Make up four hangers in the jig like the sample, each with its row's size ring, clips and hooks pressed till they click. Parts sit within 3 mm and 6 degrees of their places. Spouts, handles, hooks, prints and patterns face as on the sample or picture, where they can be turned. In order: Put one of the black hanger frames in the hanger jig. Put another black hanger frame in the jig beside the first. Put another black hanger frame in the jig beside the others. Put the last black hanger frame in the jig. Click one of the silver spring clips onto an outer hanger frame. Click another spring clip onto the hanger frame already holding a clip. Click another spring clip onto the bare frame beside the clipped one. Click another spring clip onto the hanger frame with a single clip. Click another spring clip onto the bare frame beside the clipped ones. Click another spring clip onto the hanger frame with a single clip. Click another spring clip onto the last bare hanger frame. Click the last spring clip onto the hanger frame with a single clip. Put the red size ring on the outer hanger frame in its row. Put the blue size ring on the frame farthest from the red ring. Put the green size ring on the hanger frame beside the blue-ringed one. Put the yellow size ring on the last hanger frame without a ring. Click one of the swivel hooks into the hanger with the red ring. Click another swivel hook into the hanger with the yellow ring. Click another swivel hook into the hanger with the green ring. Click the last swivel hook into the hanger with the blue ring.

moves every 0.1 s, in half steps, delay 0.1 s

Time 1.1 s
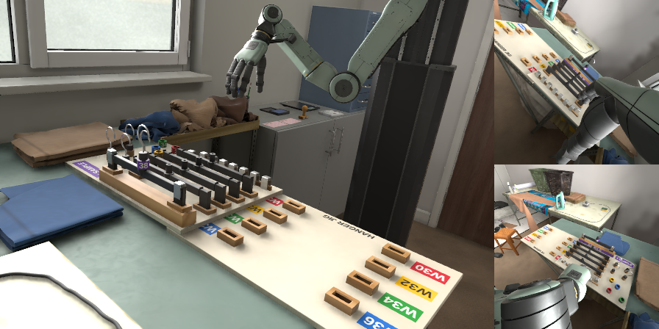C520 R509561587500600500449500414115t519487648i527625649m505626650r484626645e588550592

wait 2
Ri501500500m501500500r500488501
Ri502500500m502500500r500451492
Ri503500500m502500500r502430465
Rm502500500r503441438
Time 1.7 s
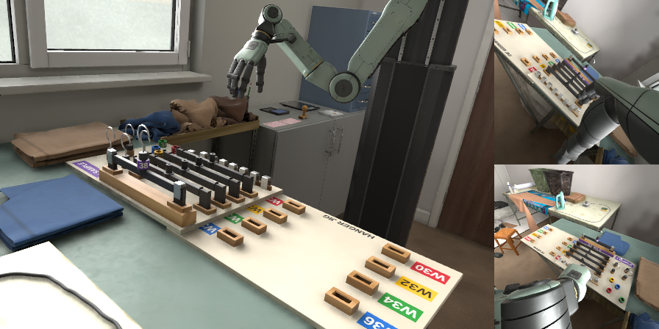C520 R509561587500600500449500414115t519487648i529625649m507626650r483591643e588550592

Rr504473445
hold
Rr500500491
Ri500499500
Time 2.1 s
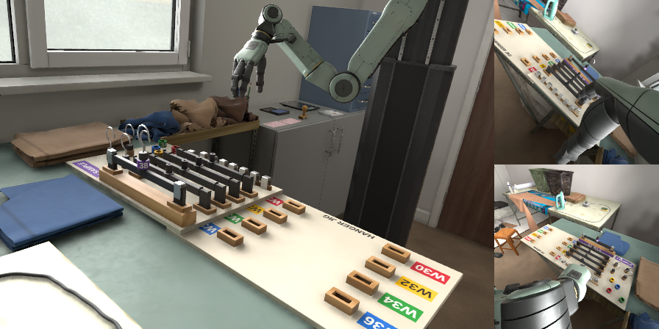C520 R509560587500600500449500414115t519487647i530625649m508626650r487549581e588550592

R500496498t500504501i500494501m500496500
R496488493t500507501i500491501m500493500
R487484480t500510501i500489500m500490500
R476482466500502500500t500510500i500489500m500489500
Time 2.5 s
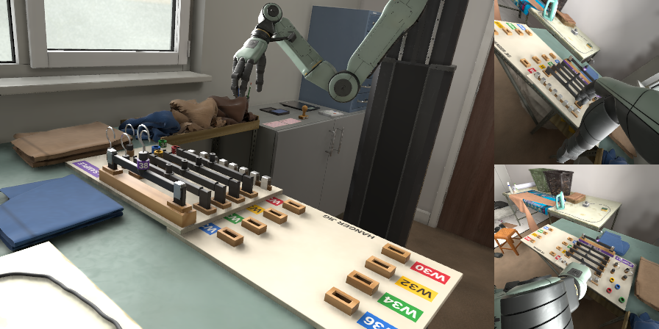C520 R508559586500600500449500414107t520492649i530617650m508620650r487549580e587549591

R469486454t500510500i500490500m500489500
R466490446500502500500t500510500i500490500m500489500
R463492443500504500500t500511500i500490500m500490500
R462494441t500511500i500489500m500489500
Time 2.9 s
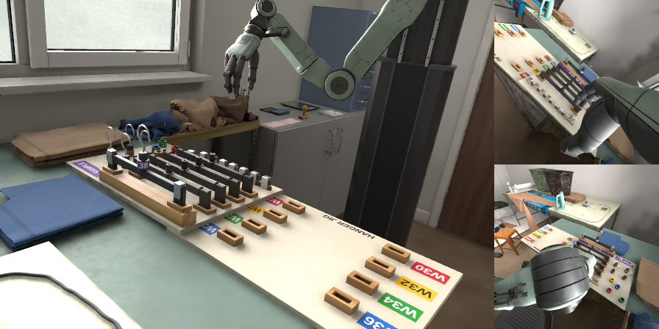C520 R501556575501600500447501415080t520505649i530603650m508606650r487549580e582547588

R462498441498504500500t500511500i501489500m500489500
R463500443t500510500i500489500m500489500
R463500443498504502500t500510500i500489500m500489500
R461498443498504502500t500509500i500489500m500489500
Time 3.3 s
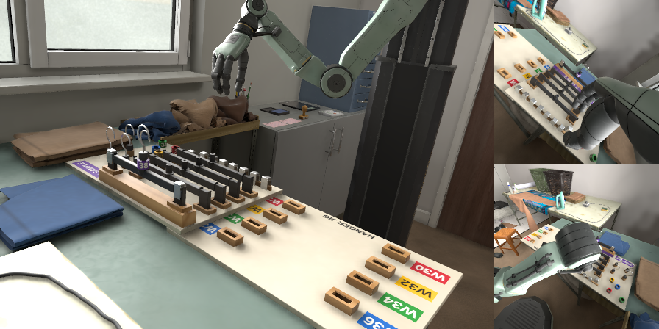C520 R491556561501600500444500417050t520520649i530588650m508591650r487549580e575544582

R463498443500504500500t500509500i500489500m500489500
R462500441500504500500t500510500i500494500m500489500
R462500441498504502500t500510500i500496500m500495500
R463500443498504502500t500500499i500498500m500499500
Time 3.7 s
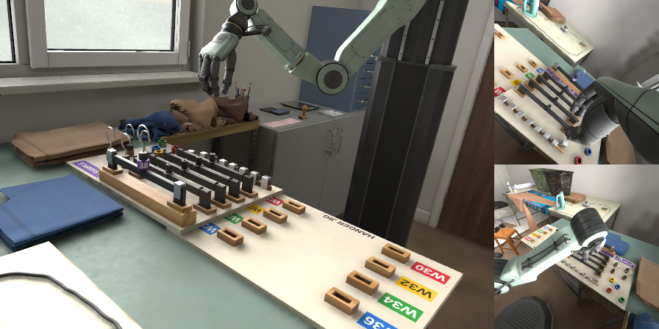C520 R483556547501600500442501419027t520532649i531578650m508578650r487549580e570541576

R463500445498504500500t500507498i500494498m500495498r500500498
R463498443498506500500t500501500i500499500m500498500r499500500
R462500441t500503501r500500501
R460500441500504502500t500498501i500501501r500500501
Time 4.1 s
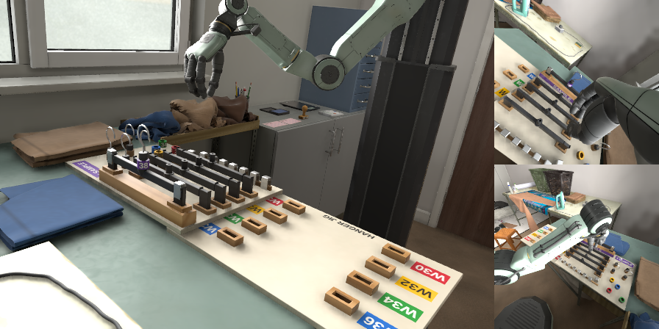C520 R474556534502600499439501420022t520535648i531575650m508576650r486548580e564536570

R463500443500506502500t501509498i499496499m500495499r500500498
R463502443t500502500i500501500m501500500r500500499
R463506443498504500500i500502500m500501500r500500501
R463510445498504500500t499497501r500500501
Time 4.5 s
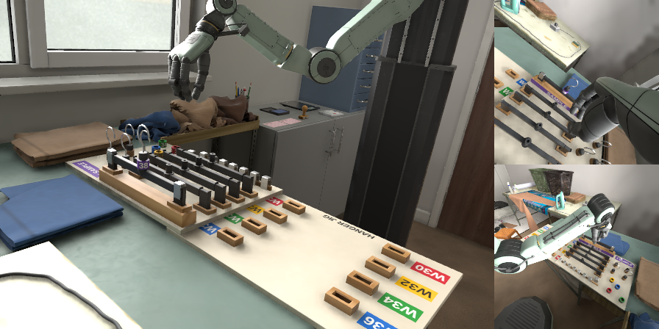C520 R467556523502600500437501422017t520539648i530574650m508574650r486548579e560532565

R463514445498504502500
R463518445498504502500
R466528450
R469538454500504502500
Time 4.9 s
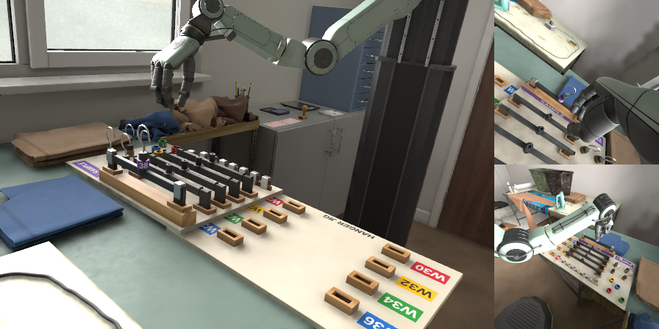C520 R459560510502600499435501424020t519536649i530576650m508576650r486549580e554525559

R474546465
R482550475498502502500
R491544488
R497530497
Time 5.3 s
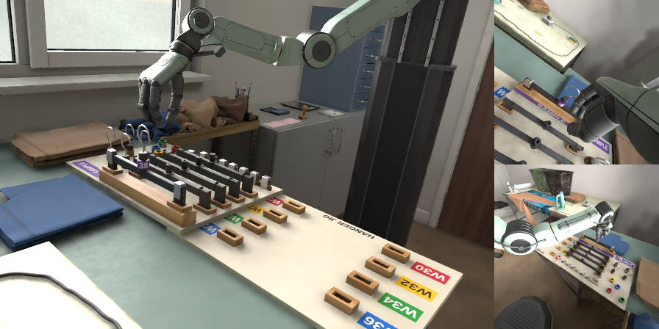C520 R454571503502600499434501425021t519536649i530576650m508576650r486549580e551520554

R498516500
R500506502500502500500
hold
hold
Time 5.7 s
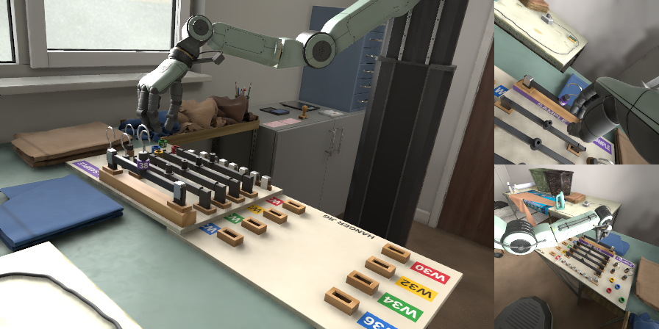C520 R453573503502600499433500426021t519536649i530576650m508576650r486549580e551520554

R500500500
R500506500
R500518500e500518500
R500534500e500536500
R500548500e500544502
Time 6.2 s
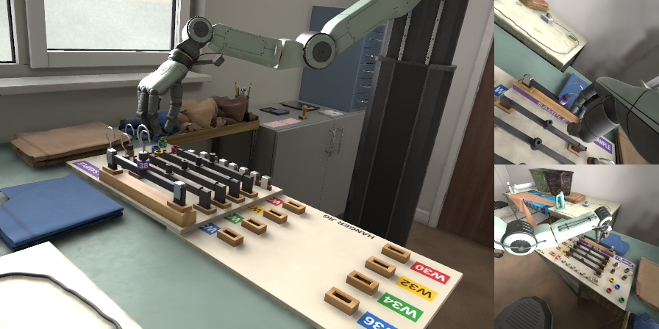C520 R453575503502600499433500426021t519536649i530576650m508576650r486549580e551522554

R500550500e500542500
R500544500e500542500
R500540500e500542500
R500538500e500542500
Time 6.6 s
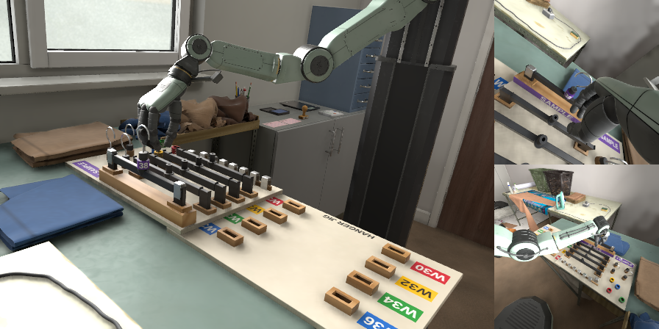C520 R453587503502600499433500426021t519536649i530576650m508576650r486549580e551534554

R500530500e500542500
hold
hold
hold
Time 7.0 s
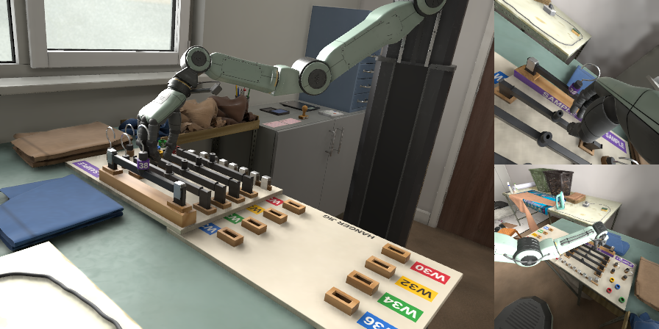C520 R453592503502600499433500426021t519536649i530576650m508576650r486549580e551540554

hold
hold
R500512500
R500524500
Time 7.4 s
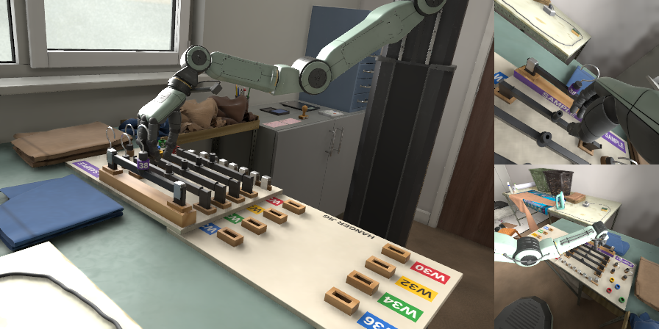C520 R453592503502600499433500426021t519536649i530576650m508576650r486549580e551539554

R500542500
R500552500
R500544500
R500528500498500500500
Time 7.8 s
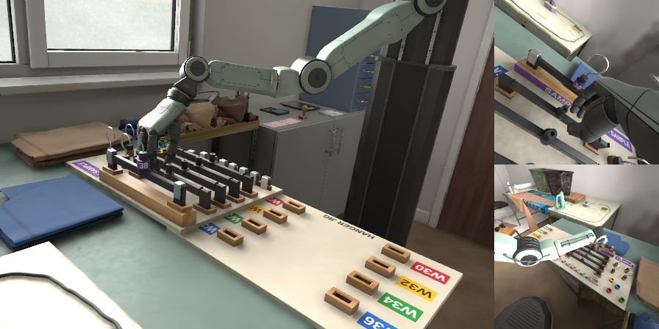C520 R453602503502600499433501426021t519536649i530576650m508576650r486549580e551539554

R500514502
hold
hold
hold
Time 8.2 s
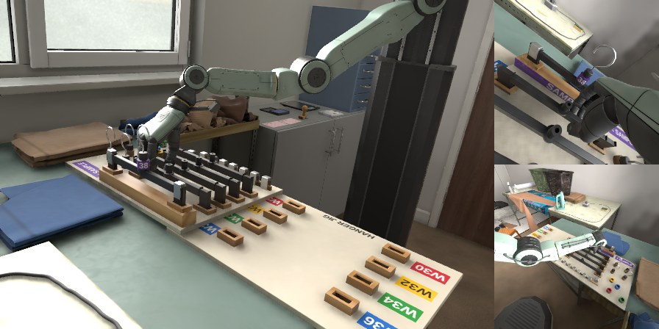C520 R453604503502600498433500426021t519536649i530576650m508576650r486549580e551539554

Rt500504500i500497500m500497500
R500502498t500506500i500495500m500495500
Ri500495500
Rt500505500i500495500m500495500
Rt500504500i500495500m500495500
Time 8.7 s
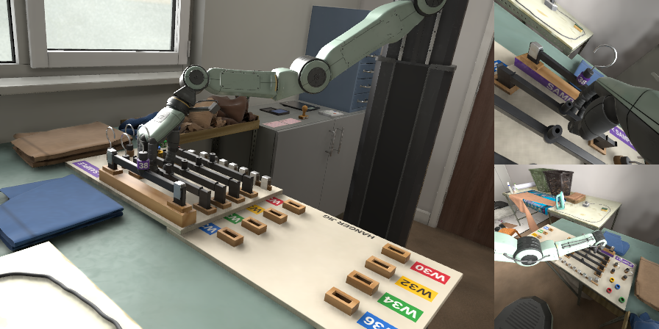C520 R453605503502600498433500426012t520541649i530572650m508572650r486549580e550538554

Rt500501500i500499500m500499500
Rt501506498i500498499m500498499r500500499
Rt501513496i499495498m500496497r500500496
Rt501516494i499493497m500493496
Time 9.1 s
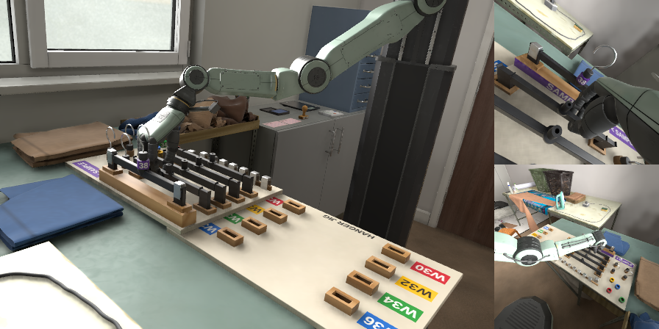C520 R453605503502600498433500426009t520542649i531570650m508570650r486549579e550538554

Rr500500496
Rt501515495i499492497m499492497r500500497
Rr500500497
R500496500r500501497
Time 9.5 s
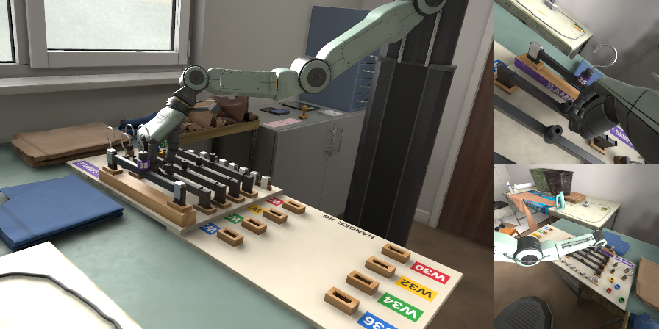C520 R453605503502600498433500426007t520543648i531570650m508570650r486549574e550538554

R500480500
R500456500r500501497
R502426500
R503404497r500501497
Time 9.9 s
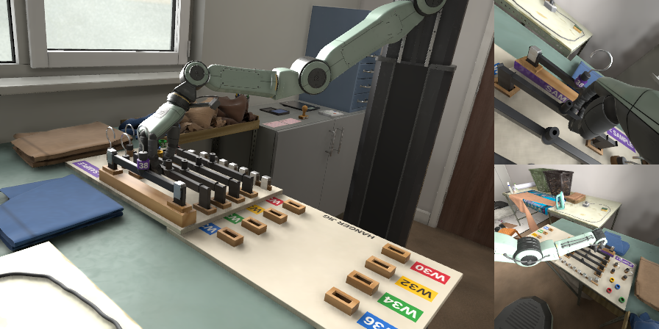C520 R453598503502600498433500426007t520543648i531570650m508570650r486550570e551540554

R508394492502498500500
R512394487
R521400475t502515495r500501499
R531408464500500500500
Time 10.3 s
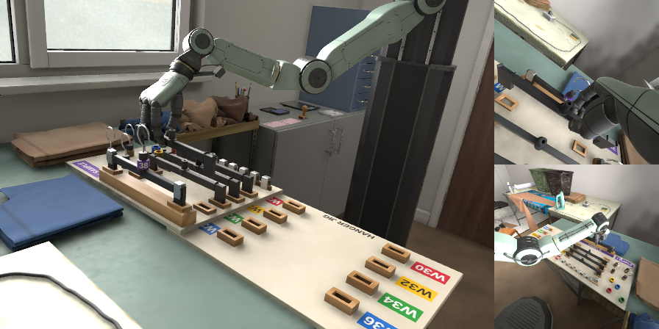C520 R455575501501600499433500425007t520543648i531570650m508570650r486551568e551538552

R548434448502500500500
R561462433
R569484425
R573494422
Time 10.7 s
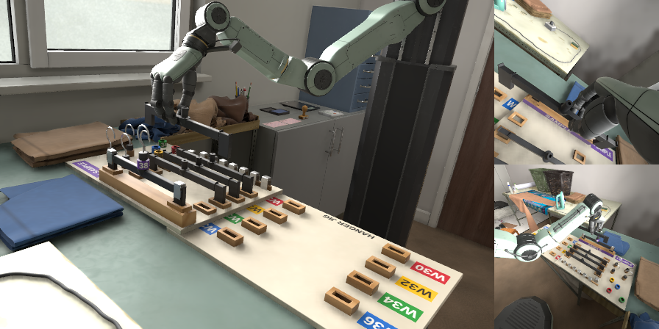C520 R467563489501600499433500426007t520543648i531570650m508570650r486551568e556541545

R573500422502500500500
R573500422
R573500422
R573498420
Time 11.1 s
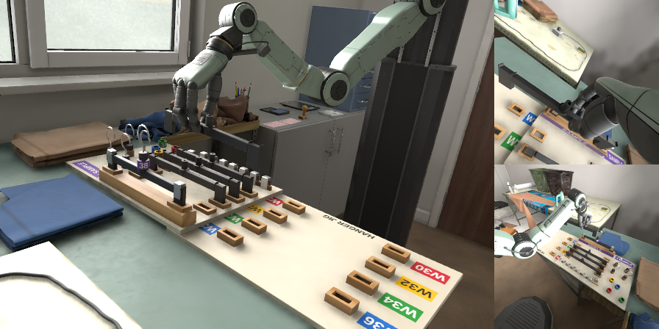C520 R481563473501600500433501426007t520543648i531570650m508570650r486551568e563544538

R571500423
R571500425
R573500422
R573498422502498500500
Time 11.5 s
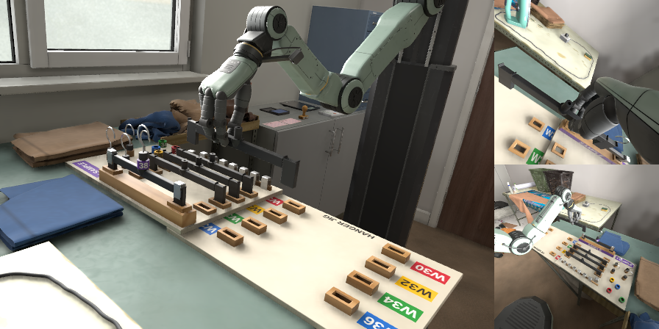C520 R499563454501600501433501426007t520543648i531570650m508570650r486551568e573546528

R571500423
R569508425500500502500
R561534435
R550564448
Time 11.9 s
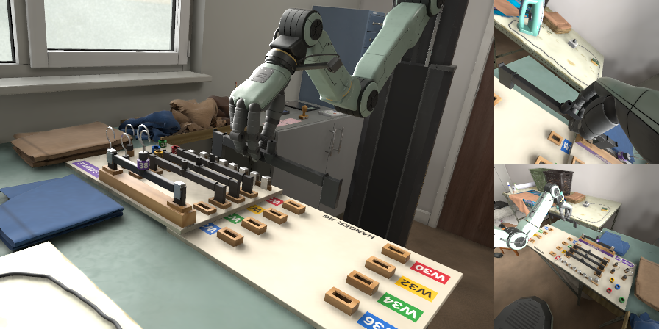C520 R515565437500600502433501425007t520543648i531570650m508569650r486551568e581546520

R533584464
R521598477
R512604489500500500500
R507600494
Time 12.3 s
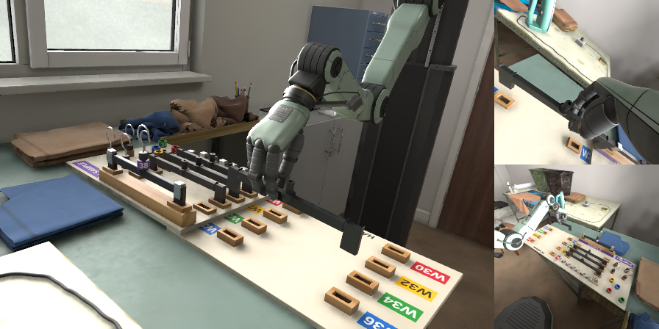C520 R522581430500600502433502425007t520543648i531570650m508569650r486551568e586550521

R502578500
R498554502
R498528502
hold
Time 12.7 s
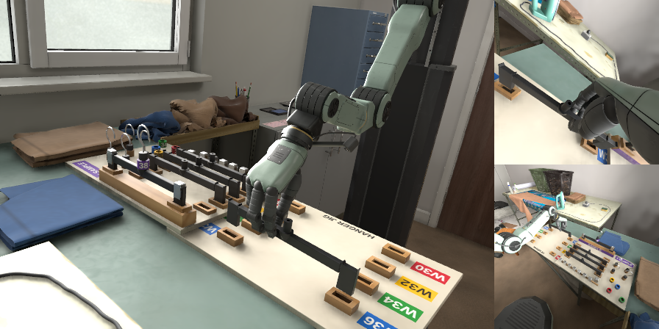C520 R523600429500600503433502425007t520543648i531570650m508569650r486551568e589553523

hold
hold
hold
R498504502496500501500
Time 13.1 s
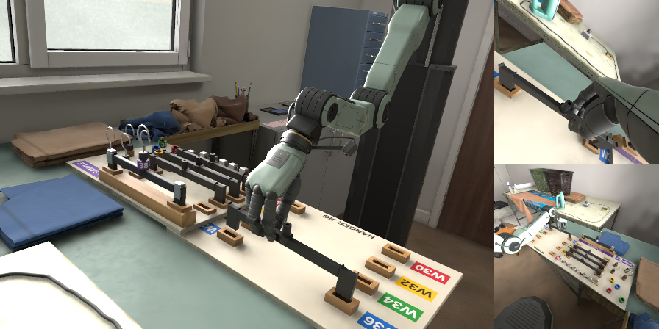C520 R523600429500600502433502425007t520543648i531570650m508569650r486551568e589553523

R498508502492498500500
R498510502492498500500
R500510502
R500512502
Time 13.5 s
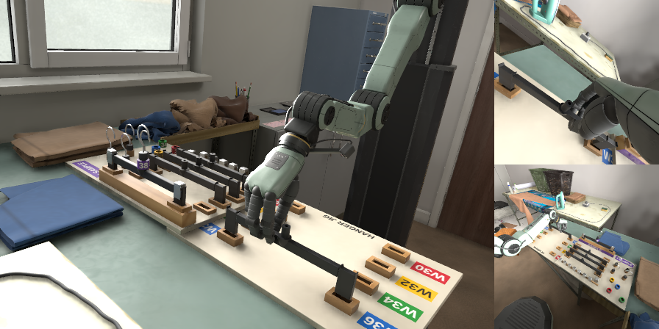C520 R522602430500600498434498425007t520543648i531570650m508569650r486551568e589555526

R500510500
R500510500
R500510500
R500510500
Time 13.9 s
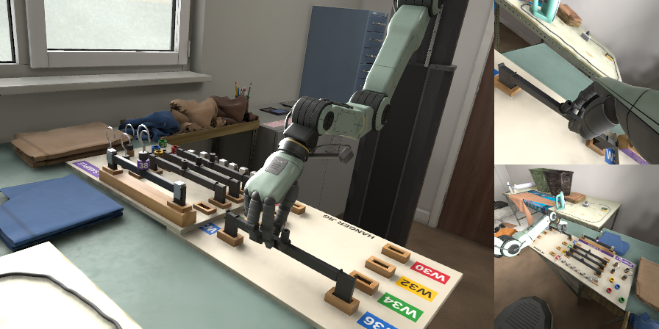C520 R522604429500600498434498425007t520543648i531570650m508569650r486551568e590555526

R500510500
R502508500
hold
R500500500
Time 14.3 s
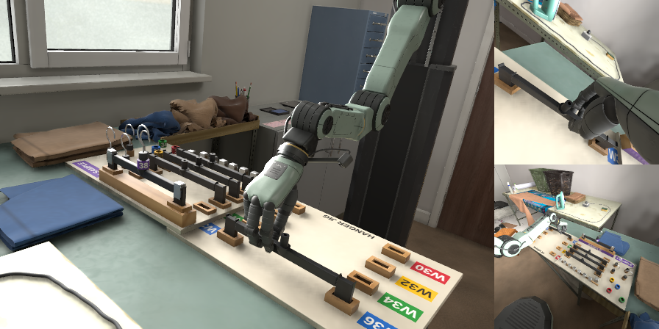C520 R522606429500600498434498425007t520543648i531570650m508569650r486551568e590555526

hold
hold
R500500500t501508498i499496499m500496499
R500502500t500501500i500499500m500499500
Rt500499500i500501500m500501500
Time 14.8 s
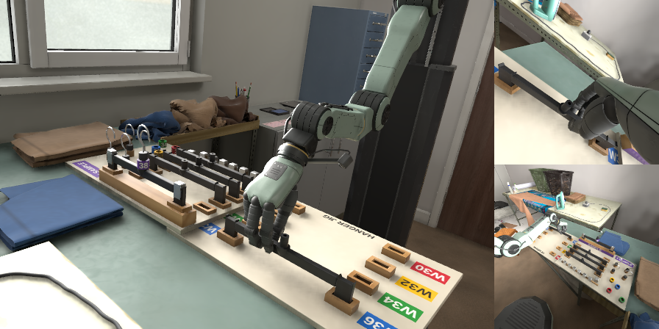C520 R522607429500600498434498425010t520542649i531571650m508570650r486551568e590555526

hold
Rt500500499i500501500m500501500
R500498500t500499500i500501500m500501500
R500480500t500495500i500505500m500505500r500500501
R500458502t500495500r500498505
R497434505r500499506
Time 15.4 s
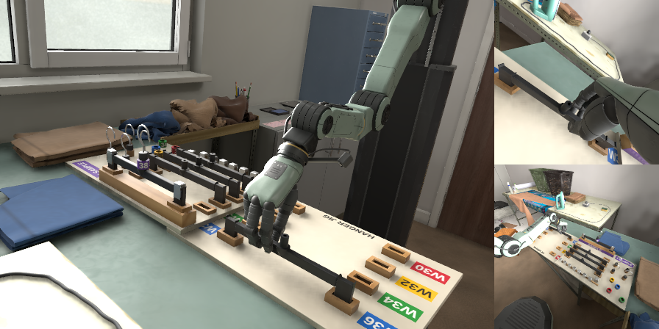C520 R522605429500600498434498425014t520540649i531573650m508573650r486551568e590555526

R489422515t500499500r500499506
R471432537r500499506
R456452561i499500500r500499505
R445470576r500499504
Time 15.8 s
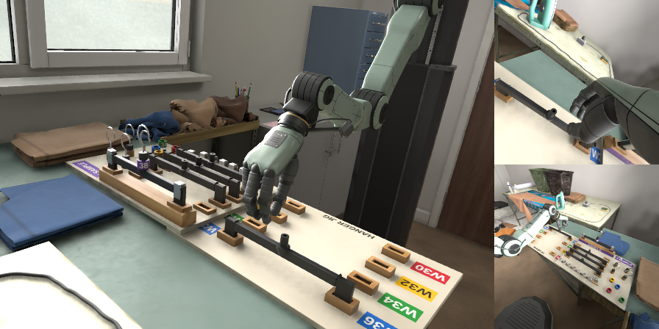C520 R518589435499600497434497425021t520536649i531576650m508576650r486549576e586555528

R440480581
R441490583502500498500
R442496582r500500501
R440498581
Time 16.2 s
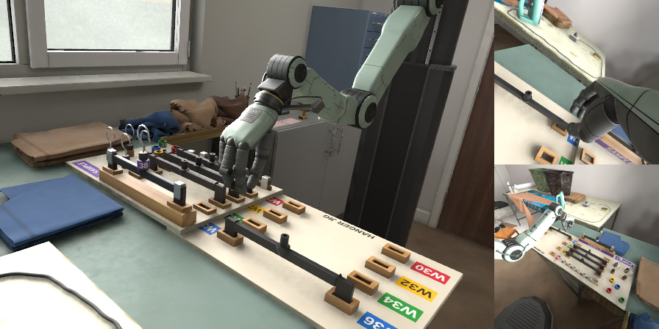C520 R505585453500600497434498425021t520536649i530576650m508576650r486549579e581556536

R440500581
R441500583
R441500583
R440500581502502498500
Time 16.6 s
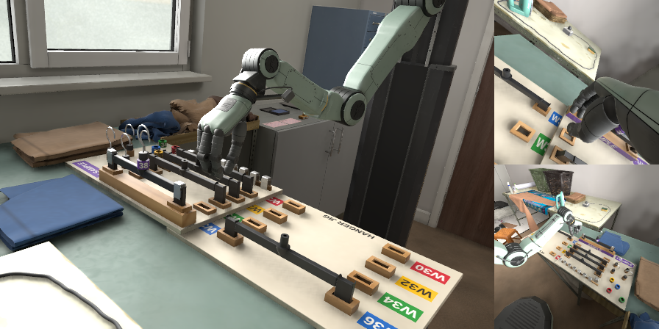C520 R493585469501600498434498425021t520536649i530576650m508576650r486549580e576557542

R440500581
R440500581
R441502583
R442502582
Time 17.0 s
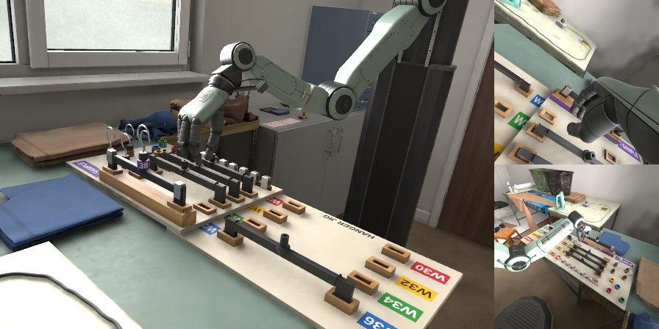C520 R478585490502600498434500425021t520536649i530576650m508576650r486549580e567554552

R442506580
R443512576
R450518570
R465524547
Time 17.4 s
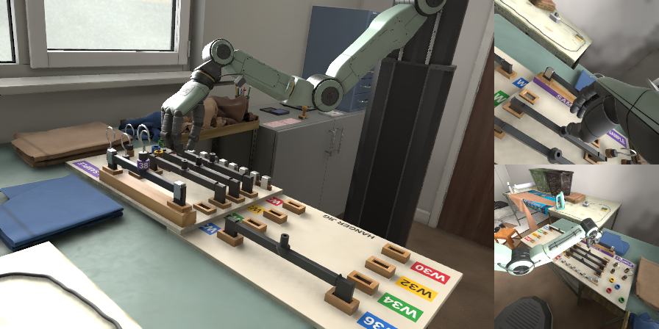C520 R467587506502600498434500425021t520536649i530576650m508576650r486549580e562551557

R482526522
R495516507
hold
hold
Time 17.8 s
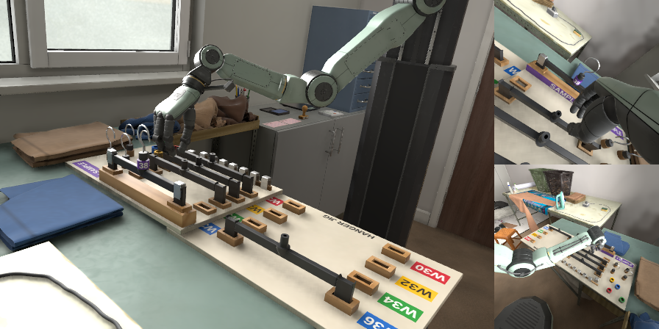C520 R462591513502600498434500425021t520536649i530576650m508576650r486549580e559549560

hold
R502512500
R502526498
R502542498
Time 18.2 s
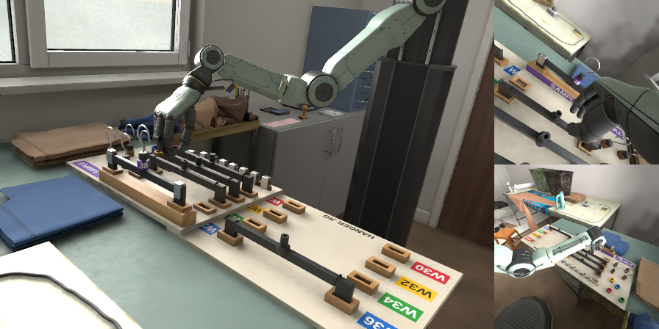C520 R462592513502600498434500425021t520536649i530576650m508576650r486549580e559550560

R500554500
R500546502
R500528502
R500512500
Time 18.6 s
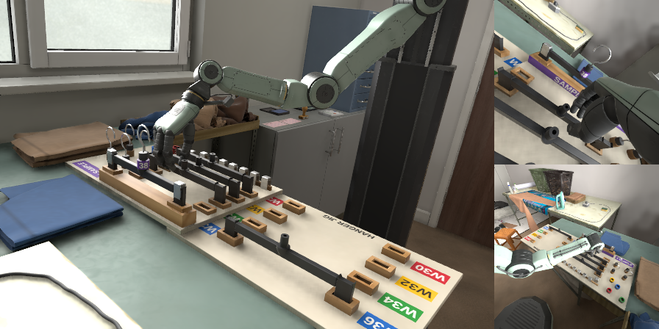C520 R462603512502600498434500425021t520536649i530576650m508576650r486549580e560551560

hold
R500500500
R500500500
Rt500501500i500498500m500498500
R500502500t500504500i500495500m500495500
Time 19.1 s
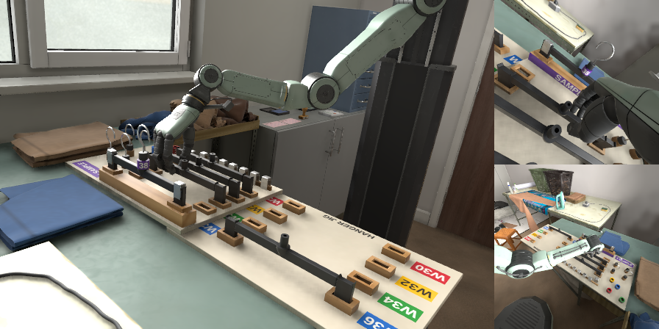C520 R462604512502600498434500425020t520537649i530576650m508576650r486549580e561551560

Rt500504500i500495500m500495500
Rt500504500i500495500m500494500
R500500500t500504500i500495500m500494500
Rt500504500i500495500m500494500
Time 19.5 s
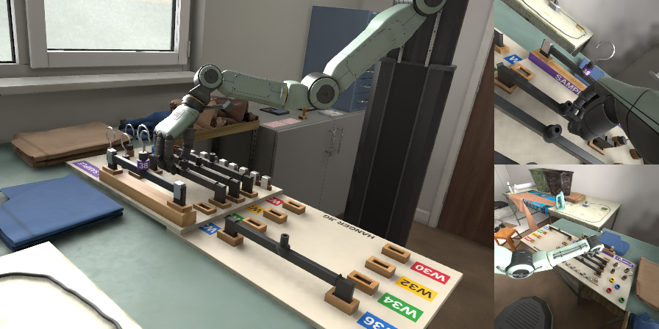C520 R462604512502600498434500425011t520540649i530570650m508570650r486549580e561551560

Rt500501500i500499500m500498499
Rt500507498i500498499m500497498r500500499
Rt501513496i499495498m500495497r500500496
Rt501516494i499493497m499493496
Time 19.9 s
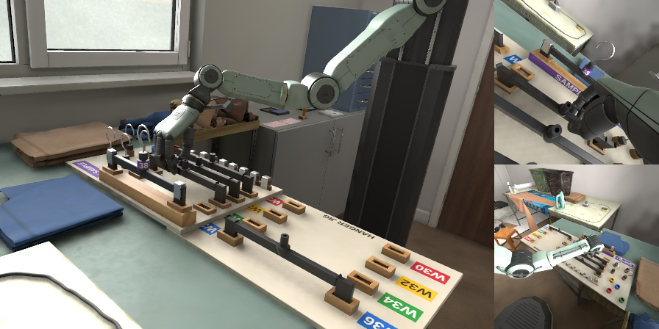C520 R462604512502600498434500425008t520541649i531569650m508569650r486549578e561551560

Rt501515495m499492496r500500496
Rt501516495i499492497m499491496r500500497
Rr500500497
R500496500r500501497
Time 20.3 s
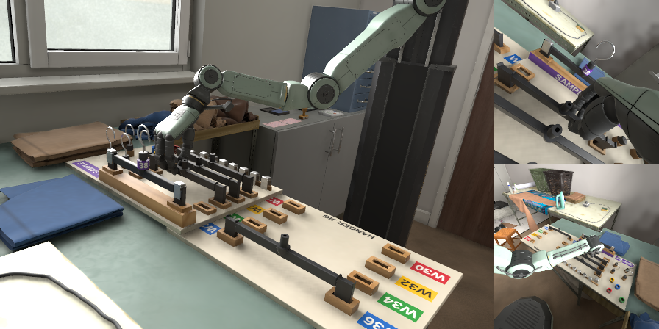C520 R462605513502600498434500425007t520542648i531568650m508568650r486549574e561551560

R500480500
R502464498r500501497
R510454490
R522452479r500501497
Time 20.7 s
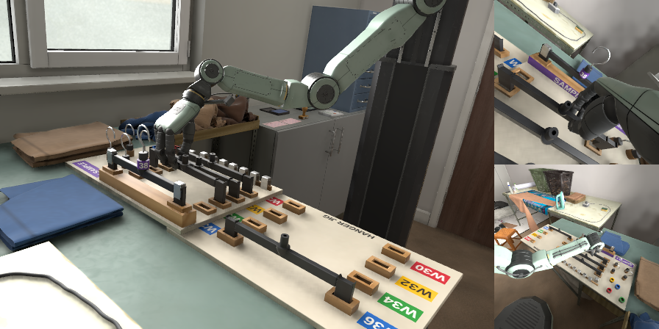C520 R462599512501600498433500425007t520542648i531568650m508568650r486550571e561551560

R544464459
R565482441
R575492430502500500500r500501498
R575494430
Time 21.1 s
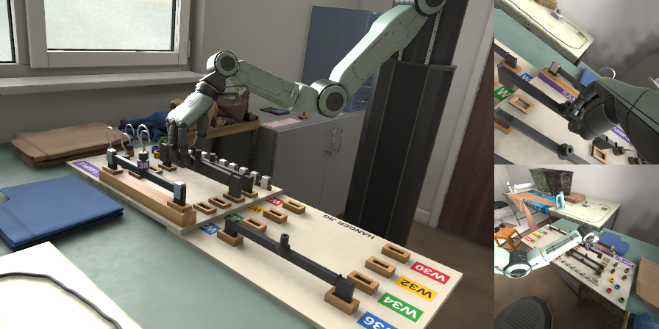C520 R475592500501600499433500425007t520542648i531568650m508568650r486551568e569557556

R575498430
R575500430502500498500
R575500430502500500500
R575500430
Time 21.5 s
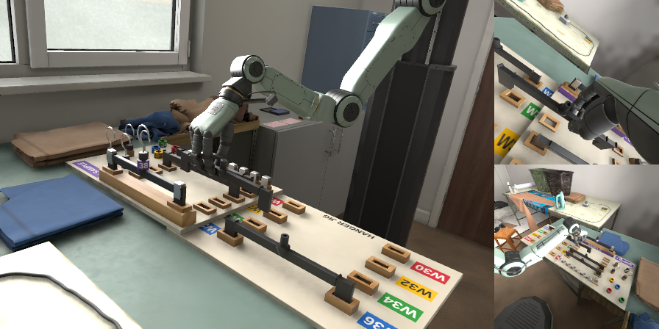C520 R492592484501600500433501426007t520542648i531568650m508568650r486552567e580561550

R575498430502500500500
R575498430
R575500430
R575502430
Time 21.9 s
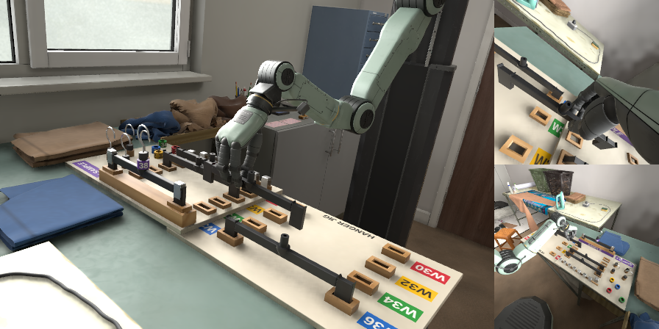C520 R507592471501600501433501426007t520542648i531568650m508568650r486552567e586563546

R575500430500500500500
R575498430
R575500430502498500500
R571504433
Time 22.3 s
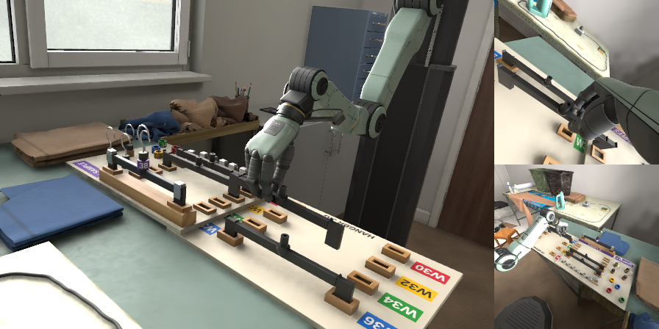C520 R524592455500600502433501426007t520542648i531568650m508568650r486552567e593564541

R557510444500500500500
R542516460
R524526480
R507532494
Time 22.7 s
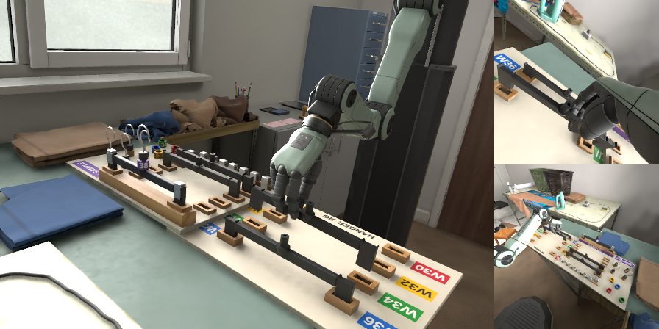C520 R536596444500600503433502426007t520542648i531568650m508568650r486552567e599564536

R500520500
hold
R500500502
hold
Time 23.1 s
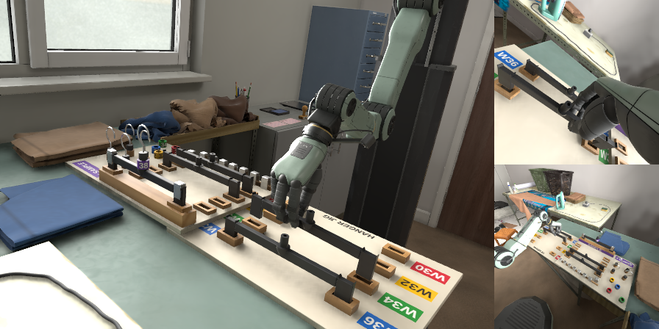C520 R536599444500600502433502426007t520542648i531568650m508568650r486552567e599564536

R500500500t502516495i498491497m500492497
R498504500498500498500
R498508500496498499500
R498510502494498499500
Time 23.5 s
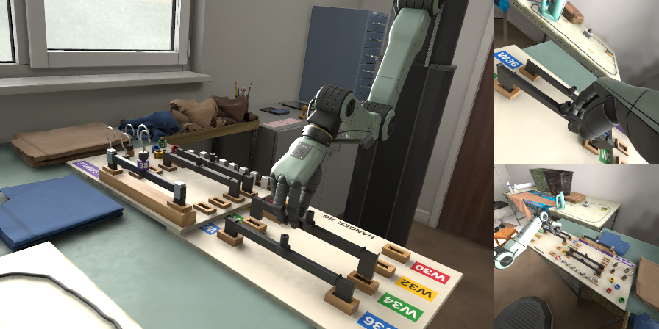C520 R535600444501600501434501425007t520542648i531568650m508568650r486552567e599565537

R500510502
R500510500
R500510498
R500510500
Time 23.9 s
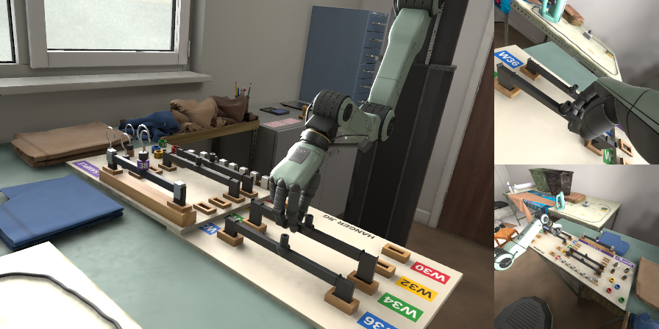C520 R535602444501600499434500425007t520542648i531568650m508568650r486552567e600566538

R500510502
R500512502
R500512500
R500510500
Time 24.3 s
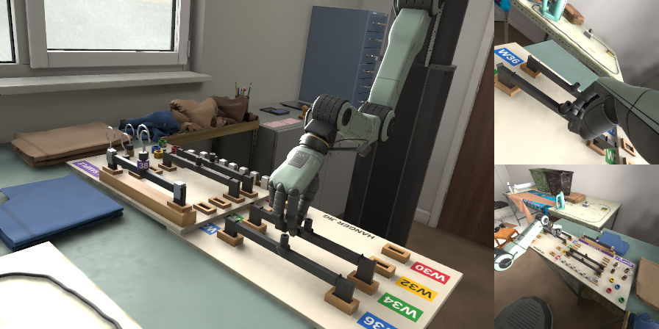C520 R535605444501600499434500425007t520542648i531568650m508568650r486552567e600566539

R500506500
hold
hold
R500500500t502513496i498493498m499494497
R500502500t501505499i499497499m500497499
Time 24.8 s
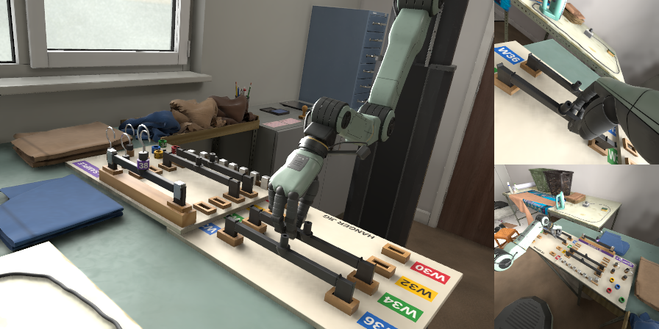C520 R535606444501600499434500425007t520542648i531568650m508568650r486552567e600566539

Rt500499500i501500500m500501500
Ri500501500
Rm500501500
R500498500t500500499i500501500m500501500
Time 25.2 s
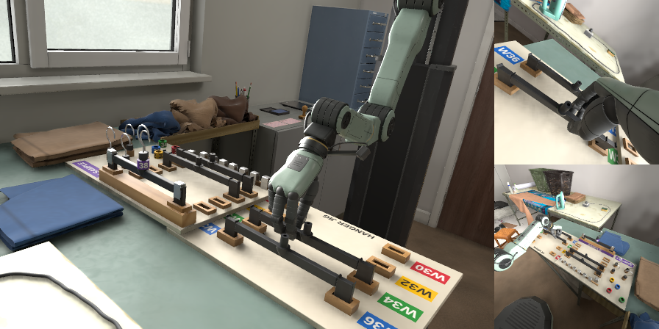C520 R535606444501600499434500425011t520540649i531570650m508569651r486552567e600566539

R500480500t500498500i500503500m500503500
R500458500t500494500i500507500m500507500r500499503
R497430505t500495500i500505499m500506499r500497507
R490416512t500498500r500497508
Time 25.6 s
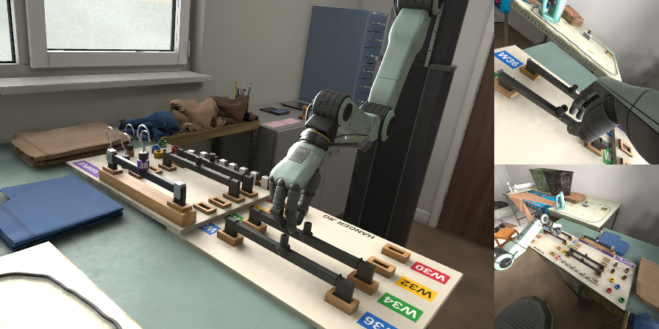C520 R535600444501600499434500425019t520536649i531574650m508574650r486551569e600566539

R474424530i500501500r500498508
R456446553r500500506
R441470568
R435488576
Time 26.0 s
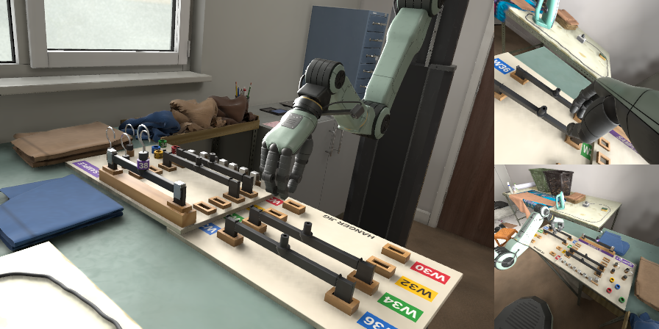C520 R528585453501600499434499425022t520535649i531576650m509577650r486548578e596564538

R436498580t499501500r500500501
R436502580
R435502578
R435500578500502498500
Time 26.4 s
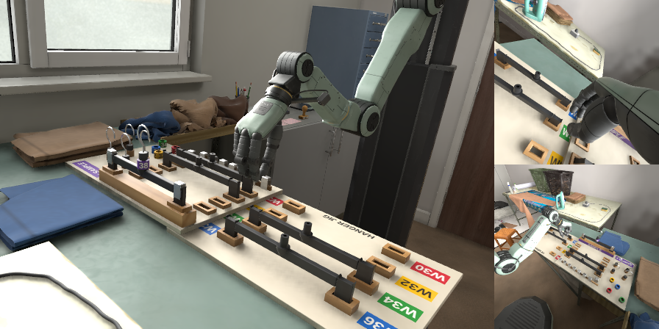C520 R512585473501600499434500425021t519536649i531576650m509577650r486549580e589565547

R435500578
R435500578
R435500578
R433498578
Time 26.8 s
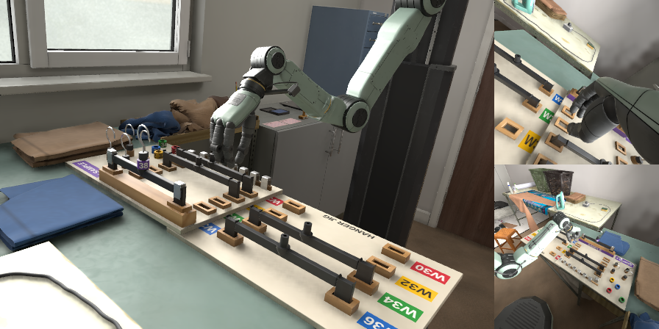C520 R497585490502600498434500425021t519536649i531576650m509577650r486549580e582563553

R433500578
R435500578
R436500580
R437502577
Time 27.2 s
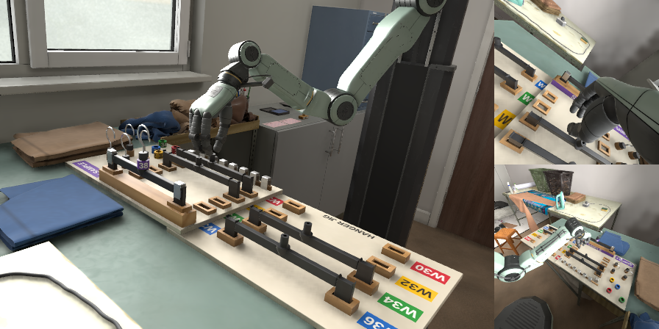C520 R484585505502600498434500425021t519536649i531576650m509577650r486549580e575561558

R438508573
R445518567
R465526545
R485530518
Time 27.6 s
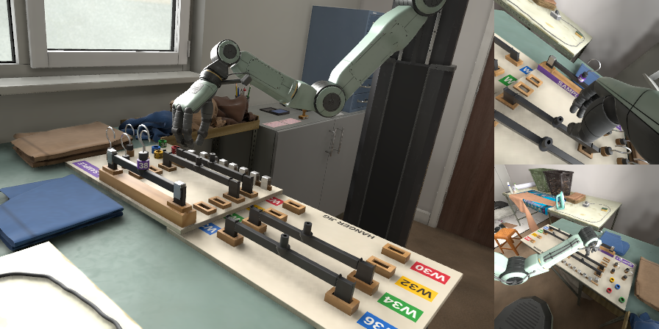C520 R471588521502600498433500425021t519536649i531576650m508577650r486549580e567557564

R497520503
R500506500
hold
hold
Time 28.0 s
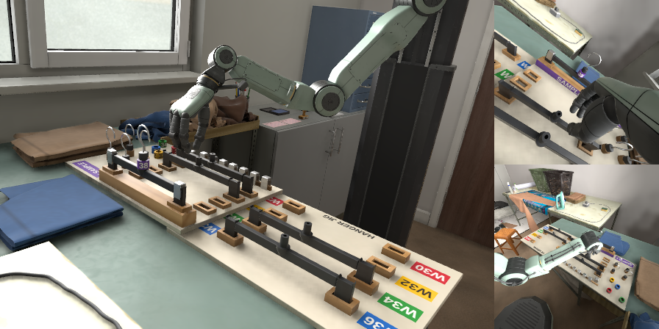C520 R470591522502600498433500425021t519536649i531576650m508577650r486549580e567557565

R500512500
R502524500
R502542500
R500552500
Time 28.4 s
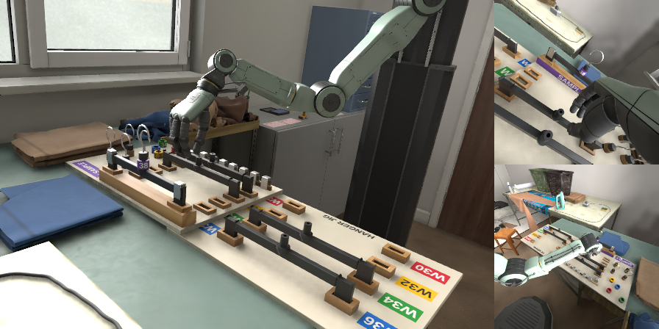C520 R470597522502600498433500425021t519536649i531576650m508577650r486549580e568558565

R500546500
R500530500
R500514500
hold
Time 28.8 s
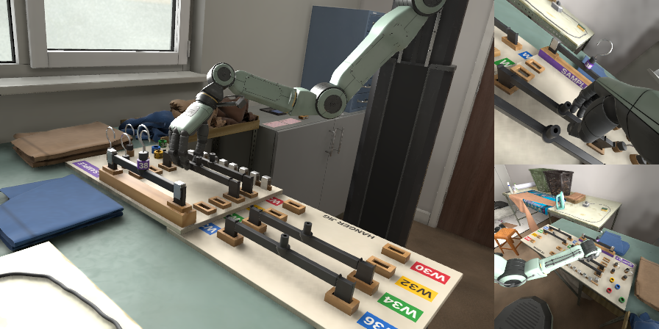C520 R470604522502600498433500425021t519536649i531576650m508577650r486549580e569558566

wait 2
R502500500
Rt500503500i500496500m500497500
R500502500t500504500i500495500m500495500
Rt500504500i500494500
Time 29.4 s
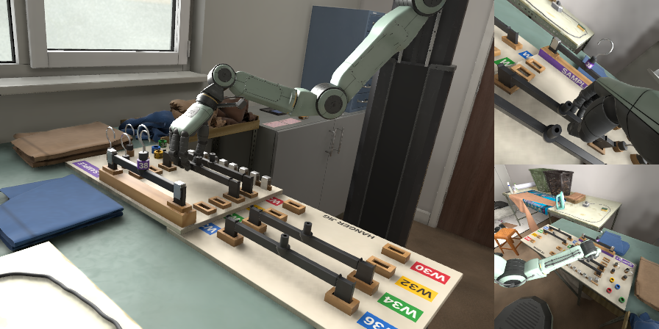C520 R470604522502600498433500425016t519539649i531573650m508574650r486549580e569559566

R500502500t500504500i500494500m500495500
R500500500t500504500i500494500m500495500
Rt500499500i500499500m500495500
Rt500501500i499498499m500499500
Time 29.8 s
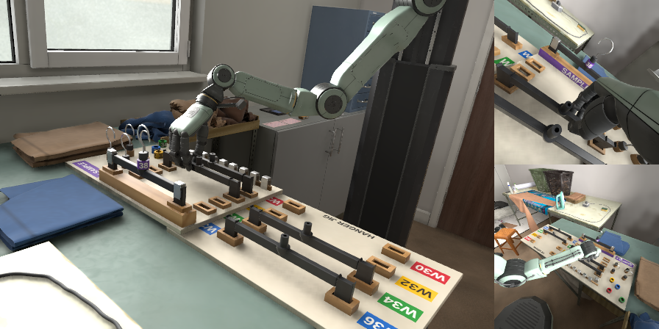C520 R470604522502600498433500425009t519540649i532569651m509569650r486549580e569559566

Rt501508498i499495499m499498499r500500499
Rt501515496i499493498m499496498r500500496
Rt502517495i498491497m499494497
Rr500500496
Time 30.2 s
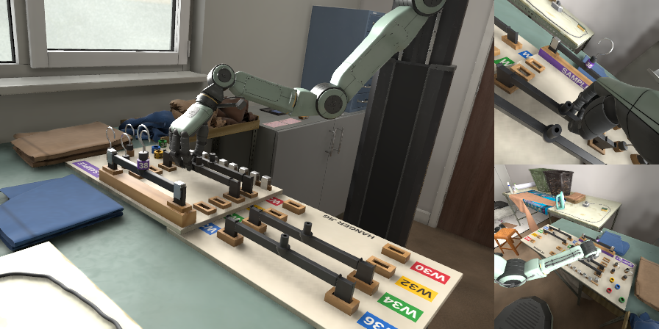C520 R470604522502600498433500425008t519541649i531568651m508569650r486549577e569559566

Rt502517495i498490497m500493497r500500497
Rr500500497
R500490500r500501497
R500474500
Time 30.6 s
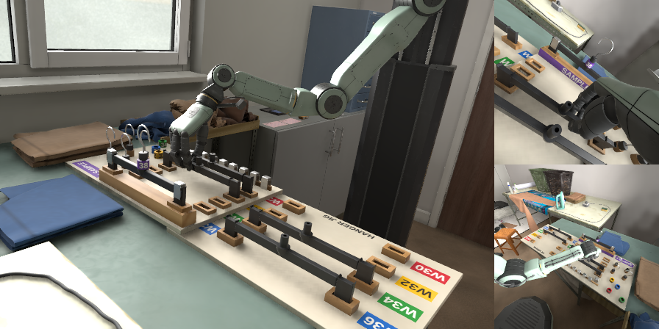C520 R470604522502600498433500425007t520542649i531568651m508568650r486549573e569559566

R505458495t501516495i498490496r500501497
R516450488
R535458472r500501497
R559474452
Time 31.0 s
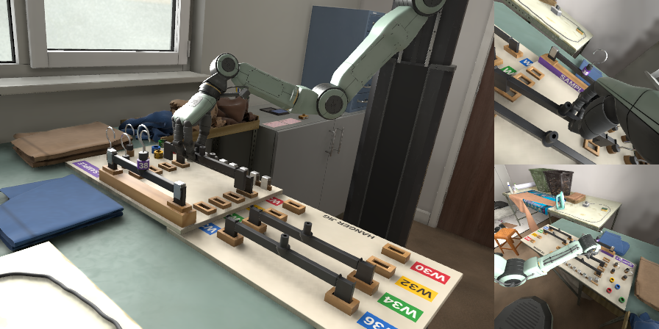C520 R474594519501600498433500426007t519542649i531567650m509569650r486550569e571559564

R574486438
R580494435502500500500i498491497r500501499
R580496435
R580498435
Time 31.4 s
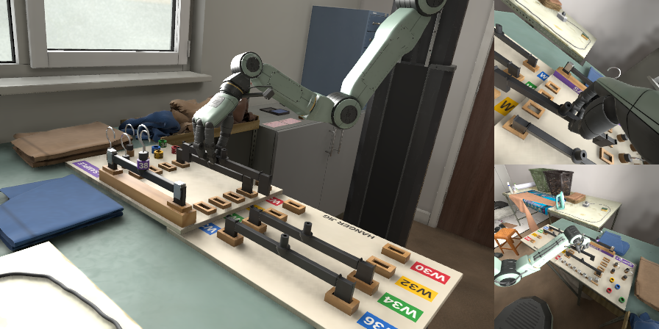C520 R492592505501600499433500426007t519542649i531568651m509569650r486551568e583565560

R580500435502500500500
R580500435
R578500436
R578500436
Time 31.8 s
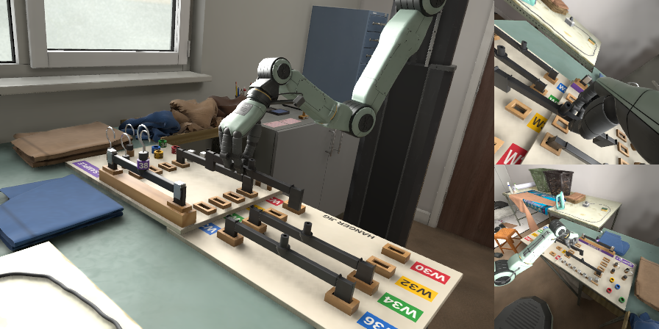C520 R509592491500600500433501426007t519542649i531568651m509569650r486551568e593569557

R580500435502500500500
R580500435
R580500435
R580500435
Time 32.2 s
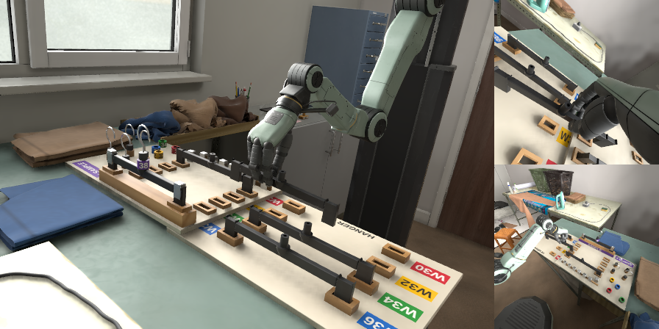C520 R527592476500600502433501426007t519542649i531568651m509569650r486551568e601571554

R580500437
R578502438502498500500
R569506444
R556512455
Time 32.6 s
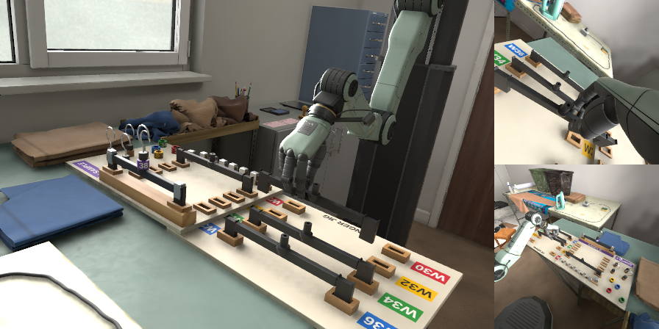C520 R543593464500600503433502426007t519542649i531568651m509569650r486551568e606572551

R535522472
R514532489
R502528498
hold
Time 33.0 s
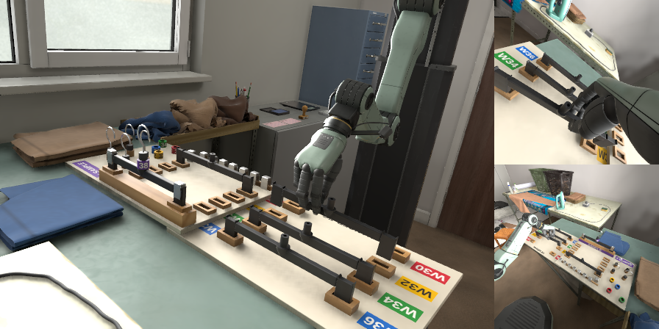C520 R549599459500600503433502425007t519542649i531568651m509569650r486551568e610572550

hold
R500500502
hold
R500502500496502501500
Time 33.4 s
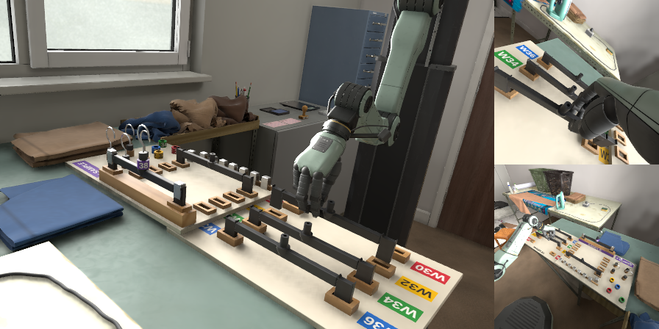C520 R549599459500600503433502425007t519542649i531568651m509569650r486551568e610572550

R500506500494506499500
R500508502491508498500t503516495
R498510502
R498510500496502499500
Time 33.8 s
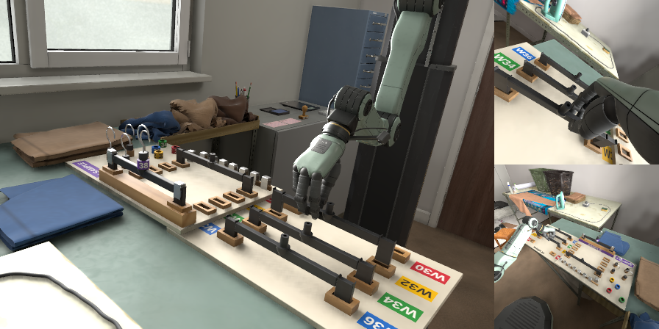C520 R549601459501600498430499428007t519542649i531568651m509569650r486551568e611573553

R500510500
R500512500500500500500
R500512500
R500510500
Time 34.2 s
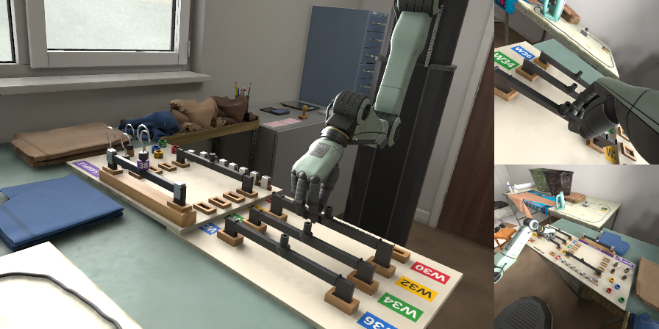C520 R549604459501600497430498428007t519542649i531568651m509569650r486551568e612573554

R500510502
R500510502
R500506500
hold
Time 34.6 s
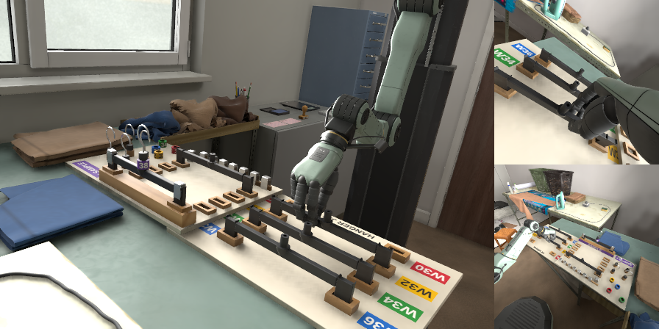C520 R549606459501600497430499428007t519542649i531568651m509569650r486551568e612574554

hold
R500500500t502513496i498492497m499494497
R500502500t501505499i499497499m500498499
Rt500499500i500501500m500501500
hold
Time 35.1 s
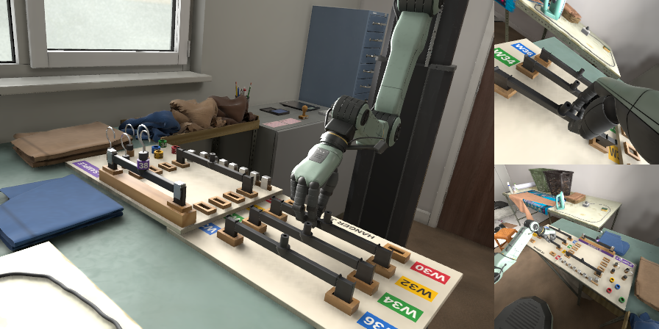C520 R549606459501600497430498428009t519541649i531568651m509569650r486551568e612574554

Ri500501500m500501500
R500496500t500499500i500501500m500501500
R500480500t500498500i500503500m500503500
R500458500t500494499i500507499m500506499r500499503
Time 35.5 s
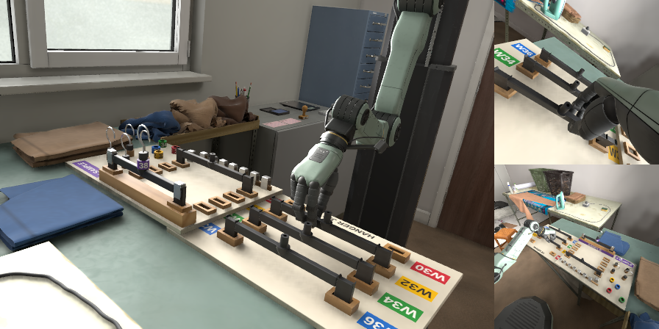C520 R549606459501600497430499429012t519539649i531570651m509571650r486551568e612574554

R497432503r500499506
R490418510t501498500m500503500r500499506
R472426529i499501500r500499507
R454446549r500499506
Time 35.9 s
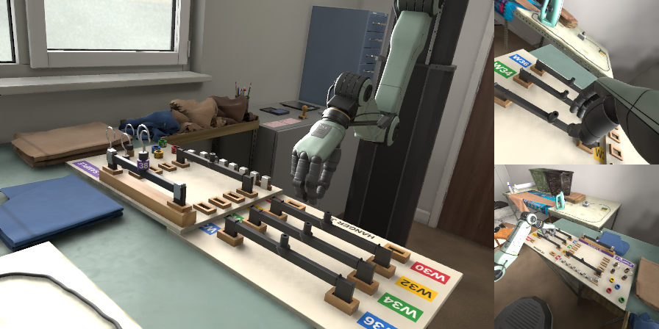C520 R547590461501600496430498428022t519535649i531576650m509576650r486550574e609572551

R439472565502498500500t500501500r500498505
R430490573
R428498573
R430500573
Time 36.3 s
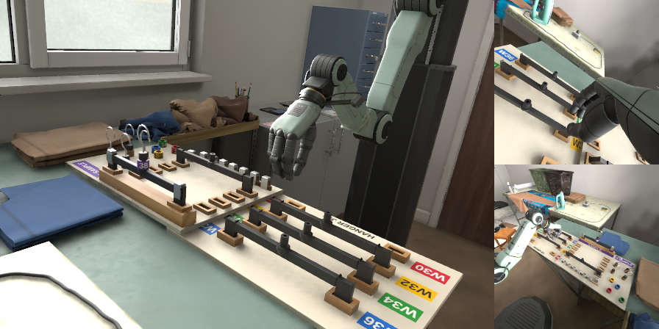C520 R533585475501600497431499428021t520536649i530576650m509576650r486548579e604572553

R430500573502498500500
R430500573
R430500573
R430500573500500500500
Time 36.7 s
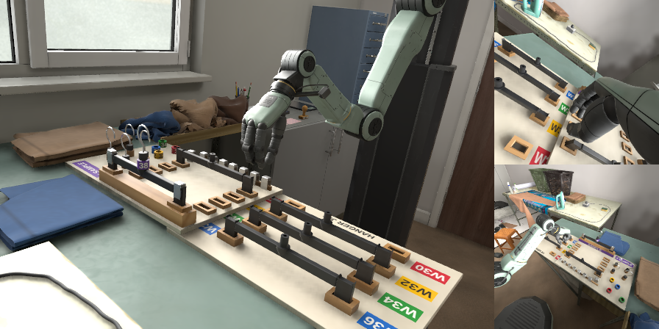C520 R518585492502600497432499427021t520536649i530576650m509576650r486548580e598571558

R430500573
R430500573502498500500
R430500573
R432500572
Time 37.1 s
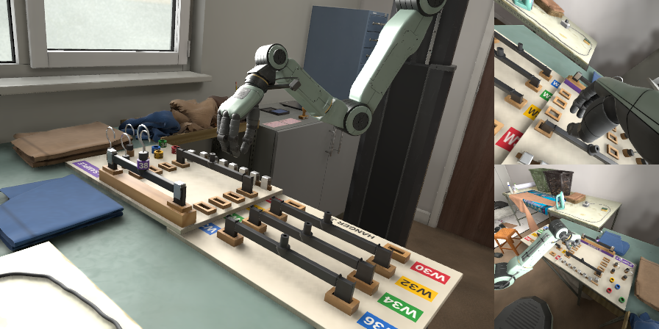C520 R502585508502600498433500426021t520536649i530576650m509576650r486548580e589569562

R432500572500500502500
R432502572
R434510570
R440518562500498500500
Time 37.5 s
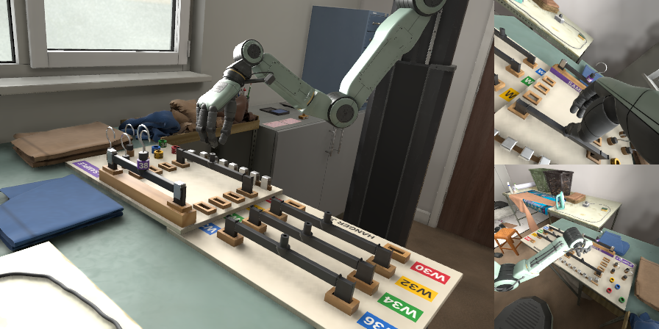C520 R486585524502600498433500426021t520536649i530576650m509576650r486548580e579565566

R462526539
R485530518
R497520505
hold
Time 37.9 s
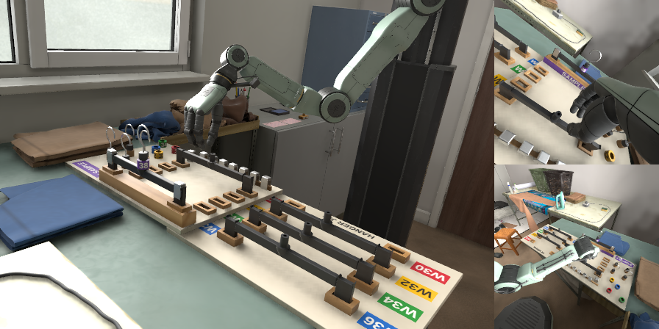C520 R479591532503600498434500425021t520536649i530576650m509576650r486548580e575562570

hold
R500510500
R500524498
R502542498
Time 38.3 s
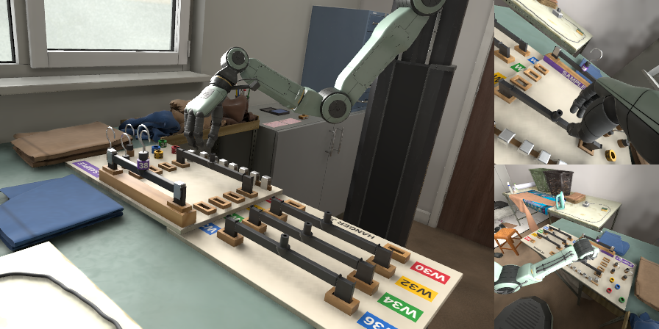C520 R479593532502600498433500425021t520536649i530576650m509576650r486548580e575563570

R502552500
R500546500
R500530500
R500514500
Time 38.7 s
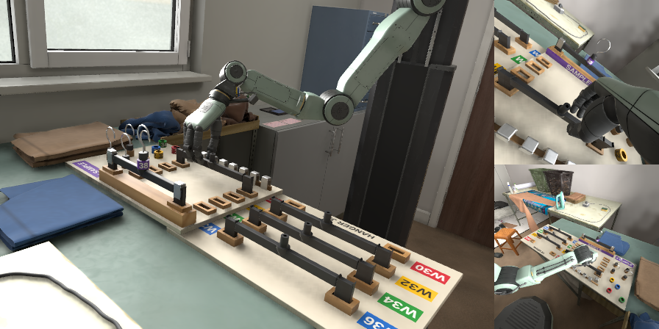C520 R479604532502600498433500425021t520536649i530576650m509576650r486548580e577564570

hold
hold
R500500500t500502500i500498500m500498500
R500502500t500506500i500495500m500495500
Ri500495500m500495500
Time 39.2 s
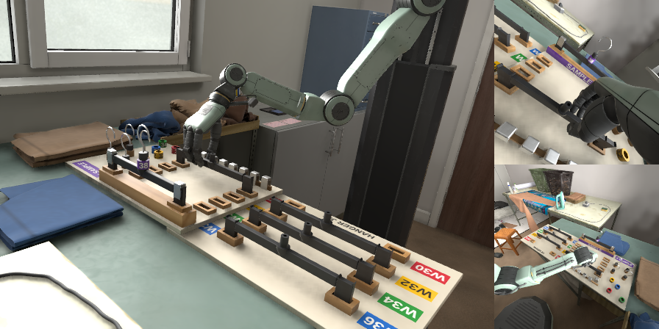C520 R479604532502600498433500425019t520537649i530575650m509575650r486548580e578564570

Rt500505500i500495500m500495500
Rt500505500i500495500m500495500
Rt500500499i500494500m500494500
Rt500504498i500498499m499498499
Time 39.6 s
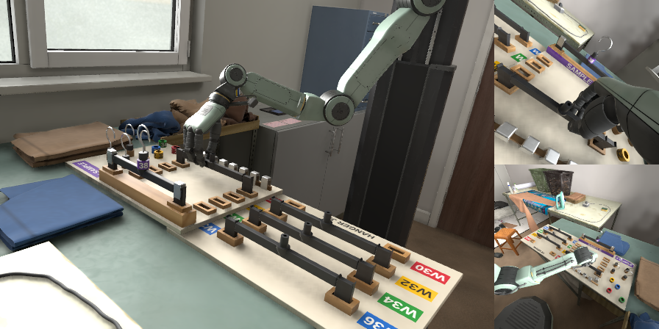C520 R479604532502600498433500425009t520541649i531569651m509569651r486548580e578564570

Rt501511496i499497498m499497497r500501497
Rt502518495i499496498m499496497r500500496
Ri499494498m500494497
Rr500500497
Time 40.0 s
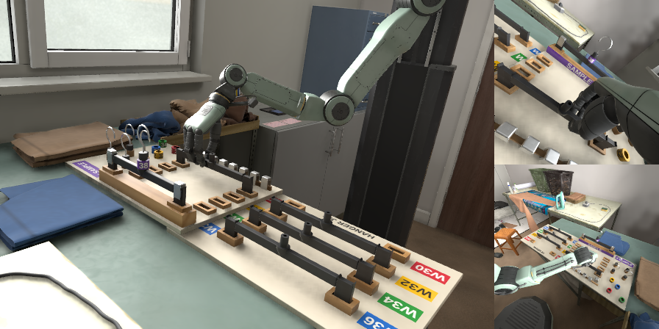C520 R479604532502600498433500425007t520543648i531570650m508570650r486548576e578564570

Ri499492497r500500497
R500496500m499493497r500500497
R500482500r500501497
R502464500t501514495r500501497
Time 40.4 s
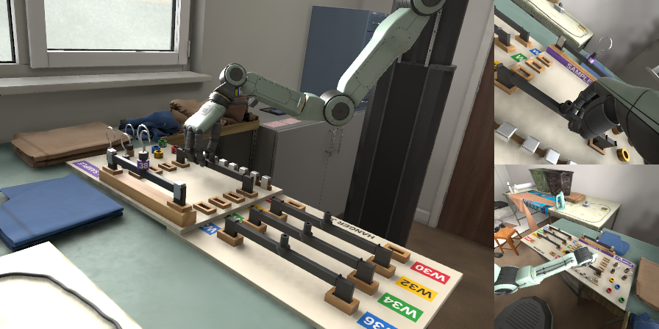C520 R479603532502600498433500425007t520543648i531569650m508570650r486549572e577564570

R513452493
R527452482502500500500r500501497
R549466464
R572482447
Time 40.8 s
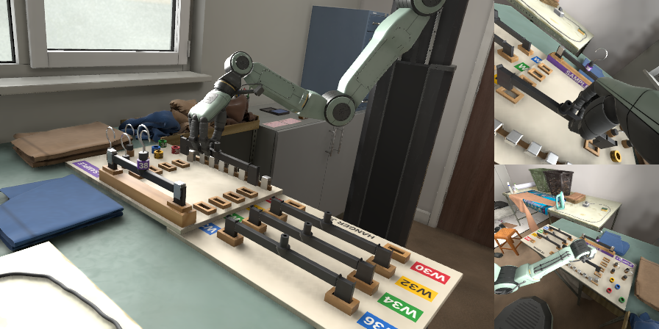C520 R485593527502600499433500425007t520543648i531569650m508570650r486550569e580565569

R584492443500500500500r500502499
R585496440
R585498440502500500500
R583500441
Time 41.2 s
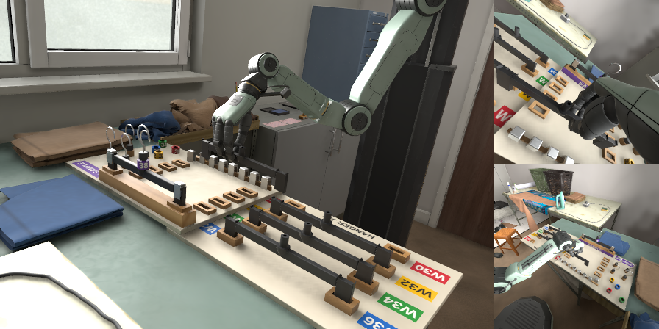C520 R504592514501600500433500426007t520543648i531569650m508570650r486552568e594571566

R583500441
R585500440502500500500
R586500442
R584500443
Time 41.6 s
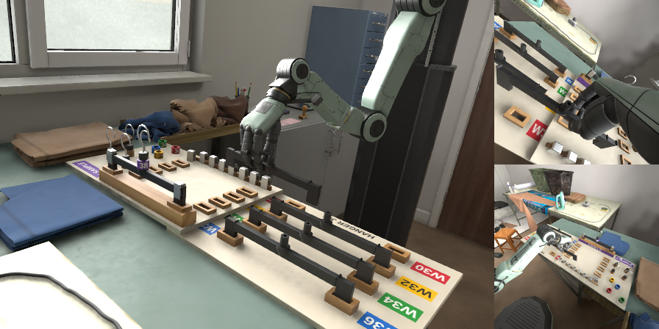C520 R523592501500600501433501426007t520543648i531569650m508570650r486552568e606574565

R583500441
R583500441500500500500
R585500440
R585500440502498500500
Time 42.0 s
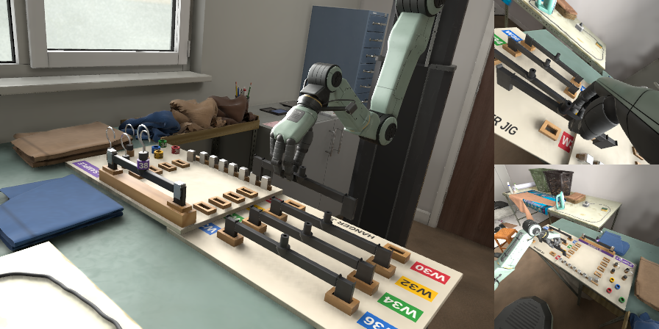C520 R542592488500600502433501426007t520543648i531569650m508570650r486552568e614576565

R584502443
R580502443
R565508453
R548518467
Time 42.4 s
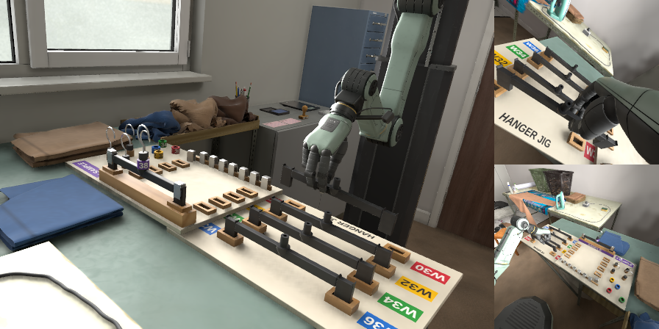C520 R558593477499600503433502426007t520543648i531569650m508570650r486552568e617576564

R525528484
R507532496
R500522500
hold
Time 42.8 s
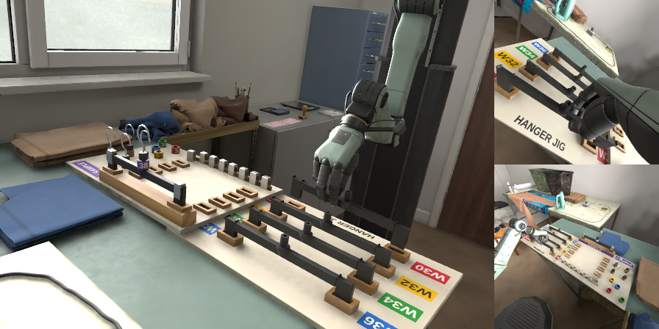C520 R562599474500600503433502426007t520543648i531569650m508570650r486552568e620576565

R500500500
hold
R500500500
R500504502494502501500
R500510502490502500500
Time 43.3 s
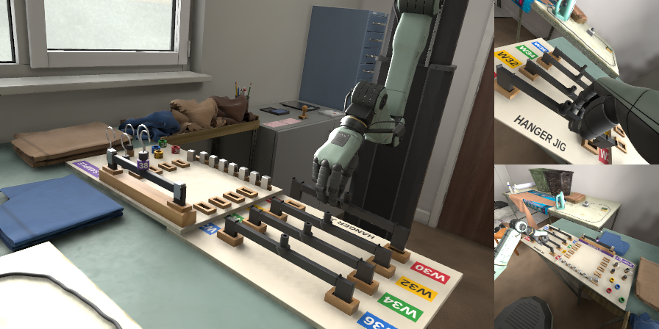C520 R562599474500600502433501426007t520543648i531569650m508570650r486552568e620576565

R501510504490500500500
R501510504
R500510502496500501500
R500512500
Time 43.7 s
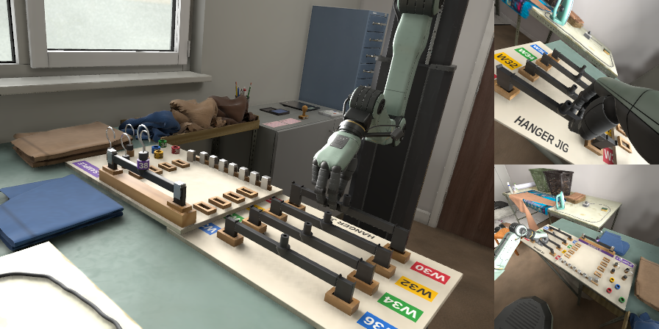C520 R563602474499600496433496426007t520543648i531569650m508570650r486552568e623577570

R500510500
R500510500
R500510500t502514496i498492497
R500510500
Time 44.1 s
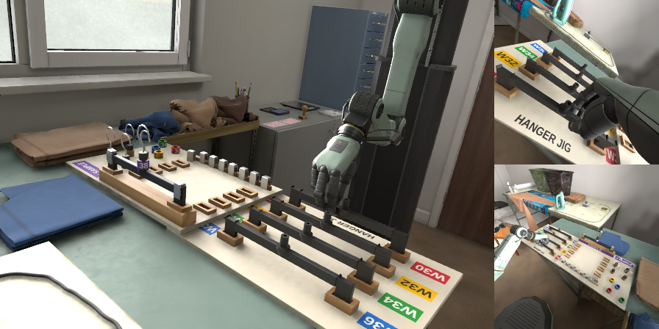C520 R563605474499600495433496426007t520543648i531569650m508570650r486552568e623577571

R500510500
hold
hold
hold
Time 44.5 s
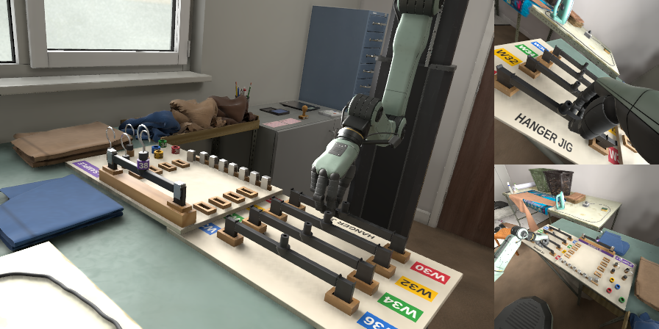C520 R562606474499600495433496426007t520543648i531569650m508570650r486552568e624577571

R500502500t501507498i499496499m500497499
Rt500500499i500499500m500499500
R500502500t500499500i500501500m500501500
hold
Rt501500500i500501500m500502500
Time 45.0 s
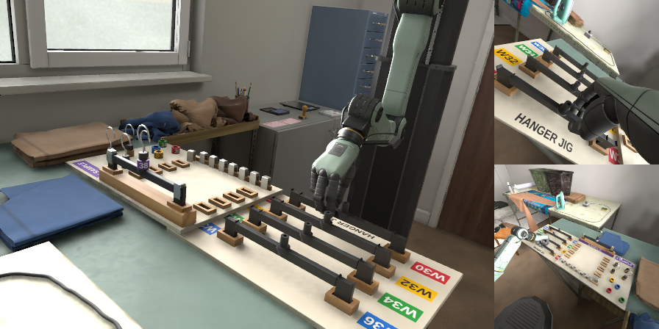C520 R562607474499600495433496426010t519541648i531570650m508570650r486552568e624577571

R500494500t500499500i500502500
R500460500t500495500i500505500m500505500r500500501
R500430500r500498505
R500448500t500497500r500497508
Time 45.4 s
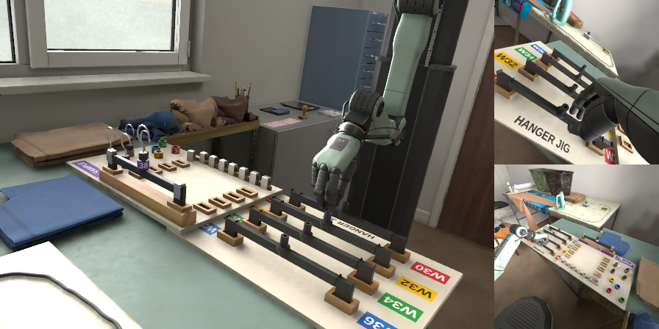C520 R562601474499600495433496426017t519538649i531574650m508574650r486552568e623577570

R500482500502500500500r500497508
Rr500499506
Rr500500504
Ri500501500r500500502
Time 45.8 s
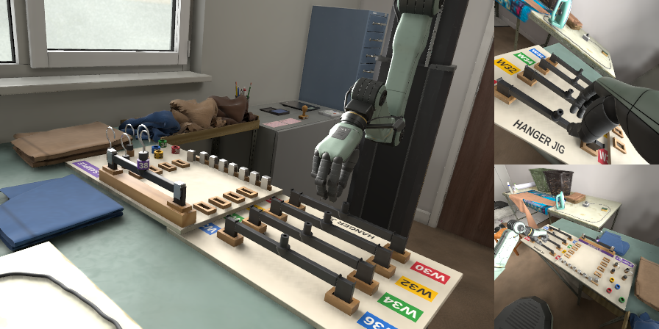C520 R562596474499600496433496426020t519536649i531576650m508576650r486549578e621577568

Rt500495502i500508502m500496497
Rt499480503i497523503m498483483
Rt500468502i496537501m499478463
Rt500459498i493535498m500483451r500500501
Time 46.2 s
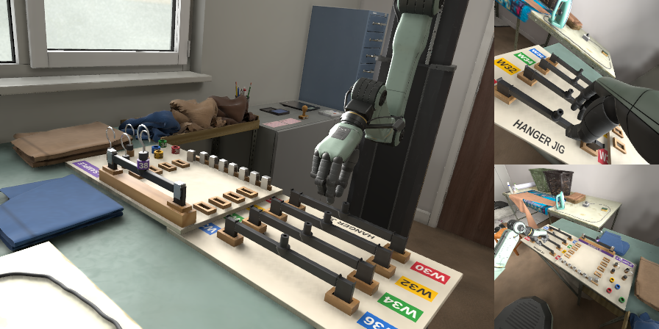C520 R562596474499600496433496426034t519524651i529592653m506564638r486549579e621577568

Rt501469496i494526495m501494460
Ri493512496m501500480
Rm501500492
hold
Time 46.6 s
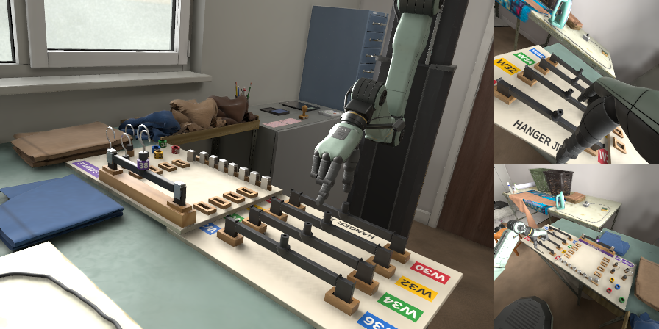C520 R562596474499600496433496426080t520488648i520620650m508553591r486549580e621577568

R500498500t500501500i499499500
R497490503t500505501i500496500
R490482510t500508501i500494500
R477478524t500510501i500494499
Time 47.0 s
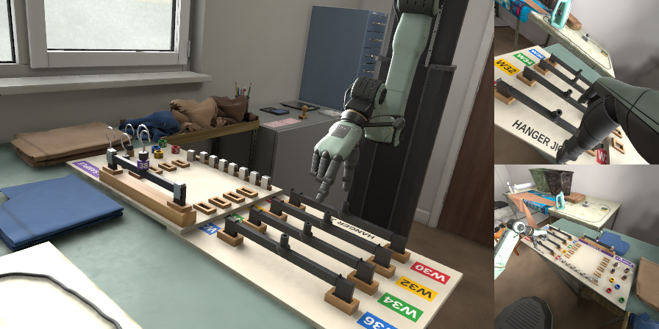C520 R561594475499600496433496426071t520492649i520612652m508552590r486549580e621577567

R462478539t500511500
R449482548t500511500
R446488553t500511500i500497499
R445492555502500500500t500510500i500493500
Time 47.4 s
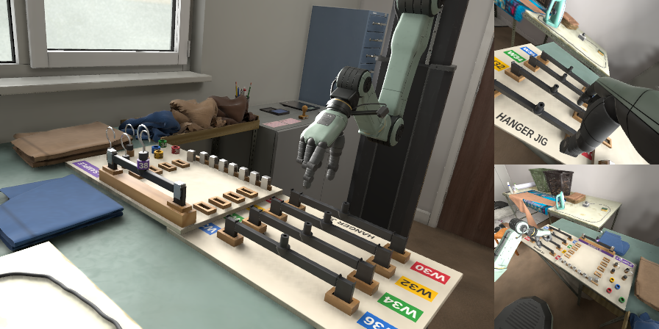C520 R553590484499600495433496426057t520504649i520609650m508552590r486549580e620577568

R445496555t500511500i500490500
R444498553t500510500i500490500
R444498553502500500500t500509500i500490500
R445498555502498500500t500509500i500489500
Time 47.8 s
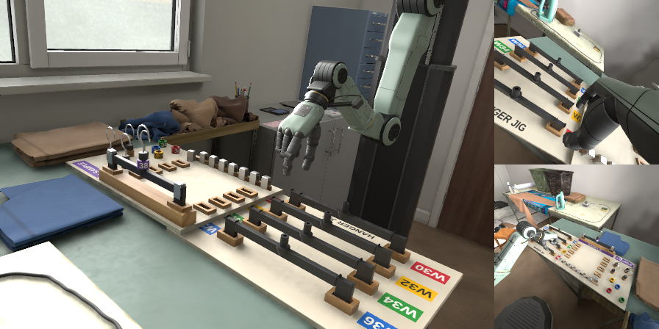C520 R539589497500600496433497426036t520518649i520596650m508552590r486549580e615576569

R445500555t500509500i500489500
R446500553t499509500i500489500
R446500553t499510500i500494500
R444500553502500500500t500503500i501494500
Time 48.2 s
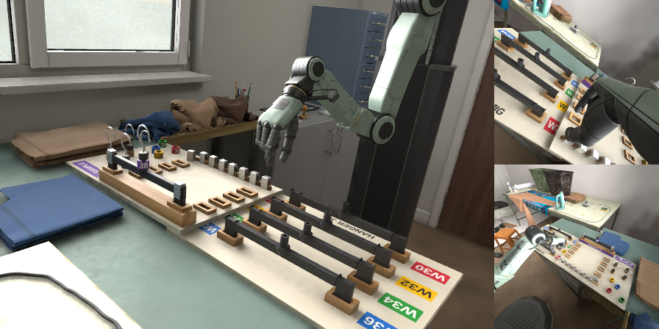C520 R526589509500600496434497425019t519529649i520583650m508552589r486549580e610576569

R445500555t500504500i500495500
R445500555t501502499i501495499r500500499
R446500553502498500500t501508498i501491498m500500497r500500497
R444500553t500501500i500499500m499500500r500499500
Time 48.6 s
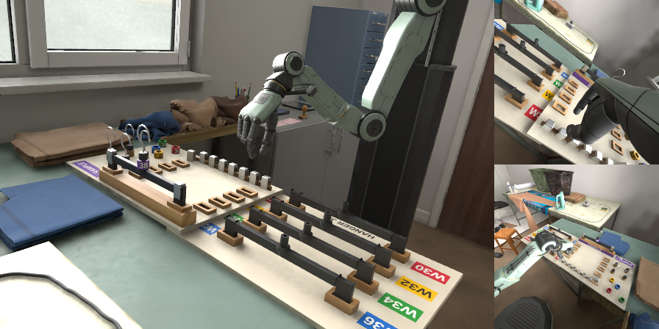C520 R516590520501600497434499425013t520533648i521578650m508552589r486549579e604574570

R445500555r500500501
R445500555i499504501
R444500553
R446502553
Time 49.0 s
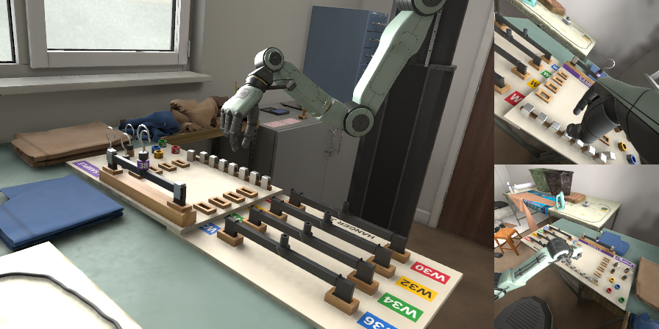C520 R501590534502600497435499424012t519534649i520578650m508552589r486549580e593571572

R446504553502498500500
R444504553
R446508553
R453514547
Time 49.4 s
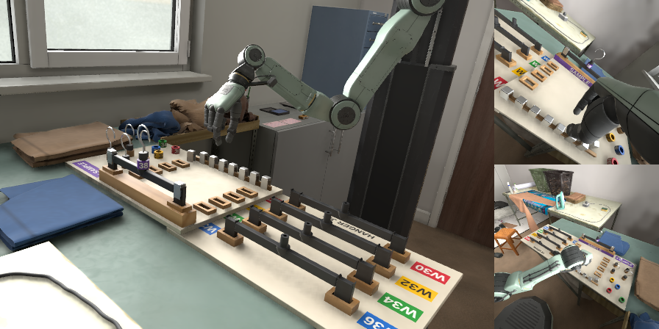C520 R489591546502600498436500424012t519534649i520578650m508552589r486549580e583567576

R462518539
R477520524
R492520508
R500512500
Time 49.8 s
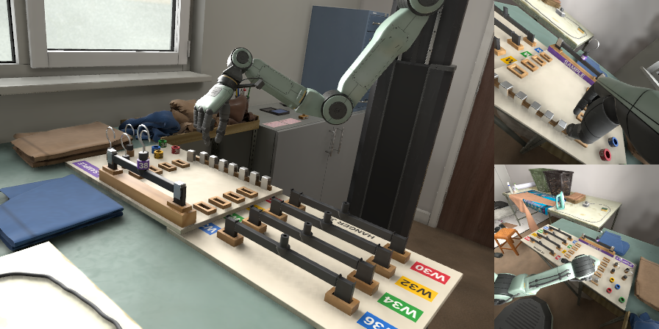C520 R483595552502600498435500424012t519534649i520578650m507552589r486549580e579565578

R502504500
R500500500
hold
hold
R505506495500502500500
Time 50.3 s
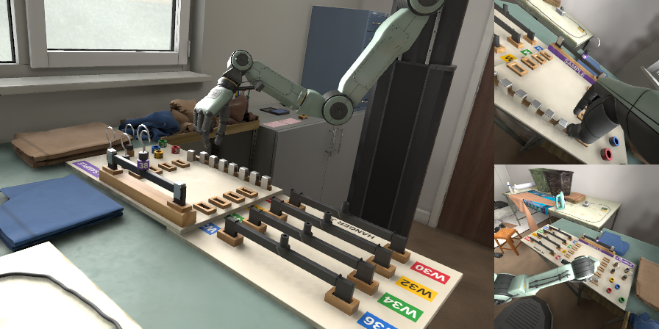C520 R483596552502600498435500424012t519534649i520578650m508552589r486549580e580566578

R510516492500506500500
R511536493500510500500
R505552497500512500500
R502546500500508500500
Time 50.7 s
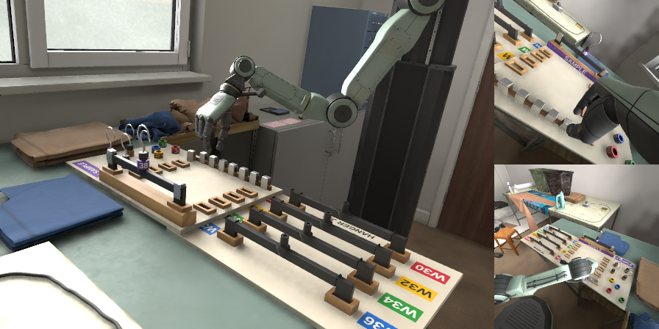C520 R485603550502600498430500428012t519534649i520578650m508552589r486549580e584568577

R500532500
R500516500
hold
hold
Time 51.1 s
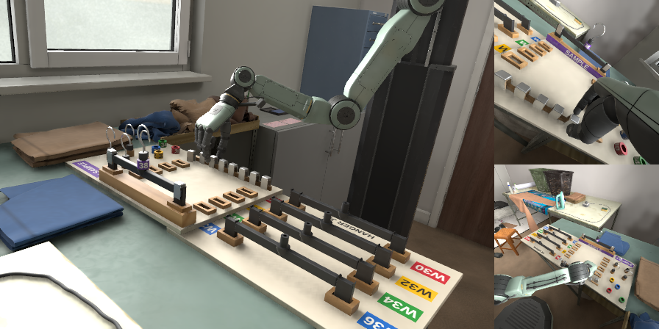C520 R485608550502600498430500429012t519534649i520578650m507552589r486549580e586569577

R500502500t500503500i500498500
Rt500506500i501495500
Rt500506500i501495500
Rt500505500i501494500
Rt500505500i500495500
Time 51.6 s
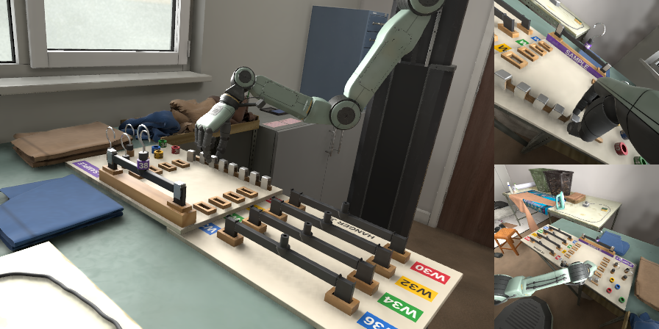C520 R485608550502600498430500429006t520538649i521574650m507552589r486549580e586569577

Rt500503499i500496499
Rt501510496i501490496m501500497r500500497
Rt502517494i503484494m501500496r500500496
Rt502519493i503483493
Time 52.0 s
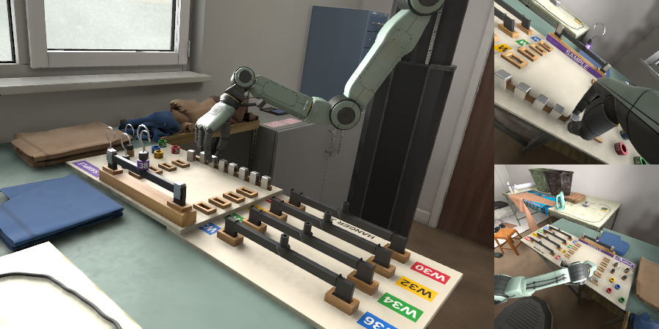C520 R485608550502600498430500429003t520540649i521572650m508552589r486549579e586569577

Ri503483494m500500496r500500497
R500496500t502518494m500500496r500500497
R500480500m500500496r500500497
R500458500m500500496r500501497
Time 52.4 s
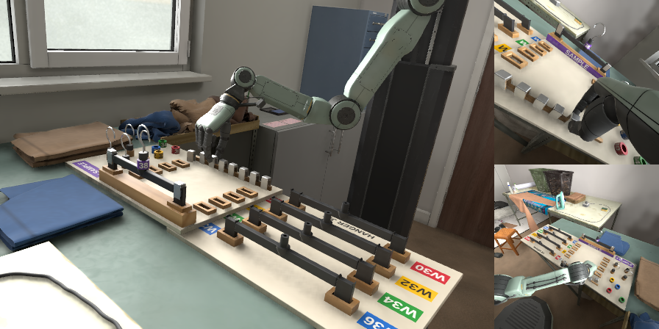C520 R485607550502600498430500429002t520541648i522572650m508552583r486549574e586568577

R505430493m500500496r500501497
R510412479
R521420454m500501497r500501497
R531442430
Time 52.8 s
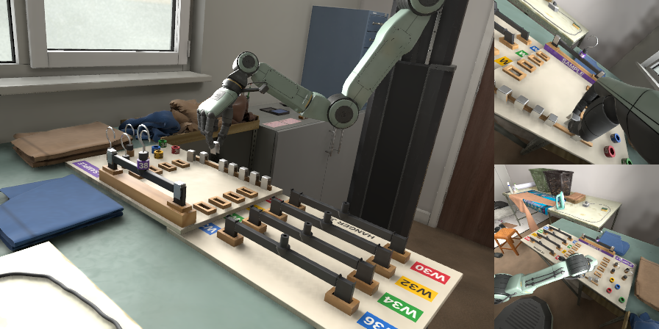C520 R487591547501600498429499429002t519541648i522572650m508552578r486550571e583567575

R540468411
R542490405500500500500m500501499r500501498
R544500404
R544500404500502500500
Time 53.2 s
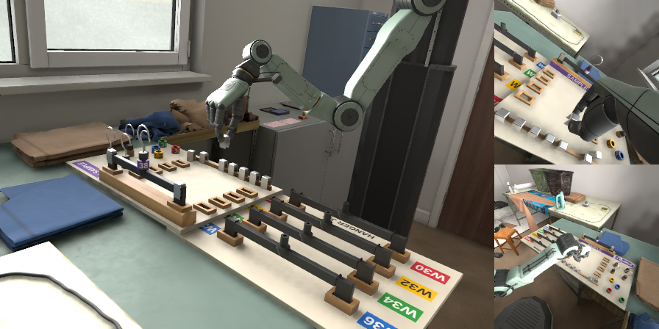C520 R495586528501600499429500429003t519541648i522572650m508554576r486551568e588569568

R544500404
R544500404
R544498404
R544500404498500502500
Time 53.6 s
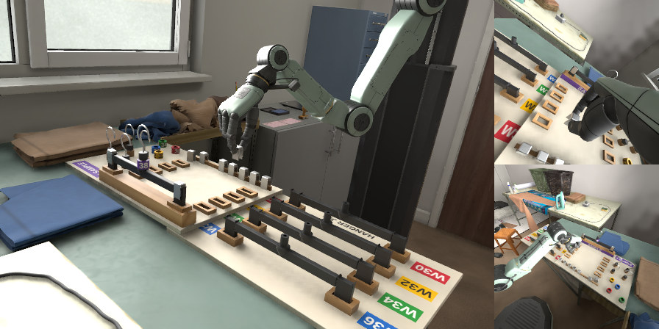C520 R504586509501600499429500430003t519541648i522572650m508554576r486551567e591570563

R544500404
R544500404
R542498403
R542498403
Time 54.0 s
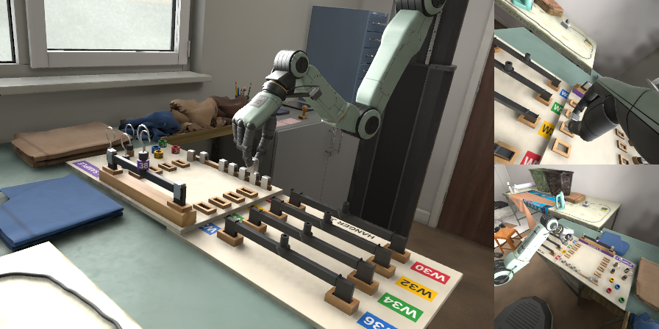C520 R514586487500600499428499430003t519541648i522572650m508554576r486551567e595569555

R545500406
R545500406498500502500
R544500404
R544500404
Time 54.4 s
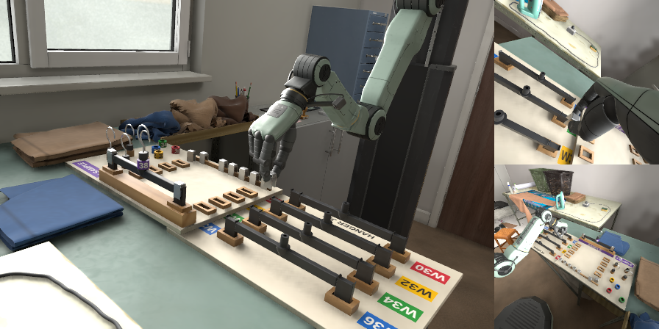C520 R524585466499600499428499430003t519541648i522572650m508554576r486551567e596567546

R544498404498502500500
R544500404
R544500404500500502500
R544498404
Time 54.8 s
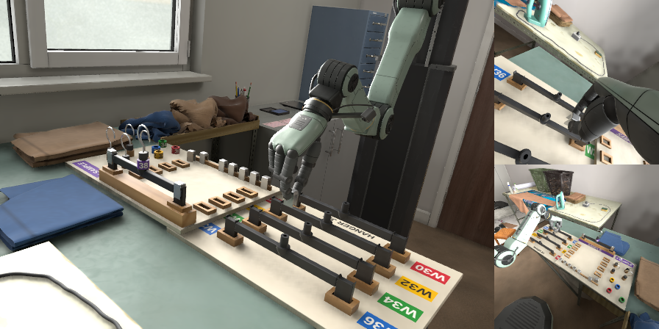C520 R535586441499600499428499431003t519541648i522572650m508554576r486551567e598561531

R544498404
R543500407
R543500407
R542500405
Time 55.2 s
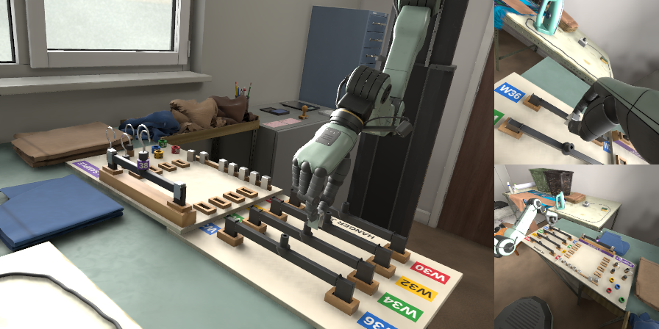C520 R545586420498600500428499431003t519541648i522572650m508554576r486551567e600553517

R541508409
R538520420
R522530450497502503500
R508532480
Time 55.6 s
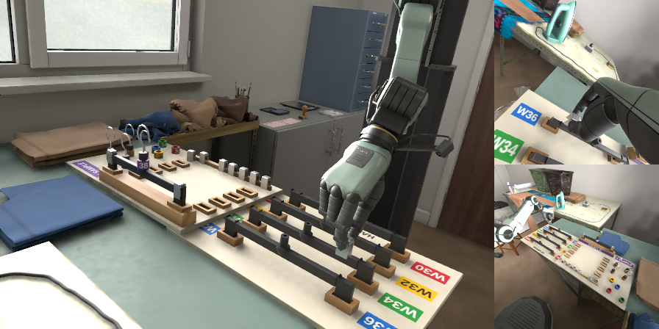C520 R553588403498600500428499431003t519541648i522572650m508554576r486551567e602545507

R502522498498500500500
R498506500
hold
hold
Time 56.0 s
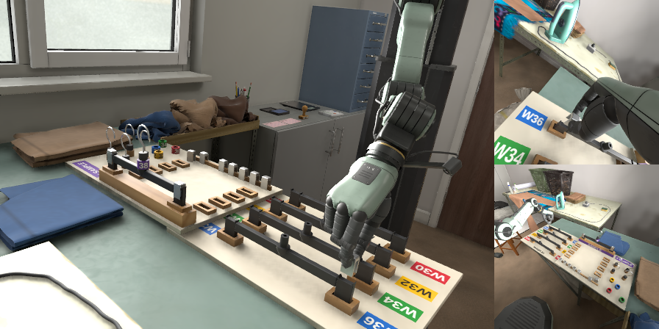C520 R554593400497600499427497431003t519541648i522572650m508554576r486551567e603544506

hold
R500504502
R500510502500498500500
R500512502
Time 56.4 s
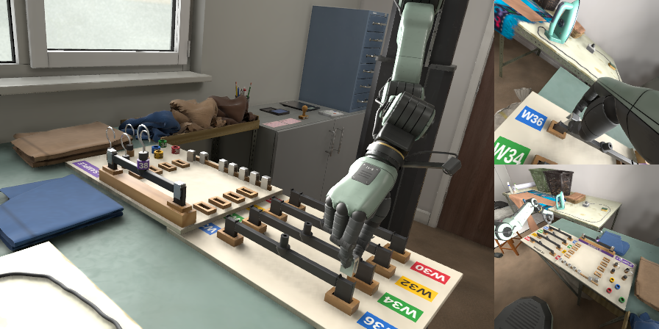C520 R554593400497600499428497431003t519541648i522572650m508554576r486551567e603544506

R500510500
R500510500500498500500
R502510502
R500512502
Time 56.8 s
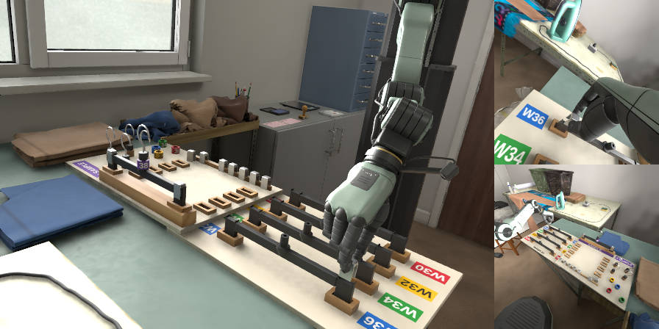C520 R554595400497600499429497430003t519541648i522572650m508554576r486551567e603544506

R500512500
R500510500
R500510500
Rt503517495
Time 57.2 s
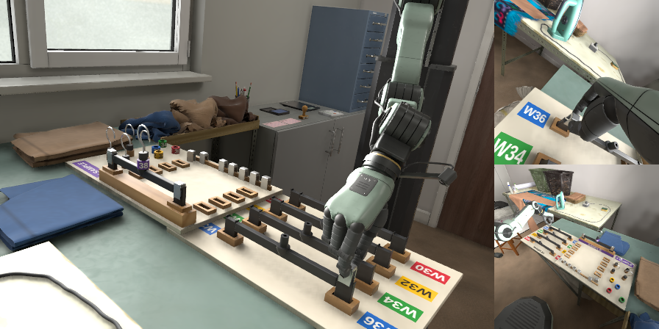C520 R555598400497600499429497430003t519541648i522572650m508554576r486551567e603545506

hold
hold
R500520500
R500538500
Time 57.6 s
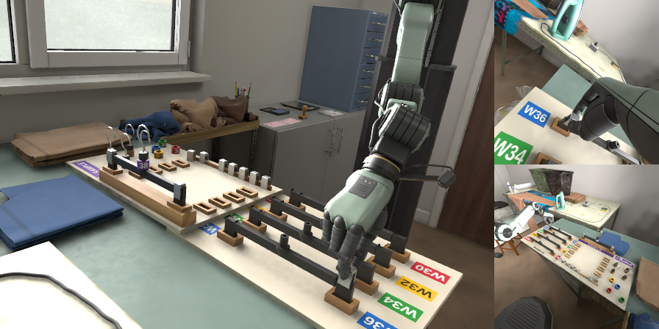C520 R555599400497600499429497430003t520541648i522572650m508554576r486551567e603545506

R502538502502500500500
R503528503
R503524505
hold
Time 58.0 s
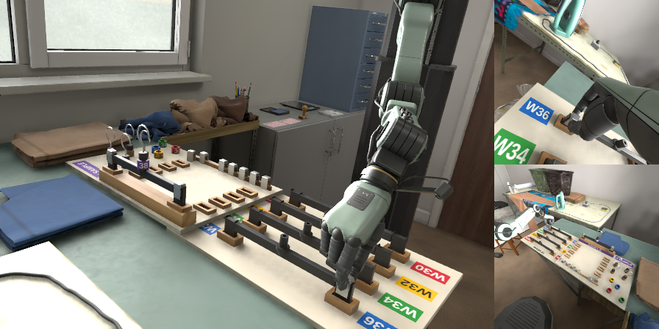C520 R555604400497600499429497430003t520541648i522572650m508554576r486551567e603544506

R500514502
R500506500
R500504500
R500504502500500500500
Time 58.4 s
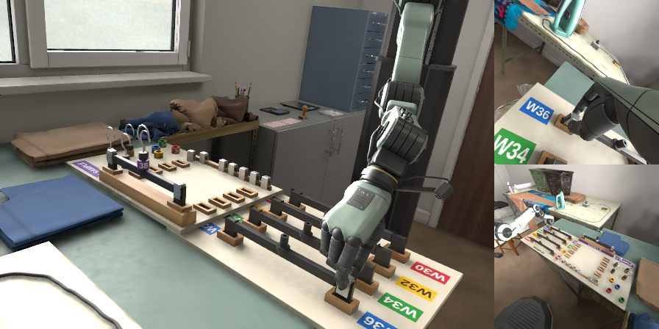C520 R555604400497600499429498430003t520541648i522572650m508554576r486551567e603544506

hold
hold
R500504500t502513496i502486495
R500502500t501504499i501495499
Rt500499500i500501500
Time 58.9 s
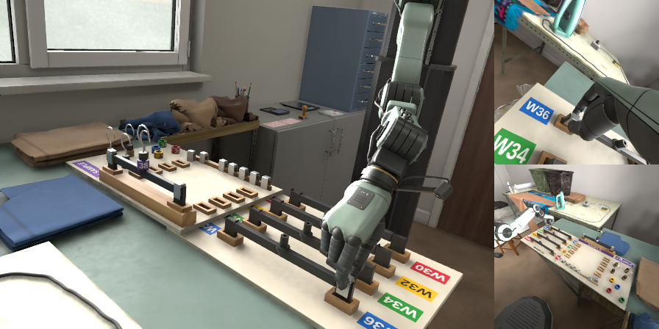C520 R555604400497600499429497430003t520540648i522572650m508554576r486551567e603545506

R500502500
Ri500501500
R500498500t500499500i500501500
R500484500t500497500i499503500
R500464500t500496500i499504500
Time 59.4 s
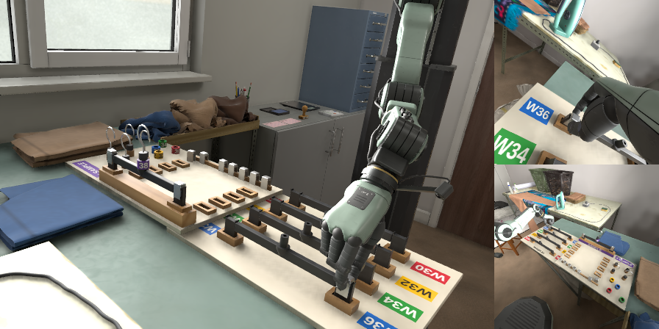C520 R555604400497600499429498430007t520539648i522574650m508554576r486551567e603545506

R500440500
R497430507t500498500m500498504r500498505
R487448534m500499504r500499506
R477476562t500499500m500499509r500500508
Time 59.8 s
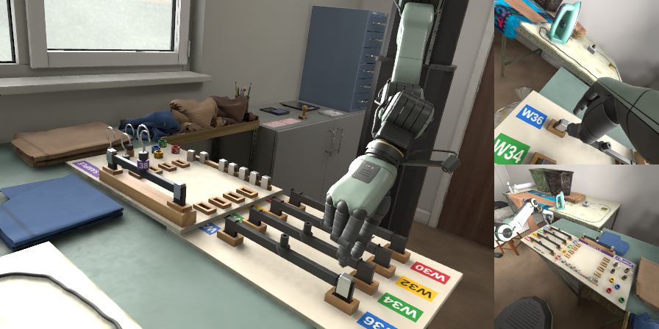C520 R554591402497600499429497430011t519535648i521578650m508553578r486550570e603545507

R470492585m500500505r500499507
R466496596r500499506
R462500598502500498500m499500503r500498504
R463500600
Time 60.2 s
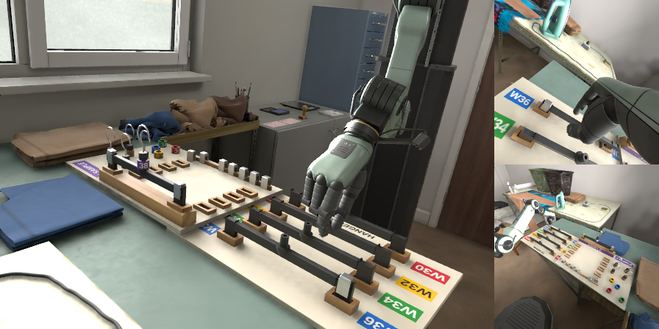C520 R546588423498600499429497430012t519534648i521578650m508553585r486549579e601558523

R463502600502500498500
R463502600t500499500m500500503
R463502600
R465502600
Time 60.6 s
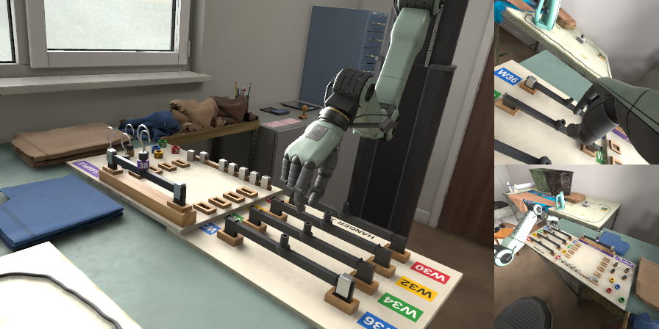C520 R538588445498600498429498430012t519534648i521578650m508552589r486548580e601565537

R465502600502500498500
R462502598
R462502598
R463502600502500498500
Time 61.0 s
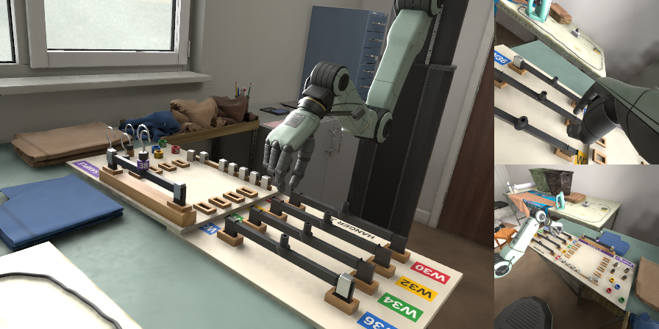C520 R531588465499600498429498430013t519533648i521578650m508552589r486548580e601569546

R465500600
R464502598
R464502598
R464500598500500498500
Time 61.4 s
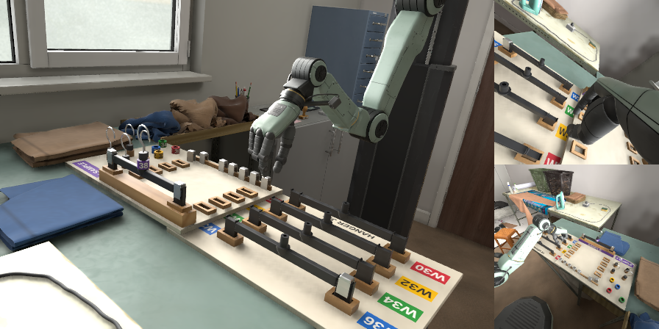C520 R523589487500600498429499430013t519533648i521578650m508552589r486548580e602572557

R464500598
R462502598
R464504598
R466506596502498498500
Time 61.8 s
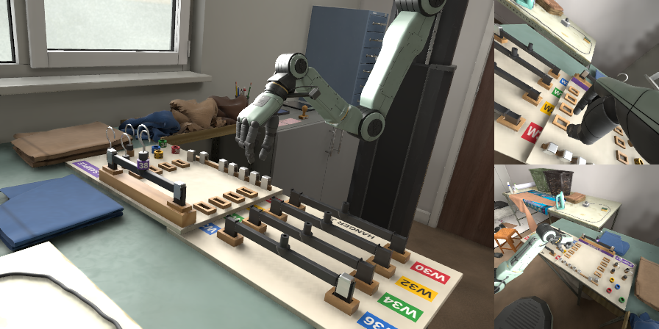C520 R515589509501600497429499430013t519533648i521578650m508552589r486548580e601573565

R465512594
R468518587
R480524558
R490528527
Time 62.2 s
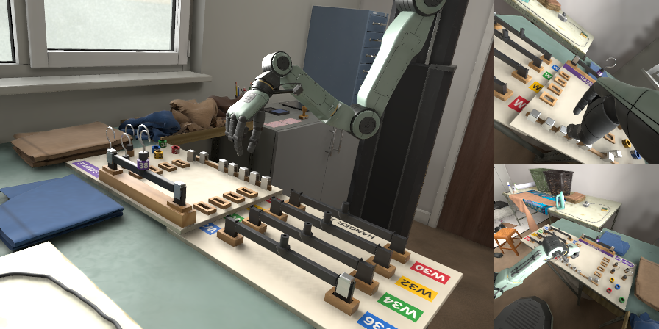C520 R508592529502600497430499429013t519533648i521578650m508552589r486548580e600573571

R498518509
hold
R500500500
hold
R500502498
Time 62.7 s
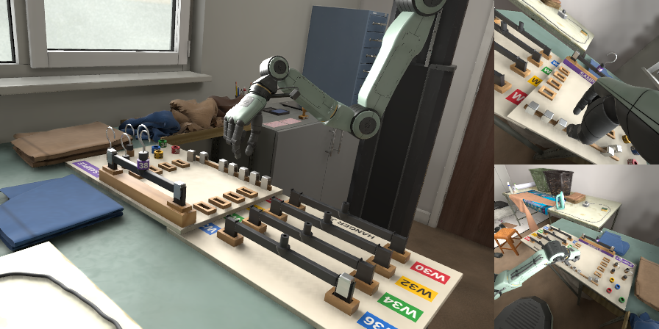C520 R507595531502600498430500429013t519533648i521578650m508552589r486548580e601574572

R505506493
R510516490
R510536492
R505552497500498500500
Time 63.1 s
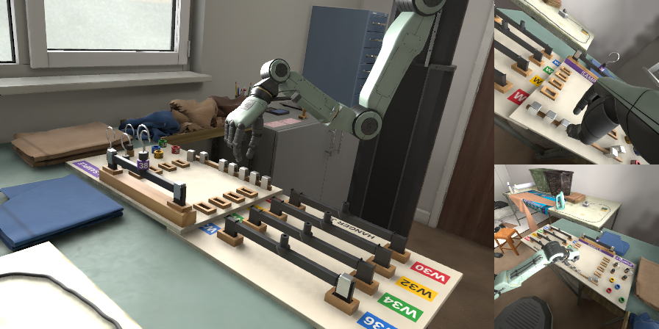C520 R508598529502600498430500429013t519533648i521578650m508552589r486548580e602574572

R502546500
R500532500
R500516500
hold
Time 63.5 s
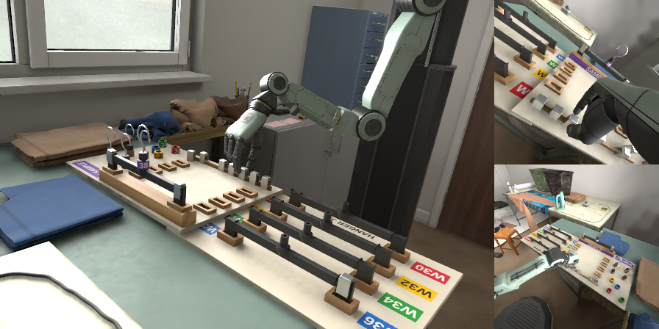C520 R509607529502600498430500428013t519533648i521578650m508552589r486548580e605575573

hold
R500502500t500501500i500498500
Rt500504500i500495500
hold
Rt500504500i500495500
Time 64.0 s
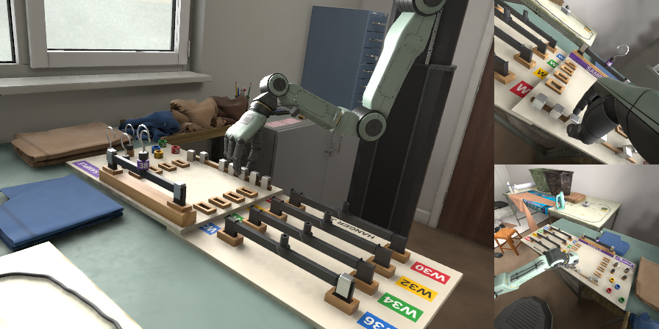C520 R509607529502600498430500428010t519535648i521576650m508552589r486548580e606575573

Rt500504500i501495500
Ri501495500
Ri500496499
Rt501509497i501490496m500500498r500501497
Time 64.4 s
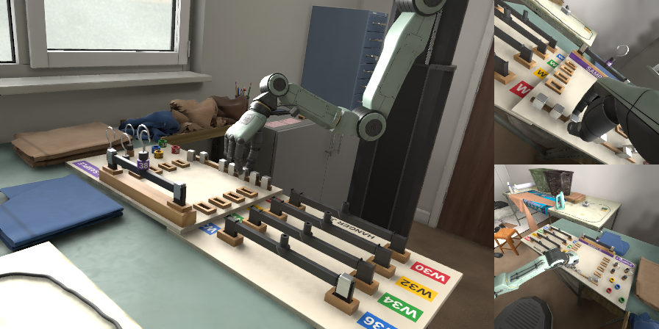C520 R509607529502600498430500428005t519538649i521572651m508552589r486548580e606575573

Rt502516495i503484494m500500496r500500496
Rt502519494i503483493
R500498500i503482494m500500496r500500497
R500482500m500500496r500500497
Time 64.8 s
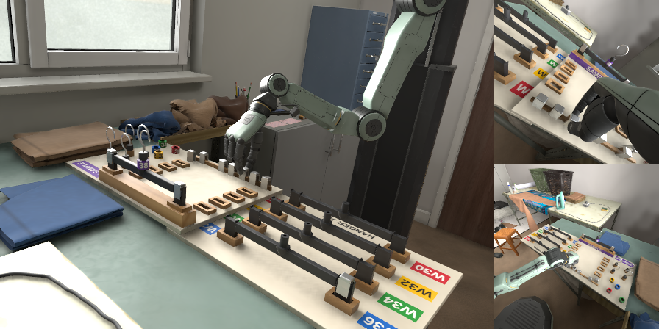C520 R509607529502600498430500428003t519539648i522570650m508552585r486548576e606575573

R500458498m500500496r500500497
R500430490m500500496r500501497
R499412476m500500496r500501497
R495422448500500502500
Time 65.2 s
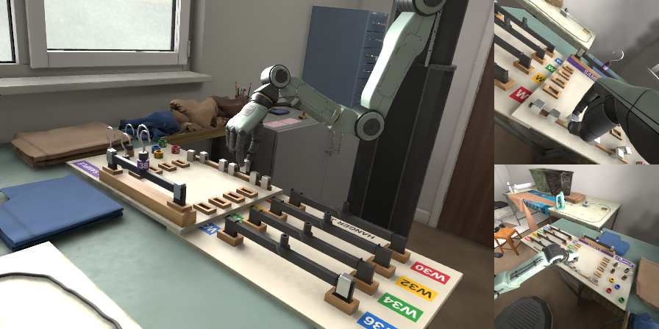C520 R509598528502600498430500428003t519539648i522570650m508553581r486549573e603574572

R493444422m500500497r500501497
R493472405500502500500
R492492397t503519494m500501498r500501498
R493498395500502502500
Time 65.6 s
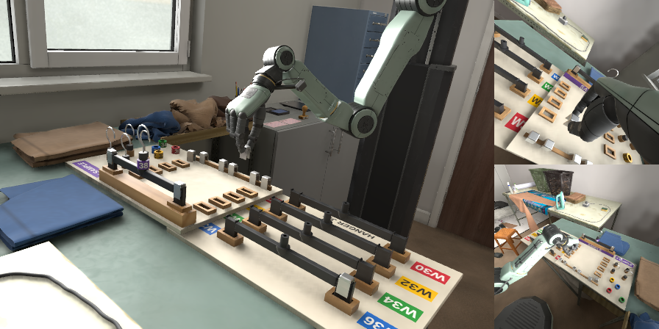C520 R507586510501600499430500429003t519539648i522570650m508553577r486550569e593570562

R493498395m500501499r500502499
R491500393498502502500
R491502393
R491502395498502502500
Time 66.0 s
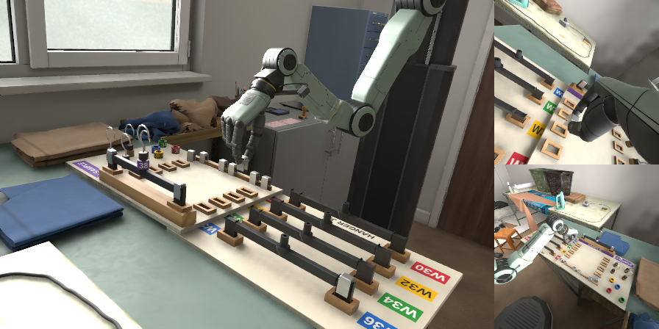C520 R506585489500600499429500430004t519539648i522570650m508554576r486552568e589567554

R491500395499502504500
R493500395
R494502397
R491510402
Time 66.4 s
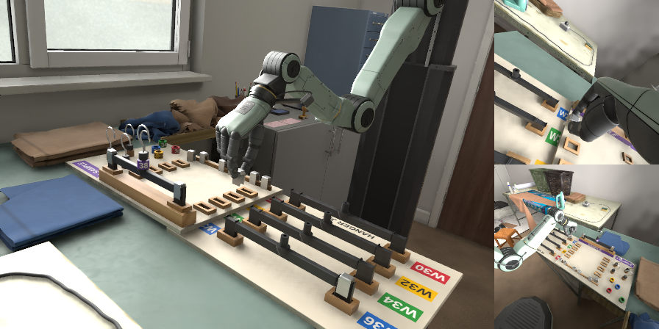C520 R504586463499600500428499431004t519539648i522570650m508554576r486552568e583559538

R491520412497502503500
R496530444
R499536478498500502500
R499524496
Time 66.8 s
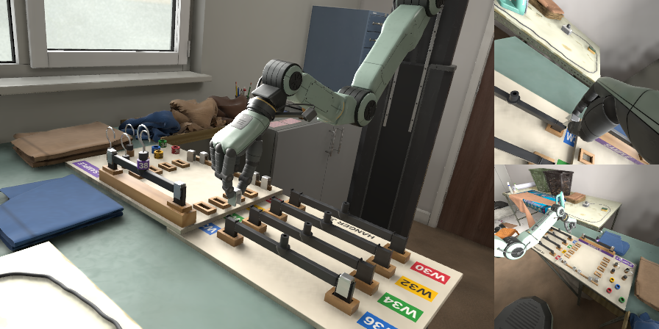C520 R503590447498600499428498431004t519539648i522570650m508554576r486552568e581554531

R498508502
hold
hold
hold
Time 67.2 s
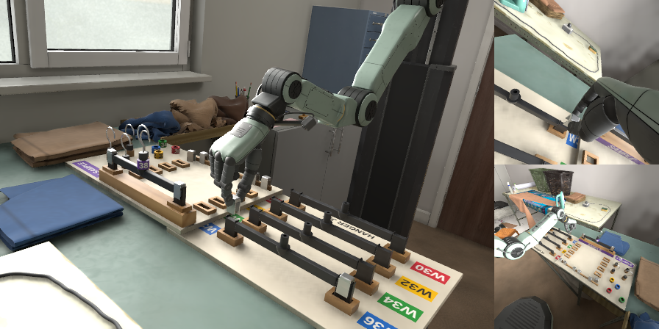C520 R503593447498600499428497431004t519539648i522570650m508554576r486552568e582554531

R500504500
R500510500
R500512500500498500500
R500510500
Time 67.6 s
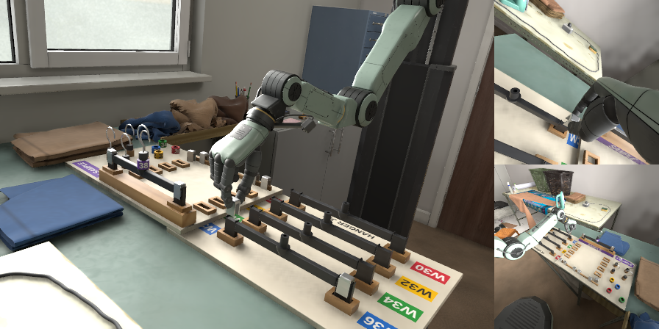C520 R503594447498600499428497431004t519539648i522570650m508554576r486552568e582555532

R498510500
R498510500500500498500
R500510500
R500510500
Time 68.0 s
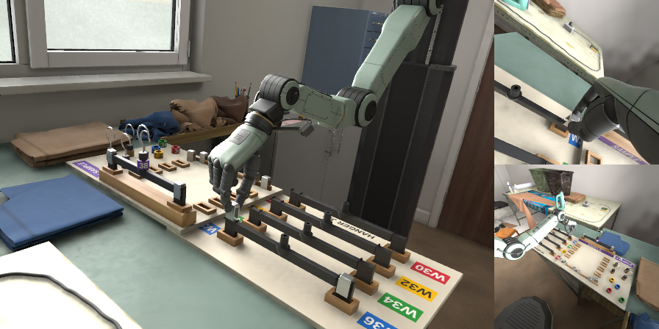C520 R502597447499600498428498430004t519539648i522570650m508554576r486552568e582554532

R502512500
R500510500
hold
hold
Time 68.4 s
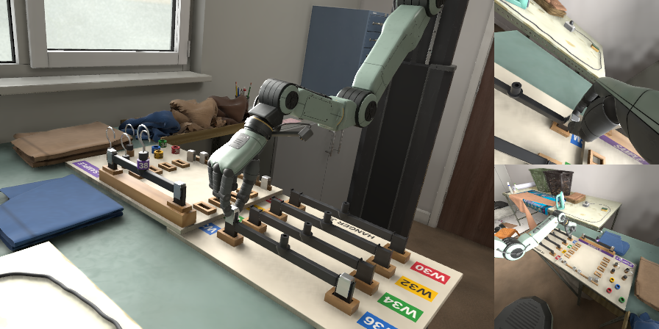C520 R502599447499600498428498430004t519539648i522570650m508554576r486552568e582555532

R500502500
R502520500
R502536500
R502538502502500500500
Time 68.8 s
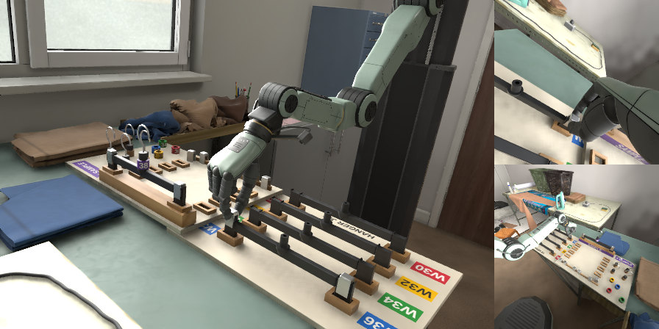C520 R503603447499600499428498430004t519539648i522570650m508554576r486552568e582555532

R501530504504500499500
R503526505t504518494
hold
R500516502
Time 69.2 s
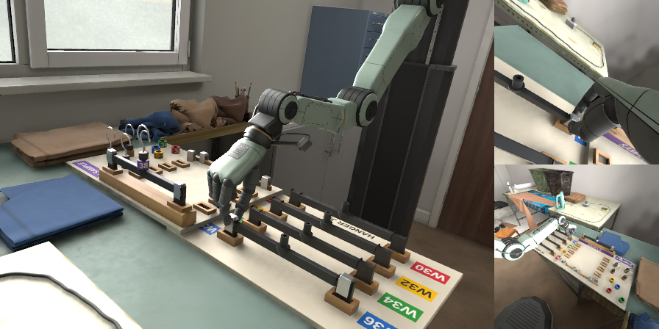C520 R503604447498600499428498430003t520540648i522570650m508554576r486552568e582555532

R500506502500500500500t502517495i503482493
R500504500
hold
hold
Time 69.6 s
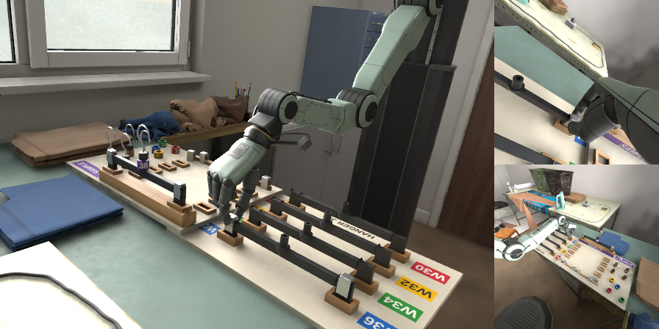C520 R502604447498600499428498430004t519539648i522569650m508554576r486552568e582555532

R500504502t501514496i502487495
R500502500t501505499i501495499
Rt500499500i501500500
Ri500501500
Rt500499500
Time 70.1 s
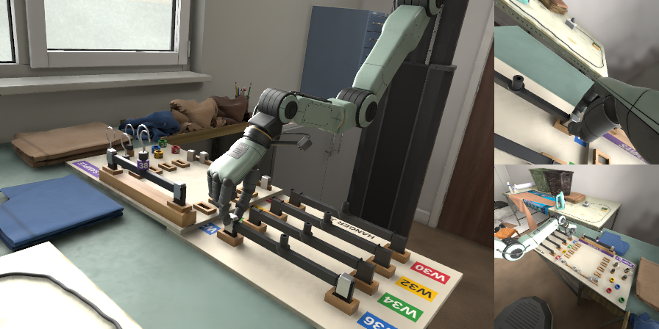C520 R502604447498600499428498430006t519537648i522571650m508554576r486552568e582555532

R500500500t500499500i499501500
R500484502t500497500i499503500
R500464502t501495500i499507500m500499503r500498503
R498442500m500498505r500497507
R497430505t500499500m500499509r500497508
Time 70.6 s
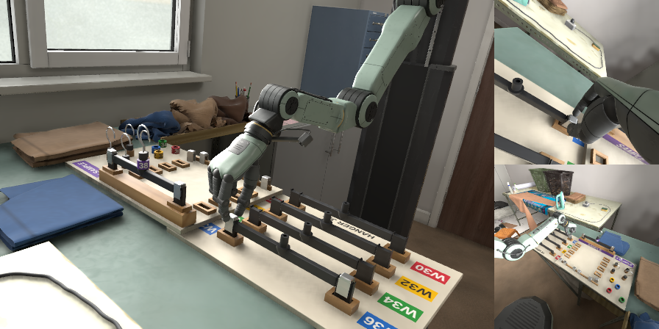C520 R503600447498600499428498430011t519534648i521574650m508554577r486552568e582555532

R493452532t500501500r500498507
R486482565m500501505r500499505
R480496586500500498500m500500503
R477498599m500500503r500500502
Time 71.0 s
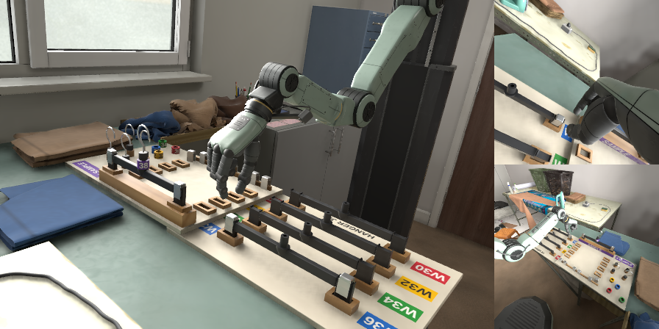C520 R501590454498600499428498430013t520533648i520579650m508553585r487548578e581556535

R476500604
R475502602502500498500m500500502
R475502602
R475500602m500500501
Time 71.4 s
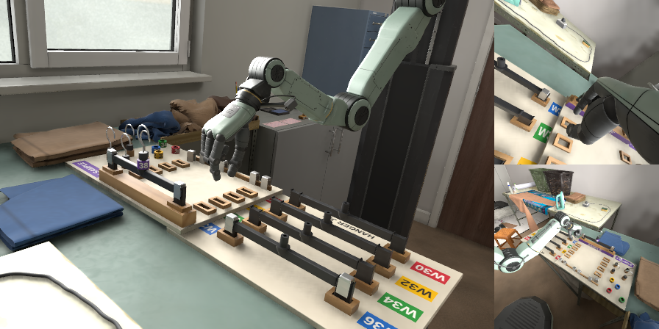C520 R495590479499600498428498431013t520533648i520579650m508552588r487548579e582562550

R475500602500502498500
R475500602
R475500602
R477500601502500498500
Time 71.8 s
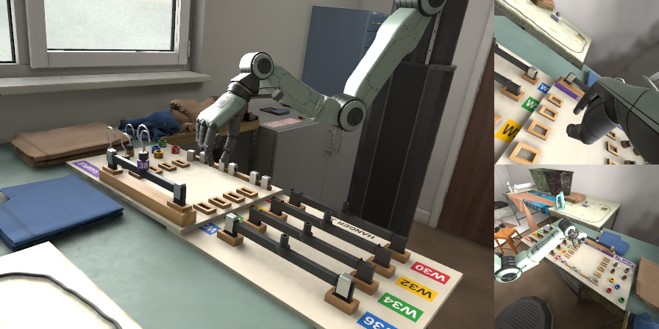C520 R490590499499600498428498431013t520533648i520579650m508552589r486548579e582564557

R476502604
R475500602
R475500602
R475502602502502498500
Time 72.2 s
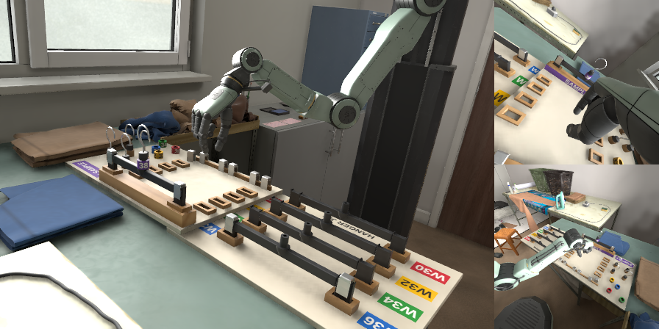C520 R484590525500600498428499431013t520533648i520579650m508552589r486548579e580565568

R475504602
R475506602
R477510597
R479516589500500500500
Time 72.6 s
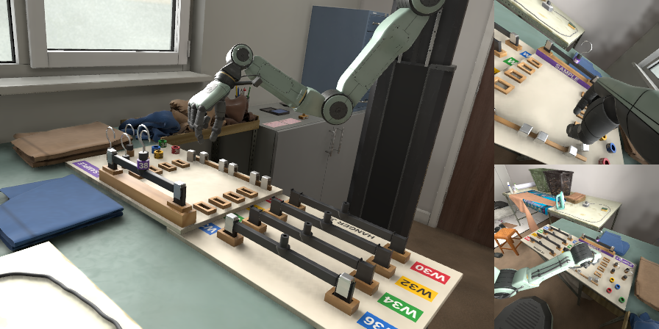C520 R478591548501600498427500431013t520533648i520579650m508552589r486548579e576564577

R487524560
R494528530
R498518509
R500506502
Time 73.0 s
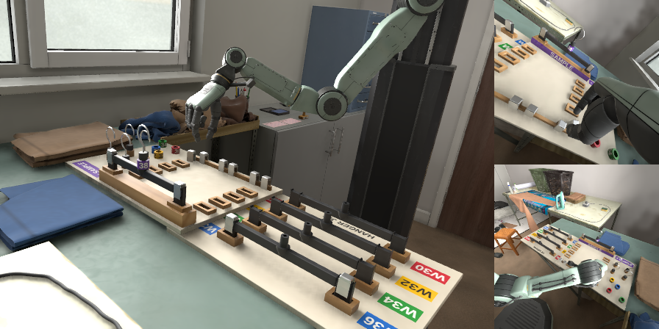C520 R476595559502600498427499431013t520533648i520579650m508552589r486548579e576563580

hold
hold
R505506493
R510516488500502500500
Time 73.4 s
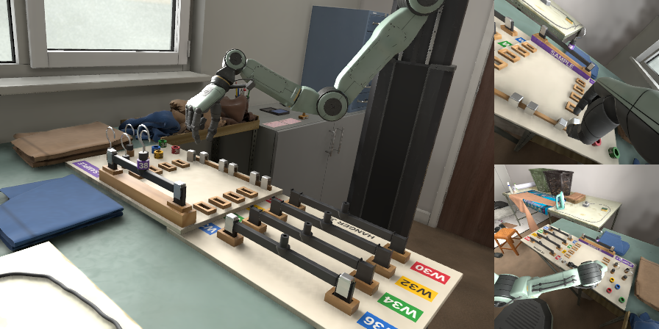C520 R476596560501600498427500432013t520533648i520579650m508552589r486548579e576563580

R508536490
R503550495
R502548500
R500532500500502500500
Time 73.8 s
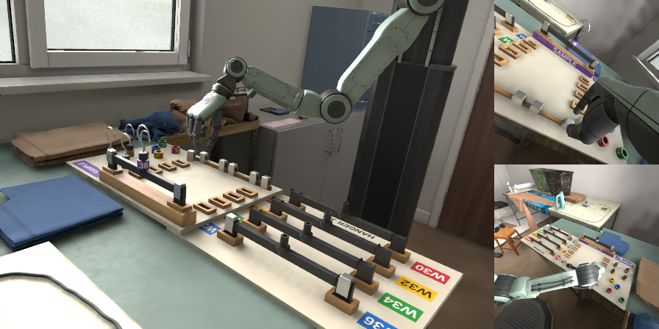C520 R477605558502600498427500432013t520533648i520579650m508552589r486548579e579565579

R500514500
hold
hold
R500502500t500503500i501496500
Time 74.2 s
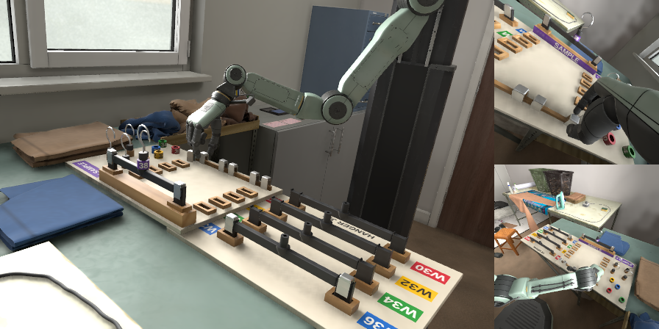C520 R477608558502600498426500433013t520533648i520579650m508552589r486548579e580566579

R500504500t500504500i501494500
Rt500504500
Rt500504500i500494500
R500500500t500503500i500495500
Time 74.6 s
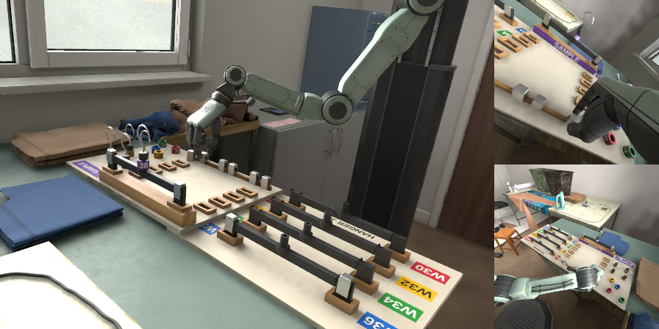C520 R477608558502600498426500433006t520537648i521573650m508552589r486548579e580566579

Rt500499500i500499500
Rt500506498i501493497m500500499r500500499
Rt501514496i502486495m500500496r500500497
Rt502519494i503482493r500500496
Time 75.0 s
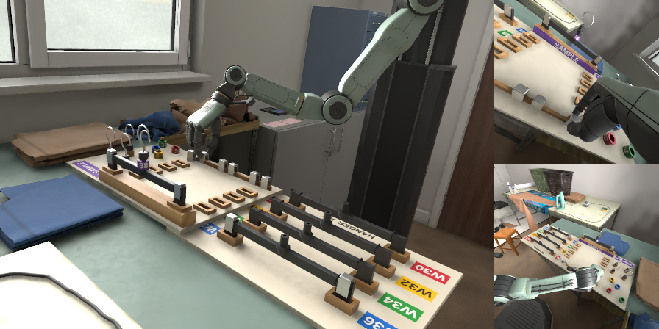C520 R477608558502600498426500433004t520538648i521571650m508552589r486548579e580566579

Rm500500496
R500496500t502518494m500500496r500500497
R500478500m500500496r500500497
R502456498m500500496r500500497
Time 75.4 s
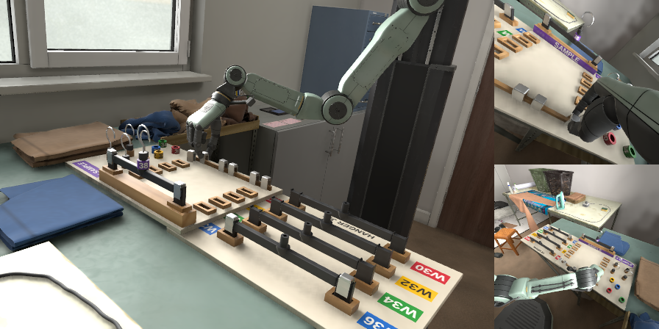C520 R477608558502600498426500433003t520539648i521570650m508553584r487548575e580566579

R506428490m500500496r500501497
R512410481r500501497
R527418457m500500497r500501497
R543440433
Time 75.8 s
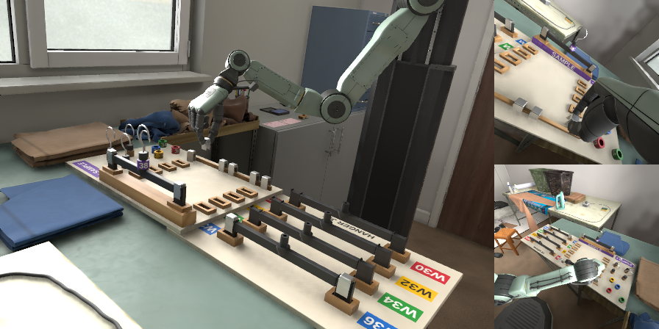C520 R479591555501600498426499433003t520539648i521570650m508553579r486549571e578565578

R553470417m500501498r500501498
R556490410500498500500
R557500407
R558500409r500502499
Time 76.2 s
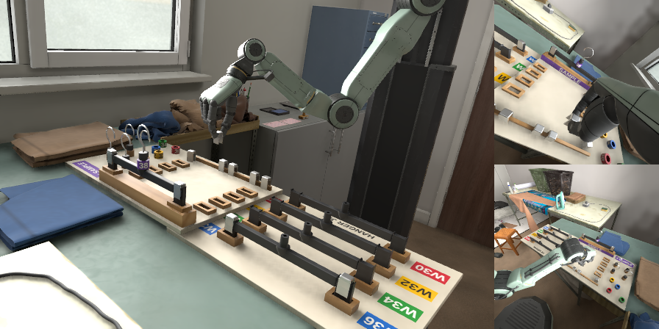C520 R491585536501600499426499432003t520539648i521570650m509554576r486550568e586568571

R558500409
R558500409
R557500407
R558500409500498500500
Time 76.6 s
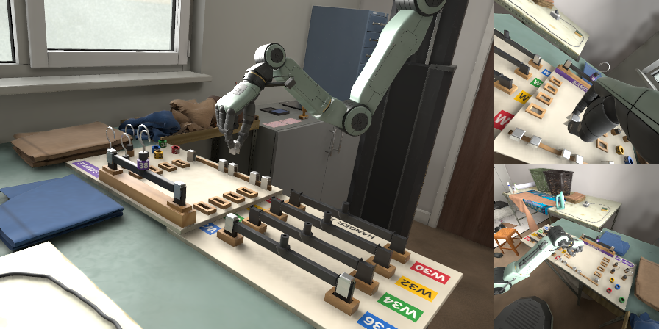C520 R504585516501600499426500432003t520539648i521570650m509554576r486552567e594571564

R558500409
R558500409
R558500409498500502500
R558500409
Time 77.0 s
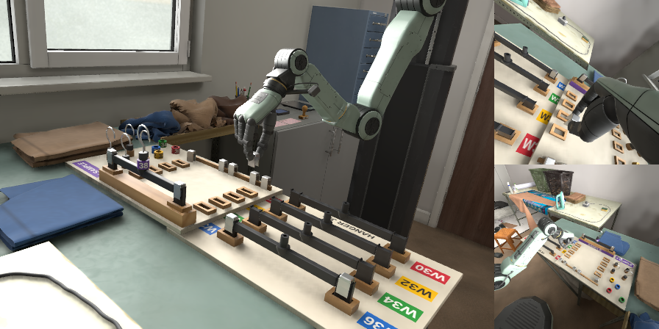C520 R517585495500600499427499432003t520540648i521570650m509554576r486552567e599572559

R558500409
R556500410
R556500410500498500500
R558500409
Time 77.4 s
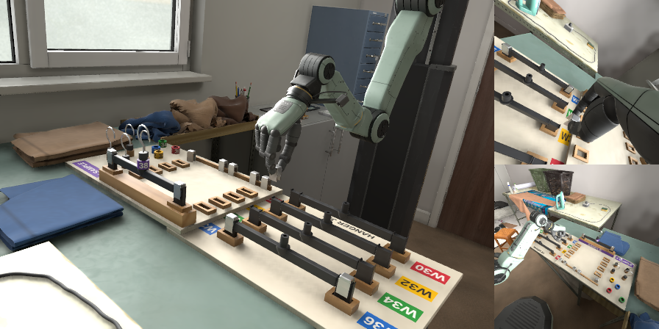C520 R530586475499600499427499432003t520540648i521570650m509554576r486552567e602571551

R558498409
R558498409
R558500409498500500500
R558500409
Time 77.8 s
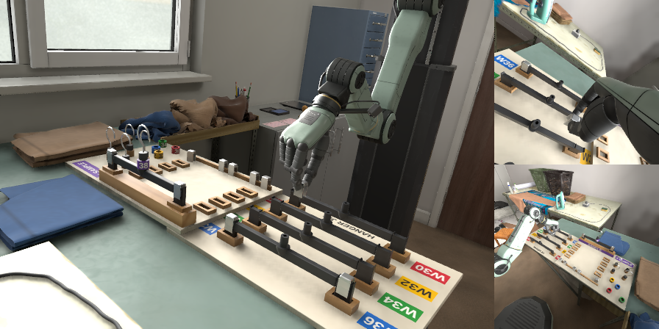C520 R543585454499600499427499432003t520540648i521570650m509554576r486552567e605568541

R558500409498498500500
R558500409
R556500410
R556500410498500502500
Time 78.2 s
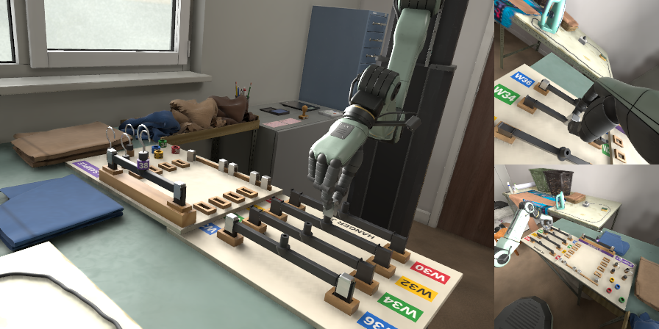C520 R556586434499600499428498431003t520540648i521570650m509554576r486552567e607563529

R555508414
R549518424
R530528450
R512534479
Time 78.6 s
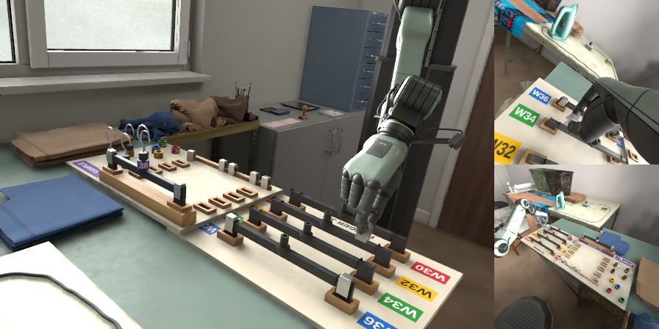C520 R566588418498600499427498431003t520540648i521570650m509554576r486552567e610558520

R502524498
hold
hold
hold
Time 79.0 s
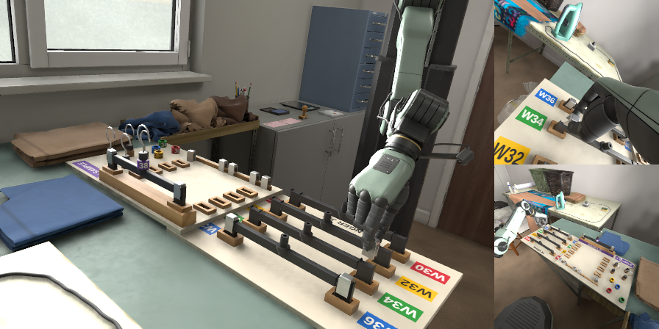C520 R568593415498600499427497431003t520540648i521570650m509554576r486552567e611558520

R500500500
R500504500500498500500
R500508500
R500512500502500500500
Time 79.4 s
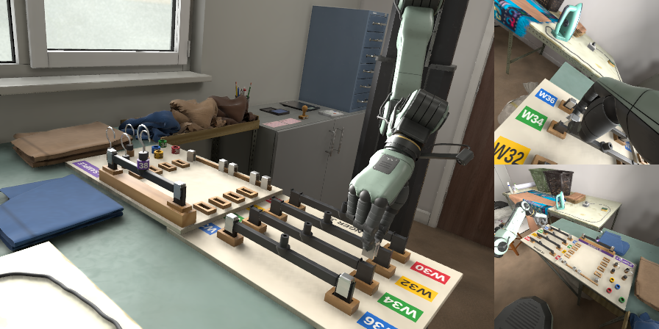C520 R568593415498600499428497431003t520540648i521570650m509554576r486552567e611558520

R502512500502500502500
R502510500502498502500
R500510500
R500510500
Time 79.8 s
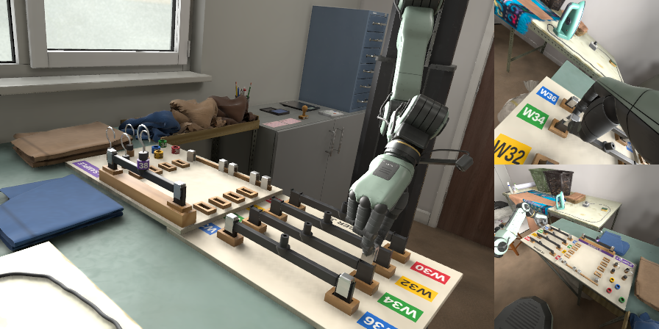C520 R568596415497600500429498430003t520540648i521570650m509554576r486552567e611558520

R500512500
R500512500
R500510500
hold
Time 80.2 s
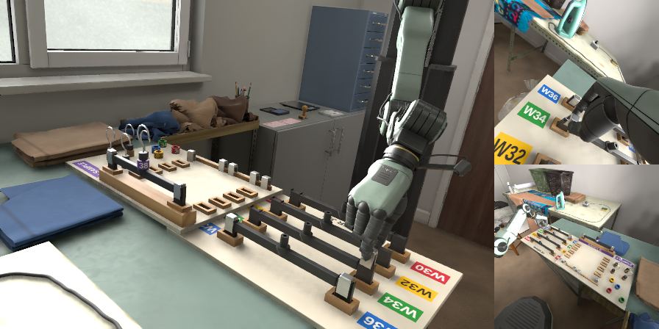C520 R568598415497600500429498430003t520540648i521570650m509554576r486552567e611558520

hold
hold
hold
R500518500
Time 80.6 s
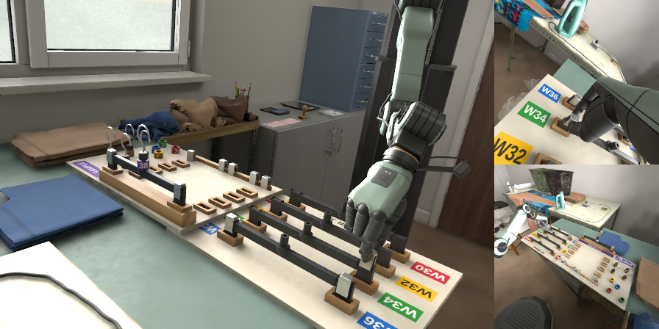C520 R568599415497600500429498430003t520540648i521570650m509554576r486552567e611559520

R500538502
R501540504502500500500
R503530503
R503524505
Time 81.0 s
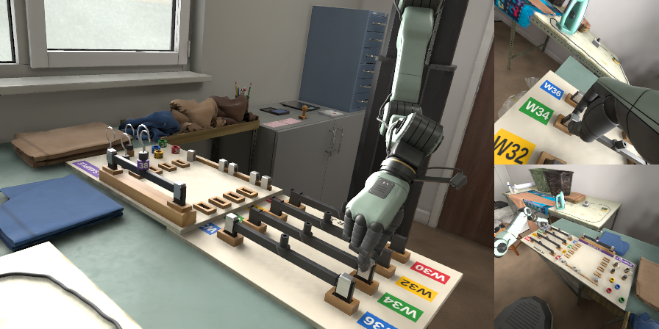C520 R568604415497600500429498430003t520540648i521570650m509554576r486552567e611559521

hold
R500512502
R500504500
R500502500
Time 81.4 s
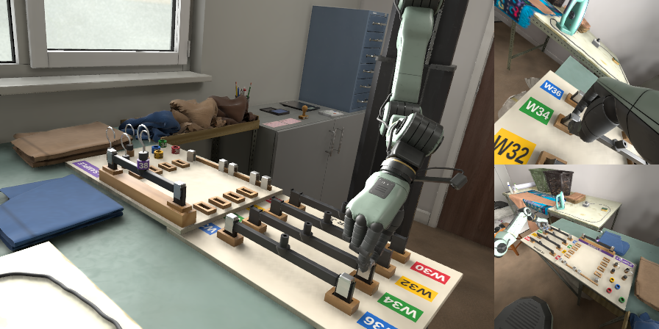C520 R568604415497600501429498430003t519540648i521571650m509554576r486552567e611559521

R500504502500500500500
hold
hold
R500502500t501509498i501491498
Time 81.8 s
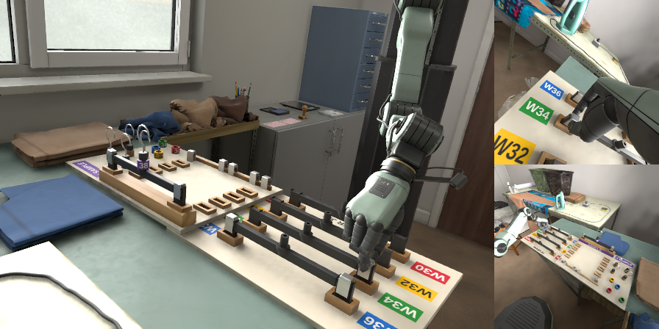C520 R568604415497600500429498430003t519540648i521571650m509554576r486552567e611559521

R500500500t500499500i500499500
Ri500501500
hold
Rt500500499
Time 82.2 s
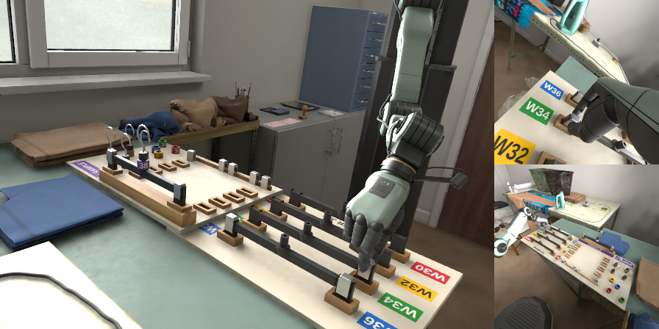C520 R568604415497600501429498430006t519538648i521572650m509554576r486552567e611559521

R498498500t500499500i500501500
R500482500t500497500i499503500
R500460500t500497500i499504499
R498438502m500500502r500499502
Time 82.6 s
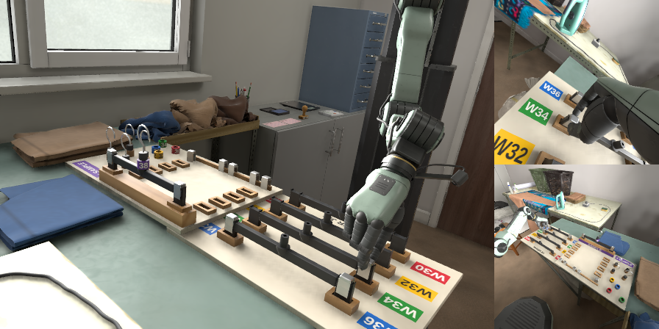C520 R568601415497600501429498430009t519536648i521574650m509554576r486552567e611559521

R496430509t500499500i499503500m500499506r500498506
R483448534t500499501m500499504r500499506
R468476567m499499508r500499507
R458494587500498498500r500499506
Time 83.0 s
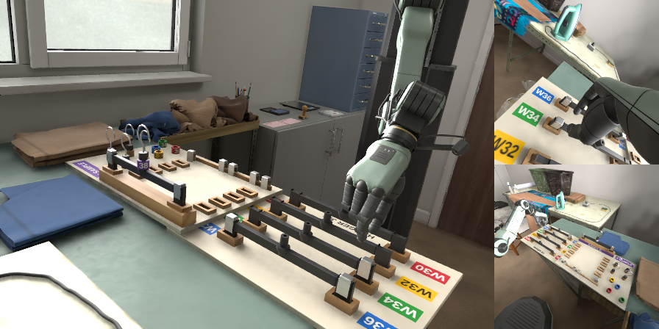C520 R564589423497600500429498430012t519534648i520578650m508552582r486550574e610561524

R454498596m500500506r500498505
R452498599502500498500r500499503
R452500599502500498500m500500503
R454502598r500500501
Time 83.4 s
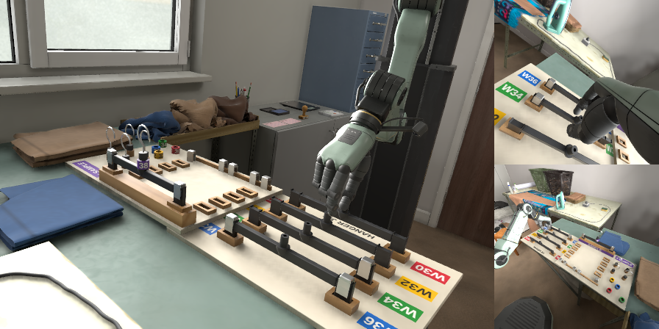C520 R555588441498600499429498429012t519534649i520578650m508552588r487549579e608566535

R452502599
R452502599502500498500
R452502597
R452500597500498498500
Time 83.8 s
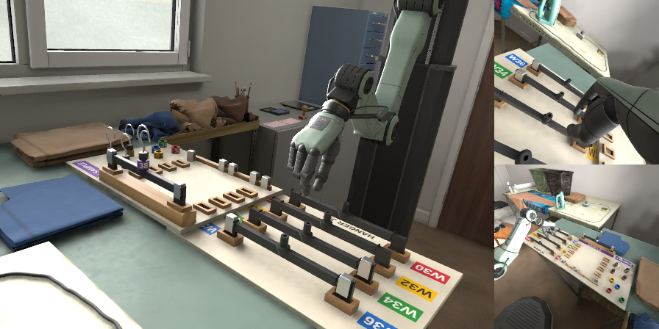C520 R543588466499600499430499429012t519534649i520578650m508552589r487549580e608572551

R454500596
R454500598
R452500599
R452502597502500498500
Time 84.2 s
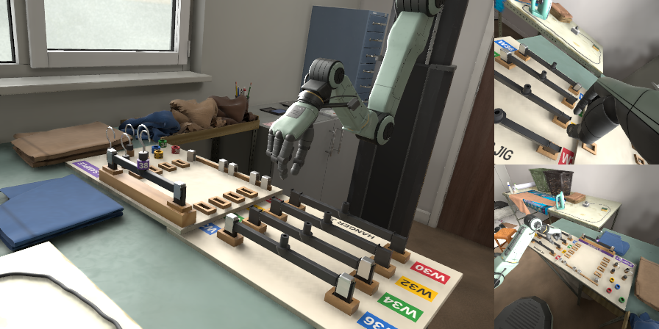C520 R534588485500600498430499428012t519534649i520578650m508552589r487549580e608574559

R454502596
R454504596
R454506596500500500500
R455510594
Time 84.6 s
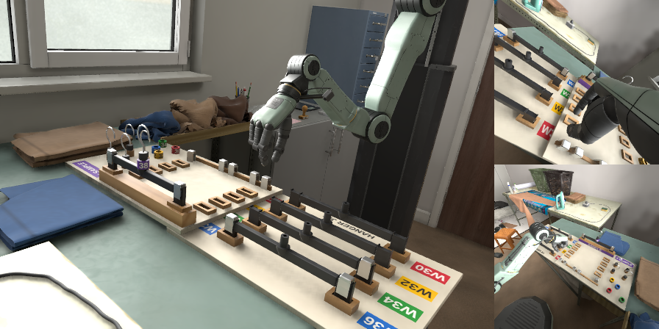C520 R522589510501600498430499428012t519534649i520578650m508552589r487549580e607575568

R457516585
R472526557502500500500
R486530530
R496518511
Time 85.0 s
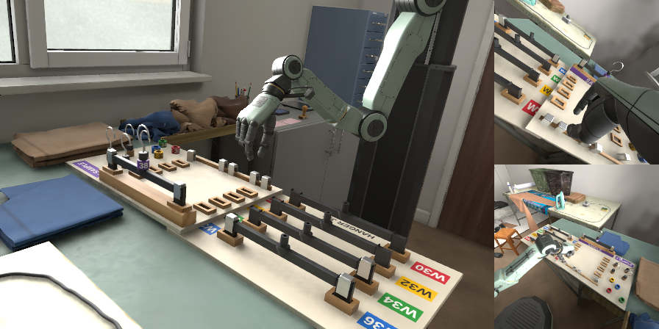C520 R516593523502600498431500428012t519534649i520578650m508552589r487549580e606575571

R498506502
hold
hold
R505506493500502500500
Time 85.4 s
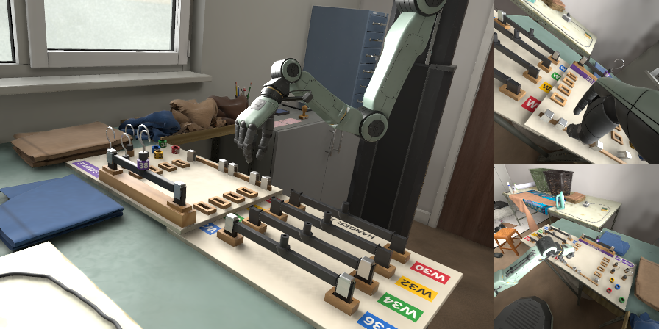C520 R515595524502600498431500428012t519534649i520578650m508552589r487549580e606575571

R510516488500504500500
R508536492500508500500
R503550497500510500500
R502548498
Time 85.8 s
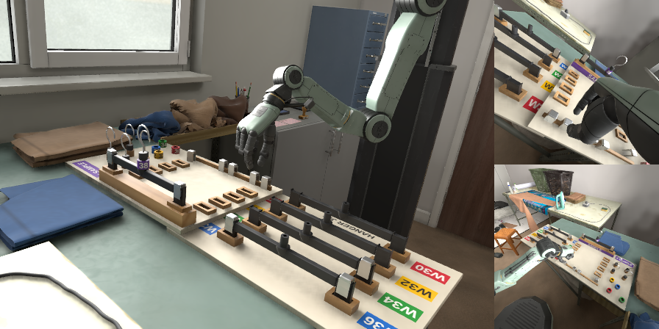C520 R517602522502600498427500432012t519534649i520578650m508552589r487549580e611576572

R500532498500502500500
R500516500
hold
hold
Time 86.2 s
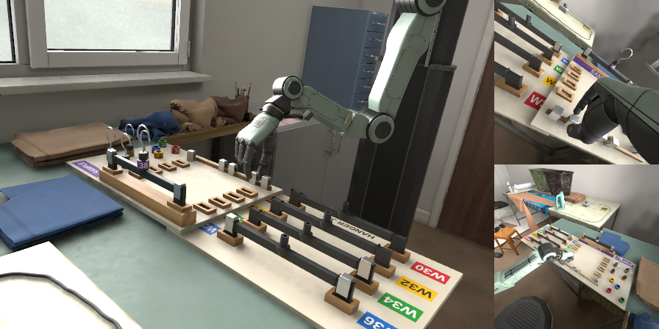C520 R517607522502600498426501433012t519534649i520578650m508552589r487549580e612576572

hold
R500502502t500504500i500497500
Rt501505500i501496500
R500502500i500496500
Rt500504500i500496500
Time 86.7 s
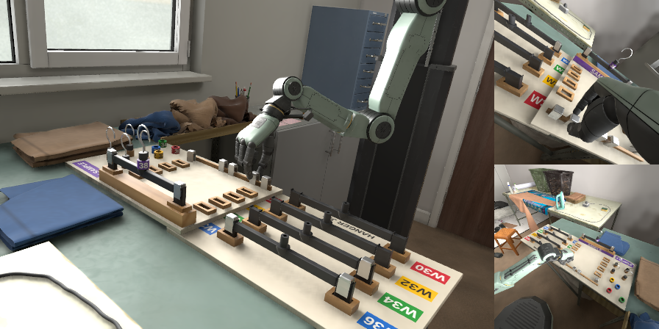C520 R517607522502600498426500433007t519538649i521575650m508552589r487549580e612576572

Rt500504500i500496500
Rt500501500i501495500
Rt501505498i501494498m500500499r500500499
Rt501513496i502488496m500500497r500500496
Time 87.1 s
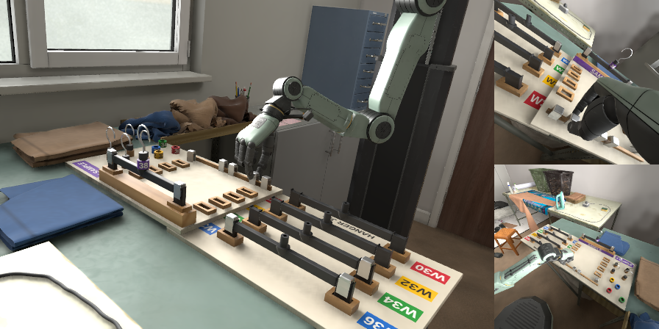C520 R517607522502600498426500433004t520539649i521572650m508552589r487549580e612576572

Rt502520493i503483493m500500496
Rt502519494m500500496r500500496
R500496500i503483494m500500496r500500497
R500480500m500500496r500500497
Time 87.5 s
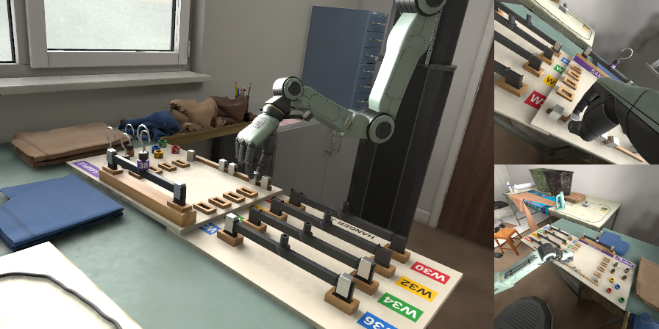C520 R517607522502600498426500433002t520541648i522571650m508552585r487549575e612576572

R500458498m500500496r500501497
R499430488
R500412473m500500496r500501497
R500424447500498502500
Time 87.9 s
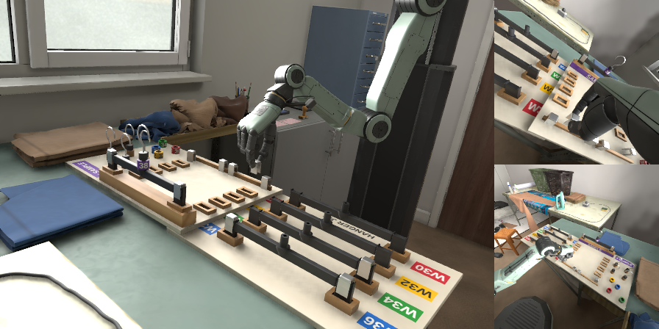C520 R517593519502600498426500433002t520541648i522572650m508552580r487550571e607575570

R498446418m500500497r500501497
R498472400m500501498
R497492394500500502500
R499500394m500501499r500501499
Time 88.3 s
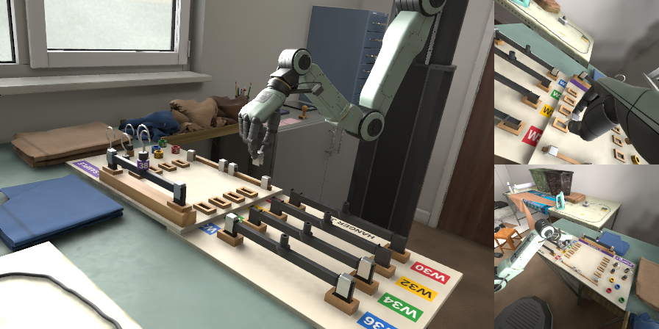C520 R517585502501600499427500432002t520541648i522572650m508553577r487551568e600573563

R499500394498498502500
R499500394
R499502396498498502500
R498510400
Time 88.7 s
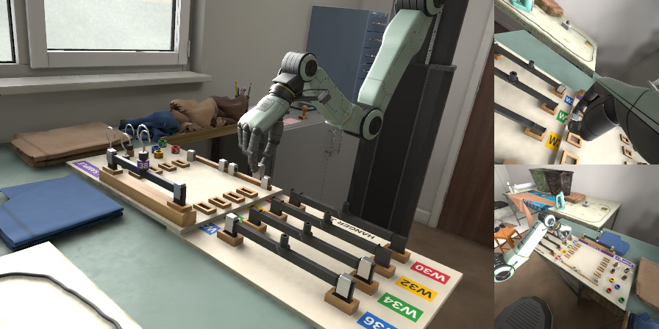C520 R516586475500600499427499431003t520541648i522572650m508554576r486551568e594568549

R499520410497500505500
R500530443
R499534476
R499522496498500500500
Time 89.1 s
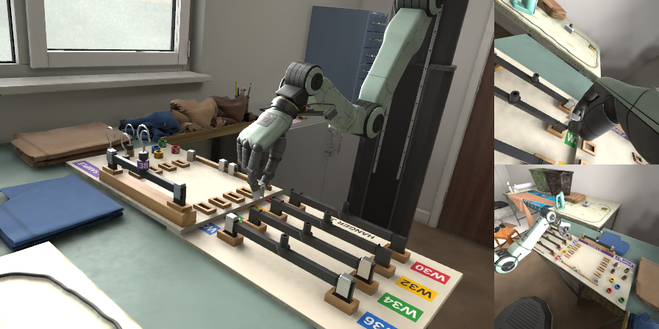C520 R516591462498600499427498431002t520541648i522572650m508554576r486551568e593565543

R500508502
Rt503518494
hold
hold
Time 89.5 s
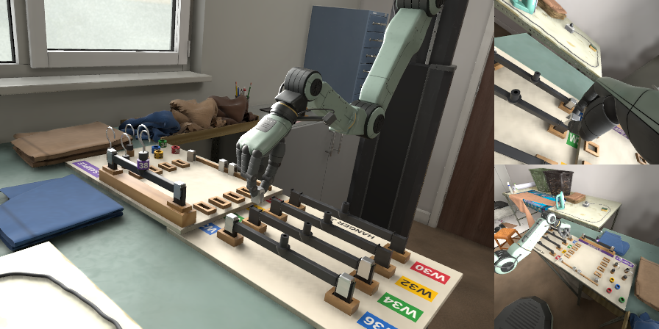C520 R516592461498600498427497431002t520541648i522572650m508554576r486551568e593565544

R500504500
R500510500
R500512500
R500510502
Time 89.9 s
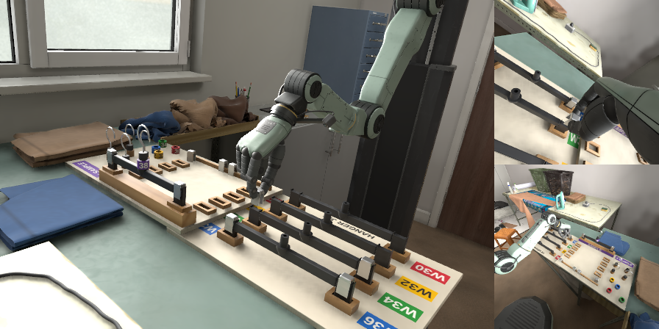C520 R516594461498600498427497431002t520541648i522572650m508554576r486551568e594566544

R500510502
R500512502
R500512502
R500512500
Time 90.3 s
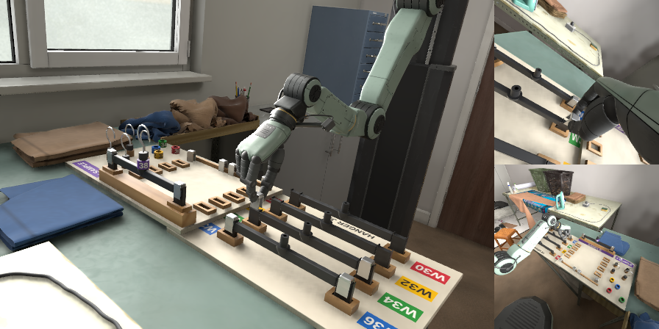C520 R516597462498600498427497431002t520541648i522572650m508554576r486551568e594566545

R500510500
R502510500
hold
R500502500
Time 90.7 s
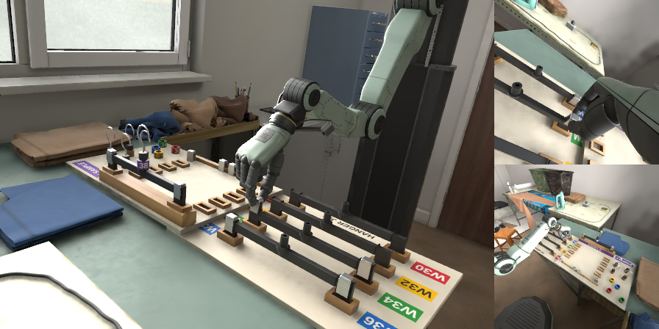C520 R516599462498600498427497431002t520541648i522572650m508554576r486551568e595567545

hold
Rt504518494
R500502500
R500516500
R500534500
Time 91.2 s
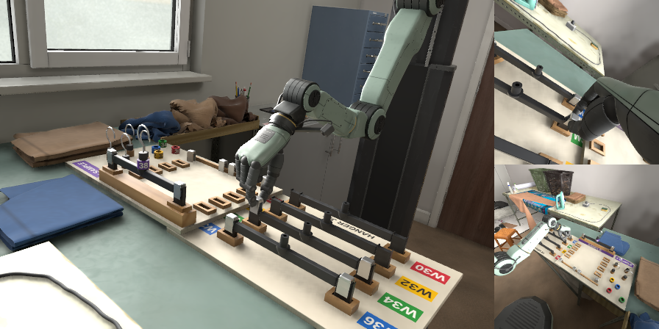C520 R516599462498600498427497431002t521541648i522572650m508554576r486551568e595567545

R500538502502500500500
R503530503
R503526505
R503524503503500497500
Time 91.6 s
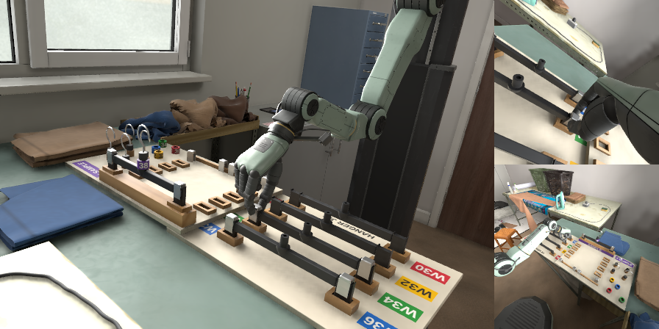C520 R516604462497600498428497431002t521542648i522572650m508554576r486551568e596567546

R502516502503500497500t500517495
R500506500
R500504500500500500500
hold
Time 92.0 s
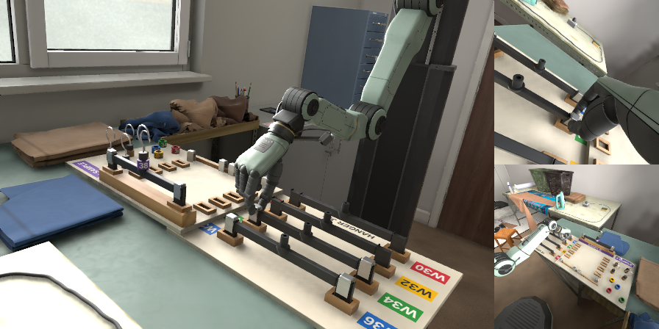C520 R516604462498600499427498431002t521541648i522572650m508554576r486551568e596567546

hold
R500504500t500512496i501488496
Rt500503499i500497499
R500502500t500499500i500501500
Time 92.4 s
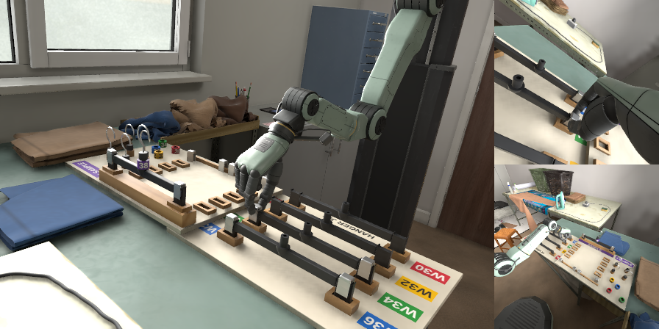C520 R516604462498600498427497431003t520541648i521572650m508554576r486551568e596567546

hold
Rt500499500i500501500
R500500500t500499500
R500488500t500496500i500503500
R500468502t500496500i500504500
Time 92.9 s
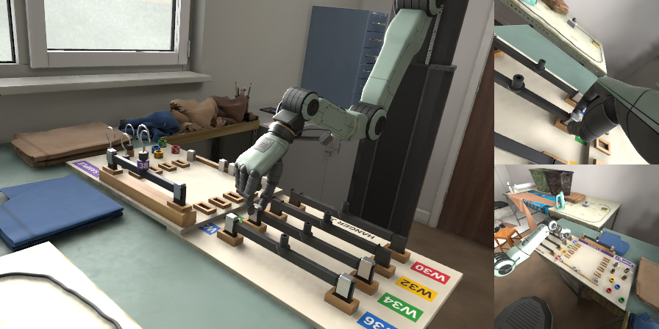C520 R516603462498600499427497431007t520538648i522575650m508554576r486551568e596567546

R501446506
R502434516t500498500m500499506r500498505
R506446544500500498500i499501500m500498509r500497508
R510466572t499499500m500498509r500497508
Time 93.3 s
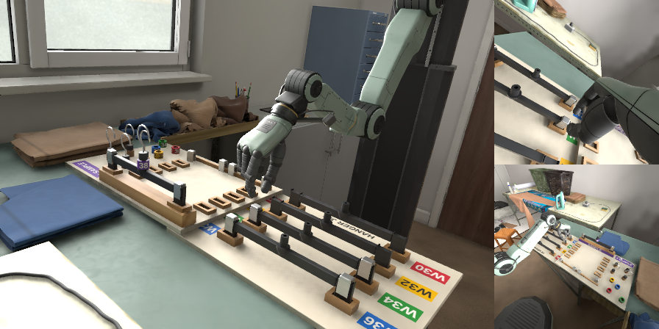C520 R517592465497600498427497431011t520535648i522578650m508553579r487550570e595567545

R512482590502500498500m500500506r500499506
R513490597501500496500m500501504r500500504
R514496599m500500503
R512500600m500501502r500500502
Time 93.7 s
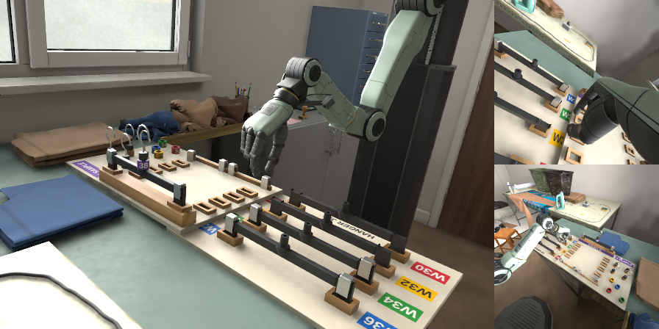C520 R519588485499600498427498431012t519534648i521579650m508552588r487548578e599571555

R511504598501500496500
R513508597
R513514594
R510520584502500498500
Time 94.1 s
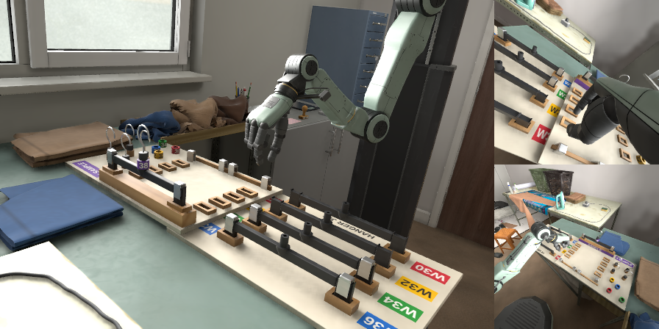C520 R522589509501600497427499431012t519534648i521579650m508553589r487548580e608575567

R508528554
R503530524
R500520508
hold
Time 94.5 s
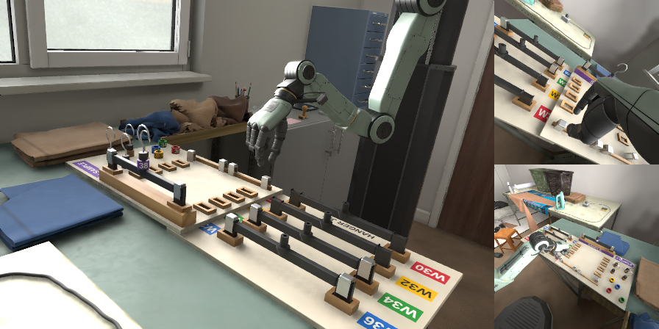C520 R523594516502600498427500431012t519534648i521579650m508553589r487548580e612576571

hold
hold
R507506494500498500500
R510518490500496500500
R508538492500494500500
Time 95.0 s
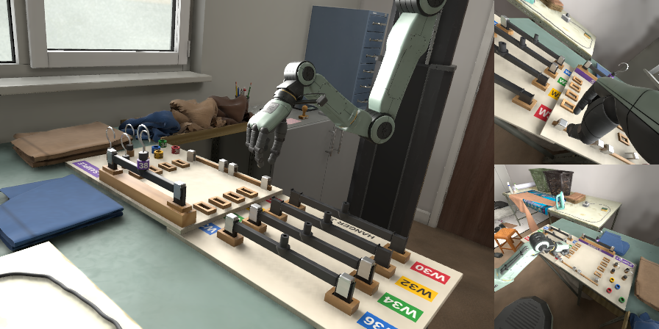C520 R524595516502600498428500431012t519534648i521579650m508553589r487548580e612576571

R505552495500494500500
R502546498500496500500
R500532500
R500516502
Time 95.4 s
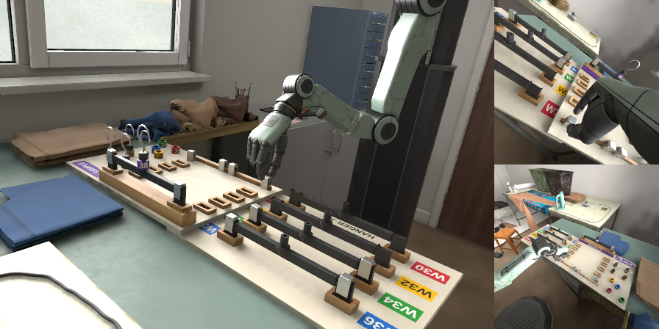C520 R525604515502600498431500428012t519534648i521579650m508553589r487548580e616577572

hold
hold
hold
R500502498t500501500i500499500
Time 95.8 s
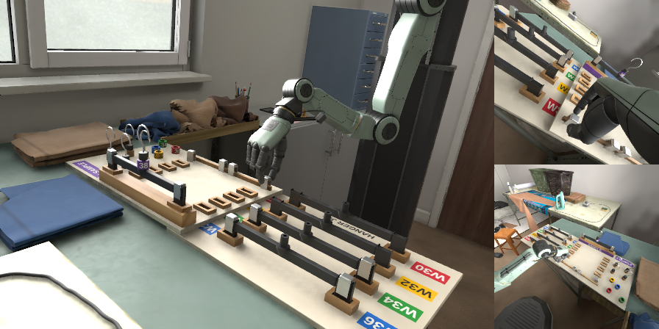C520 R525606515502600498431500428012t519534648i521579650m508553589r487548580e617577573

Rt500504500i500495500
hold
R500500500t500504500i500495500
Rt500503500i501495500
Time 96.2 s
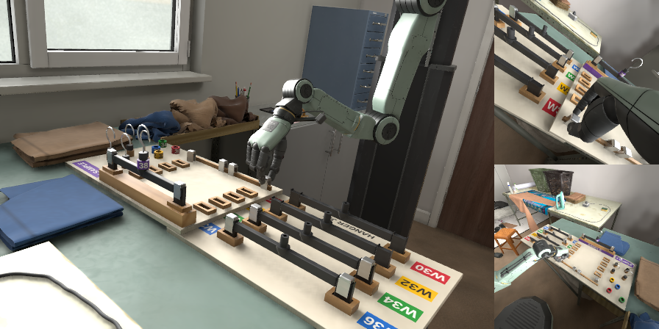C520 R525607515502600498431500428007t520538648i521574650m508553589r487548580e617577573

Rt500503500i501495500
Rt500502499i500497499
Rt501509497i501491496m500500498r500500497
Rt502516495i503484494m500500496r500500496
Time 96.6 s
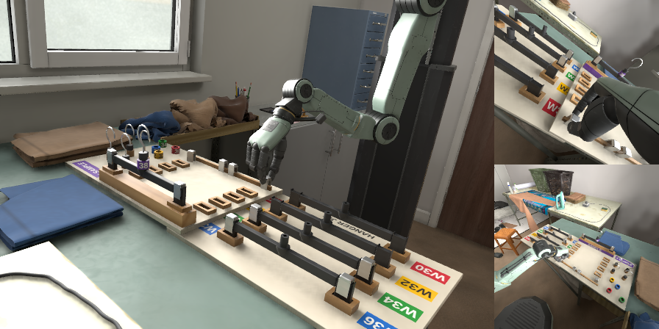C520 R525607515502600498431500428005t520538648i521572650m508553589r487548580e617577573

Rt502518494i503483494
R500496500m500500496r500500496
R500482500m500500496
R500462500m500500496r500500497
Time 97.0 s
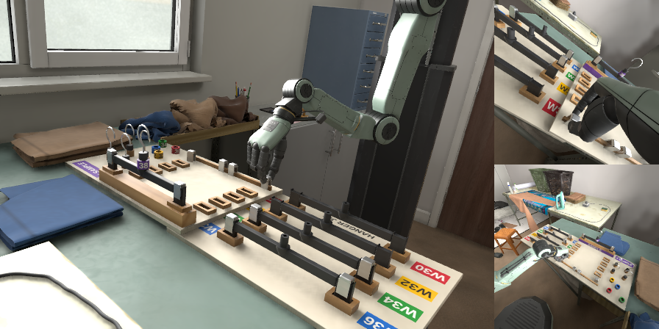C520 R525605515502600498431500428003t520540648i522571650m508553583r487548574e616577573

R505436493m500500496r500501497
R512416481
R528424459500500500500m500500497r500501497
R541444438m500500497r500501497
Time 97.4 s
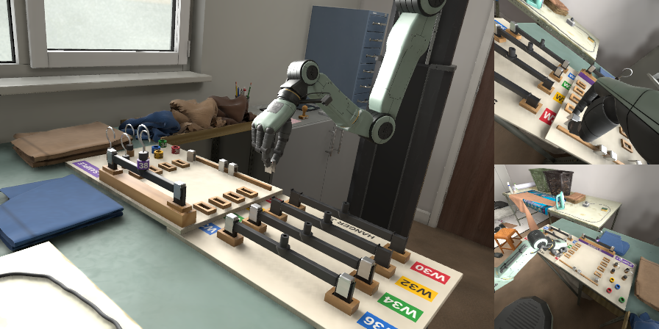C520 R528589510501600498430499428003t520540648i522571650m508553579r487549571e612576569

R551470423500500500500
R553490417m500501497r500501498
R555498416500502500500
R557500416
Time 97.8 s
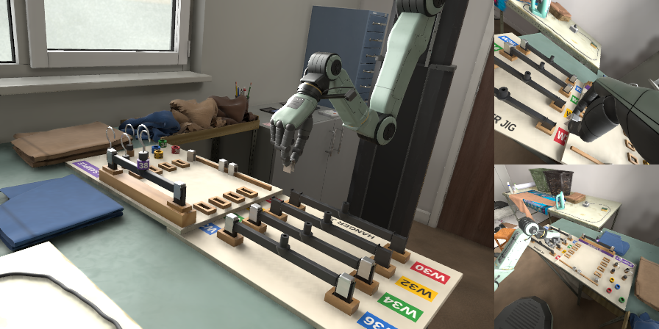C520 R540585492501600499430500429003t520540648i522571650m508554576r486551568e612575564

R557500416
R555500414498500502500
R555500414498502502500
R557500416
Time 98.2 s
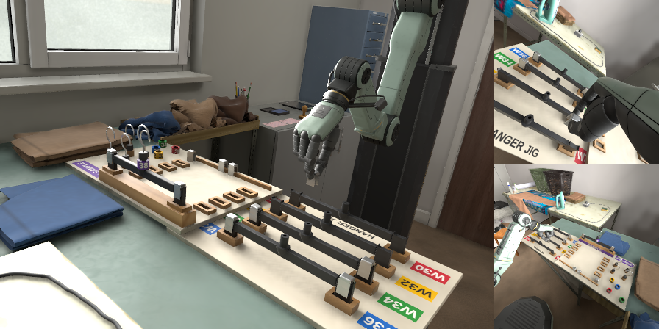C520 R552586473499600499429499430003t520540648i522571650m508554575r486551568e613574558

R555498416498500500500
R555500416
R555500416498502500500
R555500416
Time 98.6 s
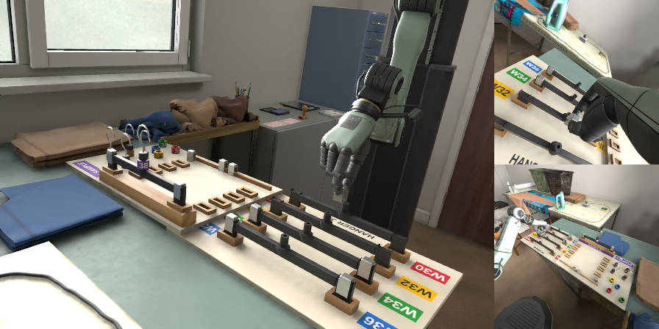C520 R563586457499600499429498430003t520540648i522571650m508554575r486551568e614573550

R557500416
R556502418500500502500
R552510421
R546520430498500500500
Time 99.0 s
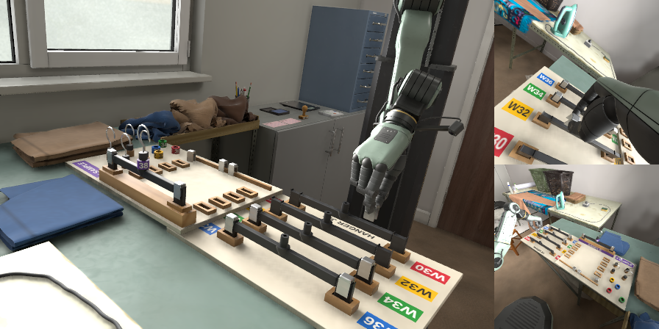C520 R577587436498600499428498431003t520540648i522571650m508554575r486551568e617568535

R528528459
R511532483
R502520498
R498506502
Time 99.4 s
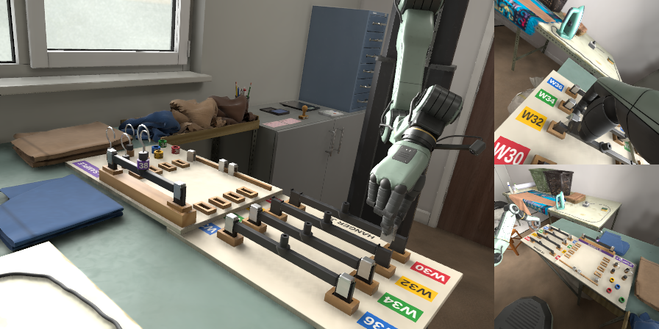C520 R581593430498600499428497431003t520540648i522571650m508554575r486551568e618567533

hold
hold
R500500500
R500504500
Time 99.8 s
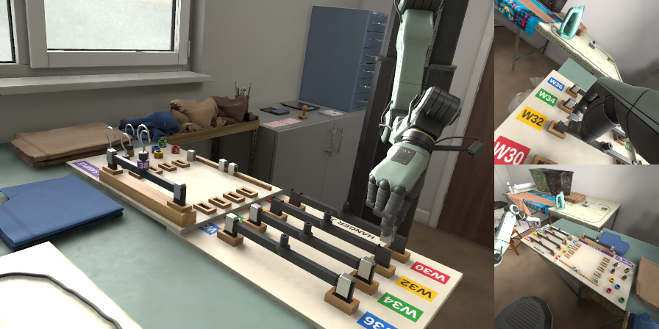C520 R581593430498600498428497431003t520540648i522571650m508554575r486551568e618567534

R500508500500498500500
R500512500
R500512500502498502500
R502512500t503516495r500501500
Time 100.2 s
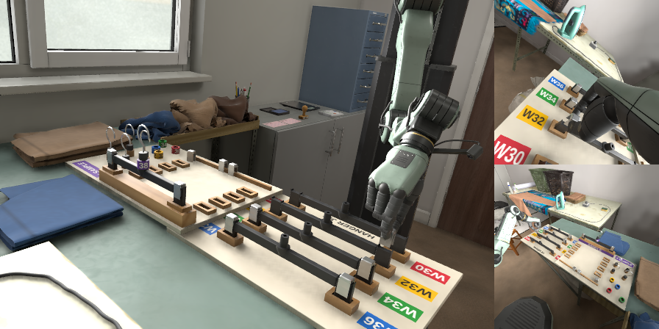C520 R581595430497600499429497430003t520540648i522571650m508554575r486551568e618567534

R502510500502498500500
R500510500
R500510500
R500512502
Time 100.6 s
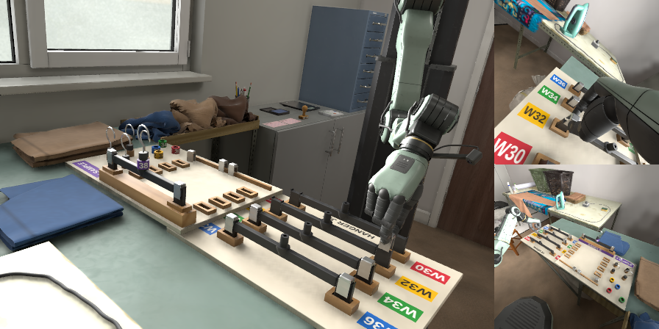C520 R581597430497600500429498429003t520540648i522571650m508554575r486552568e618567534

R500510502
R500506500
hold
hold
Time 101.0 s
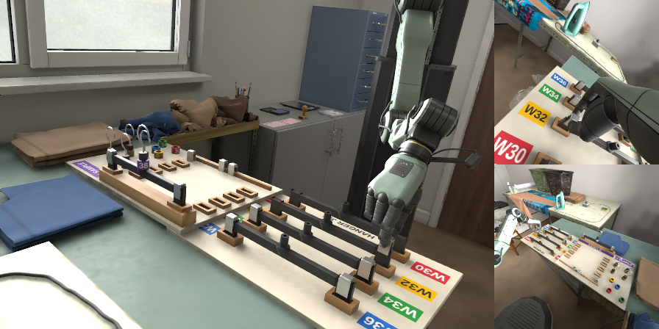C520 R582599430497600500429498429003t520540648i522571650m508554575r486552568e618568535

hold
R500518500
R500538500
R501540504
R501530504502500500500
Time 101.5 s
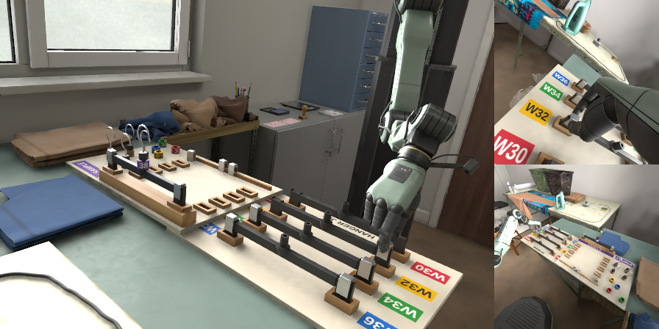C520 R582603430498600500429498429003t520540648i522571650m508554575r486552568e618568536

R503524505
hold
R500514502t501516495i503483494
R500504500502500500500
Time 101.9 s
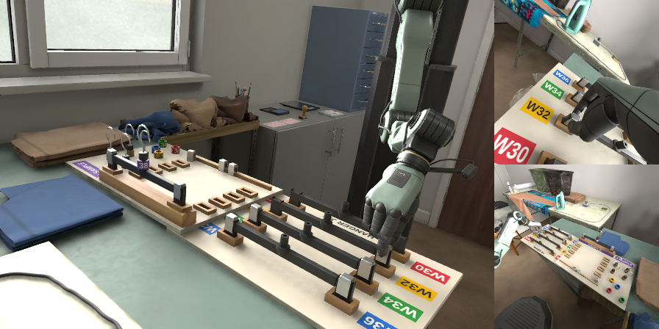C520 R582604430497600500429498429003t520541648i522571650m508554575r486552568e619568536

R500504500
hold
hold
R500502500t501508498i501491497
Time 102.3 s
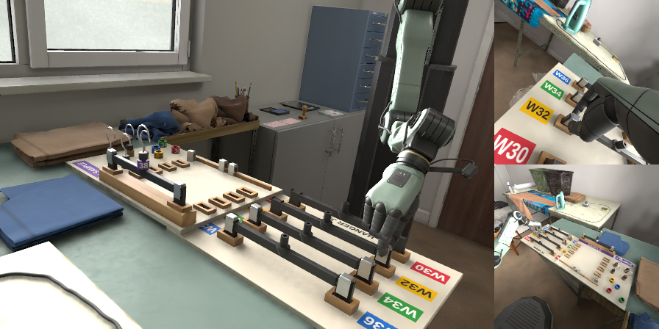C520 R582604430497600500429498429003t520540648i522571650m508554575r486552568e619568536

Rt499500500i500499500
R500502500t500499500i500501500
hold
Rt500499500i500501500
R500498500
R500482500t500497500i499503500
R500460500
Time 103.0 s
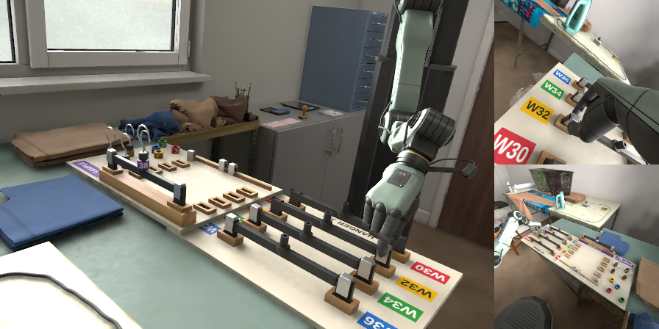C520 R582603430497600501429499429007t520537648i522574650m508554575r486552568e619568536

R498438502i499503500m500500501r500499501
R493432508t500499500i500502500m500500502r500498505
R474452530t500499500i500502500m500498509r500497508
R455480557t500498501m500499506r500498508
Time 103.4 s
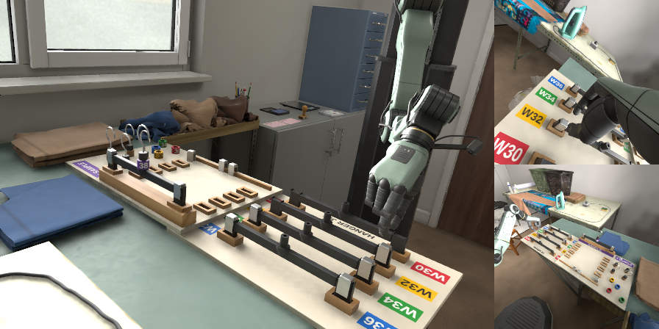C520 R579590433497600500429498429011t520535648i521577650m509553578r487549572e617567534

R443494576i499501500m499499508r500499506
R435498584500498498500m499500506r500500504
R433500587m500500506
R433500587m500500503
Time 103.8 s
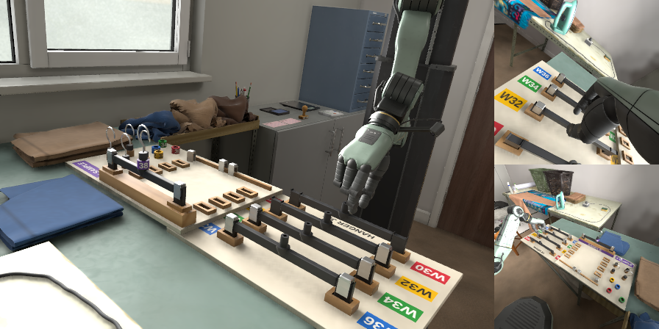C520 R565589451498600499430498429013t519534649i520579650m508552588r487548579e614572546

R433500587m500500502r500500501
R433500585
R433500585500500500500
R433500587
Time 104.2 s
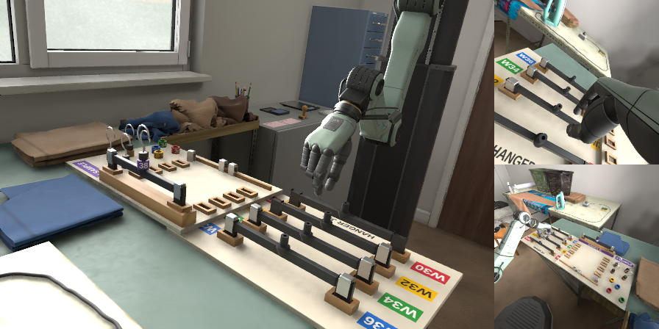C520 R550589470499600499430498428013t519534649i520579650m508552589r487548580e612574556

R433500587500500498500
R433500585
R433502585502500500500
R435502586
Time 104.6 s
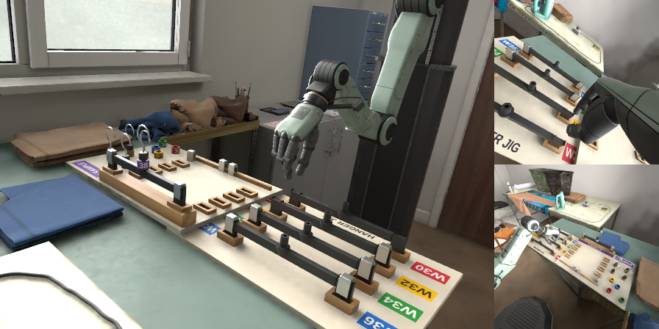C520 R535589489500600498430499428013t519534649i520579650m508552589r487548580e610575563

R433500587
R433500587500500500500
R433500585500500498500
R433500585
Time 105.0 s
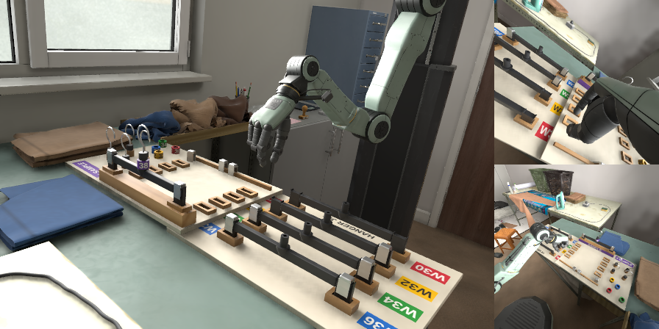C520 R520589509501600498431499428013t519534649i520579650m508552589r487548580e605574567

R433500585502500500500
R435502586
R435502586
R433504585500500500500
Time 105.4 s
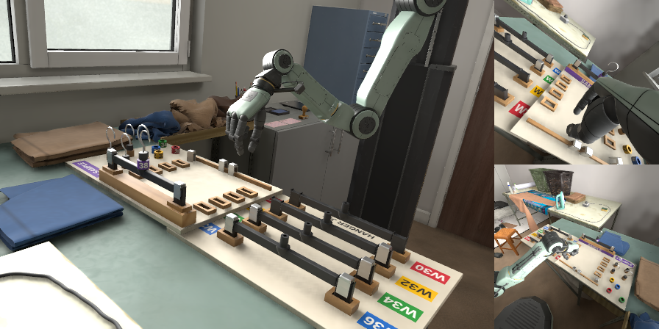C520 R507589525501600498431500428013t519534649i520579650m508552589r487548580e598573569

R434510582
R441516577
R460524552
R481528527
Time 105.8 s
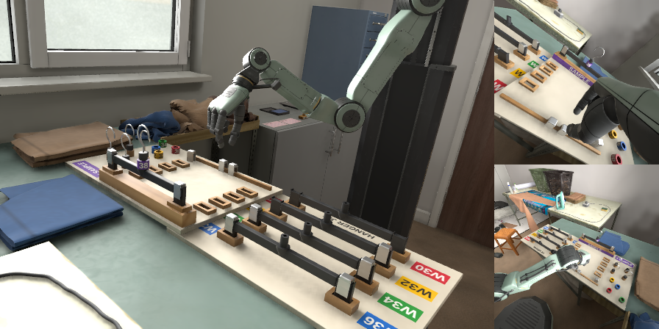C520 R493592543502600498431500428013t519534649i520579650m508552589r487548580e589570574

R493518508
hold
R500500500
hold
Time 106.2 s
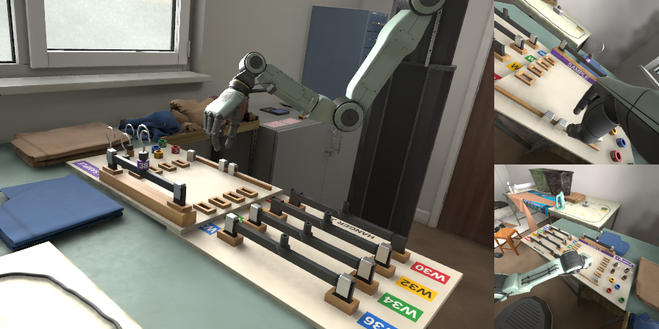C520 R492596545502600498431500428013t519534649i520579650m508552589r487548580e588569575

R502500500
R505506493
R508516490500502500500
R508536492500504500500
R505552495500504500500
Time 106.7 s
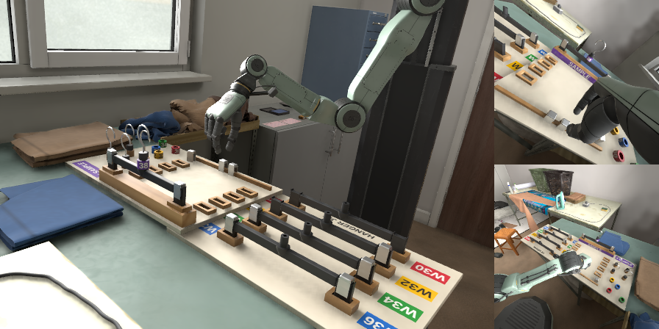C520 R493600543502600498430500429013t519534649i520579650m508552589r487548580e591571575

R502548498
R500532500500502500500
R500516502
hold
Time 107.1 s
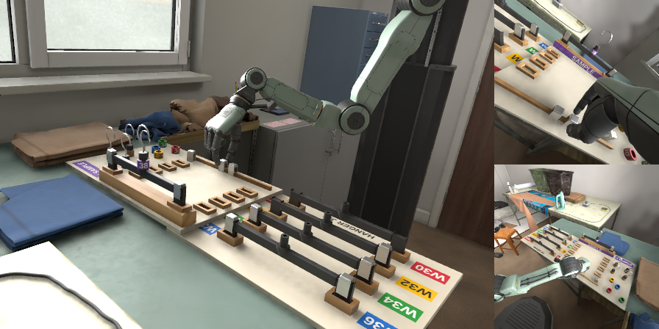C520 R493607543502600498429500430013t519534649i520579650m508552589r487548580e593571575

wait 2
R500502500t500504500i500497500
Rt500506500i501495500
Rt500506500
Rt500505500i501495500
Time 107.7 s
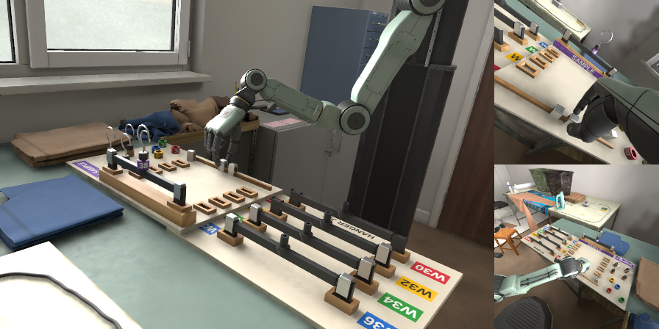C520 R493608543502600498429500430007t519538649i521575650m508552589r487548580e593571575

Rt500505500i500495500
Rt500503499i500497499
Rt501510497i501491497m500500497r500500497
R500502500t502517494i503484494m500500496r500500496
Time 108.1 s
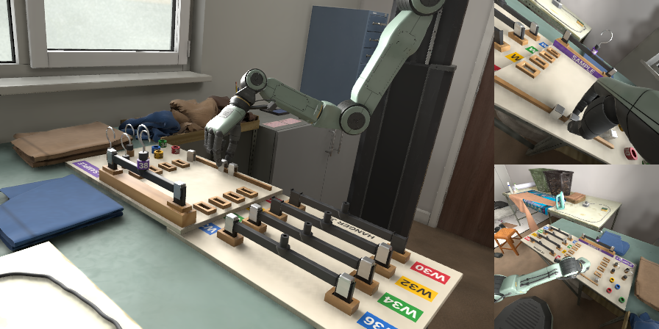C520 R493608543502600498429500430004t519540649i521573651m508552589r487548580e593571575

Rt502519493i503482493
Rt502519493i503481493m500500496r500500497
R502496500i503482494m500500496r500500497
R500482500t502519494m500500496r500500497
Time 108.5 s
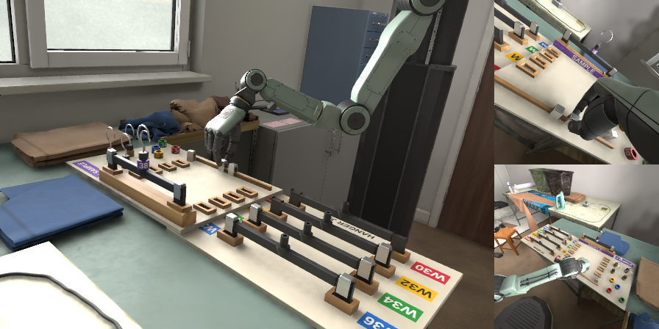C520 R493608543502600498429500430002t520541648i521572650m508552585r487548576e593572575

R500464498m500500496r500501497
R503436493m500500496r500501497
R509416484
R520418463m500500497r500501497
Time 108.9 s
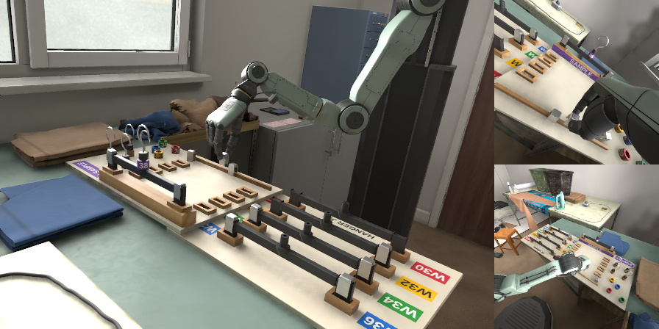C520 R494597542501600498429500430001t520542648i522572650m508553579r487549571e590570574

R532436442500500502500
R540464423m500501498r500501498
R546486414
R548496412500500500500t502518494m500501499r500501499
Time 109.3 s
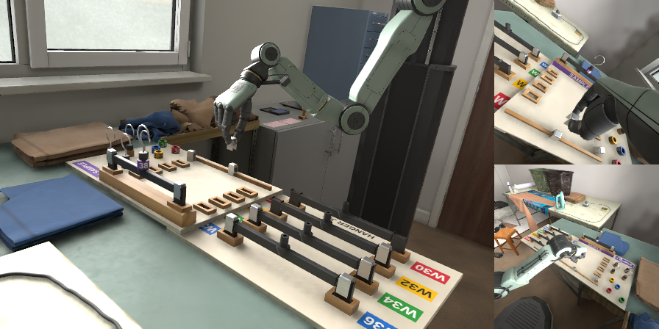C520 R501586528500600499429499430002t519542648i522572650m508553577r487550568e593571569

R546500414
R548500413498502502500
R548500412
R548500412
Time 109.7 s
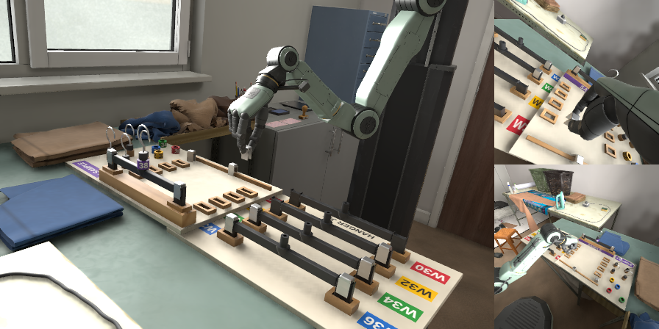C520 R512585509499600499428498431002t519542648i522572650m508554576r486551568e599572564

R546500414500500500500
R546500414500500502500
R546504414
R544512421
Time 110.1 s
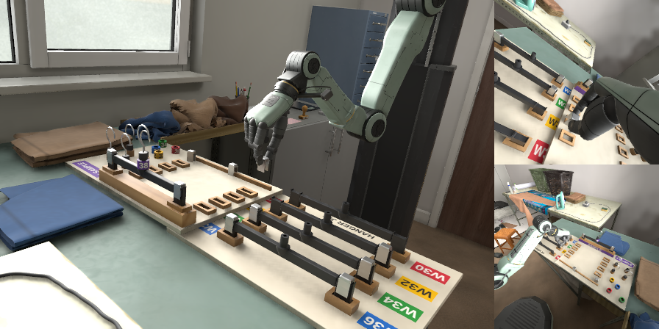C520 R521585492498600499428498431002t519542648i522572650m508554576r486551568e601572559

R538520430498500500500
R523528456
R511532483
R502520498
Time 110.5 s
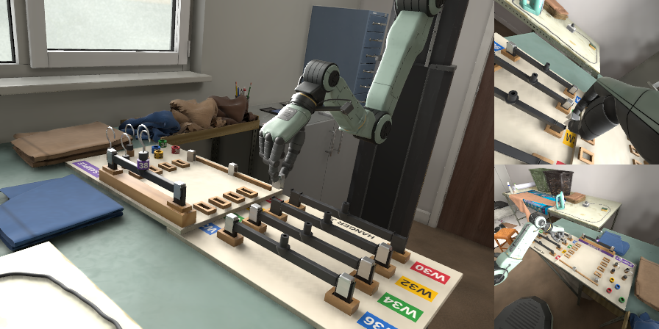C520 R529591477498600499427498431002t519542648i522572650m508554576r486551568e605572555

R500506500
hold
hold
hold
R500504502
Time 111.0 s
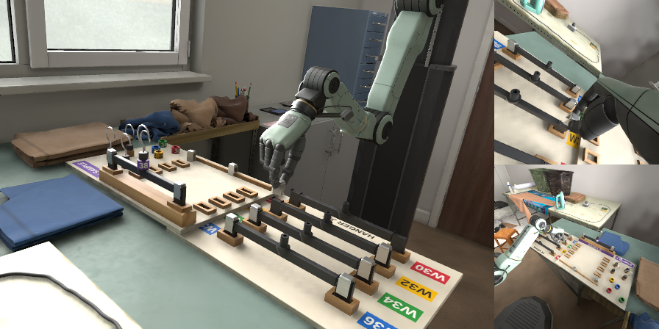C520 R530593476498600499428497431002t519542648i522572650m508554576r486551568e605573556

R500508502
R500510502
R500512502
R500512502
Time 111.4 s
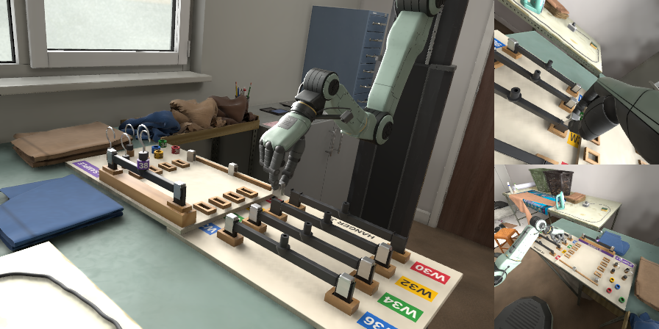C520 R530594477498600499428497431002t519542648i522572650m508554576r486551568e606573557

R500510502498502500500
R500510500
R500512500500500500500
R502512500
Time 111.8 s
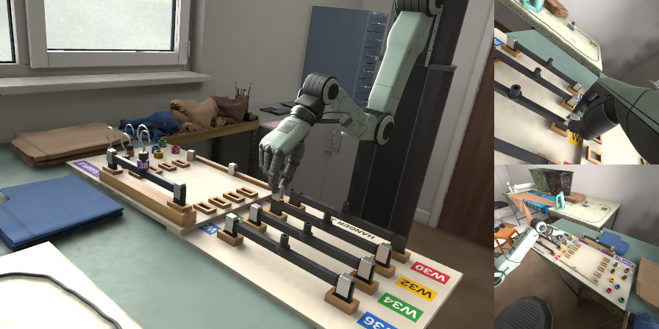C520 R530597477498600498427497432002t519542648i522572650m508554576r486551568e607573558

R500510500
R500506500
hold
Rt503518494i502481493
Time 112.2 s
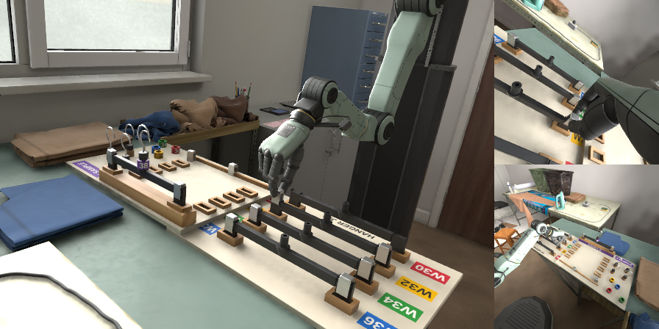C520 R530599477498600498427497432002t519542648i522572650m508554576r486551568e607574558

hold
R500502500
R500516500
R500534502
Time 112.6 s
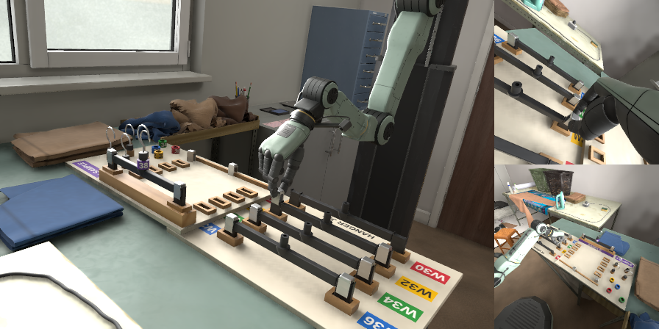C520 R530599477498600498427497432002t520542648i521572650m508554576r486551568e608574558

R500538502
R503530503502500500500
R503526505
hold
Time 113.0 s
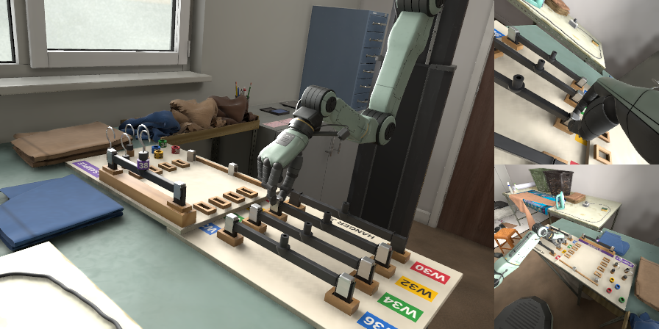C520 R530604477497600498427497431002t520542648i521572650m508554576r486551568e609574559

R500514502
R500506500502500498500
R500504500
R500504502500500500500
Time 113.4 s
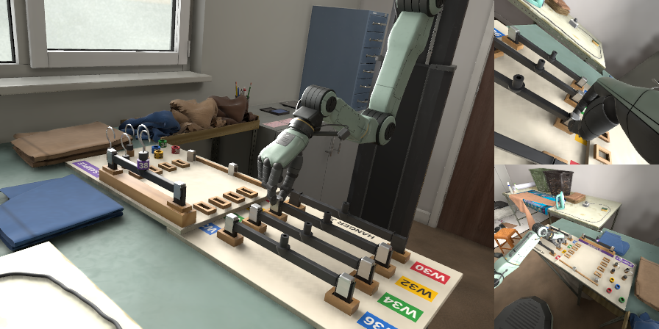C520 R530604477498600498427497431002t520542648i521572650m508554576r486551568e608574559

hold
hold
R500504500t501515495i502485495
R500502500t500506499i501494499
Rt500499500i500501500
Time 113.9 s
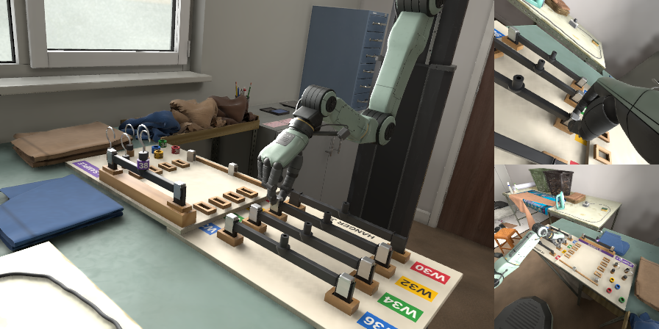C520 R530604477498600498427497431003t520541648i521573650m508554576r486551568e609574559

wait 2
R500498500t501499500i500501500
R500484500t500498500i499502500
R500464500t500494500i499505500m500500502r500499503
R500440502m500497505r500499506
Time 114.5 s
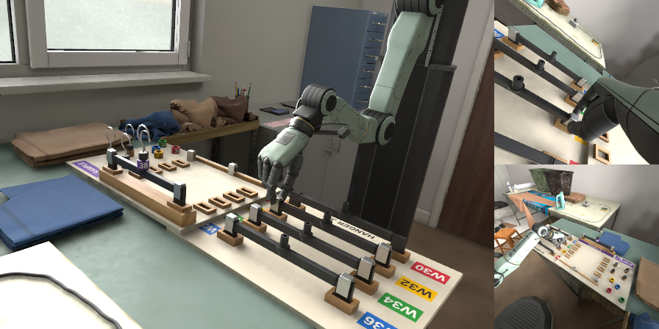C520 R530602477498600498427497431007t520538649i521575650m508554576r486551568e608574558

R497430507i500502500m500500506r500499506
R484450530m500500504r500499507
R470476558m500503506r500499506
R460490579502500498500m500500507r500499505
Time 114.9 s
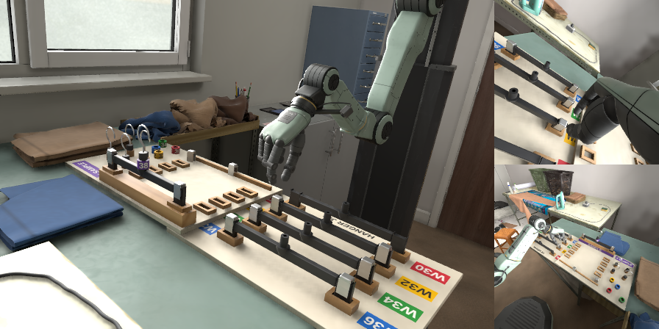C520 R528590482498600498427497431013t520534649i521579650m508553582r487549576e605573558

R456496590
R453498592500500498500m500499504
R453500592
R455502594502500498500
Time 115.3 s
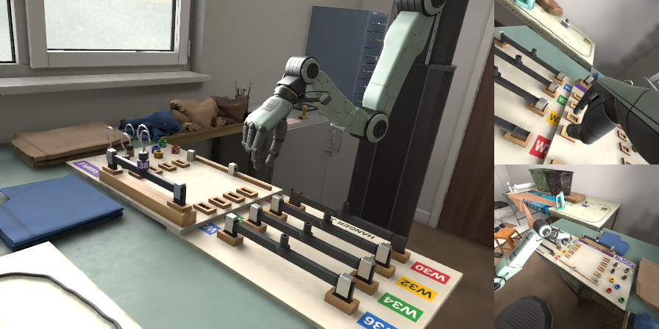C520 R519589499499600498427498431013t520534649i521579650m508553589r487549579e603573563

R455502594502500498500
R453504592502500498500
R453506592502500498500
R454510588
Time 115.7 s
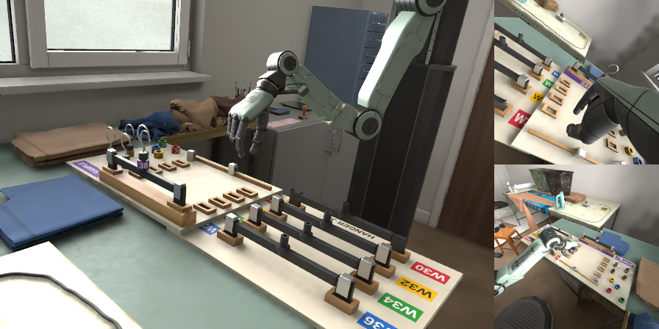C520 R507589523501600498428499431013t520534649i521579650m508553590r487549580e597573570

R460516580
R473524555
R486528528502500500500
R495518507
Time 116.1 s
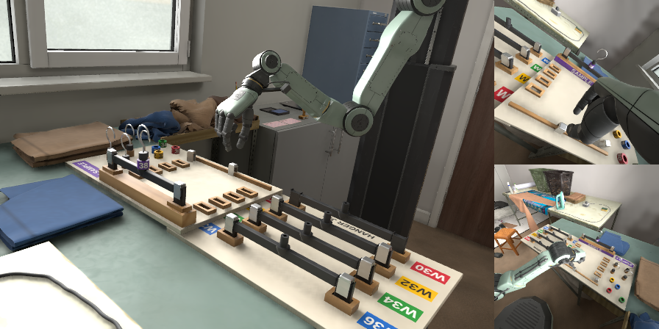C520 R500593537501600498428499431013t520534649i521579650m508553590r487549580e595572573

R500506500
hold
hold
R505506495
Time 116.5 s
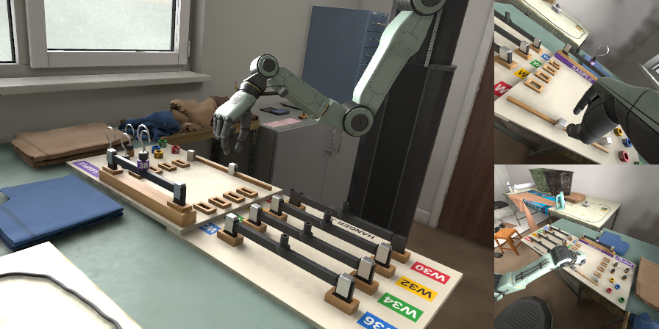C520 R499595538502600498428500431013t520534649i521579650m508553590r487549580e595572573

R510518488500498500500
R508536490500494500500
R503550497500494500500
R500546500
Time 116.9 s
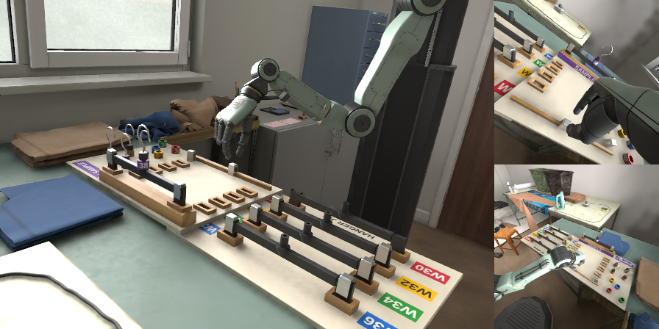C520 R501601536502600499430500429013t520534649i521579650m508553590r487549580e598573573

R500532500
R500516500
R502504500500498500500
hold
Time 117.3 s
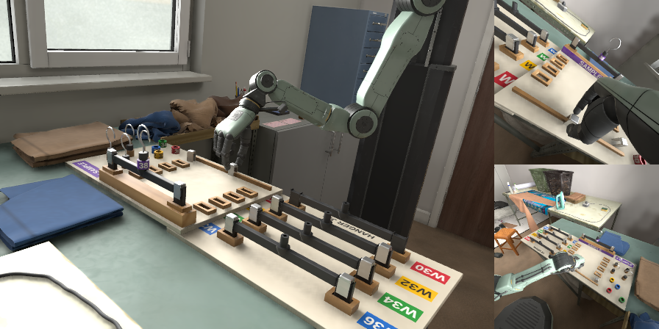C520 R501607536502600499430500428013t520534649i521579650m508553590r487549580e599573573

hold
R500502500t500501500i500498500
R500504500t500505500i500495500
hold
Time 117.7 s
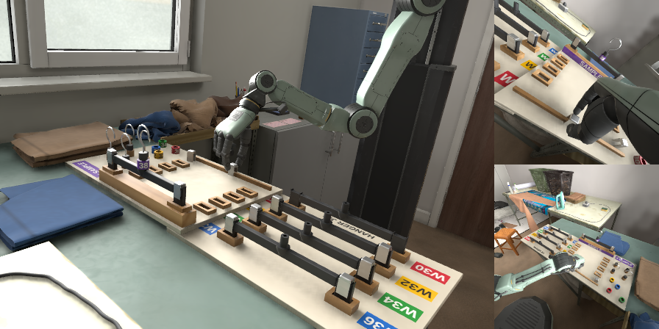C520 R501608536502600499431500428010t520535649i521577650m508553590r487549580e599573573

Rt500504500i501495500
Rt500504500i501495500
Rt500504500i501495500
Rt500504499i500496499
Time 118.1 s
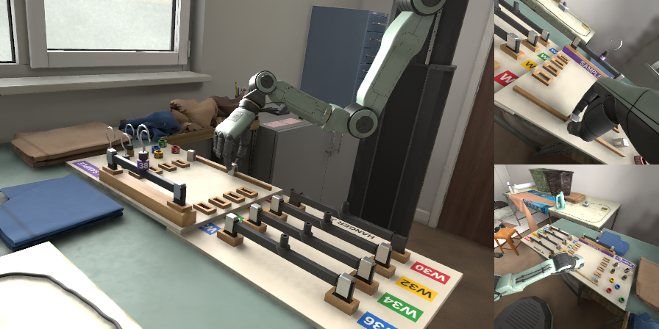C520 R501608536502600499431500428005t520539649i521572651m508553590r487549580e599573573

Rt501510496i502490496m500500497r500500497
Rt502517494i503483493m500499496
Rt502518494i503483493r500500496
R500496500i502483494m500500496r500500497
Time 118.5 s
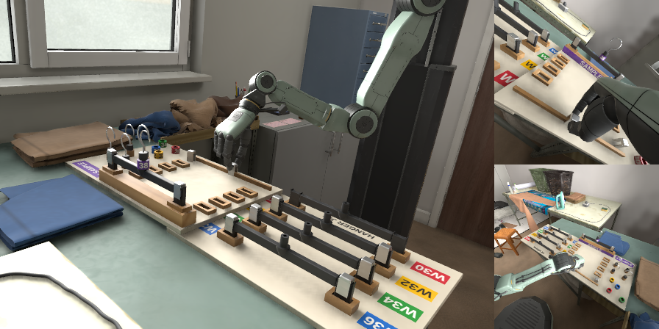C520 R501608536502600499431500428002t520540648i522571650m508552587r487549577e599573573

R500480500m500500496r500500497
R500458500m500500496r500500497
R507430494m500500496r500501497
R517412484500502500500
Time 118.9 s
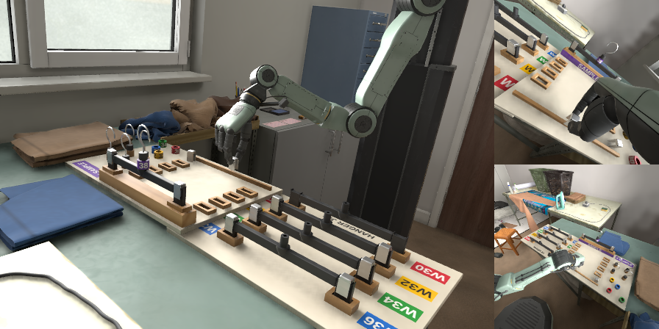C520 R501601536502600499431500428002t520540648i521571650m508552582r487549573e598573573

R537422463m500500496r500501497
R557442442500500500500
R571470431m500501497r500501497
R574490426
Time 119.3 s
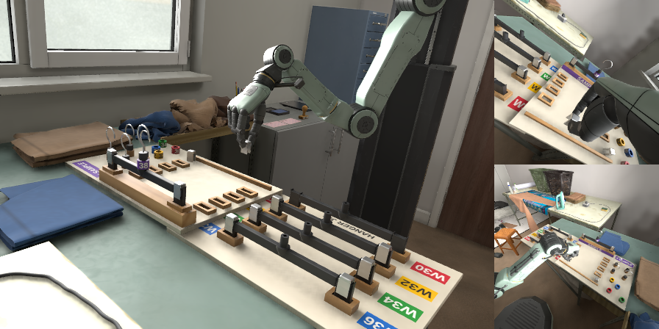C520 R513585525501600499430500429003t520540648i521571650m509553577r487550569e600573570

R576500426500500500500
R576500426
R576500426498502500500
R576500426
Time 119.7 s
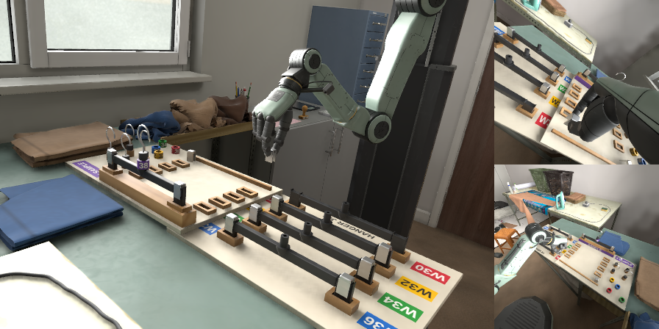C520 R528585510500600499429499429003t520540648i521571650m509553576r487551568e608575568

R578500425
R576500426
R574500426498500500500
R576502426
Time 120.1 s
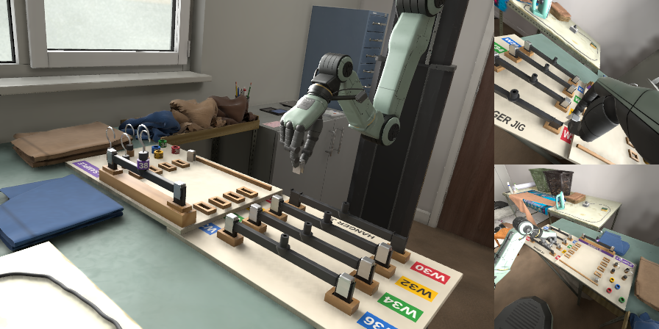C520 R547585492499600498429498430003t520540648i521571650m509553576r487551568e617576567

R576500426500502500500
R576500426
R576500426498500500500
R576500426
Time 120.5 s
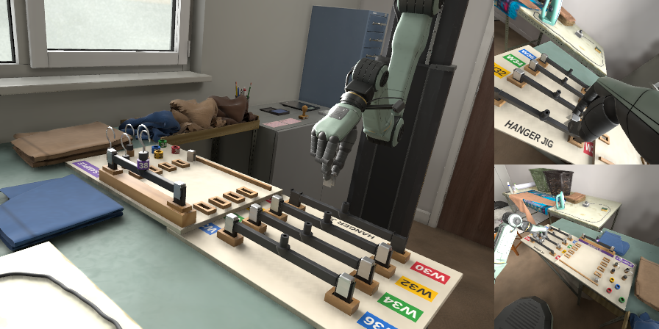C520 R564586475498600499428498431003t520540648i521571650m509553576r487551568e619576563

R576498426498500500500
R576500426
R576502426500500500500
R574502426
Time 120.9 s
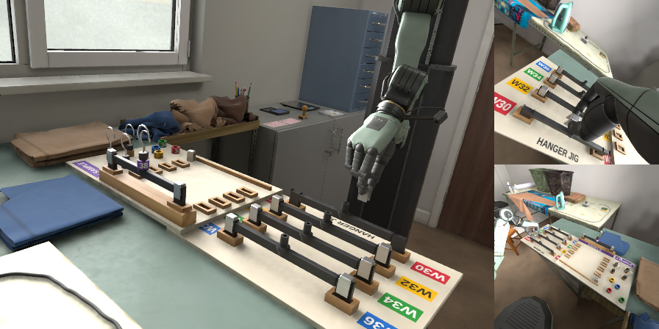C520 R581586458498600499428497431003t520540648i521571650m509553576r487551568e621574554

R570508429
R562518439
R540528460
R517532484
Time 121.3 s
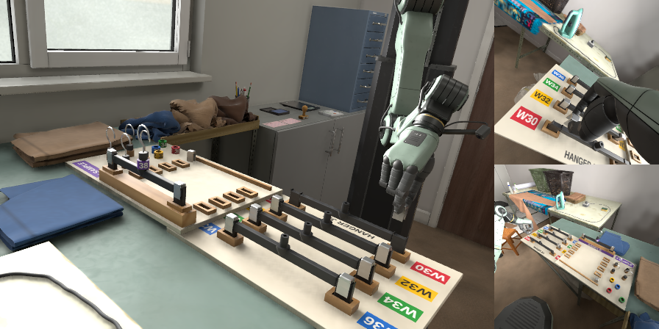C520 R594590445497600499428497431003t520540648i521571650m509553576r487551568e624572546

R503522497
hold
hold
R500500500
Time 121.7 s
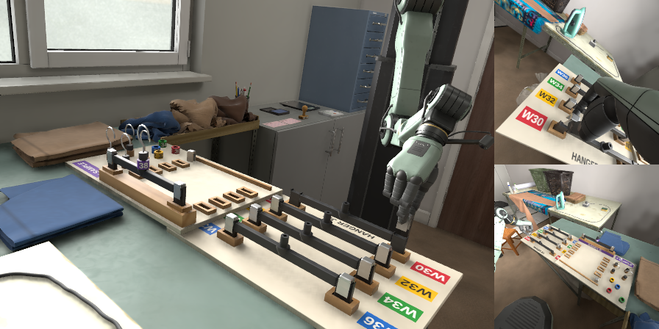C520 R595592445498600498428497431003t520540648i521571650m509553576r487551568e624573547

hold
R500502500
R500506500
R500510500500498500500
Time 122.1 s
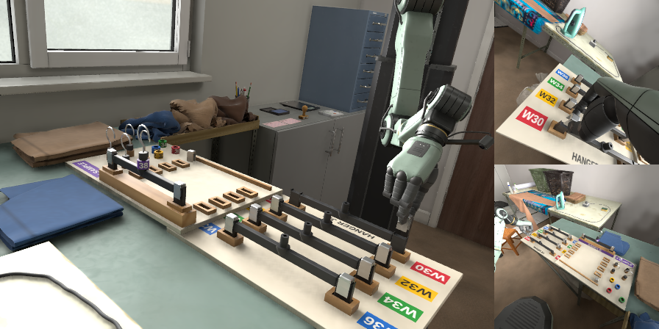C520 R595593445498600498428497431003t520540648i521571650m509553576r487551568e624573547

R500512500500496500500
R500512502502496500500
R500510502502496500500
R500510500
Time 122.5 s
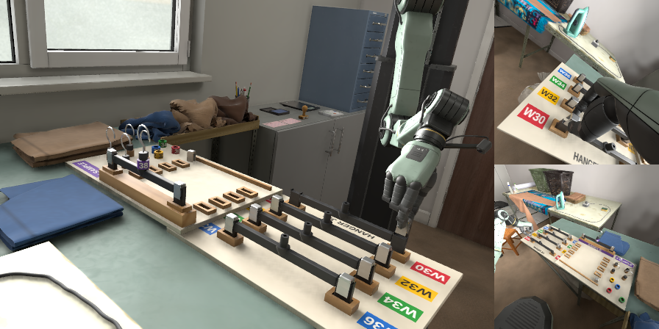C520 R595596445498600499430498429003t520540648i521571650m509553576r487551568e624573549

R500512500t503518494m500501499r500501499
R500512500
R500510500
R500508500
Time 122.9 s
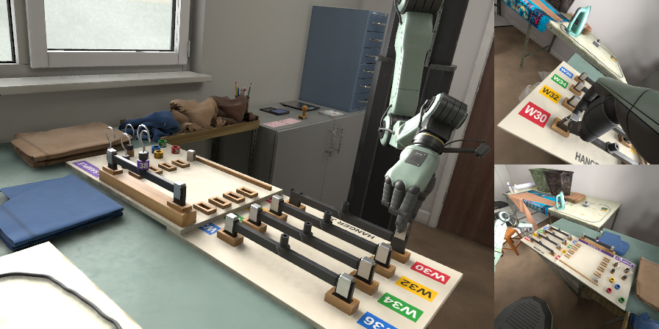C520 R595598445498600499430498429003t520540648i521571650m509554576r487552567e624573549

hold
hold
hold
R500518500
R500536500
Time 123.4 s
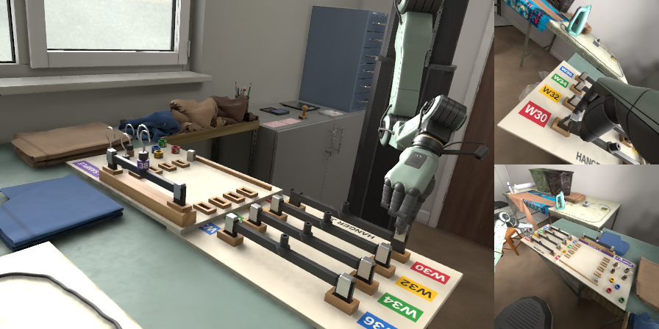C520 R595599445498600499430498429003t520540648i521571650m509554576r487552567e624573550

R501540504502500500500
R501530504
R503524505
R503520503t501517495
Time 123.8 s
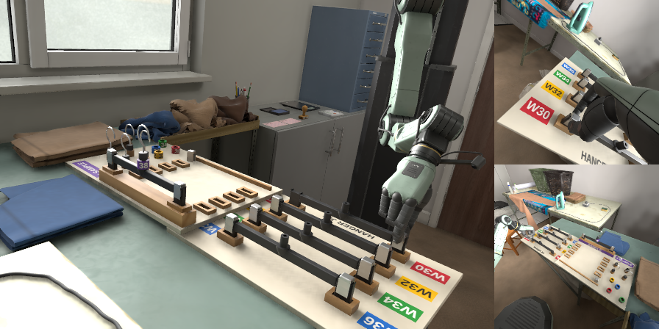C520 R595604445498600499430498429003t520541648i521571650m509554576r487552567e624574552

R500512500
R500504500502500500500
R500502500
hold
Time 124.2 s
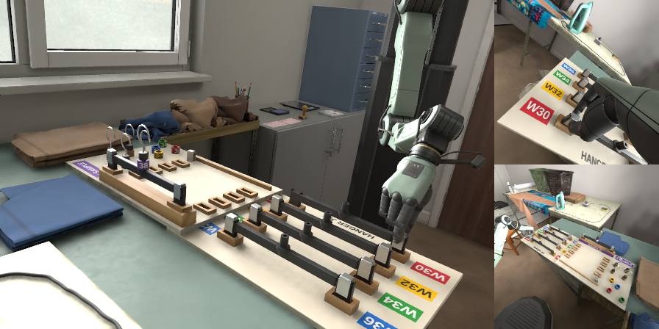C520 R595604445498600499430498429003t519540648i521571650m509554576r487552567e624574551

hold
R500502500t501509497i502491497
R500500500t500499500i500499500
Ri500501500
hold
Rt500499500i500501500
R500498500
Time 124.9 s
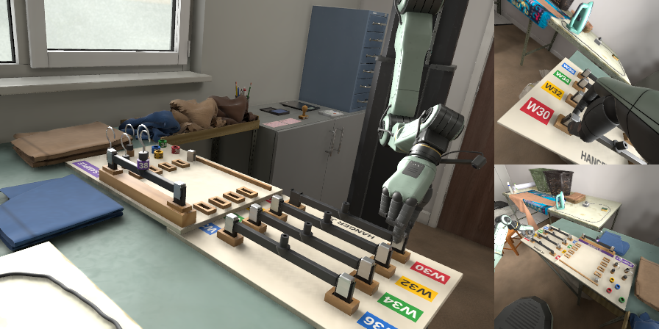C520 R595604445498600499430498429006t519539648i521573650m509554576r487552567e624574551

R500482500t500496500i499504500
R500462500
R500442500m500499502r500499502
R495434505i500502500m500501505r500498506
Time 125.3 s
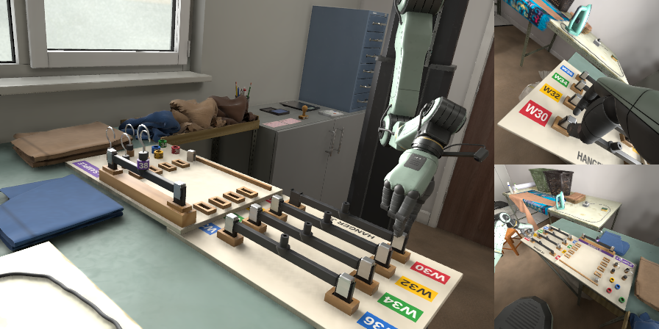C520 R595596445498600499430498429012t519535648i521577650m509554576r487552568e624573549

R474454522m500500506
R452482541m499499509r500499507
R435496559500498500500t500499501r500499506
R425500570500498500500m500500503r500499506
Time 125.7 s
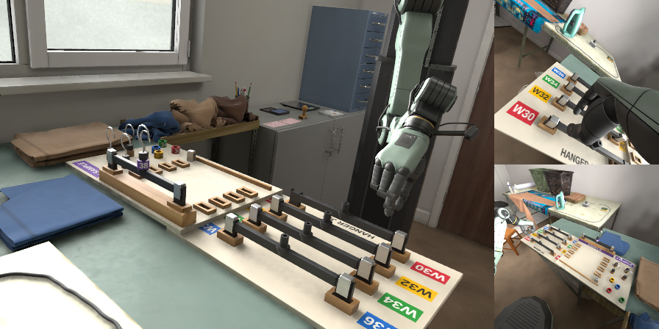C520 R588590451498600499430498428012t519535648i521578650m508553584r487549575e622574550

R421500571500498500500m500500503
R421500571500498500500
R421500571
R421500571502498500500m500500502
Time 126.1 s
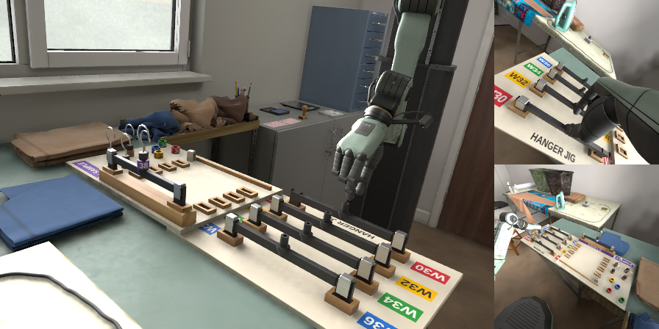C520 R568590469499600498432498427013t519534649i521578650m508553588r487549580e620576562

R421500571
R423500570500498500500
R423500570500498500500
R421500571500498500500
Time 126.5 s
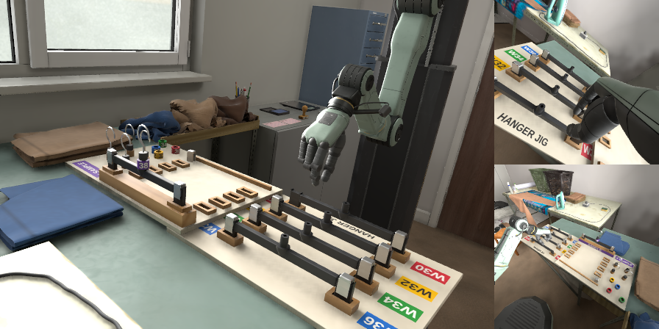C520 R553590483500600498433499426013t519534649i521578650m508553589r487549580e618576566

R421500569
R421500569502498502500
R423500570502496500500
R423500570
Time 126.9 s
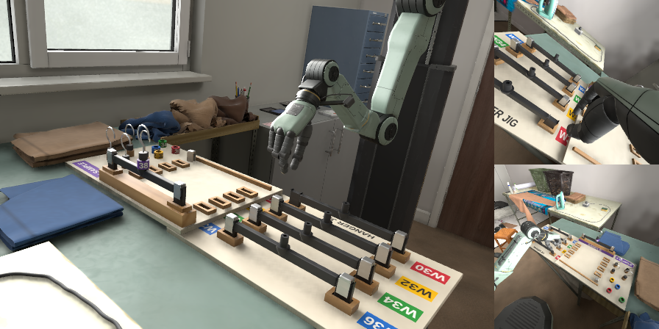C520 R533590501500600498435499424013t519534649i521578650m508553590r487549580e612576567

R421500571500498500500
R421500571
R421500571502498502500
R421500571502498502500
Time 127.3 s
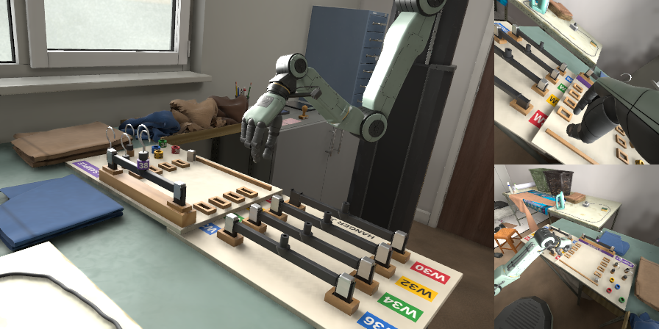C520 R515590517501600498437499423013t519534649i521578650m508553590r487549580e602574569

R421500571500498500500
R423500570500498500500
R423498570500498500500
R423498570500498500500
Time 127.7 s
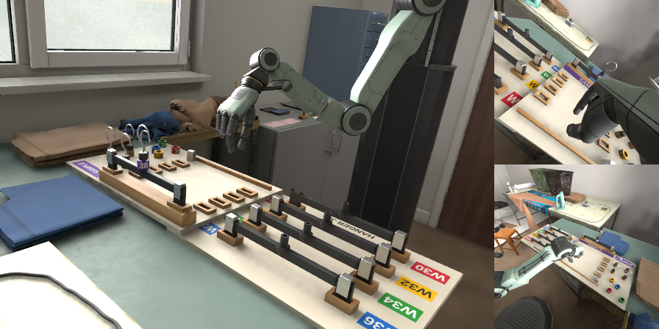C520 R500590530501600498438499422013t519534649i521578650m508553590r487549580e592571571

R423500570
R421502569502498502500
R421502571502498502500
R423504570500498500500
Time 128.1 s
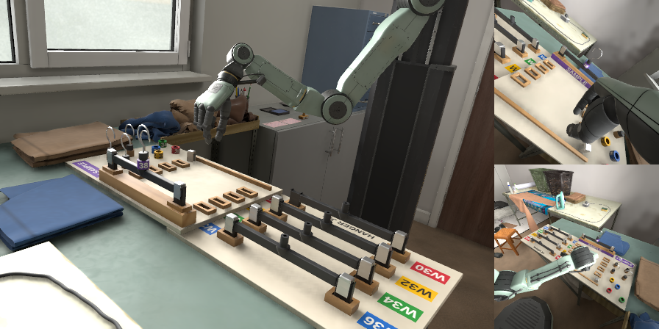C520 R480590548502600498440500420013t519534649i521578650m508553590r487549580e574562577

R427510567
R431516560
R454524541
R478528521
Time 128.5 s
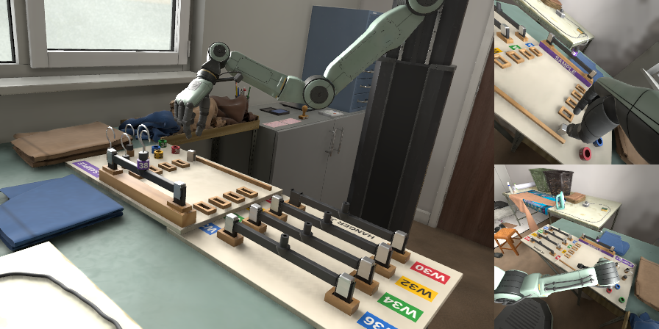C520 R466594561503600497440500420013t519534649i521578650m508553590r487549580e562554583

R493518506
hold
hold
hold
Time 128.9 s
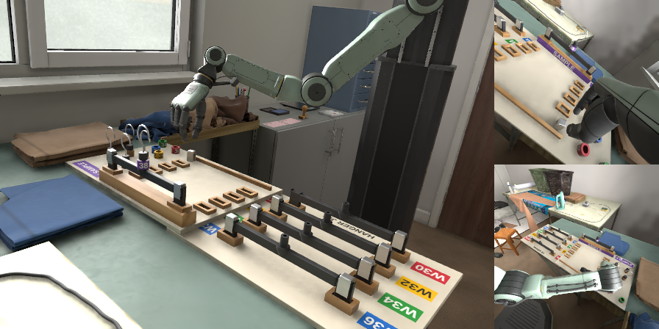C520 R465596562502600498440499420013t519534649i521578650m508553590r487549580e562554583

R507506494500498500500
R512516489500496500500
R510536492500492500500
R505552495500490500500
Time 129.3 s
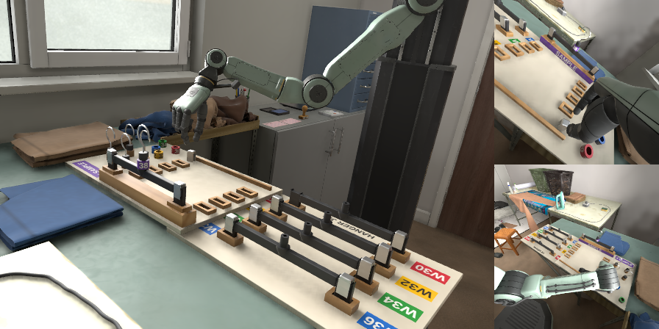C520 R466601560502600498443500418013t519534649i521578650m508553590r487549580e563555582

R502548498
R500532500
R500514500
hold
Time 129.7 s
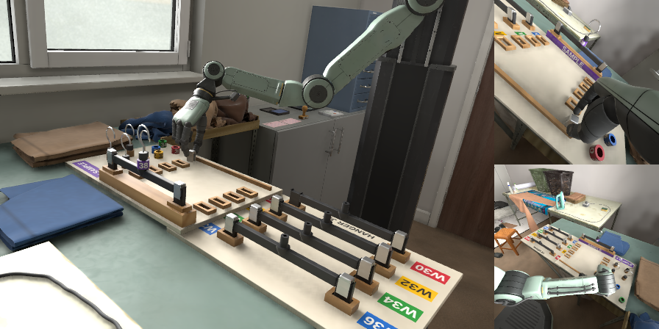C520 R467608560502600498445500417013t519534649i521578650m508553590r487549580e563555582

hold
R500502500t500505500i500496500
R500504500t500506500i500495500
Rt500506500i500495500
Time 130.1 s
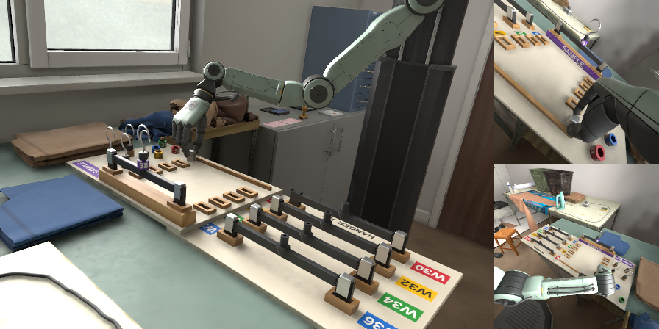C520 R467609560502600498445500417008t519537649i521575650m508553590r487549580e564555582

Rt500506500i500495500
Rt500503500i500497500
Rt501507498i501493498m500500499r500500499
Rt501514495i502486495m500499496r500500496
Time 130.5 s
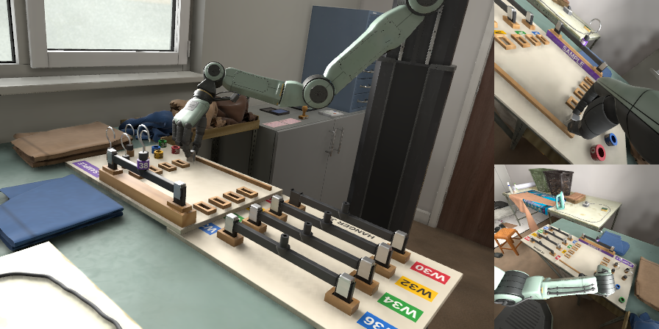C520 R467609560502600498445499417004t519540650i521573651m508553590r487549580e564555582

Rt502520493i503481493
Rt502519493m500500496r500500496
Rt502520493i503481493m500500496r500500497
R500496500m500500496r500500497
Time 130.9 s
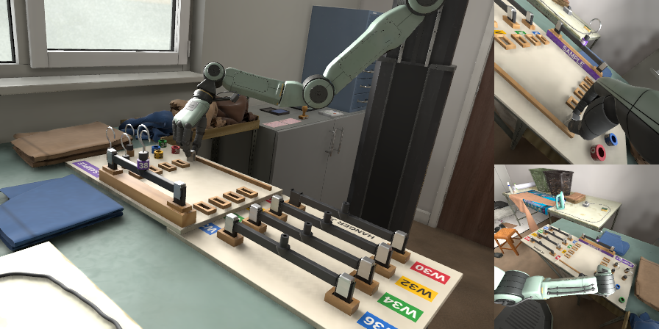C520 R467609560502600498445499417002t519541649i521572650m508552585r487549575e564555582

R500480500m500500496r500501497
R502460500
R507434494m500500496r500501497
R515414486500502500500
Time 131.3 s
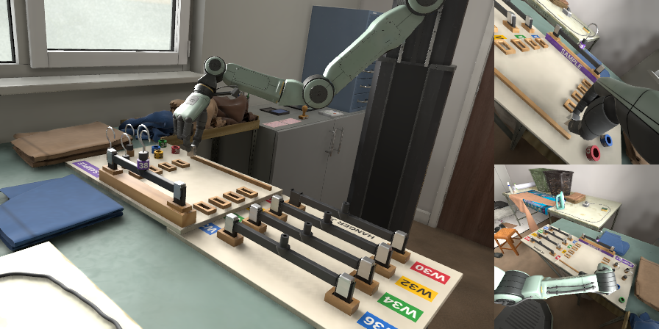C520 R467600560502600498445499417002t519541649i521572650m508553580r487550571e564555582

R534416470500504500500m500500497r500501497
R553436451500504500500m500501498
R566464438500506500500
R575488432500506500500m500501498r500501499
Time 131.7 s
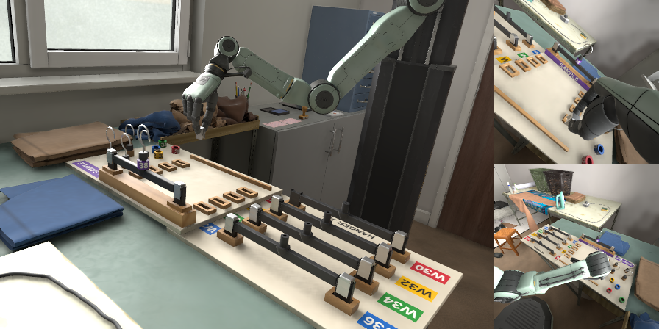C520 R477585550500600498441499419002t519541648i521572650m508553577r487551568e571560578

R579500429500506498500
R579500429500506498500
R577500430500506500500
R577502430500506500500
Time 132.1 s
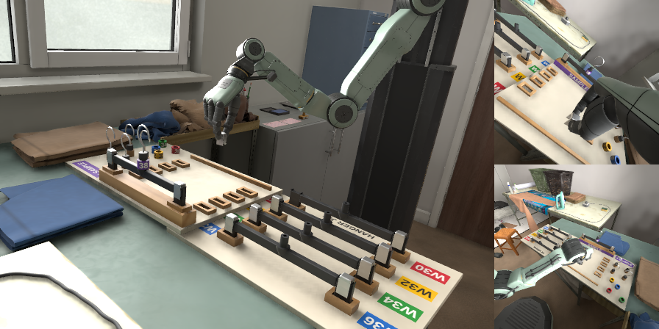C520 R493585537500600499438499422002t519541648i521572650m508554575r487552568e582567573

R577502430500506500500
R577500432500508500500
R577500432500508500500
R577500432498506500500
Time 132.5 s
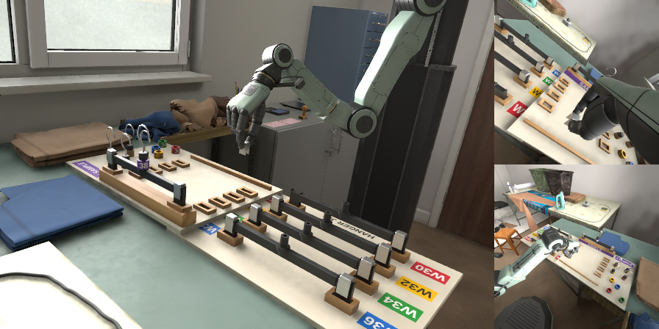C520 R512585519499600499433499426002t519541648i521572650m508554575r487552568e599573568

R577500430498506500500
R575500430500506500500
R575502432500504500500
R575504432500504500500
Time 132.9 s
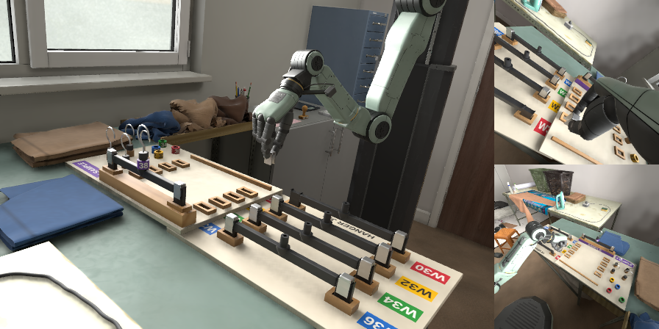C520 R529586504498600499430498429002t519541648i521572650m508554575r487552568e610575567

R572510435498504500500
R563520443
R539530465500502498500
R517534486
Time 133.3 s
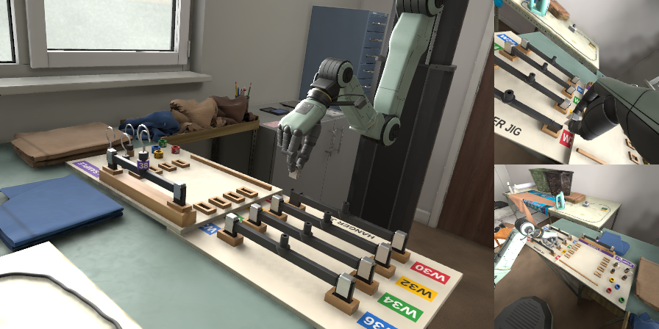C520 R542590492497600500428498431002t519541648i521572650m508554575r487552568e617576567

R505522495t503519494
hold
hold
hold
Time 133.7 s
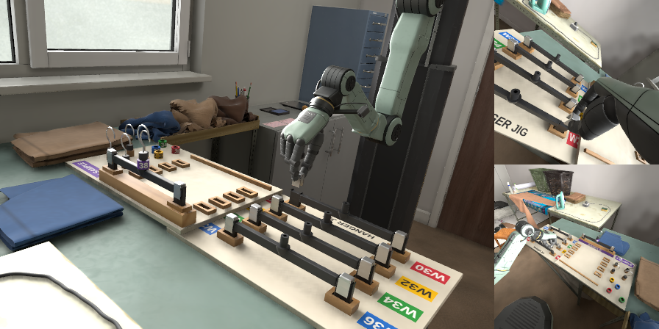C520 R543593491498600499427498431002t519541649i521572650m508554575r487552568e618577568

R498502502
R500506502
R502510500498500500500
R502512500
R500512502
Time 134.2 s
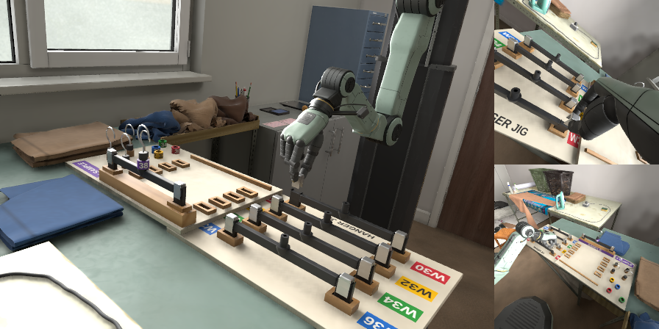C520 R543594491498600498428497431002t519541649i521572650m508554575r487552568e619577569

R500510502
R500510500
R500510500
R502510500
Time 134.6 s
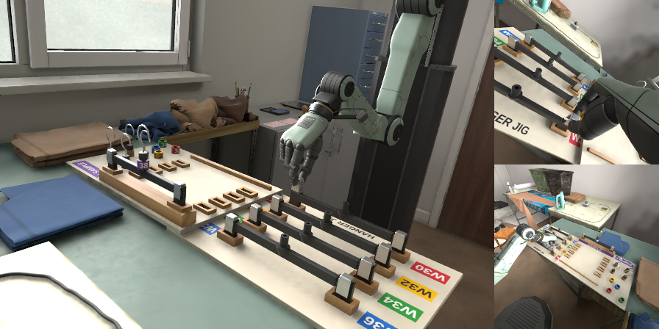C520 R543597492498600498428497431002t519541649i521572650m508554575r487552568e620577570

R502512500
R500510500
hold
hold
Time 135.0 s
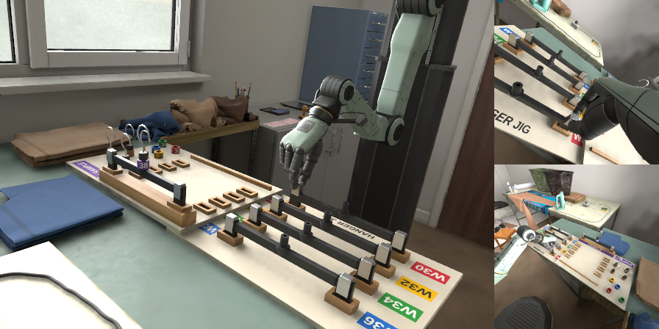C520 R543599492498600498428497431002t519541649i521572650m508554575r487552568e621577571

hold
R500518500
R500538500
R502540502
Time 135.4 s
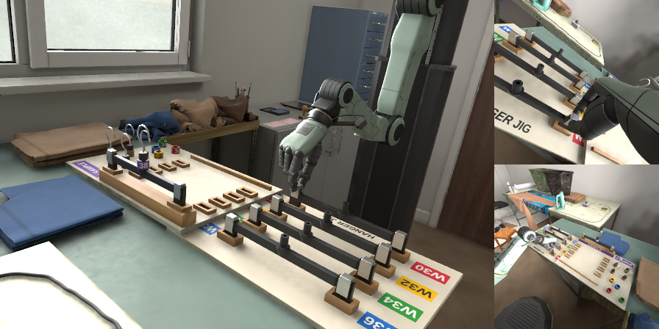C520 R543603492498600499428498431002t519541649i521572650m508554575r487552568e622577572

R503528503502500500500
R503524505
hold
R500514502
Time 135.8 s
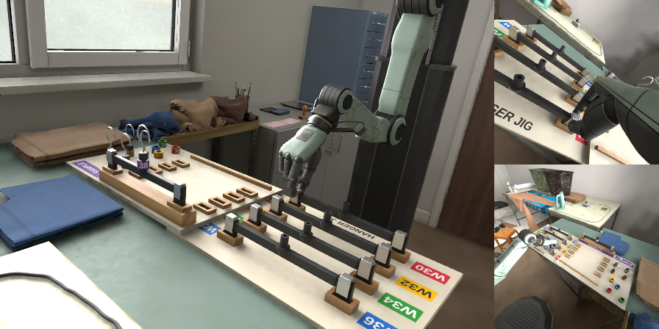C520 R543604492497600498428497431002t519542648i521572650m508554575r487552568e622577572

R500504500502500498500
R500504500
R500504502500500500500
hold
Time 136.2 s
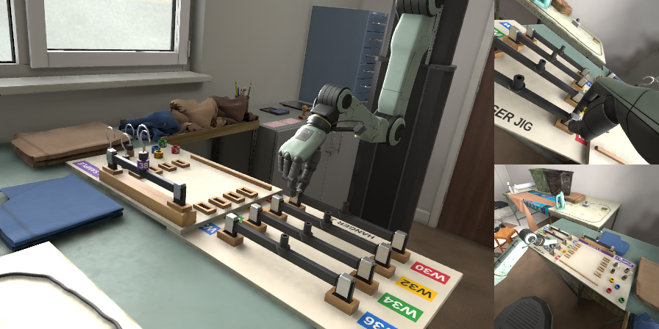C520 R543604492498600498428497431002t519541649i521572650m508554575r487552568e622577572

hold
R500504500t501515495i502486495
R500502500t501505499i501495499
Rt500499500i500501500
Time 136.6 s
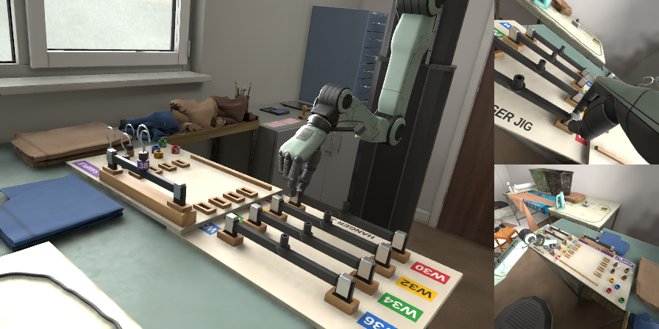C520 R543604492498600498428497431002t519541649i521572650m508554575r487552568e622577572

hold
R500502500t500499500
R500496500t500499500i500501500
R500468500t500497500i499503500
R500444500t500494500i499506500m500498503r500499503
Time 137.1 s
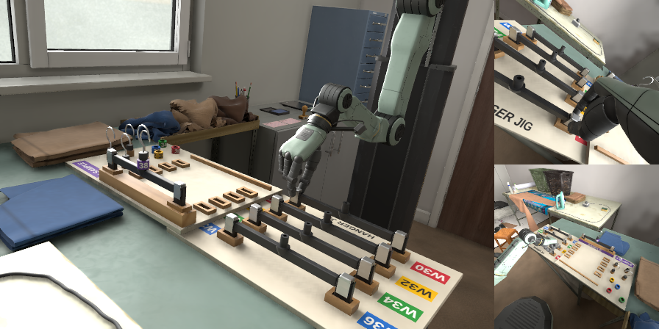C520 R544601492498600499428497431007t519538649i521575650m508554575r487552568e621577572

R500458500i499504500m500499505r500499506
R500486500i500502500m500499510r500499506
Rt500499500r500499507
Rm500500504r500499506
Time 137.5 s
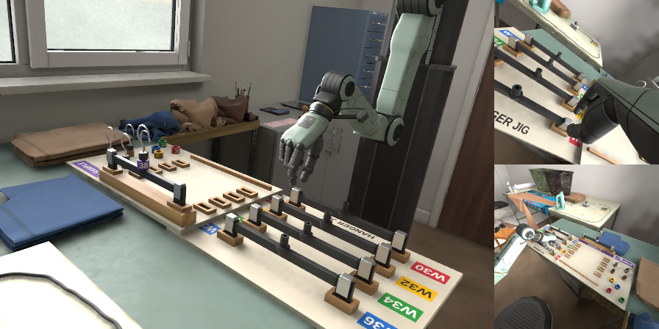C520 R543596492498600498428497431013t519533649i520579650m508552583r487550574e620577570

Rm500500503r500498505
R502500500
Rm499500503 B500500499
R502500498500498500500m499500503 B500500498
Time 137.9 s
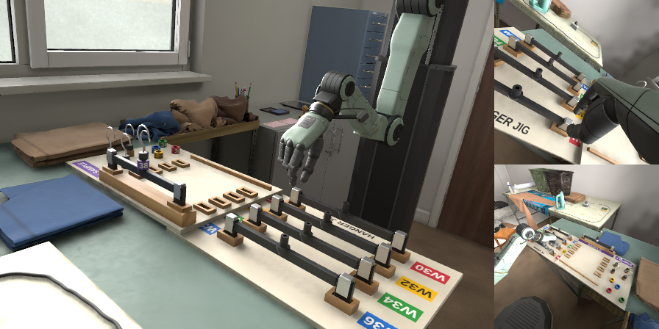C520 R544596492498600499428497431013t519533649i521579650m508552587r487548579e620577570

R502500498 B500500496
R502500498m500501501 B500500495
R503500497 B500500495
R507500494500498500500 B500500494
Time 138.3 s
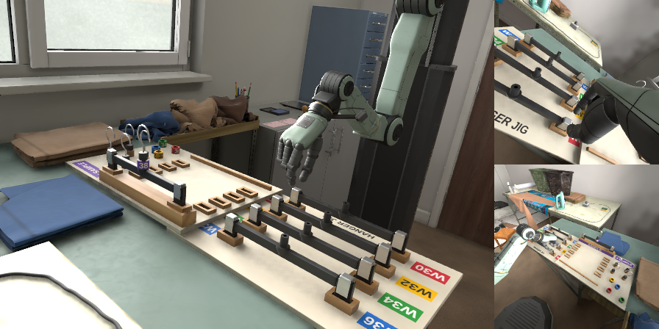C520 R543596492498600499427497431013t519533649i521579650m508552589r487548580e619577570

R509500494 B500500493
R508500492500498500500 B500500492
R508500492500498500500 B500500491
R510500490500496500500 B500500491
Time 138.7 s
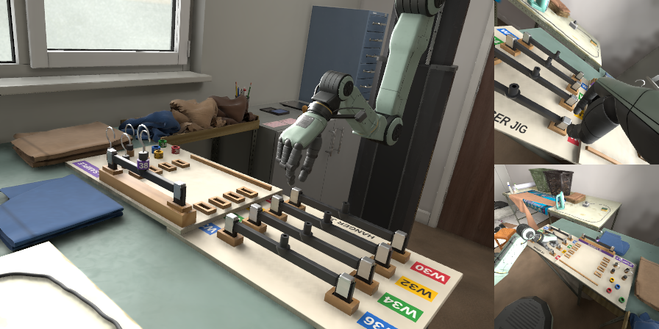C520 R542596493498600499427497432013t519533649i521579650m508553589r487548580e619577570

R514500489500496500500 B500500490
R513500487500496500500 B500500489
R513500487500496500500 B500500488
R515500486500496500500 B500500487
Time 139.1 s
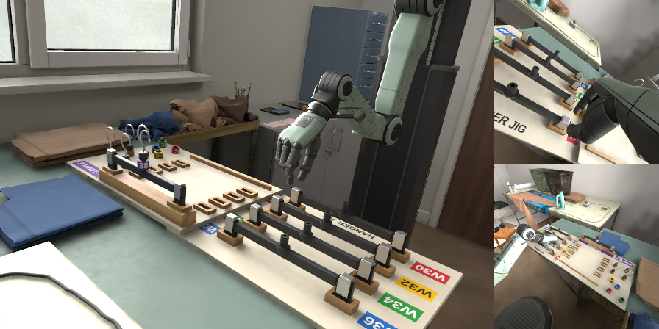C520 R542596493498600499427497432013t519533649i521579650m508553589r487548580e619577571

R517500486500496500500 B500500487
R519500484500494500500 B500500486
R518500482500494498500 B500500485
R518500482500494498500 B500500484
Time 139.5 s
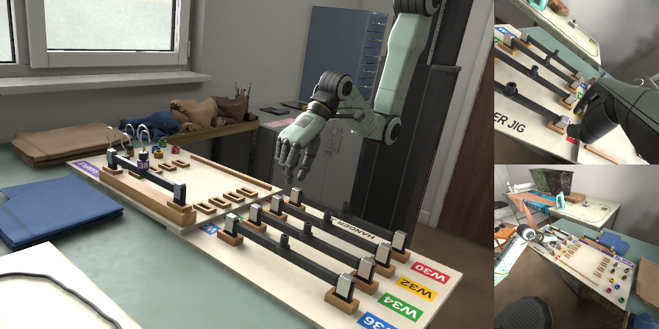C520 R541596494498600499426498432013t519533649i521579650m508553589r487548580e618577571

R520500481500494500500 B500500484
R522500479498494500500 B500500483
R524500478498494500500 B500500482
R524500478500494500500 B500500482
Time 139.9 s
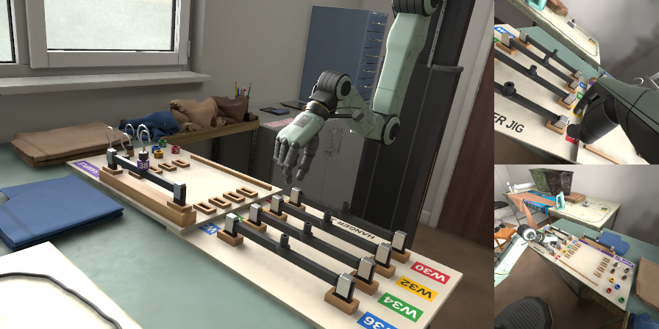C520 R541596494498600498426497433013t519533649i521579650m508553589r487548580e618577572

R523500476500492500500 B500500482
R525500476500492500500 B500500481
R527500476500492498500 B500500480
R527500476500492498500 B500500479
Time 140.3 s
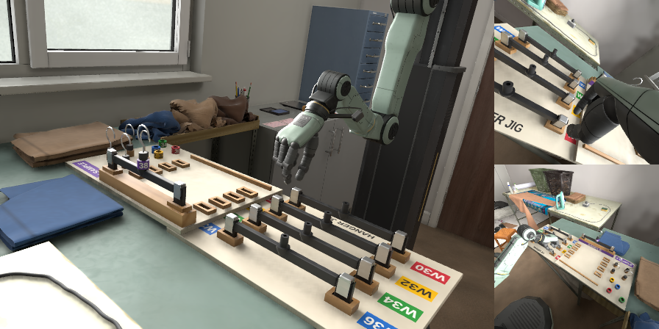C520 R541596495498600499426498433013t519533649i521579650m508553589r487548580e617577573

R527500474500492500500 B500500479
R529500473500492500500 B500500479
R530500471500492500500 B500500478
R530500471500492500500 B500500477
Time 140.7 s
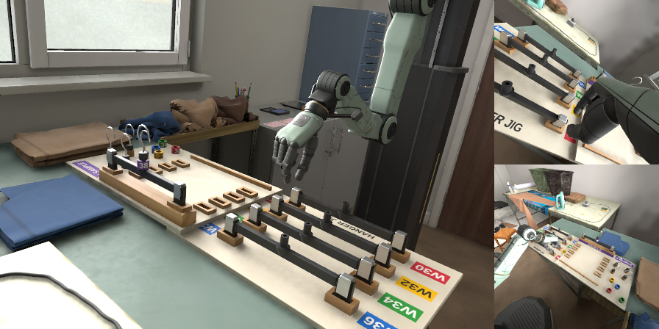C520 R540596495498600499426498433013t519533649i521579650m508553589r487548580e616577574

R530500471498490500500 B500500477
R530500471498490498500 B500500477
R532500470500492498500 B500500477
R532498470500492500500 B500500477
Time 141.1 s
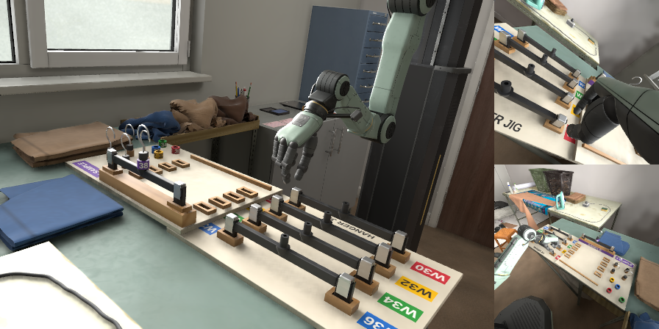C520 R540596495498600499425497434013t519533649i521579650m508553589r487548580e615577575

R532500468500490500500 B500500476
R534500468500490500500 B500500476
R534500468500490498500 B500500476
R534500468500490498500 B500500476
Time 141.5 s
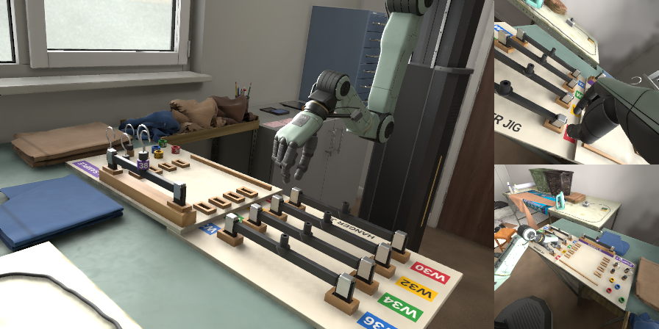C520 R540596495497600499425497434013t519533649i521579650m508553589r487548580e614577576

R534500468500490500500 B500500475
R534500468498490500500 B500500475
R534500468498490500500 B500500475
R534500468500490498500 B500500475
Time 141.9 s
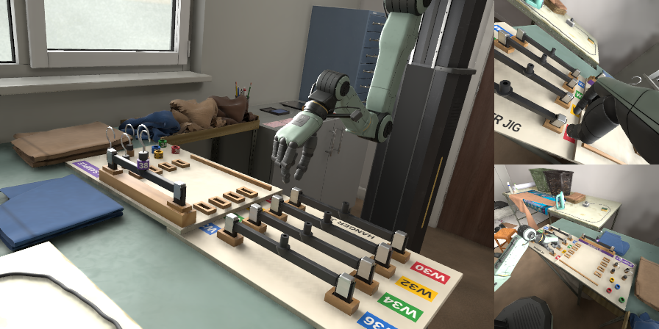C520 R540596495497600499425497434013t519533649i521579650m508553589r487548580e613577577

R536500467500490498500 B500500476
R535500466500490500500 B500500476
R533500466500490500500 B500500475
R534498468500490500500 B500500475
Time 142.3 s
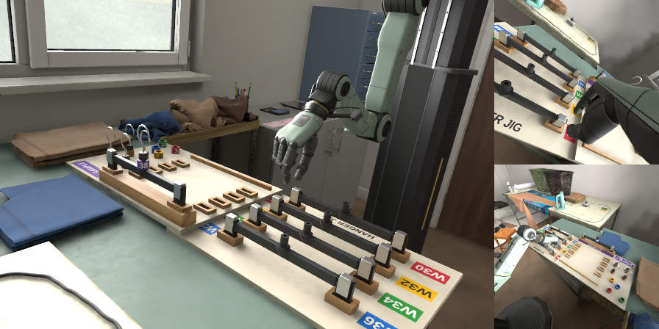C520 R540596495497600499425498434013t519533649i521579650m508553589r487548580e612577577

R534498468500490498500 B500500476
R534500468498490498500 B500500476
R534500468498490500500 B500500476
R534500468500490500500 B500500477
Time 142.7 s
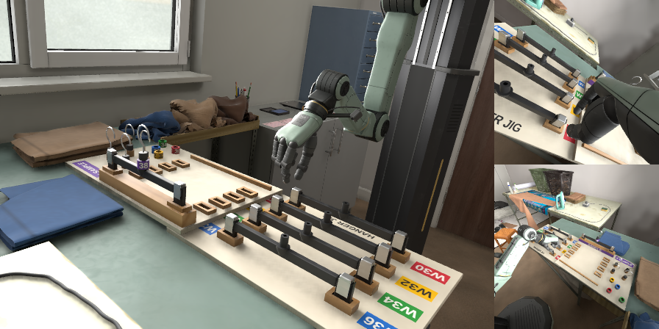C520 R540596495498600499425497434013t519533649i521579650m508553589r487548580e611577578

R534500468500490500500 B500500477
R534500468500490498500 B500500477
R532500470500490498500 B500500477
R532500470500490500500 B500500478
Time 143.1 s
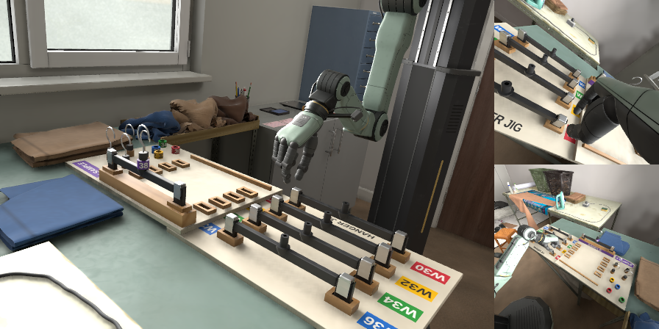C520 R540596495498600499426498433013t519533649i521579650m508553589r487548580e610577579

R532500470498492500500 B500500478
R532500470498492500500 B500500479
R530500471500490498500 B500500479
R528500471500490498500 B500500480
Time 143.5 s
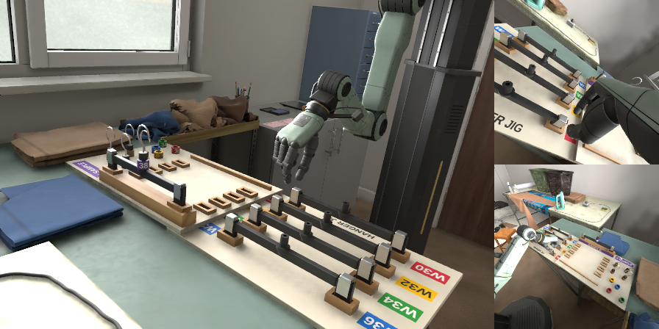C520 R541596495497600499426497433013t519533649i521579650m508553589r487548580e610577580

R529500473500492500500 B500500480
R529500473500492500500 B500500481
R527500474500492500500 B500500481
R527500476500492500500 B500500482
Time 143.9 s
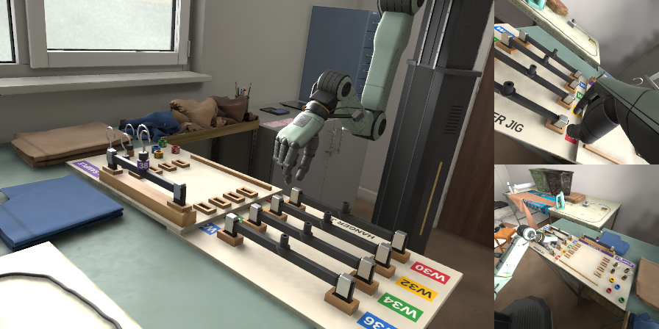C520 R541596494498600499426497433013t519533649i521579650m508553589r487548580e609576580

R527498476500492498500 B500500483
R525498476500494498500 B500500483
R523500476498494500500 B500500484
R524500478498492500500 B500500485
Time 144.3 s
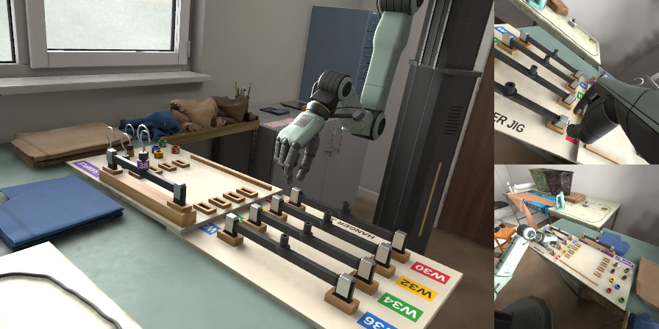C520 R541596494498600499426497433013t519533649i521579650m508553589r487548580e609576580

R524500478500492500500 B500500485
R522500479500494500500 B500500486
R520500481500494498500 B500500487
R520500481500494498500 B500500488
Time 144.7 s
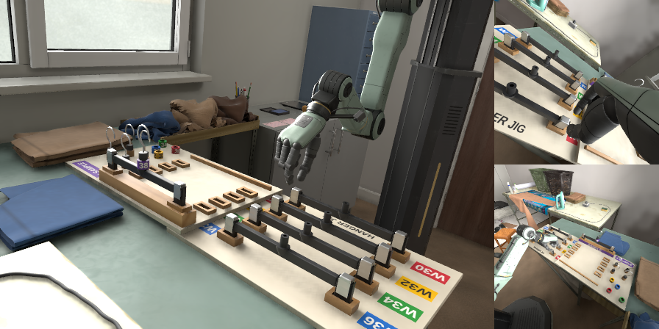C520 R542596493498600499427497432013t519533649i521579650m508553589r487548580e608576581

R519500484500496500500 B500500488
R517500484500496500500 B500500489
R517500486500494500500 B500500490
R515500486 B500500491
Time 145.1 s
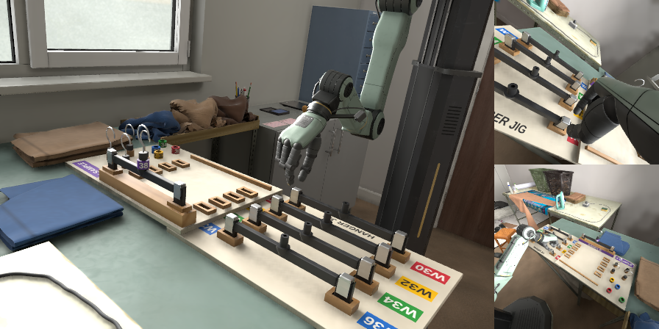C520 R542596493498600499427498432013t519533649i521579650m508553589r487548580e608576581

R515500486500496500500 B500500492
R513500487500496500500 B500500493
R512500489500496500500 B500500493
R510500492 B500500494
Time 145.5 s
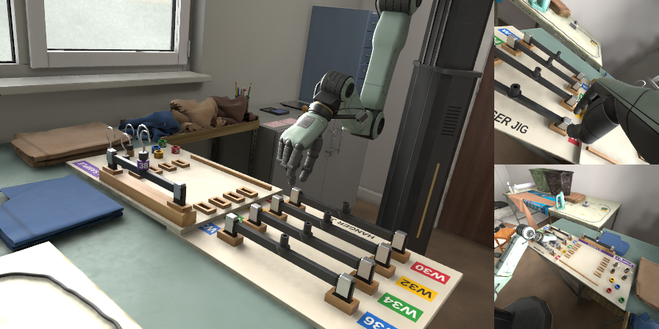C520 R543596492498600499427497431013t519533649i521579650m508553589r487548580e608576581

R508500492500498500500 B500500495
R508500492500498500500 B500500496
R507500492500498498500
R505500495500498498500 B500500498
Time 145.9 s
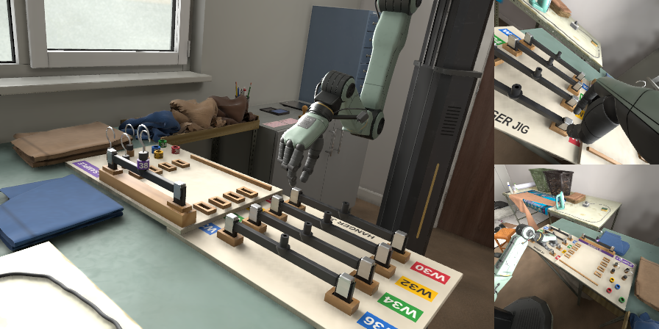C520 R544596492498600499428498431013t519533649i521579650m508553589r487548580e608576580

R505498497498498500500
R503498497
R503500497500498500500
hold
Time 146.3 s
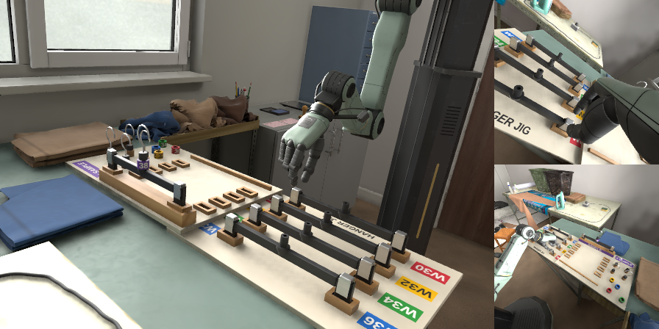C520 R544596491498600498428497430013t519533649i521579650m508553589r487548580e608576581

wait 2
Ri500501500m500500501
Rt500491502i500512502m500500510
Rt500475502i501527502m499509534
Rt500462500i505535500m497540554
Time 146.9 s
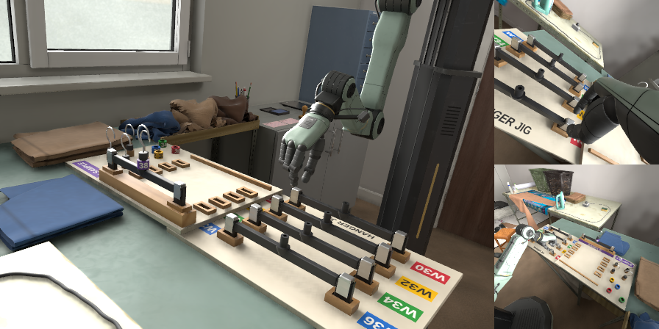C520 R544596491498600498429497430017t519532649i521582651m508552592r487548580e608576581

Rt501467498i507529498m500562547
Rt501477496i505517498m501555524
Ri506510498m502533504
Rm501517500
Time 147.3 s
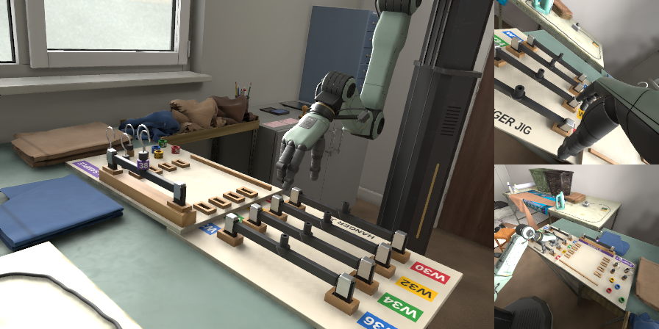C520 R544596491498600498429497430108t520490648i527622650m507613650r487548580e608576581

hold
R497496503t500507501i501498500m500494500
R487486513t500511501i500494500m500489500
R471480527500498500500t500513501i500491500m500489500
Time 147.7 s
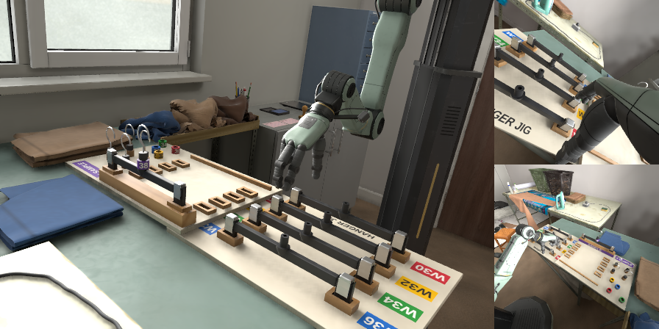C520 R544596491498600498429497430115t520489648i531622650m508623650r487548580e608576581

R449482548t500511500i500492499m500492500
R432484564500498500500t499511500i500492499m500491500
R425490570500496498500t499511500i500491500m500490500
R423494570500496498500t500511500i500490500m500489500
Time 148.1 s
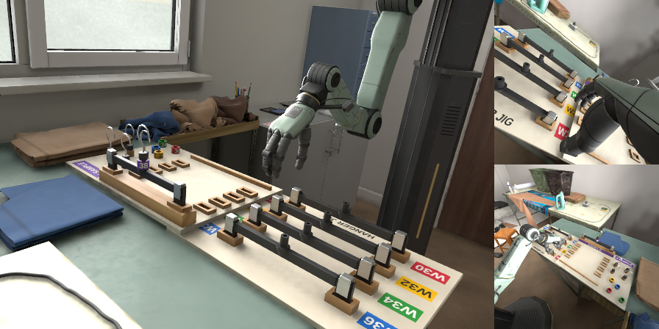C520 R532591503498600498430497429083t519506649i531609650m508607650r487548580e604576582

R423498570502496500500t500511500i500490500m500489500
R425500570502496500500t500510500i500490500m500489500
R425500570500494500500t500510500i500490500m500489500
R425500570500494500500t500509500i500489500m500489500
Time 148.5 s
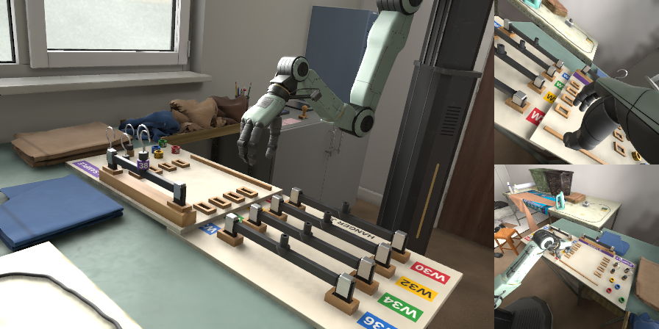C520 R515591519500600498433498426056t519519649i531596650m508593650r487548580e596574583

R425498570502496500500t500508500i500489500m500495500
R425500570502496500500t500502500i500495500m500496500
R425500570500494500500t500502500i500496500
R425500570500494502500t500502499m500497499
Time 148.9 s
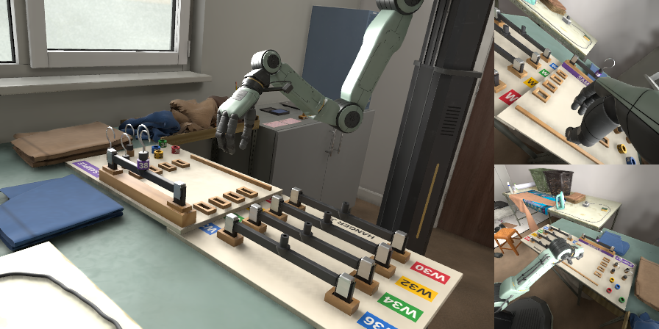C520 R498591534501600498436499423039t519527649i531586650m508585650r487548580e585572585

R423500570502496502500t500499500i500499500m501499500
R425500570502496500500t501500500i500499500
R425498570500494500500t501506499i500496499m500497499r500500499
R425498570500494500500t500501500i500499500m499500500r500500501
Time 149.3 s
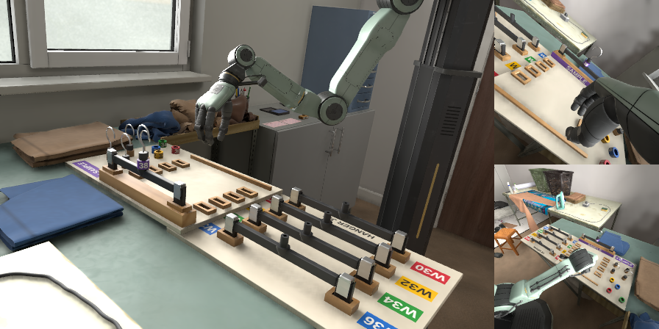C520 R481591550501600498440499420037t520528648i531584650m509583650r487548579e571566589

R426500572500496500500m500501500
R425504570500496500500r500500501
R425506570i500501500
R429512567502498502500
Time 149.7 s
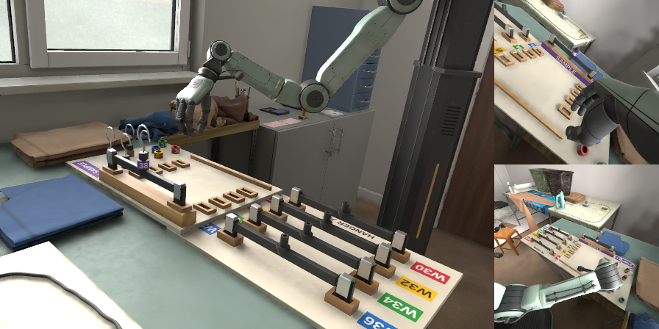C520 R466592564502600498443499418035t520529648i531583650m508583650r487548580e560560594

R434522562502496502500
R444530553
R466534532
R486532511500500502500
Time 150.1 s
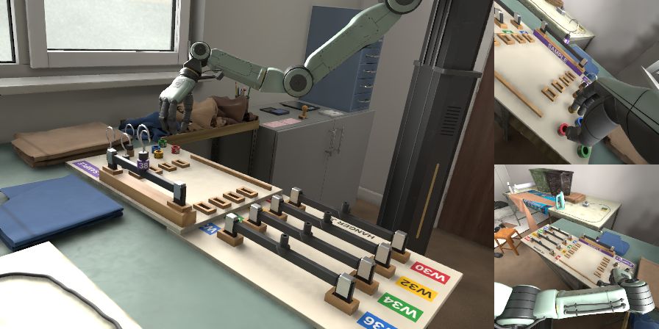C520 R451596578503600498445500417036t520529648i531583650m508584650r487548580e547549600

R497518503
hold
hold
R507508494
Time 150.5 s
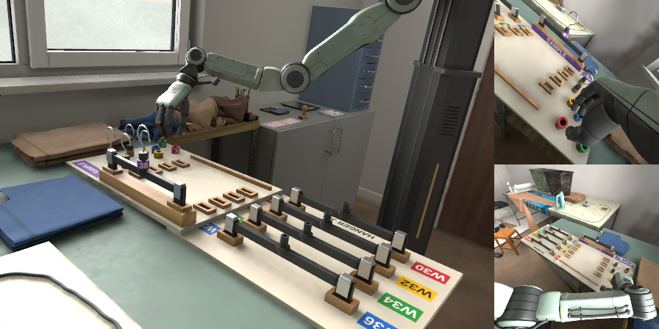C520 R449600580502600498445500417036t520529648i531583650m508584650r487548580e546548601

R512516489
R510534492
R505550497
R502548500
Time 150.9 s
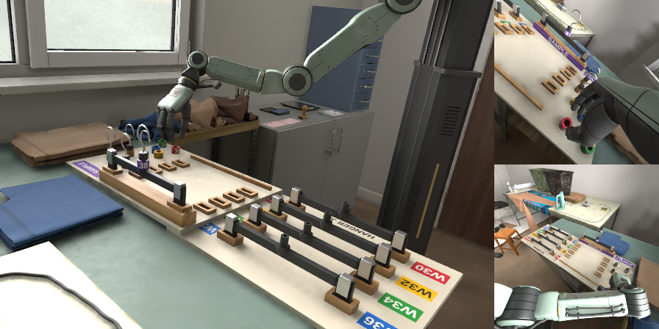C520 R451606578502600498445500417036t520529648i531583650m508584650r487548580e548550600

R500532500
R500514500
hold
hold
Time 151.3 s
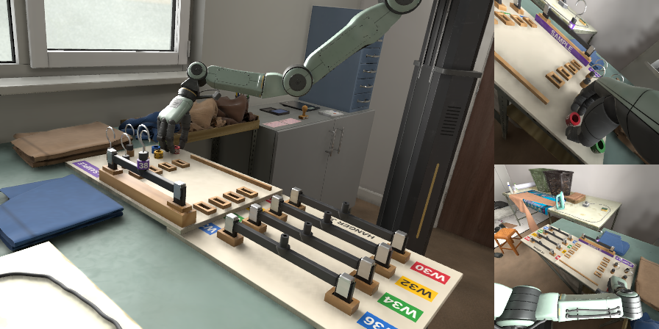C520 R451612578502600498445500417036t520529648i531583650m508584650r487548580e548550600

R500502500t500503500i500496500m500497500
Rt500505500i500495500m500495500
R500502500i500495500
Rt500504500i500495500m500495500
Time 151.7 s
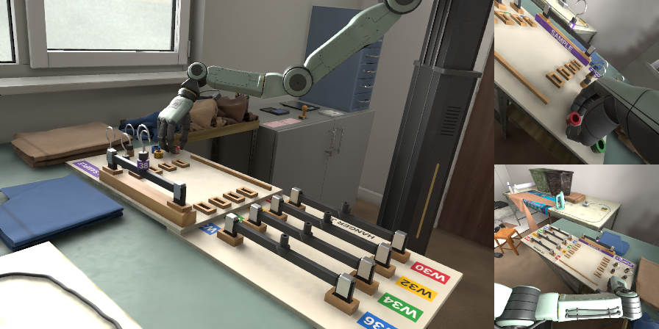C520 R451612578502600498445500417029t520532648i531579650m508580650r487548580e548550600

Rt500503500i500495500m500495500
Rt500503500i500495500m500495500
Rt500499500i500499500m500495500
Rt500503499i500498499m500499499r500500499
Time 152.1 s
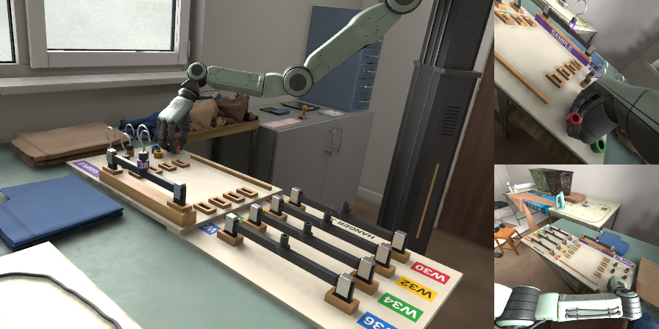C520 R451613578502600498445500417022t520534649i531575650m508576650r487548580e548550600

Rt500508498i499497499m500498499r500500497
Rt501512497i499496498m500498498r500500496
Rt501508498i499496499r500500496
Rt501508499r500500496
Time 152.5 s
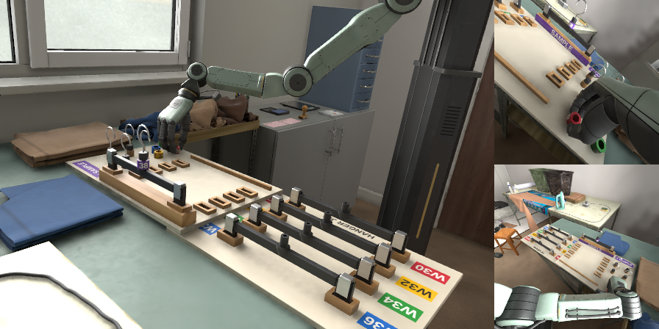C520 R451613578502600498445500417021t520535648i531575650m509575650r487548577e548550600

R500496500i499495499m499496499r500500497
R500480500r500500497
R502458498t501509498r500501497
R508430492500502500500r500501497
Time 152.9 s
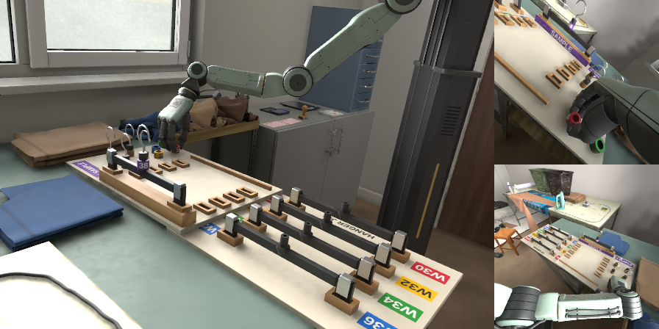C520 R451609578502600498445500417021t520535649i530575650m508575650r487548573e549551600

R517410484500504502500r500501497
R530412471503504503500t501510497i500494498m500496498r500501497
R542424460502504502500t501511497m500495498
R554440449500506502500r500501498
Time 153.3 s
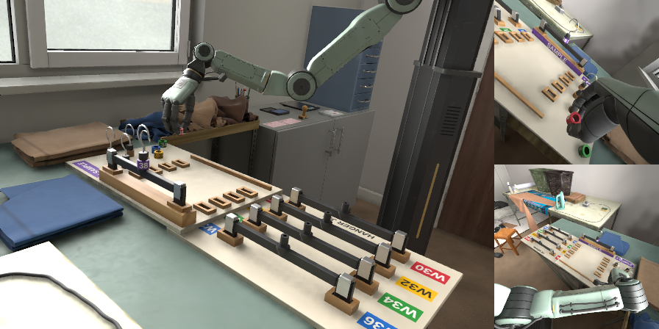C520 R456591573499600500442499418020t520535649i531574650m508575650r487550569e554555597

R566454436500506502500r500502499
R577472430502506502500
R578484425503508503500
R580494425503508503500
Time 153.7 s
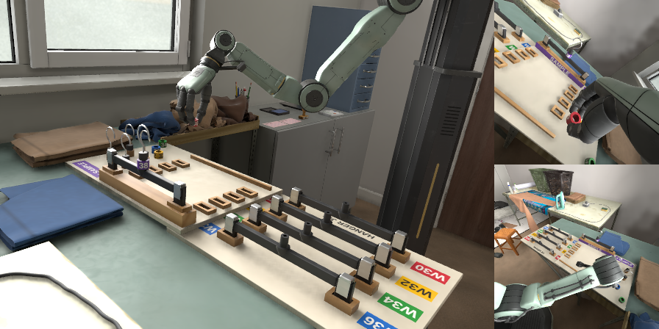C520 R471582560496600501438499421020t520535648i531574650m508575649r487552567e567564590

R580498425502508502500
R578500425502508502500
R578500427503508503500
R578500427501508506500
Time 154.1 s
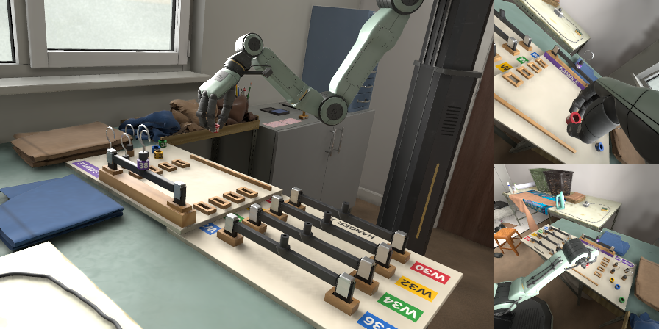C520 R489582543493600504433498426020t520535648i531574650m508575649r487552567e582570584

R578500427501508506500
R578502427503508503500
R578502425503508503500
R578500425503508503500
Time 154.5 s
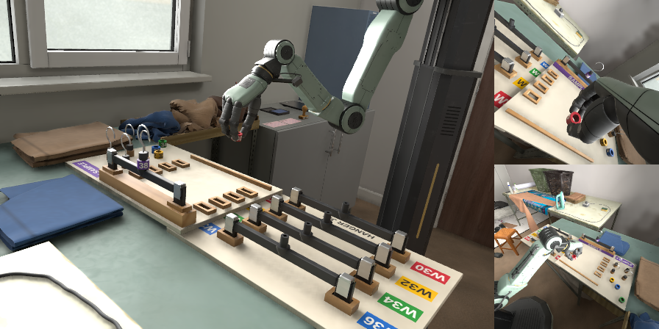C520 R506582527489599507428497430020t520535648i531574650m508575649r487552567e595574581

R576500428503510503500
R576500428503510505500
R578500427501508506500
R578500427501506504500
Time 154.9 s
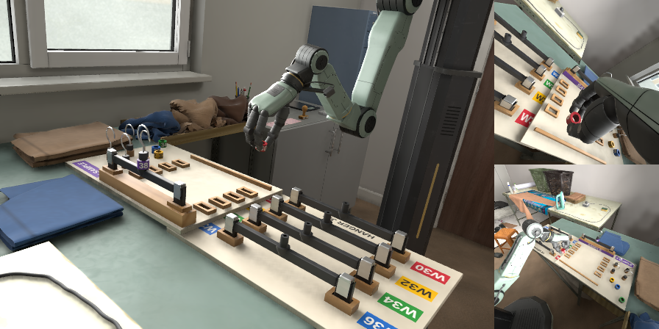C520 R521582513486599510424496435020t520535648i531574650m508575649r487552567e601575579

R578500427502506502500
R578500425503508503500
R578502425503508503500
R578502427500506502500
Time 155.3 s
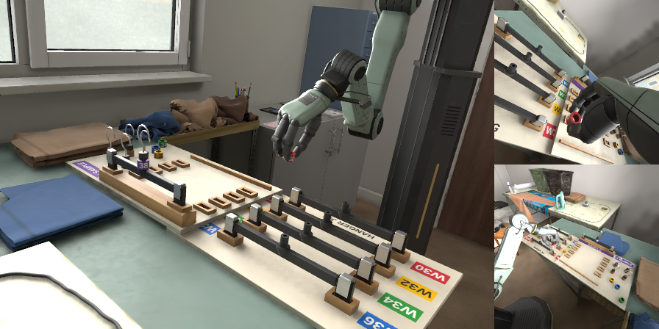C520 R541582494483598513420494441020t520535648i531574650m508575649r487552567e606574571

R576500428500506502500
R576502428503506503500
R576506428503506503500
R575512430
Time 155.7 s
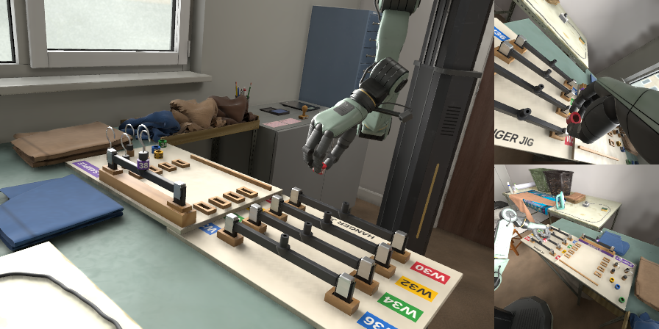C520 R558582478480597516417492445020t520535648i531574650m508575649r487552567e610571560

R570516435500504500500
R547524455
R524530478500502500500
R507522494500500500500
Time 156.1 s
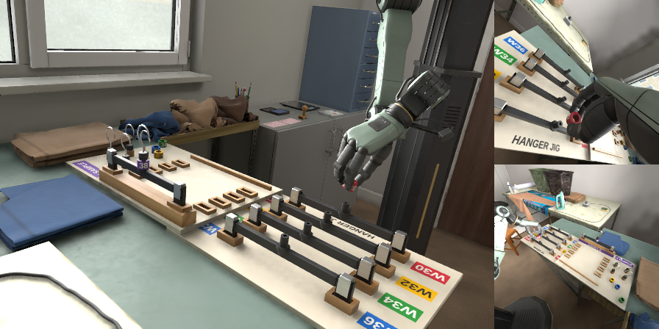C520 R571587466480596517415492447020t520535648i531574650m508575649r487552567e614569554

R500508500
hold
hold
R500502500
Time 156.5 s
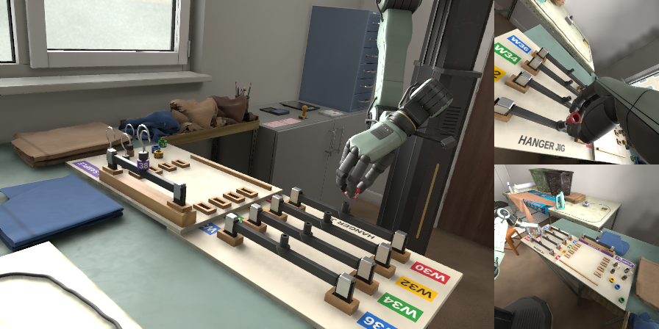C520 R572589466480596517415492447020t520535648i531574650m508575649r487552567e614569555

R500506500
R500510502500502500500
R500512502500502498500
R500510500
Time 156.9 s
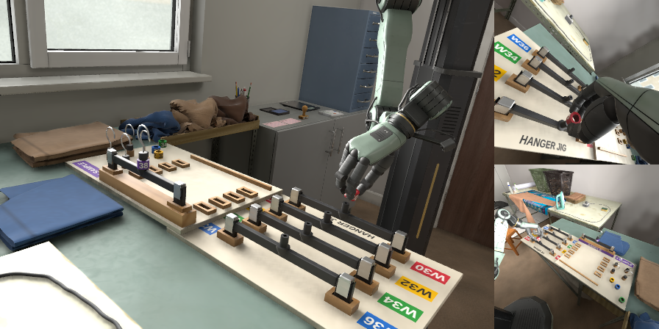C520 R572591466480597517415492448020t520535648i531574650m508575649r487552567e614569555

R498510500502502500500
R498510500502502500500
R500510500
R498510502500500498500
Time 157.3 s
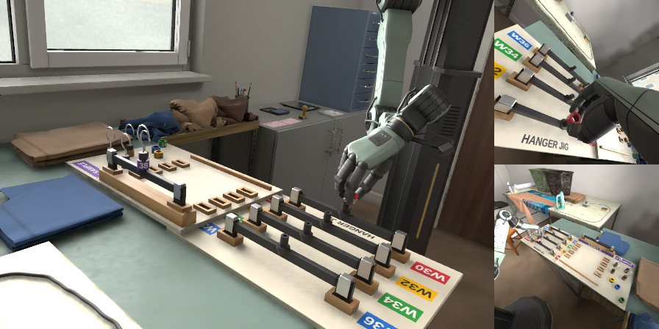C520 R572593466481596518414493449020t520535648i531574650m508575649r487552567e614569555

R497510503
R495506505
R495502505
R495500505
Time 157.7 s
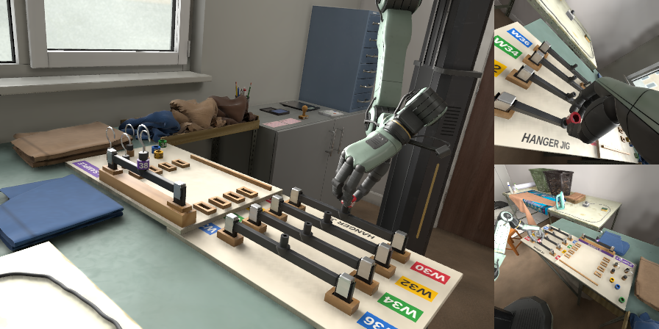C520 R571595467482597518414493449020t520535648i531574650m508575649r487552567e614570556

R495502505498500498500
R495502505490500490500
R493502506483500479500
R493504506478500474500
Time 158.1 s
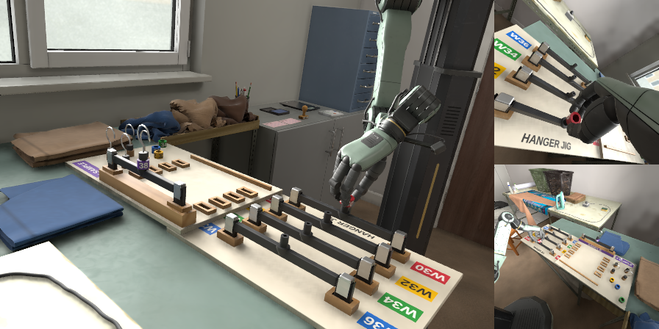C520 R570595468487598513414496449020t520535648i531574650m508575649r487552567e613571558

R493506506478500476500
R497508505487500487500
R500508500
R502512500
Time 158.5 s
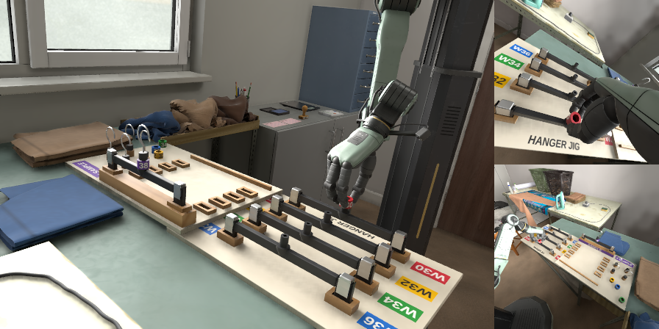C520 R569597468501600501414501449020t519535648i531574650m508575649r487552567e611573564

R500512500
R500510500
R500510500
R500508500
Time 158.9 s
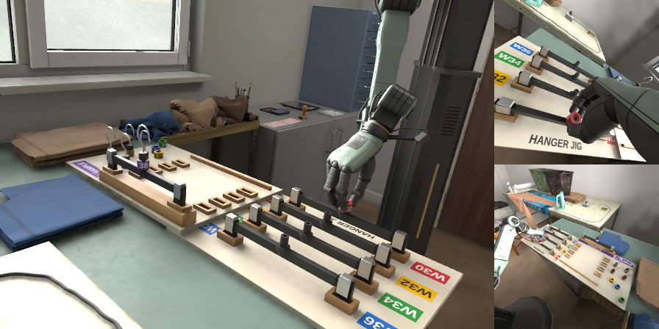C520 R569599468501600501414501449020t519535648i531574650m508575649r487552567e611573565

R500504500
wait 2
Rt501506498i499497499m500498499
R500502500t500501500i500499500m500499500
Rt500499500i500501500m500501500
hold
Rt500499500i500501500m500501500
Ri500501500m500502500
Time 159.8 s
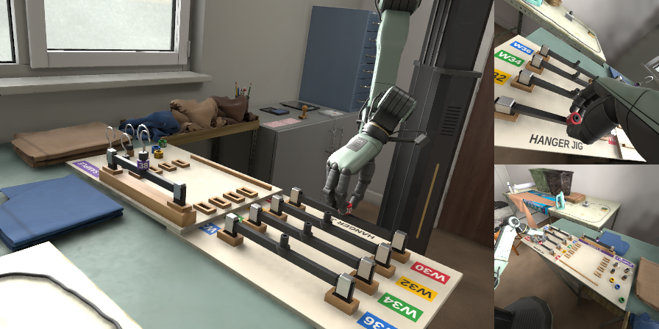C520 R569600468501600501414501449023t519533649i531576650m508576650r487552567e611573565

Rt500496500i500505500m500505500
Rt500494500i500507500m500507500r500498505
Rt500496500r500499506
Rt500499500r500499506
Rr500499506
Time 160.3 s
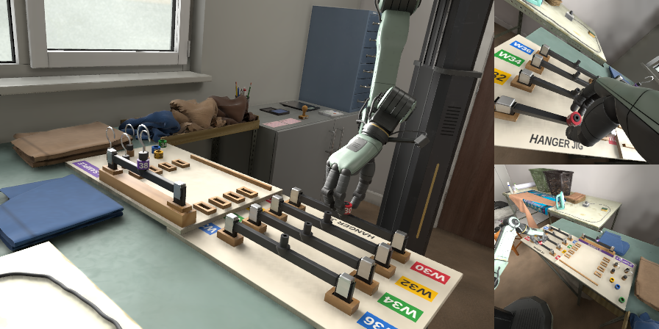C520 R569600468501600501414501449035t519528649i531582650m508583650r487550572e611573565

Rr500498505
Ri499501500r500498505
hold
hold
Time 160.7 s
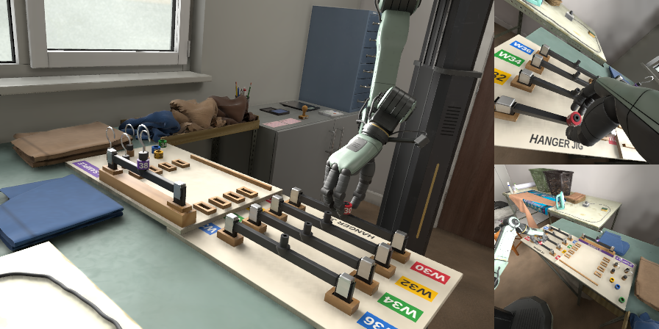C520 R569600468501600501414501449035t519529649i531583650m508584650r487548578e611573565

hold
R500490500
R500472500
R500452502
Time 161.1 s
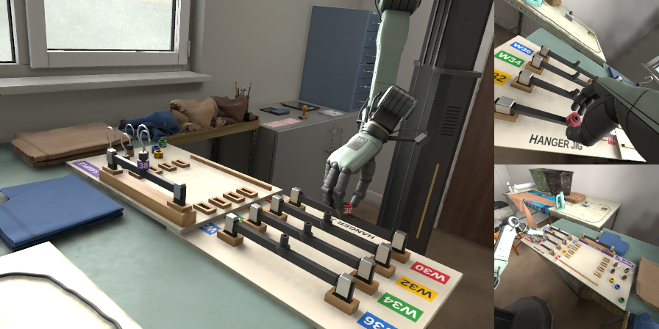C520 R569599468501600501414501449036t519529649i530584650m508584650r487548580e611573565

R498436502
R486444511
R461472529
R439494548
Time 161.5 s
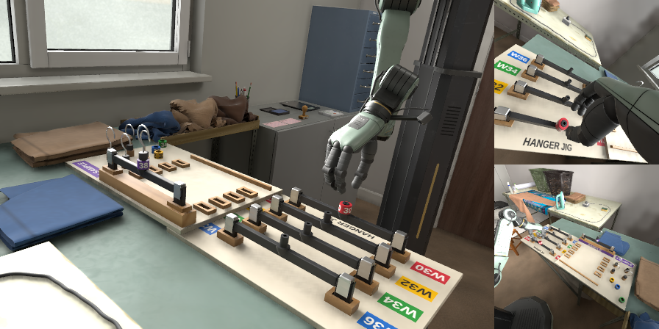C520 R566587471501600501414501449036t519529649i530584650m508584650r487548580e609572562

R426500562
R418500565500498500500
R419500567
R419500567500498500500
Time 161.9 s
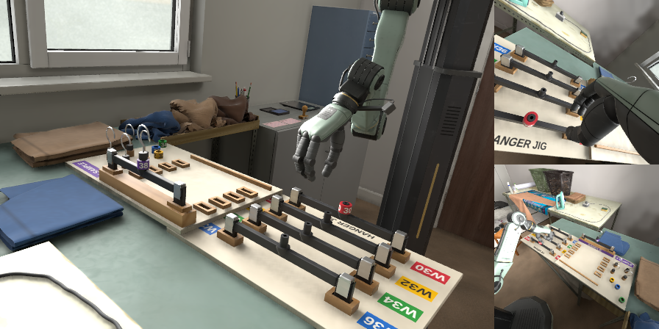C520 R548587485501600501414501448036t519529649i530584650m508584650r487548580e605573570

R418500565
R416500566500498502500
R417500568500496502500
R419500567
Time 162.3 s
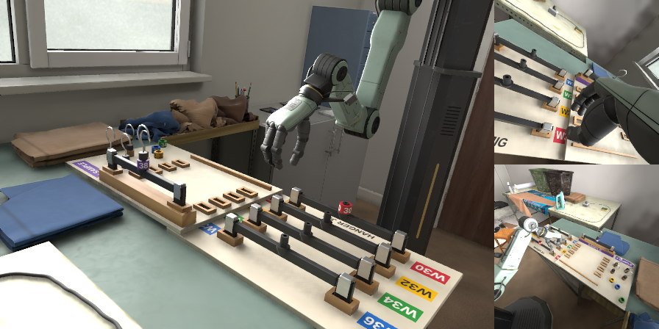C520 R532587498501600500416501446036t519529649i530584650m508584650r487548580e601574574

R418500565500498500500
R418500565498498500500
R416500566498498502500
R419500567500498502500
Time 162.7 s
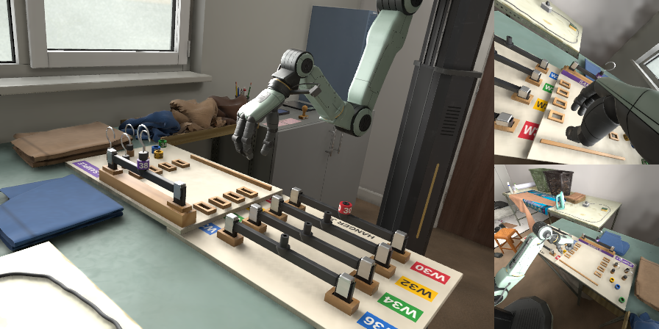C520 R511587515501600499417501444036t519529649i530584650m508584650r487548580e593573578

R418500565500498500500
R418498565500496500500
R419500567
R419500567500498502500
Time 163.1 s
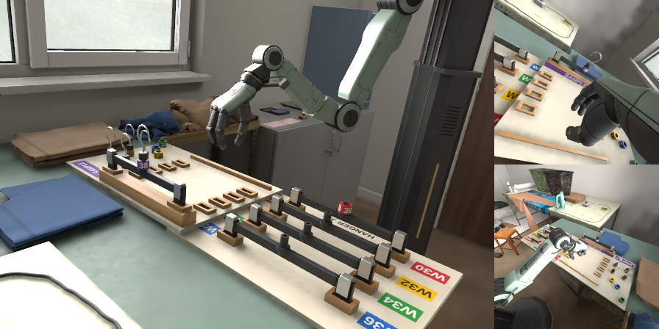C520 R492587530502600499418501442036t519529649i530584650m508584650r487548580e583570580

R418500565500498502500
R416500566500498502500
R417498568500498500500
R419498567500498500500
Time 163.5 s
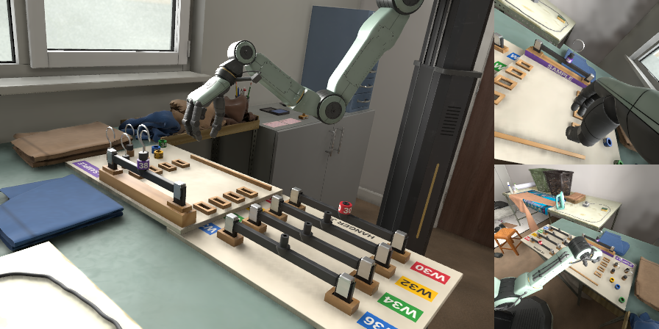C520 R474587544502600499420501440036t519529649i530584650m508584650r487548580e570565584

R418500565500498502500
R418500565498498502500
R418502565498498502500
R418506565500498502500
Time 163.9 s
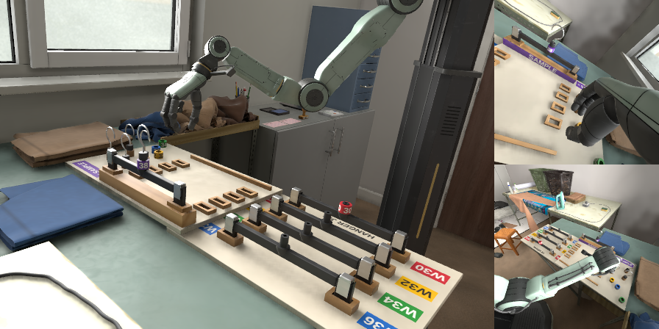C520 R455587559502600498421501439036t519529649i530584650m508584650r487548580e556557590

R420514565500498502500
R426522562
R437534551500498502500
R449542540
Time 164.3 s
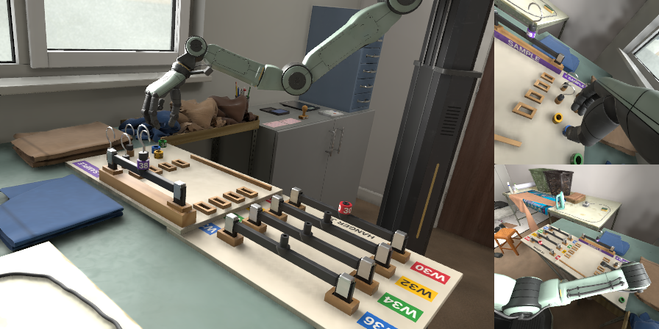C520 R440591571503600498422501438036t519529649i530584650m508584650r487548580e546548594

R468544523
R486542509
R496528501
hold
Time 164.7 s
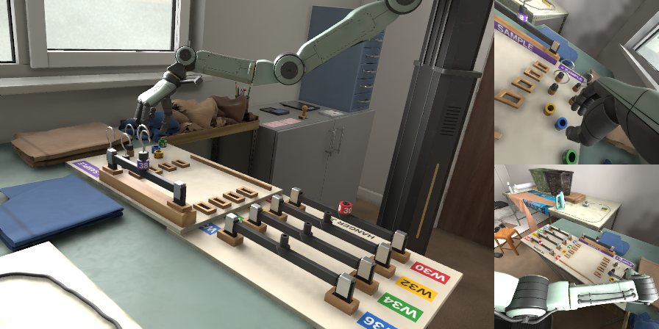C520 R434601576502600498422500437036t519529649i530584650m508584650r487548580e539541597

R502502498
hold
hold
R505504495
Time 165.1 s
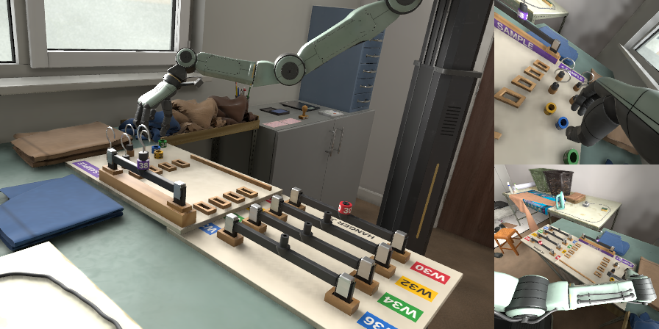C520 R434601576502600498422500437036t519529649i530584650m508584650r487548580e540541597

R510514488
R508534490
R503550495
R502546498
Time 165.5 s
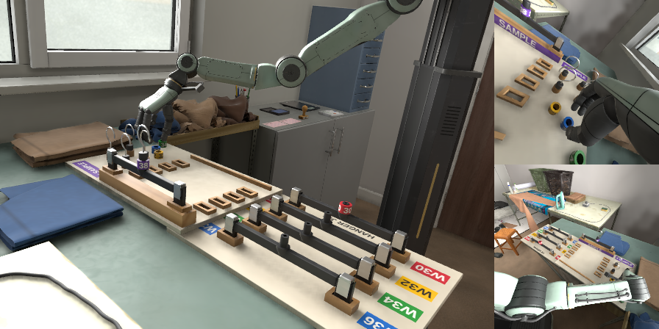C520 R436608574502600498422500437036t519529649i530584650m508584650r487548580e541542596

R500532500
R500516500
hold
hold
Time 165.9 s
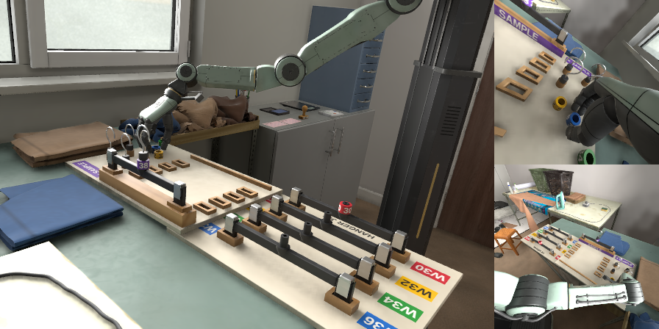C520 R436612574502600498422500437036t519529649i530584650m508584650r487548580e540542596

hold
R500502500t500501500i500499500m500499500
R500504500t500505500i500496500m500495500
Ri500495500
Rt500505500i500495500m500495500
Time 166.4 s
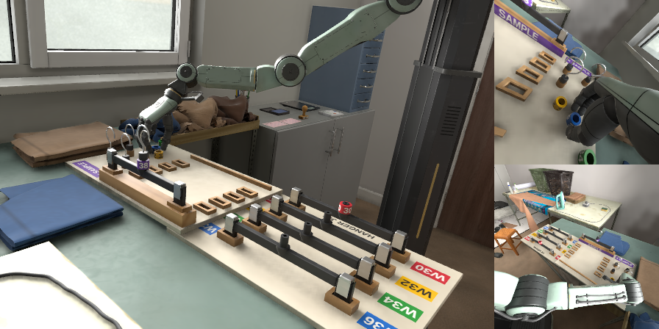C520 R436613574502600498422500437030t519531649i530581650m508581650r487548580e540542596

Rt500504500i500495500m500495500
Rt500504500i500495500m500495500
Rt500499500i500495500m500495500
Rt500502499i500499499m500499499
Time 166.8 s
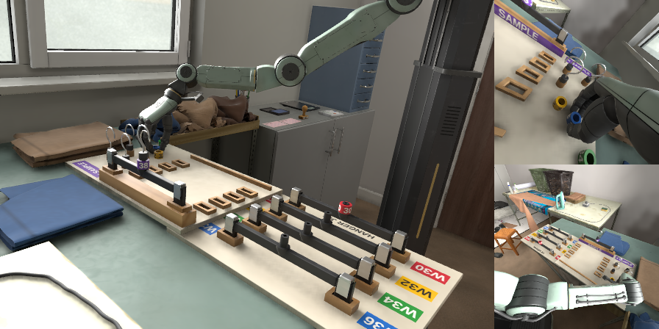C520 R436613574502600498422500437022t519534649i530576650m508576650r487548580e540542596

Rt501507498i500499499m500498499r500501498
Rt501513497i500498499m500497498r500500496
Rt501513497i499496499m500496498
Ri499495499m500495498r500500496
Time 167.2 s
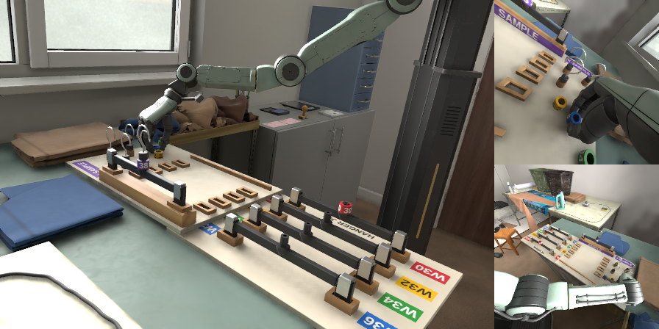C520 R436613574502600498422500437021t520536648i531576650m508576650r487548577e540542596

R500496500t501510498r500500497
R500478500r500500497
R502456500i499494498r500501497
R507432492
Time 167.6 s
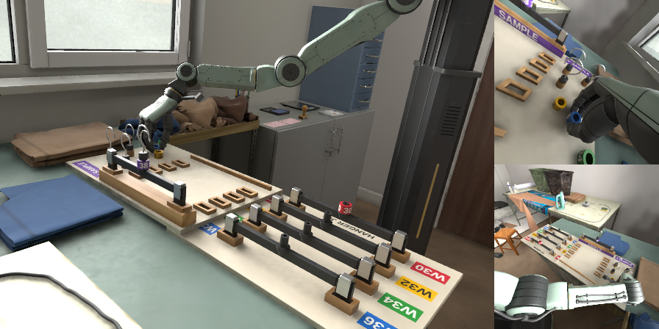C520 R436609574501600498422500437020t520536649i530576650m508576650r487548573e541543596

R511416483502500500500r500501497
R521412465502502502500
R533420446502502502500r500501497
R544438429502502502500
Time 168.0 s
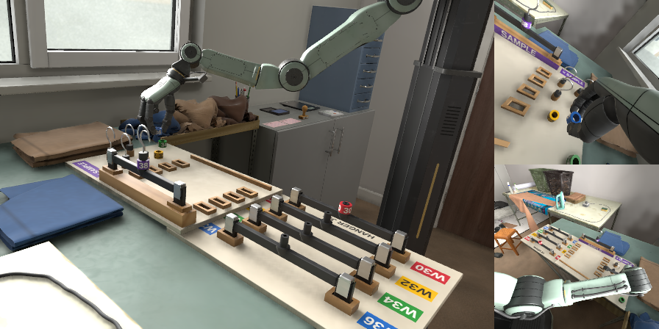C520 R439591568500600499422499438020t520536649i530575650m508575650r487550570e546548592

R549452417502502502500
R556470410502500502500i500495499r500502499
R557484407503500503500
R559496407503502503500
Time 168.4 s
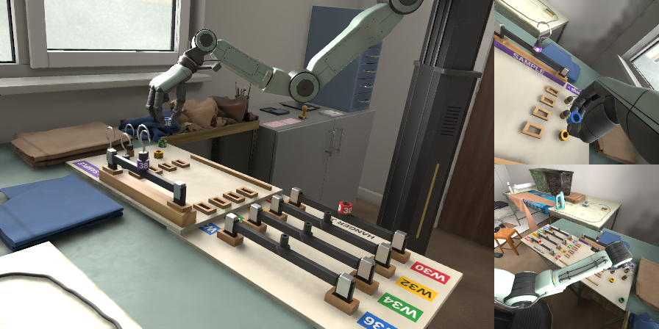C520 R449582553498600501421499439020t520536649i531575650m508576650r487551568e552553586

R557500407502502502500
R557500407502502502500
R557500407503502503500
R559500407503502503500
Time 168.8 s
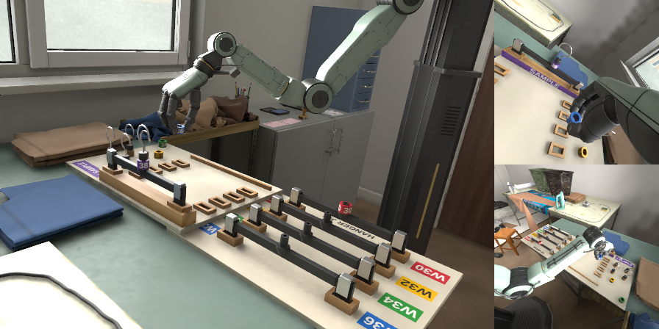C520 R462582532495600503420498440020t520536649i531575650m508576650r487552567e561558577

R557500407503502503500
R557500407503502503500
R557500407503502503500
R557500407503502505500
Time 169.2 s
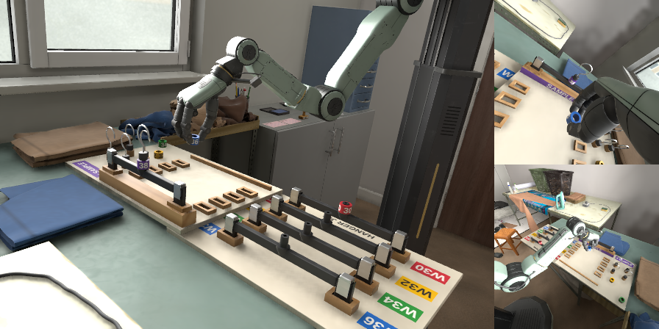C520 R476582509491599506419497442020t520536649i531575650m508576650r487552567e571561565

R557500407503502505500
R557500407503502503500
R557500407503502503500
R558500409503502503500
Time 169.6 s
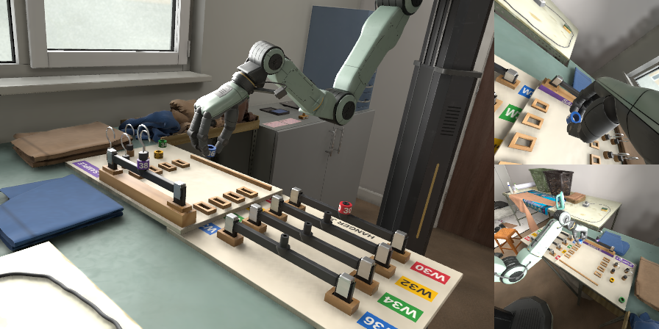C520 R489582488488599509418495444020t520536649i531575650m508576650r487552567e577560556

R558500409503500503500
R557500407503500505500
R557500407503502505500
R557498407503502503500
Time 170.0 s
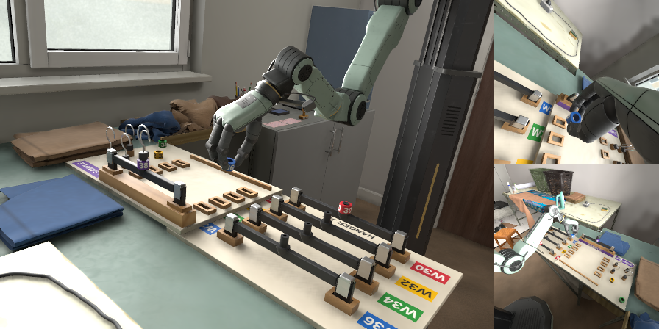C520 R502582468485598512417494444020t520536649i531575650m508576650r487552567e582557544

R557498407501502504500
R558500409501502504500
R558500409503502503500
R557502407503502503500
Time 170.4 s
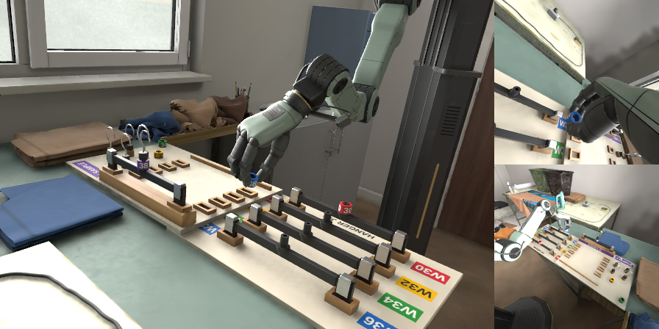C520 R515582448482597515416493446020t520536649i531575650m508576650r487552567e587549531

R556504410
R551508417500500502500
R547512426500500502500
R536520443
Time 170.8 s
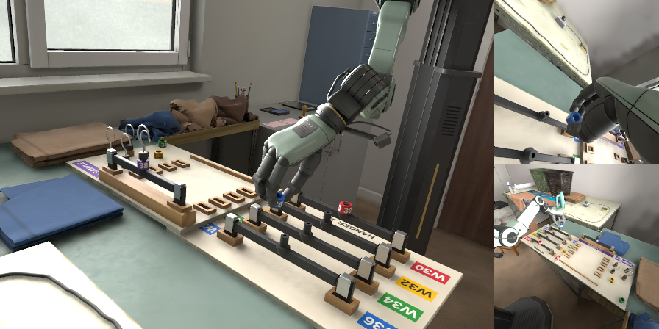C520 R527583428480597517416493447020t520536649i531575650m508576650r487552567e591536517

R521528467
R509526486498500500500
R502514498
hold
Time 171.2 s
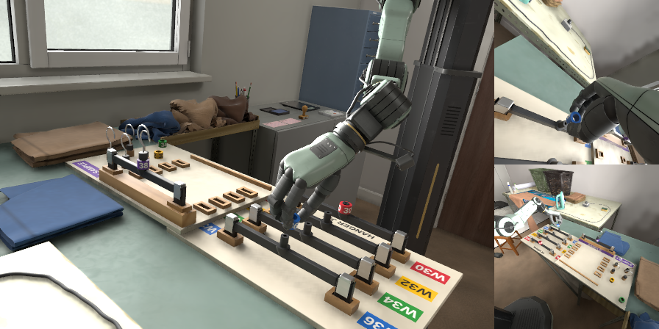C520 R531589421480596517416492447020t520536649i531575650m508576650r487552567e592532513

hold
R498500500500500500500
hold
R500502500
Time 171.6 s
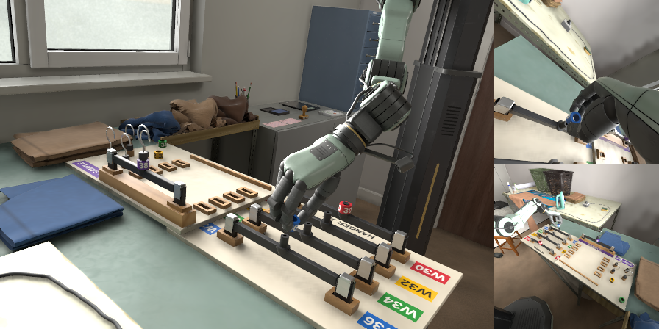C520 R531589421480596517416492447020t520536649i531575650m508576650r487552567e592532513

R500506502500498500500
R500508502500496498500
R498510502
R498510502500498498500
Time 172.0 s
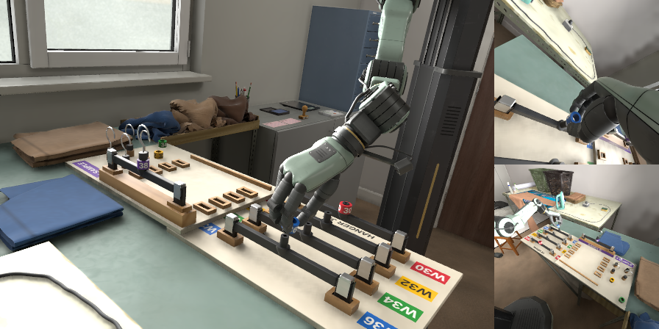C520 R531590421480597517416492446020t520536649i531575650m508576650r487552567e592533514

R500512502500496498500
R500510500
R500510500500498500500
R498510500500498500500
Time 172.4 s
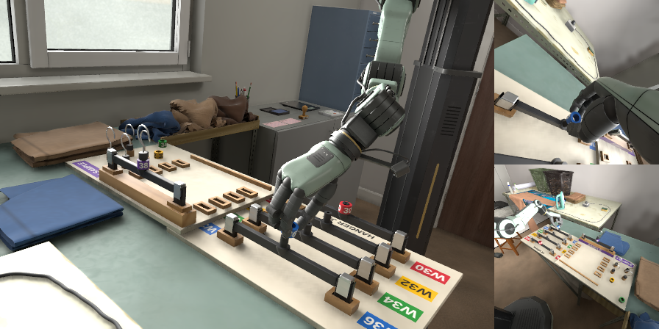C520 R531593422481597516418493444020t520536649i531575650m508576650r487552567e592533515

R498510502
R497506505
R493504508
hold
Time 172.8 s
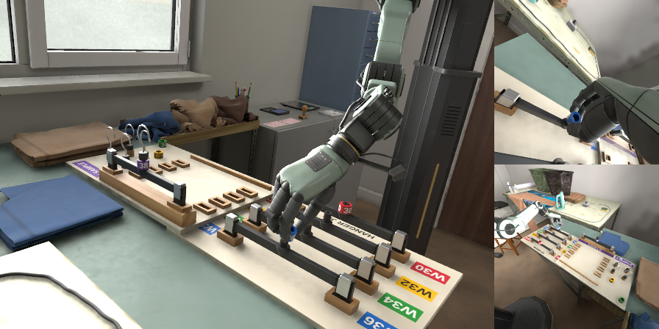C520 R530595422481597516418493443020t520536649i531575650m508576650r487552567e591534516

R497500503500500498500
R495502505494500491500
R493502508484500483500
R492504508478500476500
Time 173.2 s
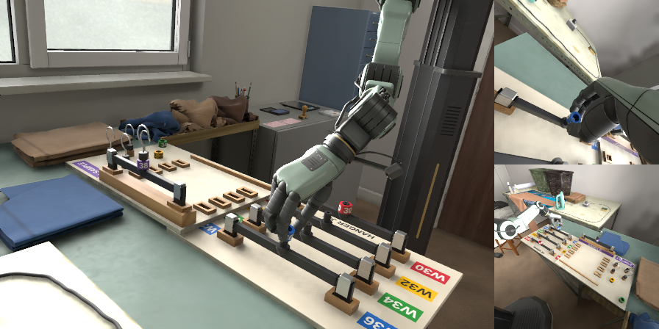C520 R530595423484598514418495443020t520536649i531575650m508576650r487552567e590536517

R491504506476500475500
R495506505484500483500
R500510502494500493500
R502510498
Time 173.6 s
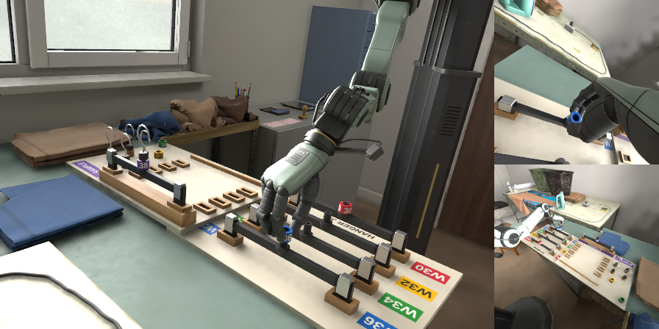C520 R529597424500600499417500444020t520536649i531575650m508576650r487552567e586542524

R500510500
R500510500
R500512500
R500510500
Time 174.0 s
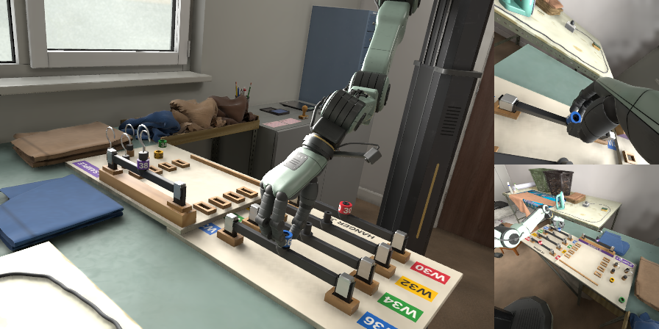C520 R529599424501600499417500444020t520536649i531575650m508576650r487552567e586542524

hold
hold
hold
hold
Rt501508498i499496499m500497499
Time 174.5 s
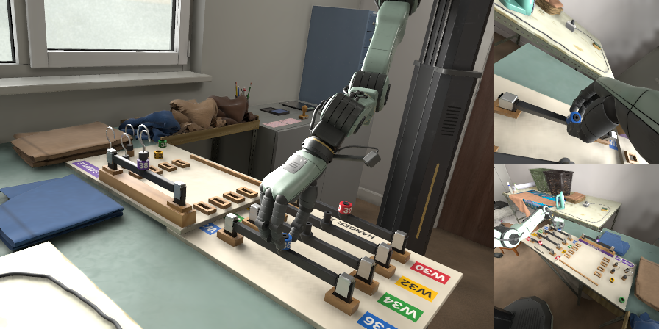C520 R529600424500600499417500444023t520535649i531576650m508577650r487552567e586542524

R500502500t500502500i500499500m500499500
Rt500499500i500501500m500501500
hold
Rt500499500i500501500m500501500
Rt500499500i500501500m500501500
Rt500497500i500504500m500504500
Rt500494500i500506500m500506500r500498504
R500500500t500495500r500499506
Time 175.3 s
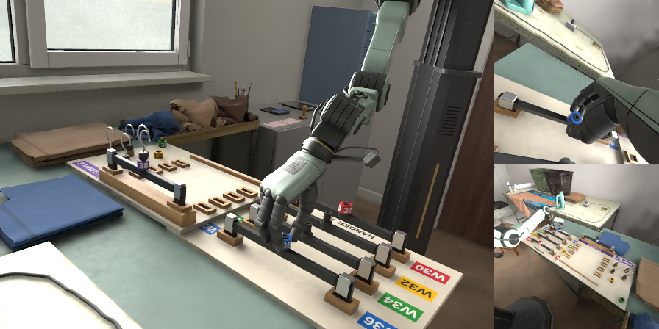C520 R529600424500600499417500444030t519531649i531580650m508580650r487552568e586542524

Rr500499506
Rr500499506
Rr500498505
Rr500498505
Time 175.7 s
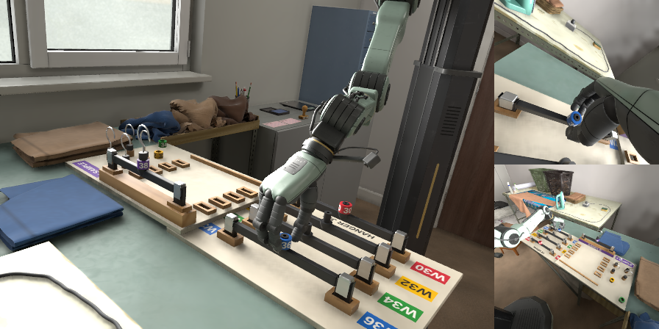C520 R529601424500600499417500444035t519529649i531583650m509583650r487550575e586542524

hold
hold
hold
R500494500
R500478500
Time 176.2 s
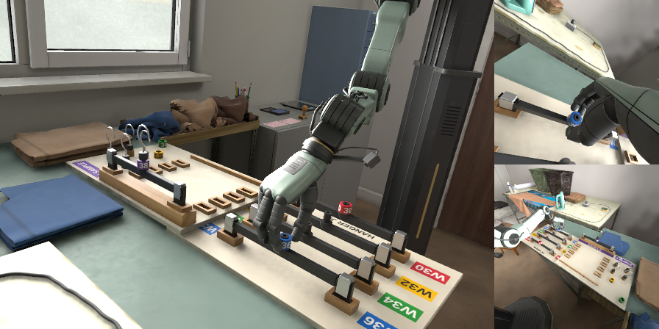C520 R529600423500600499417500444035t519528649i531583650m509583650r487548579e586542524

R500458502
R500440502
R495438507
R483460533
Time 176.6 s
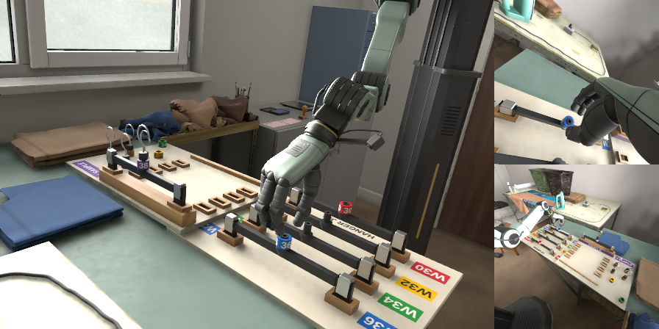C520 R529588424500600499417499444036t519528649i531583650m509583650r487548579e586542524

R468488560
R456502579500498500500
R450502589
R449502595502498498500
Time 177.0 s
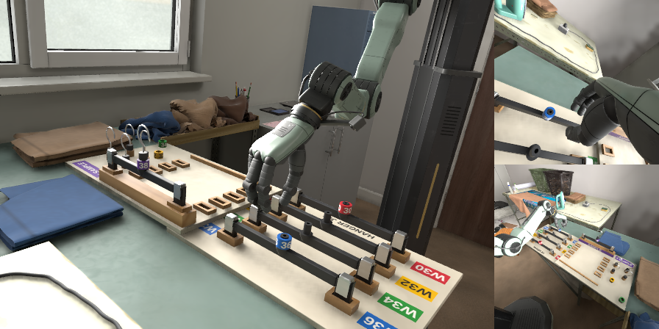C520 R520587440500600498418499443036t519528649i531583650m509583650r487548579e584551535

R449500593
R449502593502498500500
R450502591
R451500593500498500500
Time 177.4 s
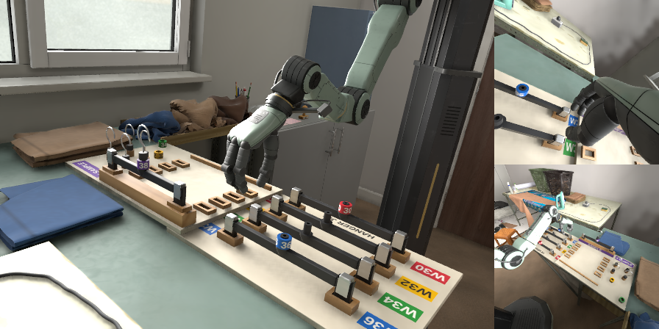C520 R510587459501600499419500442036t519528649i531583650m508583650r487548579e581556544

R449500593
R449500593502498500500
R450500591
R450500591500498500500
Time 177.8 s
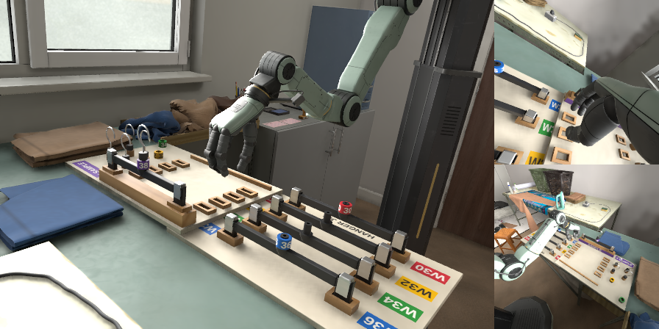C520 R499587479500600499420500440036t519528649i531583650m508583650r487548579e578561556

R451502593
R449500593500498500500
R449500593502496498500
R450500591
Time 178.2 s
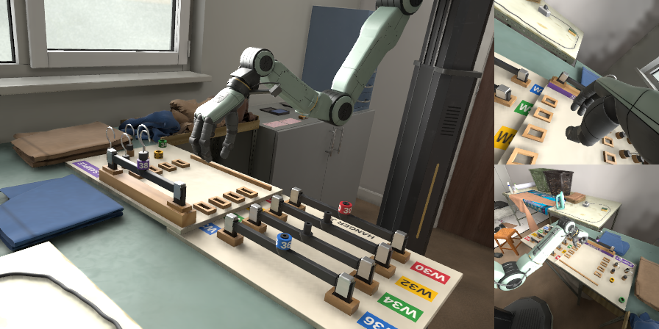C520 R487587500501600498421499439036t519528649i531583650m508583650r487548579e575563566

R450500591500498500500
R450500591
R449500593500498500500
R449500593
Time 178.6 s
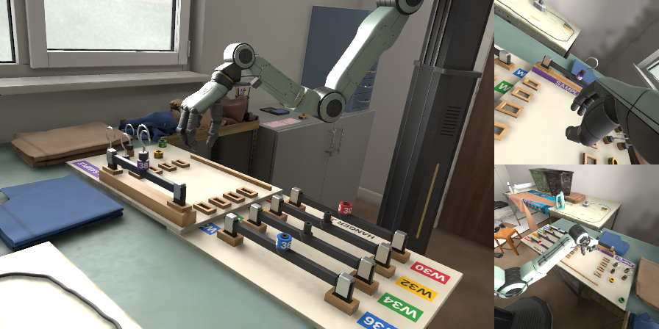C520 R476587520501600498422500437036t519528649i531583650m508583650r487548579e570563574

R451500593502498500500
R450500591
R450500591500498500500
R451500593500498500500
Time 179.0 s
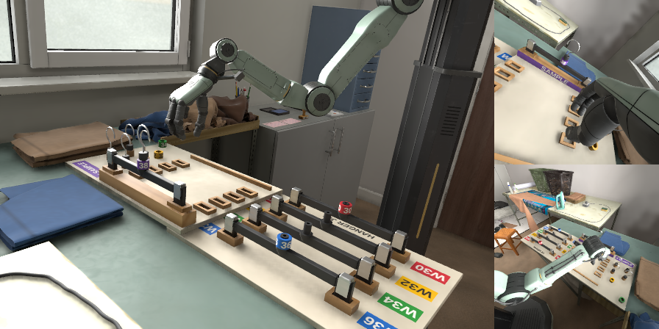C520 R465587541502600498423500436036t519528649i531583650m508583650r487548579e563561582

R449498593
R449500591500498500500
R450500591
R451502593500498502500
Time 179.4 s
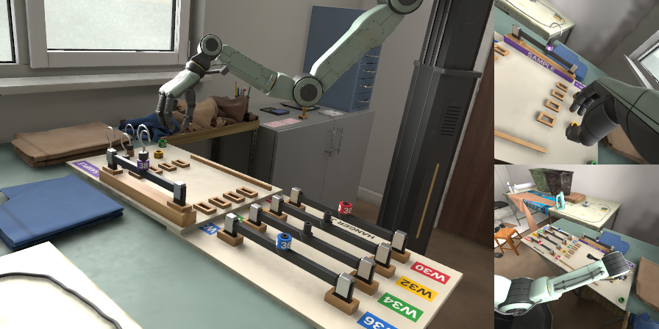C520 R452587564502600498425500434036t519528649i531583650m508583650r487548579e553554592

R451504593
R450512591502498500500
R452520587
R460534577
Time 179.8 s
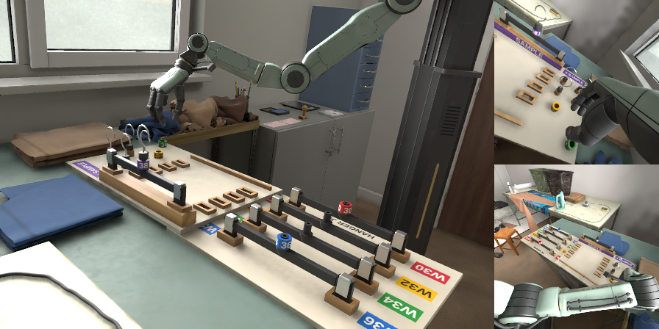C520 R441590585503600498426501433036t519528649i531583650m508583650r487548579e543545602

R465546565500500502500
R478548540
R491542516
R498528502
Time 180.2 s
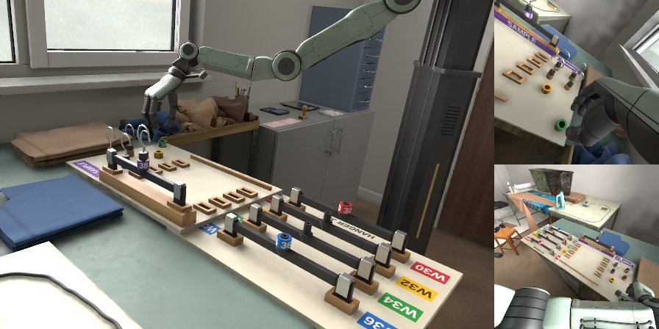C520 R436600594503600498426501433036t519528649i531583650m508583650r487548579e538539607

hold
hold
hold
R505506495
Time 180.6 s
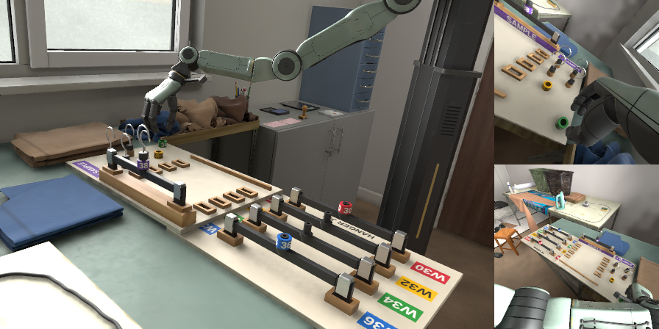C520 R436601594502600498426500433036t519528649i531583650m508583650r487548579e539539607

R510516488
R508536490
R505550495
R502544498
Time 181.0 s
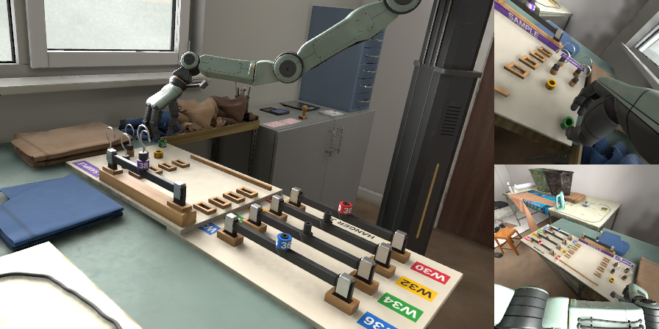C520 R437607593502600498426501433036t519528649i531583650m508583650r487548579e540541606

R500530500
R500514500
R500504500
hold
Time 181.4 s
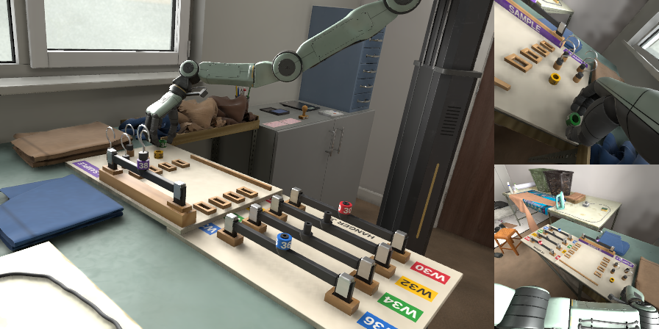C520 R437613593502600498426500433036t519528649i531583650m508583650r487548579e539539606

hold
R500502500t500504500i499496500m500496500
Rt500506500i499495500m500495500
Ri500495500m500495500
R500500500t500505500i500495500m500495500
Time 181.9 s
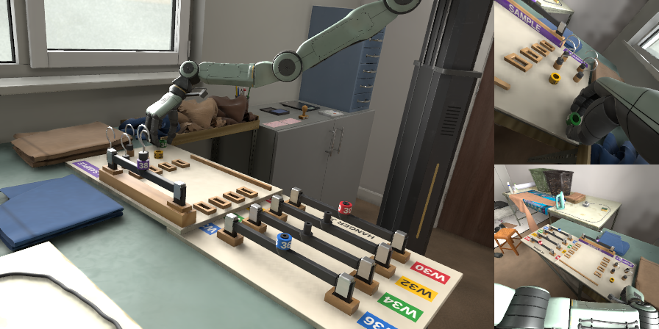C520 R437613593502600498426500433027t519533649i530579650m508579650r487548579e539540606

Rt500505500i500495500m500495500
Rt500501500i500494500m500495500
Rt500502499i500498499m500499499
Rt501507498i499497499m499498499r500500499
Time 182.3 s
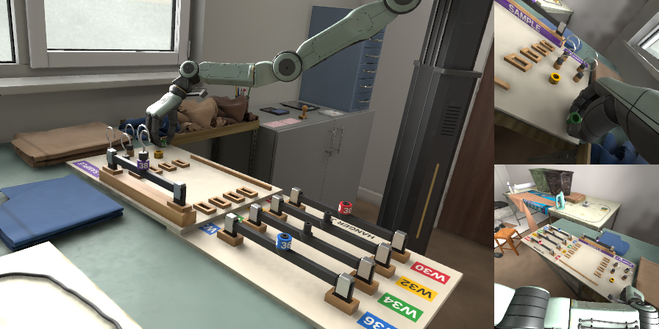C520 R437613593502600498426500433022t519534649i531575651m509575650r487548579e539539606

Rt501513496i499497498m499497498r500500496
Rt501513496i499495498m500496498
Rt501512497i499494498m500495498r500500496
Ri499493498r500500497
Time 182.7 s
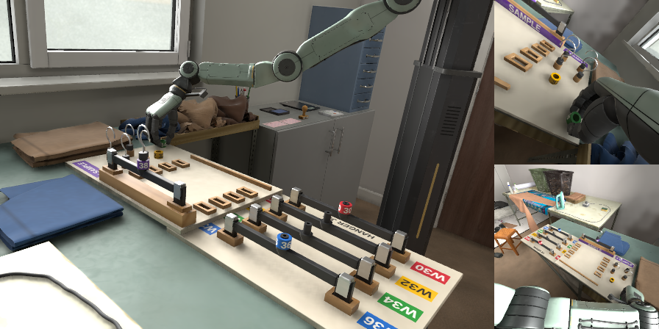C520 R437613593502600498426500433020t520537648i531576650m508575649r487548576e539539606

R500496500r500500497
R500480500r500501497
R500460500
R505438493500500502500r500501497
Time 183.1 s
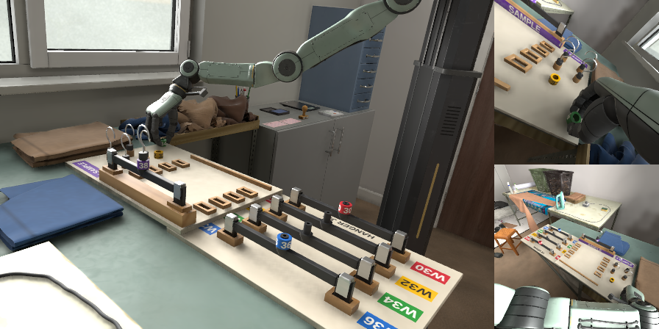C520 R437610593502600498426500433020t520536648i531576650m508575649r487549572e540541606

R509424486
R517422476500502502500r500501497
R527428463
R534436449502502500500
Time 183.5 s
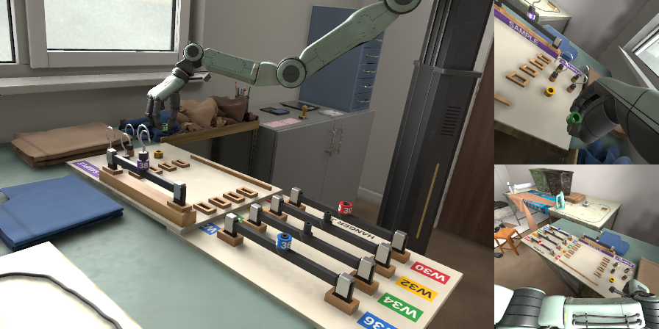C520 R440594589500600499425499434020t520536648i531576650m508575649r487550569e545547603

R543446435502504502500r500501499
R552460421502504502500
R559474413502504502500
R562486410502504502500
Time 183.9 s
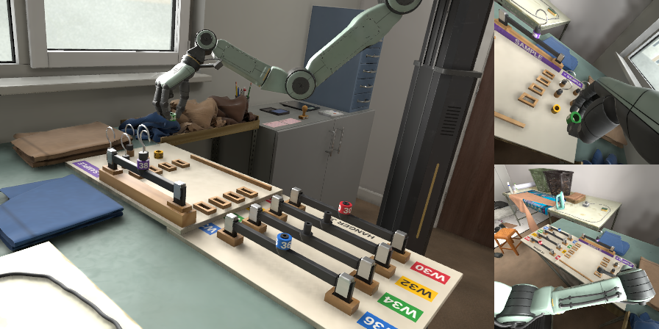C520 R450583574498600501423499436020t520536648i531576650m508575649r487551567e554555594

R562496410502504502500
R560500411502504502500
R560500411503504503500
R560500409501504504500
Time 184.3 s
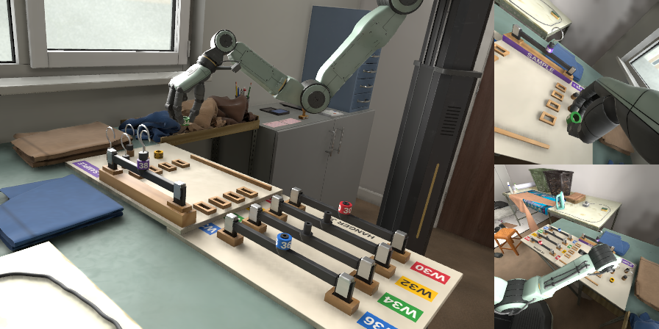C520 R464582554495600503421498439020t520536648i531576650m508575649r487551567e566563585

R560500411501504504500
R560500411503506503500
R560502411503506503500
R560500411503504503500
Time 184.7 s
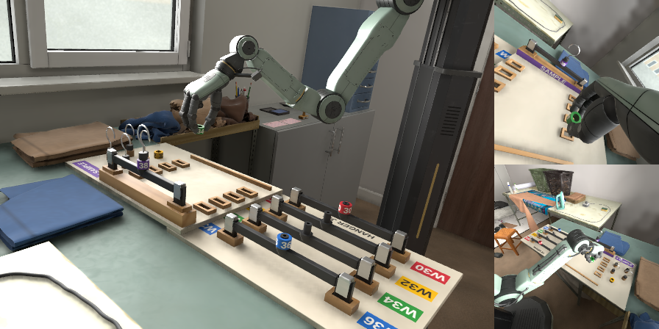C520 R477581534492600505418496442020t520536648i531576650m508575649r487551567e576567578

R562500410503504503500
R562500410503504503500t500510497
R561500413503504503500
R561500413501506504500
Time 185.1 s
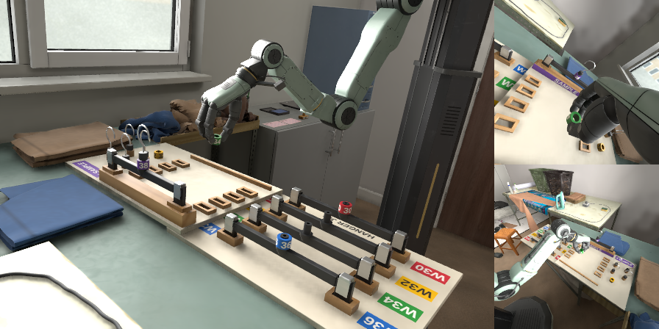C520 R491582514489599508417495445020t519536648i531576650m508575649r487551567e583568570

R560500411501506504500
R560500411503504503500
R560500411503504503500
R560500411503504503500
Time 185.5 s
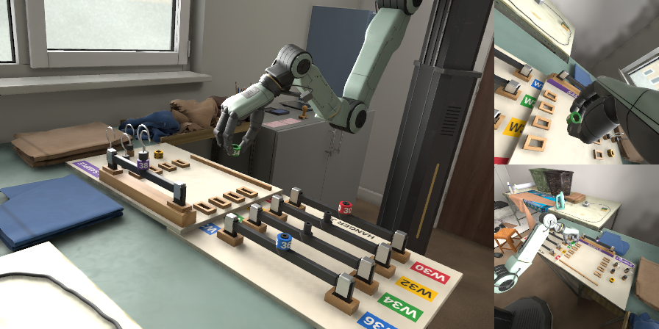C520 R505582494486598511414493449020t519536648i531576650m508575649r487551567e589567562

R560502411503504503500
R560500411501504504500
R561500413501504504500
R561500413503504503500
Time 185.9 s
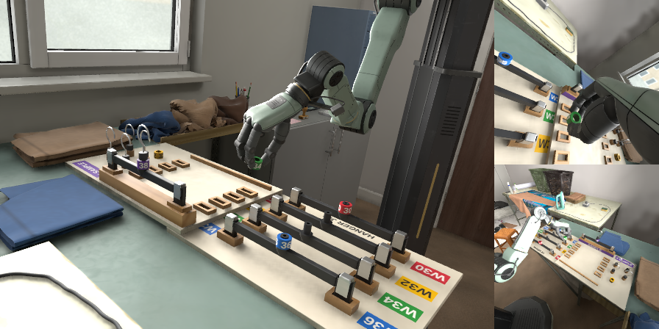C520 R517582477483598513413492451020t519536648i531576650m508575649r487551567e592565554

R560500411503504503500
R560500411501504504500
R561504413
R559506413500502502500
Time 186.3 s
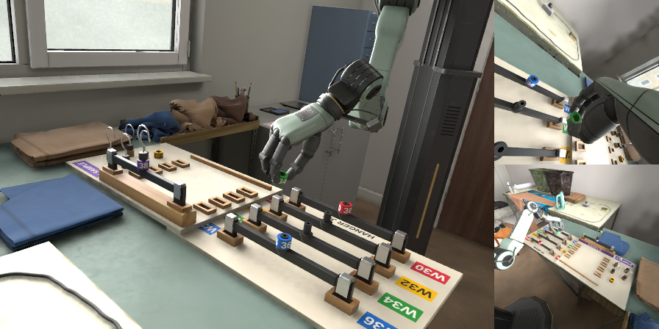C520 R532582455481597516411490455020t519536648i531576650m508575649r487551567e597557537

R557512416500502502500
R551518427500502502500
R533526454500502502500
R514528479
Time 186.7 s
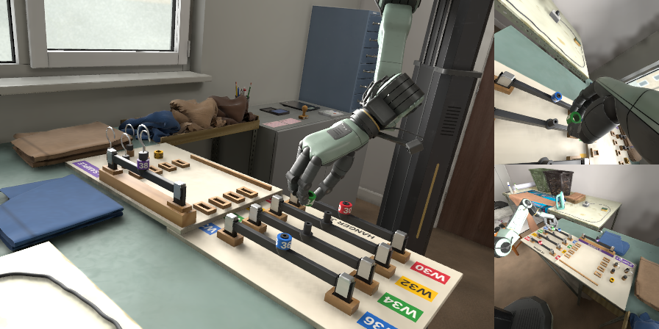C520 R544585438479596518411489456020t519536648i531576650m508575649r487551567e601549526

R503518495
hold
R500500502
hold
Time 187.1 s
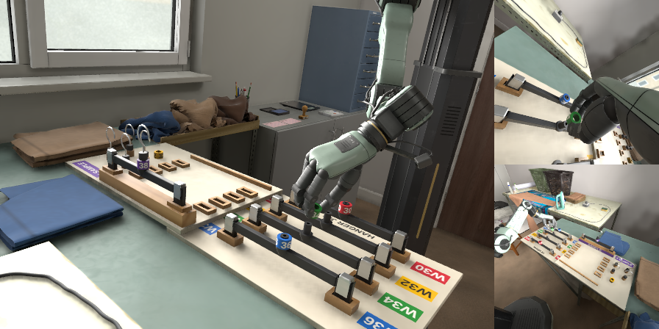C520 R544589436479596517411488457020t519536648i531576650m508575649r487551567e601549526

R500502500
R500506500
R500510502500498498500
R500510502
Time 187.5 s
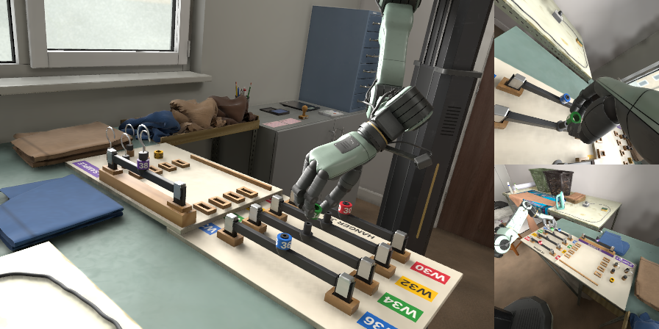C520 R545590436479596517411489456020t519536648i531576650m508575649r487551567e601550527

R500510500500498500500
R500510500500498500500
R500510502500498500500
R500510502
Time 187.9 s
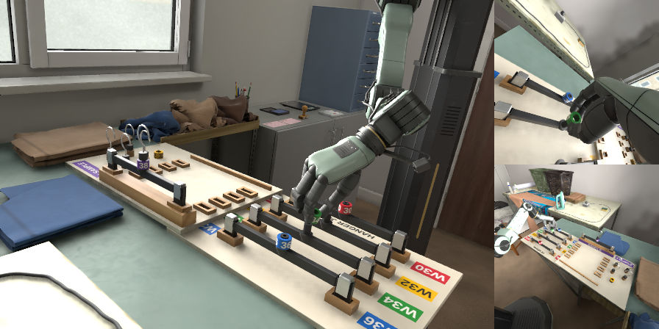C520 R545592436480596517411489455020t519536648i531576650m508575649r487551567e601551527

R500510502498498498500
R498510502
R497508503500500500500
R495504505
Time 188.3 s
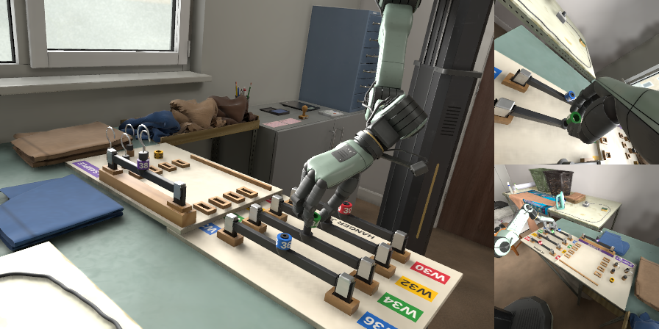C520 R545594437480597516412489454020t519536648i531576650m508575649r487551567e601551529

R493502506
R495502505
R495502505495500495500
R493502506486500485500
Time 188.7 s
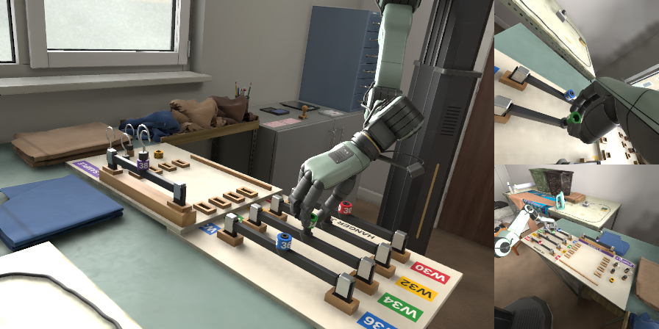C520 R544595438480597516412490454020t519536648i531576650m508575649r487551567e601552530

R493502508481500478500
R493502508478500474500
R495506505481500480500
R496508501
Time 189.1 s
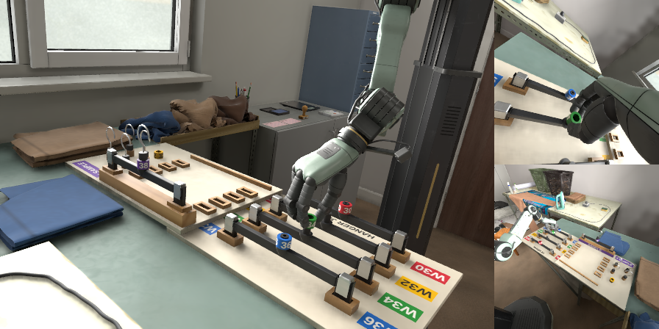C520 R543596438495600503411497455020t519536648i531576650m508575649r487551567e598555534

R500512500498500498500
R502512500
R500512502
R500510500
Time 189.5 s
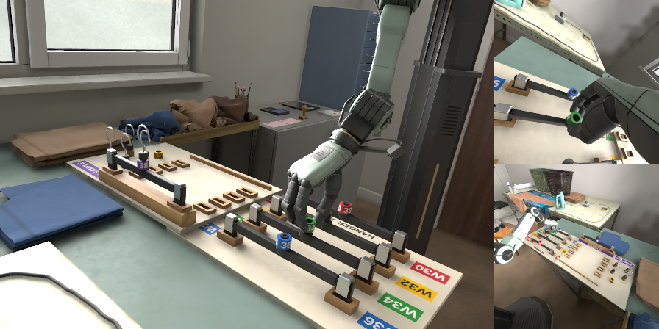C520 R543598438499600499411498455020t519536648i531576650m508575649r487551567e597557537

R500510500
R500506500
hold
hold
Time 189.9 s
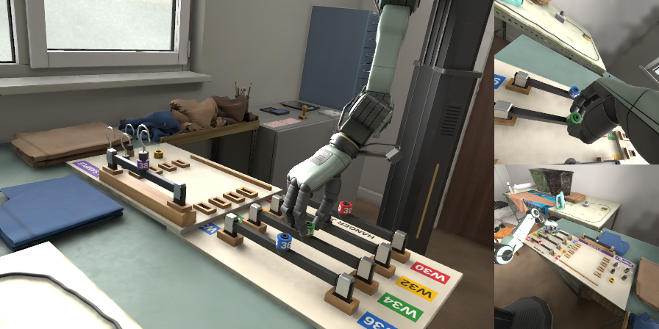C520 R543600438499600499411498455020t519536648i531576650m508575649r487551567e597557537

Rt501506499i499496499m500497499
R500502500t500501500i500499500m500499500
Rt500499500i500501500m500501500
hold
Rt500499500i500501500m500501500
Ri500501500m500502500
Rt500496500i500505500m500505500
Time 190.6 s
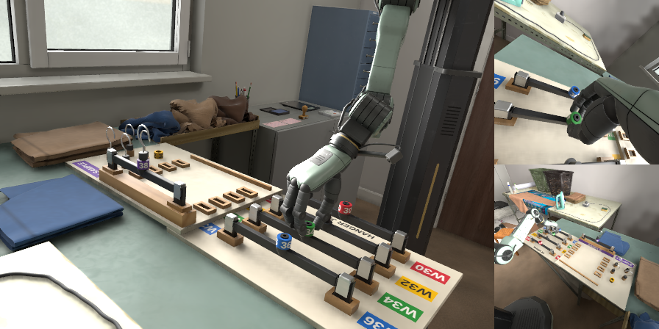C520 R543600438499600499411498455024t519534648i531577650m508577650r487551567e597557537

Rt500494500i500506500m500507500r500498505
Rt501496500r500499506
Rr500499508
Rr500499507
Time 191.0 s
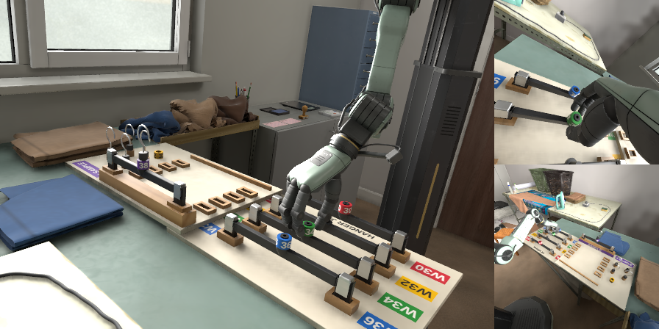C520 R543600438499600499411498455035t519529648i531583650m508583650r487550573e597557537

Rr500499506
hold
hold
R500492500
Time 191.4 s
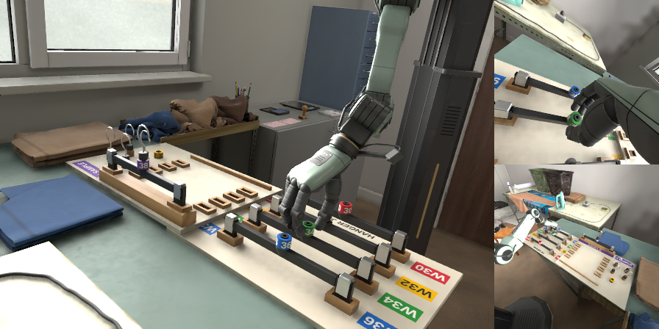C520 R543600438499600499411498455035t520529648i531583650m508583650r487549579e597557537

R500474500
R500452500
R498438502
R490442512
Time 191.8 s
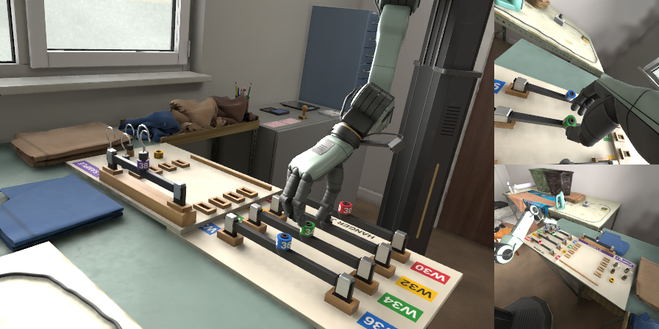C520 R543591438499600498411498455035t520529648i531583650m508583650r487549579e597556535

R471468535502502500500
R452494560502504498500
R441502575500506498500
R434500582500508500500
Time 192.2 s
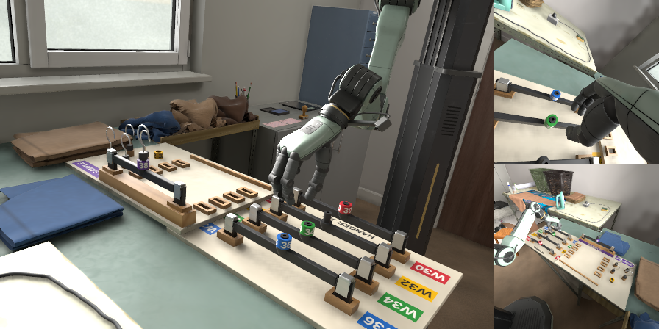C520 R533587450499600499409499458035t520529648i531583650m508583650r487549579e593559541

R435500584500510500500
R434500582500510500500
R432500583502512500500
R432500583502512500500
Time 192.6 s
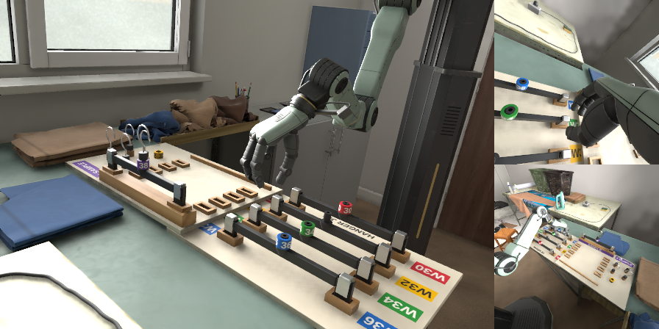C520 R520587466500600498407499464035t520529648i531583650m508583650r487549579e590562549

R432500583500512500500
R434502582502512500500
R434500582502514500500
R434500582500514500500
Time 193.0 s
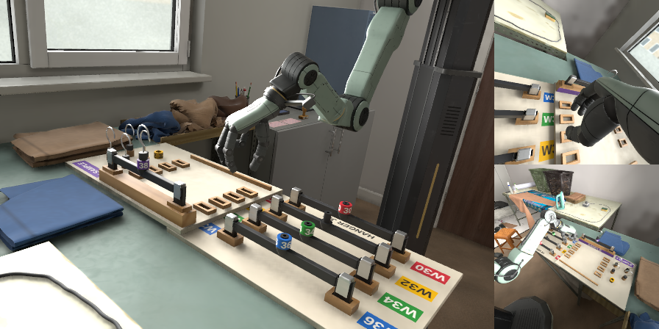C520 R503587487500600499403500474035t520529648i531583650m508583650r487549579e584565558

R434500582500514500500
R433500585502514500500
R433500585502514500500
R434500582500512500500
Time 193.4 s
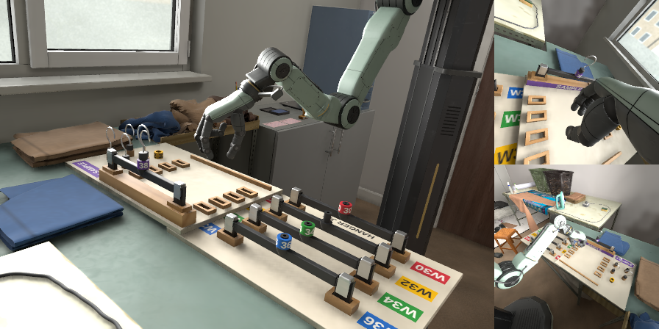C520 R490587504501600499401501483035t520529648i531583650m508583650r487549579e580565563

R434500580500512500500
R434498582500514500500
R434498582500514500500
R432500583500514500500
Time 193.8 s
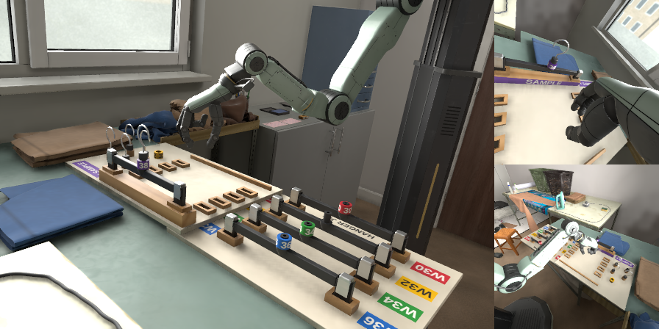C520 R473587524502600498400502495035t520529648i531583650m508583650r487549579e572563570

R434500582502512500500
R434500582502512502500
R434502582500512502500
R434504582500510500500
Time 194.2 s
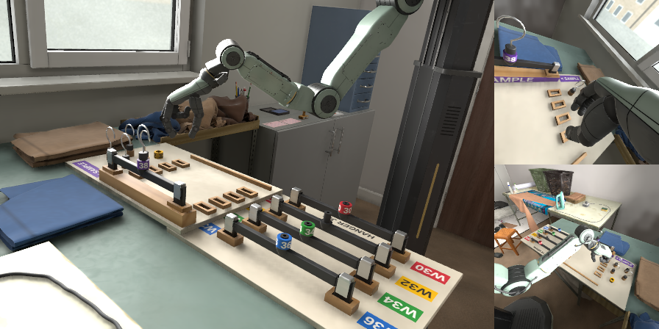C520 R460587540502600498400502503035t520529648i531583650m508583650r487549579e565560573

R434512582500510500500
R436522580500510502500
R442538572500508502500
R455548557500506502500
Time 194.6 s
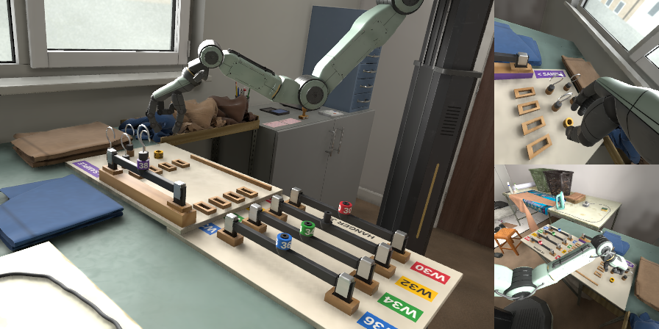C520 R444593560503600498401503511035t520529648i531583650m508583650r487549579e555554581

R476548532
R492538510500502502500
R500520500
hold
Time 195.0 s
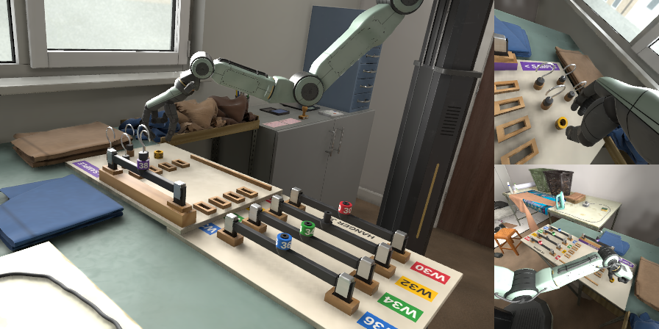C520 R440600565502600498401502513035t520529648i531583650m508583650r487549579e554554583

hold
hold
R498506492
R498516484
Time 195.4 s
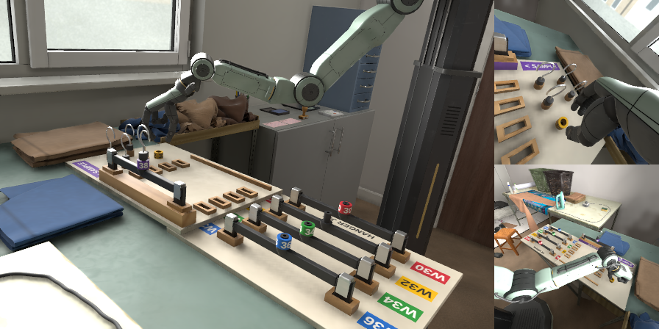C520 R440601564502600498401502513035t520529648i531583650m508583650r487549579e554554582

R499536488
R499550494
R502546498
R502530500
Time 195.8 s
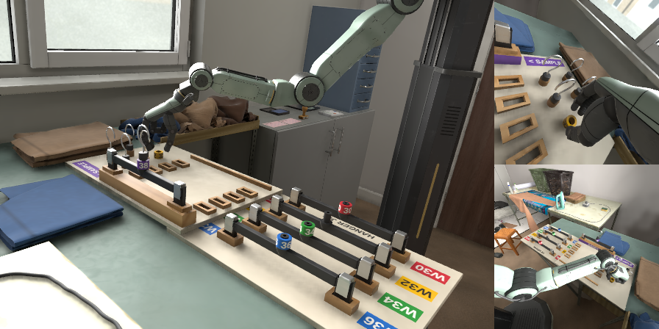C520 R440610562502600498401502513035t520529648i531583650m508583650r487549579e554554581

R500514500
R500504500
hold
hold
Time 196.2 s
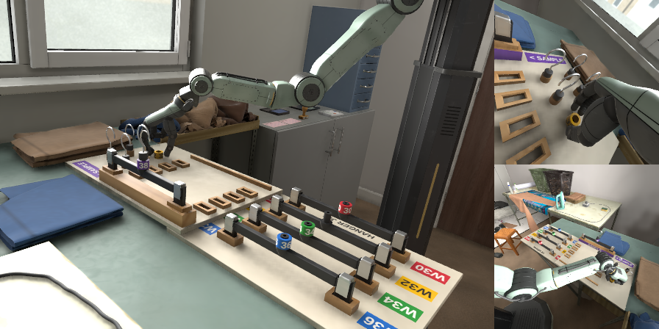C520 R440612562502600498401502513035t520529648i531583650m508583650r487549579e554554582

R500500500t500501500i500498500m500499500
R500502500t500504500i500495500m500496500
hold
Rt500504500i500495500m500496500
Rt500503500i500495500m500496500
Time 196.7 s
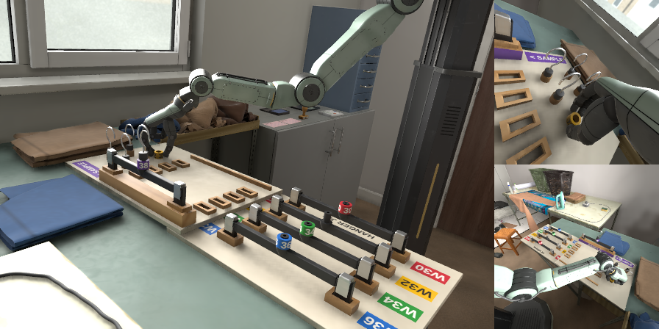C520 R440612562502600498401502513027t520533648i531579650m508580650r487549579e554554582

Rt500503500i500495500m500496500
Rt500503500i500495500m500496500
Rt500499500i500499500m500495500
Rt500502500i500499500m500499500
Rt500507499i499497499m500499499r500500498
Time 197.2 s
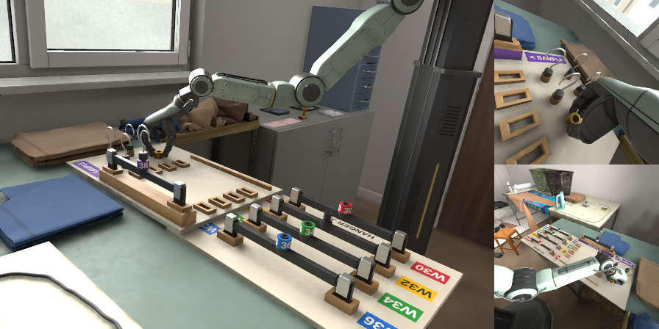C520 R440612562502600498401502513022t520533649i531574650m508575650r487549579e554554582

Rt500510498i499496499m500499499r500500496
Rt500507498i499497499
R500498500i499496498m500497498r500500497
R500482500t501506498r500500497
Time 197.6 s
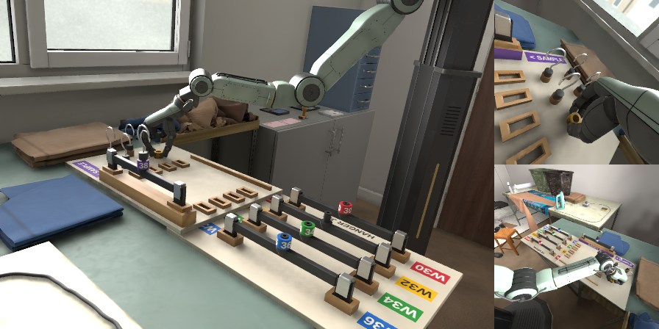C520 R440612562502600498401502513020t519536648i531574650m508576650r487549576e554554582

R502458500502498500500r500500497
R507430492502492500500t501508498i500496499r500500497
R515410484502488502500m500497499r500501497
R530410471504484501500t501509498m500496499r500501497
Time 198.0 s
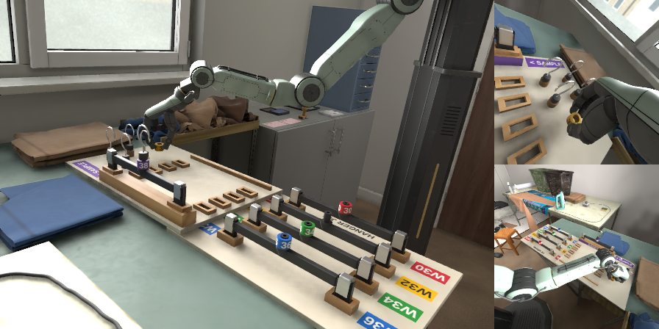C520 R441604562502600499401502510020t519535648i531573649m508576649r487549572e554554581

R545420455504482499500t501510498i499495499r500501497
R557438442504480499500m500495499
R567456434504478499500i499494499r500501498
R573472431504476499500r499502499
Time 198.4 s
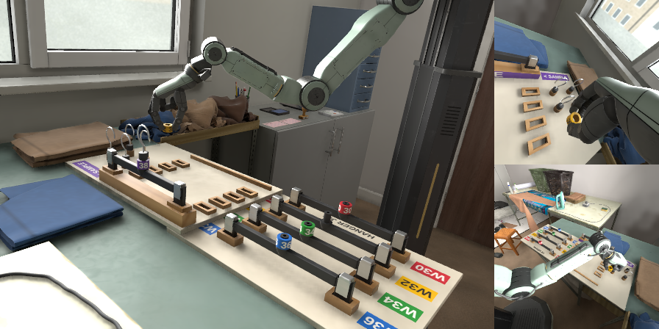C520 R452585551500600502400500495019t520536648i531574650m508576650r487550569e561558577

R576484428506474499500
R578494425506472499500
R578500425504472501500
R578500425504472501500
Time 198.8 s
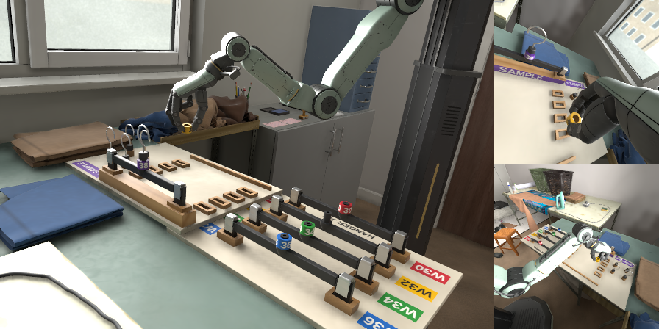C520 R467582537499600506403500478019t519536648i531573650m508575650r486552568e567562574

R576500426506472499500
R576502426506470499500
R578502425506470501500
R578500427506470501500
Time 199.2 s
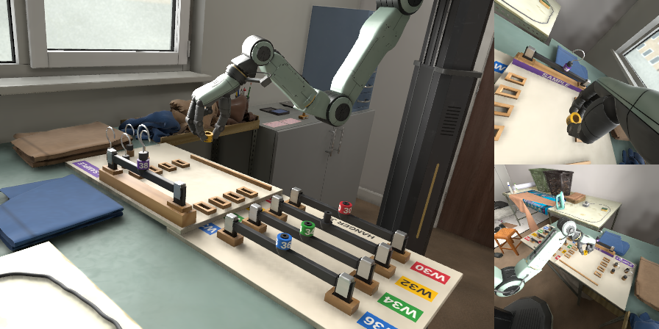C520 R486582519495599510411501454019t519536648i531573650m508575650r486552568e579566570

R578500427506470499500
R576500428504470499500
R576500428504470501500t502510497
R576502428506470501500
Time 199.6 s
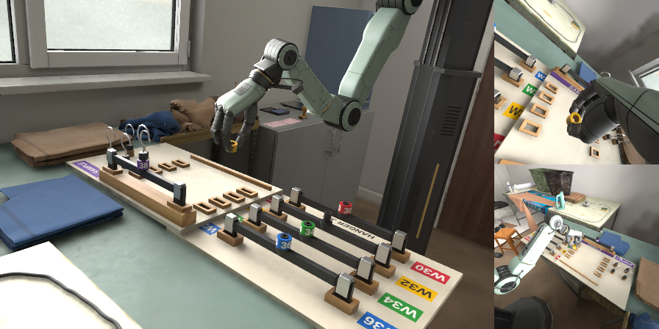C520 R503582503491599514424502435019t519536648i531573650m508575650r486552568e585568566

R576502428506472499500
R576500428504472499500
R576500428504472499500
R576500428504474501500
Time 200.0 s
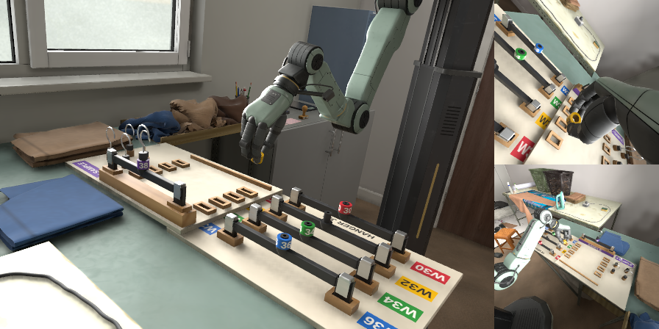C520 R520582487487598516440505420019t520536648i531573650m508575650r486552568e590567560

R576500428504474501500
R576500428504476499500
R576500428502478500500
R577504430502480500500
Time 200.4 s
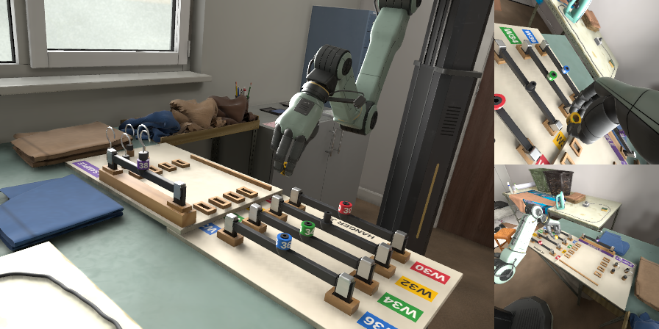C520 R535582473483597517454508411019t520536648i531573650m508575650r486552568e593566555

R575506430502482500500
R571510433502484500500
R564518439502486500500
R542526460500490500500
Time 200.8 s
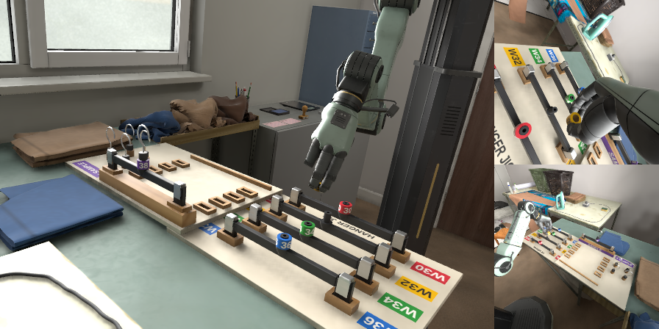C520 R554584455480597517469510406019t520536648i531573650m508575650r486552568e599563546

R519530484500494500500
R505520497
hold
hold
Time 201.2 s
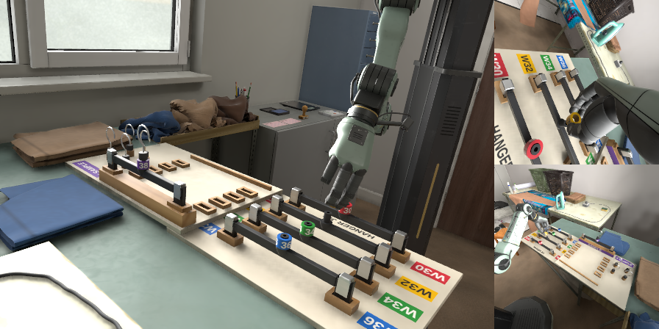C520 R558589451479596517472511404019t520536648i531573650m508575650r486552568e600563546

hold
hold
hold
R498500500
hold
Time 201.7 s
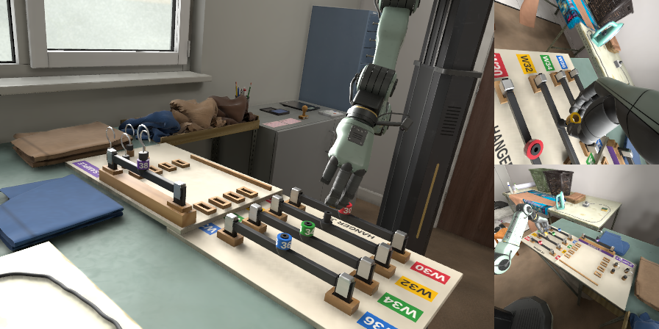C520 R558589451480596517472511404019t520536648i531573650m508575650r486552568e600563546

hold
hold
R500502502500502500500
R500506502498504500500
R500510500498504498500
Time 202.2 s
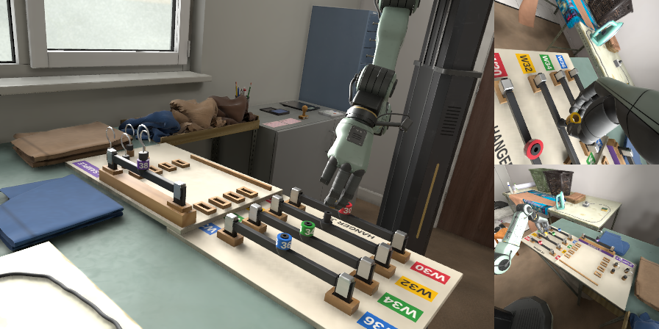C520 R558589452480597517471510405019t520536648i531573650m508575650r486552568e600563546

R500510500498506498500
R500510500498506498500
R500510500498504500500
R500510500498506500500
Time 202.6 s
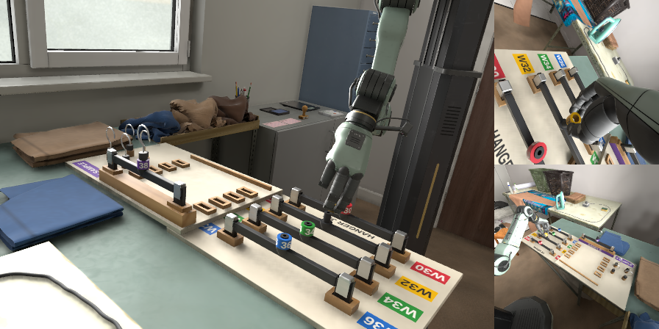C520 R558592451481597516467509406019t520536648i531573650m508575650r486552568e601564548

R500512502
R498512502
R495508503
R493504506
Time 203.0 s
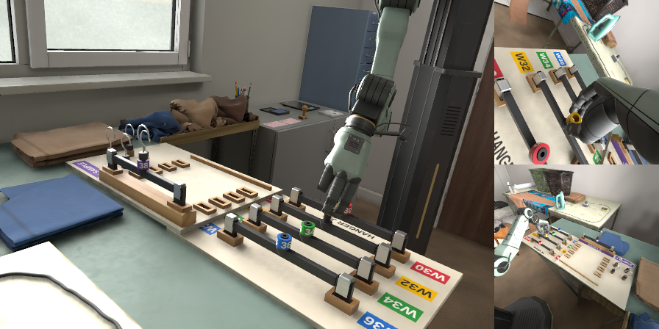C520 R558594452482597515466508407019t520536648i531573650m508575650r486552568e601565548

R495502507
R497500505
R495502503497500495500
R493502506486500485500
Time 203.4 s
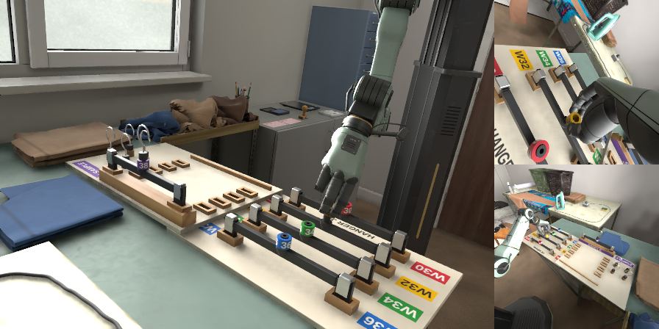C520 R557595453482597515466508406019t520536648i531573650m508575650r486552568e601565549

R493502508481500478500
R492504508478500474500
R493506506481500480500
R497508503490502490500
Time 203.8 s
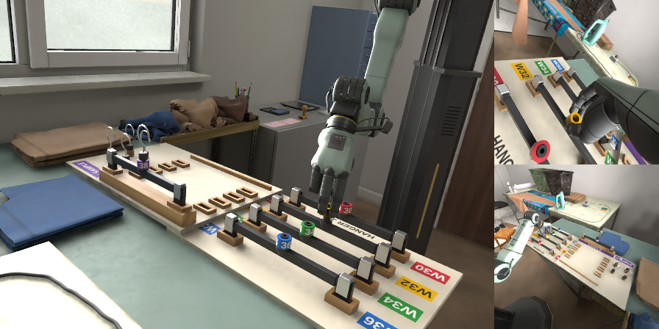C520 R556596453500600499466500406019t520536648i531573650m508575650r486552568e598568556

R500512500
R502512500
R500512500
R500510500
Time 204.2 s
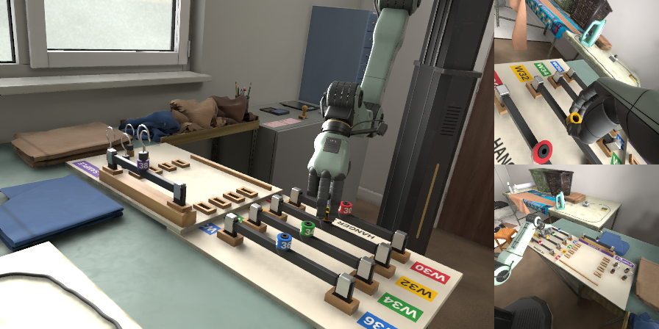C520 R556598453501600498466499406019t520536648i531573650m508575650r486552568e598568557

R500510500
hold
R500502500
hold
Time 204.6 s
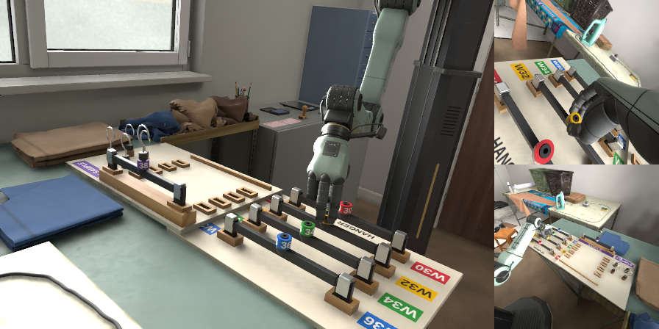C520 R556600453501600498466499406019t520536648i531573650m508575650r486552568e598568557

hold
Rt501506499i499496499m499496499
R500502500t500501500i500499500m500499500
Rt500499500i500501500m500501500
hold
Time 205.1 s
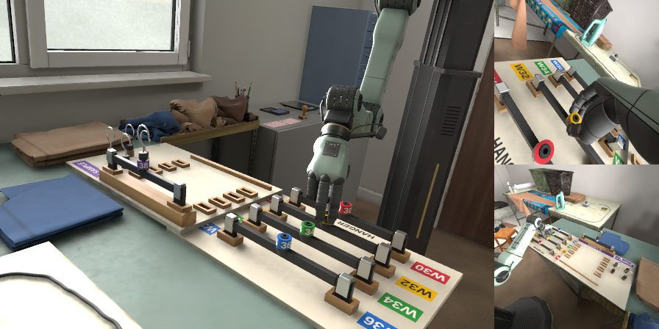C520 R556600453501600498466499406022t520534648i531574650m508576650r486552568e598568557

Ri500501500m500502500
Rt500499500i500501500
Rt500496500i500504500m500504500
Rt500492500i500510500m500506500r500498504
Rt500494500i500508500r501497508
Rt500498500r501497508
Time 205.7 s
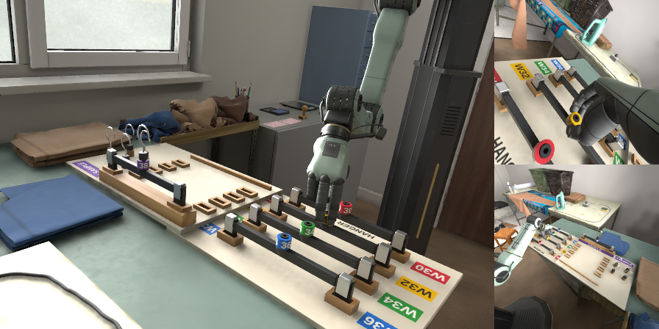C520 R556600453501600498466499406030t520530648i531579650m508580650r486552569e598568557

Rr500499506
Rr500499504
Rr500500503
hold
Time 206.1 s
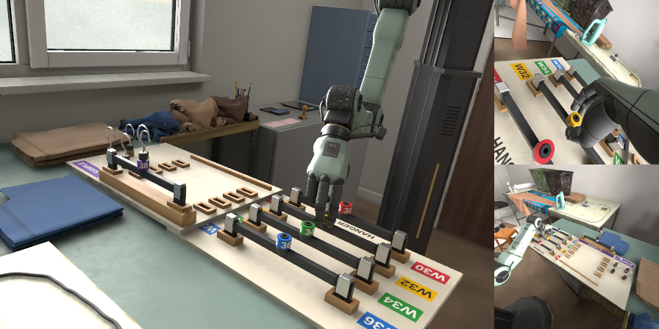C520 R556600453501600498466499406036t520528648i531584650m508583650r486548578e598568557

R500488500r500500501
R500452500
R500432502
R500456502
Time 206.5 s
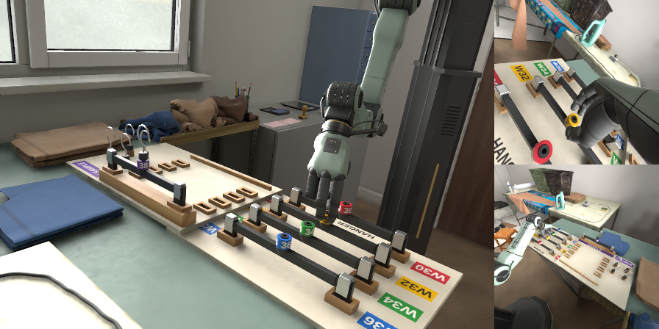C520 R556593453501600498466498406036t520528648i531584650m508583650r487548580e597567555

hold
hold
hold
hold
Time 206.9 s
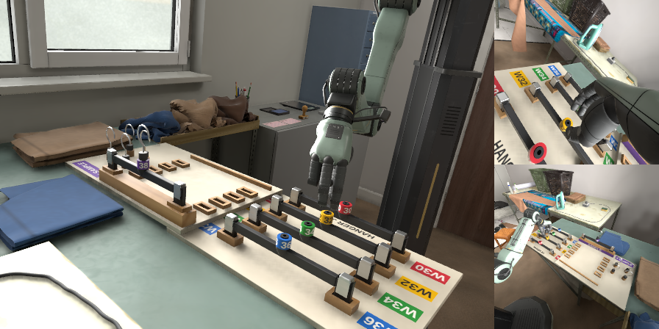C520 R556590454501600498466499406036t520528648i531584650m508583650r487548580e597567555

R500498500 B502500500
B510500500
B523500500
B535500500
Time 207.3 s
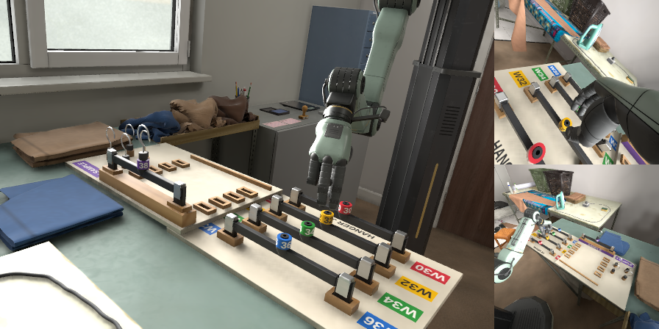C520 R553590454501600498466499406036t520528648i531584650m508583650r487548580e592567555

B544500500
B549500500
B548500500
B542500500
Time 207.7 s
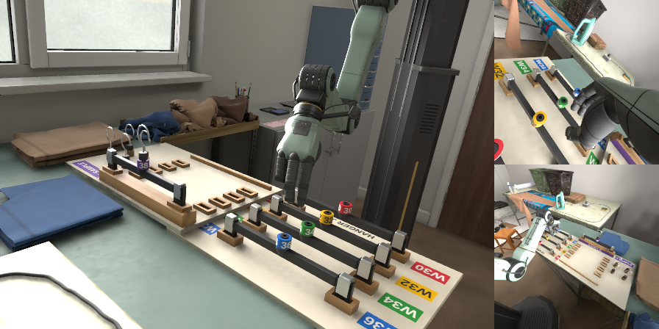C520 R532590454501600498466499406036t520528648i531584650m508583650r487548580e572567555

B533500500
B520500500
hold
hold
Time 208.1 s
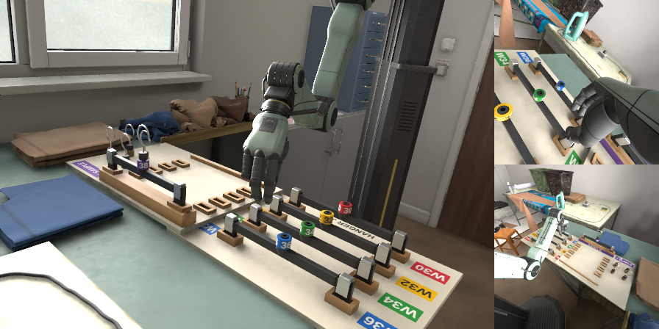C520 R520590454502600498466499406036t520528648i531584650m508583650r487548580e562567555

hold
hold
hold
R493482506t499501501i499496500m500497500
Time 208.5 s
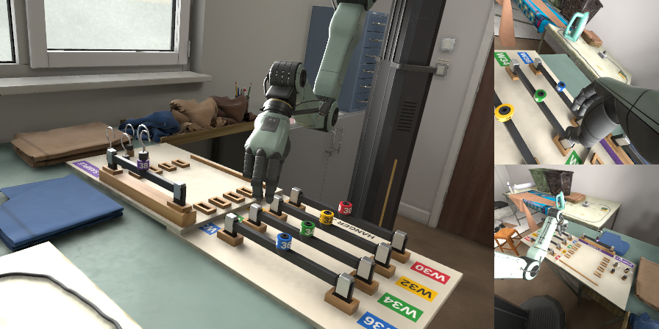C520 R521590454501600498466499406036t520528648i531584650m508583650r487548580e562567555

R487460513500502500500t499504501m500496500
R460452533500504498500
R434458554500504498500t500504499i500497499m500498499
R419470567500506498500i500499500m500499500
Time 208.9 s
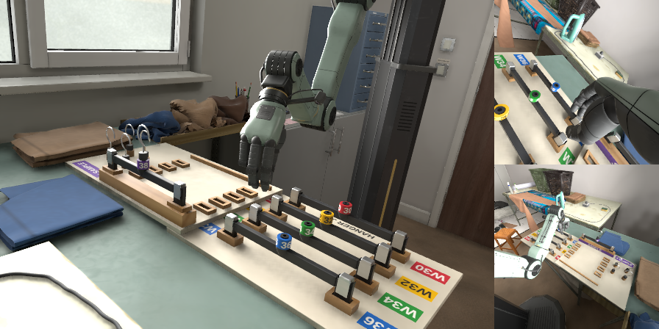C520 R514582459502600498464499407029t519531649i530580650m508580650r487548580e558566555

R415482570500508498500t500501500
R417492570500508498500i500501500m500501500
R417498570500508498500
R415500570502508498500
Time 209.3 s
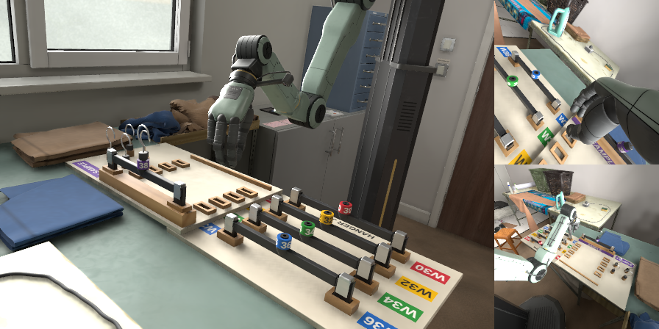C520 R496578474503600496459498409027t519533649i530579650m508579650r487548580e550566561

R415500570502508498500
R415500570500508498500
R415498570500510498500
R417498570500510498500
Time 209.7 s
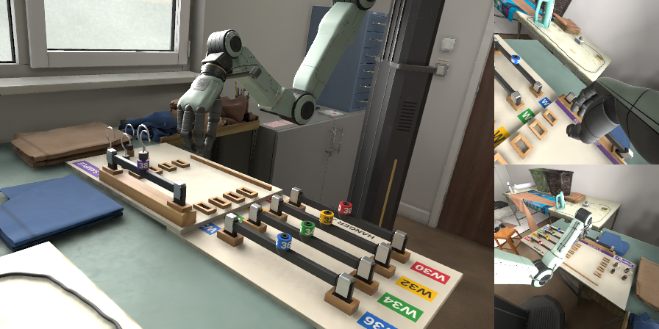C520 R479578488505600496454499411028t519533649i530580650m508580649r487548580e544565565

R417500570500510500500
R415502570500510500500
R415500570500510498500
R415500570500510498500
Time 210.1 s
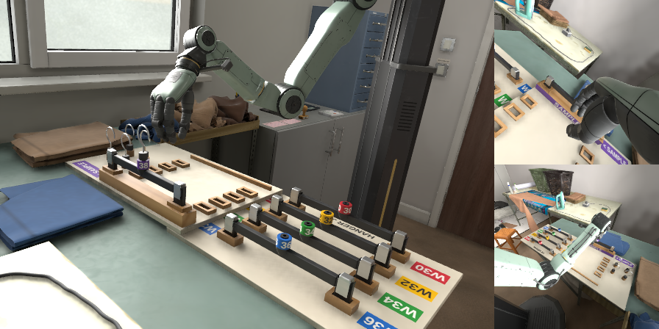C520 R460578504506600495447499415028t519533649i530580650m508580649r487548580e535562570

R415500570500510498500
R417500570500510498500
R417498570500508500500
R417500570500508500500
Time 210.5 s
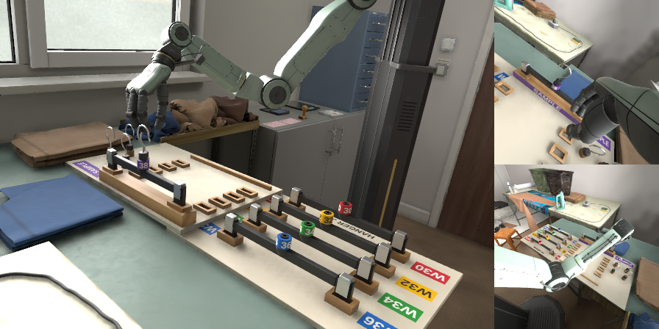C520 R441578519508599493441500419028t519533649i530580650m508580649r487548580e525557575

R417500570500508500500
R416502572500508500500
R417506570498508500500
R419510567498506500500
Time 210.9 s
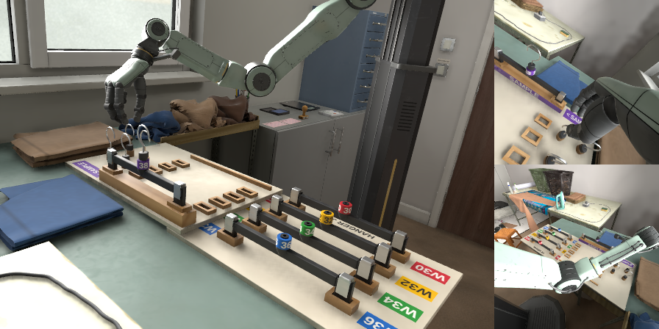C520 R420579537509599492436500423028t519533649i530580650m508580649r487548580e510546583

R426516562500506500500
R450524542
R474528520
R491518506
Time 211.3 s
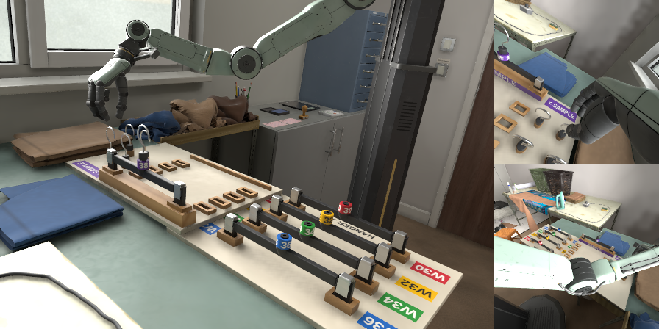C520 R407582548510599491434500425028t519533649i530580650m508580649r487548580e502538587

R498506500
hold
hold
hold
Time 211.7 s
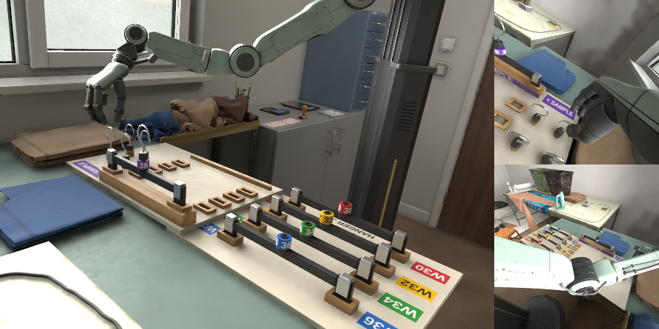C520 R406585549509599491433500425028t519533649i530580650m508580649r487548580e502537587

hold
R502500500
R503500497
hold
hold
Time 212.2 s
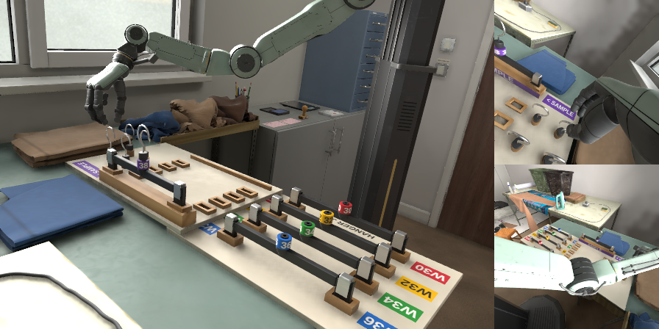C520 R406585548509599492433500425028t519533649i530580650m508580649r487548580e502538587

hold
R500512502
R501526504
R503548503
R500566500
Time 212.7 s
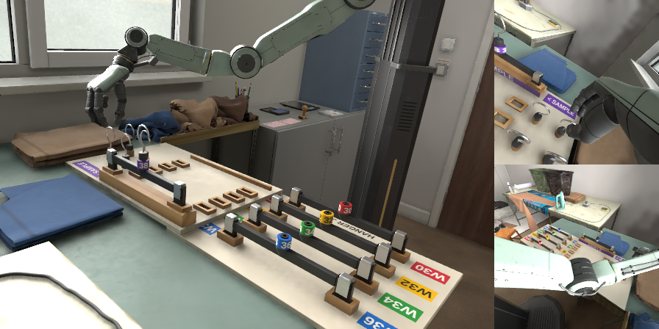C520 R406588549510599492433500425028t519533649i530580650m508580649r487548580e502538587

R500576500
R500572500
R500554500
R500532500
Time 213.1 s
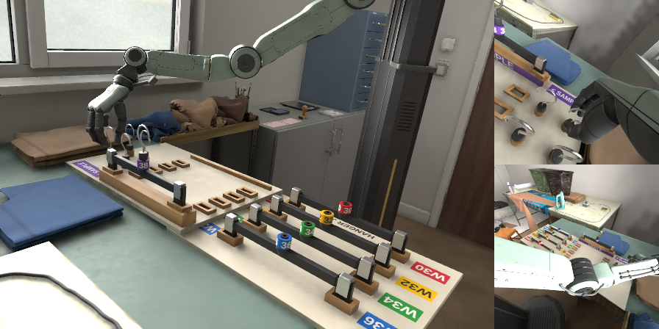C520 R406604549510599491434500425028t519533649i530580650m508580649r487548580e502537587

R500514500
hold
R500500500500502500500
hold
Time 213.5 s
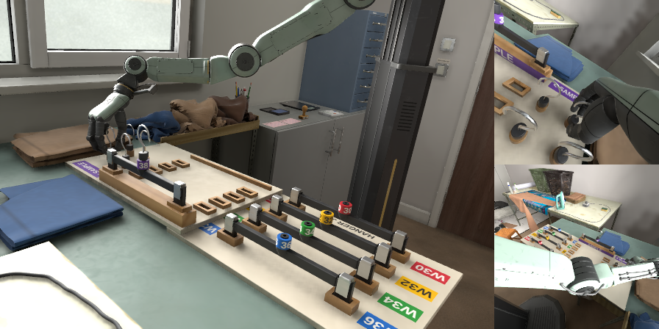C520 R406608549510599491433500425028t519533649i530580650m508580649r487548580e502537587

hold
R500500500t500503500i500498500m500499501
R500502500t500506500i500495500m500496500
Rm500495500
Rt500506500i500495500m500495500
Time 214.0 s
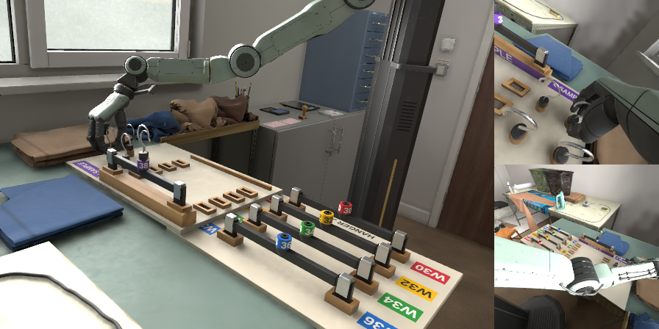C520 R406608549510599491433500426021t519537649i531576650m508578650r487548580e502537587

Rt500505500i500495500m500495500
Rt500500499i500495500m500495500
Ri500494500m500498500
Rt501510498i500497499m500497499r500500499
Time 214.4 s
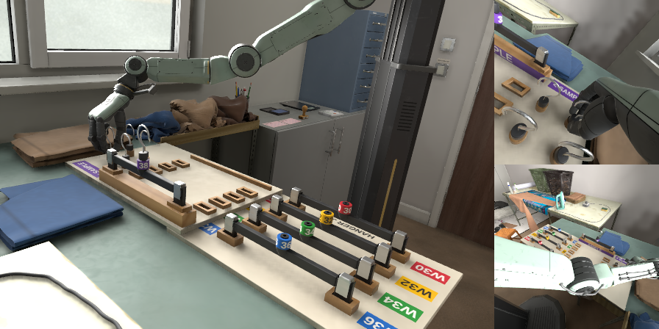C520 R406608549510599491433500426015t519538649i531571650m508572650r487548580e502537587

Rt502519495i499496498m500495497r500500497
R500500500r500500496
Rt501515495i499494497
Rt501514496r500500497
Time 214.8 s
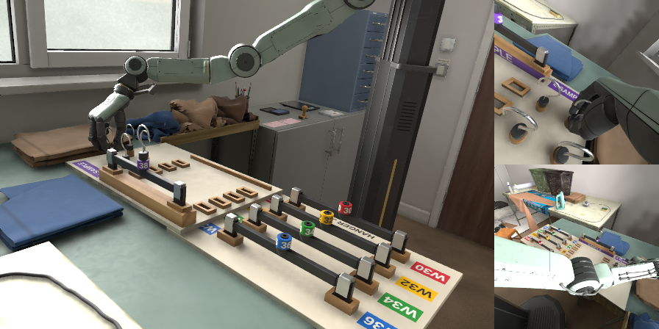C520 R406608549510599491433500426012t520541649i531572650m508573650r487548577e502537587

R500496498t501515496m499493497r500500497
R500480498t502517495i498493498m499492497r500500497
R500458498t502519494i498492498r500501497
R503430497500500502500t502520493m500491496r500501497
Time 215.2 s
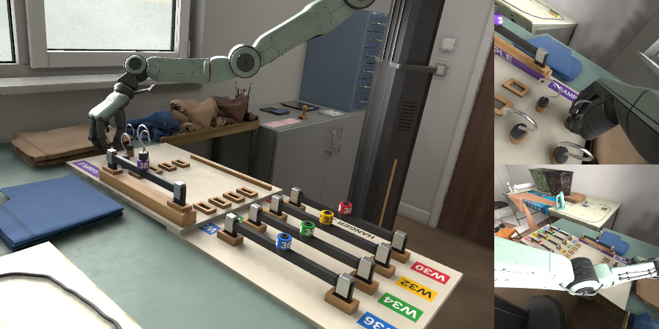C520 R406605549510599492433500426012t519541649i531572650m508573650r487548573e503538587

R509410496i498491497r500501497
R522412489502500502500t502519494r500501497
R535422484
R550440475502498500500
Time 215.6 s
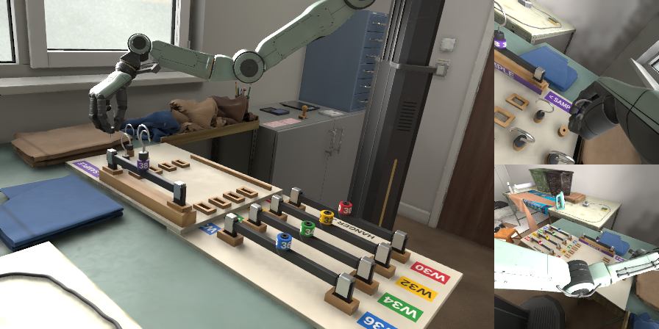C520 R410587547507599493433499426011t519542649i531572650m508573650r486550569e507544586

R566462467502498500500r500502499
R581482459502500502500
R590492453502500502500
R596498452502500502500
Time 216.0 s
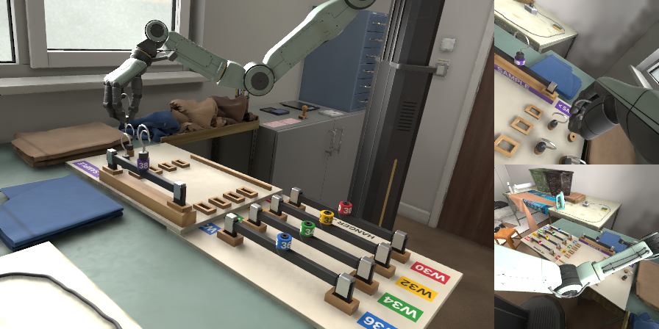C520 R425580539505600494433499426011t519542649i530572650m508573650r486552567e519554583

R596502452502500502500
R598502452
R598502452502500502500
R598502452504500501500
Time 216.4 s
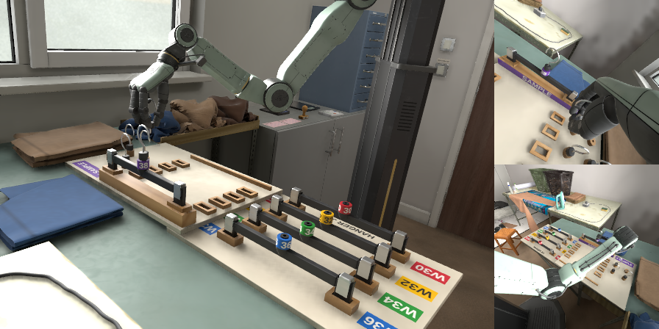C520 R443579530503600495433499426011t519542649i530572650m508573650r486552567e531562580

R595500450504498501500
R595500450502498502500
R596502452503500503500
R596502452503500503500
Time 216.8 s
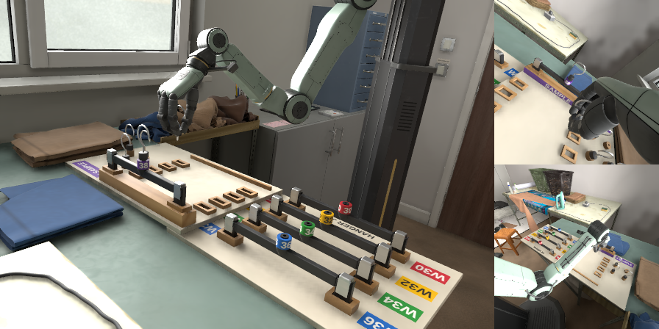C520 R464580520500600498433499426011t519542649i530572650m508573650r486552567e546569578

R596500452502500502500
R594500453502500502500
R594500453503500503500
R594500453505500503500
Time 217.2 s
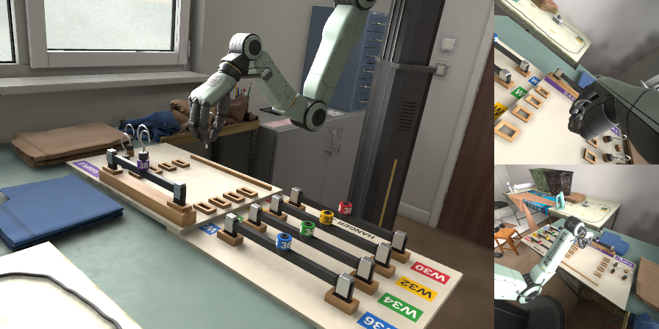C520 R488580508497600501433498426011t519542649i530572650m508573650r486552567e562574577

R596500452
R594500453502498502500
R594500453503498503500
R594500453503500503500
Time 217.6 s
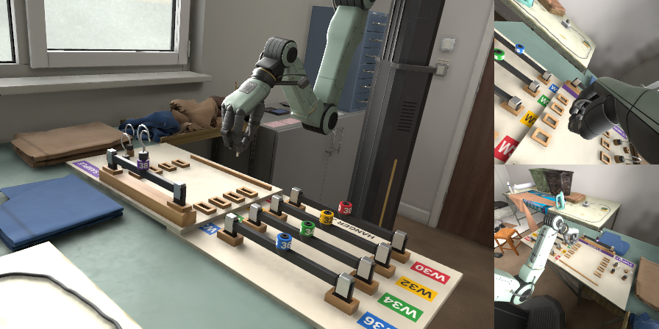C520 R509580497494600504433498426011t519542649i530572650m508573650r486552567e570575576

R594502453502500502500
R594500453502500502500
R594500451502500502500
R594500453502500502500
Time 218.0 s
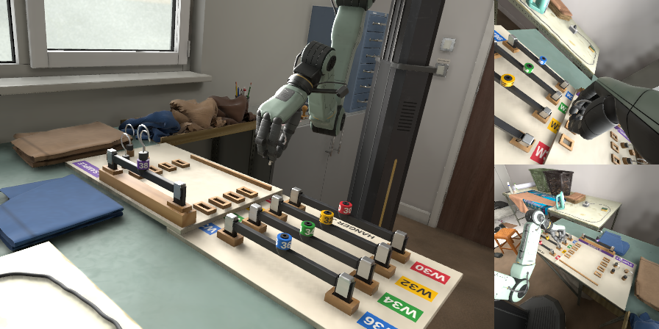C520 R531580487491599506432498426011t519542649i530572650m508573650r486552567e576575573

R594500453502498502500
R594500453502498502500
R594500453502500502500
R594504453
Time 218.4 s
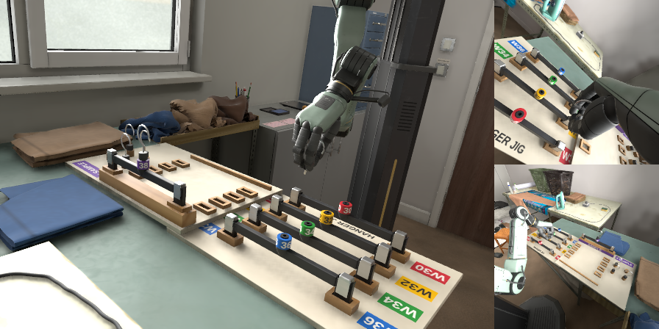C520 R552580476488599508433498426011t519542649i530572650m508573650r486552567e581573566

R589512456500500500500
R574520463500500502500
R542530478
R517532492
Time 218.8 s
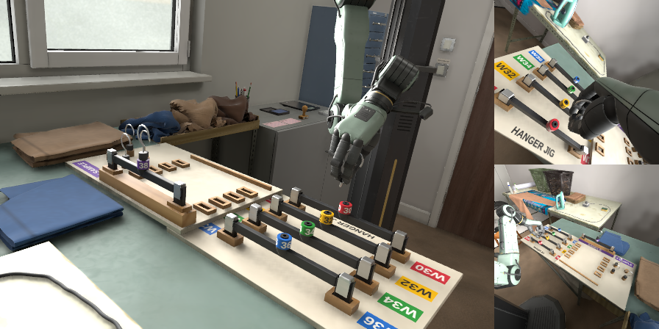C520 R568582468487599509432497426011t519542649i530572650m508573650r486552567e586572561

R504520499
hold
hold
hold
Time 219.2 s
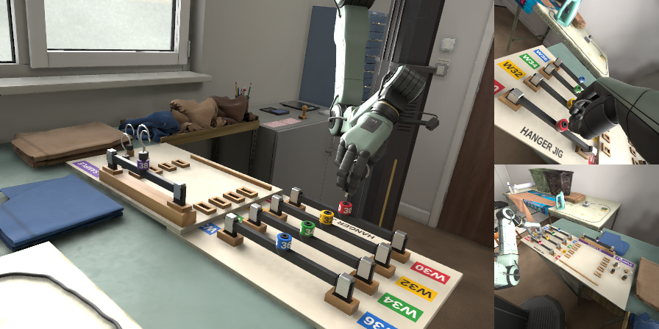C520 R570587467487599509432498426011t519542649i530572650m508573650r486552567e587572562

hold
R498502500
R500508502
R502510502
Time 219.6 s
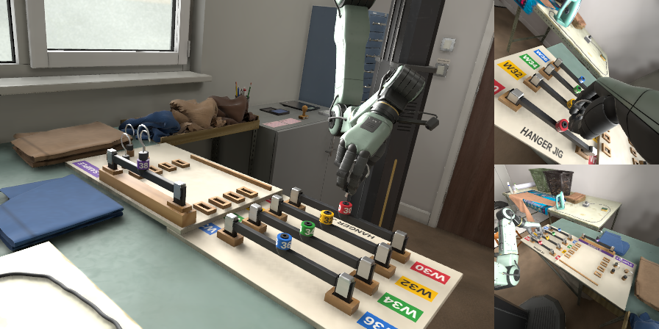C520 R570587467487599509432498426011t519542649i530572650m508573650r486552567e586572563

R502510502498502502500
R501510504
R501512504
R500510502
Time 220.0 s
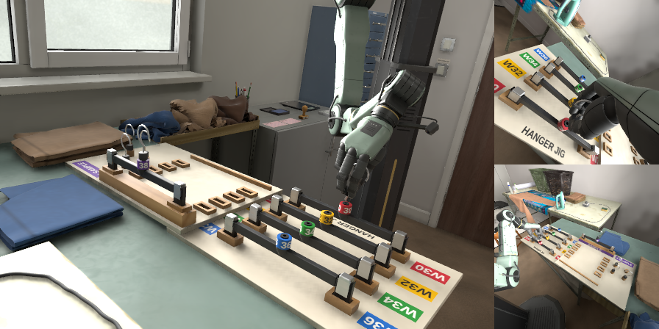C520 R571589467486599508432496427011t519542649i530572650m508573650r486552567e587573564

R502508500
R503504497
R503502495498500498500
R496504501490500490500
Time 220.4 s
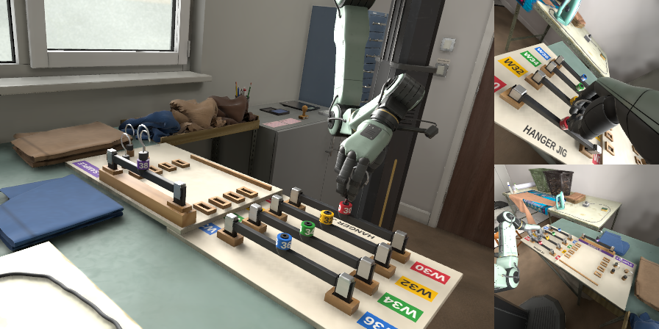C520 R571591467486599508432496427011t519542649i530572650m508573650r486552567e587573565

R490504508484500481500
R488502513481500478500t503518494i499490497m499490496
R488502511479500480500
R493502508487500487500
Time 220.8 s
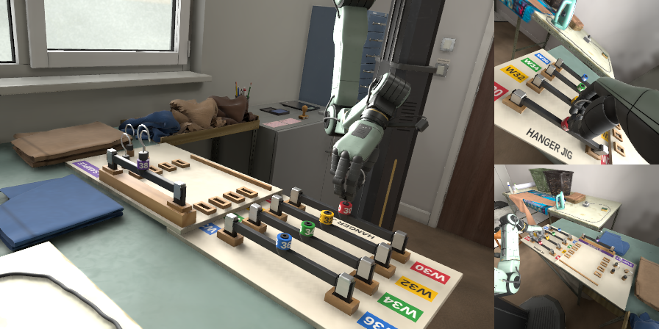C520 R570592468498600498432497427011t519542649i531572650m508573650r486552567e584575571

hold
R500500500
hold
hold
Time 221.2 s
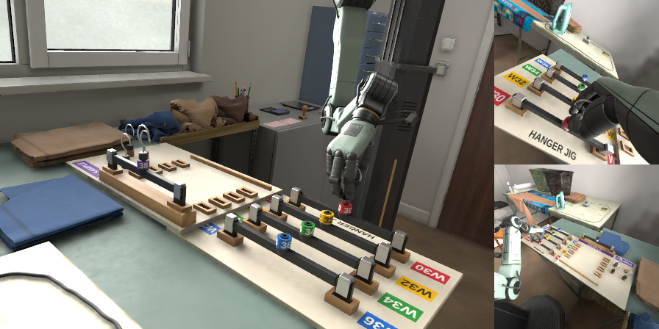C520 R570592469504600492431497427011t520542649i531571650m508573650r486552567e583575575

hold
hold
R500500502
hold
hold
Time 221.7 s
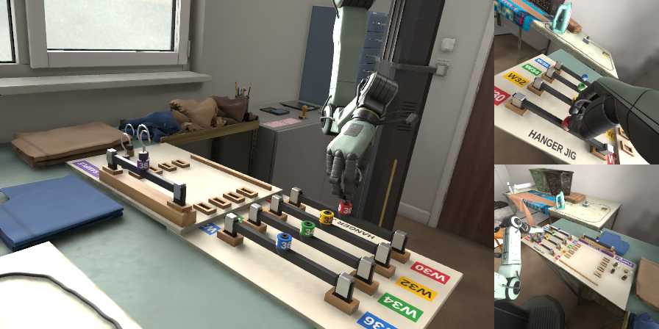C520 R570592469504600492431497427011t520542649i531571650m508573650r486552567e583575575

R498510500498504500500
R498520502
R501526504500502500500
R503526503502502498500
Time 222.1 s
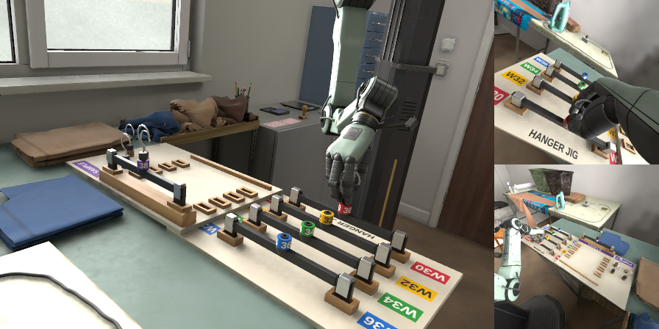C520 R570595469504599490430496429011t520542649i531571650m508573650r486552567e583576577

R503526503
Rt502519494i498492497m500491497
R498516500
R498506500
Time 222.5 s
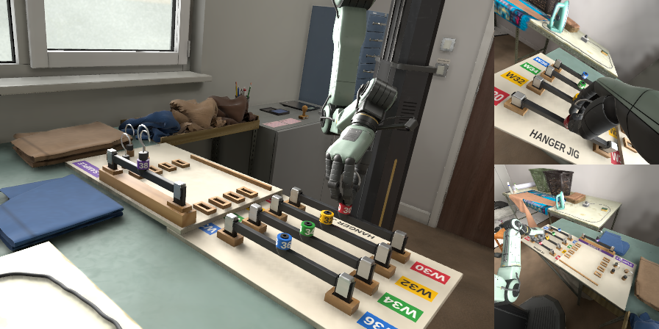C520 R570595469504599490429496429011t520542649i531572650m508573650r486552567e583576577

R500506500502500502500
hold
hold
hold
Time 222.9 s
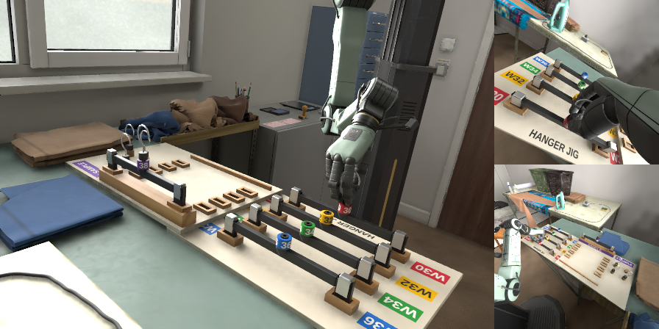C520 R570595469504600491429496429011t520543649i531572650m508573650r486552567e583576577

R498504500t501509497i499495498m500495498
R498502500t500499500i500499500m500499500
Ri500501500m500501500
hold
Rt500500499i500501500m500501500
R500498500t500499500i500501500m500501500
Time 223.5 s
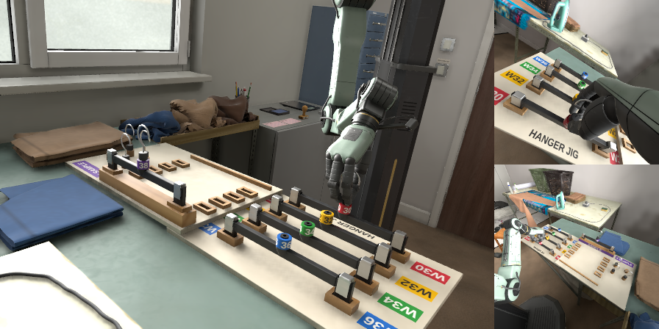C520 R570595469504600491429496429014t520541649i532574650m508575650r486552567e583576577

R500474500t500495500i500505500m500505500r500500501
R500446500t500492500i499508499m500508499r500498505
R500430502i499506500m500505500r500499506
R500428500i499502500m500501500r500499506
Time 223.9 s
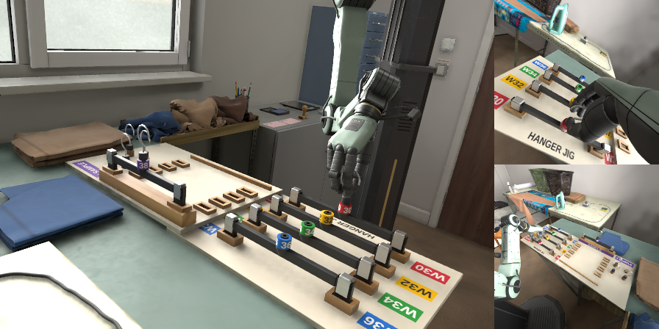C520 R570587469504600491429496429026t520535648i531580649m508581649r487551571e583575574

R500428500t500499500m500498500r500499506
R500434500i500498500r500498505
R500460500i500499500m500499500r500498504
hold
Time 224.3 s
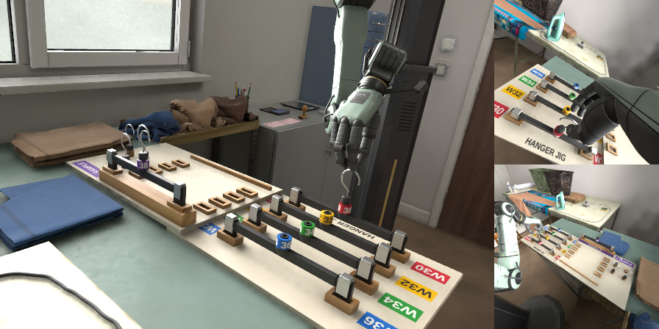C520 R570572469504600491429496429028t520532648i531580650m508580650r487549578e584573565

hold
Rr500500501
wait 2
R487488505
R468478513
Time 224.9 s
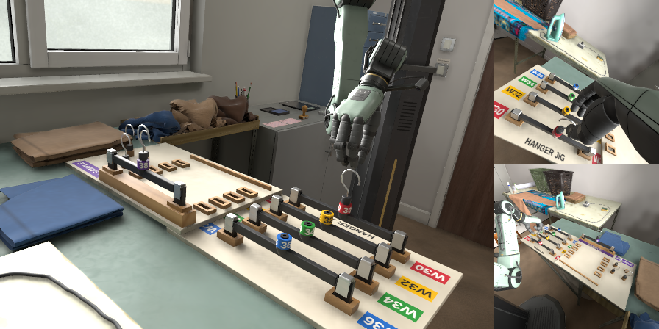C520 R569572469504600492430497429028t520532648i531579650m508579650r487548580e583572563

R442480525500498498500
R418484537
R407490543
R405494544
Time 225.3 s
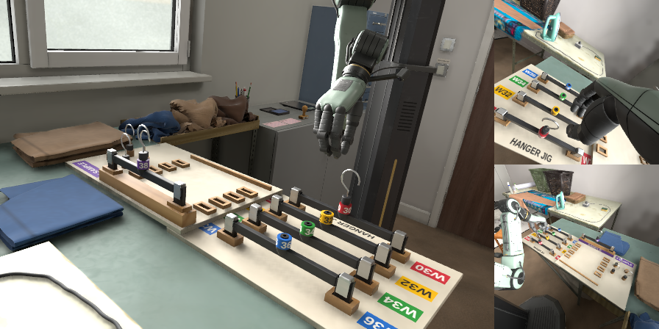C520 R555567476505599491430497428028t520533648i531579650m508579650r487548580e578573566

R405496544
R405498544500500500500
R405500542
R405500542500500500500
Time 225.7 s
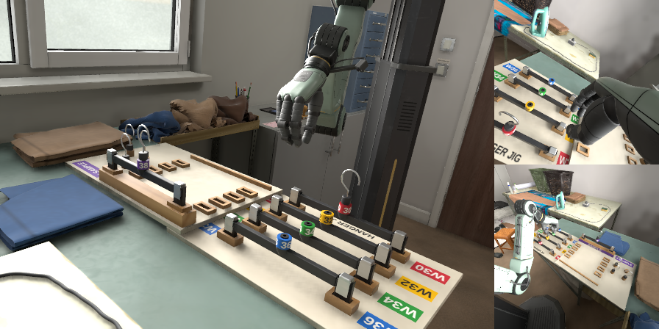C520 R534567485506599491430497428028t520533648i531579650m508579650r487548580e571573570

R405500542
R407500543
R407500543500500500500
R405500542500498500500
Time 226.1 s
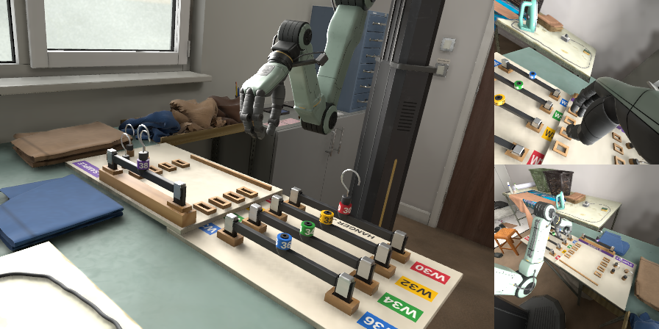C520 R512567495506599491431498428028t520533648i531579650m508579650r487548580e563573572

R405500542
R407500543502500500500
R407500543
R405500542500500500500
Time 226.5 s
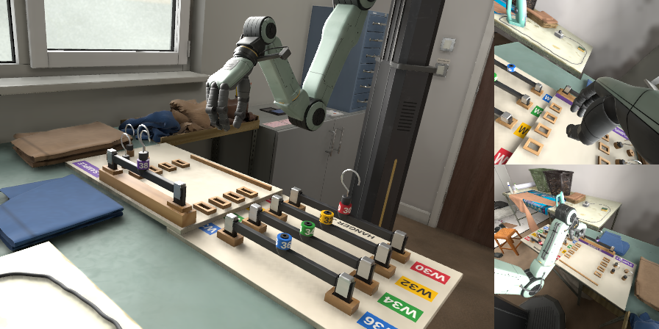C520 R491567504508599492432499427028t520533648i531579650m508579650r487548580e552570572

R405500542
R405500544
R405500544500498500500
R405498544
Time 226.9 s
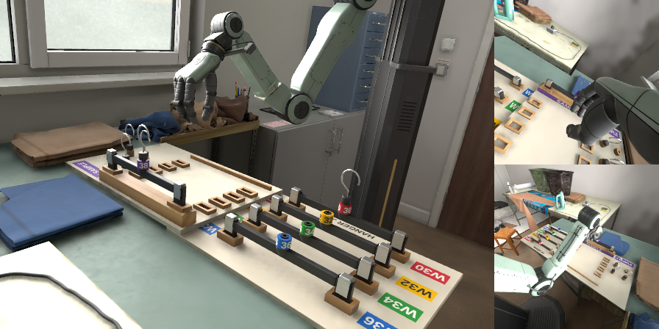C520 R472567512508599491432499427028t520533648i531579650m508579650r487548580e543567574

R407498541
R407500541
R407504543
R407508543500500500500
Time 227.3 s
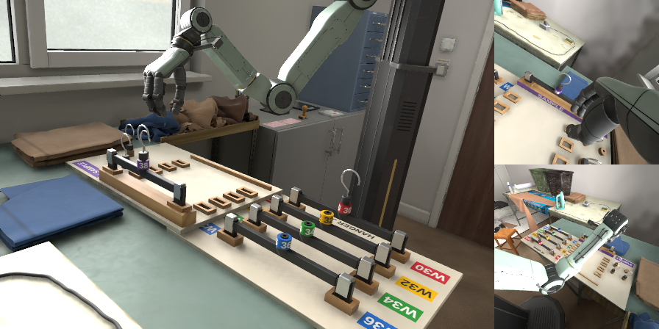C520 R449567523509599491433500426028t520533648i531579650m508579650r487548580e526558577

R407516541
R410528538500500502500
R421546534
R439560528
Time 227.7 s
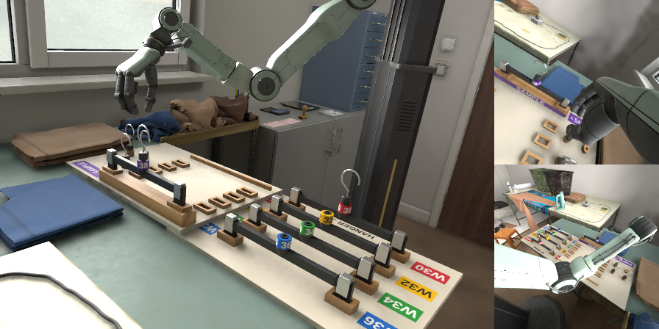C520 R431571531510599492433501426028t520533648i531579650m508579650r487548580e517552579

R465560516
R489548505500500502500
R500526500
hold
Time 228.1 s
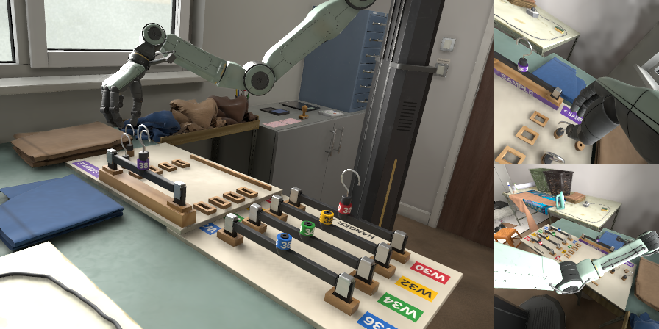C520 R421583535510599492433501425028t520533648i531579650m508579650r487548580e514549582

hold
hold
hold
R500500498
hold
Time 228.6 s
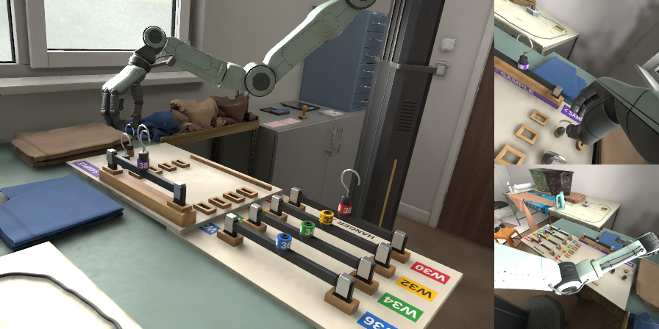C520 R422584535510599492433500425028t520533648i531579650m508579650r487548580e514550582

hold
hold
R500512500
R500528500
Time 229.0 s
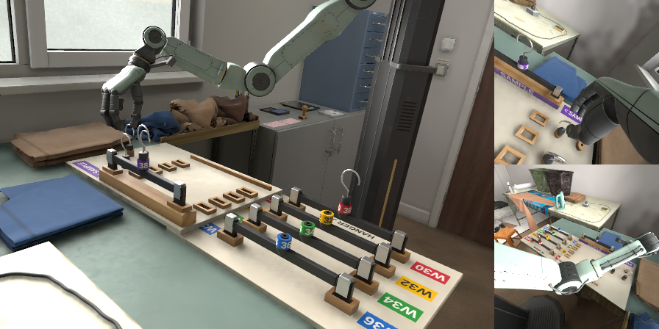C520 R421585535509599492433500425028t520533648i531579650m508579650r487548580e514550582

R502550500
R500568500
R500576500
R500572500
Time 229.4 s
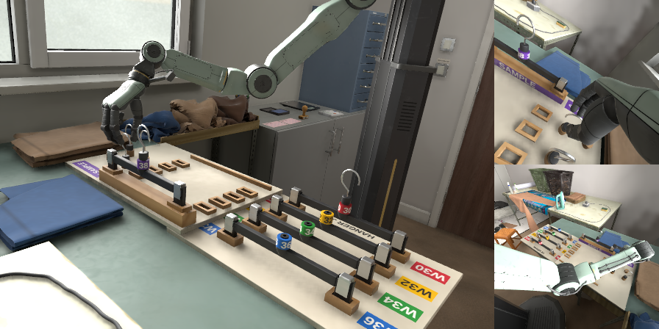C520 R422599535510599492433500425028t520533648i531579650m508579650r487548580e516552582

R500554500
R500534500
R500516500
hold
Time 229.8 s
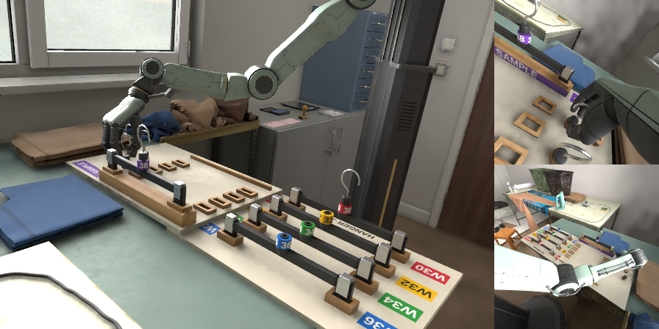C520 R421608535510599492433500425028t520533648i531579650m508579650r487548580e517552582

hold
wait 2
R500500502t500503500i500497500m500497500
R500502502t500504500i500496500m500495500
Ri500496500m500495500
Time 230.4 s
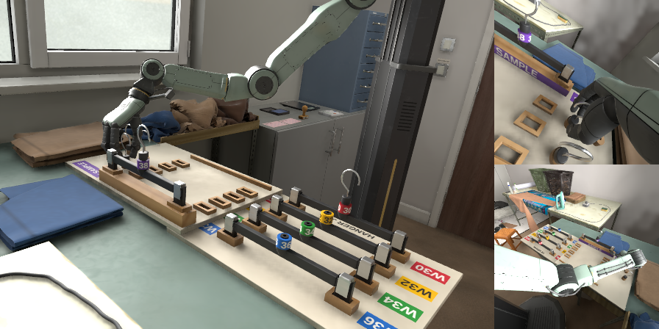C520 R422608535509599492433500425023t520535648i531577650m508577650r487548580e517552582

Rt499504500i500495500m500495500
Ri500495500m500495500
Rt500503500i500495500m500495500
Rt500499500i500495500m500500499
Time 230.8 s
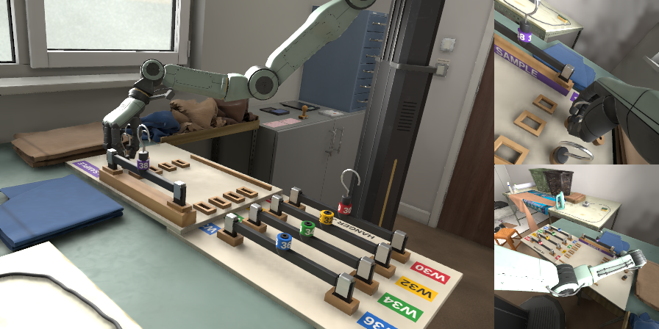C520 R422608535509599492433500425015t519537649i531571650m508572650r487548580e517552582

Ri500495500m500501500
Rt500502500i500499500m500498500
Rt501510498i499498499m500495499r500500498
Rt501514497i499496498m499493498r500500496
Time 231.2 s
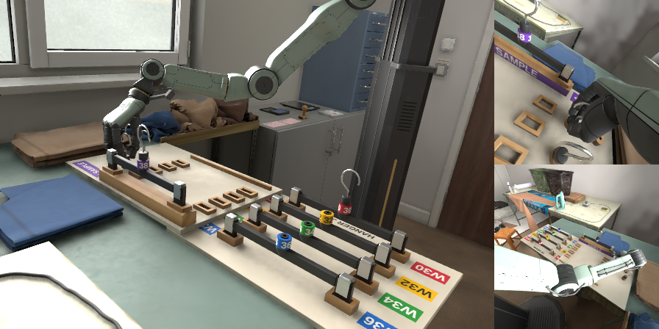C520 R421608535509599492433500425015t519536649i531569650m508571650r487548580e517552582

Rt501511497i499496498m499495498
Rt501512497i499495498m500494497r500500496
Rt501513496i499494498m500493497r500500497
R500498500r500500497
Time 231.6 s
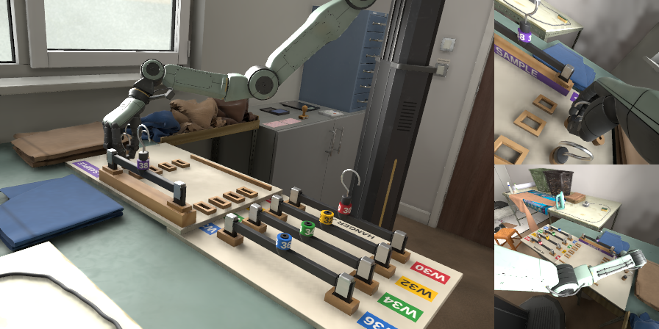C520 R422608535509599492433500425012t520539649i531570650m508571650r487548574e517552582

R500482500r500501497
R502458500r500501497
R503430497
R511408493500500502500r500501497
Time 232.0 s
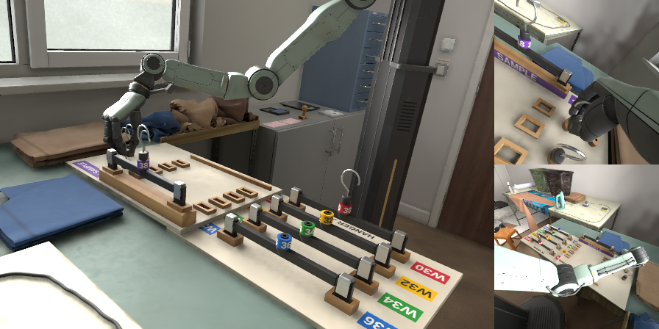C520 R422599535509599492433500426012t520539648i531569650m508571650r487549571e517552582

R525404484502500502500t501515496i498493498m499492497
R543416472502500502500t501517495i498492497m499491496r500501498
R564442457502500502500t501518494i498491497m500490496r500502498
R581470449502500502500
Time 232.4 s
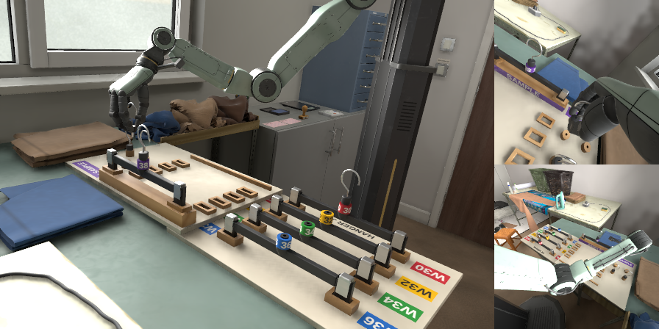C520 R431581529506600493433499426011t519539648i530569650m508571650r486551568e522555579

R590490443502500502500
R592498443505500503500
R592500443
R590500443502498502500
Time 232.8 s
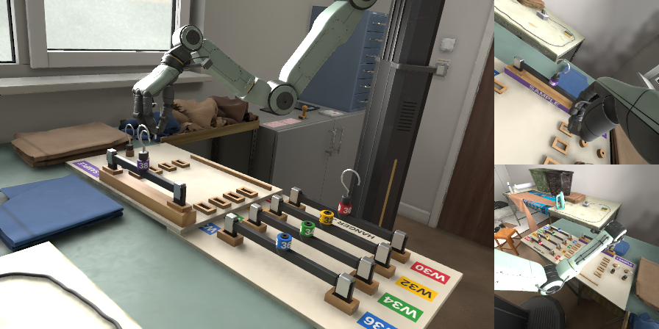C520 R451579517504600496433499426011t519539648i531569650m509571650r486552567e535563575

R588500446503498503500
R590500445503500503500
R590500443503500503500
R590500443505500503500
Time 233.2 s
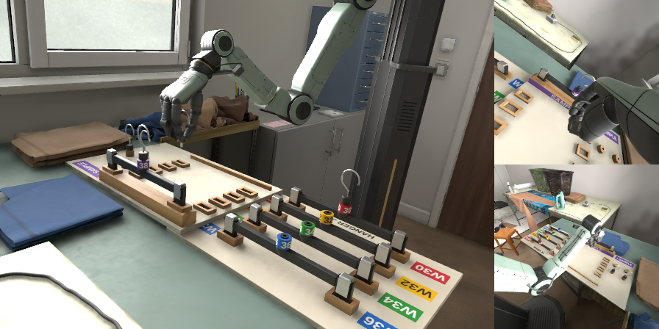C520 R471579505500600498433499426011t519539648i531569650m509571650r486552567e548568572

R590500445505500503500
R590502445503500503500
R588500446503500503500
R588500446503500503500
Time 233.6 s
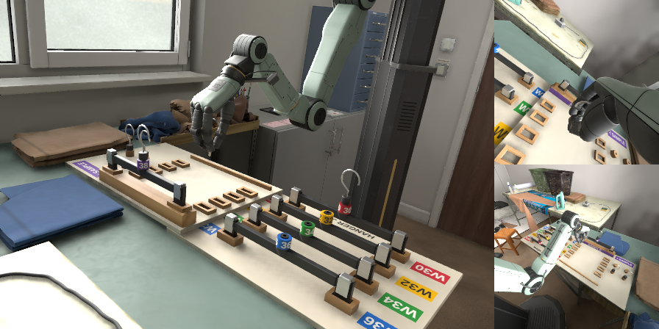C520 R489580494497600501433499426011t519539648i531569650m509571650r486552567e556571570

R590500443503500503500
R590500445503498503500
R588500446503498503500
R588500446503500503500
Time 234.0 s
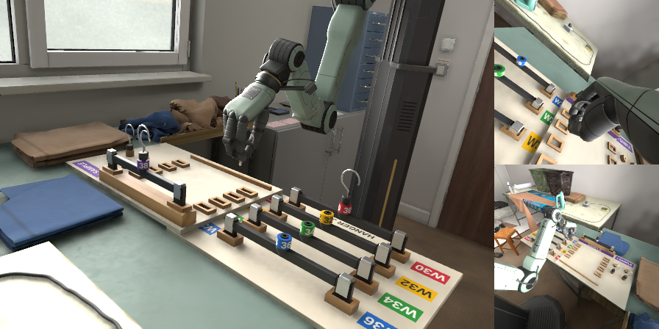C520 R511580480493600504433498426011t519539648i531569650m509571650r486552567e566572566

R590500443503500503500
R590500443502500502500
R588500446502500502500
R588500446502500502500
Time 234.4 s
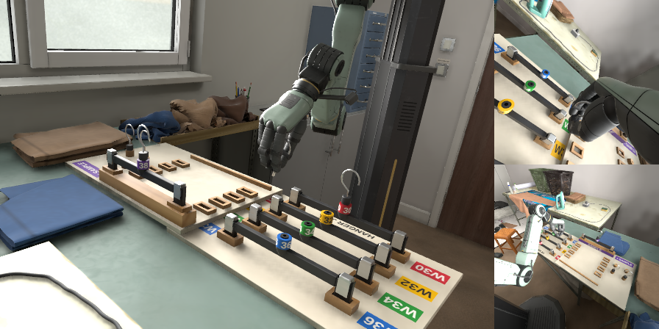C520 R531580468490599506433498426011t519539648i531569650m509571650r486552567e573570559

R588500446502500502500
R588502446502498502500
R585510448502498502500
R574518455500500502500
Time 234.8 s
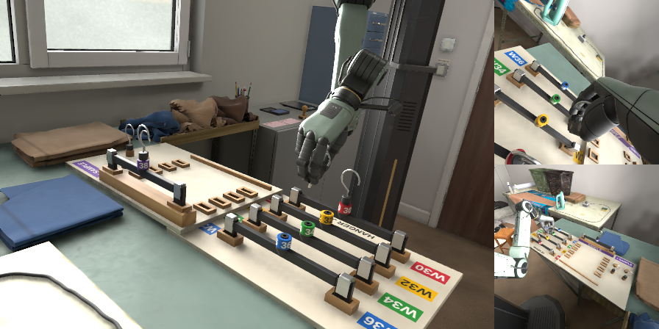C520 R548580458488599508433498426011t519539648i531569650m509571650r486552567e578568553

R547528471
R520532487500500500500
R504522499
hold
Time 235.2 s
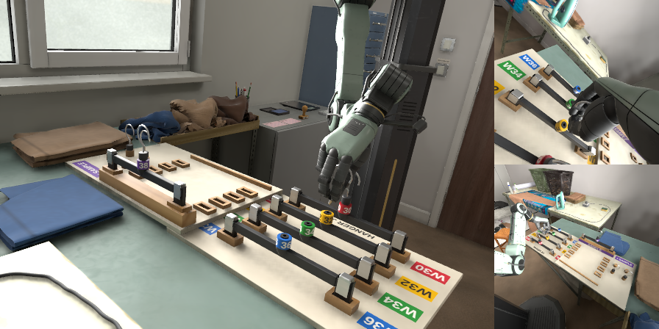C520 R557587452487599509432498426011t519539648i531569650m509571650r486552567e582567550

Rm499489495
hold
hold
R498504500
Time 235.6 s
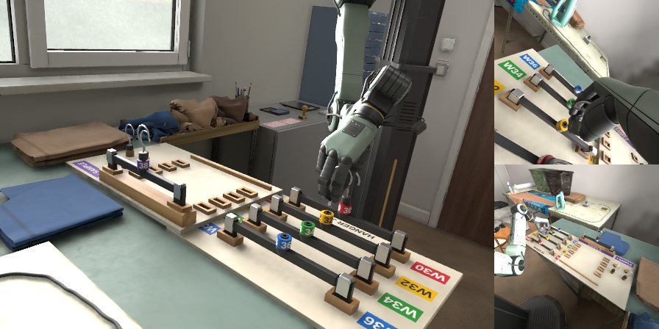C520 R557587452487599509433498426011t519539648i531569650m508571650r486552567e582567550

R500510500
R500512500500502502500
R500510500
R502510500500502502500
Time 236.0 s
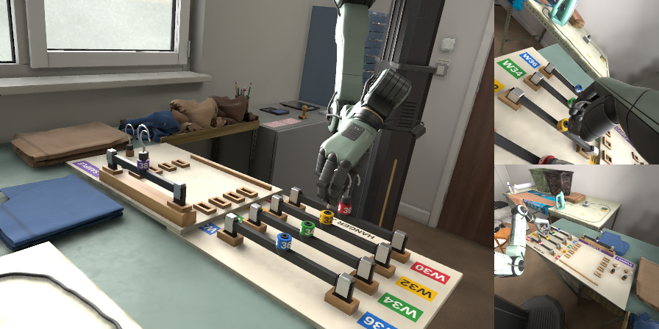C520 R557589452487599509432498427011t519539648i531569650m508571650r486552567e582567551

R502510500
R500510500
R500508500
R503504497
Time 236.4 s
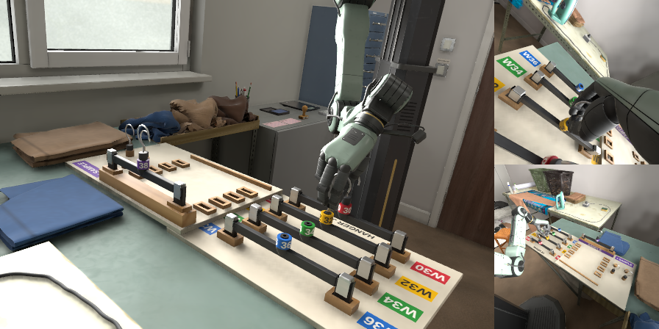C520 R557591452486599509432497427011t519539648i531569650m508571650r486552567e583568551

R502502500495500497500
R495502505487500487500
R488504511481500478500
R486502511481500478500
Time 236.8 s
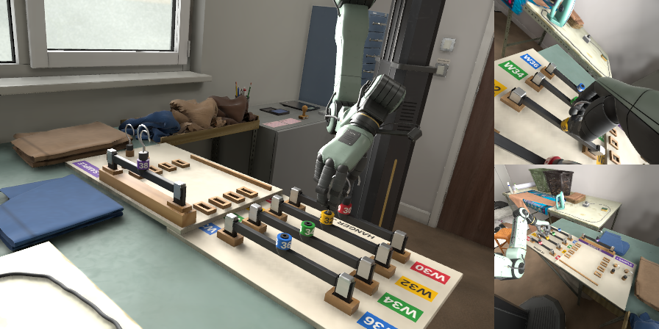C520 R557592452495600501431497427011t519539648i531569650m508571650r486552567e581570556

R490502510484500481500
R495502505490500490500
hold
hold
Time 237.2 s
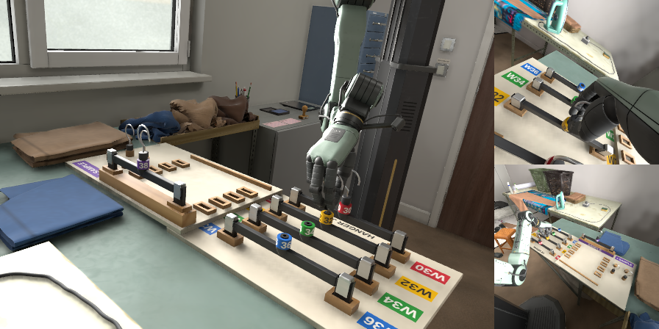C520 R556592453504600493431497428011t519539648i531569650m508571650r486552567e579571561

R500510500
R500520500
R500526502502498500500
R503526503503498497500
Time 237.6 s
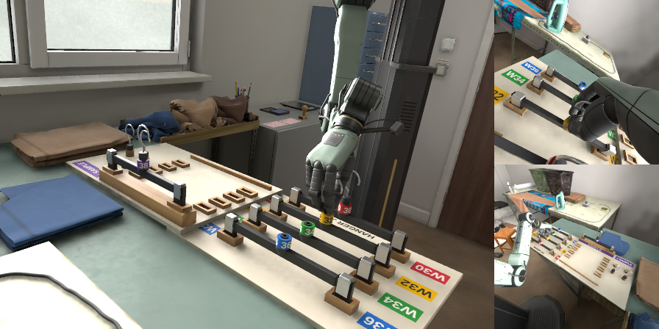C520 R556595453504600493432497427011t519539648i530569650m508570650r486552567e579572561

R503528505
R501526504504500499500t502518494m499491496
R500518502
R500508502502500500500
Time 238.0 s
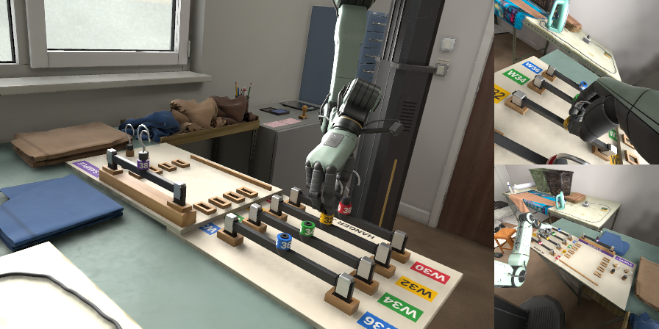C520 R556595453505600493432498427011t519539648i531569650m508570649r486552567e579572561

R500506502
hold
hold
R500506500t501509497i499496498m500495498
R498504500t501500500i500499500m500499500
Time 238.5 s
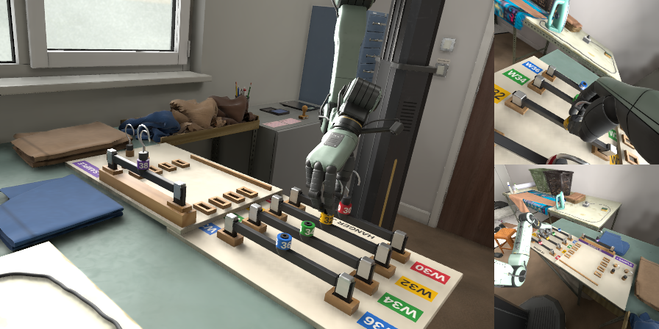C520 R556595453505600493432498427011t519539648i531569650m508570649r486552567e579572562

Rt500499500i500501500m500501500
hold
Ri500501500m500501500
R500500502t500499500i500502500m500502500
R500486502t500495500i500506500m500506500r500500501
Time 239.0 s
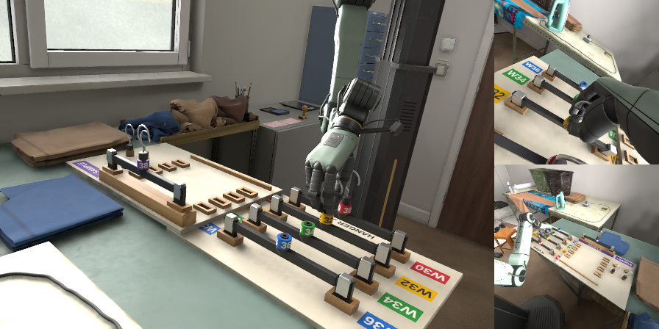C520 R556595453505600493432498427015t520537648i531571650m508572650r486552567e579572561

R500464500t500493500i500510500m500509500r500498505
R500430500t500495500m500506500r500499506
R500406500t500499500i500504500r500499506
R500400500t500501500r500499506
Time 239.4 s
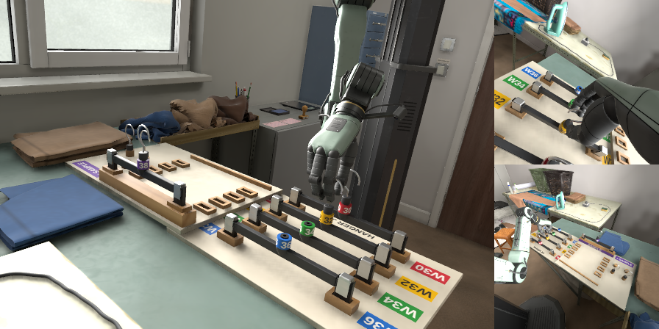C520 R556581454505600493432498427030t519531648i531580650m508580650r486551573e578569556

R498406502i500499500r500498505
R488432509r500498505
R474462520
R449484538
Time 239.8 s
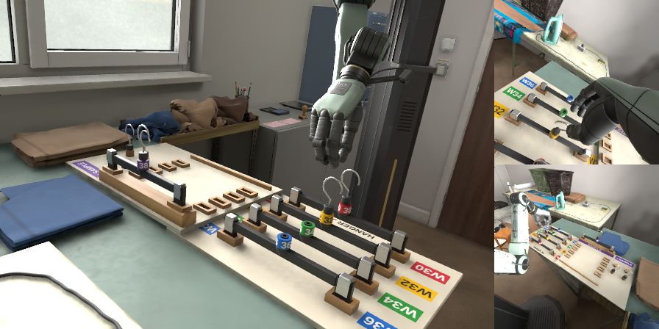C520 R553566456505600493432498427028t520532648i531580650m508580650r487548579e576566549

R428496555
R418500563
R418500565
R418500565500500500500
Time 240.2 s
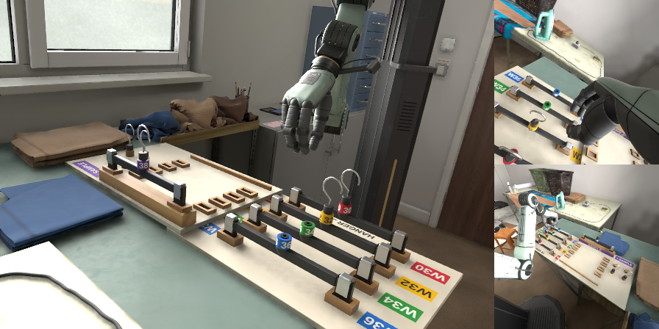C520 R536565469505600493432499427028t520532648i531580650m508580650r487548580e570569556

R418500565
R416500566
R416500566
R418502565500500500500
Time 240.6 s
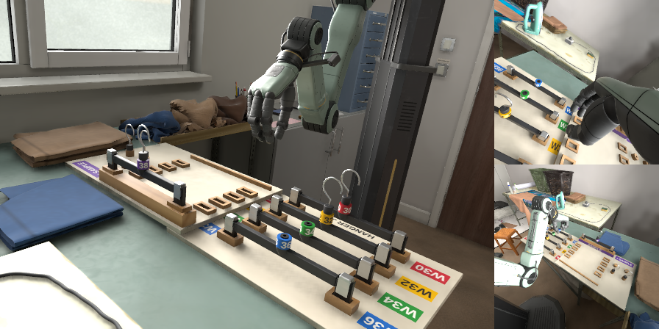C520 R517565484505600493432498427028t520532648i531580650m508580650r487548580e563570564

R418500563
R416500564500500500500
R416500566
R418500565502500498500
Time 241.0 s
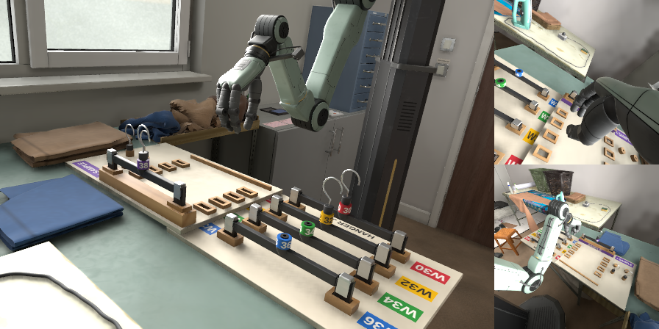C520 R498565498506600492432498427028t520532648i531580650m508580650r487548580e556570569

R418500565
R418500563500500500500
R416500564
R418500565
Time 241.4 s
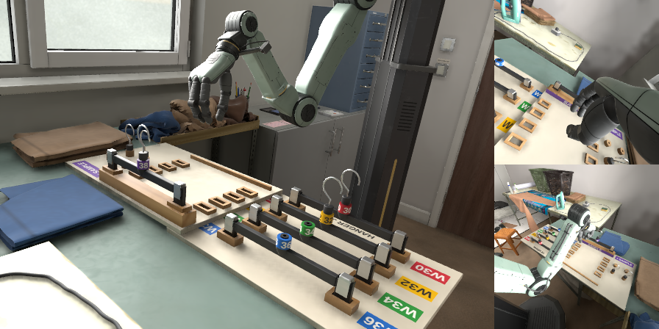C520 R480565512508599492433499426028t520532648i531580650m508580650r487548580e546568574

R416500566500500500500
R416500566
R418500565500500500500
R418500565
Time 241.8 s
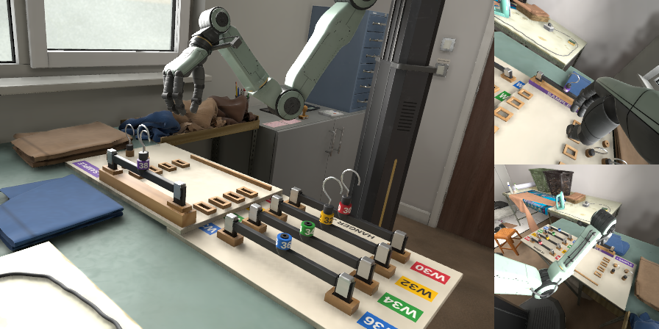C520 R461565527508599492433500426028t520532648i531580650m508580650r487548580e535564579

R418500565
R418500563500500500500
R418500563
R418504565
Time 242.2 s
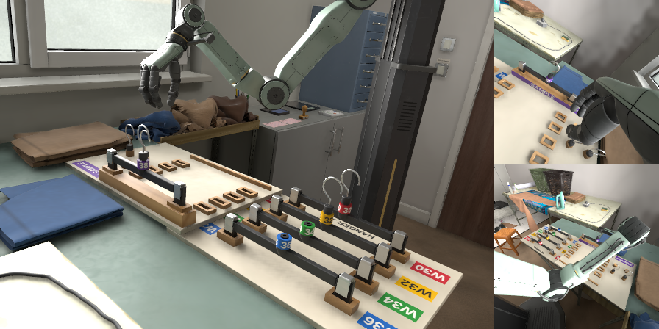C520 R443566541509599492433500426028t520532648i531580650m508580650r487548580e524558584

R418510565
R420520563
R425532560500500500500
R436554551
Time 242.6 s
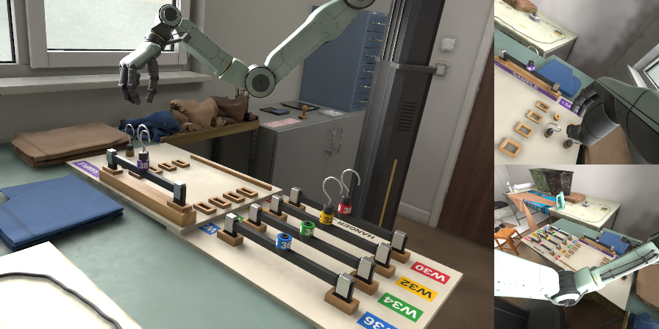C520 R427569554510599492433500426028t520532648i531580650m508580650r487548580e516552589

R449568540
R472564521
R489548507
R500528498
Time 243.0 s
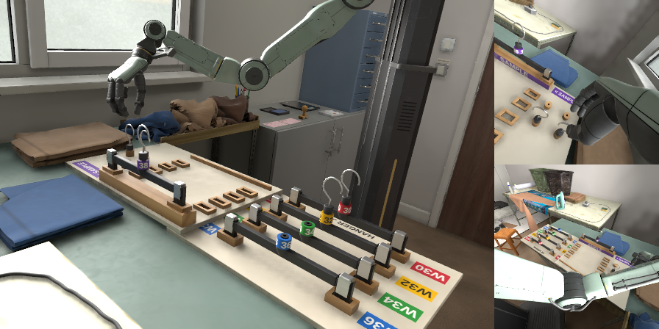C520 R417583561510599491433500426028t520532648i531580650m508580650r487548580e511548594

hold
hold
R502500500
R500502500
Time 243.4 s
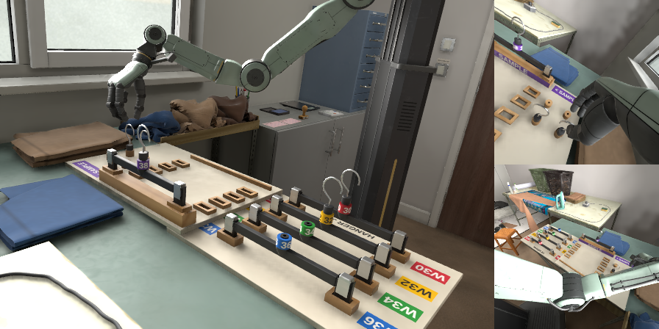C520 R417584561509599492433500426028t520532648i531580650m508580650r487548580e512549594

R500512500
R500526500
R500550500
R500568500
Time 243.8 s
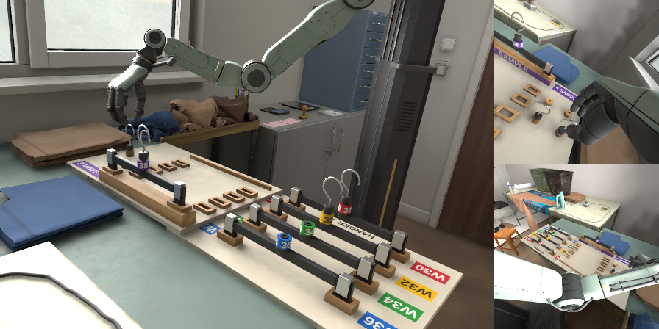C520 R417591561510599492433500426028t520532648i531580650m508580650r487548580e513550594

R502576500
R500572500
R500554500
R500534500
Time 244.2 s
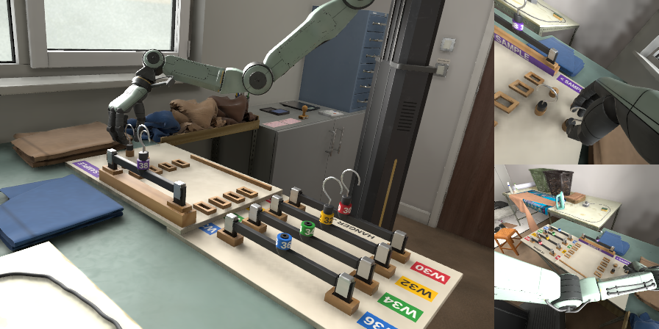C520 R417605561510599492433500426028t520532648i531580650m508580650r487548580e514551594

R500516500
hold
hold
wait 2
Rt500502500i500497500m500497500
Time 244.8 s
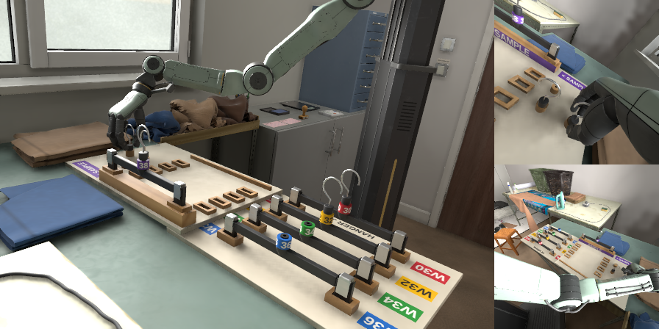C520 R417608561509599492433500426028t520532648i531580650m508580650r487548580e514551594

R500502502t500503500i500495500m500495500
Rt500503500i500495500
Rt500503500i500495500m500495500
Rt500503500i500495500m500495500
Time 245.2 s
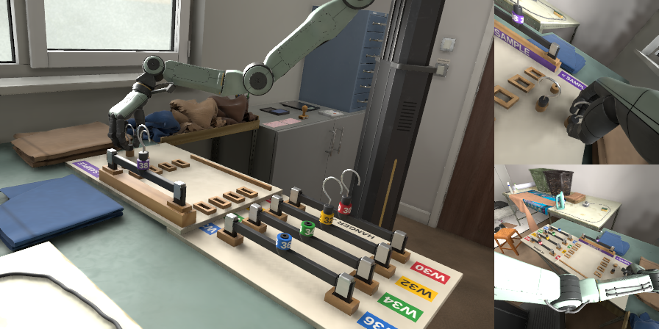C520 R417608561509599492433500426020t520536648i531574650m508575650r487548580e514551594

Ri500495500m500495500
Rt500503500i500495500m500495500
Rt500498500m501500500
Rt500506499i499497499m500498499r500500499
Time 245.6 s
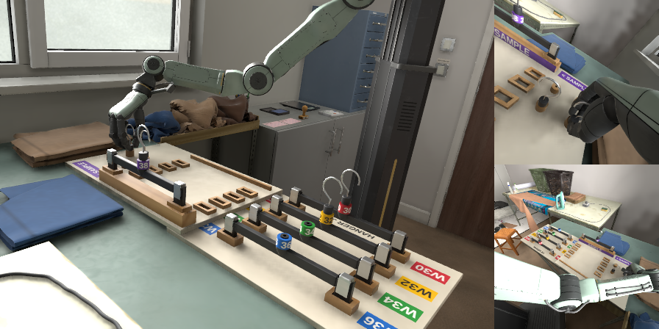C520 R417608561509599492433500426015t520536649i531570651m508571650r487548580e514551594

Rt501514496i498495497m500494497r500500496
Rt501517495i498494497m499493496
Rt501512497i499495498m499494497r500500496
Rt501512497i499493498m499493497r500500497
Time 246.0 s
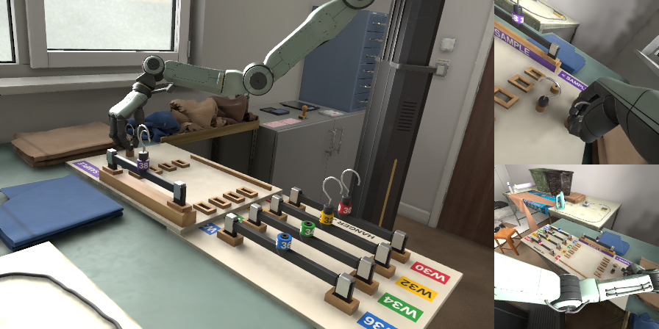C520 R417608561509599492433500426012t520539648i530570650m508570649r487548576e515551594

Rr500500497
R500496500r500501497
R500480500r500501497
R502458498
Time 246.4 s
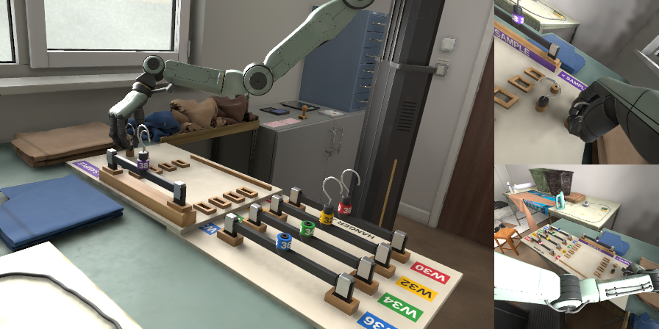C520 R417606561509599492433500426012t519539648i531569650m507570649r487549572e515551594

R507428492t501513496m500494498r500501497
R513406487500500502500
R529404473502500502500t502514496i499493498m500493497r500501498
R544416458502500502500t502516495i499492497m500492496r500501498
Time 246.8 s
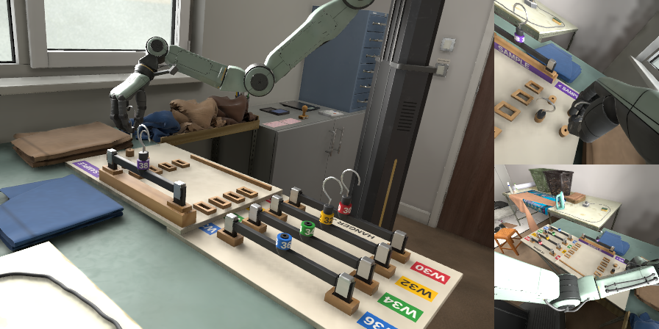C520 R421588558508599492433499426012t519539648i531569650m508570650r487550569e516553592

R557436442502500502500t502517495i498491497m500491496r500502499
R569452431502500502500i498491497
R574470426
R577484423502498502500
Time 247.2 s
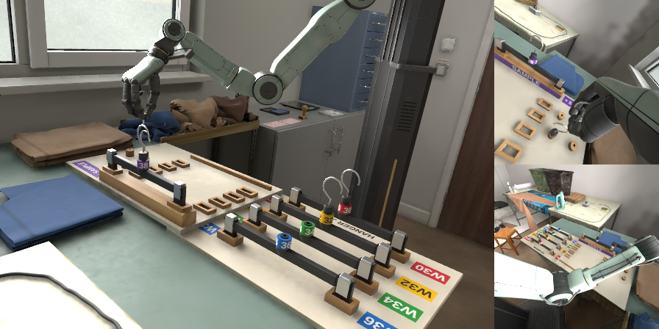C520 R435577544505600494433499426011t520539648i531569650m508570650r487552568e524559585

R579494421502498502500
R579498423502500502500
R577500423503500503500
R577500423503500503500
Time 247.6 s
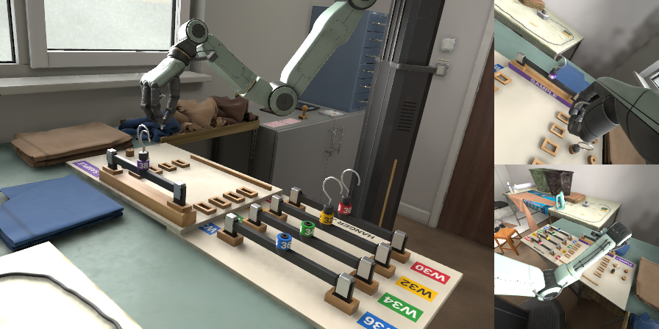C520 R452576527502600497433499426011t520539648i531569650m508570650r487552568e536565579

R577500423502500502500
R577500423503500503500
R577502423503500503500
R577500423503500503500
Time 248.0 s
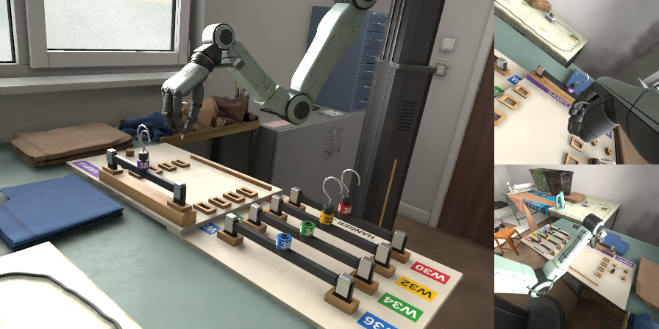C520 R470576510499600499433499426011t520539648i531569650m508570650r487552568e547568573

R577500423503498503500
R577500423503498503500
R576500426502500502500
R575500424502500502500
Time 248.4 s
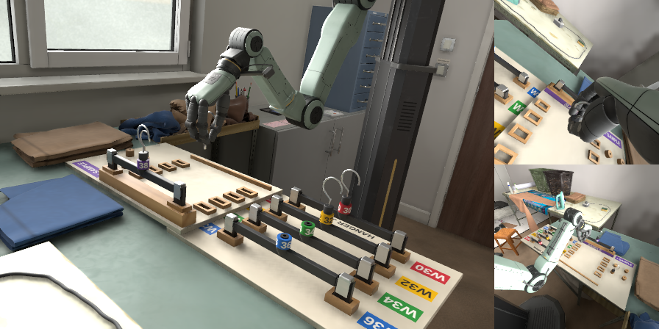C520 R487576493496600502433499426011t520539648i531569650m508570650r487552568e555569567

R577500423503500503500
R577500423503500503500
R577500423501500504500
R577500423501498504500
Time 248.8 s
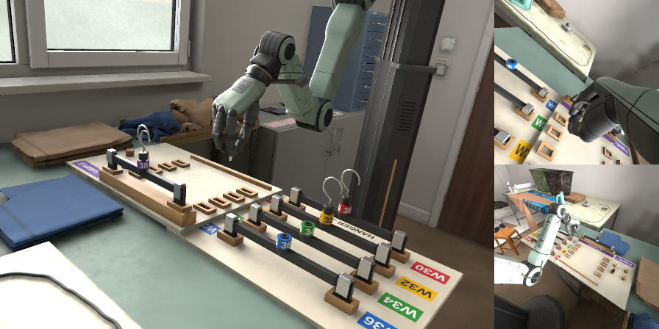C520 R504576476493600504432498426011t520539648i531569650m508570650r487552568e561568559

R578498425503498503500
R578498425503500503500
R577502423
R575502424500500502500
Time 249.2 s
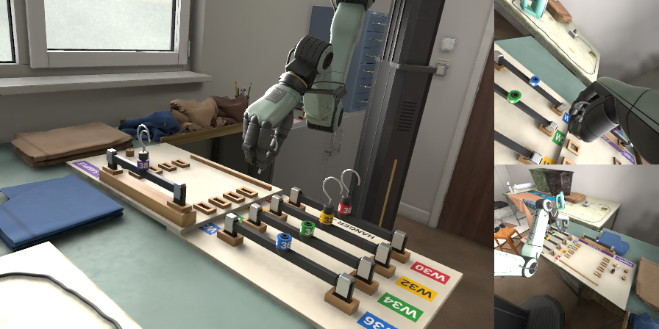C520 R519576461490599506433498426011t520539648i531569650m508570650r487552568e566566552

R576506426503500503500
R576512426
R572522429500500502500
R562532437
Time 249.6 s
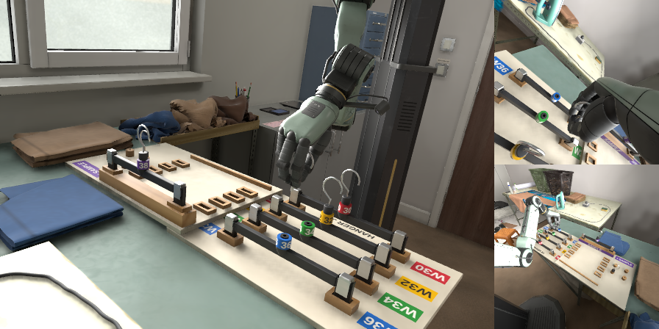C520 R538579443488599509432498426011t520539648i531569650m508570650r487552568e574560539

R541540462
R517540486
R502524498498498500500
hold
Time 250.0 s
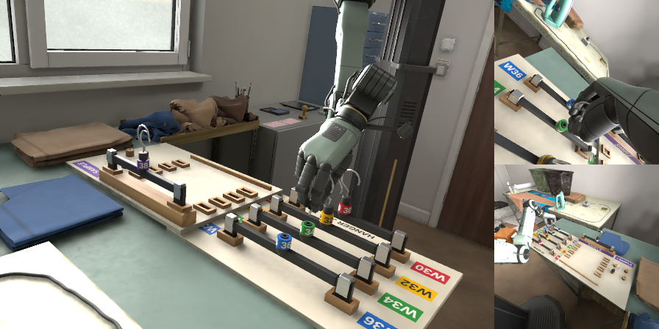C520 R544587437488599508433498426011t520539648i531569650m508570650r487552568e577560538

R500500500500500500500
hold
hold
hold
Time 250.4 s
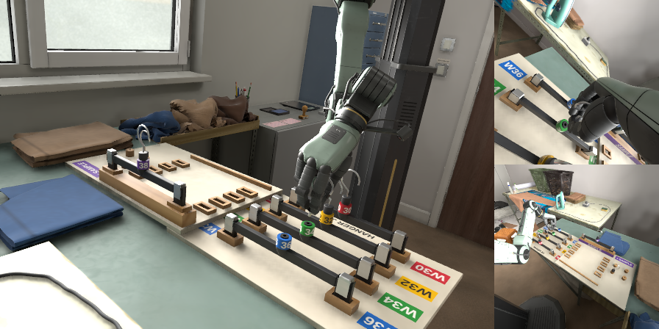C520 R544587437488599509433498426011t520539648i531569650m508570650r487552568e577560538

hold
R498498502t503518494
hold
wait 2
R500502502
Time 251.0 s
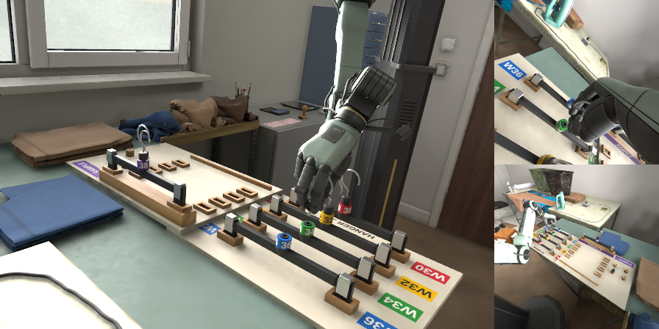C520 R544587437488599509433498426011t520539648i531569650m508570650r487552568e577560538

R500506500500502500500
R500510500
R500510500500502500500
R498512500
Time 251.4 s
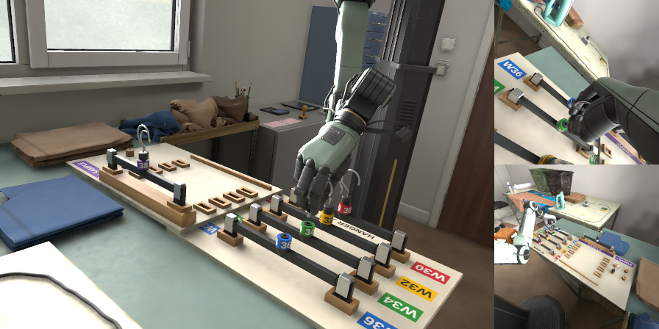C520 R544588437488599509432498427011t520539648i531569650m508570650r487552568e577560538

R498510500500502502500
R500510500
R502508500498502500500
R503506497
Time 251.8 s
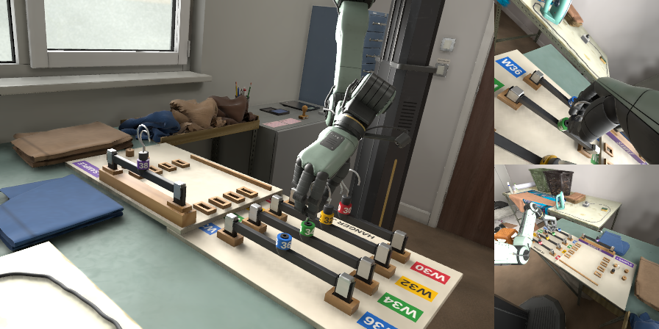C520 R543590437487599509431498427011t520539648i531569650m508570650r487552568e577560539

R503502497
R498502502494500491500
R492502508484500481500
R488504511479500478500
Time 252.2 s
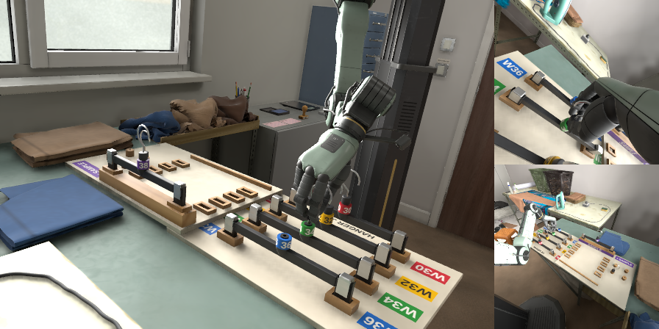C520 R544591437492600505431498428011t520539648i531569650m508570650r487552568e576562542

R486504511481500478500
R492502508486500485500
hold
Rt501514496i499492497m499492497
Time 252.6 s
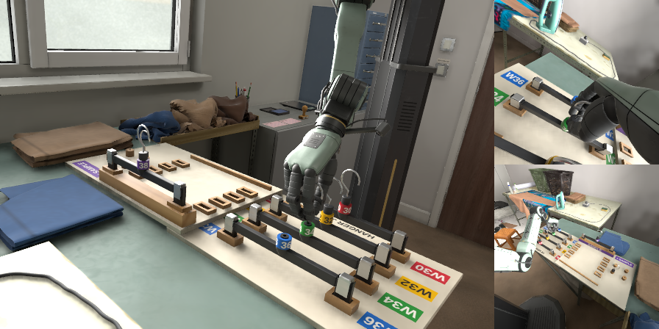C520 R542592439505600493430498428011t520539648i531569650m508570650r487552568e573565547

R500500500500500500500t501511497i499494498m499493497r500500499
hold
R500506502m500494497
R500516502500498500500
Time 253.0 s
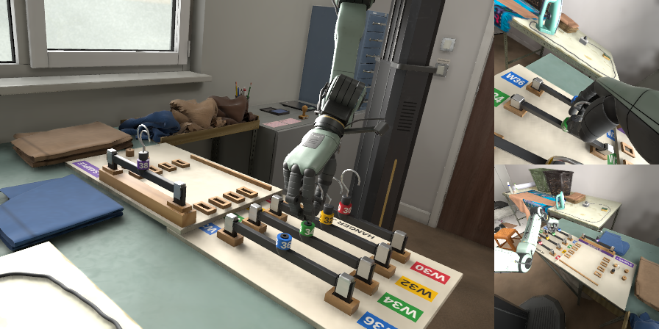C520 R542592439505600492430498428011t520539648i531569650m507570650r487552567e573565547

R500524502
R501526504
R501526506504500499500t501513497
R501526506t501515496i498493498m500493498
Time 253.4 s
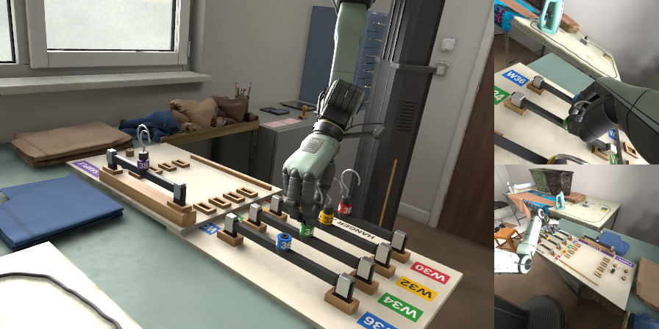C520 R542595439505600492431497428011t520539648i531569650m508570649r487552567e573566548

R500522502502500500500t501516495i498491497m500492497
R500512500t501517495m500491497
R500508502
Rm499491496
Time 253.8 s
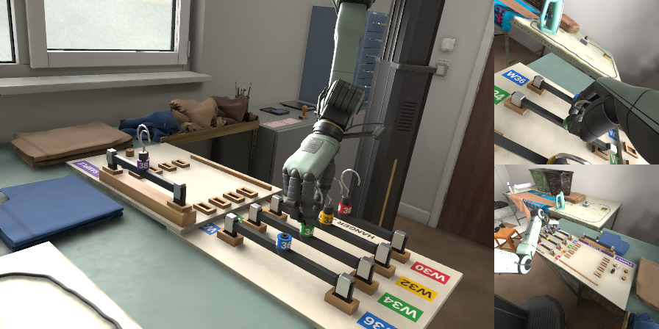C520 R542595439505600492431498428011t520540648i531569650m508570650r487552567e573566548

hold
hold
R500516502t502519494i498489496m500490496
R501524504t502521493m500489495
R501534506504500499500i497489496
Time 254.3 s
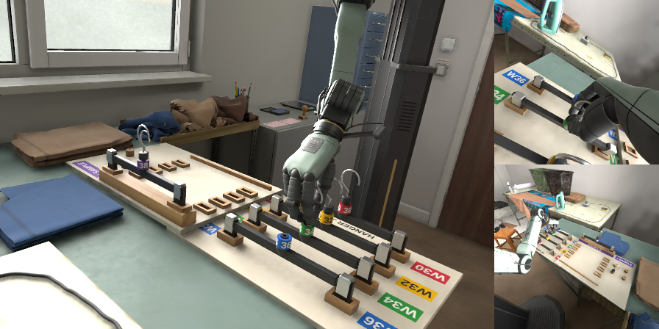C520 R542595439505600492431498428011t520540648i531569650m508570649r487552567e573566548

R504542507506500499500i497489496
R504542507
R502540508
R501528504
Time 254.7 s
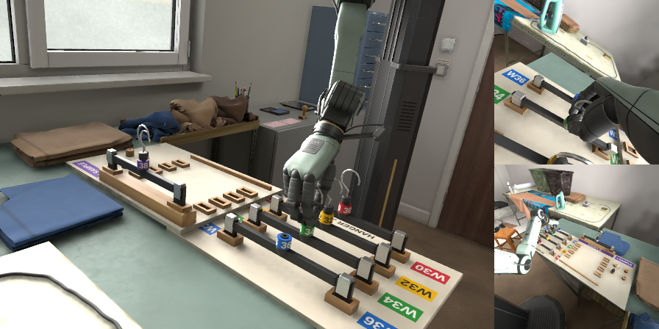C520 R542595439505600492431497428011t520540648i531569650m508570649r487552567e573566548

R500516502503500497500
R498512502
R500514502502500500500
hold
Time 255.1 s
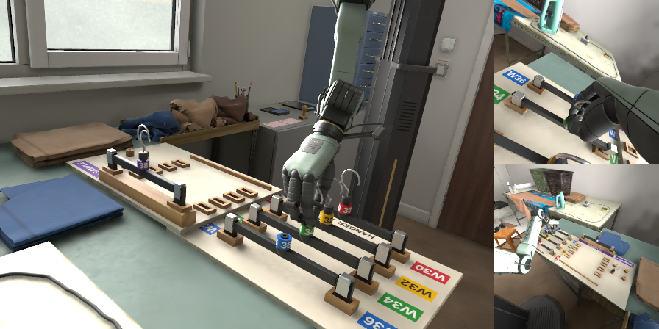C520 R542595439506600492431498428011t520540648i531569650m508571649r487552567e573566548

R501514504
R500512502t501516495i498491497m499491497
R498508502t500505499i499497499m500497499
R498502500500500500500t500499500i500501500m500501500
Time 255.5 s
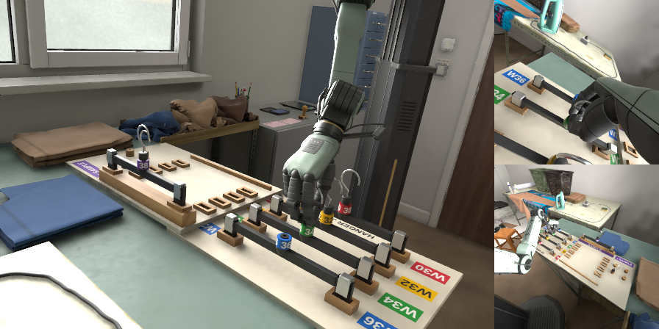C520 R542595439505600492431498428011t520540648i531569650m508571650r487552567e573566548

hold
Ri500501500m500501500
Rt500499500m500501500
R500500502t500497500i500503500m500503500
R500488502t500493500i500508500m500508500r500498504
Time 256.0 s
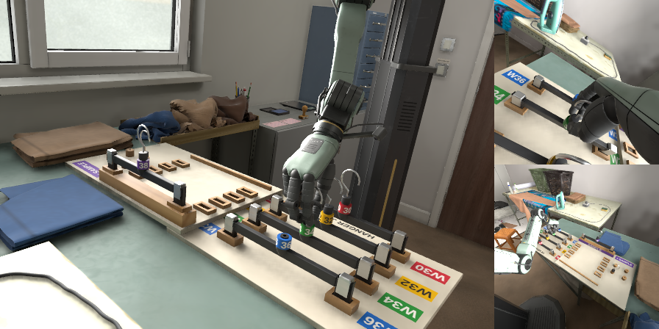C520 R542595439505600492431498428015t520537648i532571650m508572650r487552567e573566548

R500468502502500500500i500510499m500509500r500497507
R500434500t499497500i499507499m500505500r500497509
R500408500t499500500i499502500m500501500r500499507
R500400500m500499500r500500505
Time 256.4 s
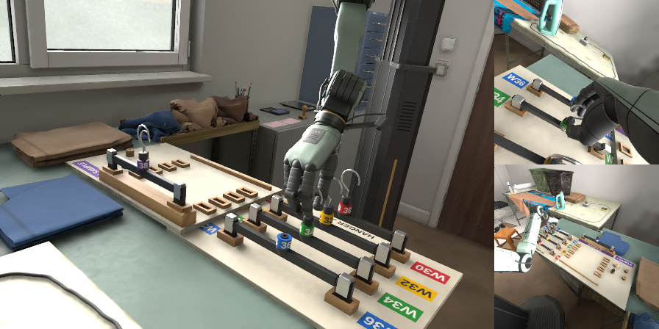C520 R542585439505600493431498428030t520532648i531581649m508581650r487549575e572563544

R498406502r500500503
R490434510i500499500r500500502
R477464524
R455486545r500500501
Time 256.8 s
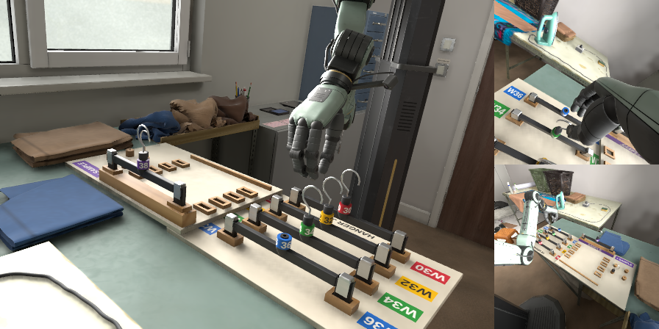C520 R541567441505600493431498428028t519532648i531580650m508580650r487549579e570560539

R436496563
R426500574
R425500576
R424500574500498498500
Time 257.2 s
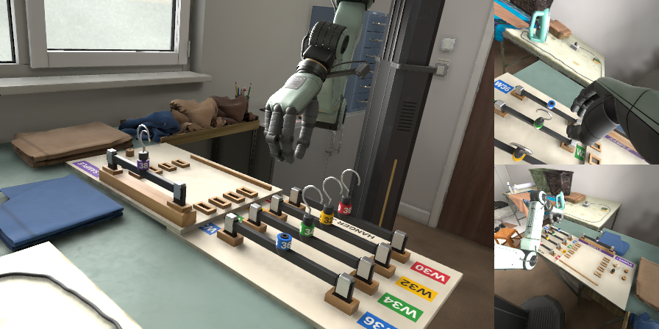C520 R526566455505600492431498428028t519532648i531580650m508580650r487549580e564564548

R424502574
R425502576
R424500574
R424500574
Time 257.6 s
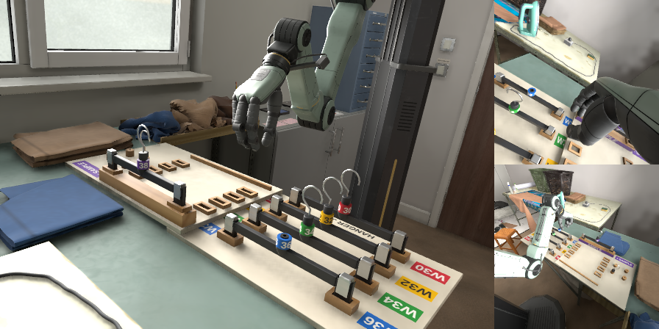C520 R512566470507599492432499427028t519532648i531580650m508580650r487549580e559566555

R425500576
R425500576
R424500574500500498500
R424500574
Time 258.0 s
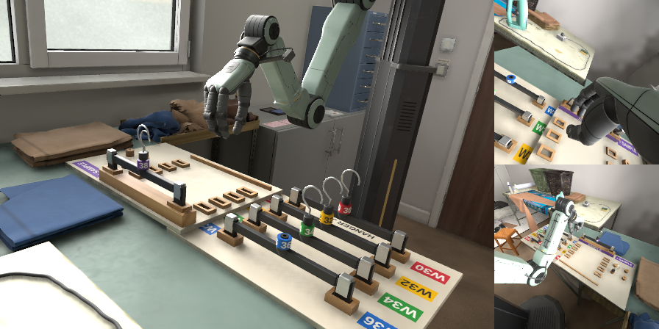C520 R495566486507599492432499427028t519532648i531580650m508580650r487549580e552567563

R425500576
R424500574502500500500
R424500574
R425500576500500500500
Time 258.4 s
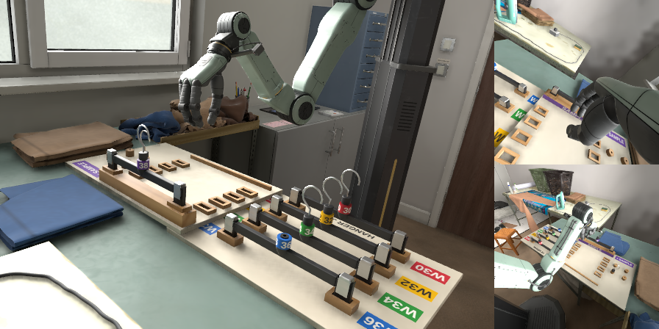C520 R475566505508599492432500426028t519532648i531580650m508580650r487549580e542566571

R425500576
R424500574500500500500
R426500574
R426502574
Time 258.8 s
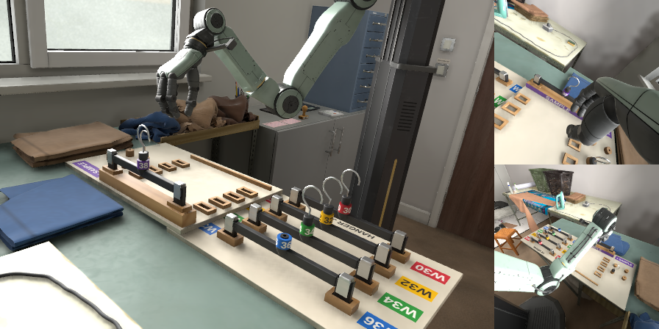C520 R459566522509599491433499426028t519532648i531580650m508580650r487549580e532562577

R427508576500500500500
R426518574
R428528571
R438548563502500500500
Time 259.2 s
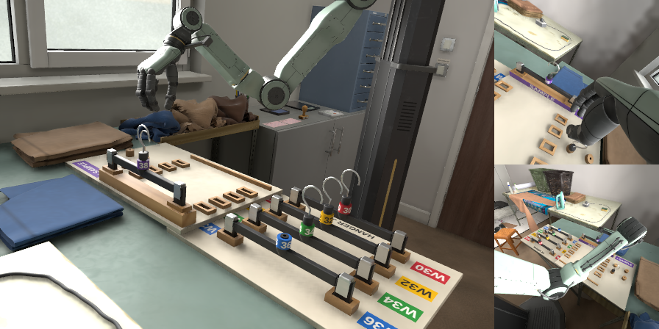C520 R442569538509599491433500426028t519532648i531580650m508580650r487549580e524558584

R450562550
R472562529500500502500
R490548510
R500526500
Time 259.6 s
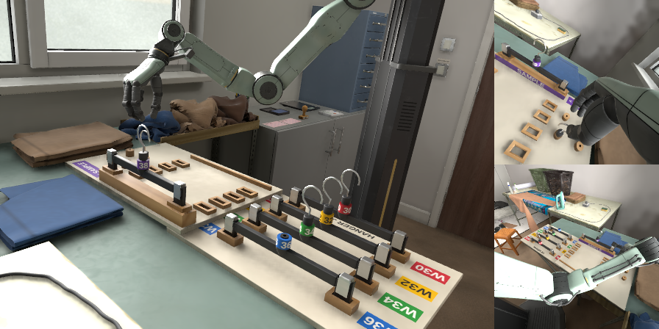C520 R433580548510599491433500426028t519532648i531580650m508580650r487549580e522557588

R502508498
hold
hold
hold
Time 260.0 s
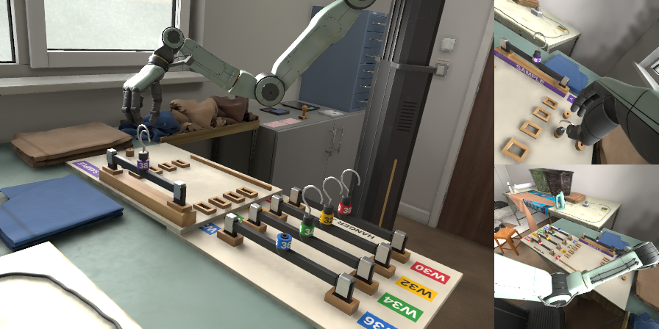C520 R433584548509599492433500426028t519532648i531580650m508580650r487549580e524558588

hold
R502500500
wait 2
R500500498
hold
R500500500
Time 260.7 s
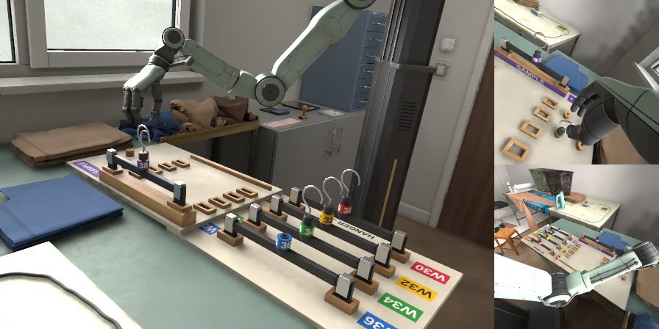C520 R433584547509599492433500426028t519532648i531580650m508580650r487549580e524558588

R500506502
R500518500
R500538500
R500560500
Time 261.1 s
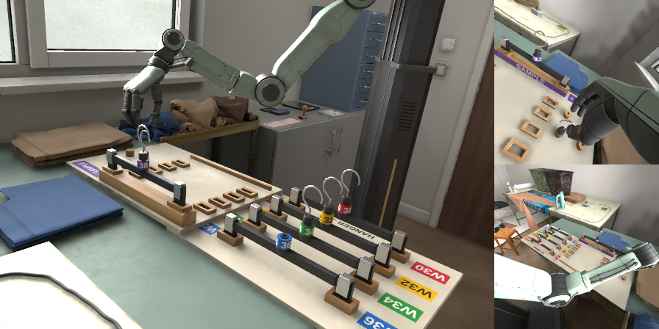C520 R433586547509599492433500426028t519532648i531580650m508580650r487549580e524559588

R500574500
R500576500
R500564500
R500544500
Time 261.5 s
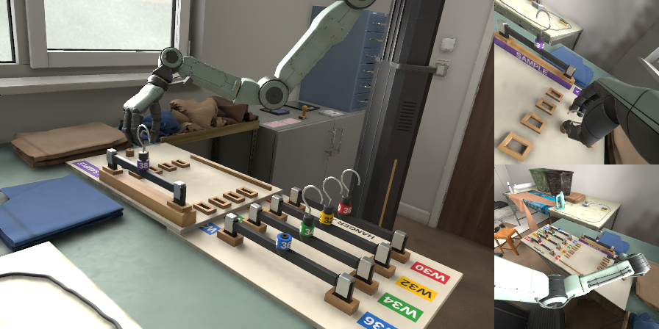C520 R433601547510599492433500426028t519532648i531580650m508580650r487549580e527561588

R500524500
hold
hold
R500500500
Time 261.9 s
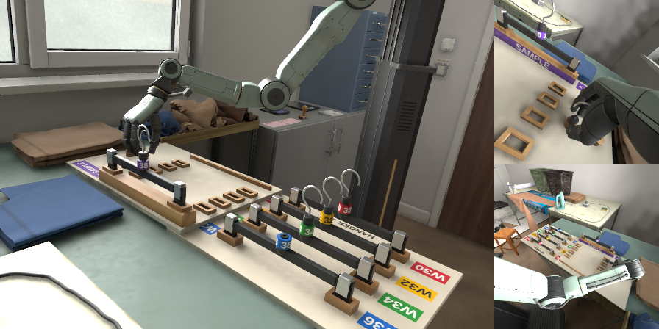C520 R433607547509599492433500426028t519532648i531580650m508580650r487549580e529562588

hold
Rt500502500i500497500m500497500
R502502500t500503500i500495500m500496500
Rm500496500
R500502500t500503500i500495500m500496500
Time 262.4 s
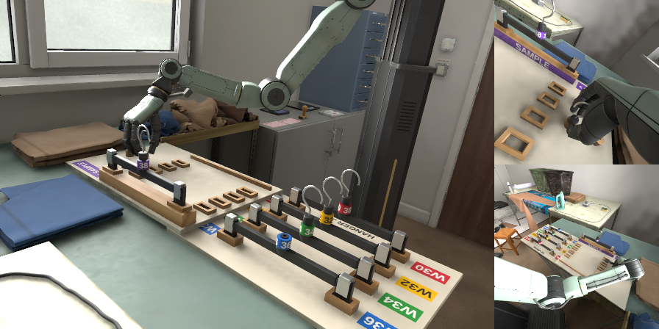C520 R433608547509599492433500426023t519534648i531576650m508577650r487549580e529562588

Ri500495500m500496500
Rt500503500i500495500m500496500
Rt500503501i500495500m500495500
Rt500500501i500495500m500495500
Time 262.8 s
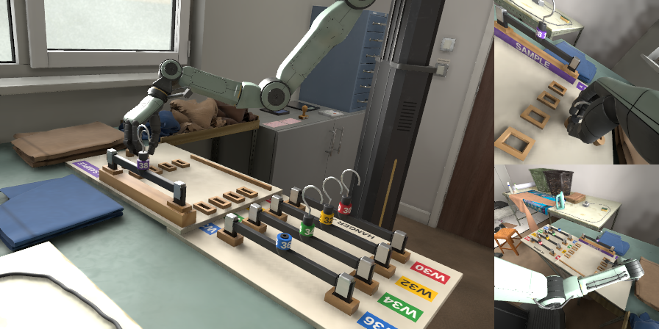C520 R433608547509599492433500426016t520537648i531571650m508572650r487549580e529562588

Rt500503499i500498499m500499499
Rt501513496i499495498m500496498r500500497
Rt502522492i498492496m499492495r500500496
Rt502523492i498490496m499490495
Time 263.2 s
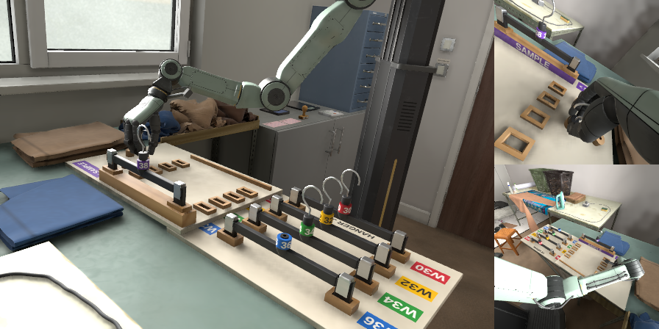C520 R433608547509599492433500426013t520537648i531569650m508571650r487549579e529562588

Rt502522493i498488496m499488495r500500497
Rr500500497
Rr500500497
R500490500r500501497
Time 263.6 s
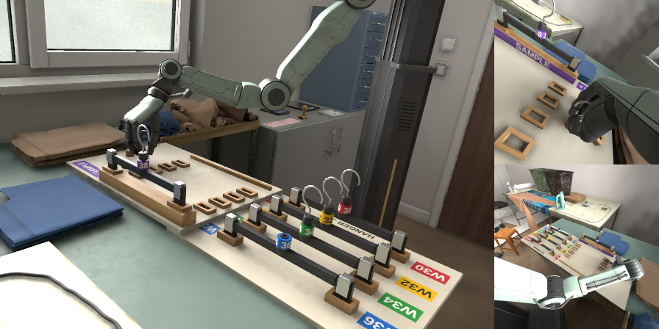C520 R433608547509599492433500426011t519539648i531568650m508570650r487549574e529562588

R500470500r500501497
R502444498
R505416495r500501497
R513404485502500502500
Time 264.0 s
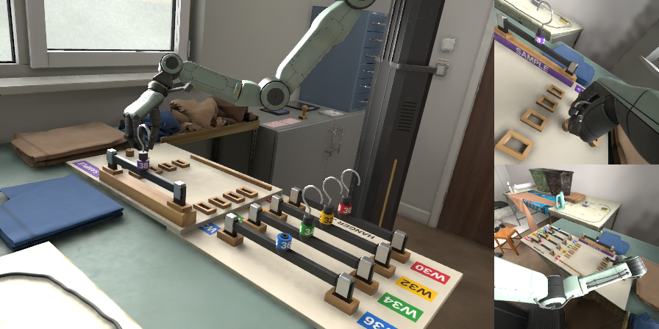C520 R433601547509599491433500426010t519539648i531568650m508570650r487550571e528561588

R522406471
R538428451502500502500t503522493r500501498
R552456431503500503500
R562480421503500503500
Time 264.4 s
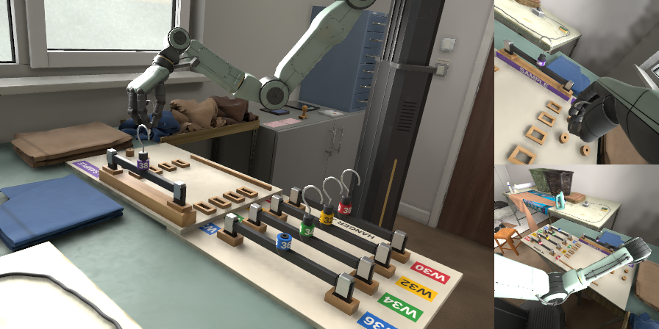C520 R440581539507600493433499426010t519539648i531568650m508570650r487551568e530562583

R565494416502498502500
R563500416502498502500
R563500416503500503500
R565500416503500503500
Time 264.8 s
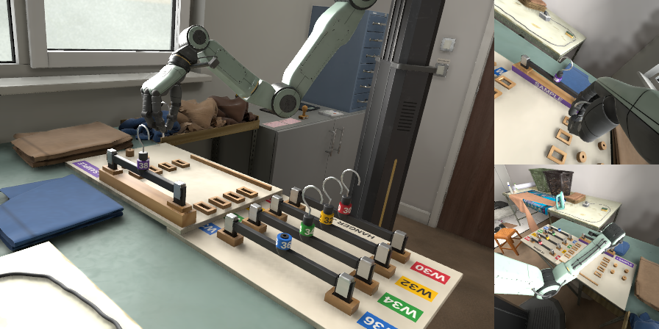C520 R452579523504600495433500426010t519539648i531568650m508570650r487551567e536565578

R566500418503500503500
R564500418503500503500
R563500416503500503500
R563500416503500505500
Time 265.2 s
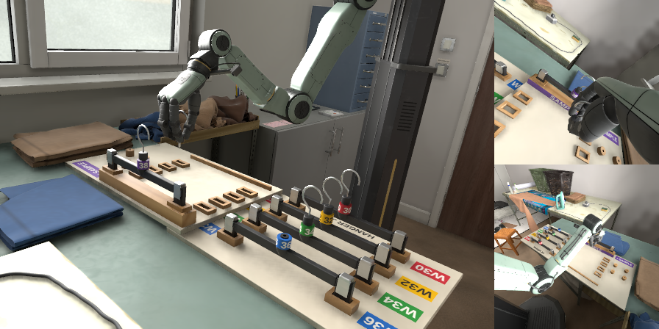C520 R468580502501600498433499426010t519539648i531568650m508570650r487551567e546567569

R566500418503500505500
R566500418503500503500
R563498416503500503500
R563498416501498504500
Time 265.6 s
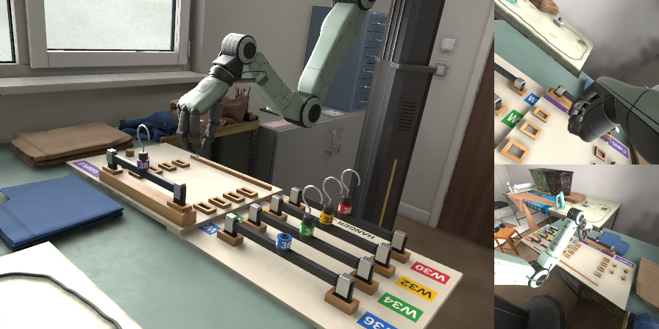C520 R483580483497600502433499426010t519539648i531568650m508570650r487551567e552566561

R565500416501498504500
R566502418503500505500
R564498418503500505500
R564498418503500503500
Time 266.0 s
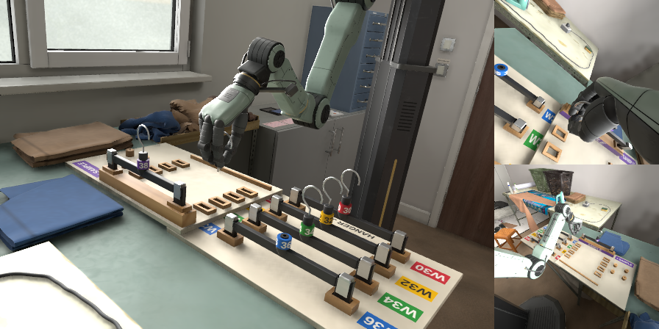C520 R495580467494600504433499426010t519539648i531568650m508570650r487551567e556565554

R566500418503500503500
R566500418501500504500
R563498416501500504500
R564500418
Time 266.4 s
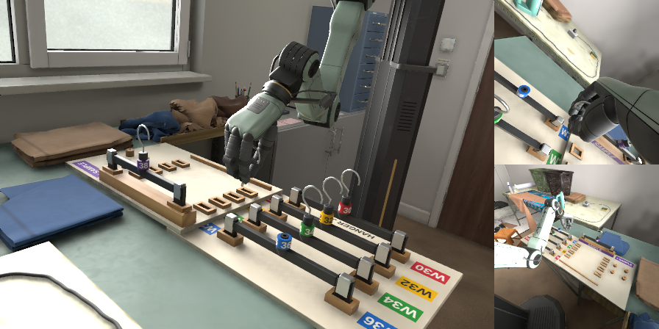C520 R511580446490599506433498426010t519539648i531568650m508570650r487551567e563558539

R566500418500500502500
R562504421501500504500
R557514426
R545524443500498502500
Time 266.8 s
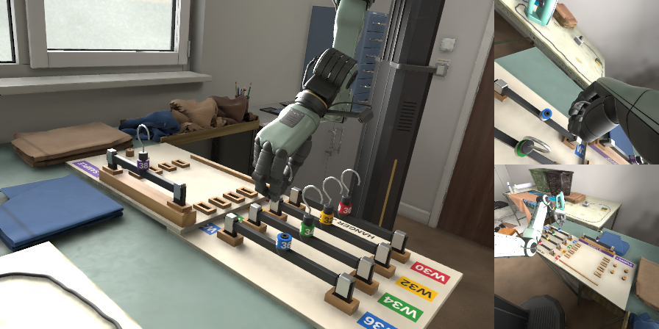C520 R526581428488599508432498426010t519539648i531568650m508570650r487551567e568550527

R523532472
R507528492
R498514500
hold
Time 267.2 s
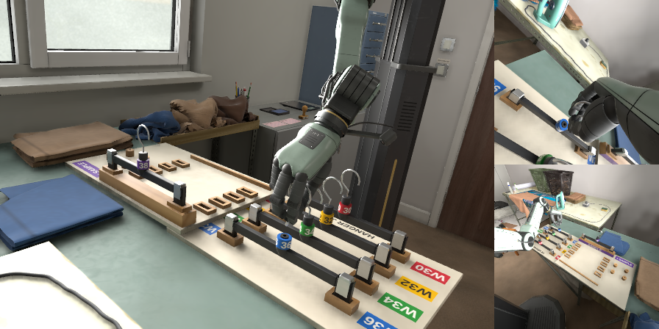C520 R530586422487599509433498426010t519539648i531568650m508570650r487551567e570549525

hold
hold
hold
hold
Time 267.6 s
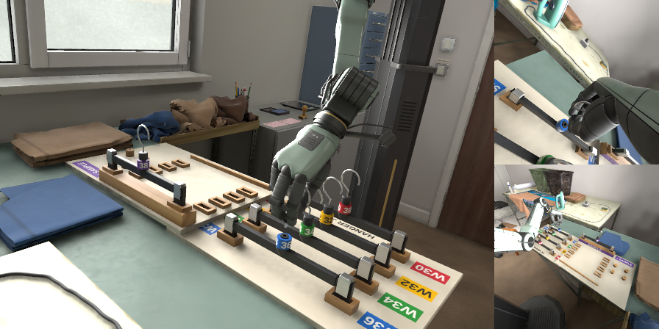C520 R530587422487599508433498426010t519539648i531568650m508570650r487551567e570549526

R498500502500502500500
hold
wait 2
R500504500
R500508500498502500500
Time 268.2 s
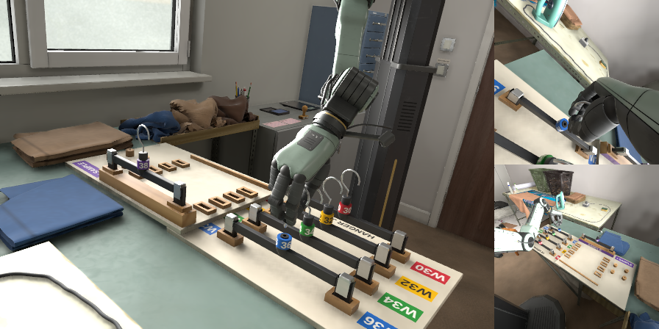C520 R530587423487599508433498426010t519539648i531568650m508570650r487551567e570549526

R500510500498504502500
R500510502498504502500
R502510502498504500500t504522492i497488495
R502510500498504500500
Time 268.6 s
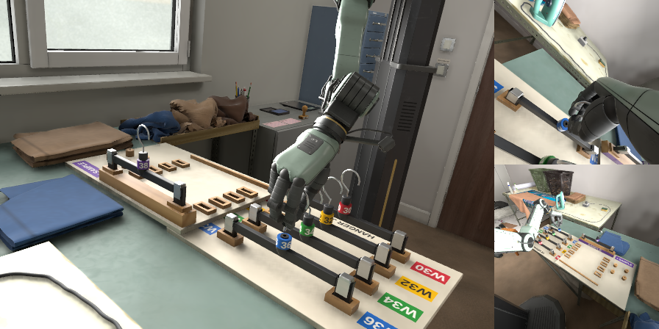C520 R530589423487599508431496428010t519539648i531568650m508570650r487551567e571550526

R500510498
R502508498
R503504497
R502502500497500497500
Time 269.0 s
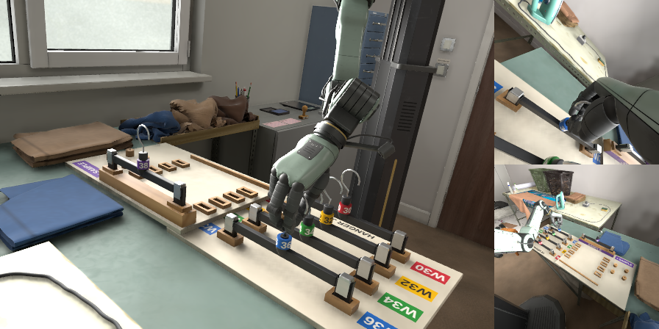C520 R530591422487599507430496429010t520539648i531568650m508570650r487551567e571550526

R497502505489500488500
R490502510481500480500
R486502511479500478500
R488504511481500480500
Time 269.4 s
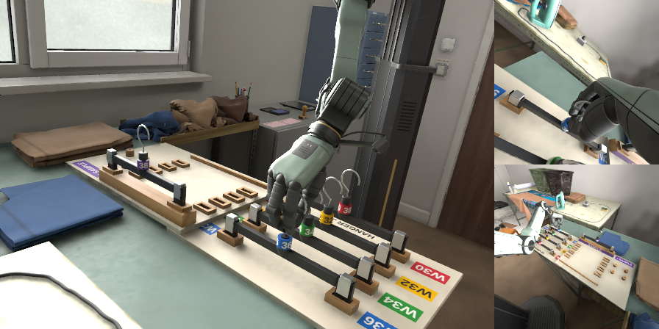C520 R530592423497600497429496430010t520539648i531568650m508570650r487551567e568554532

R495502507489500488500
R498500502
R500500500
hold
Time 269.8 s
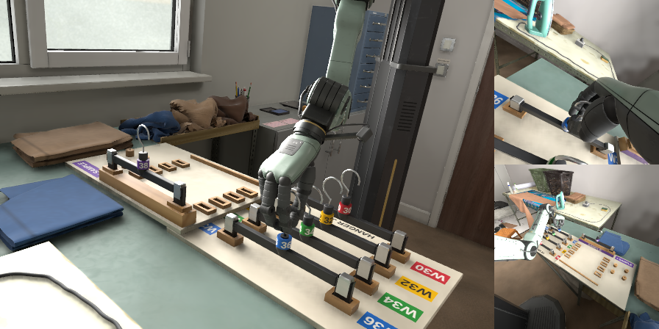C520 R529592424504599491429496430010t520539648i531568650m508570650r487551567e567556535

R500502500
R500510500500496502500
R502520502503494503500
R503524503502496502500
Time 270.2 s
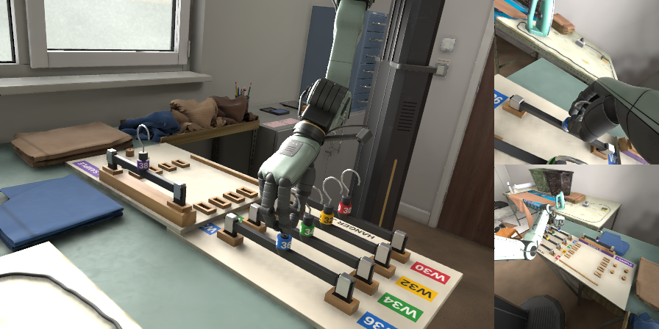C520 R529593424504600491430496429010t520539648i531568650m508570650r487551567e567556535

R501526506502498500500
R504534507
R504542507505500497500t502521493i498489496
R504544507
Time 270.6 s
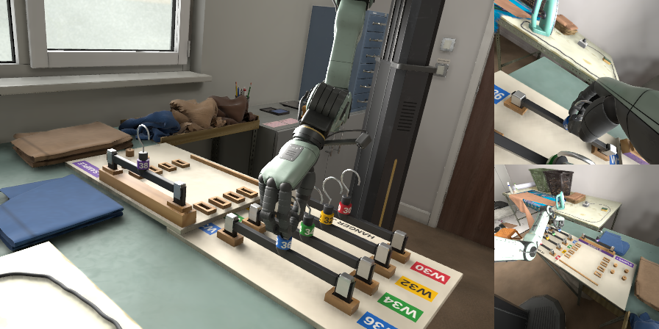C520 R529595424503600491431495427010t520540648i531568650m508570649r487551567e567556535

R502538508
R501522504504500499500
R498506500502500500500
R498504500
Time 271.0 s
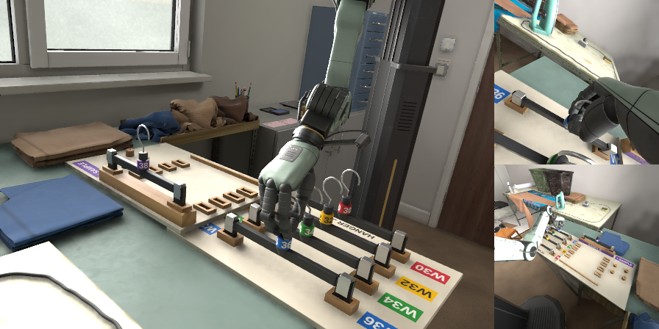C520 R529595424503600492431496427010t520540647i532569650m508570649r487551567e567556535

hold
hold
R500504502t501515495i498492497m500492496
R500502500500500500500t500504499i499498499m500498499
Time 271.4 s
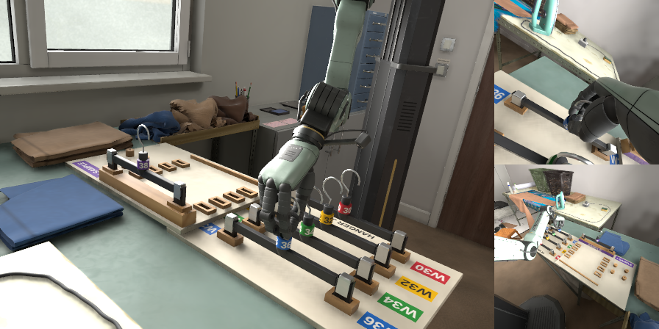C520 R529595424504600492431496427010t520540648i532569650m508570650r487551567e566556535

Rt500499500i500501500m500501500
hold
Ri500501500m500501500
R500500502t500499500m500501500
R500486502t500497500i500503500m500503500
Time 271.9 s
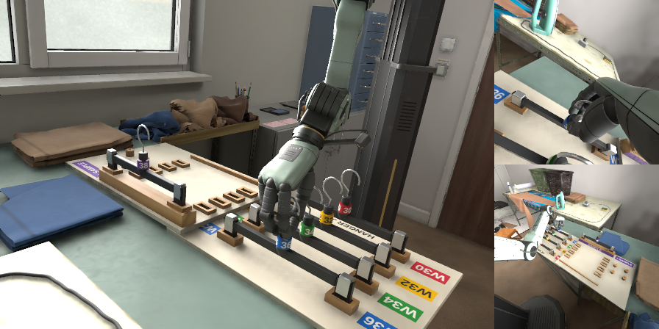C520 R529595424504600492431496427014t521538648i532571650m508572650r487551567e567556535

R500464500t499492500i500510499m500509499r500498504
R500432500t499489501i499514500m500512500r500497507
R500408500t499488501i499514500m500512500r500497508
R500398500r500499507
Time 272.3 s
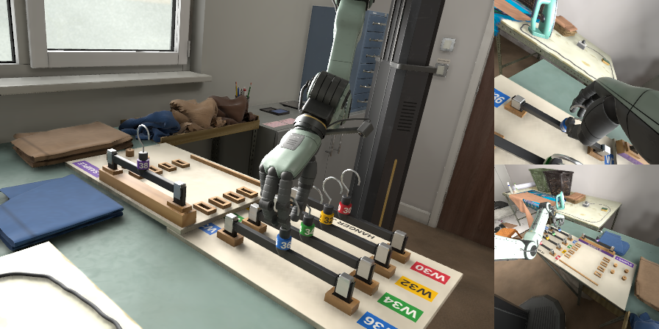C520 R529587424503600492431496427030t520531648i532580649m508580649r487549571e566555534

R502398502t500496500m500504500r500500505
R510414510t500499500r500500504
R522434524r500500502
R543458548
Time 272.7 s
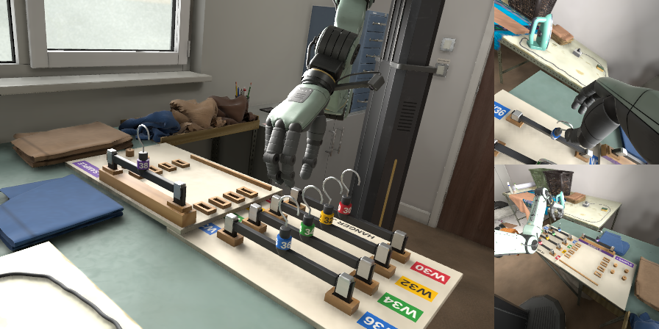C520 R531564426504600491431496427045t519524649i531588650m508588650r487548579e566551528

R560480569
R568496575
R565506572
R549518553
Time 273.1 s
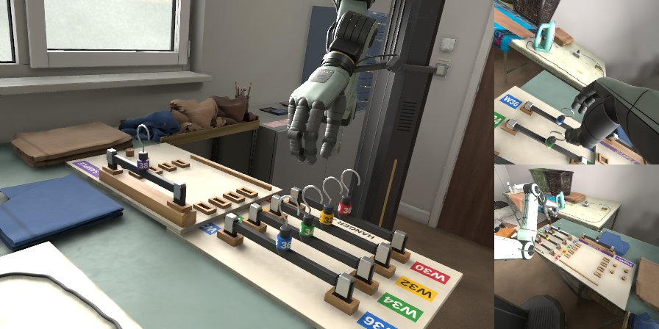C520 R544560440503600491431495427046t519523649i531588650m508588650r487548579e573559538

R527522531
R513516513
hold
hold
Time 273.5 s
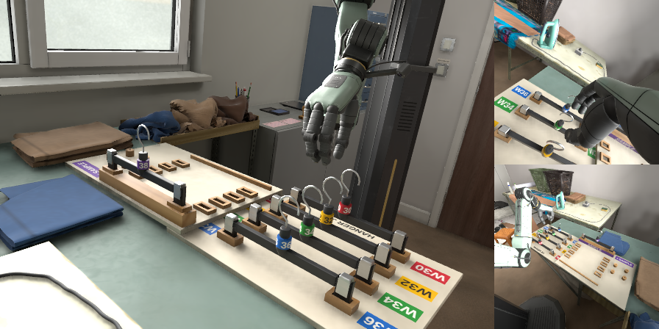C520 R549563446503600491431496427046t519523649i531588650m508588650r487548579e575562542

hold
hold
hold
hold
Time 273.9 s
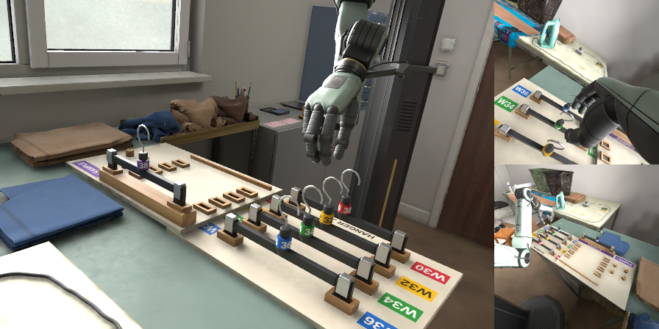C520 R549563446504600492431496427046t519523649i531588650m508588650r487548579e575562542

hold
hold
hold
hold
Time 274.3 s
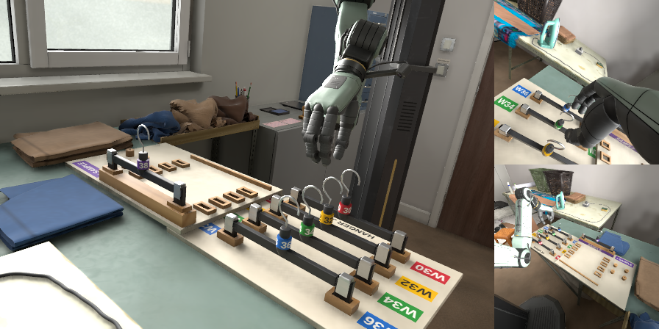C520 R549563446504600492431497427046t519523649i531588650m508588650r487548579e575562542

done
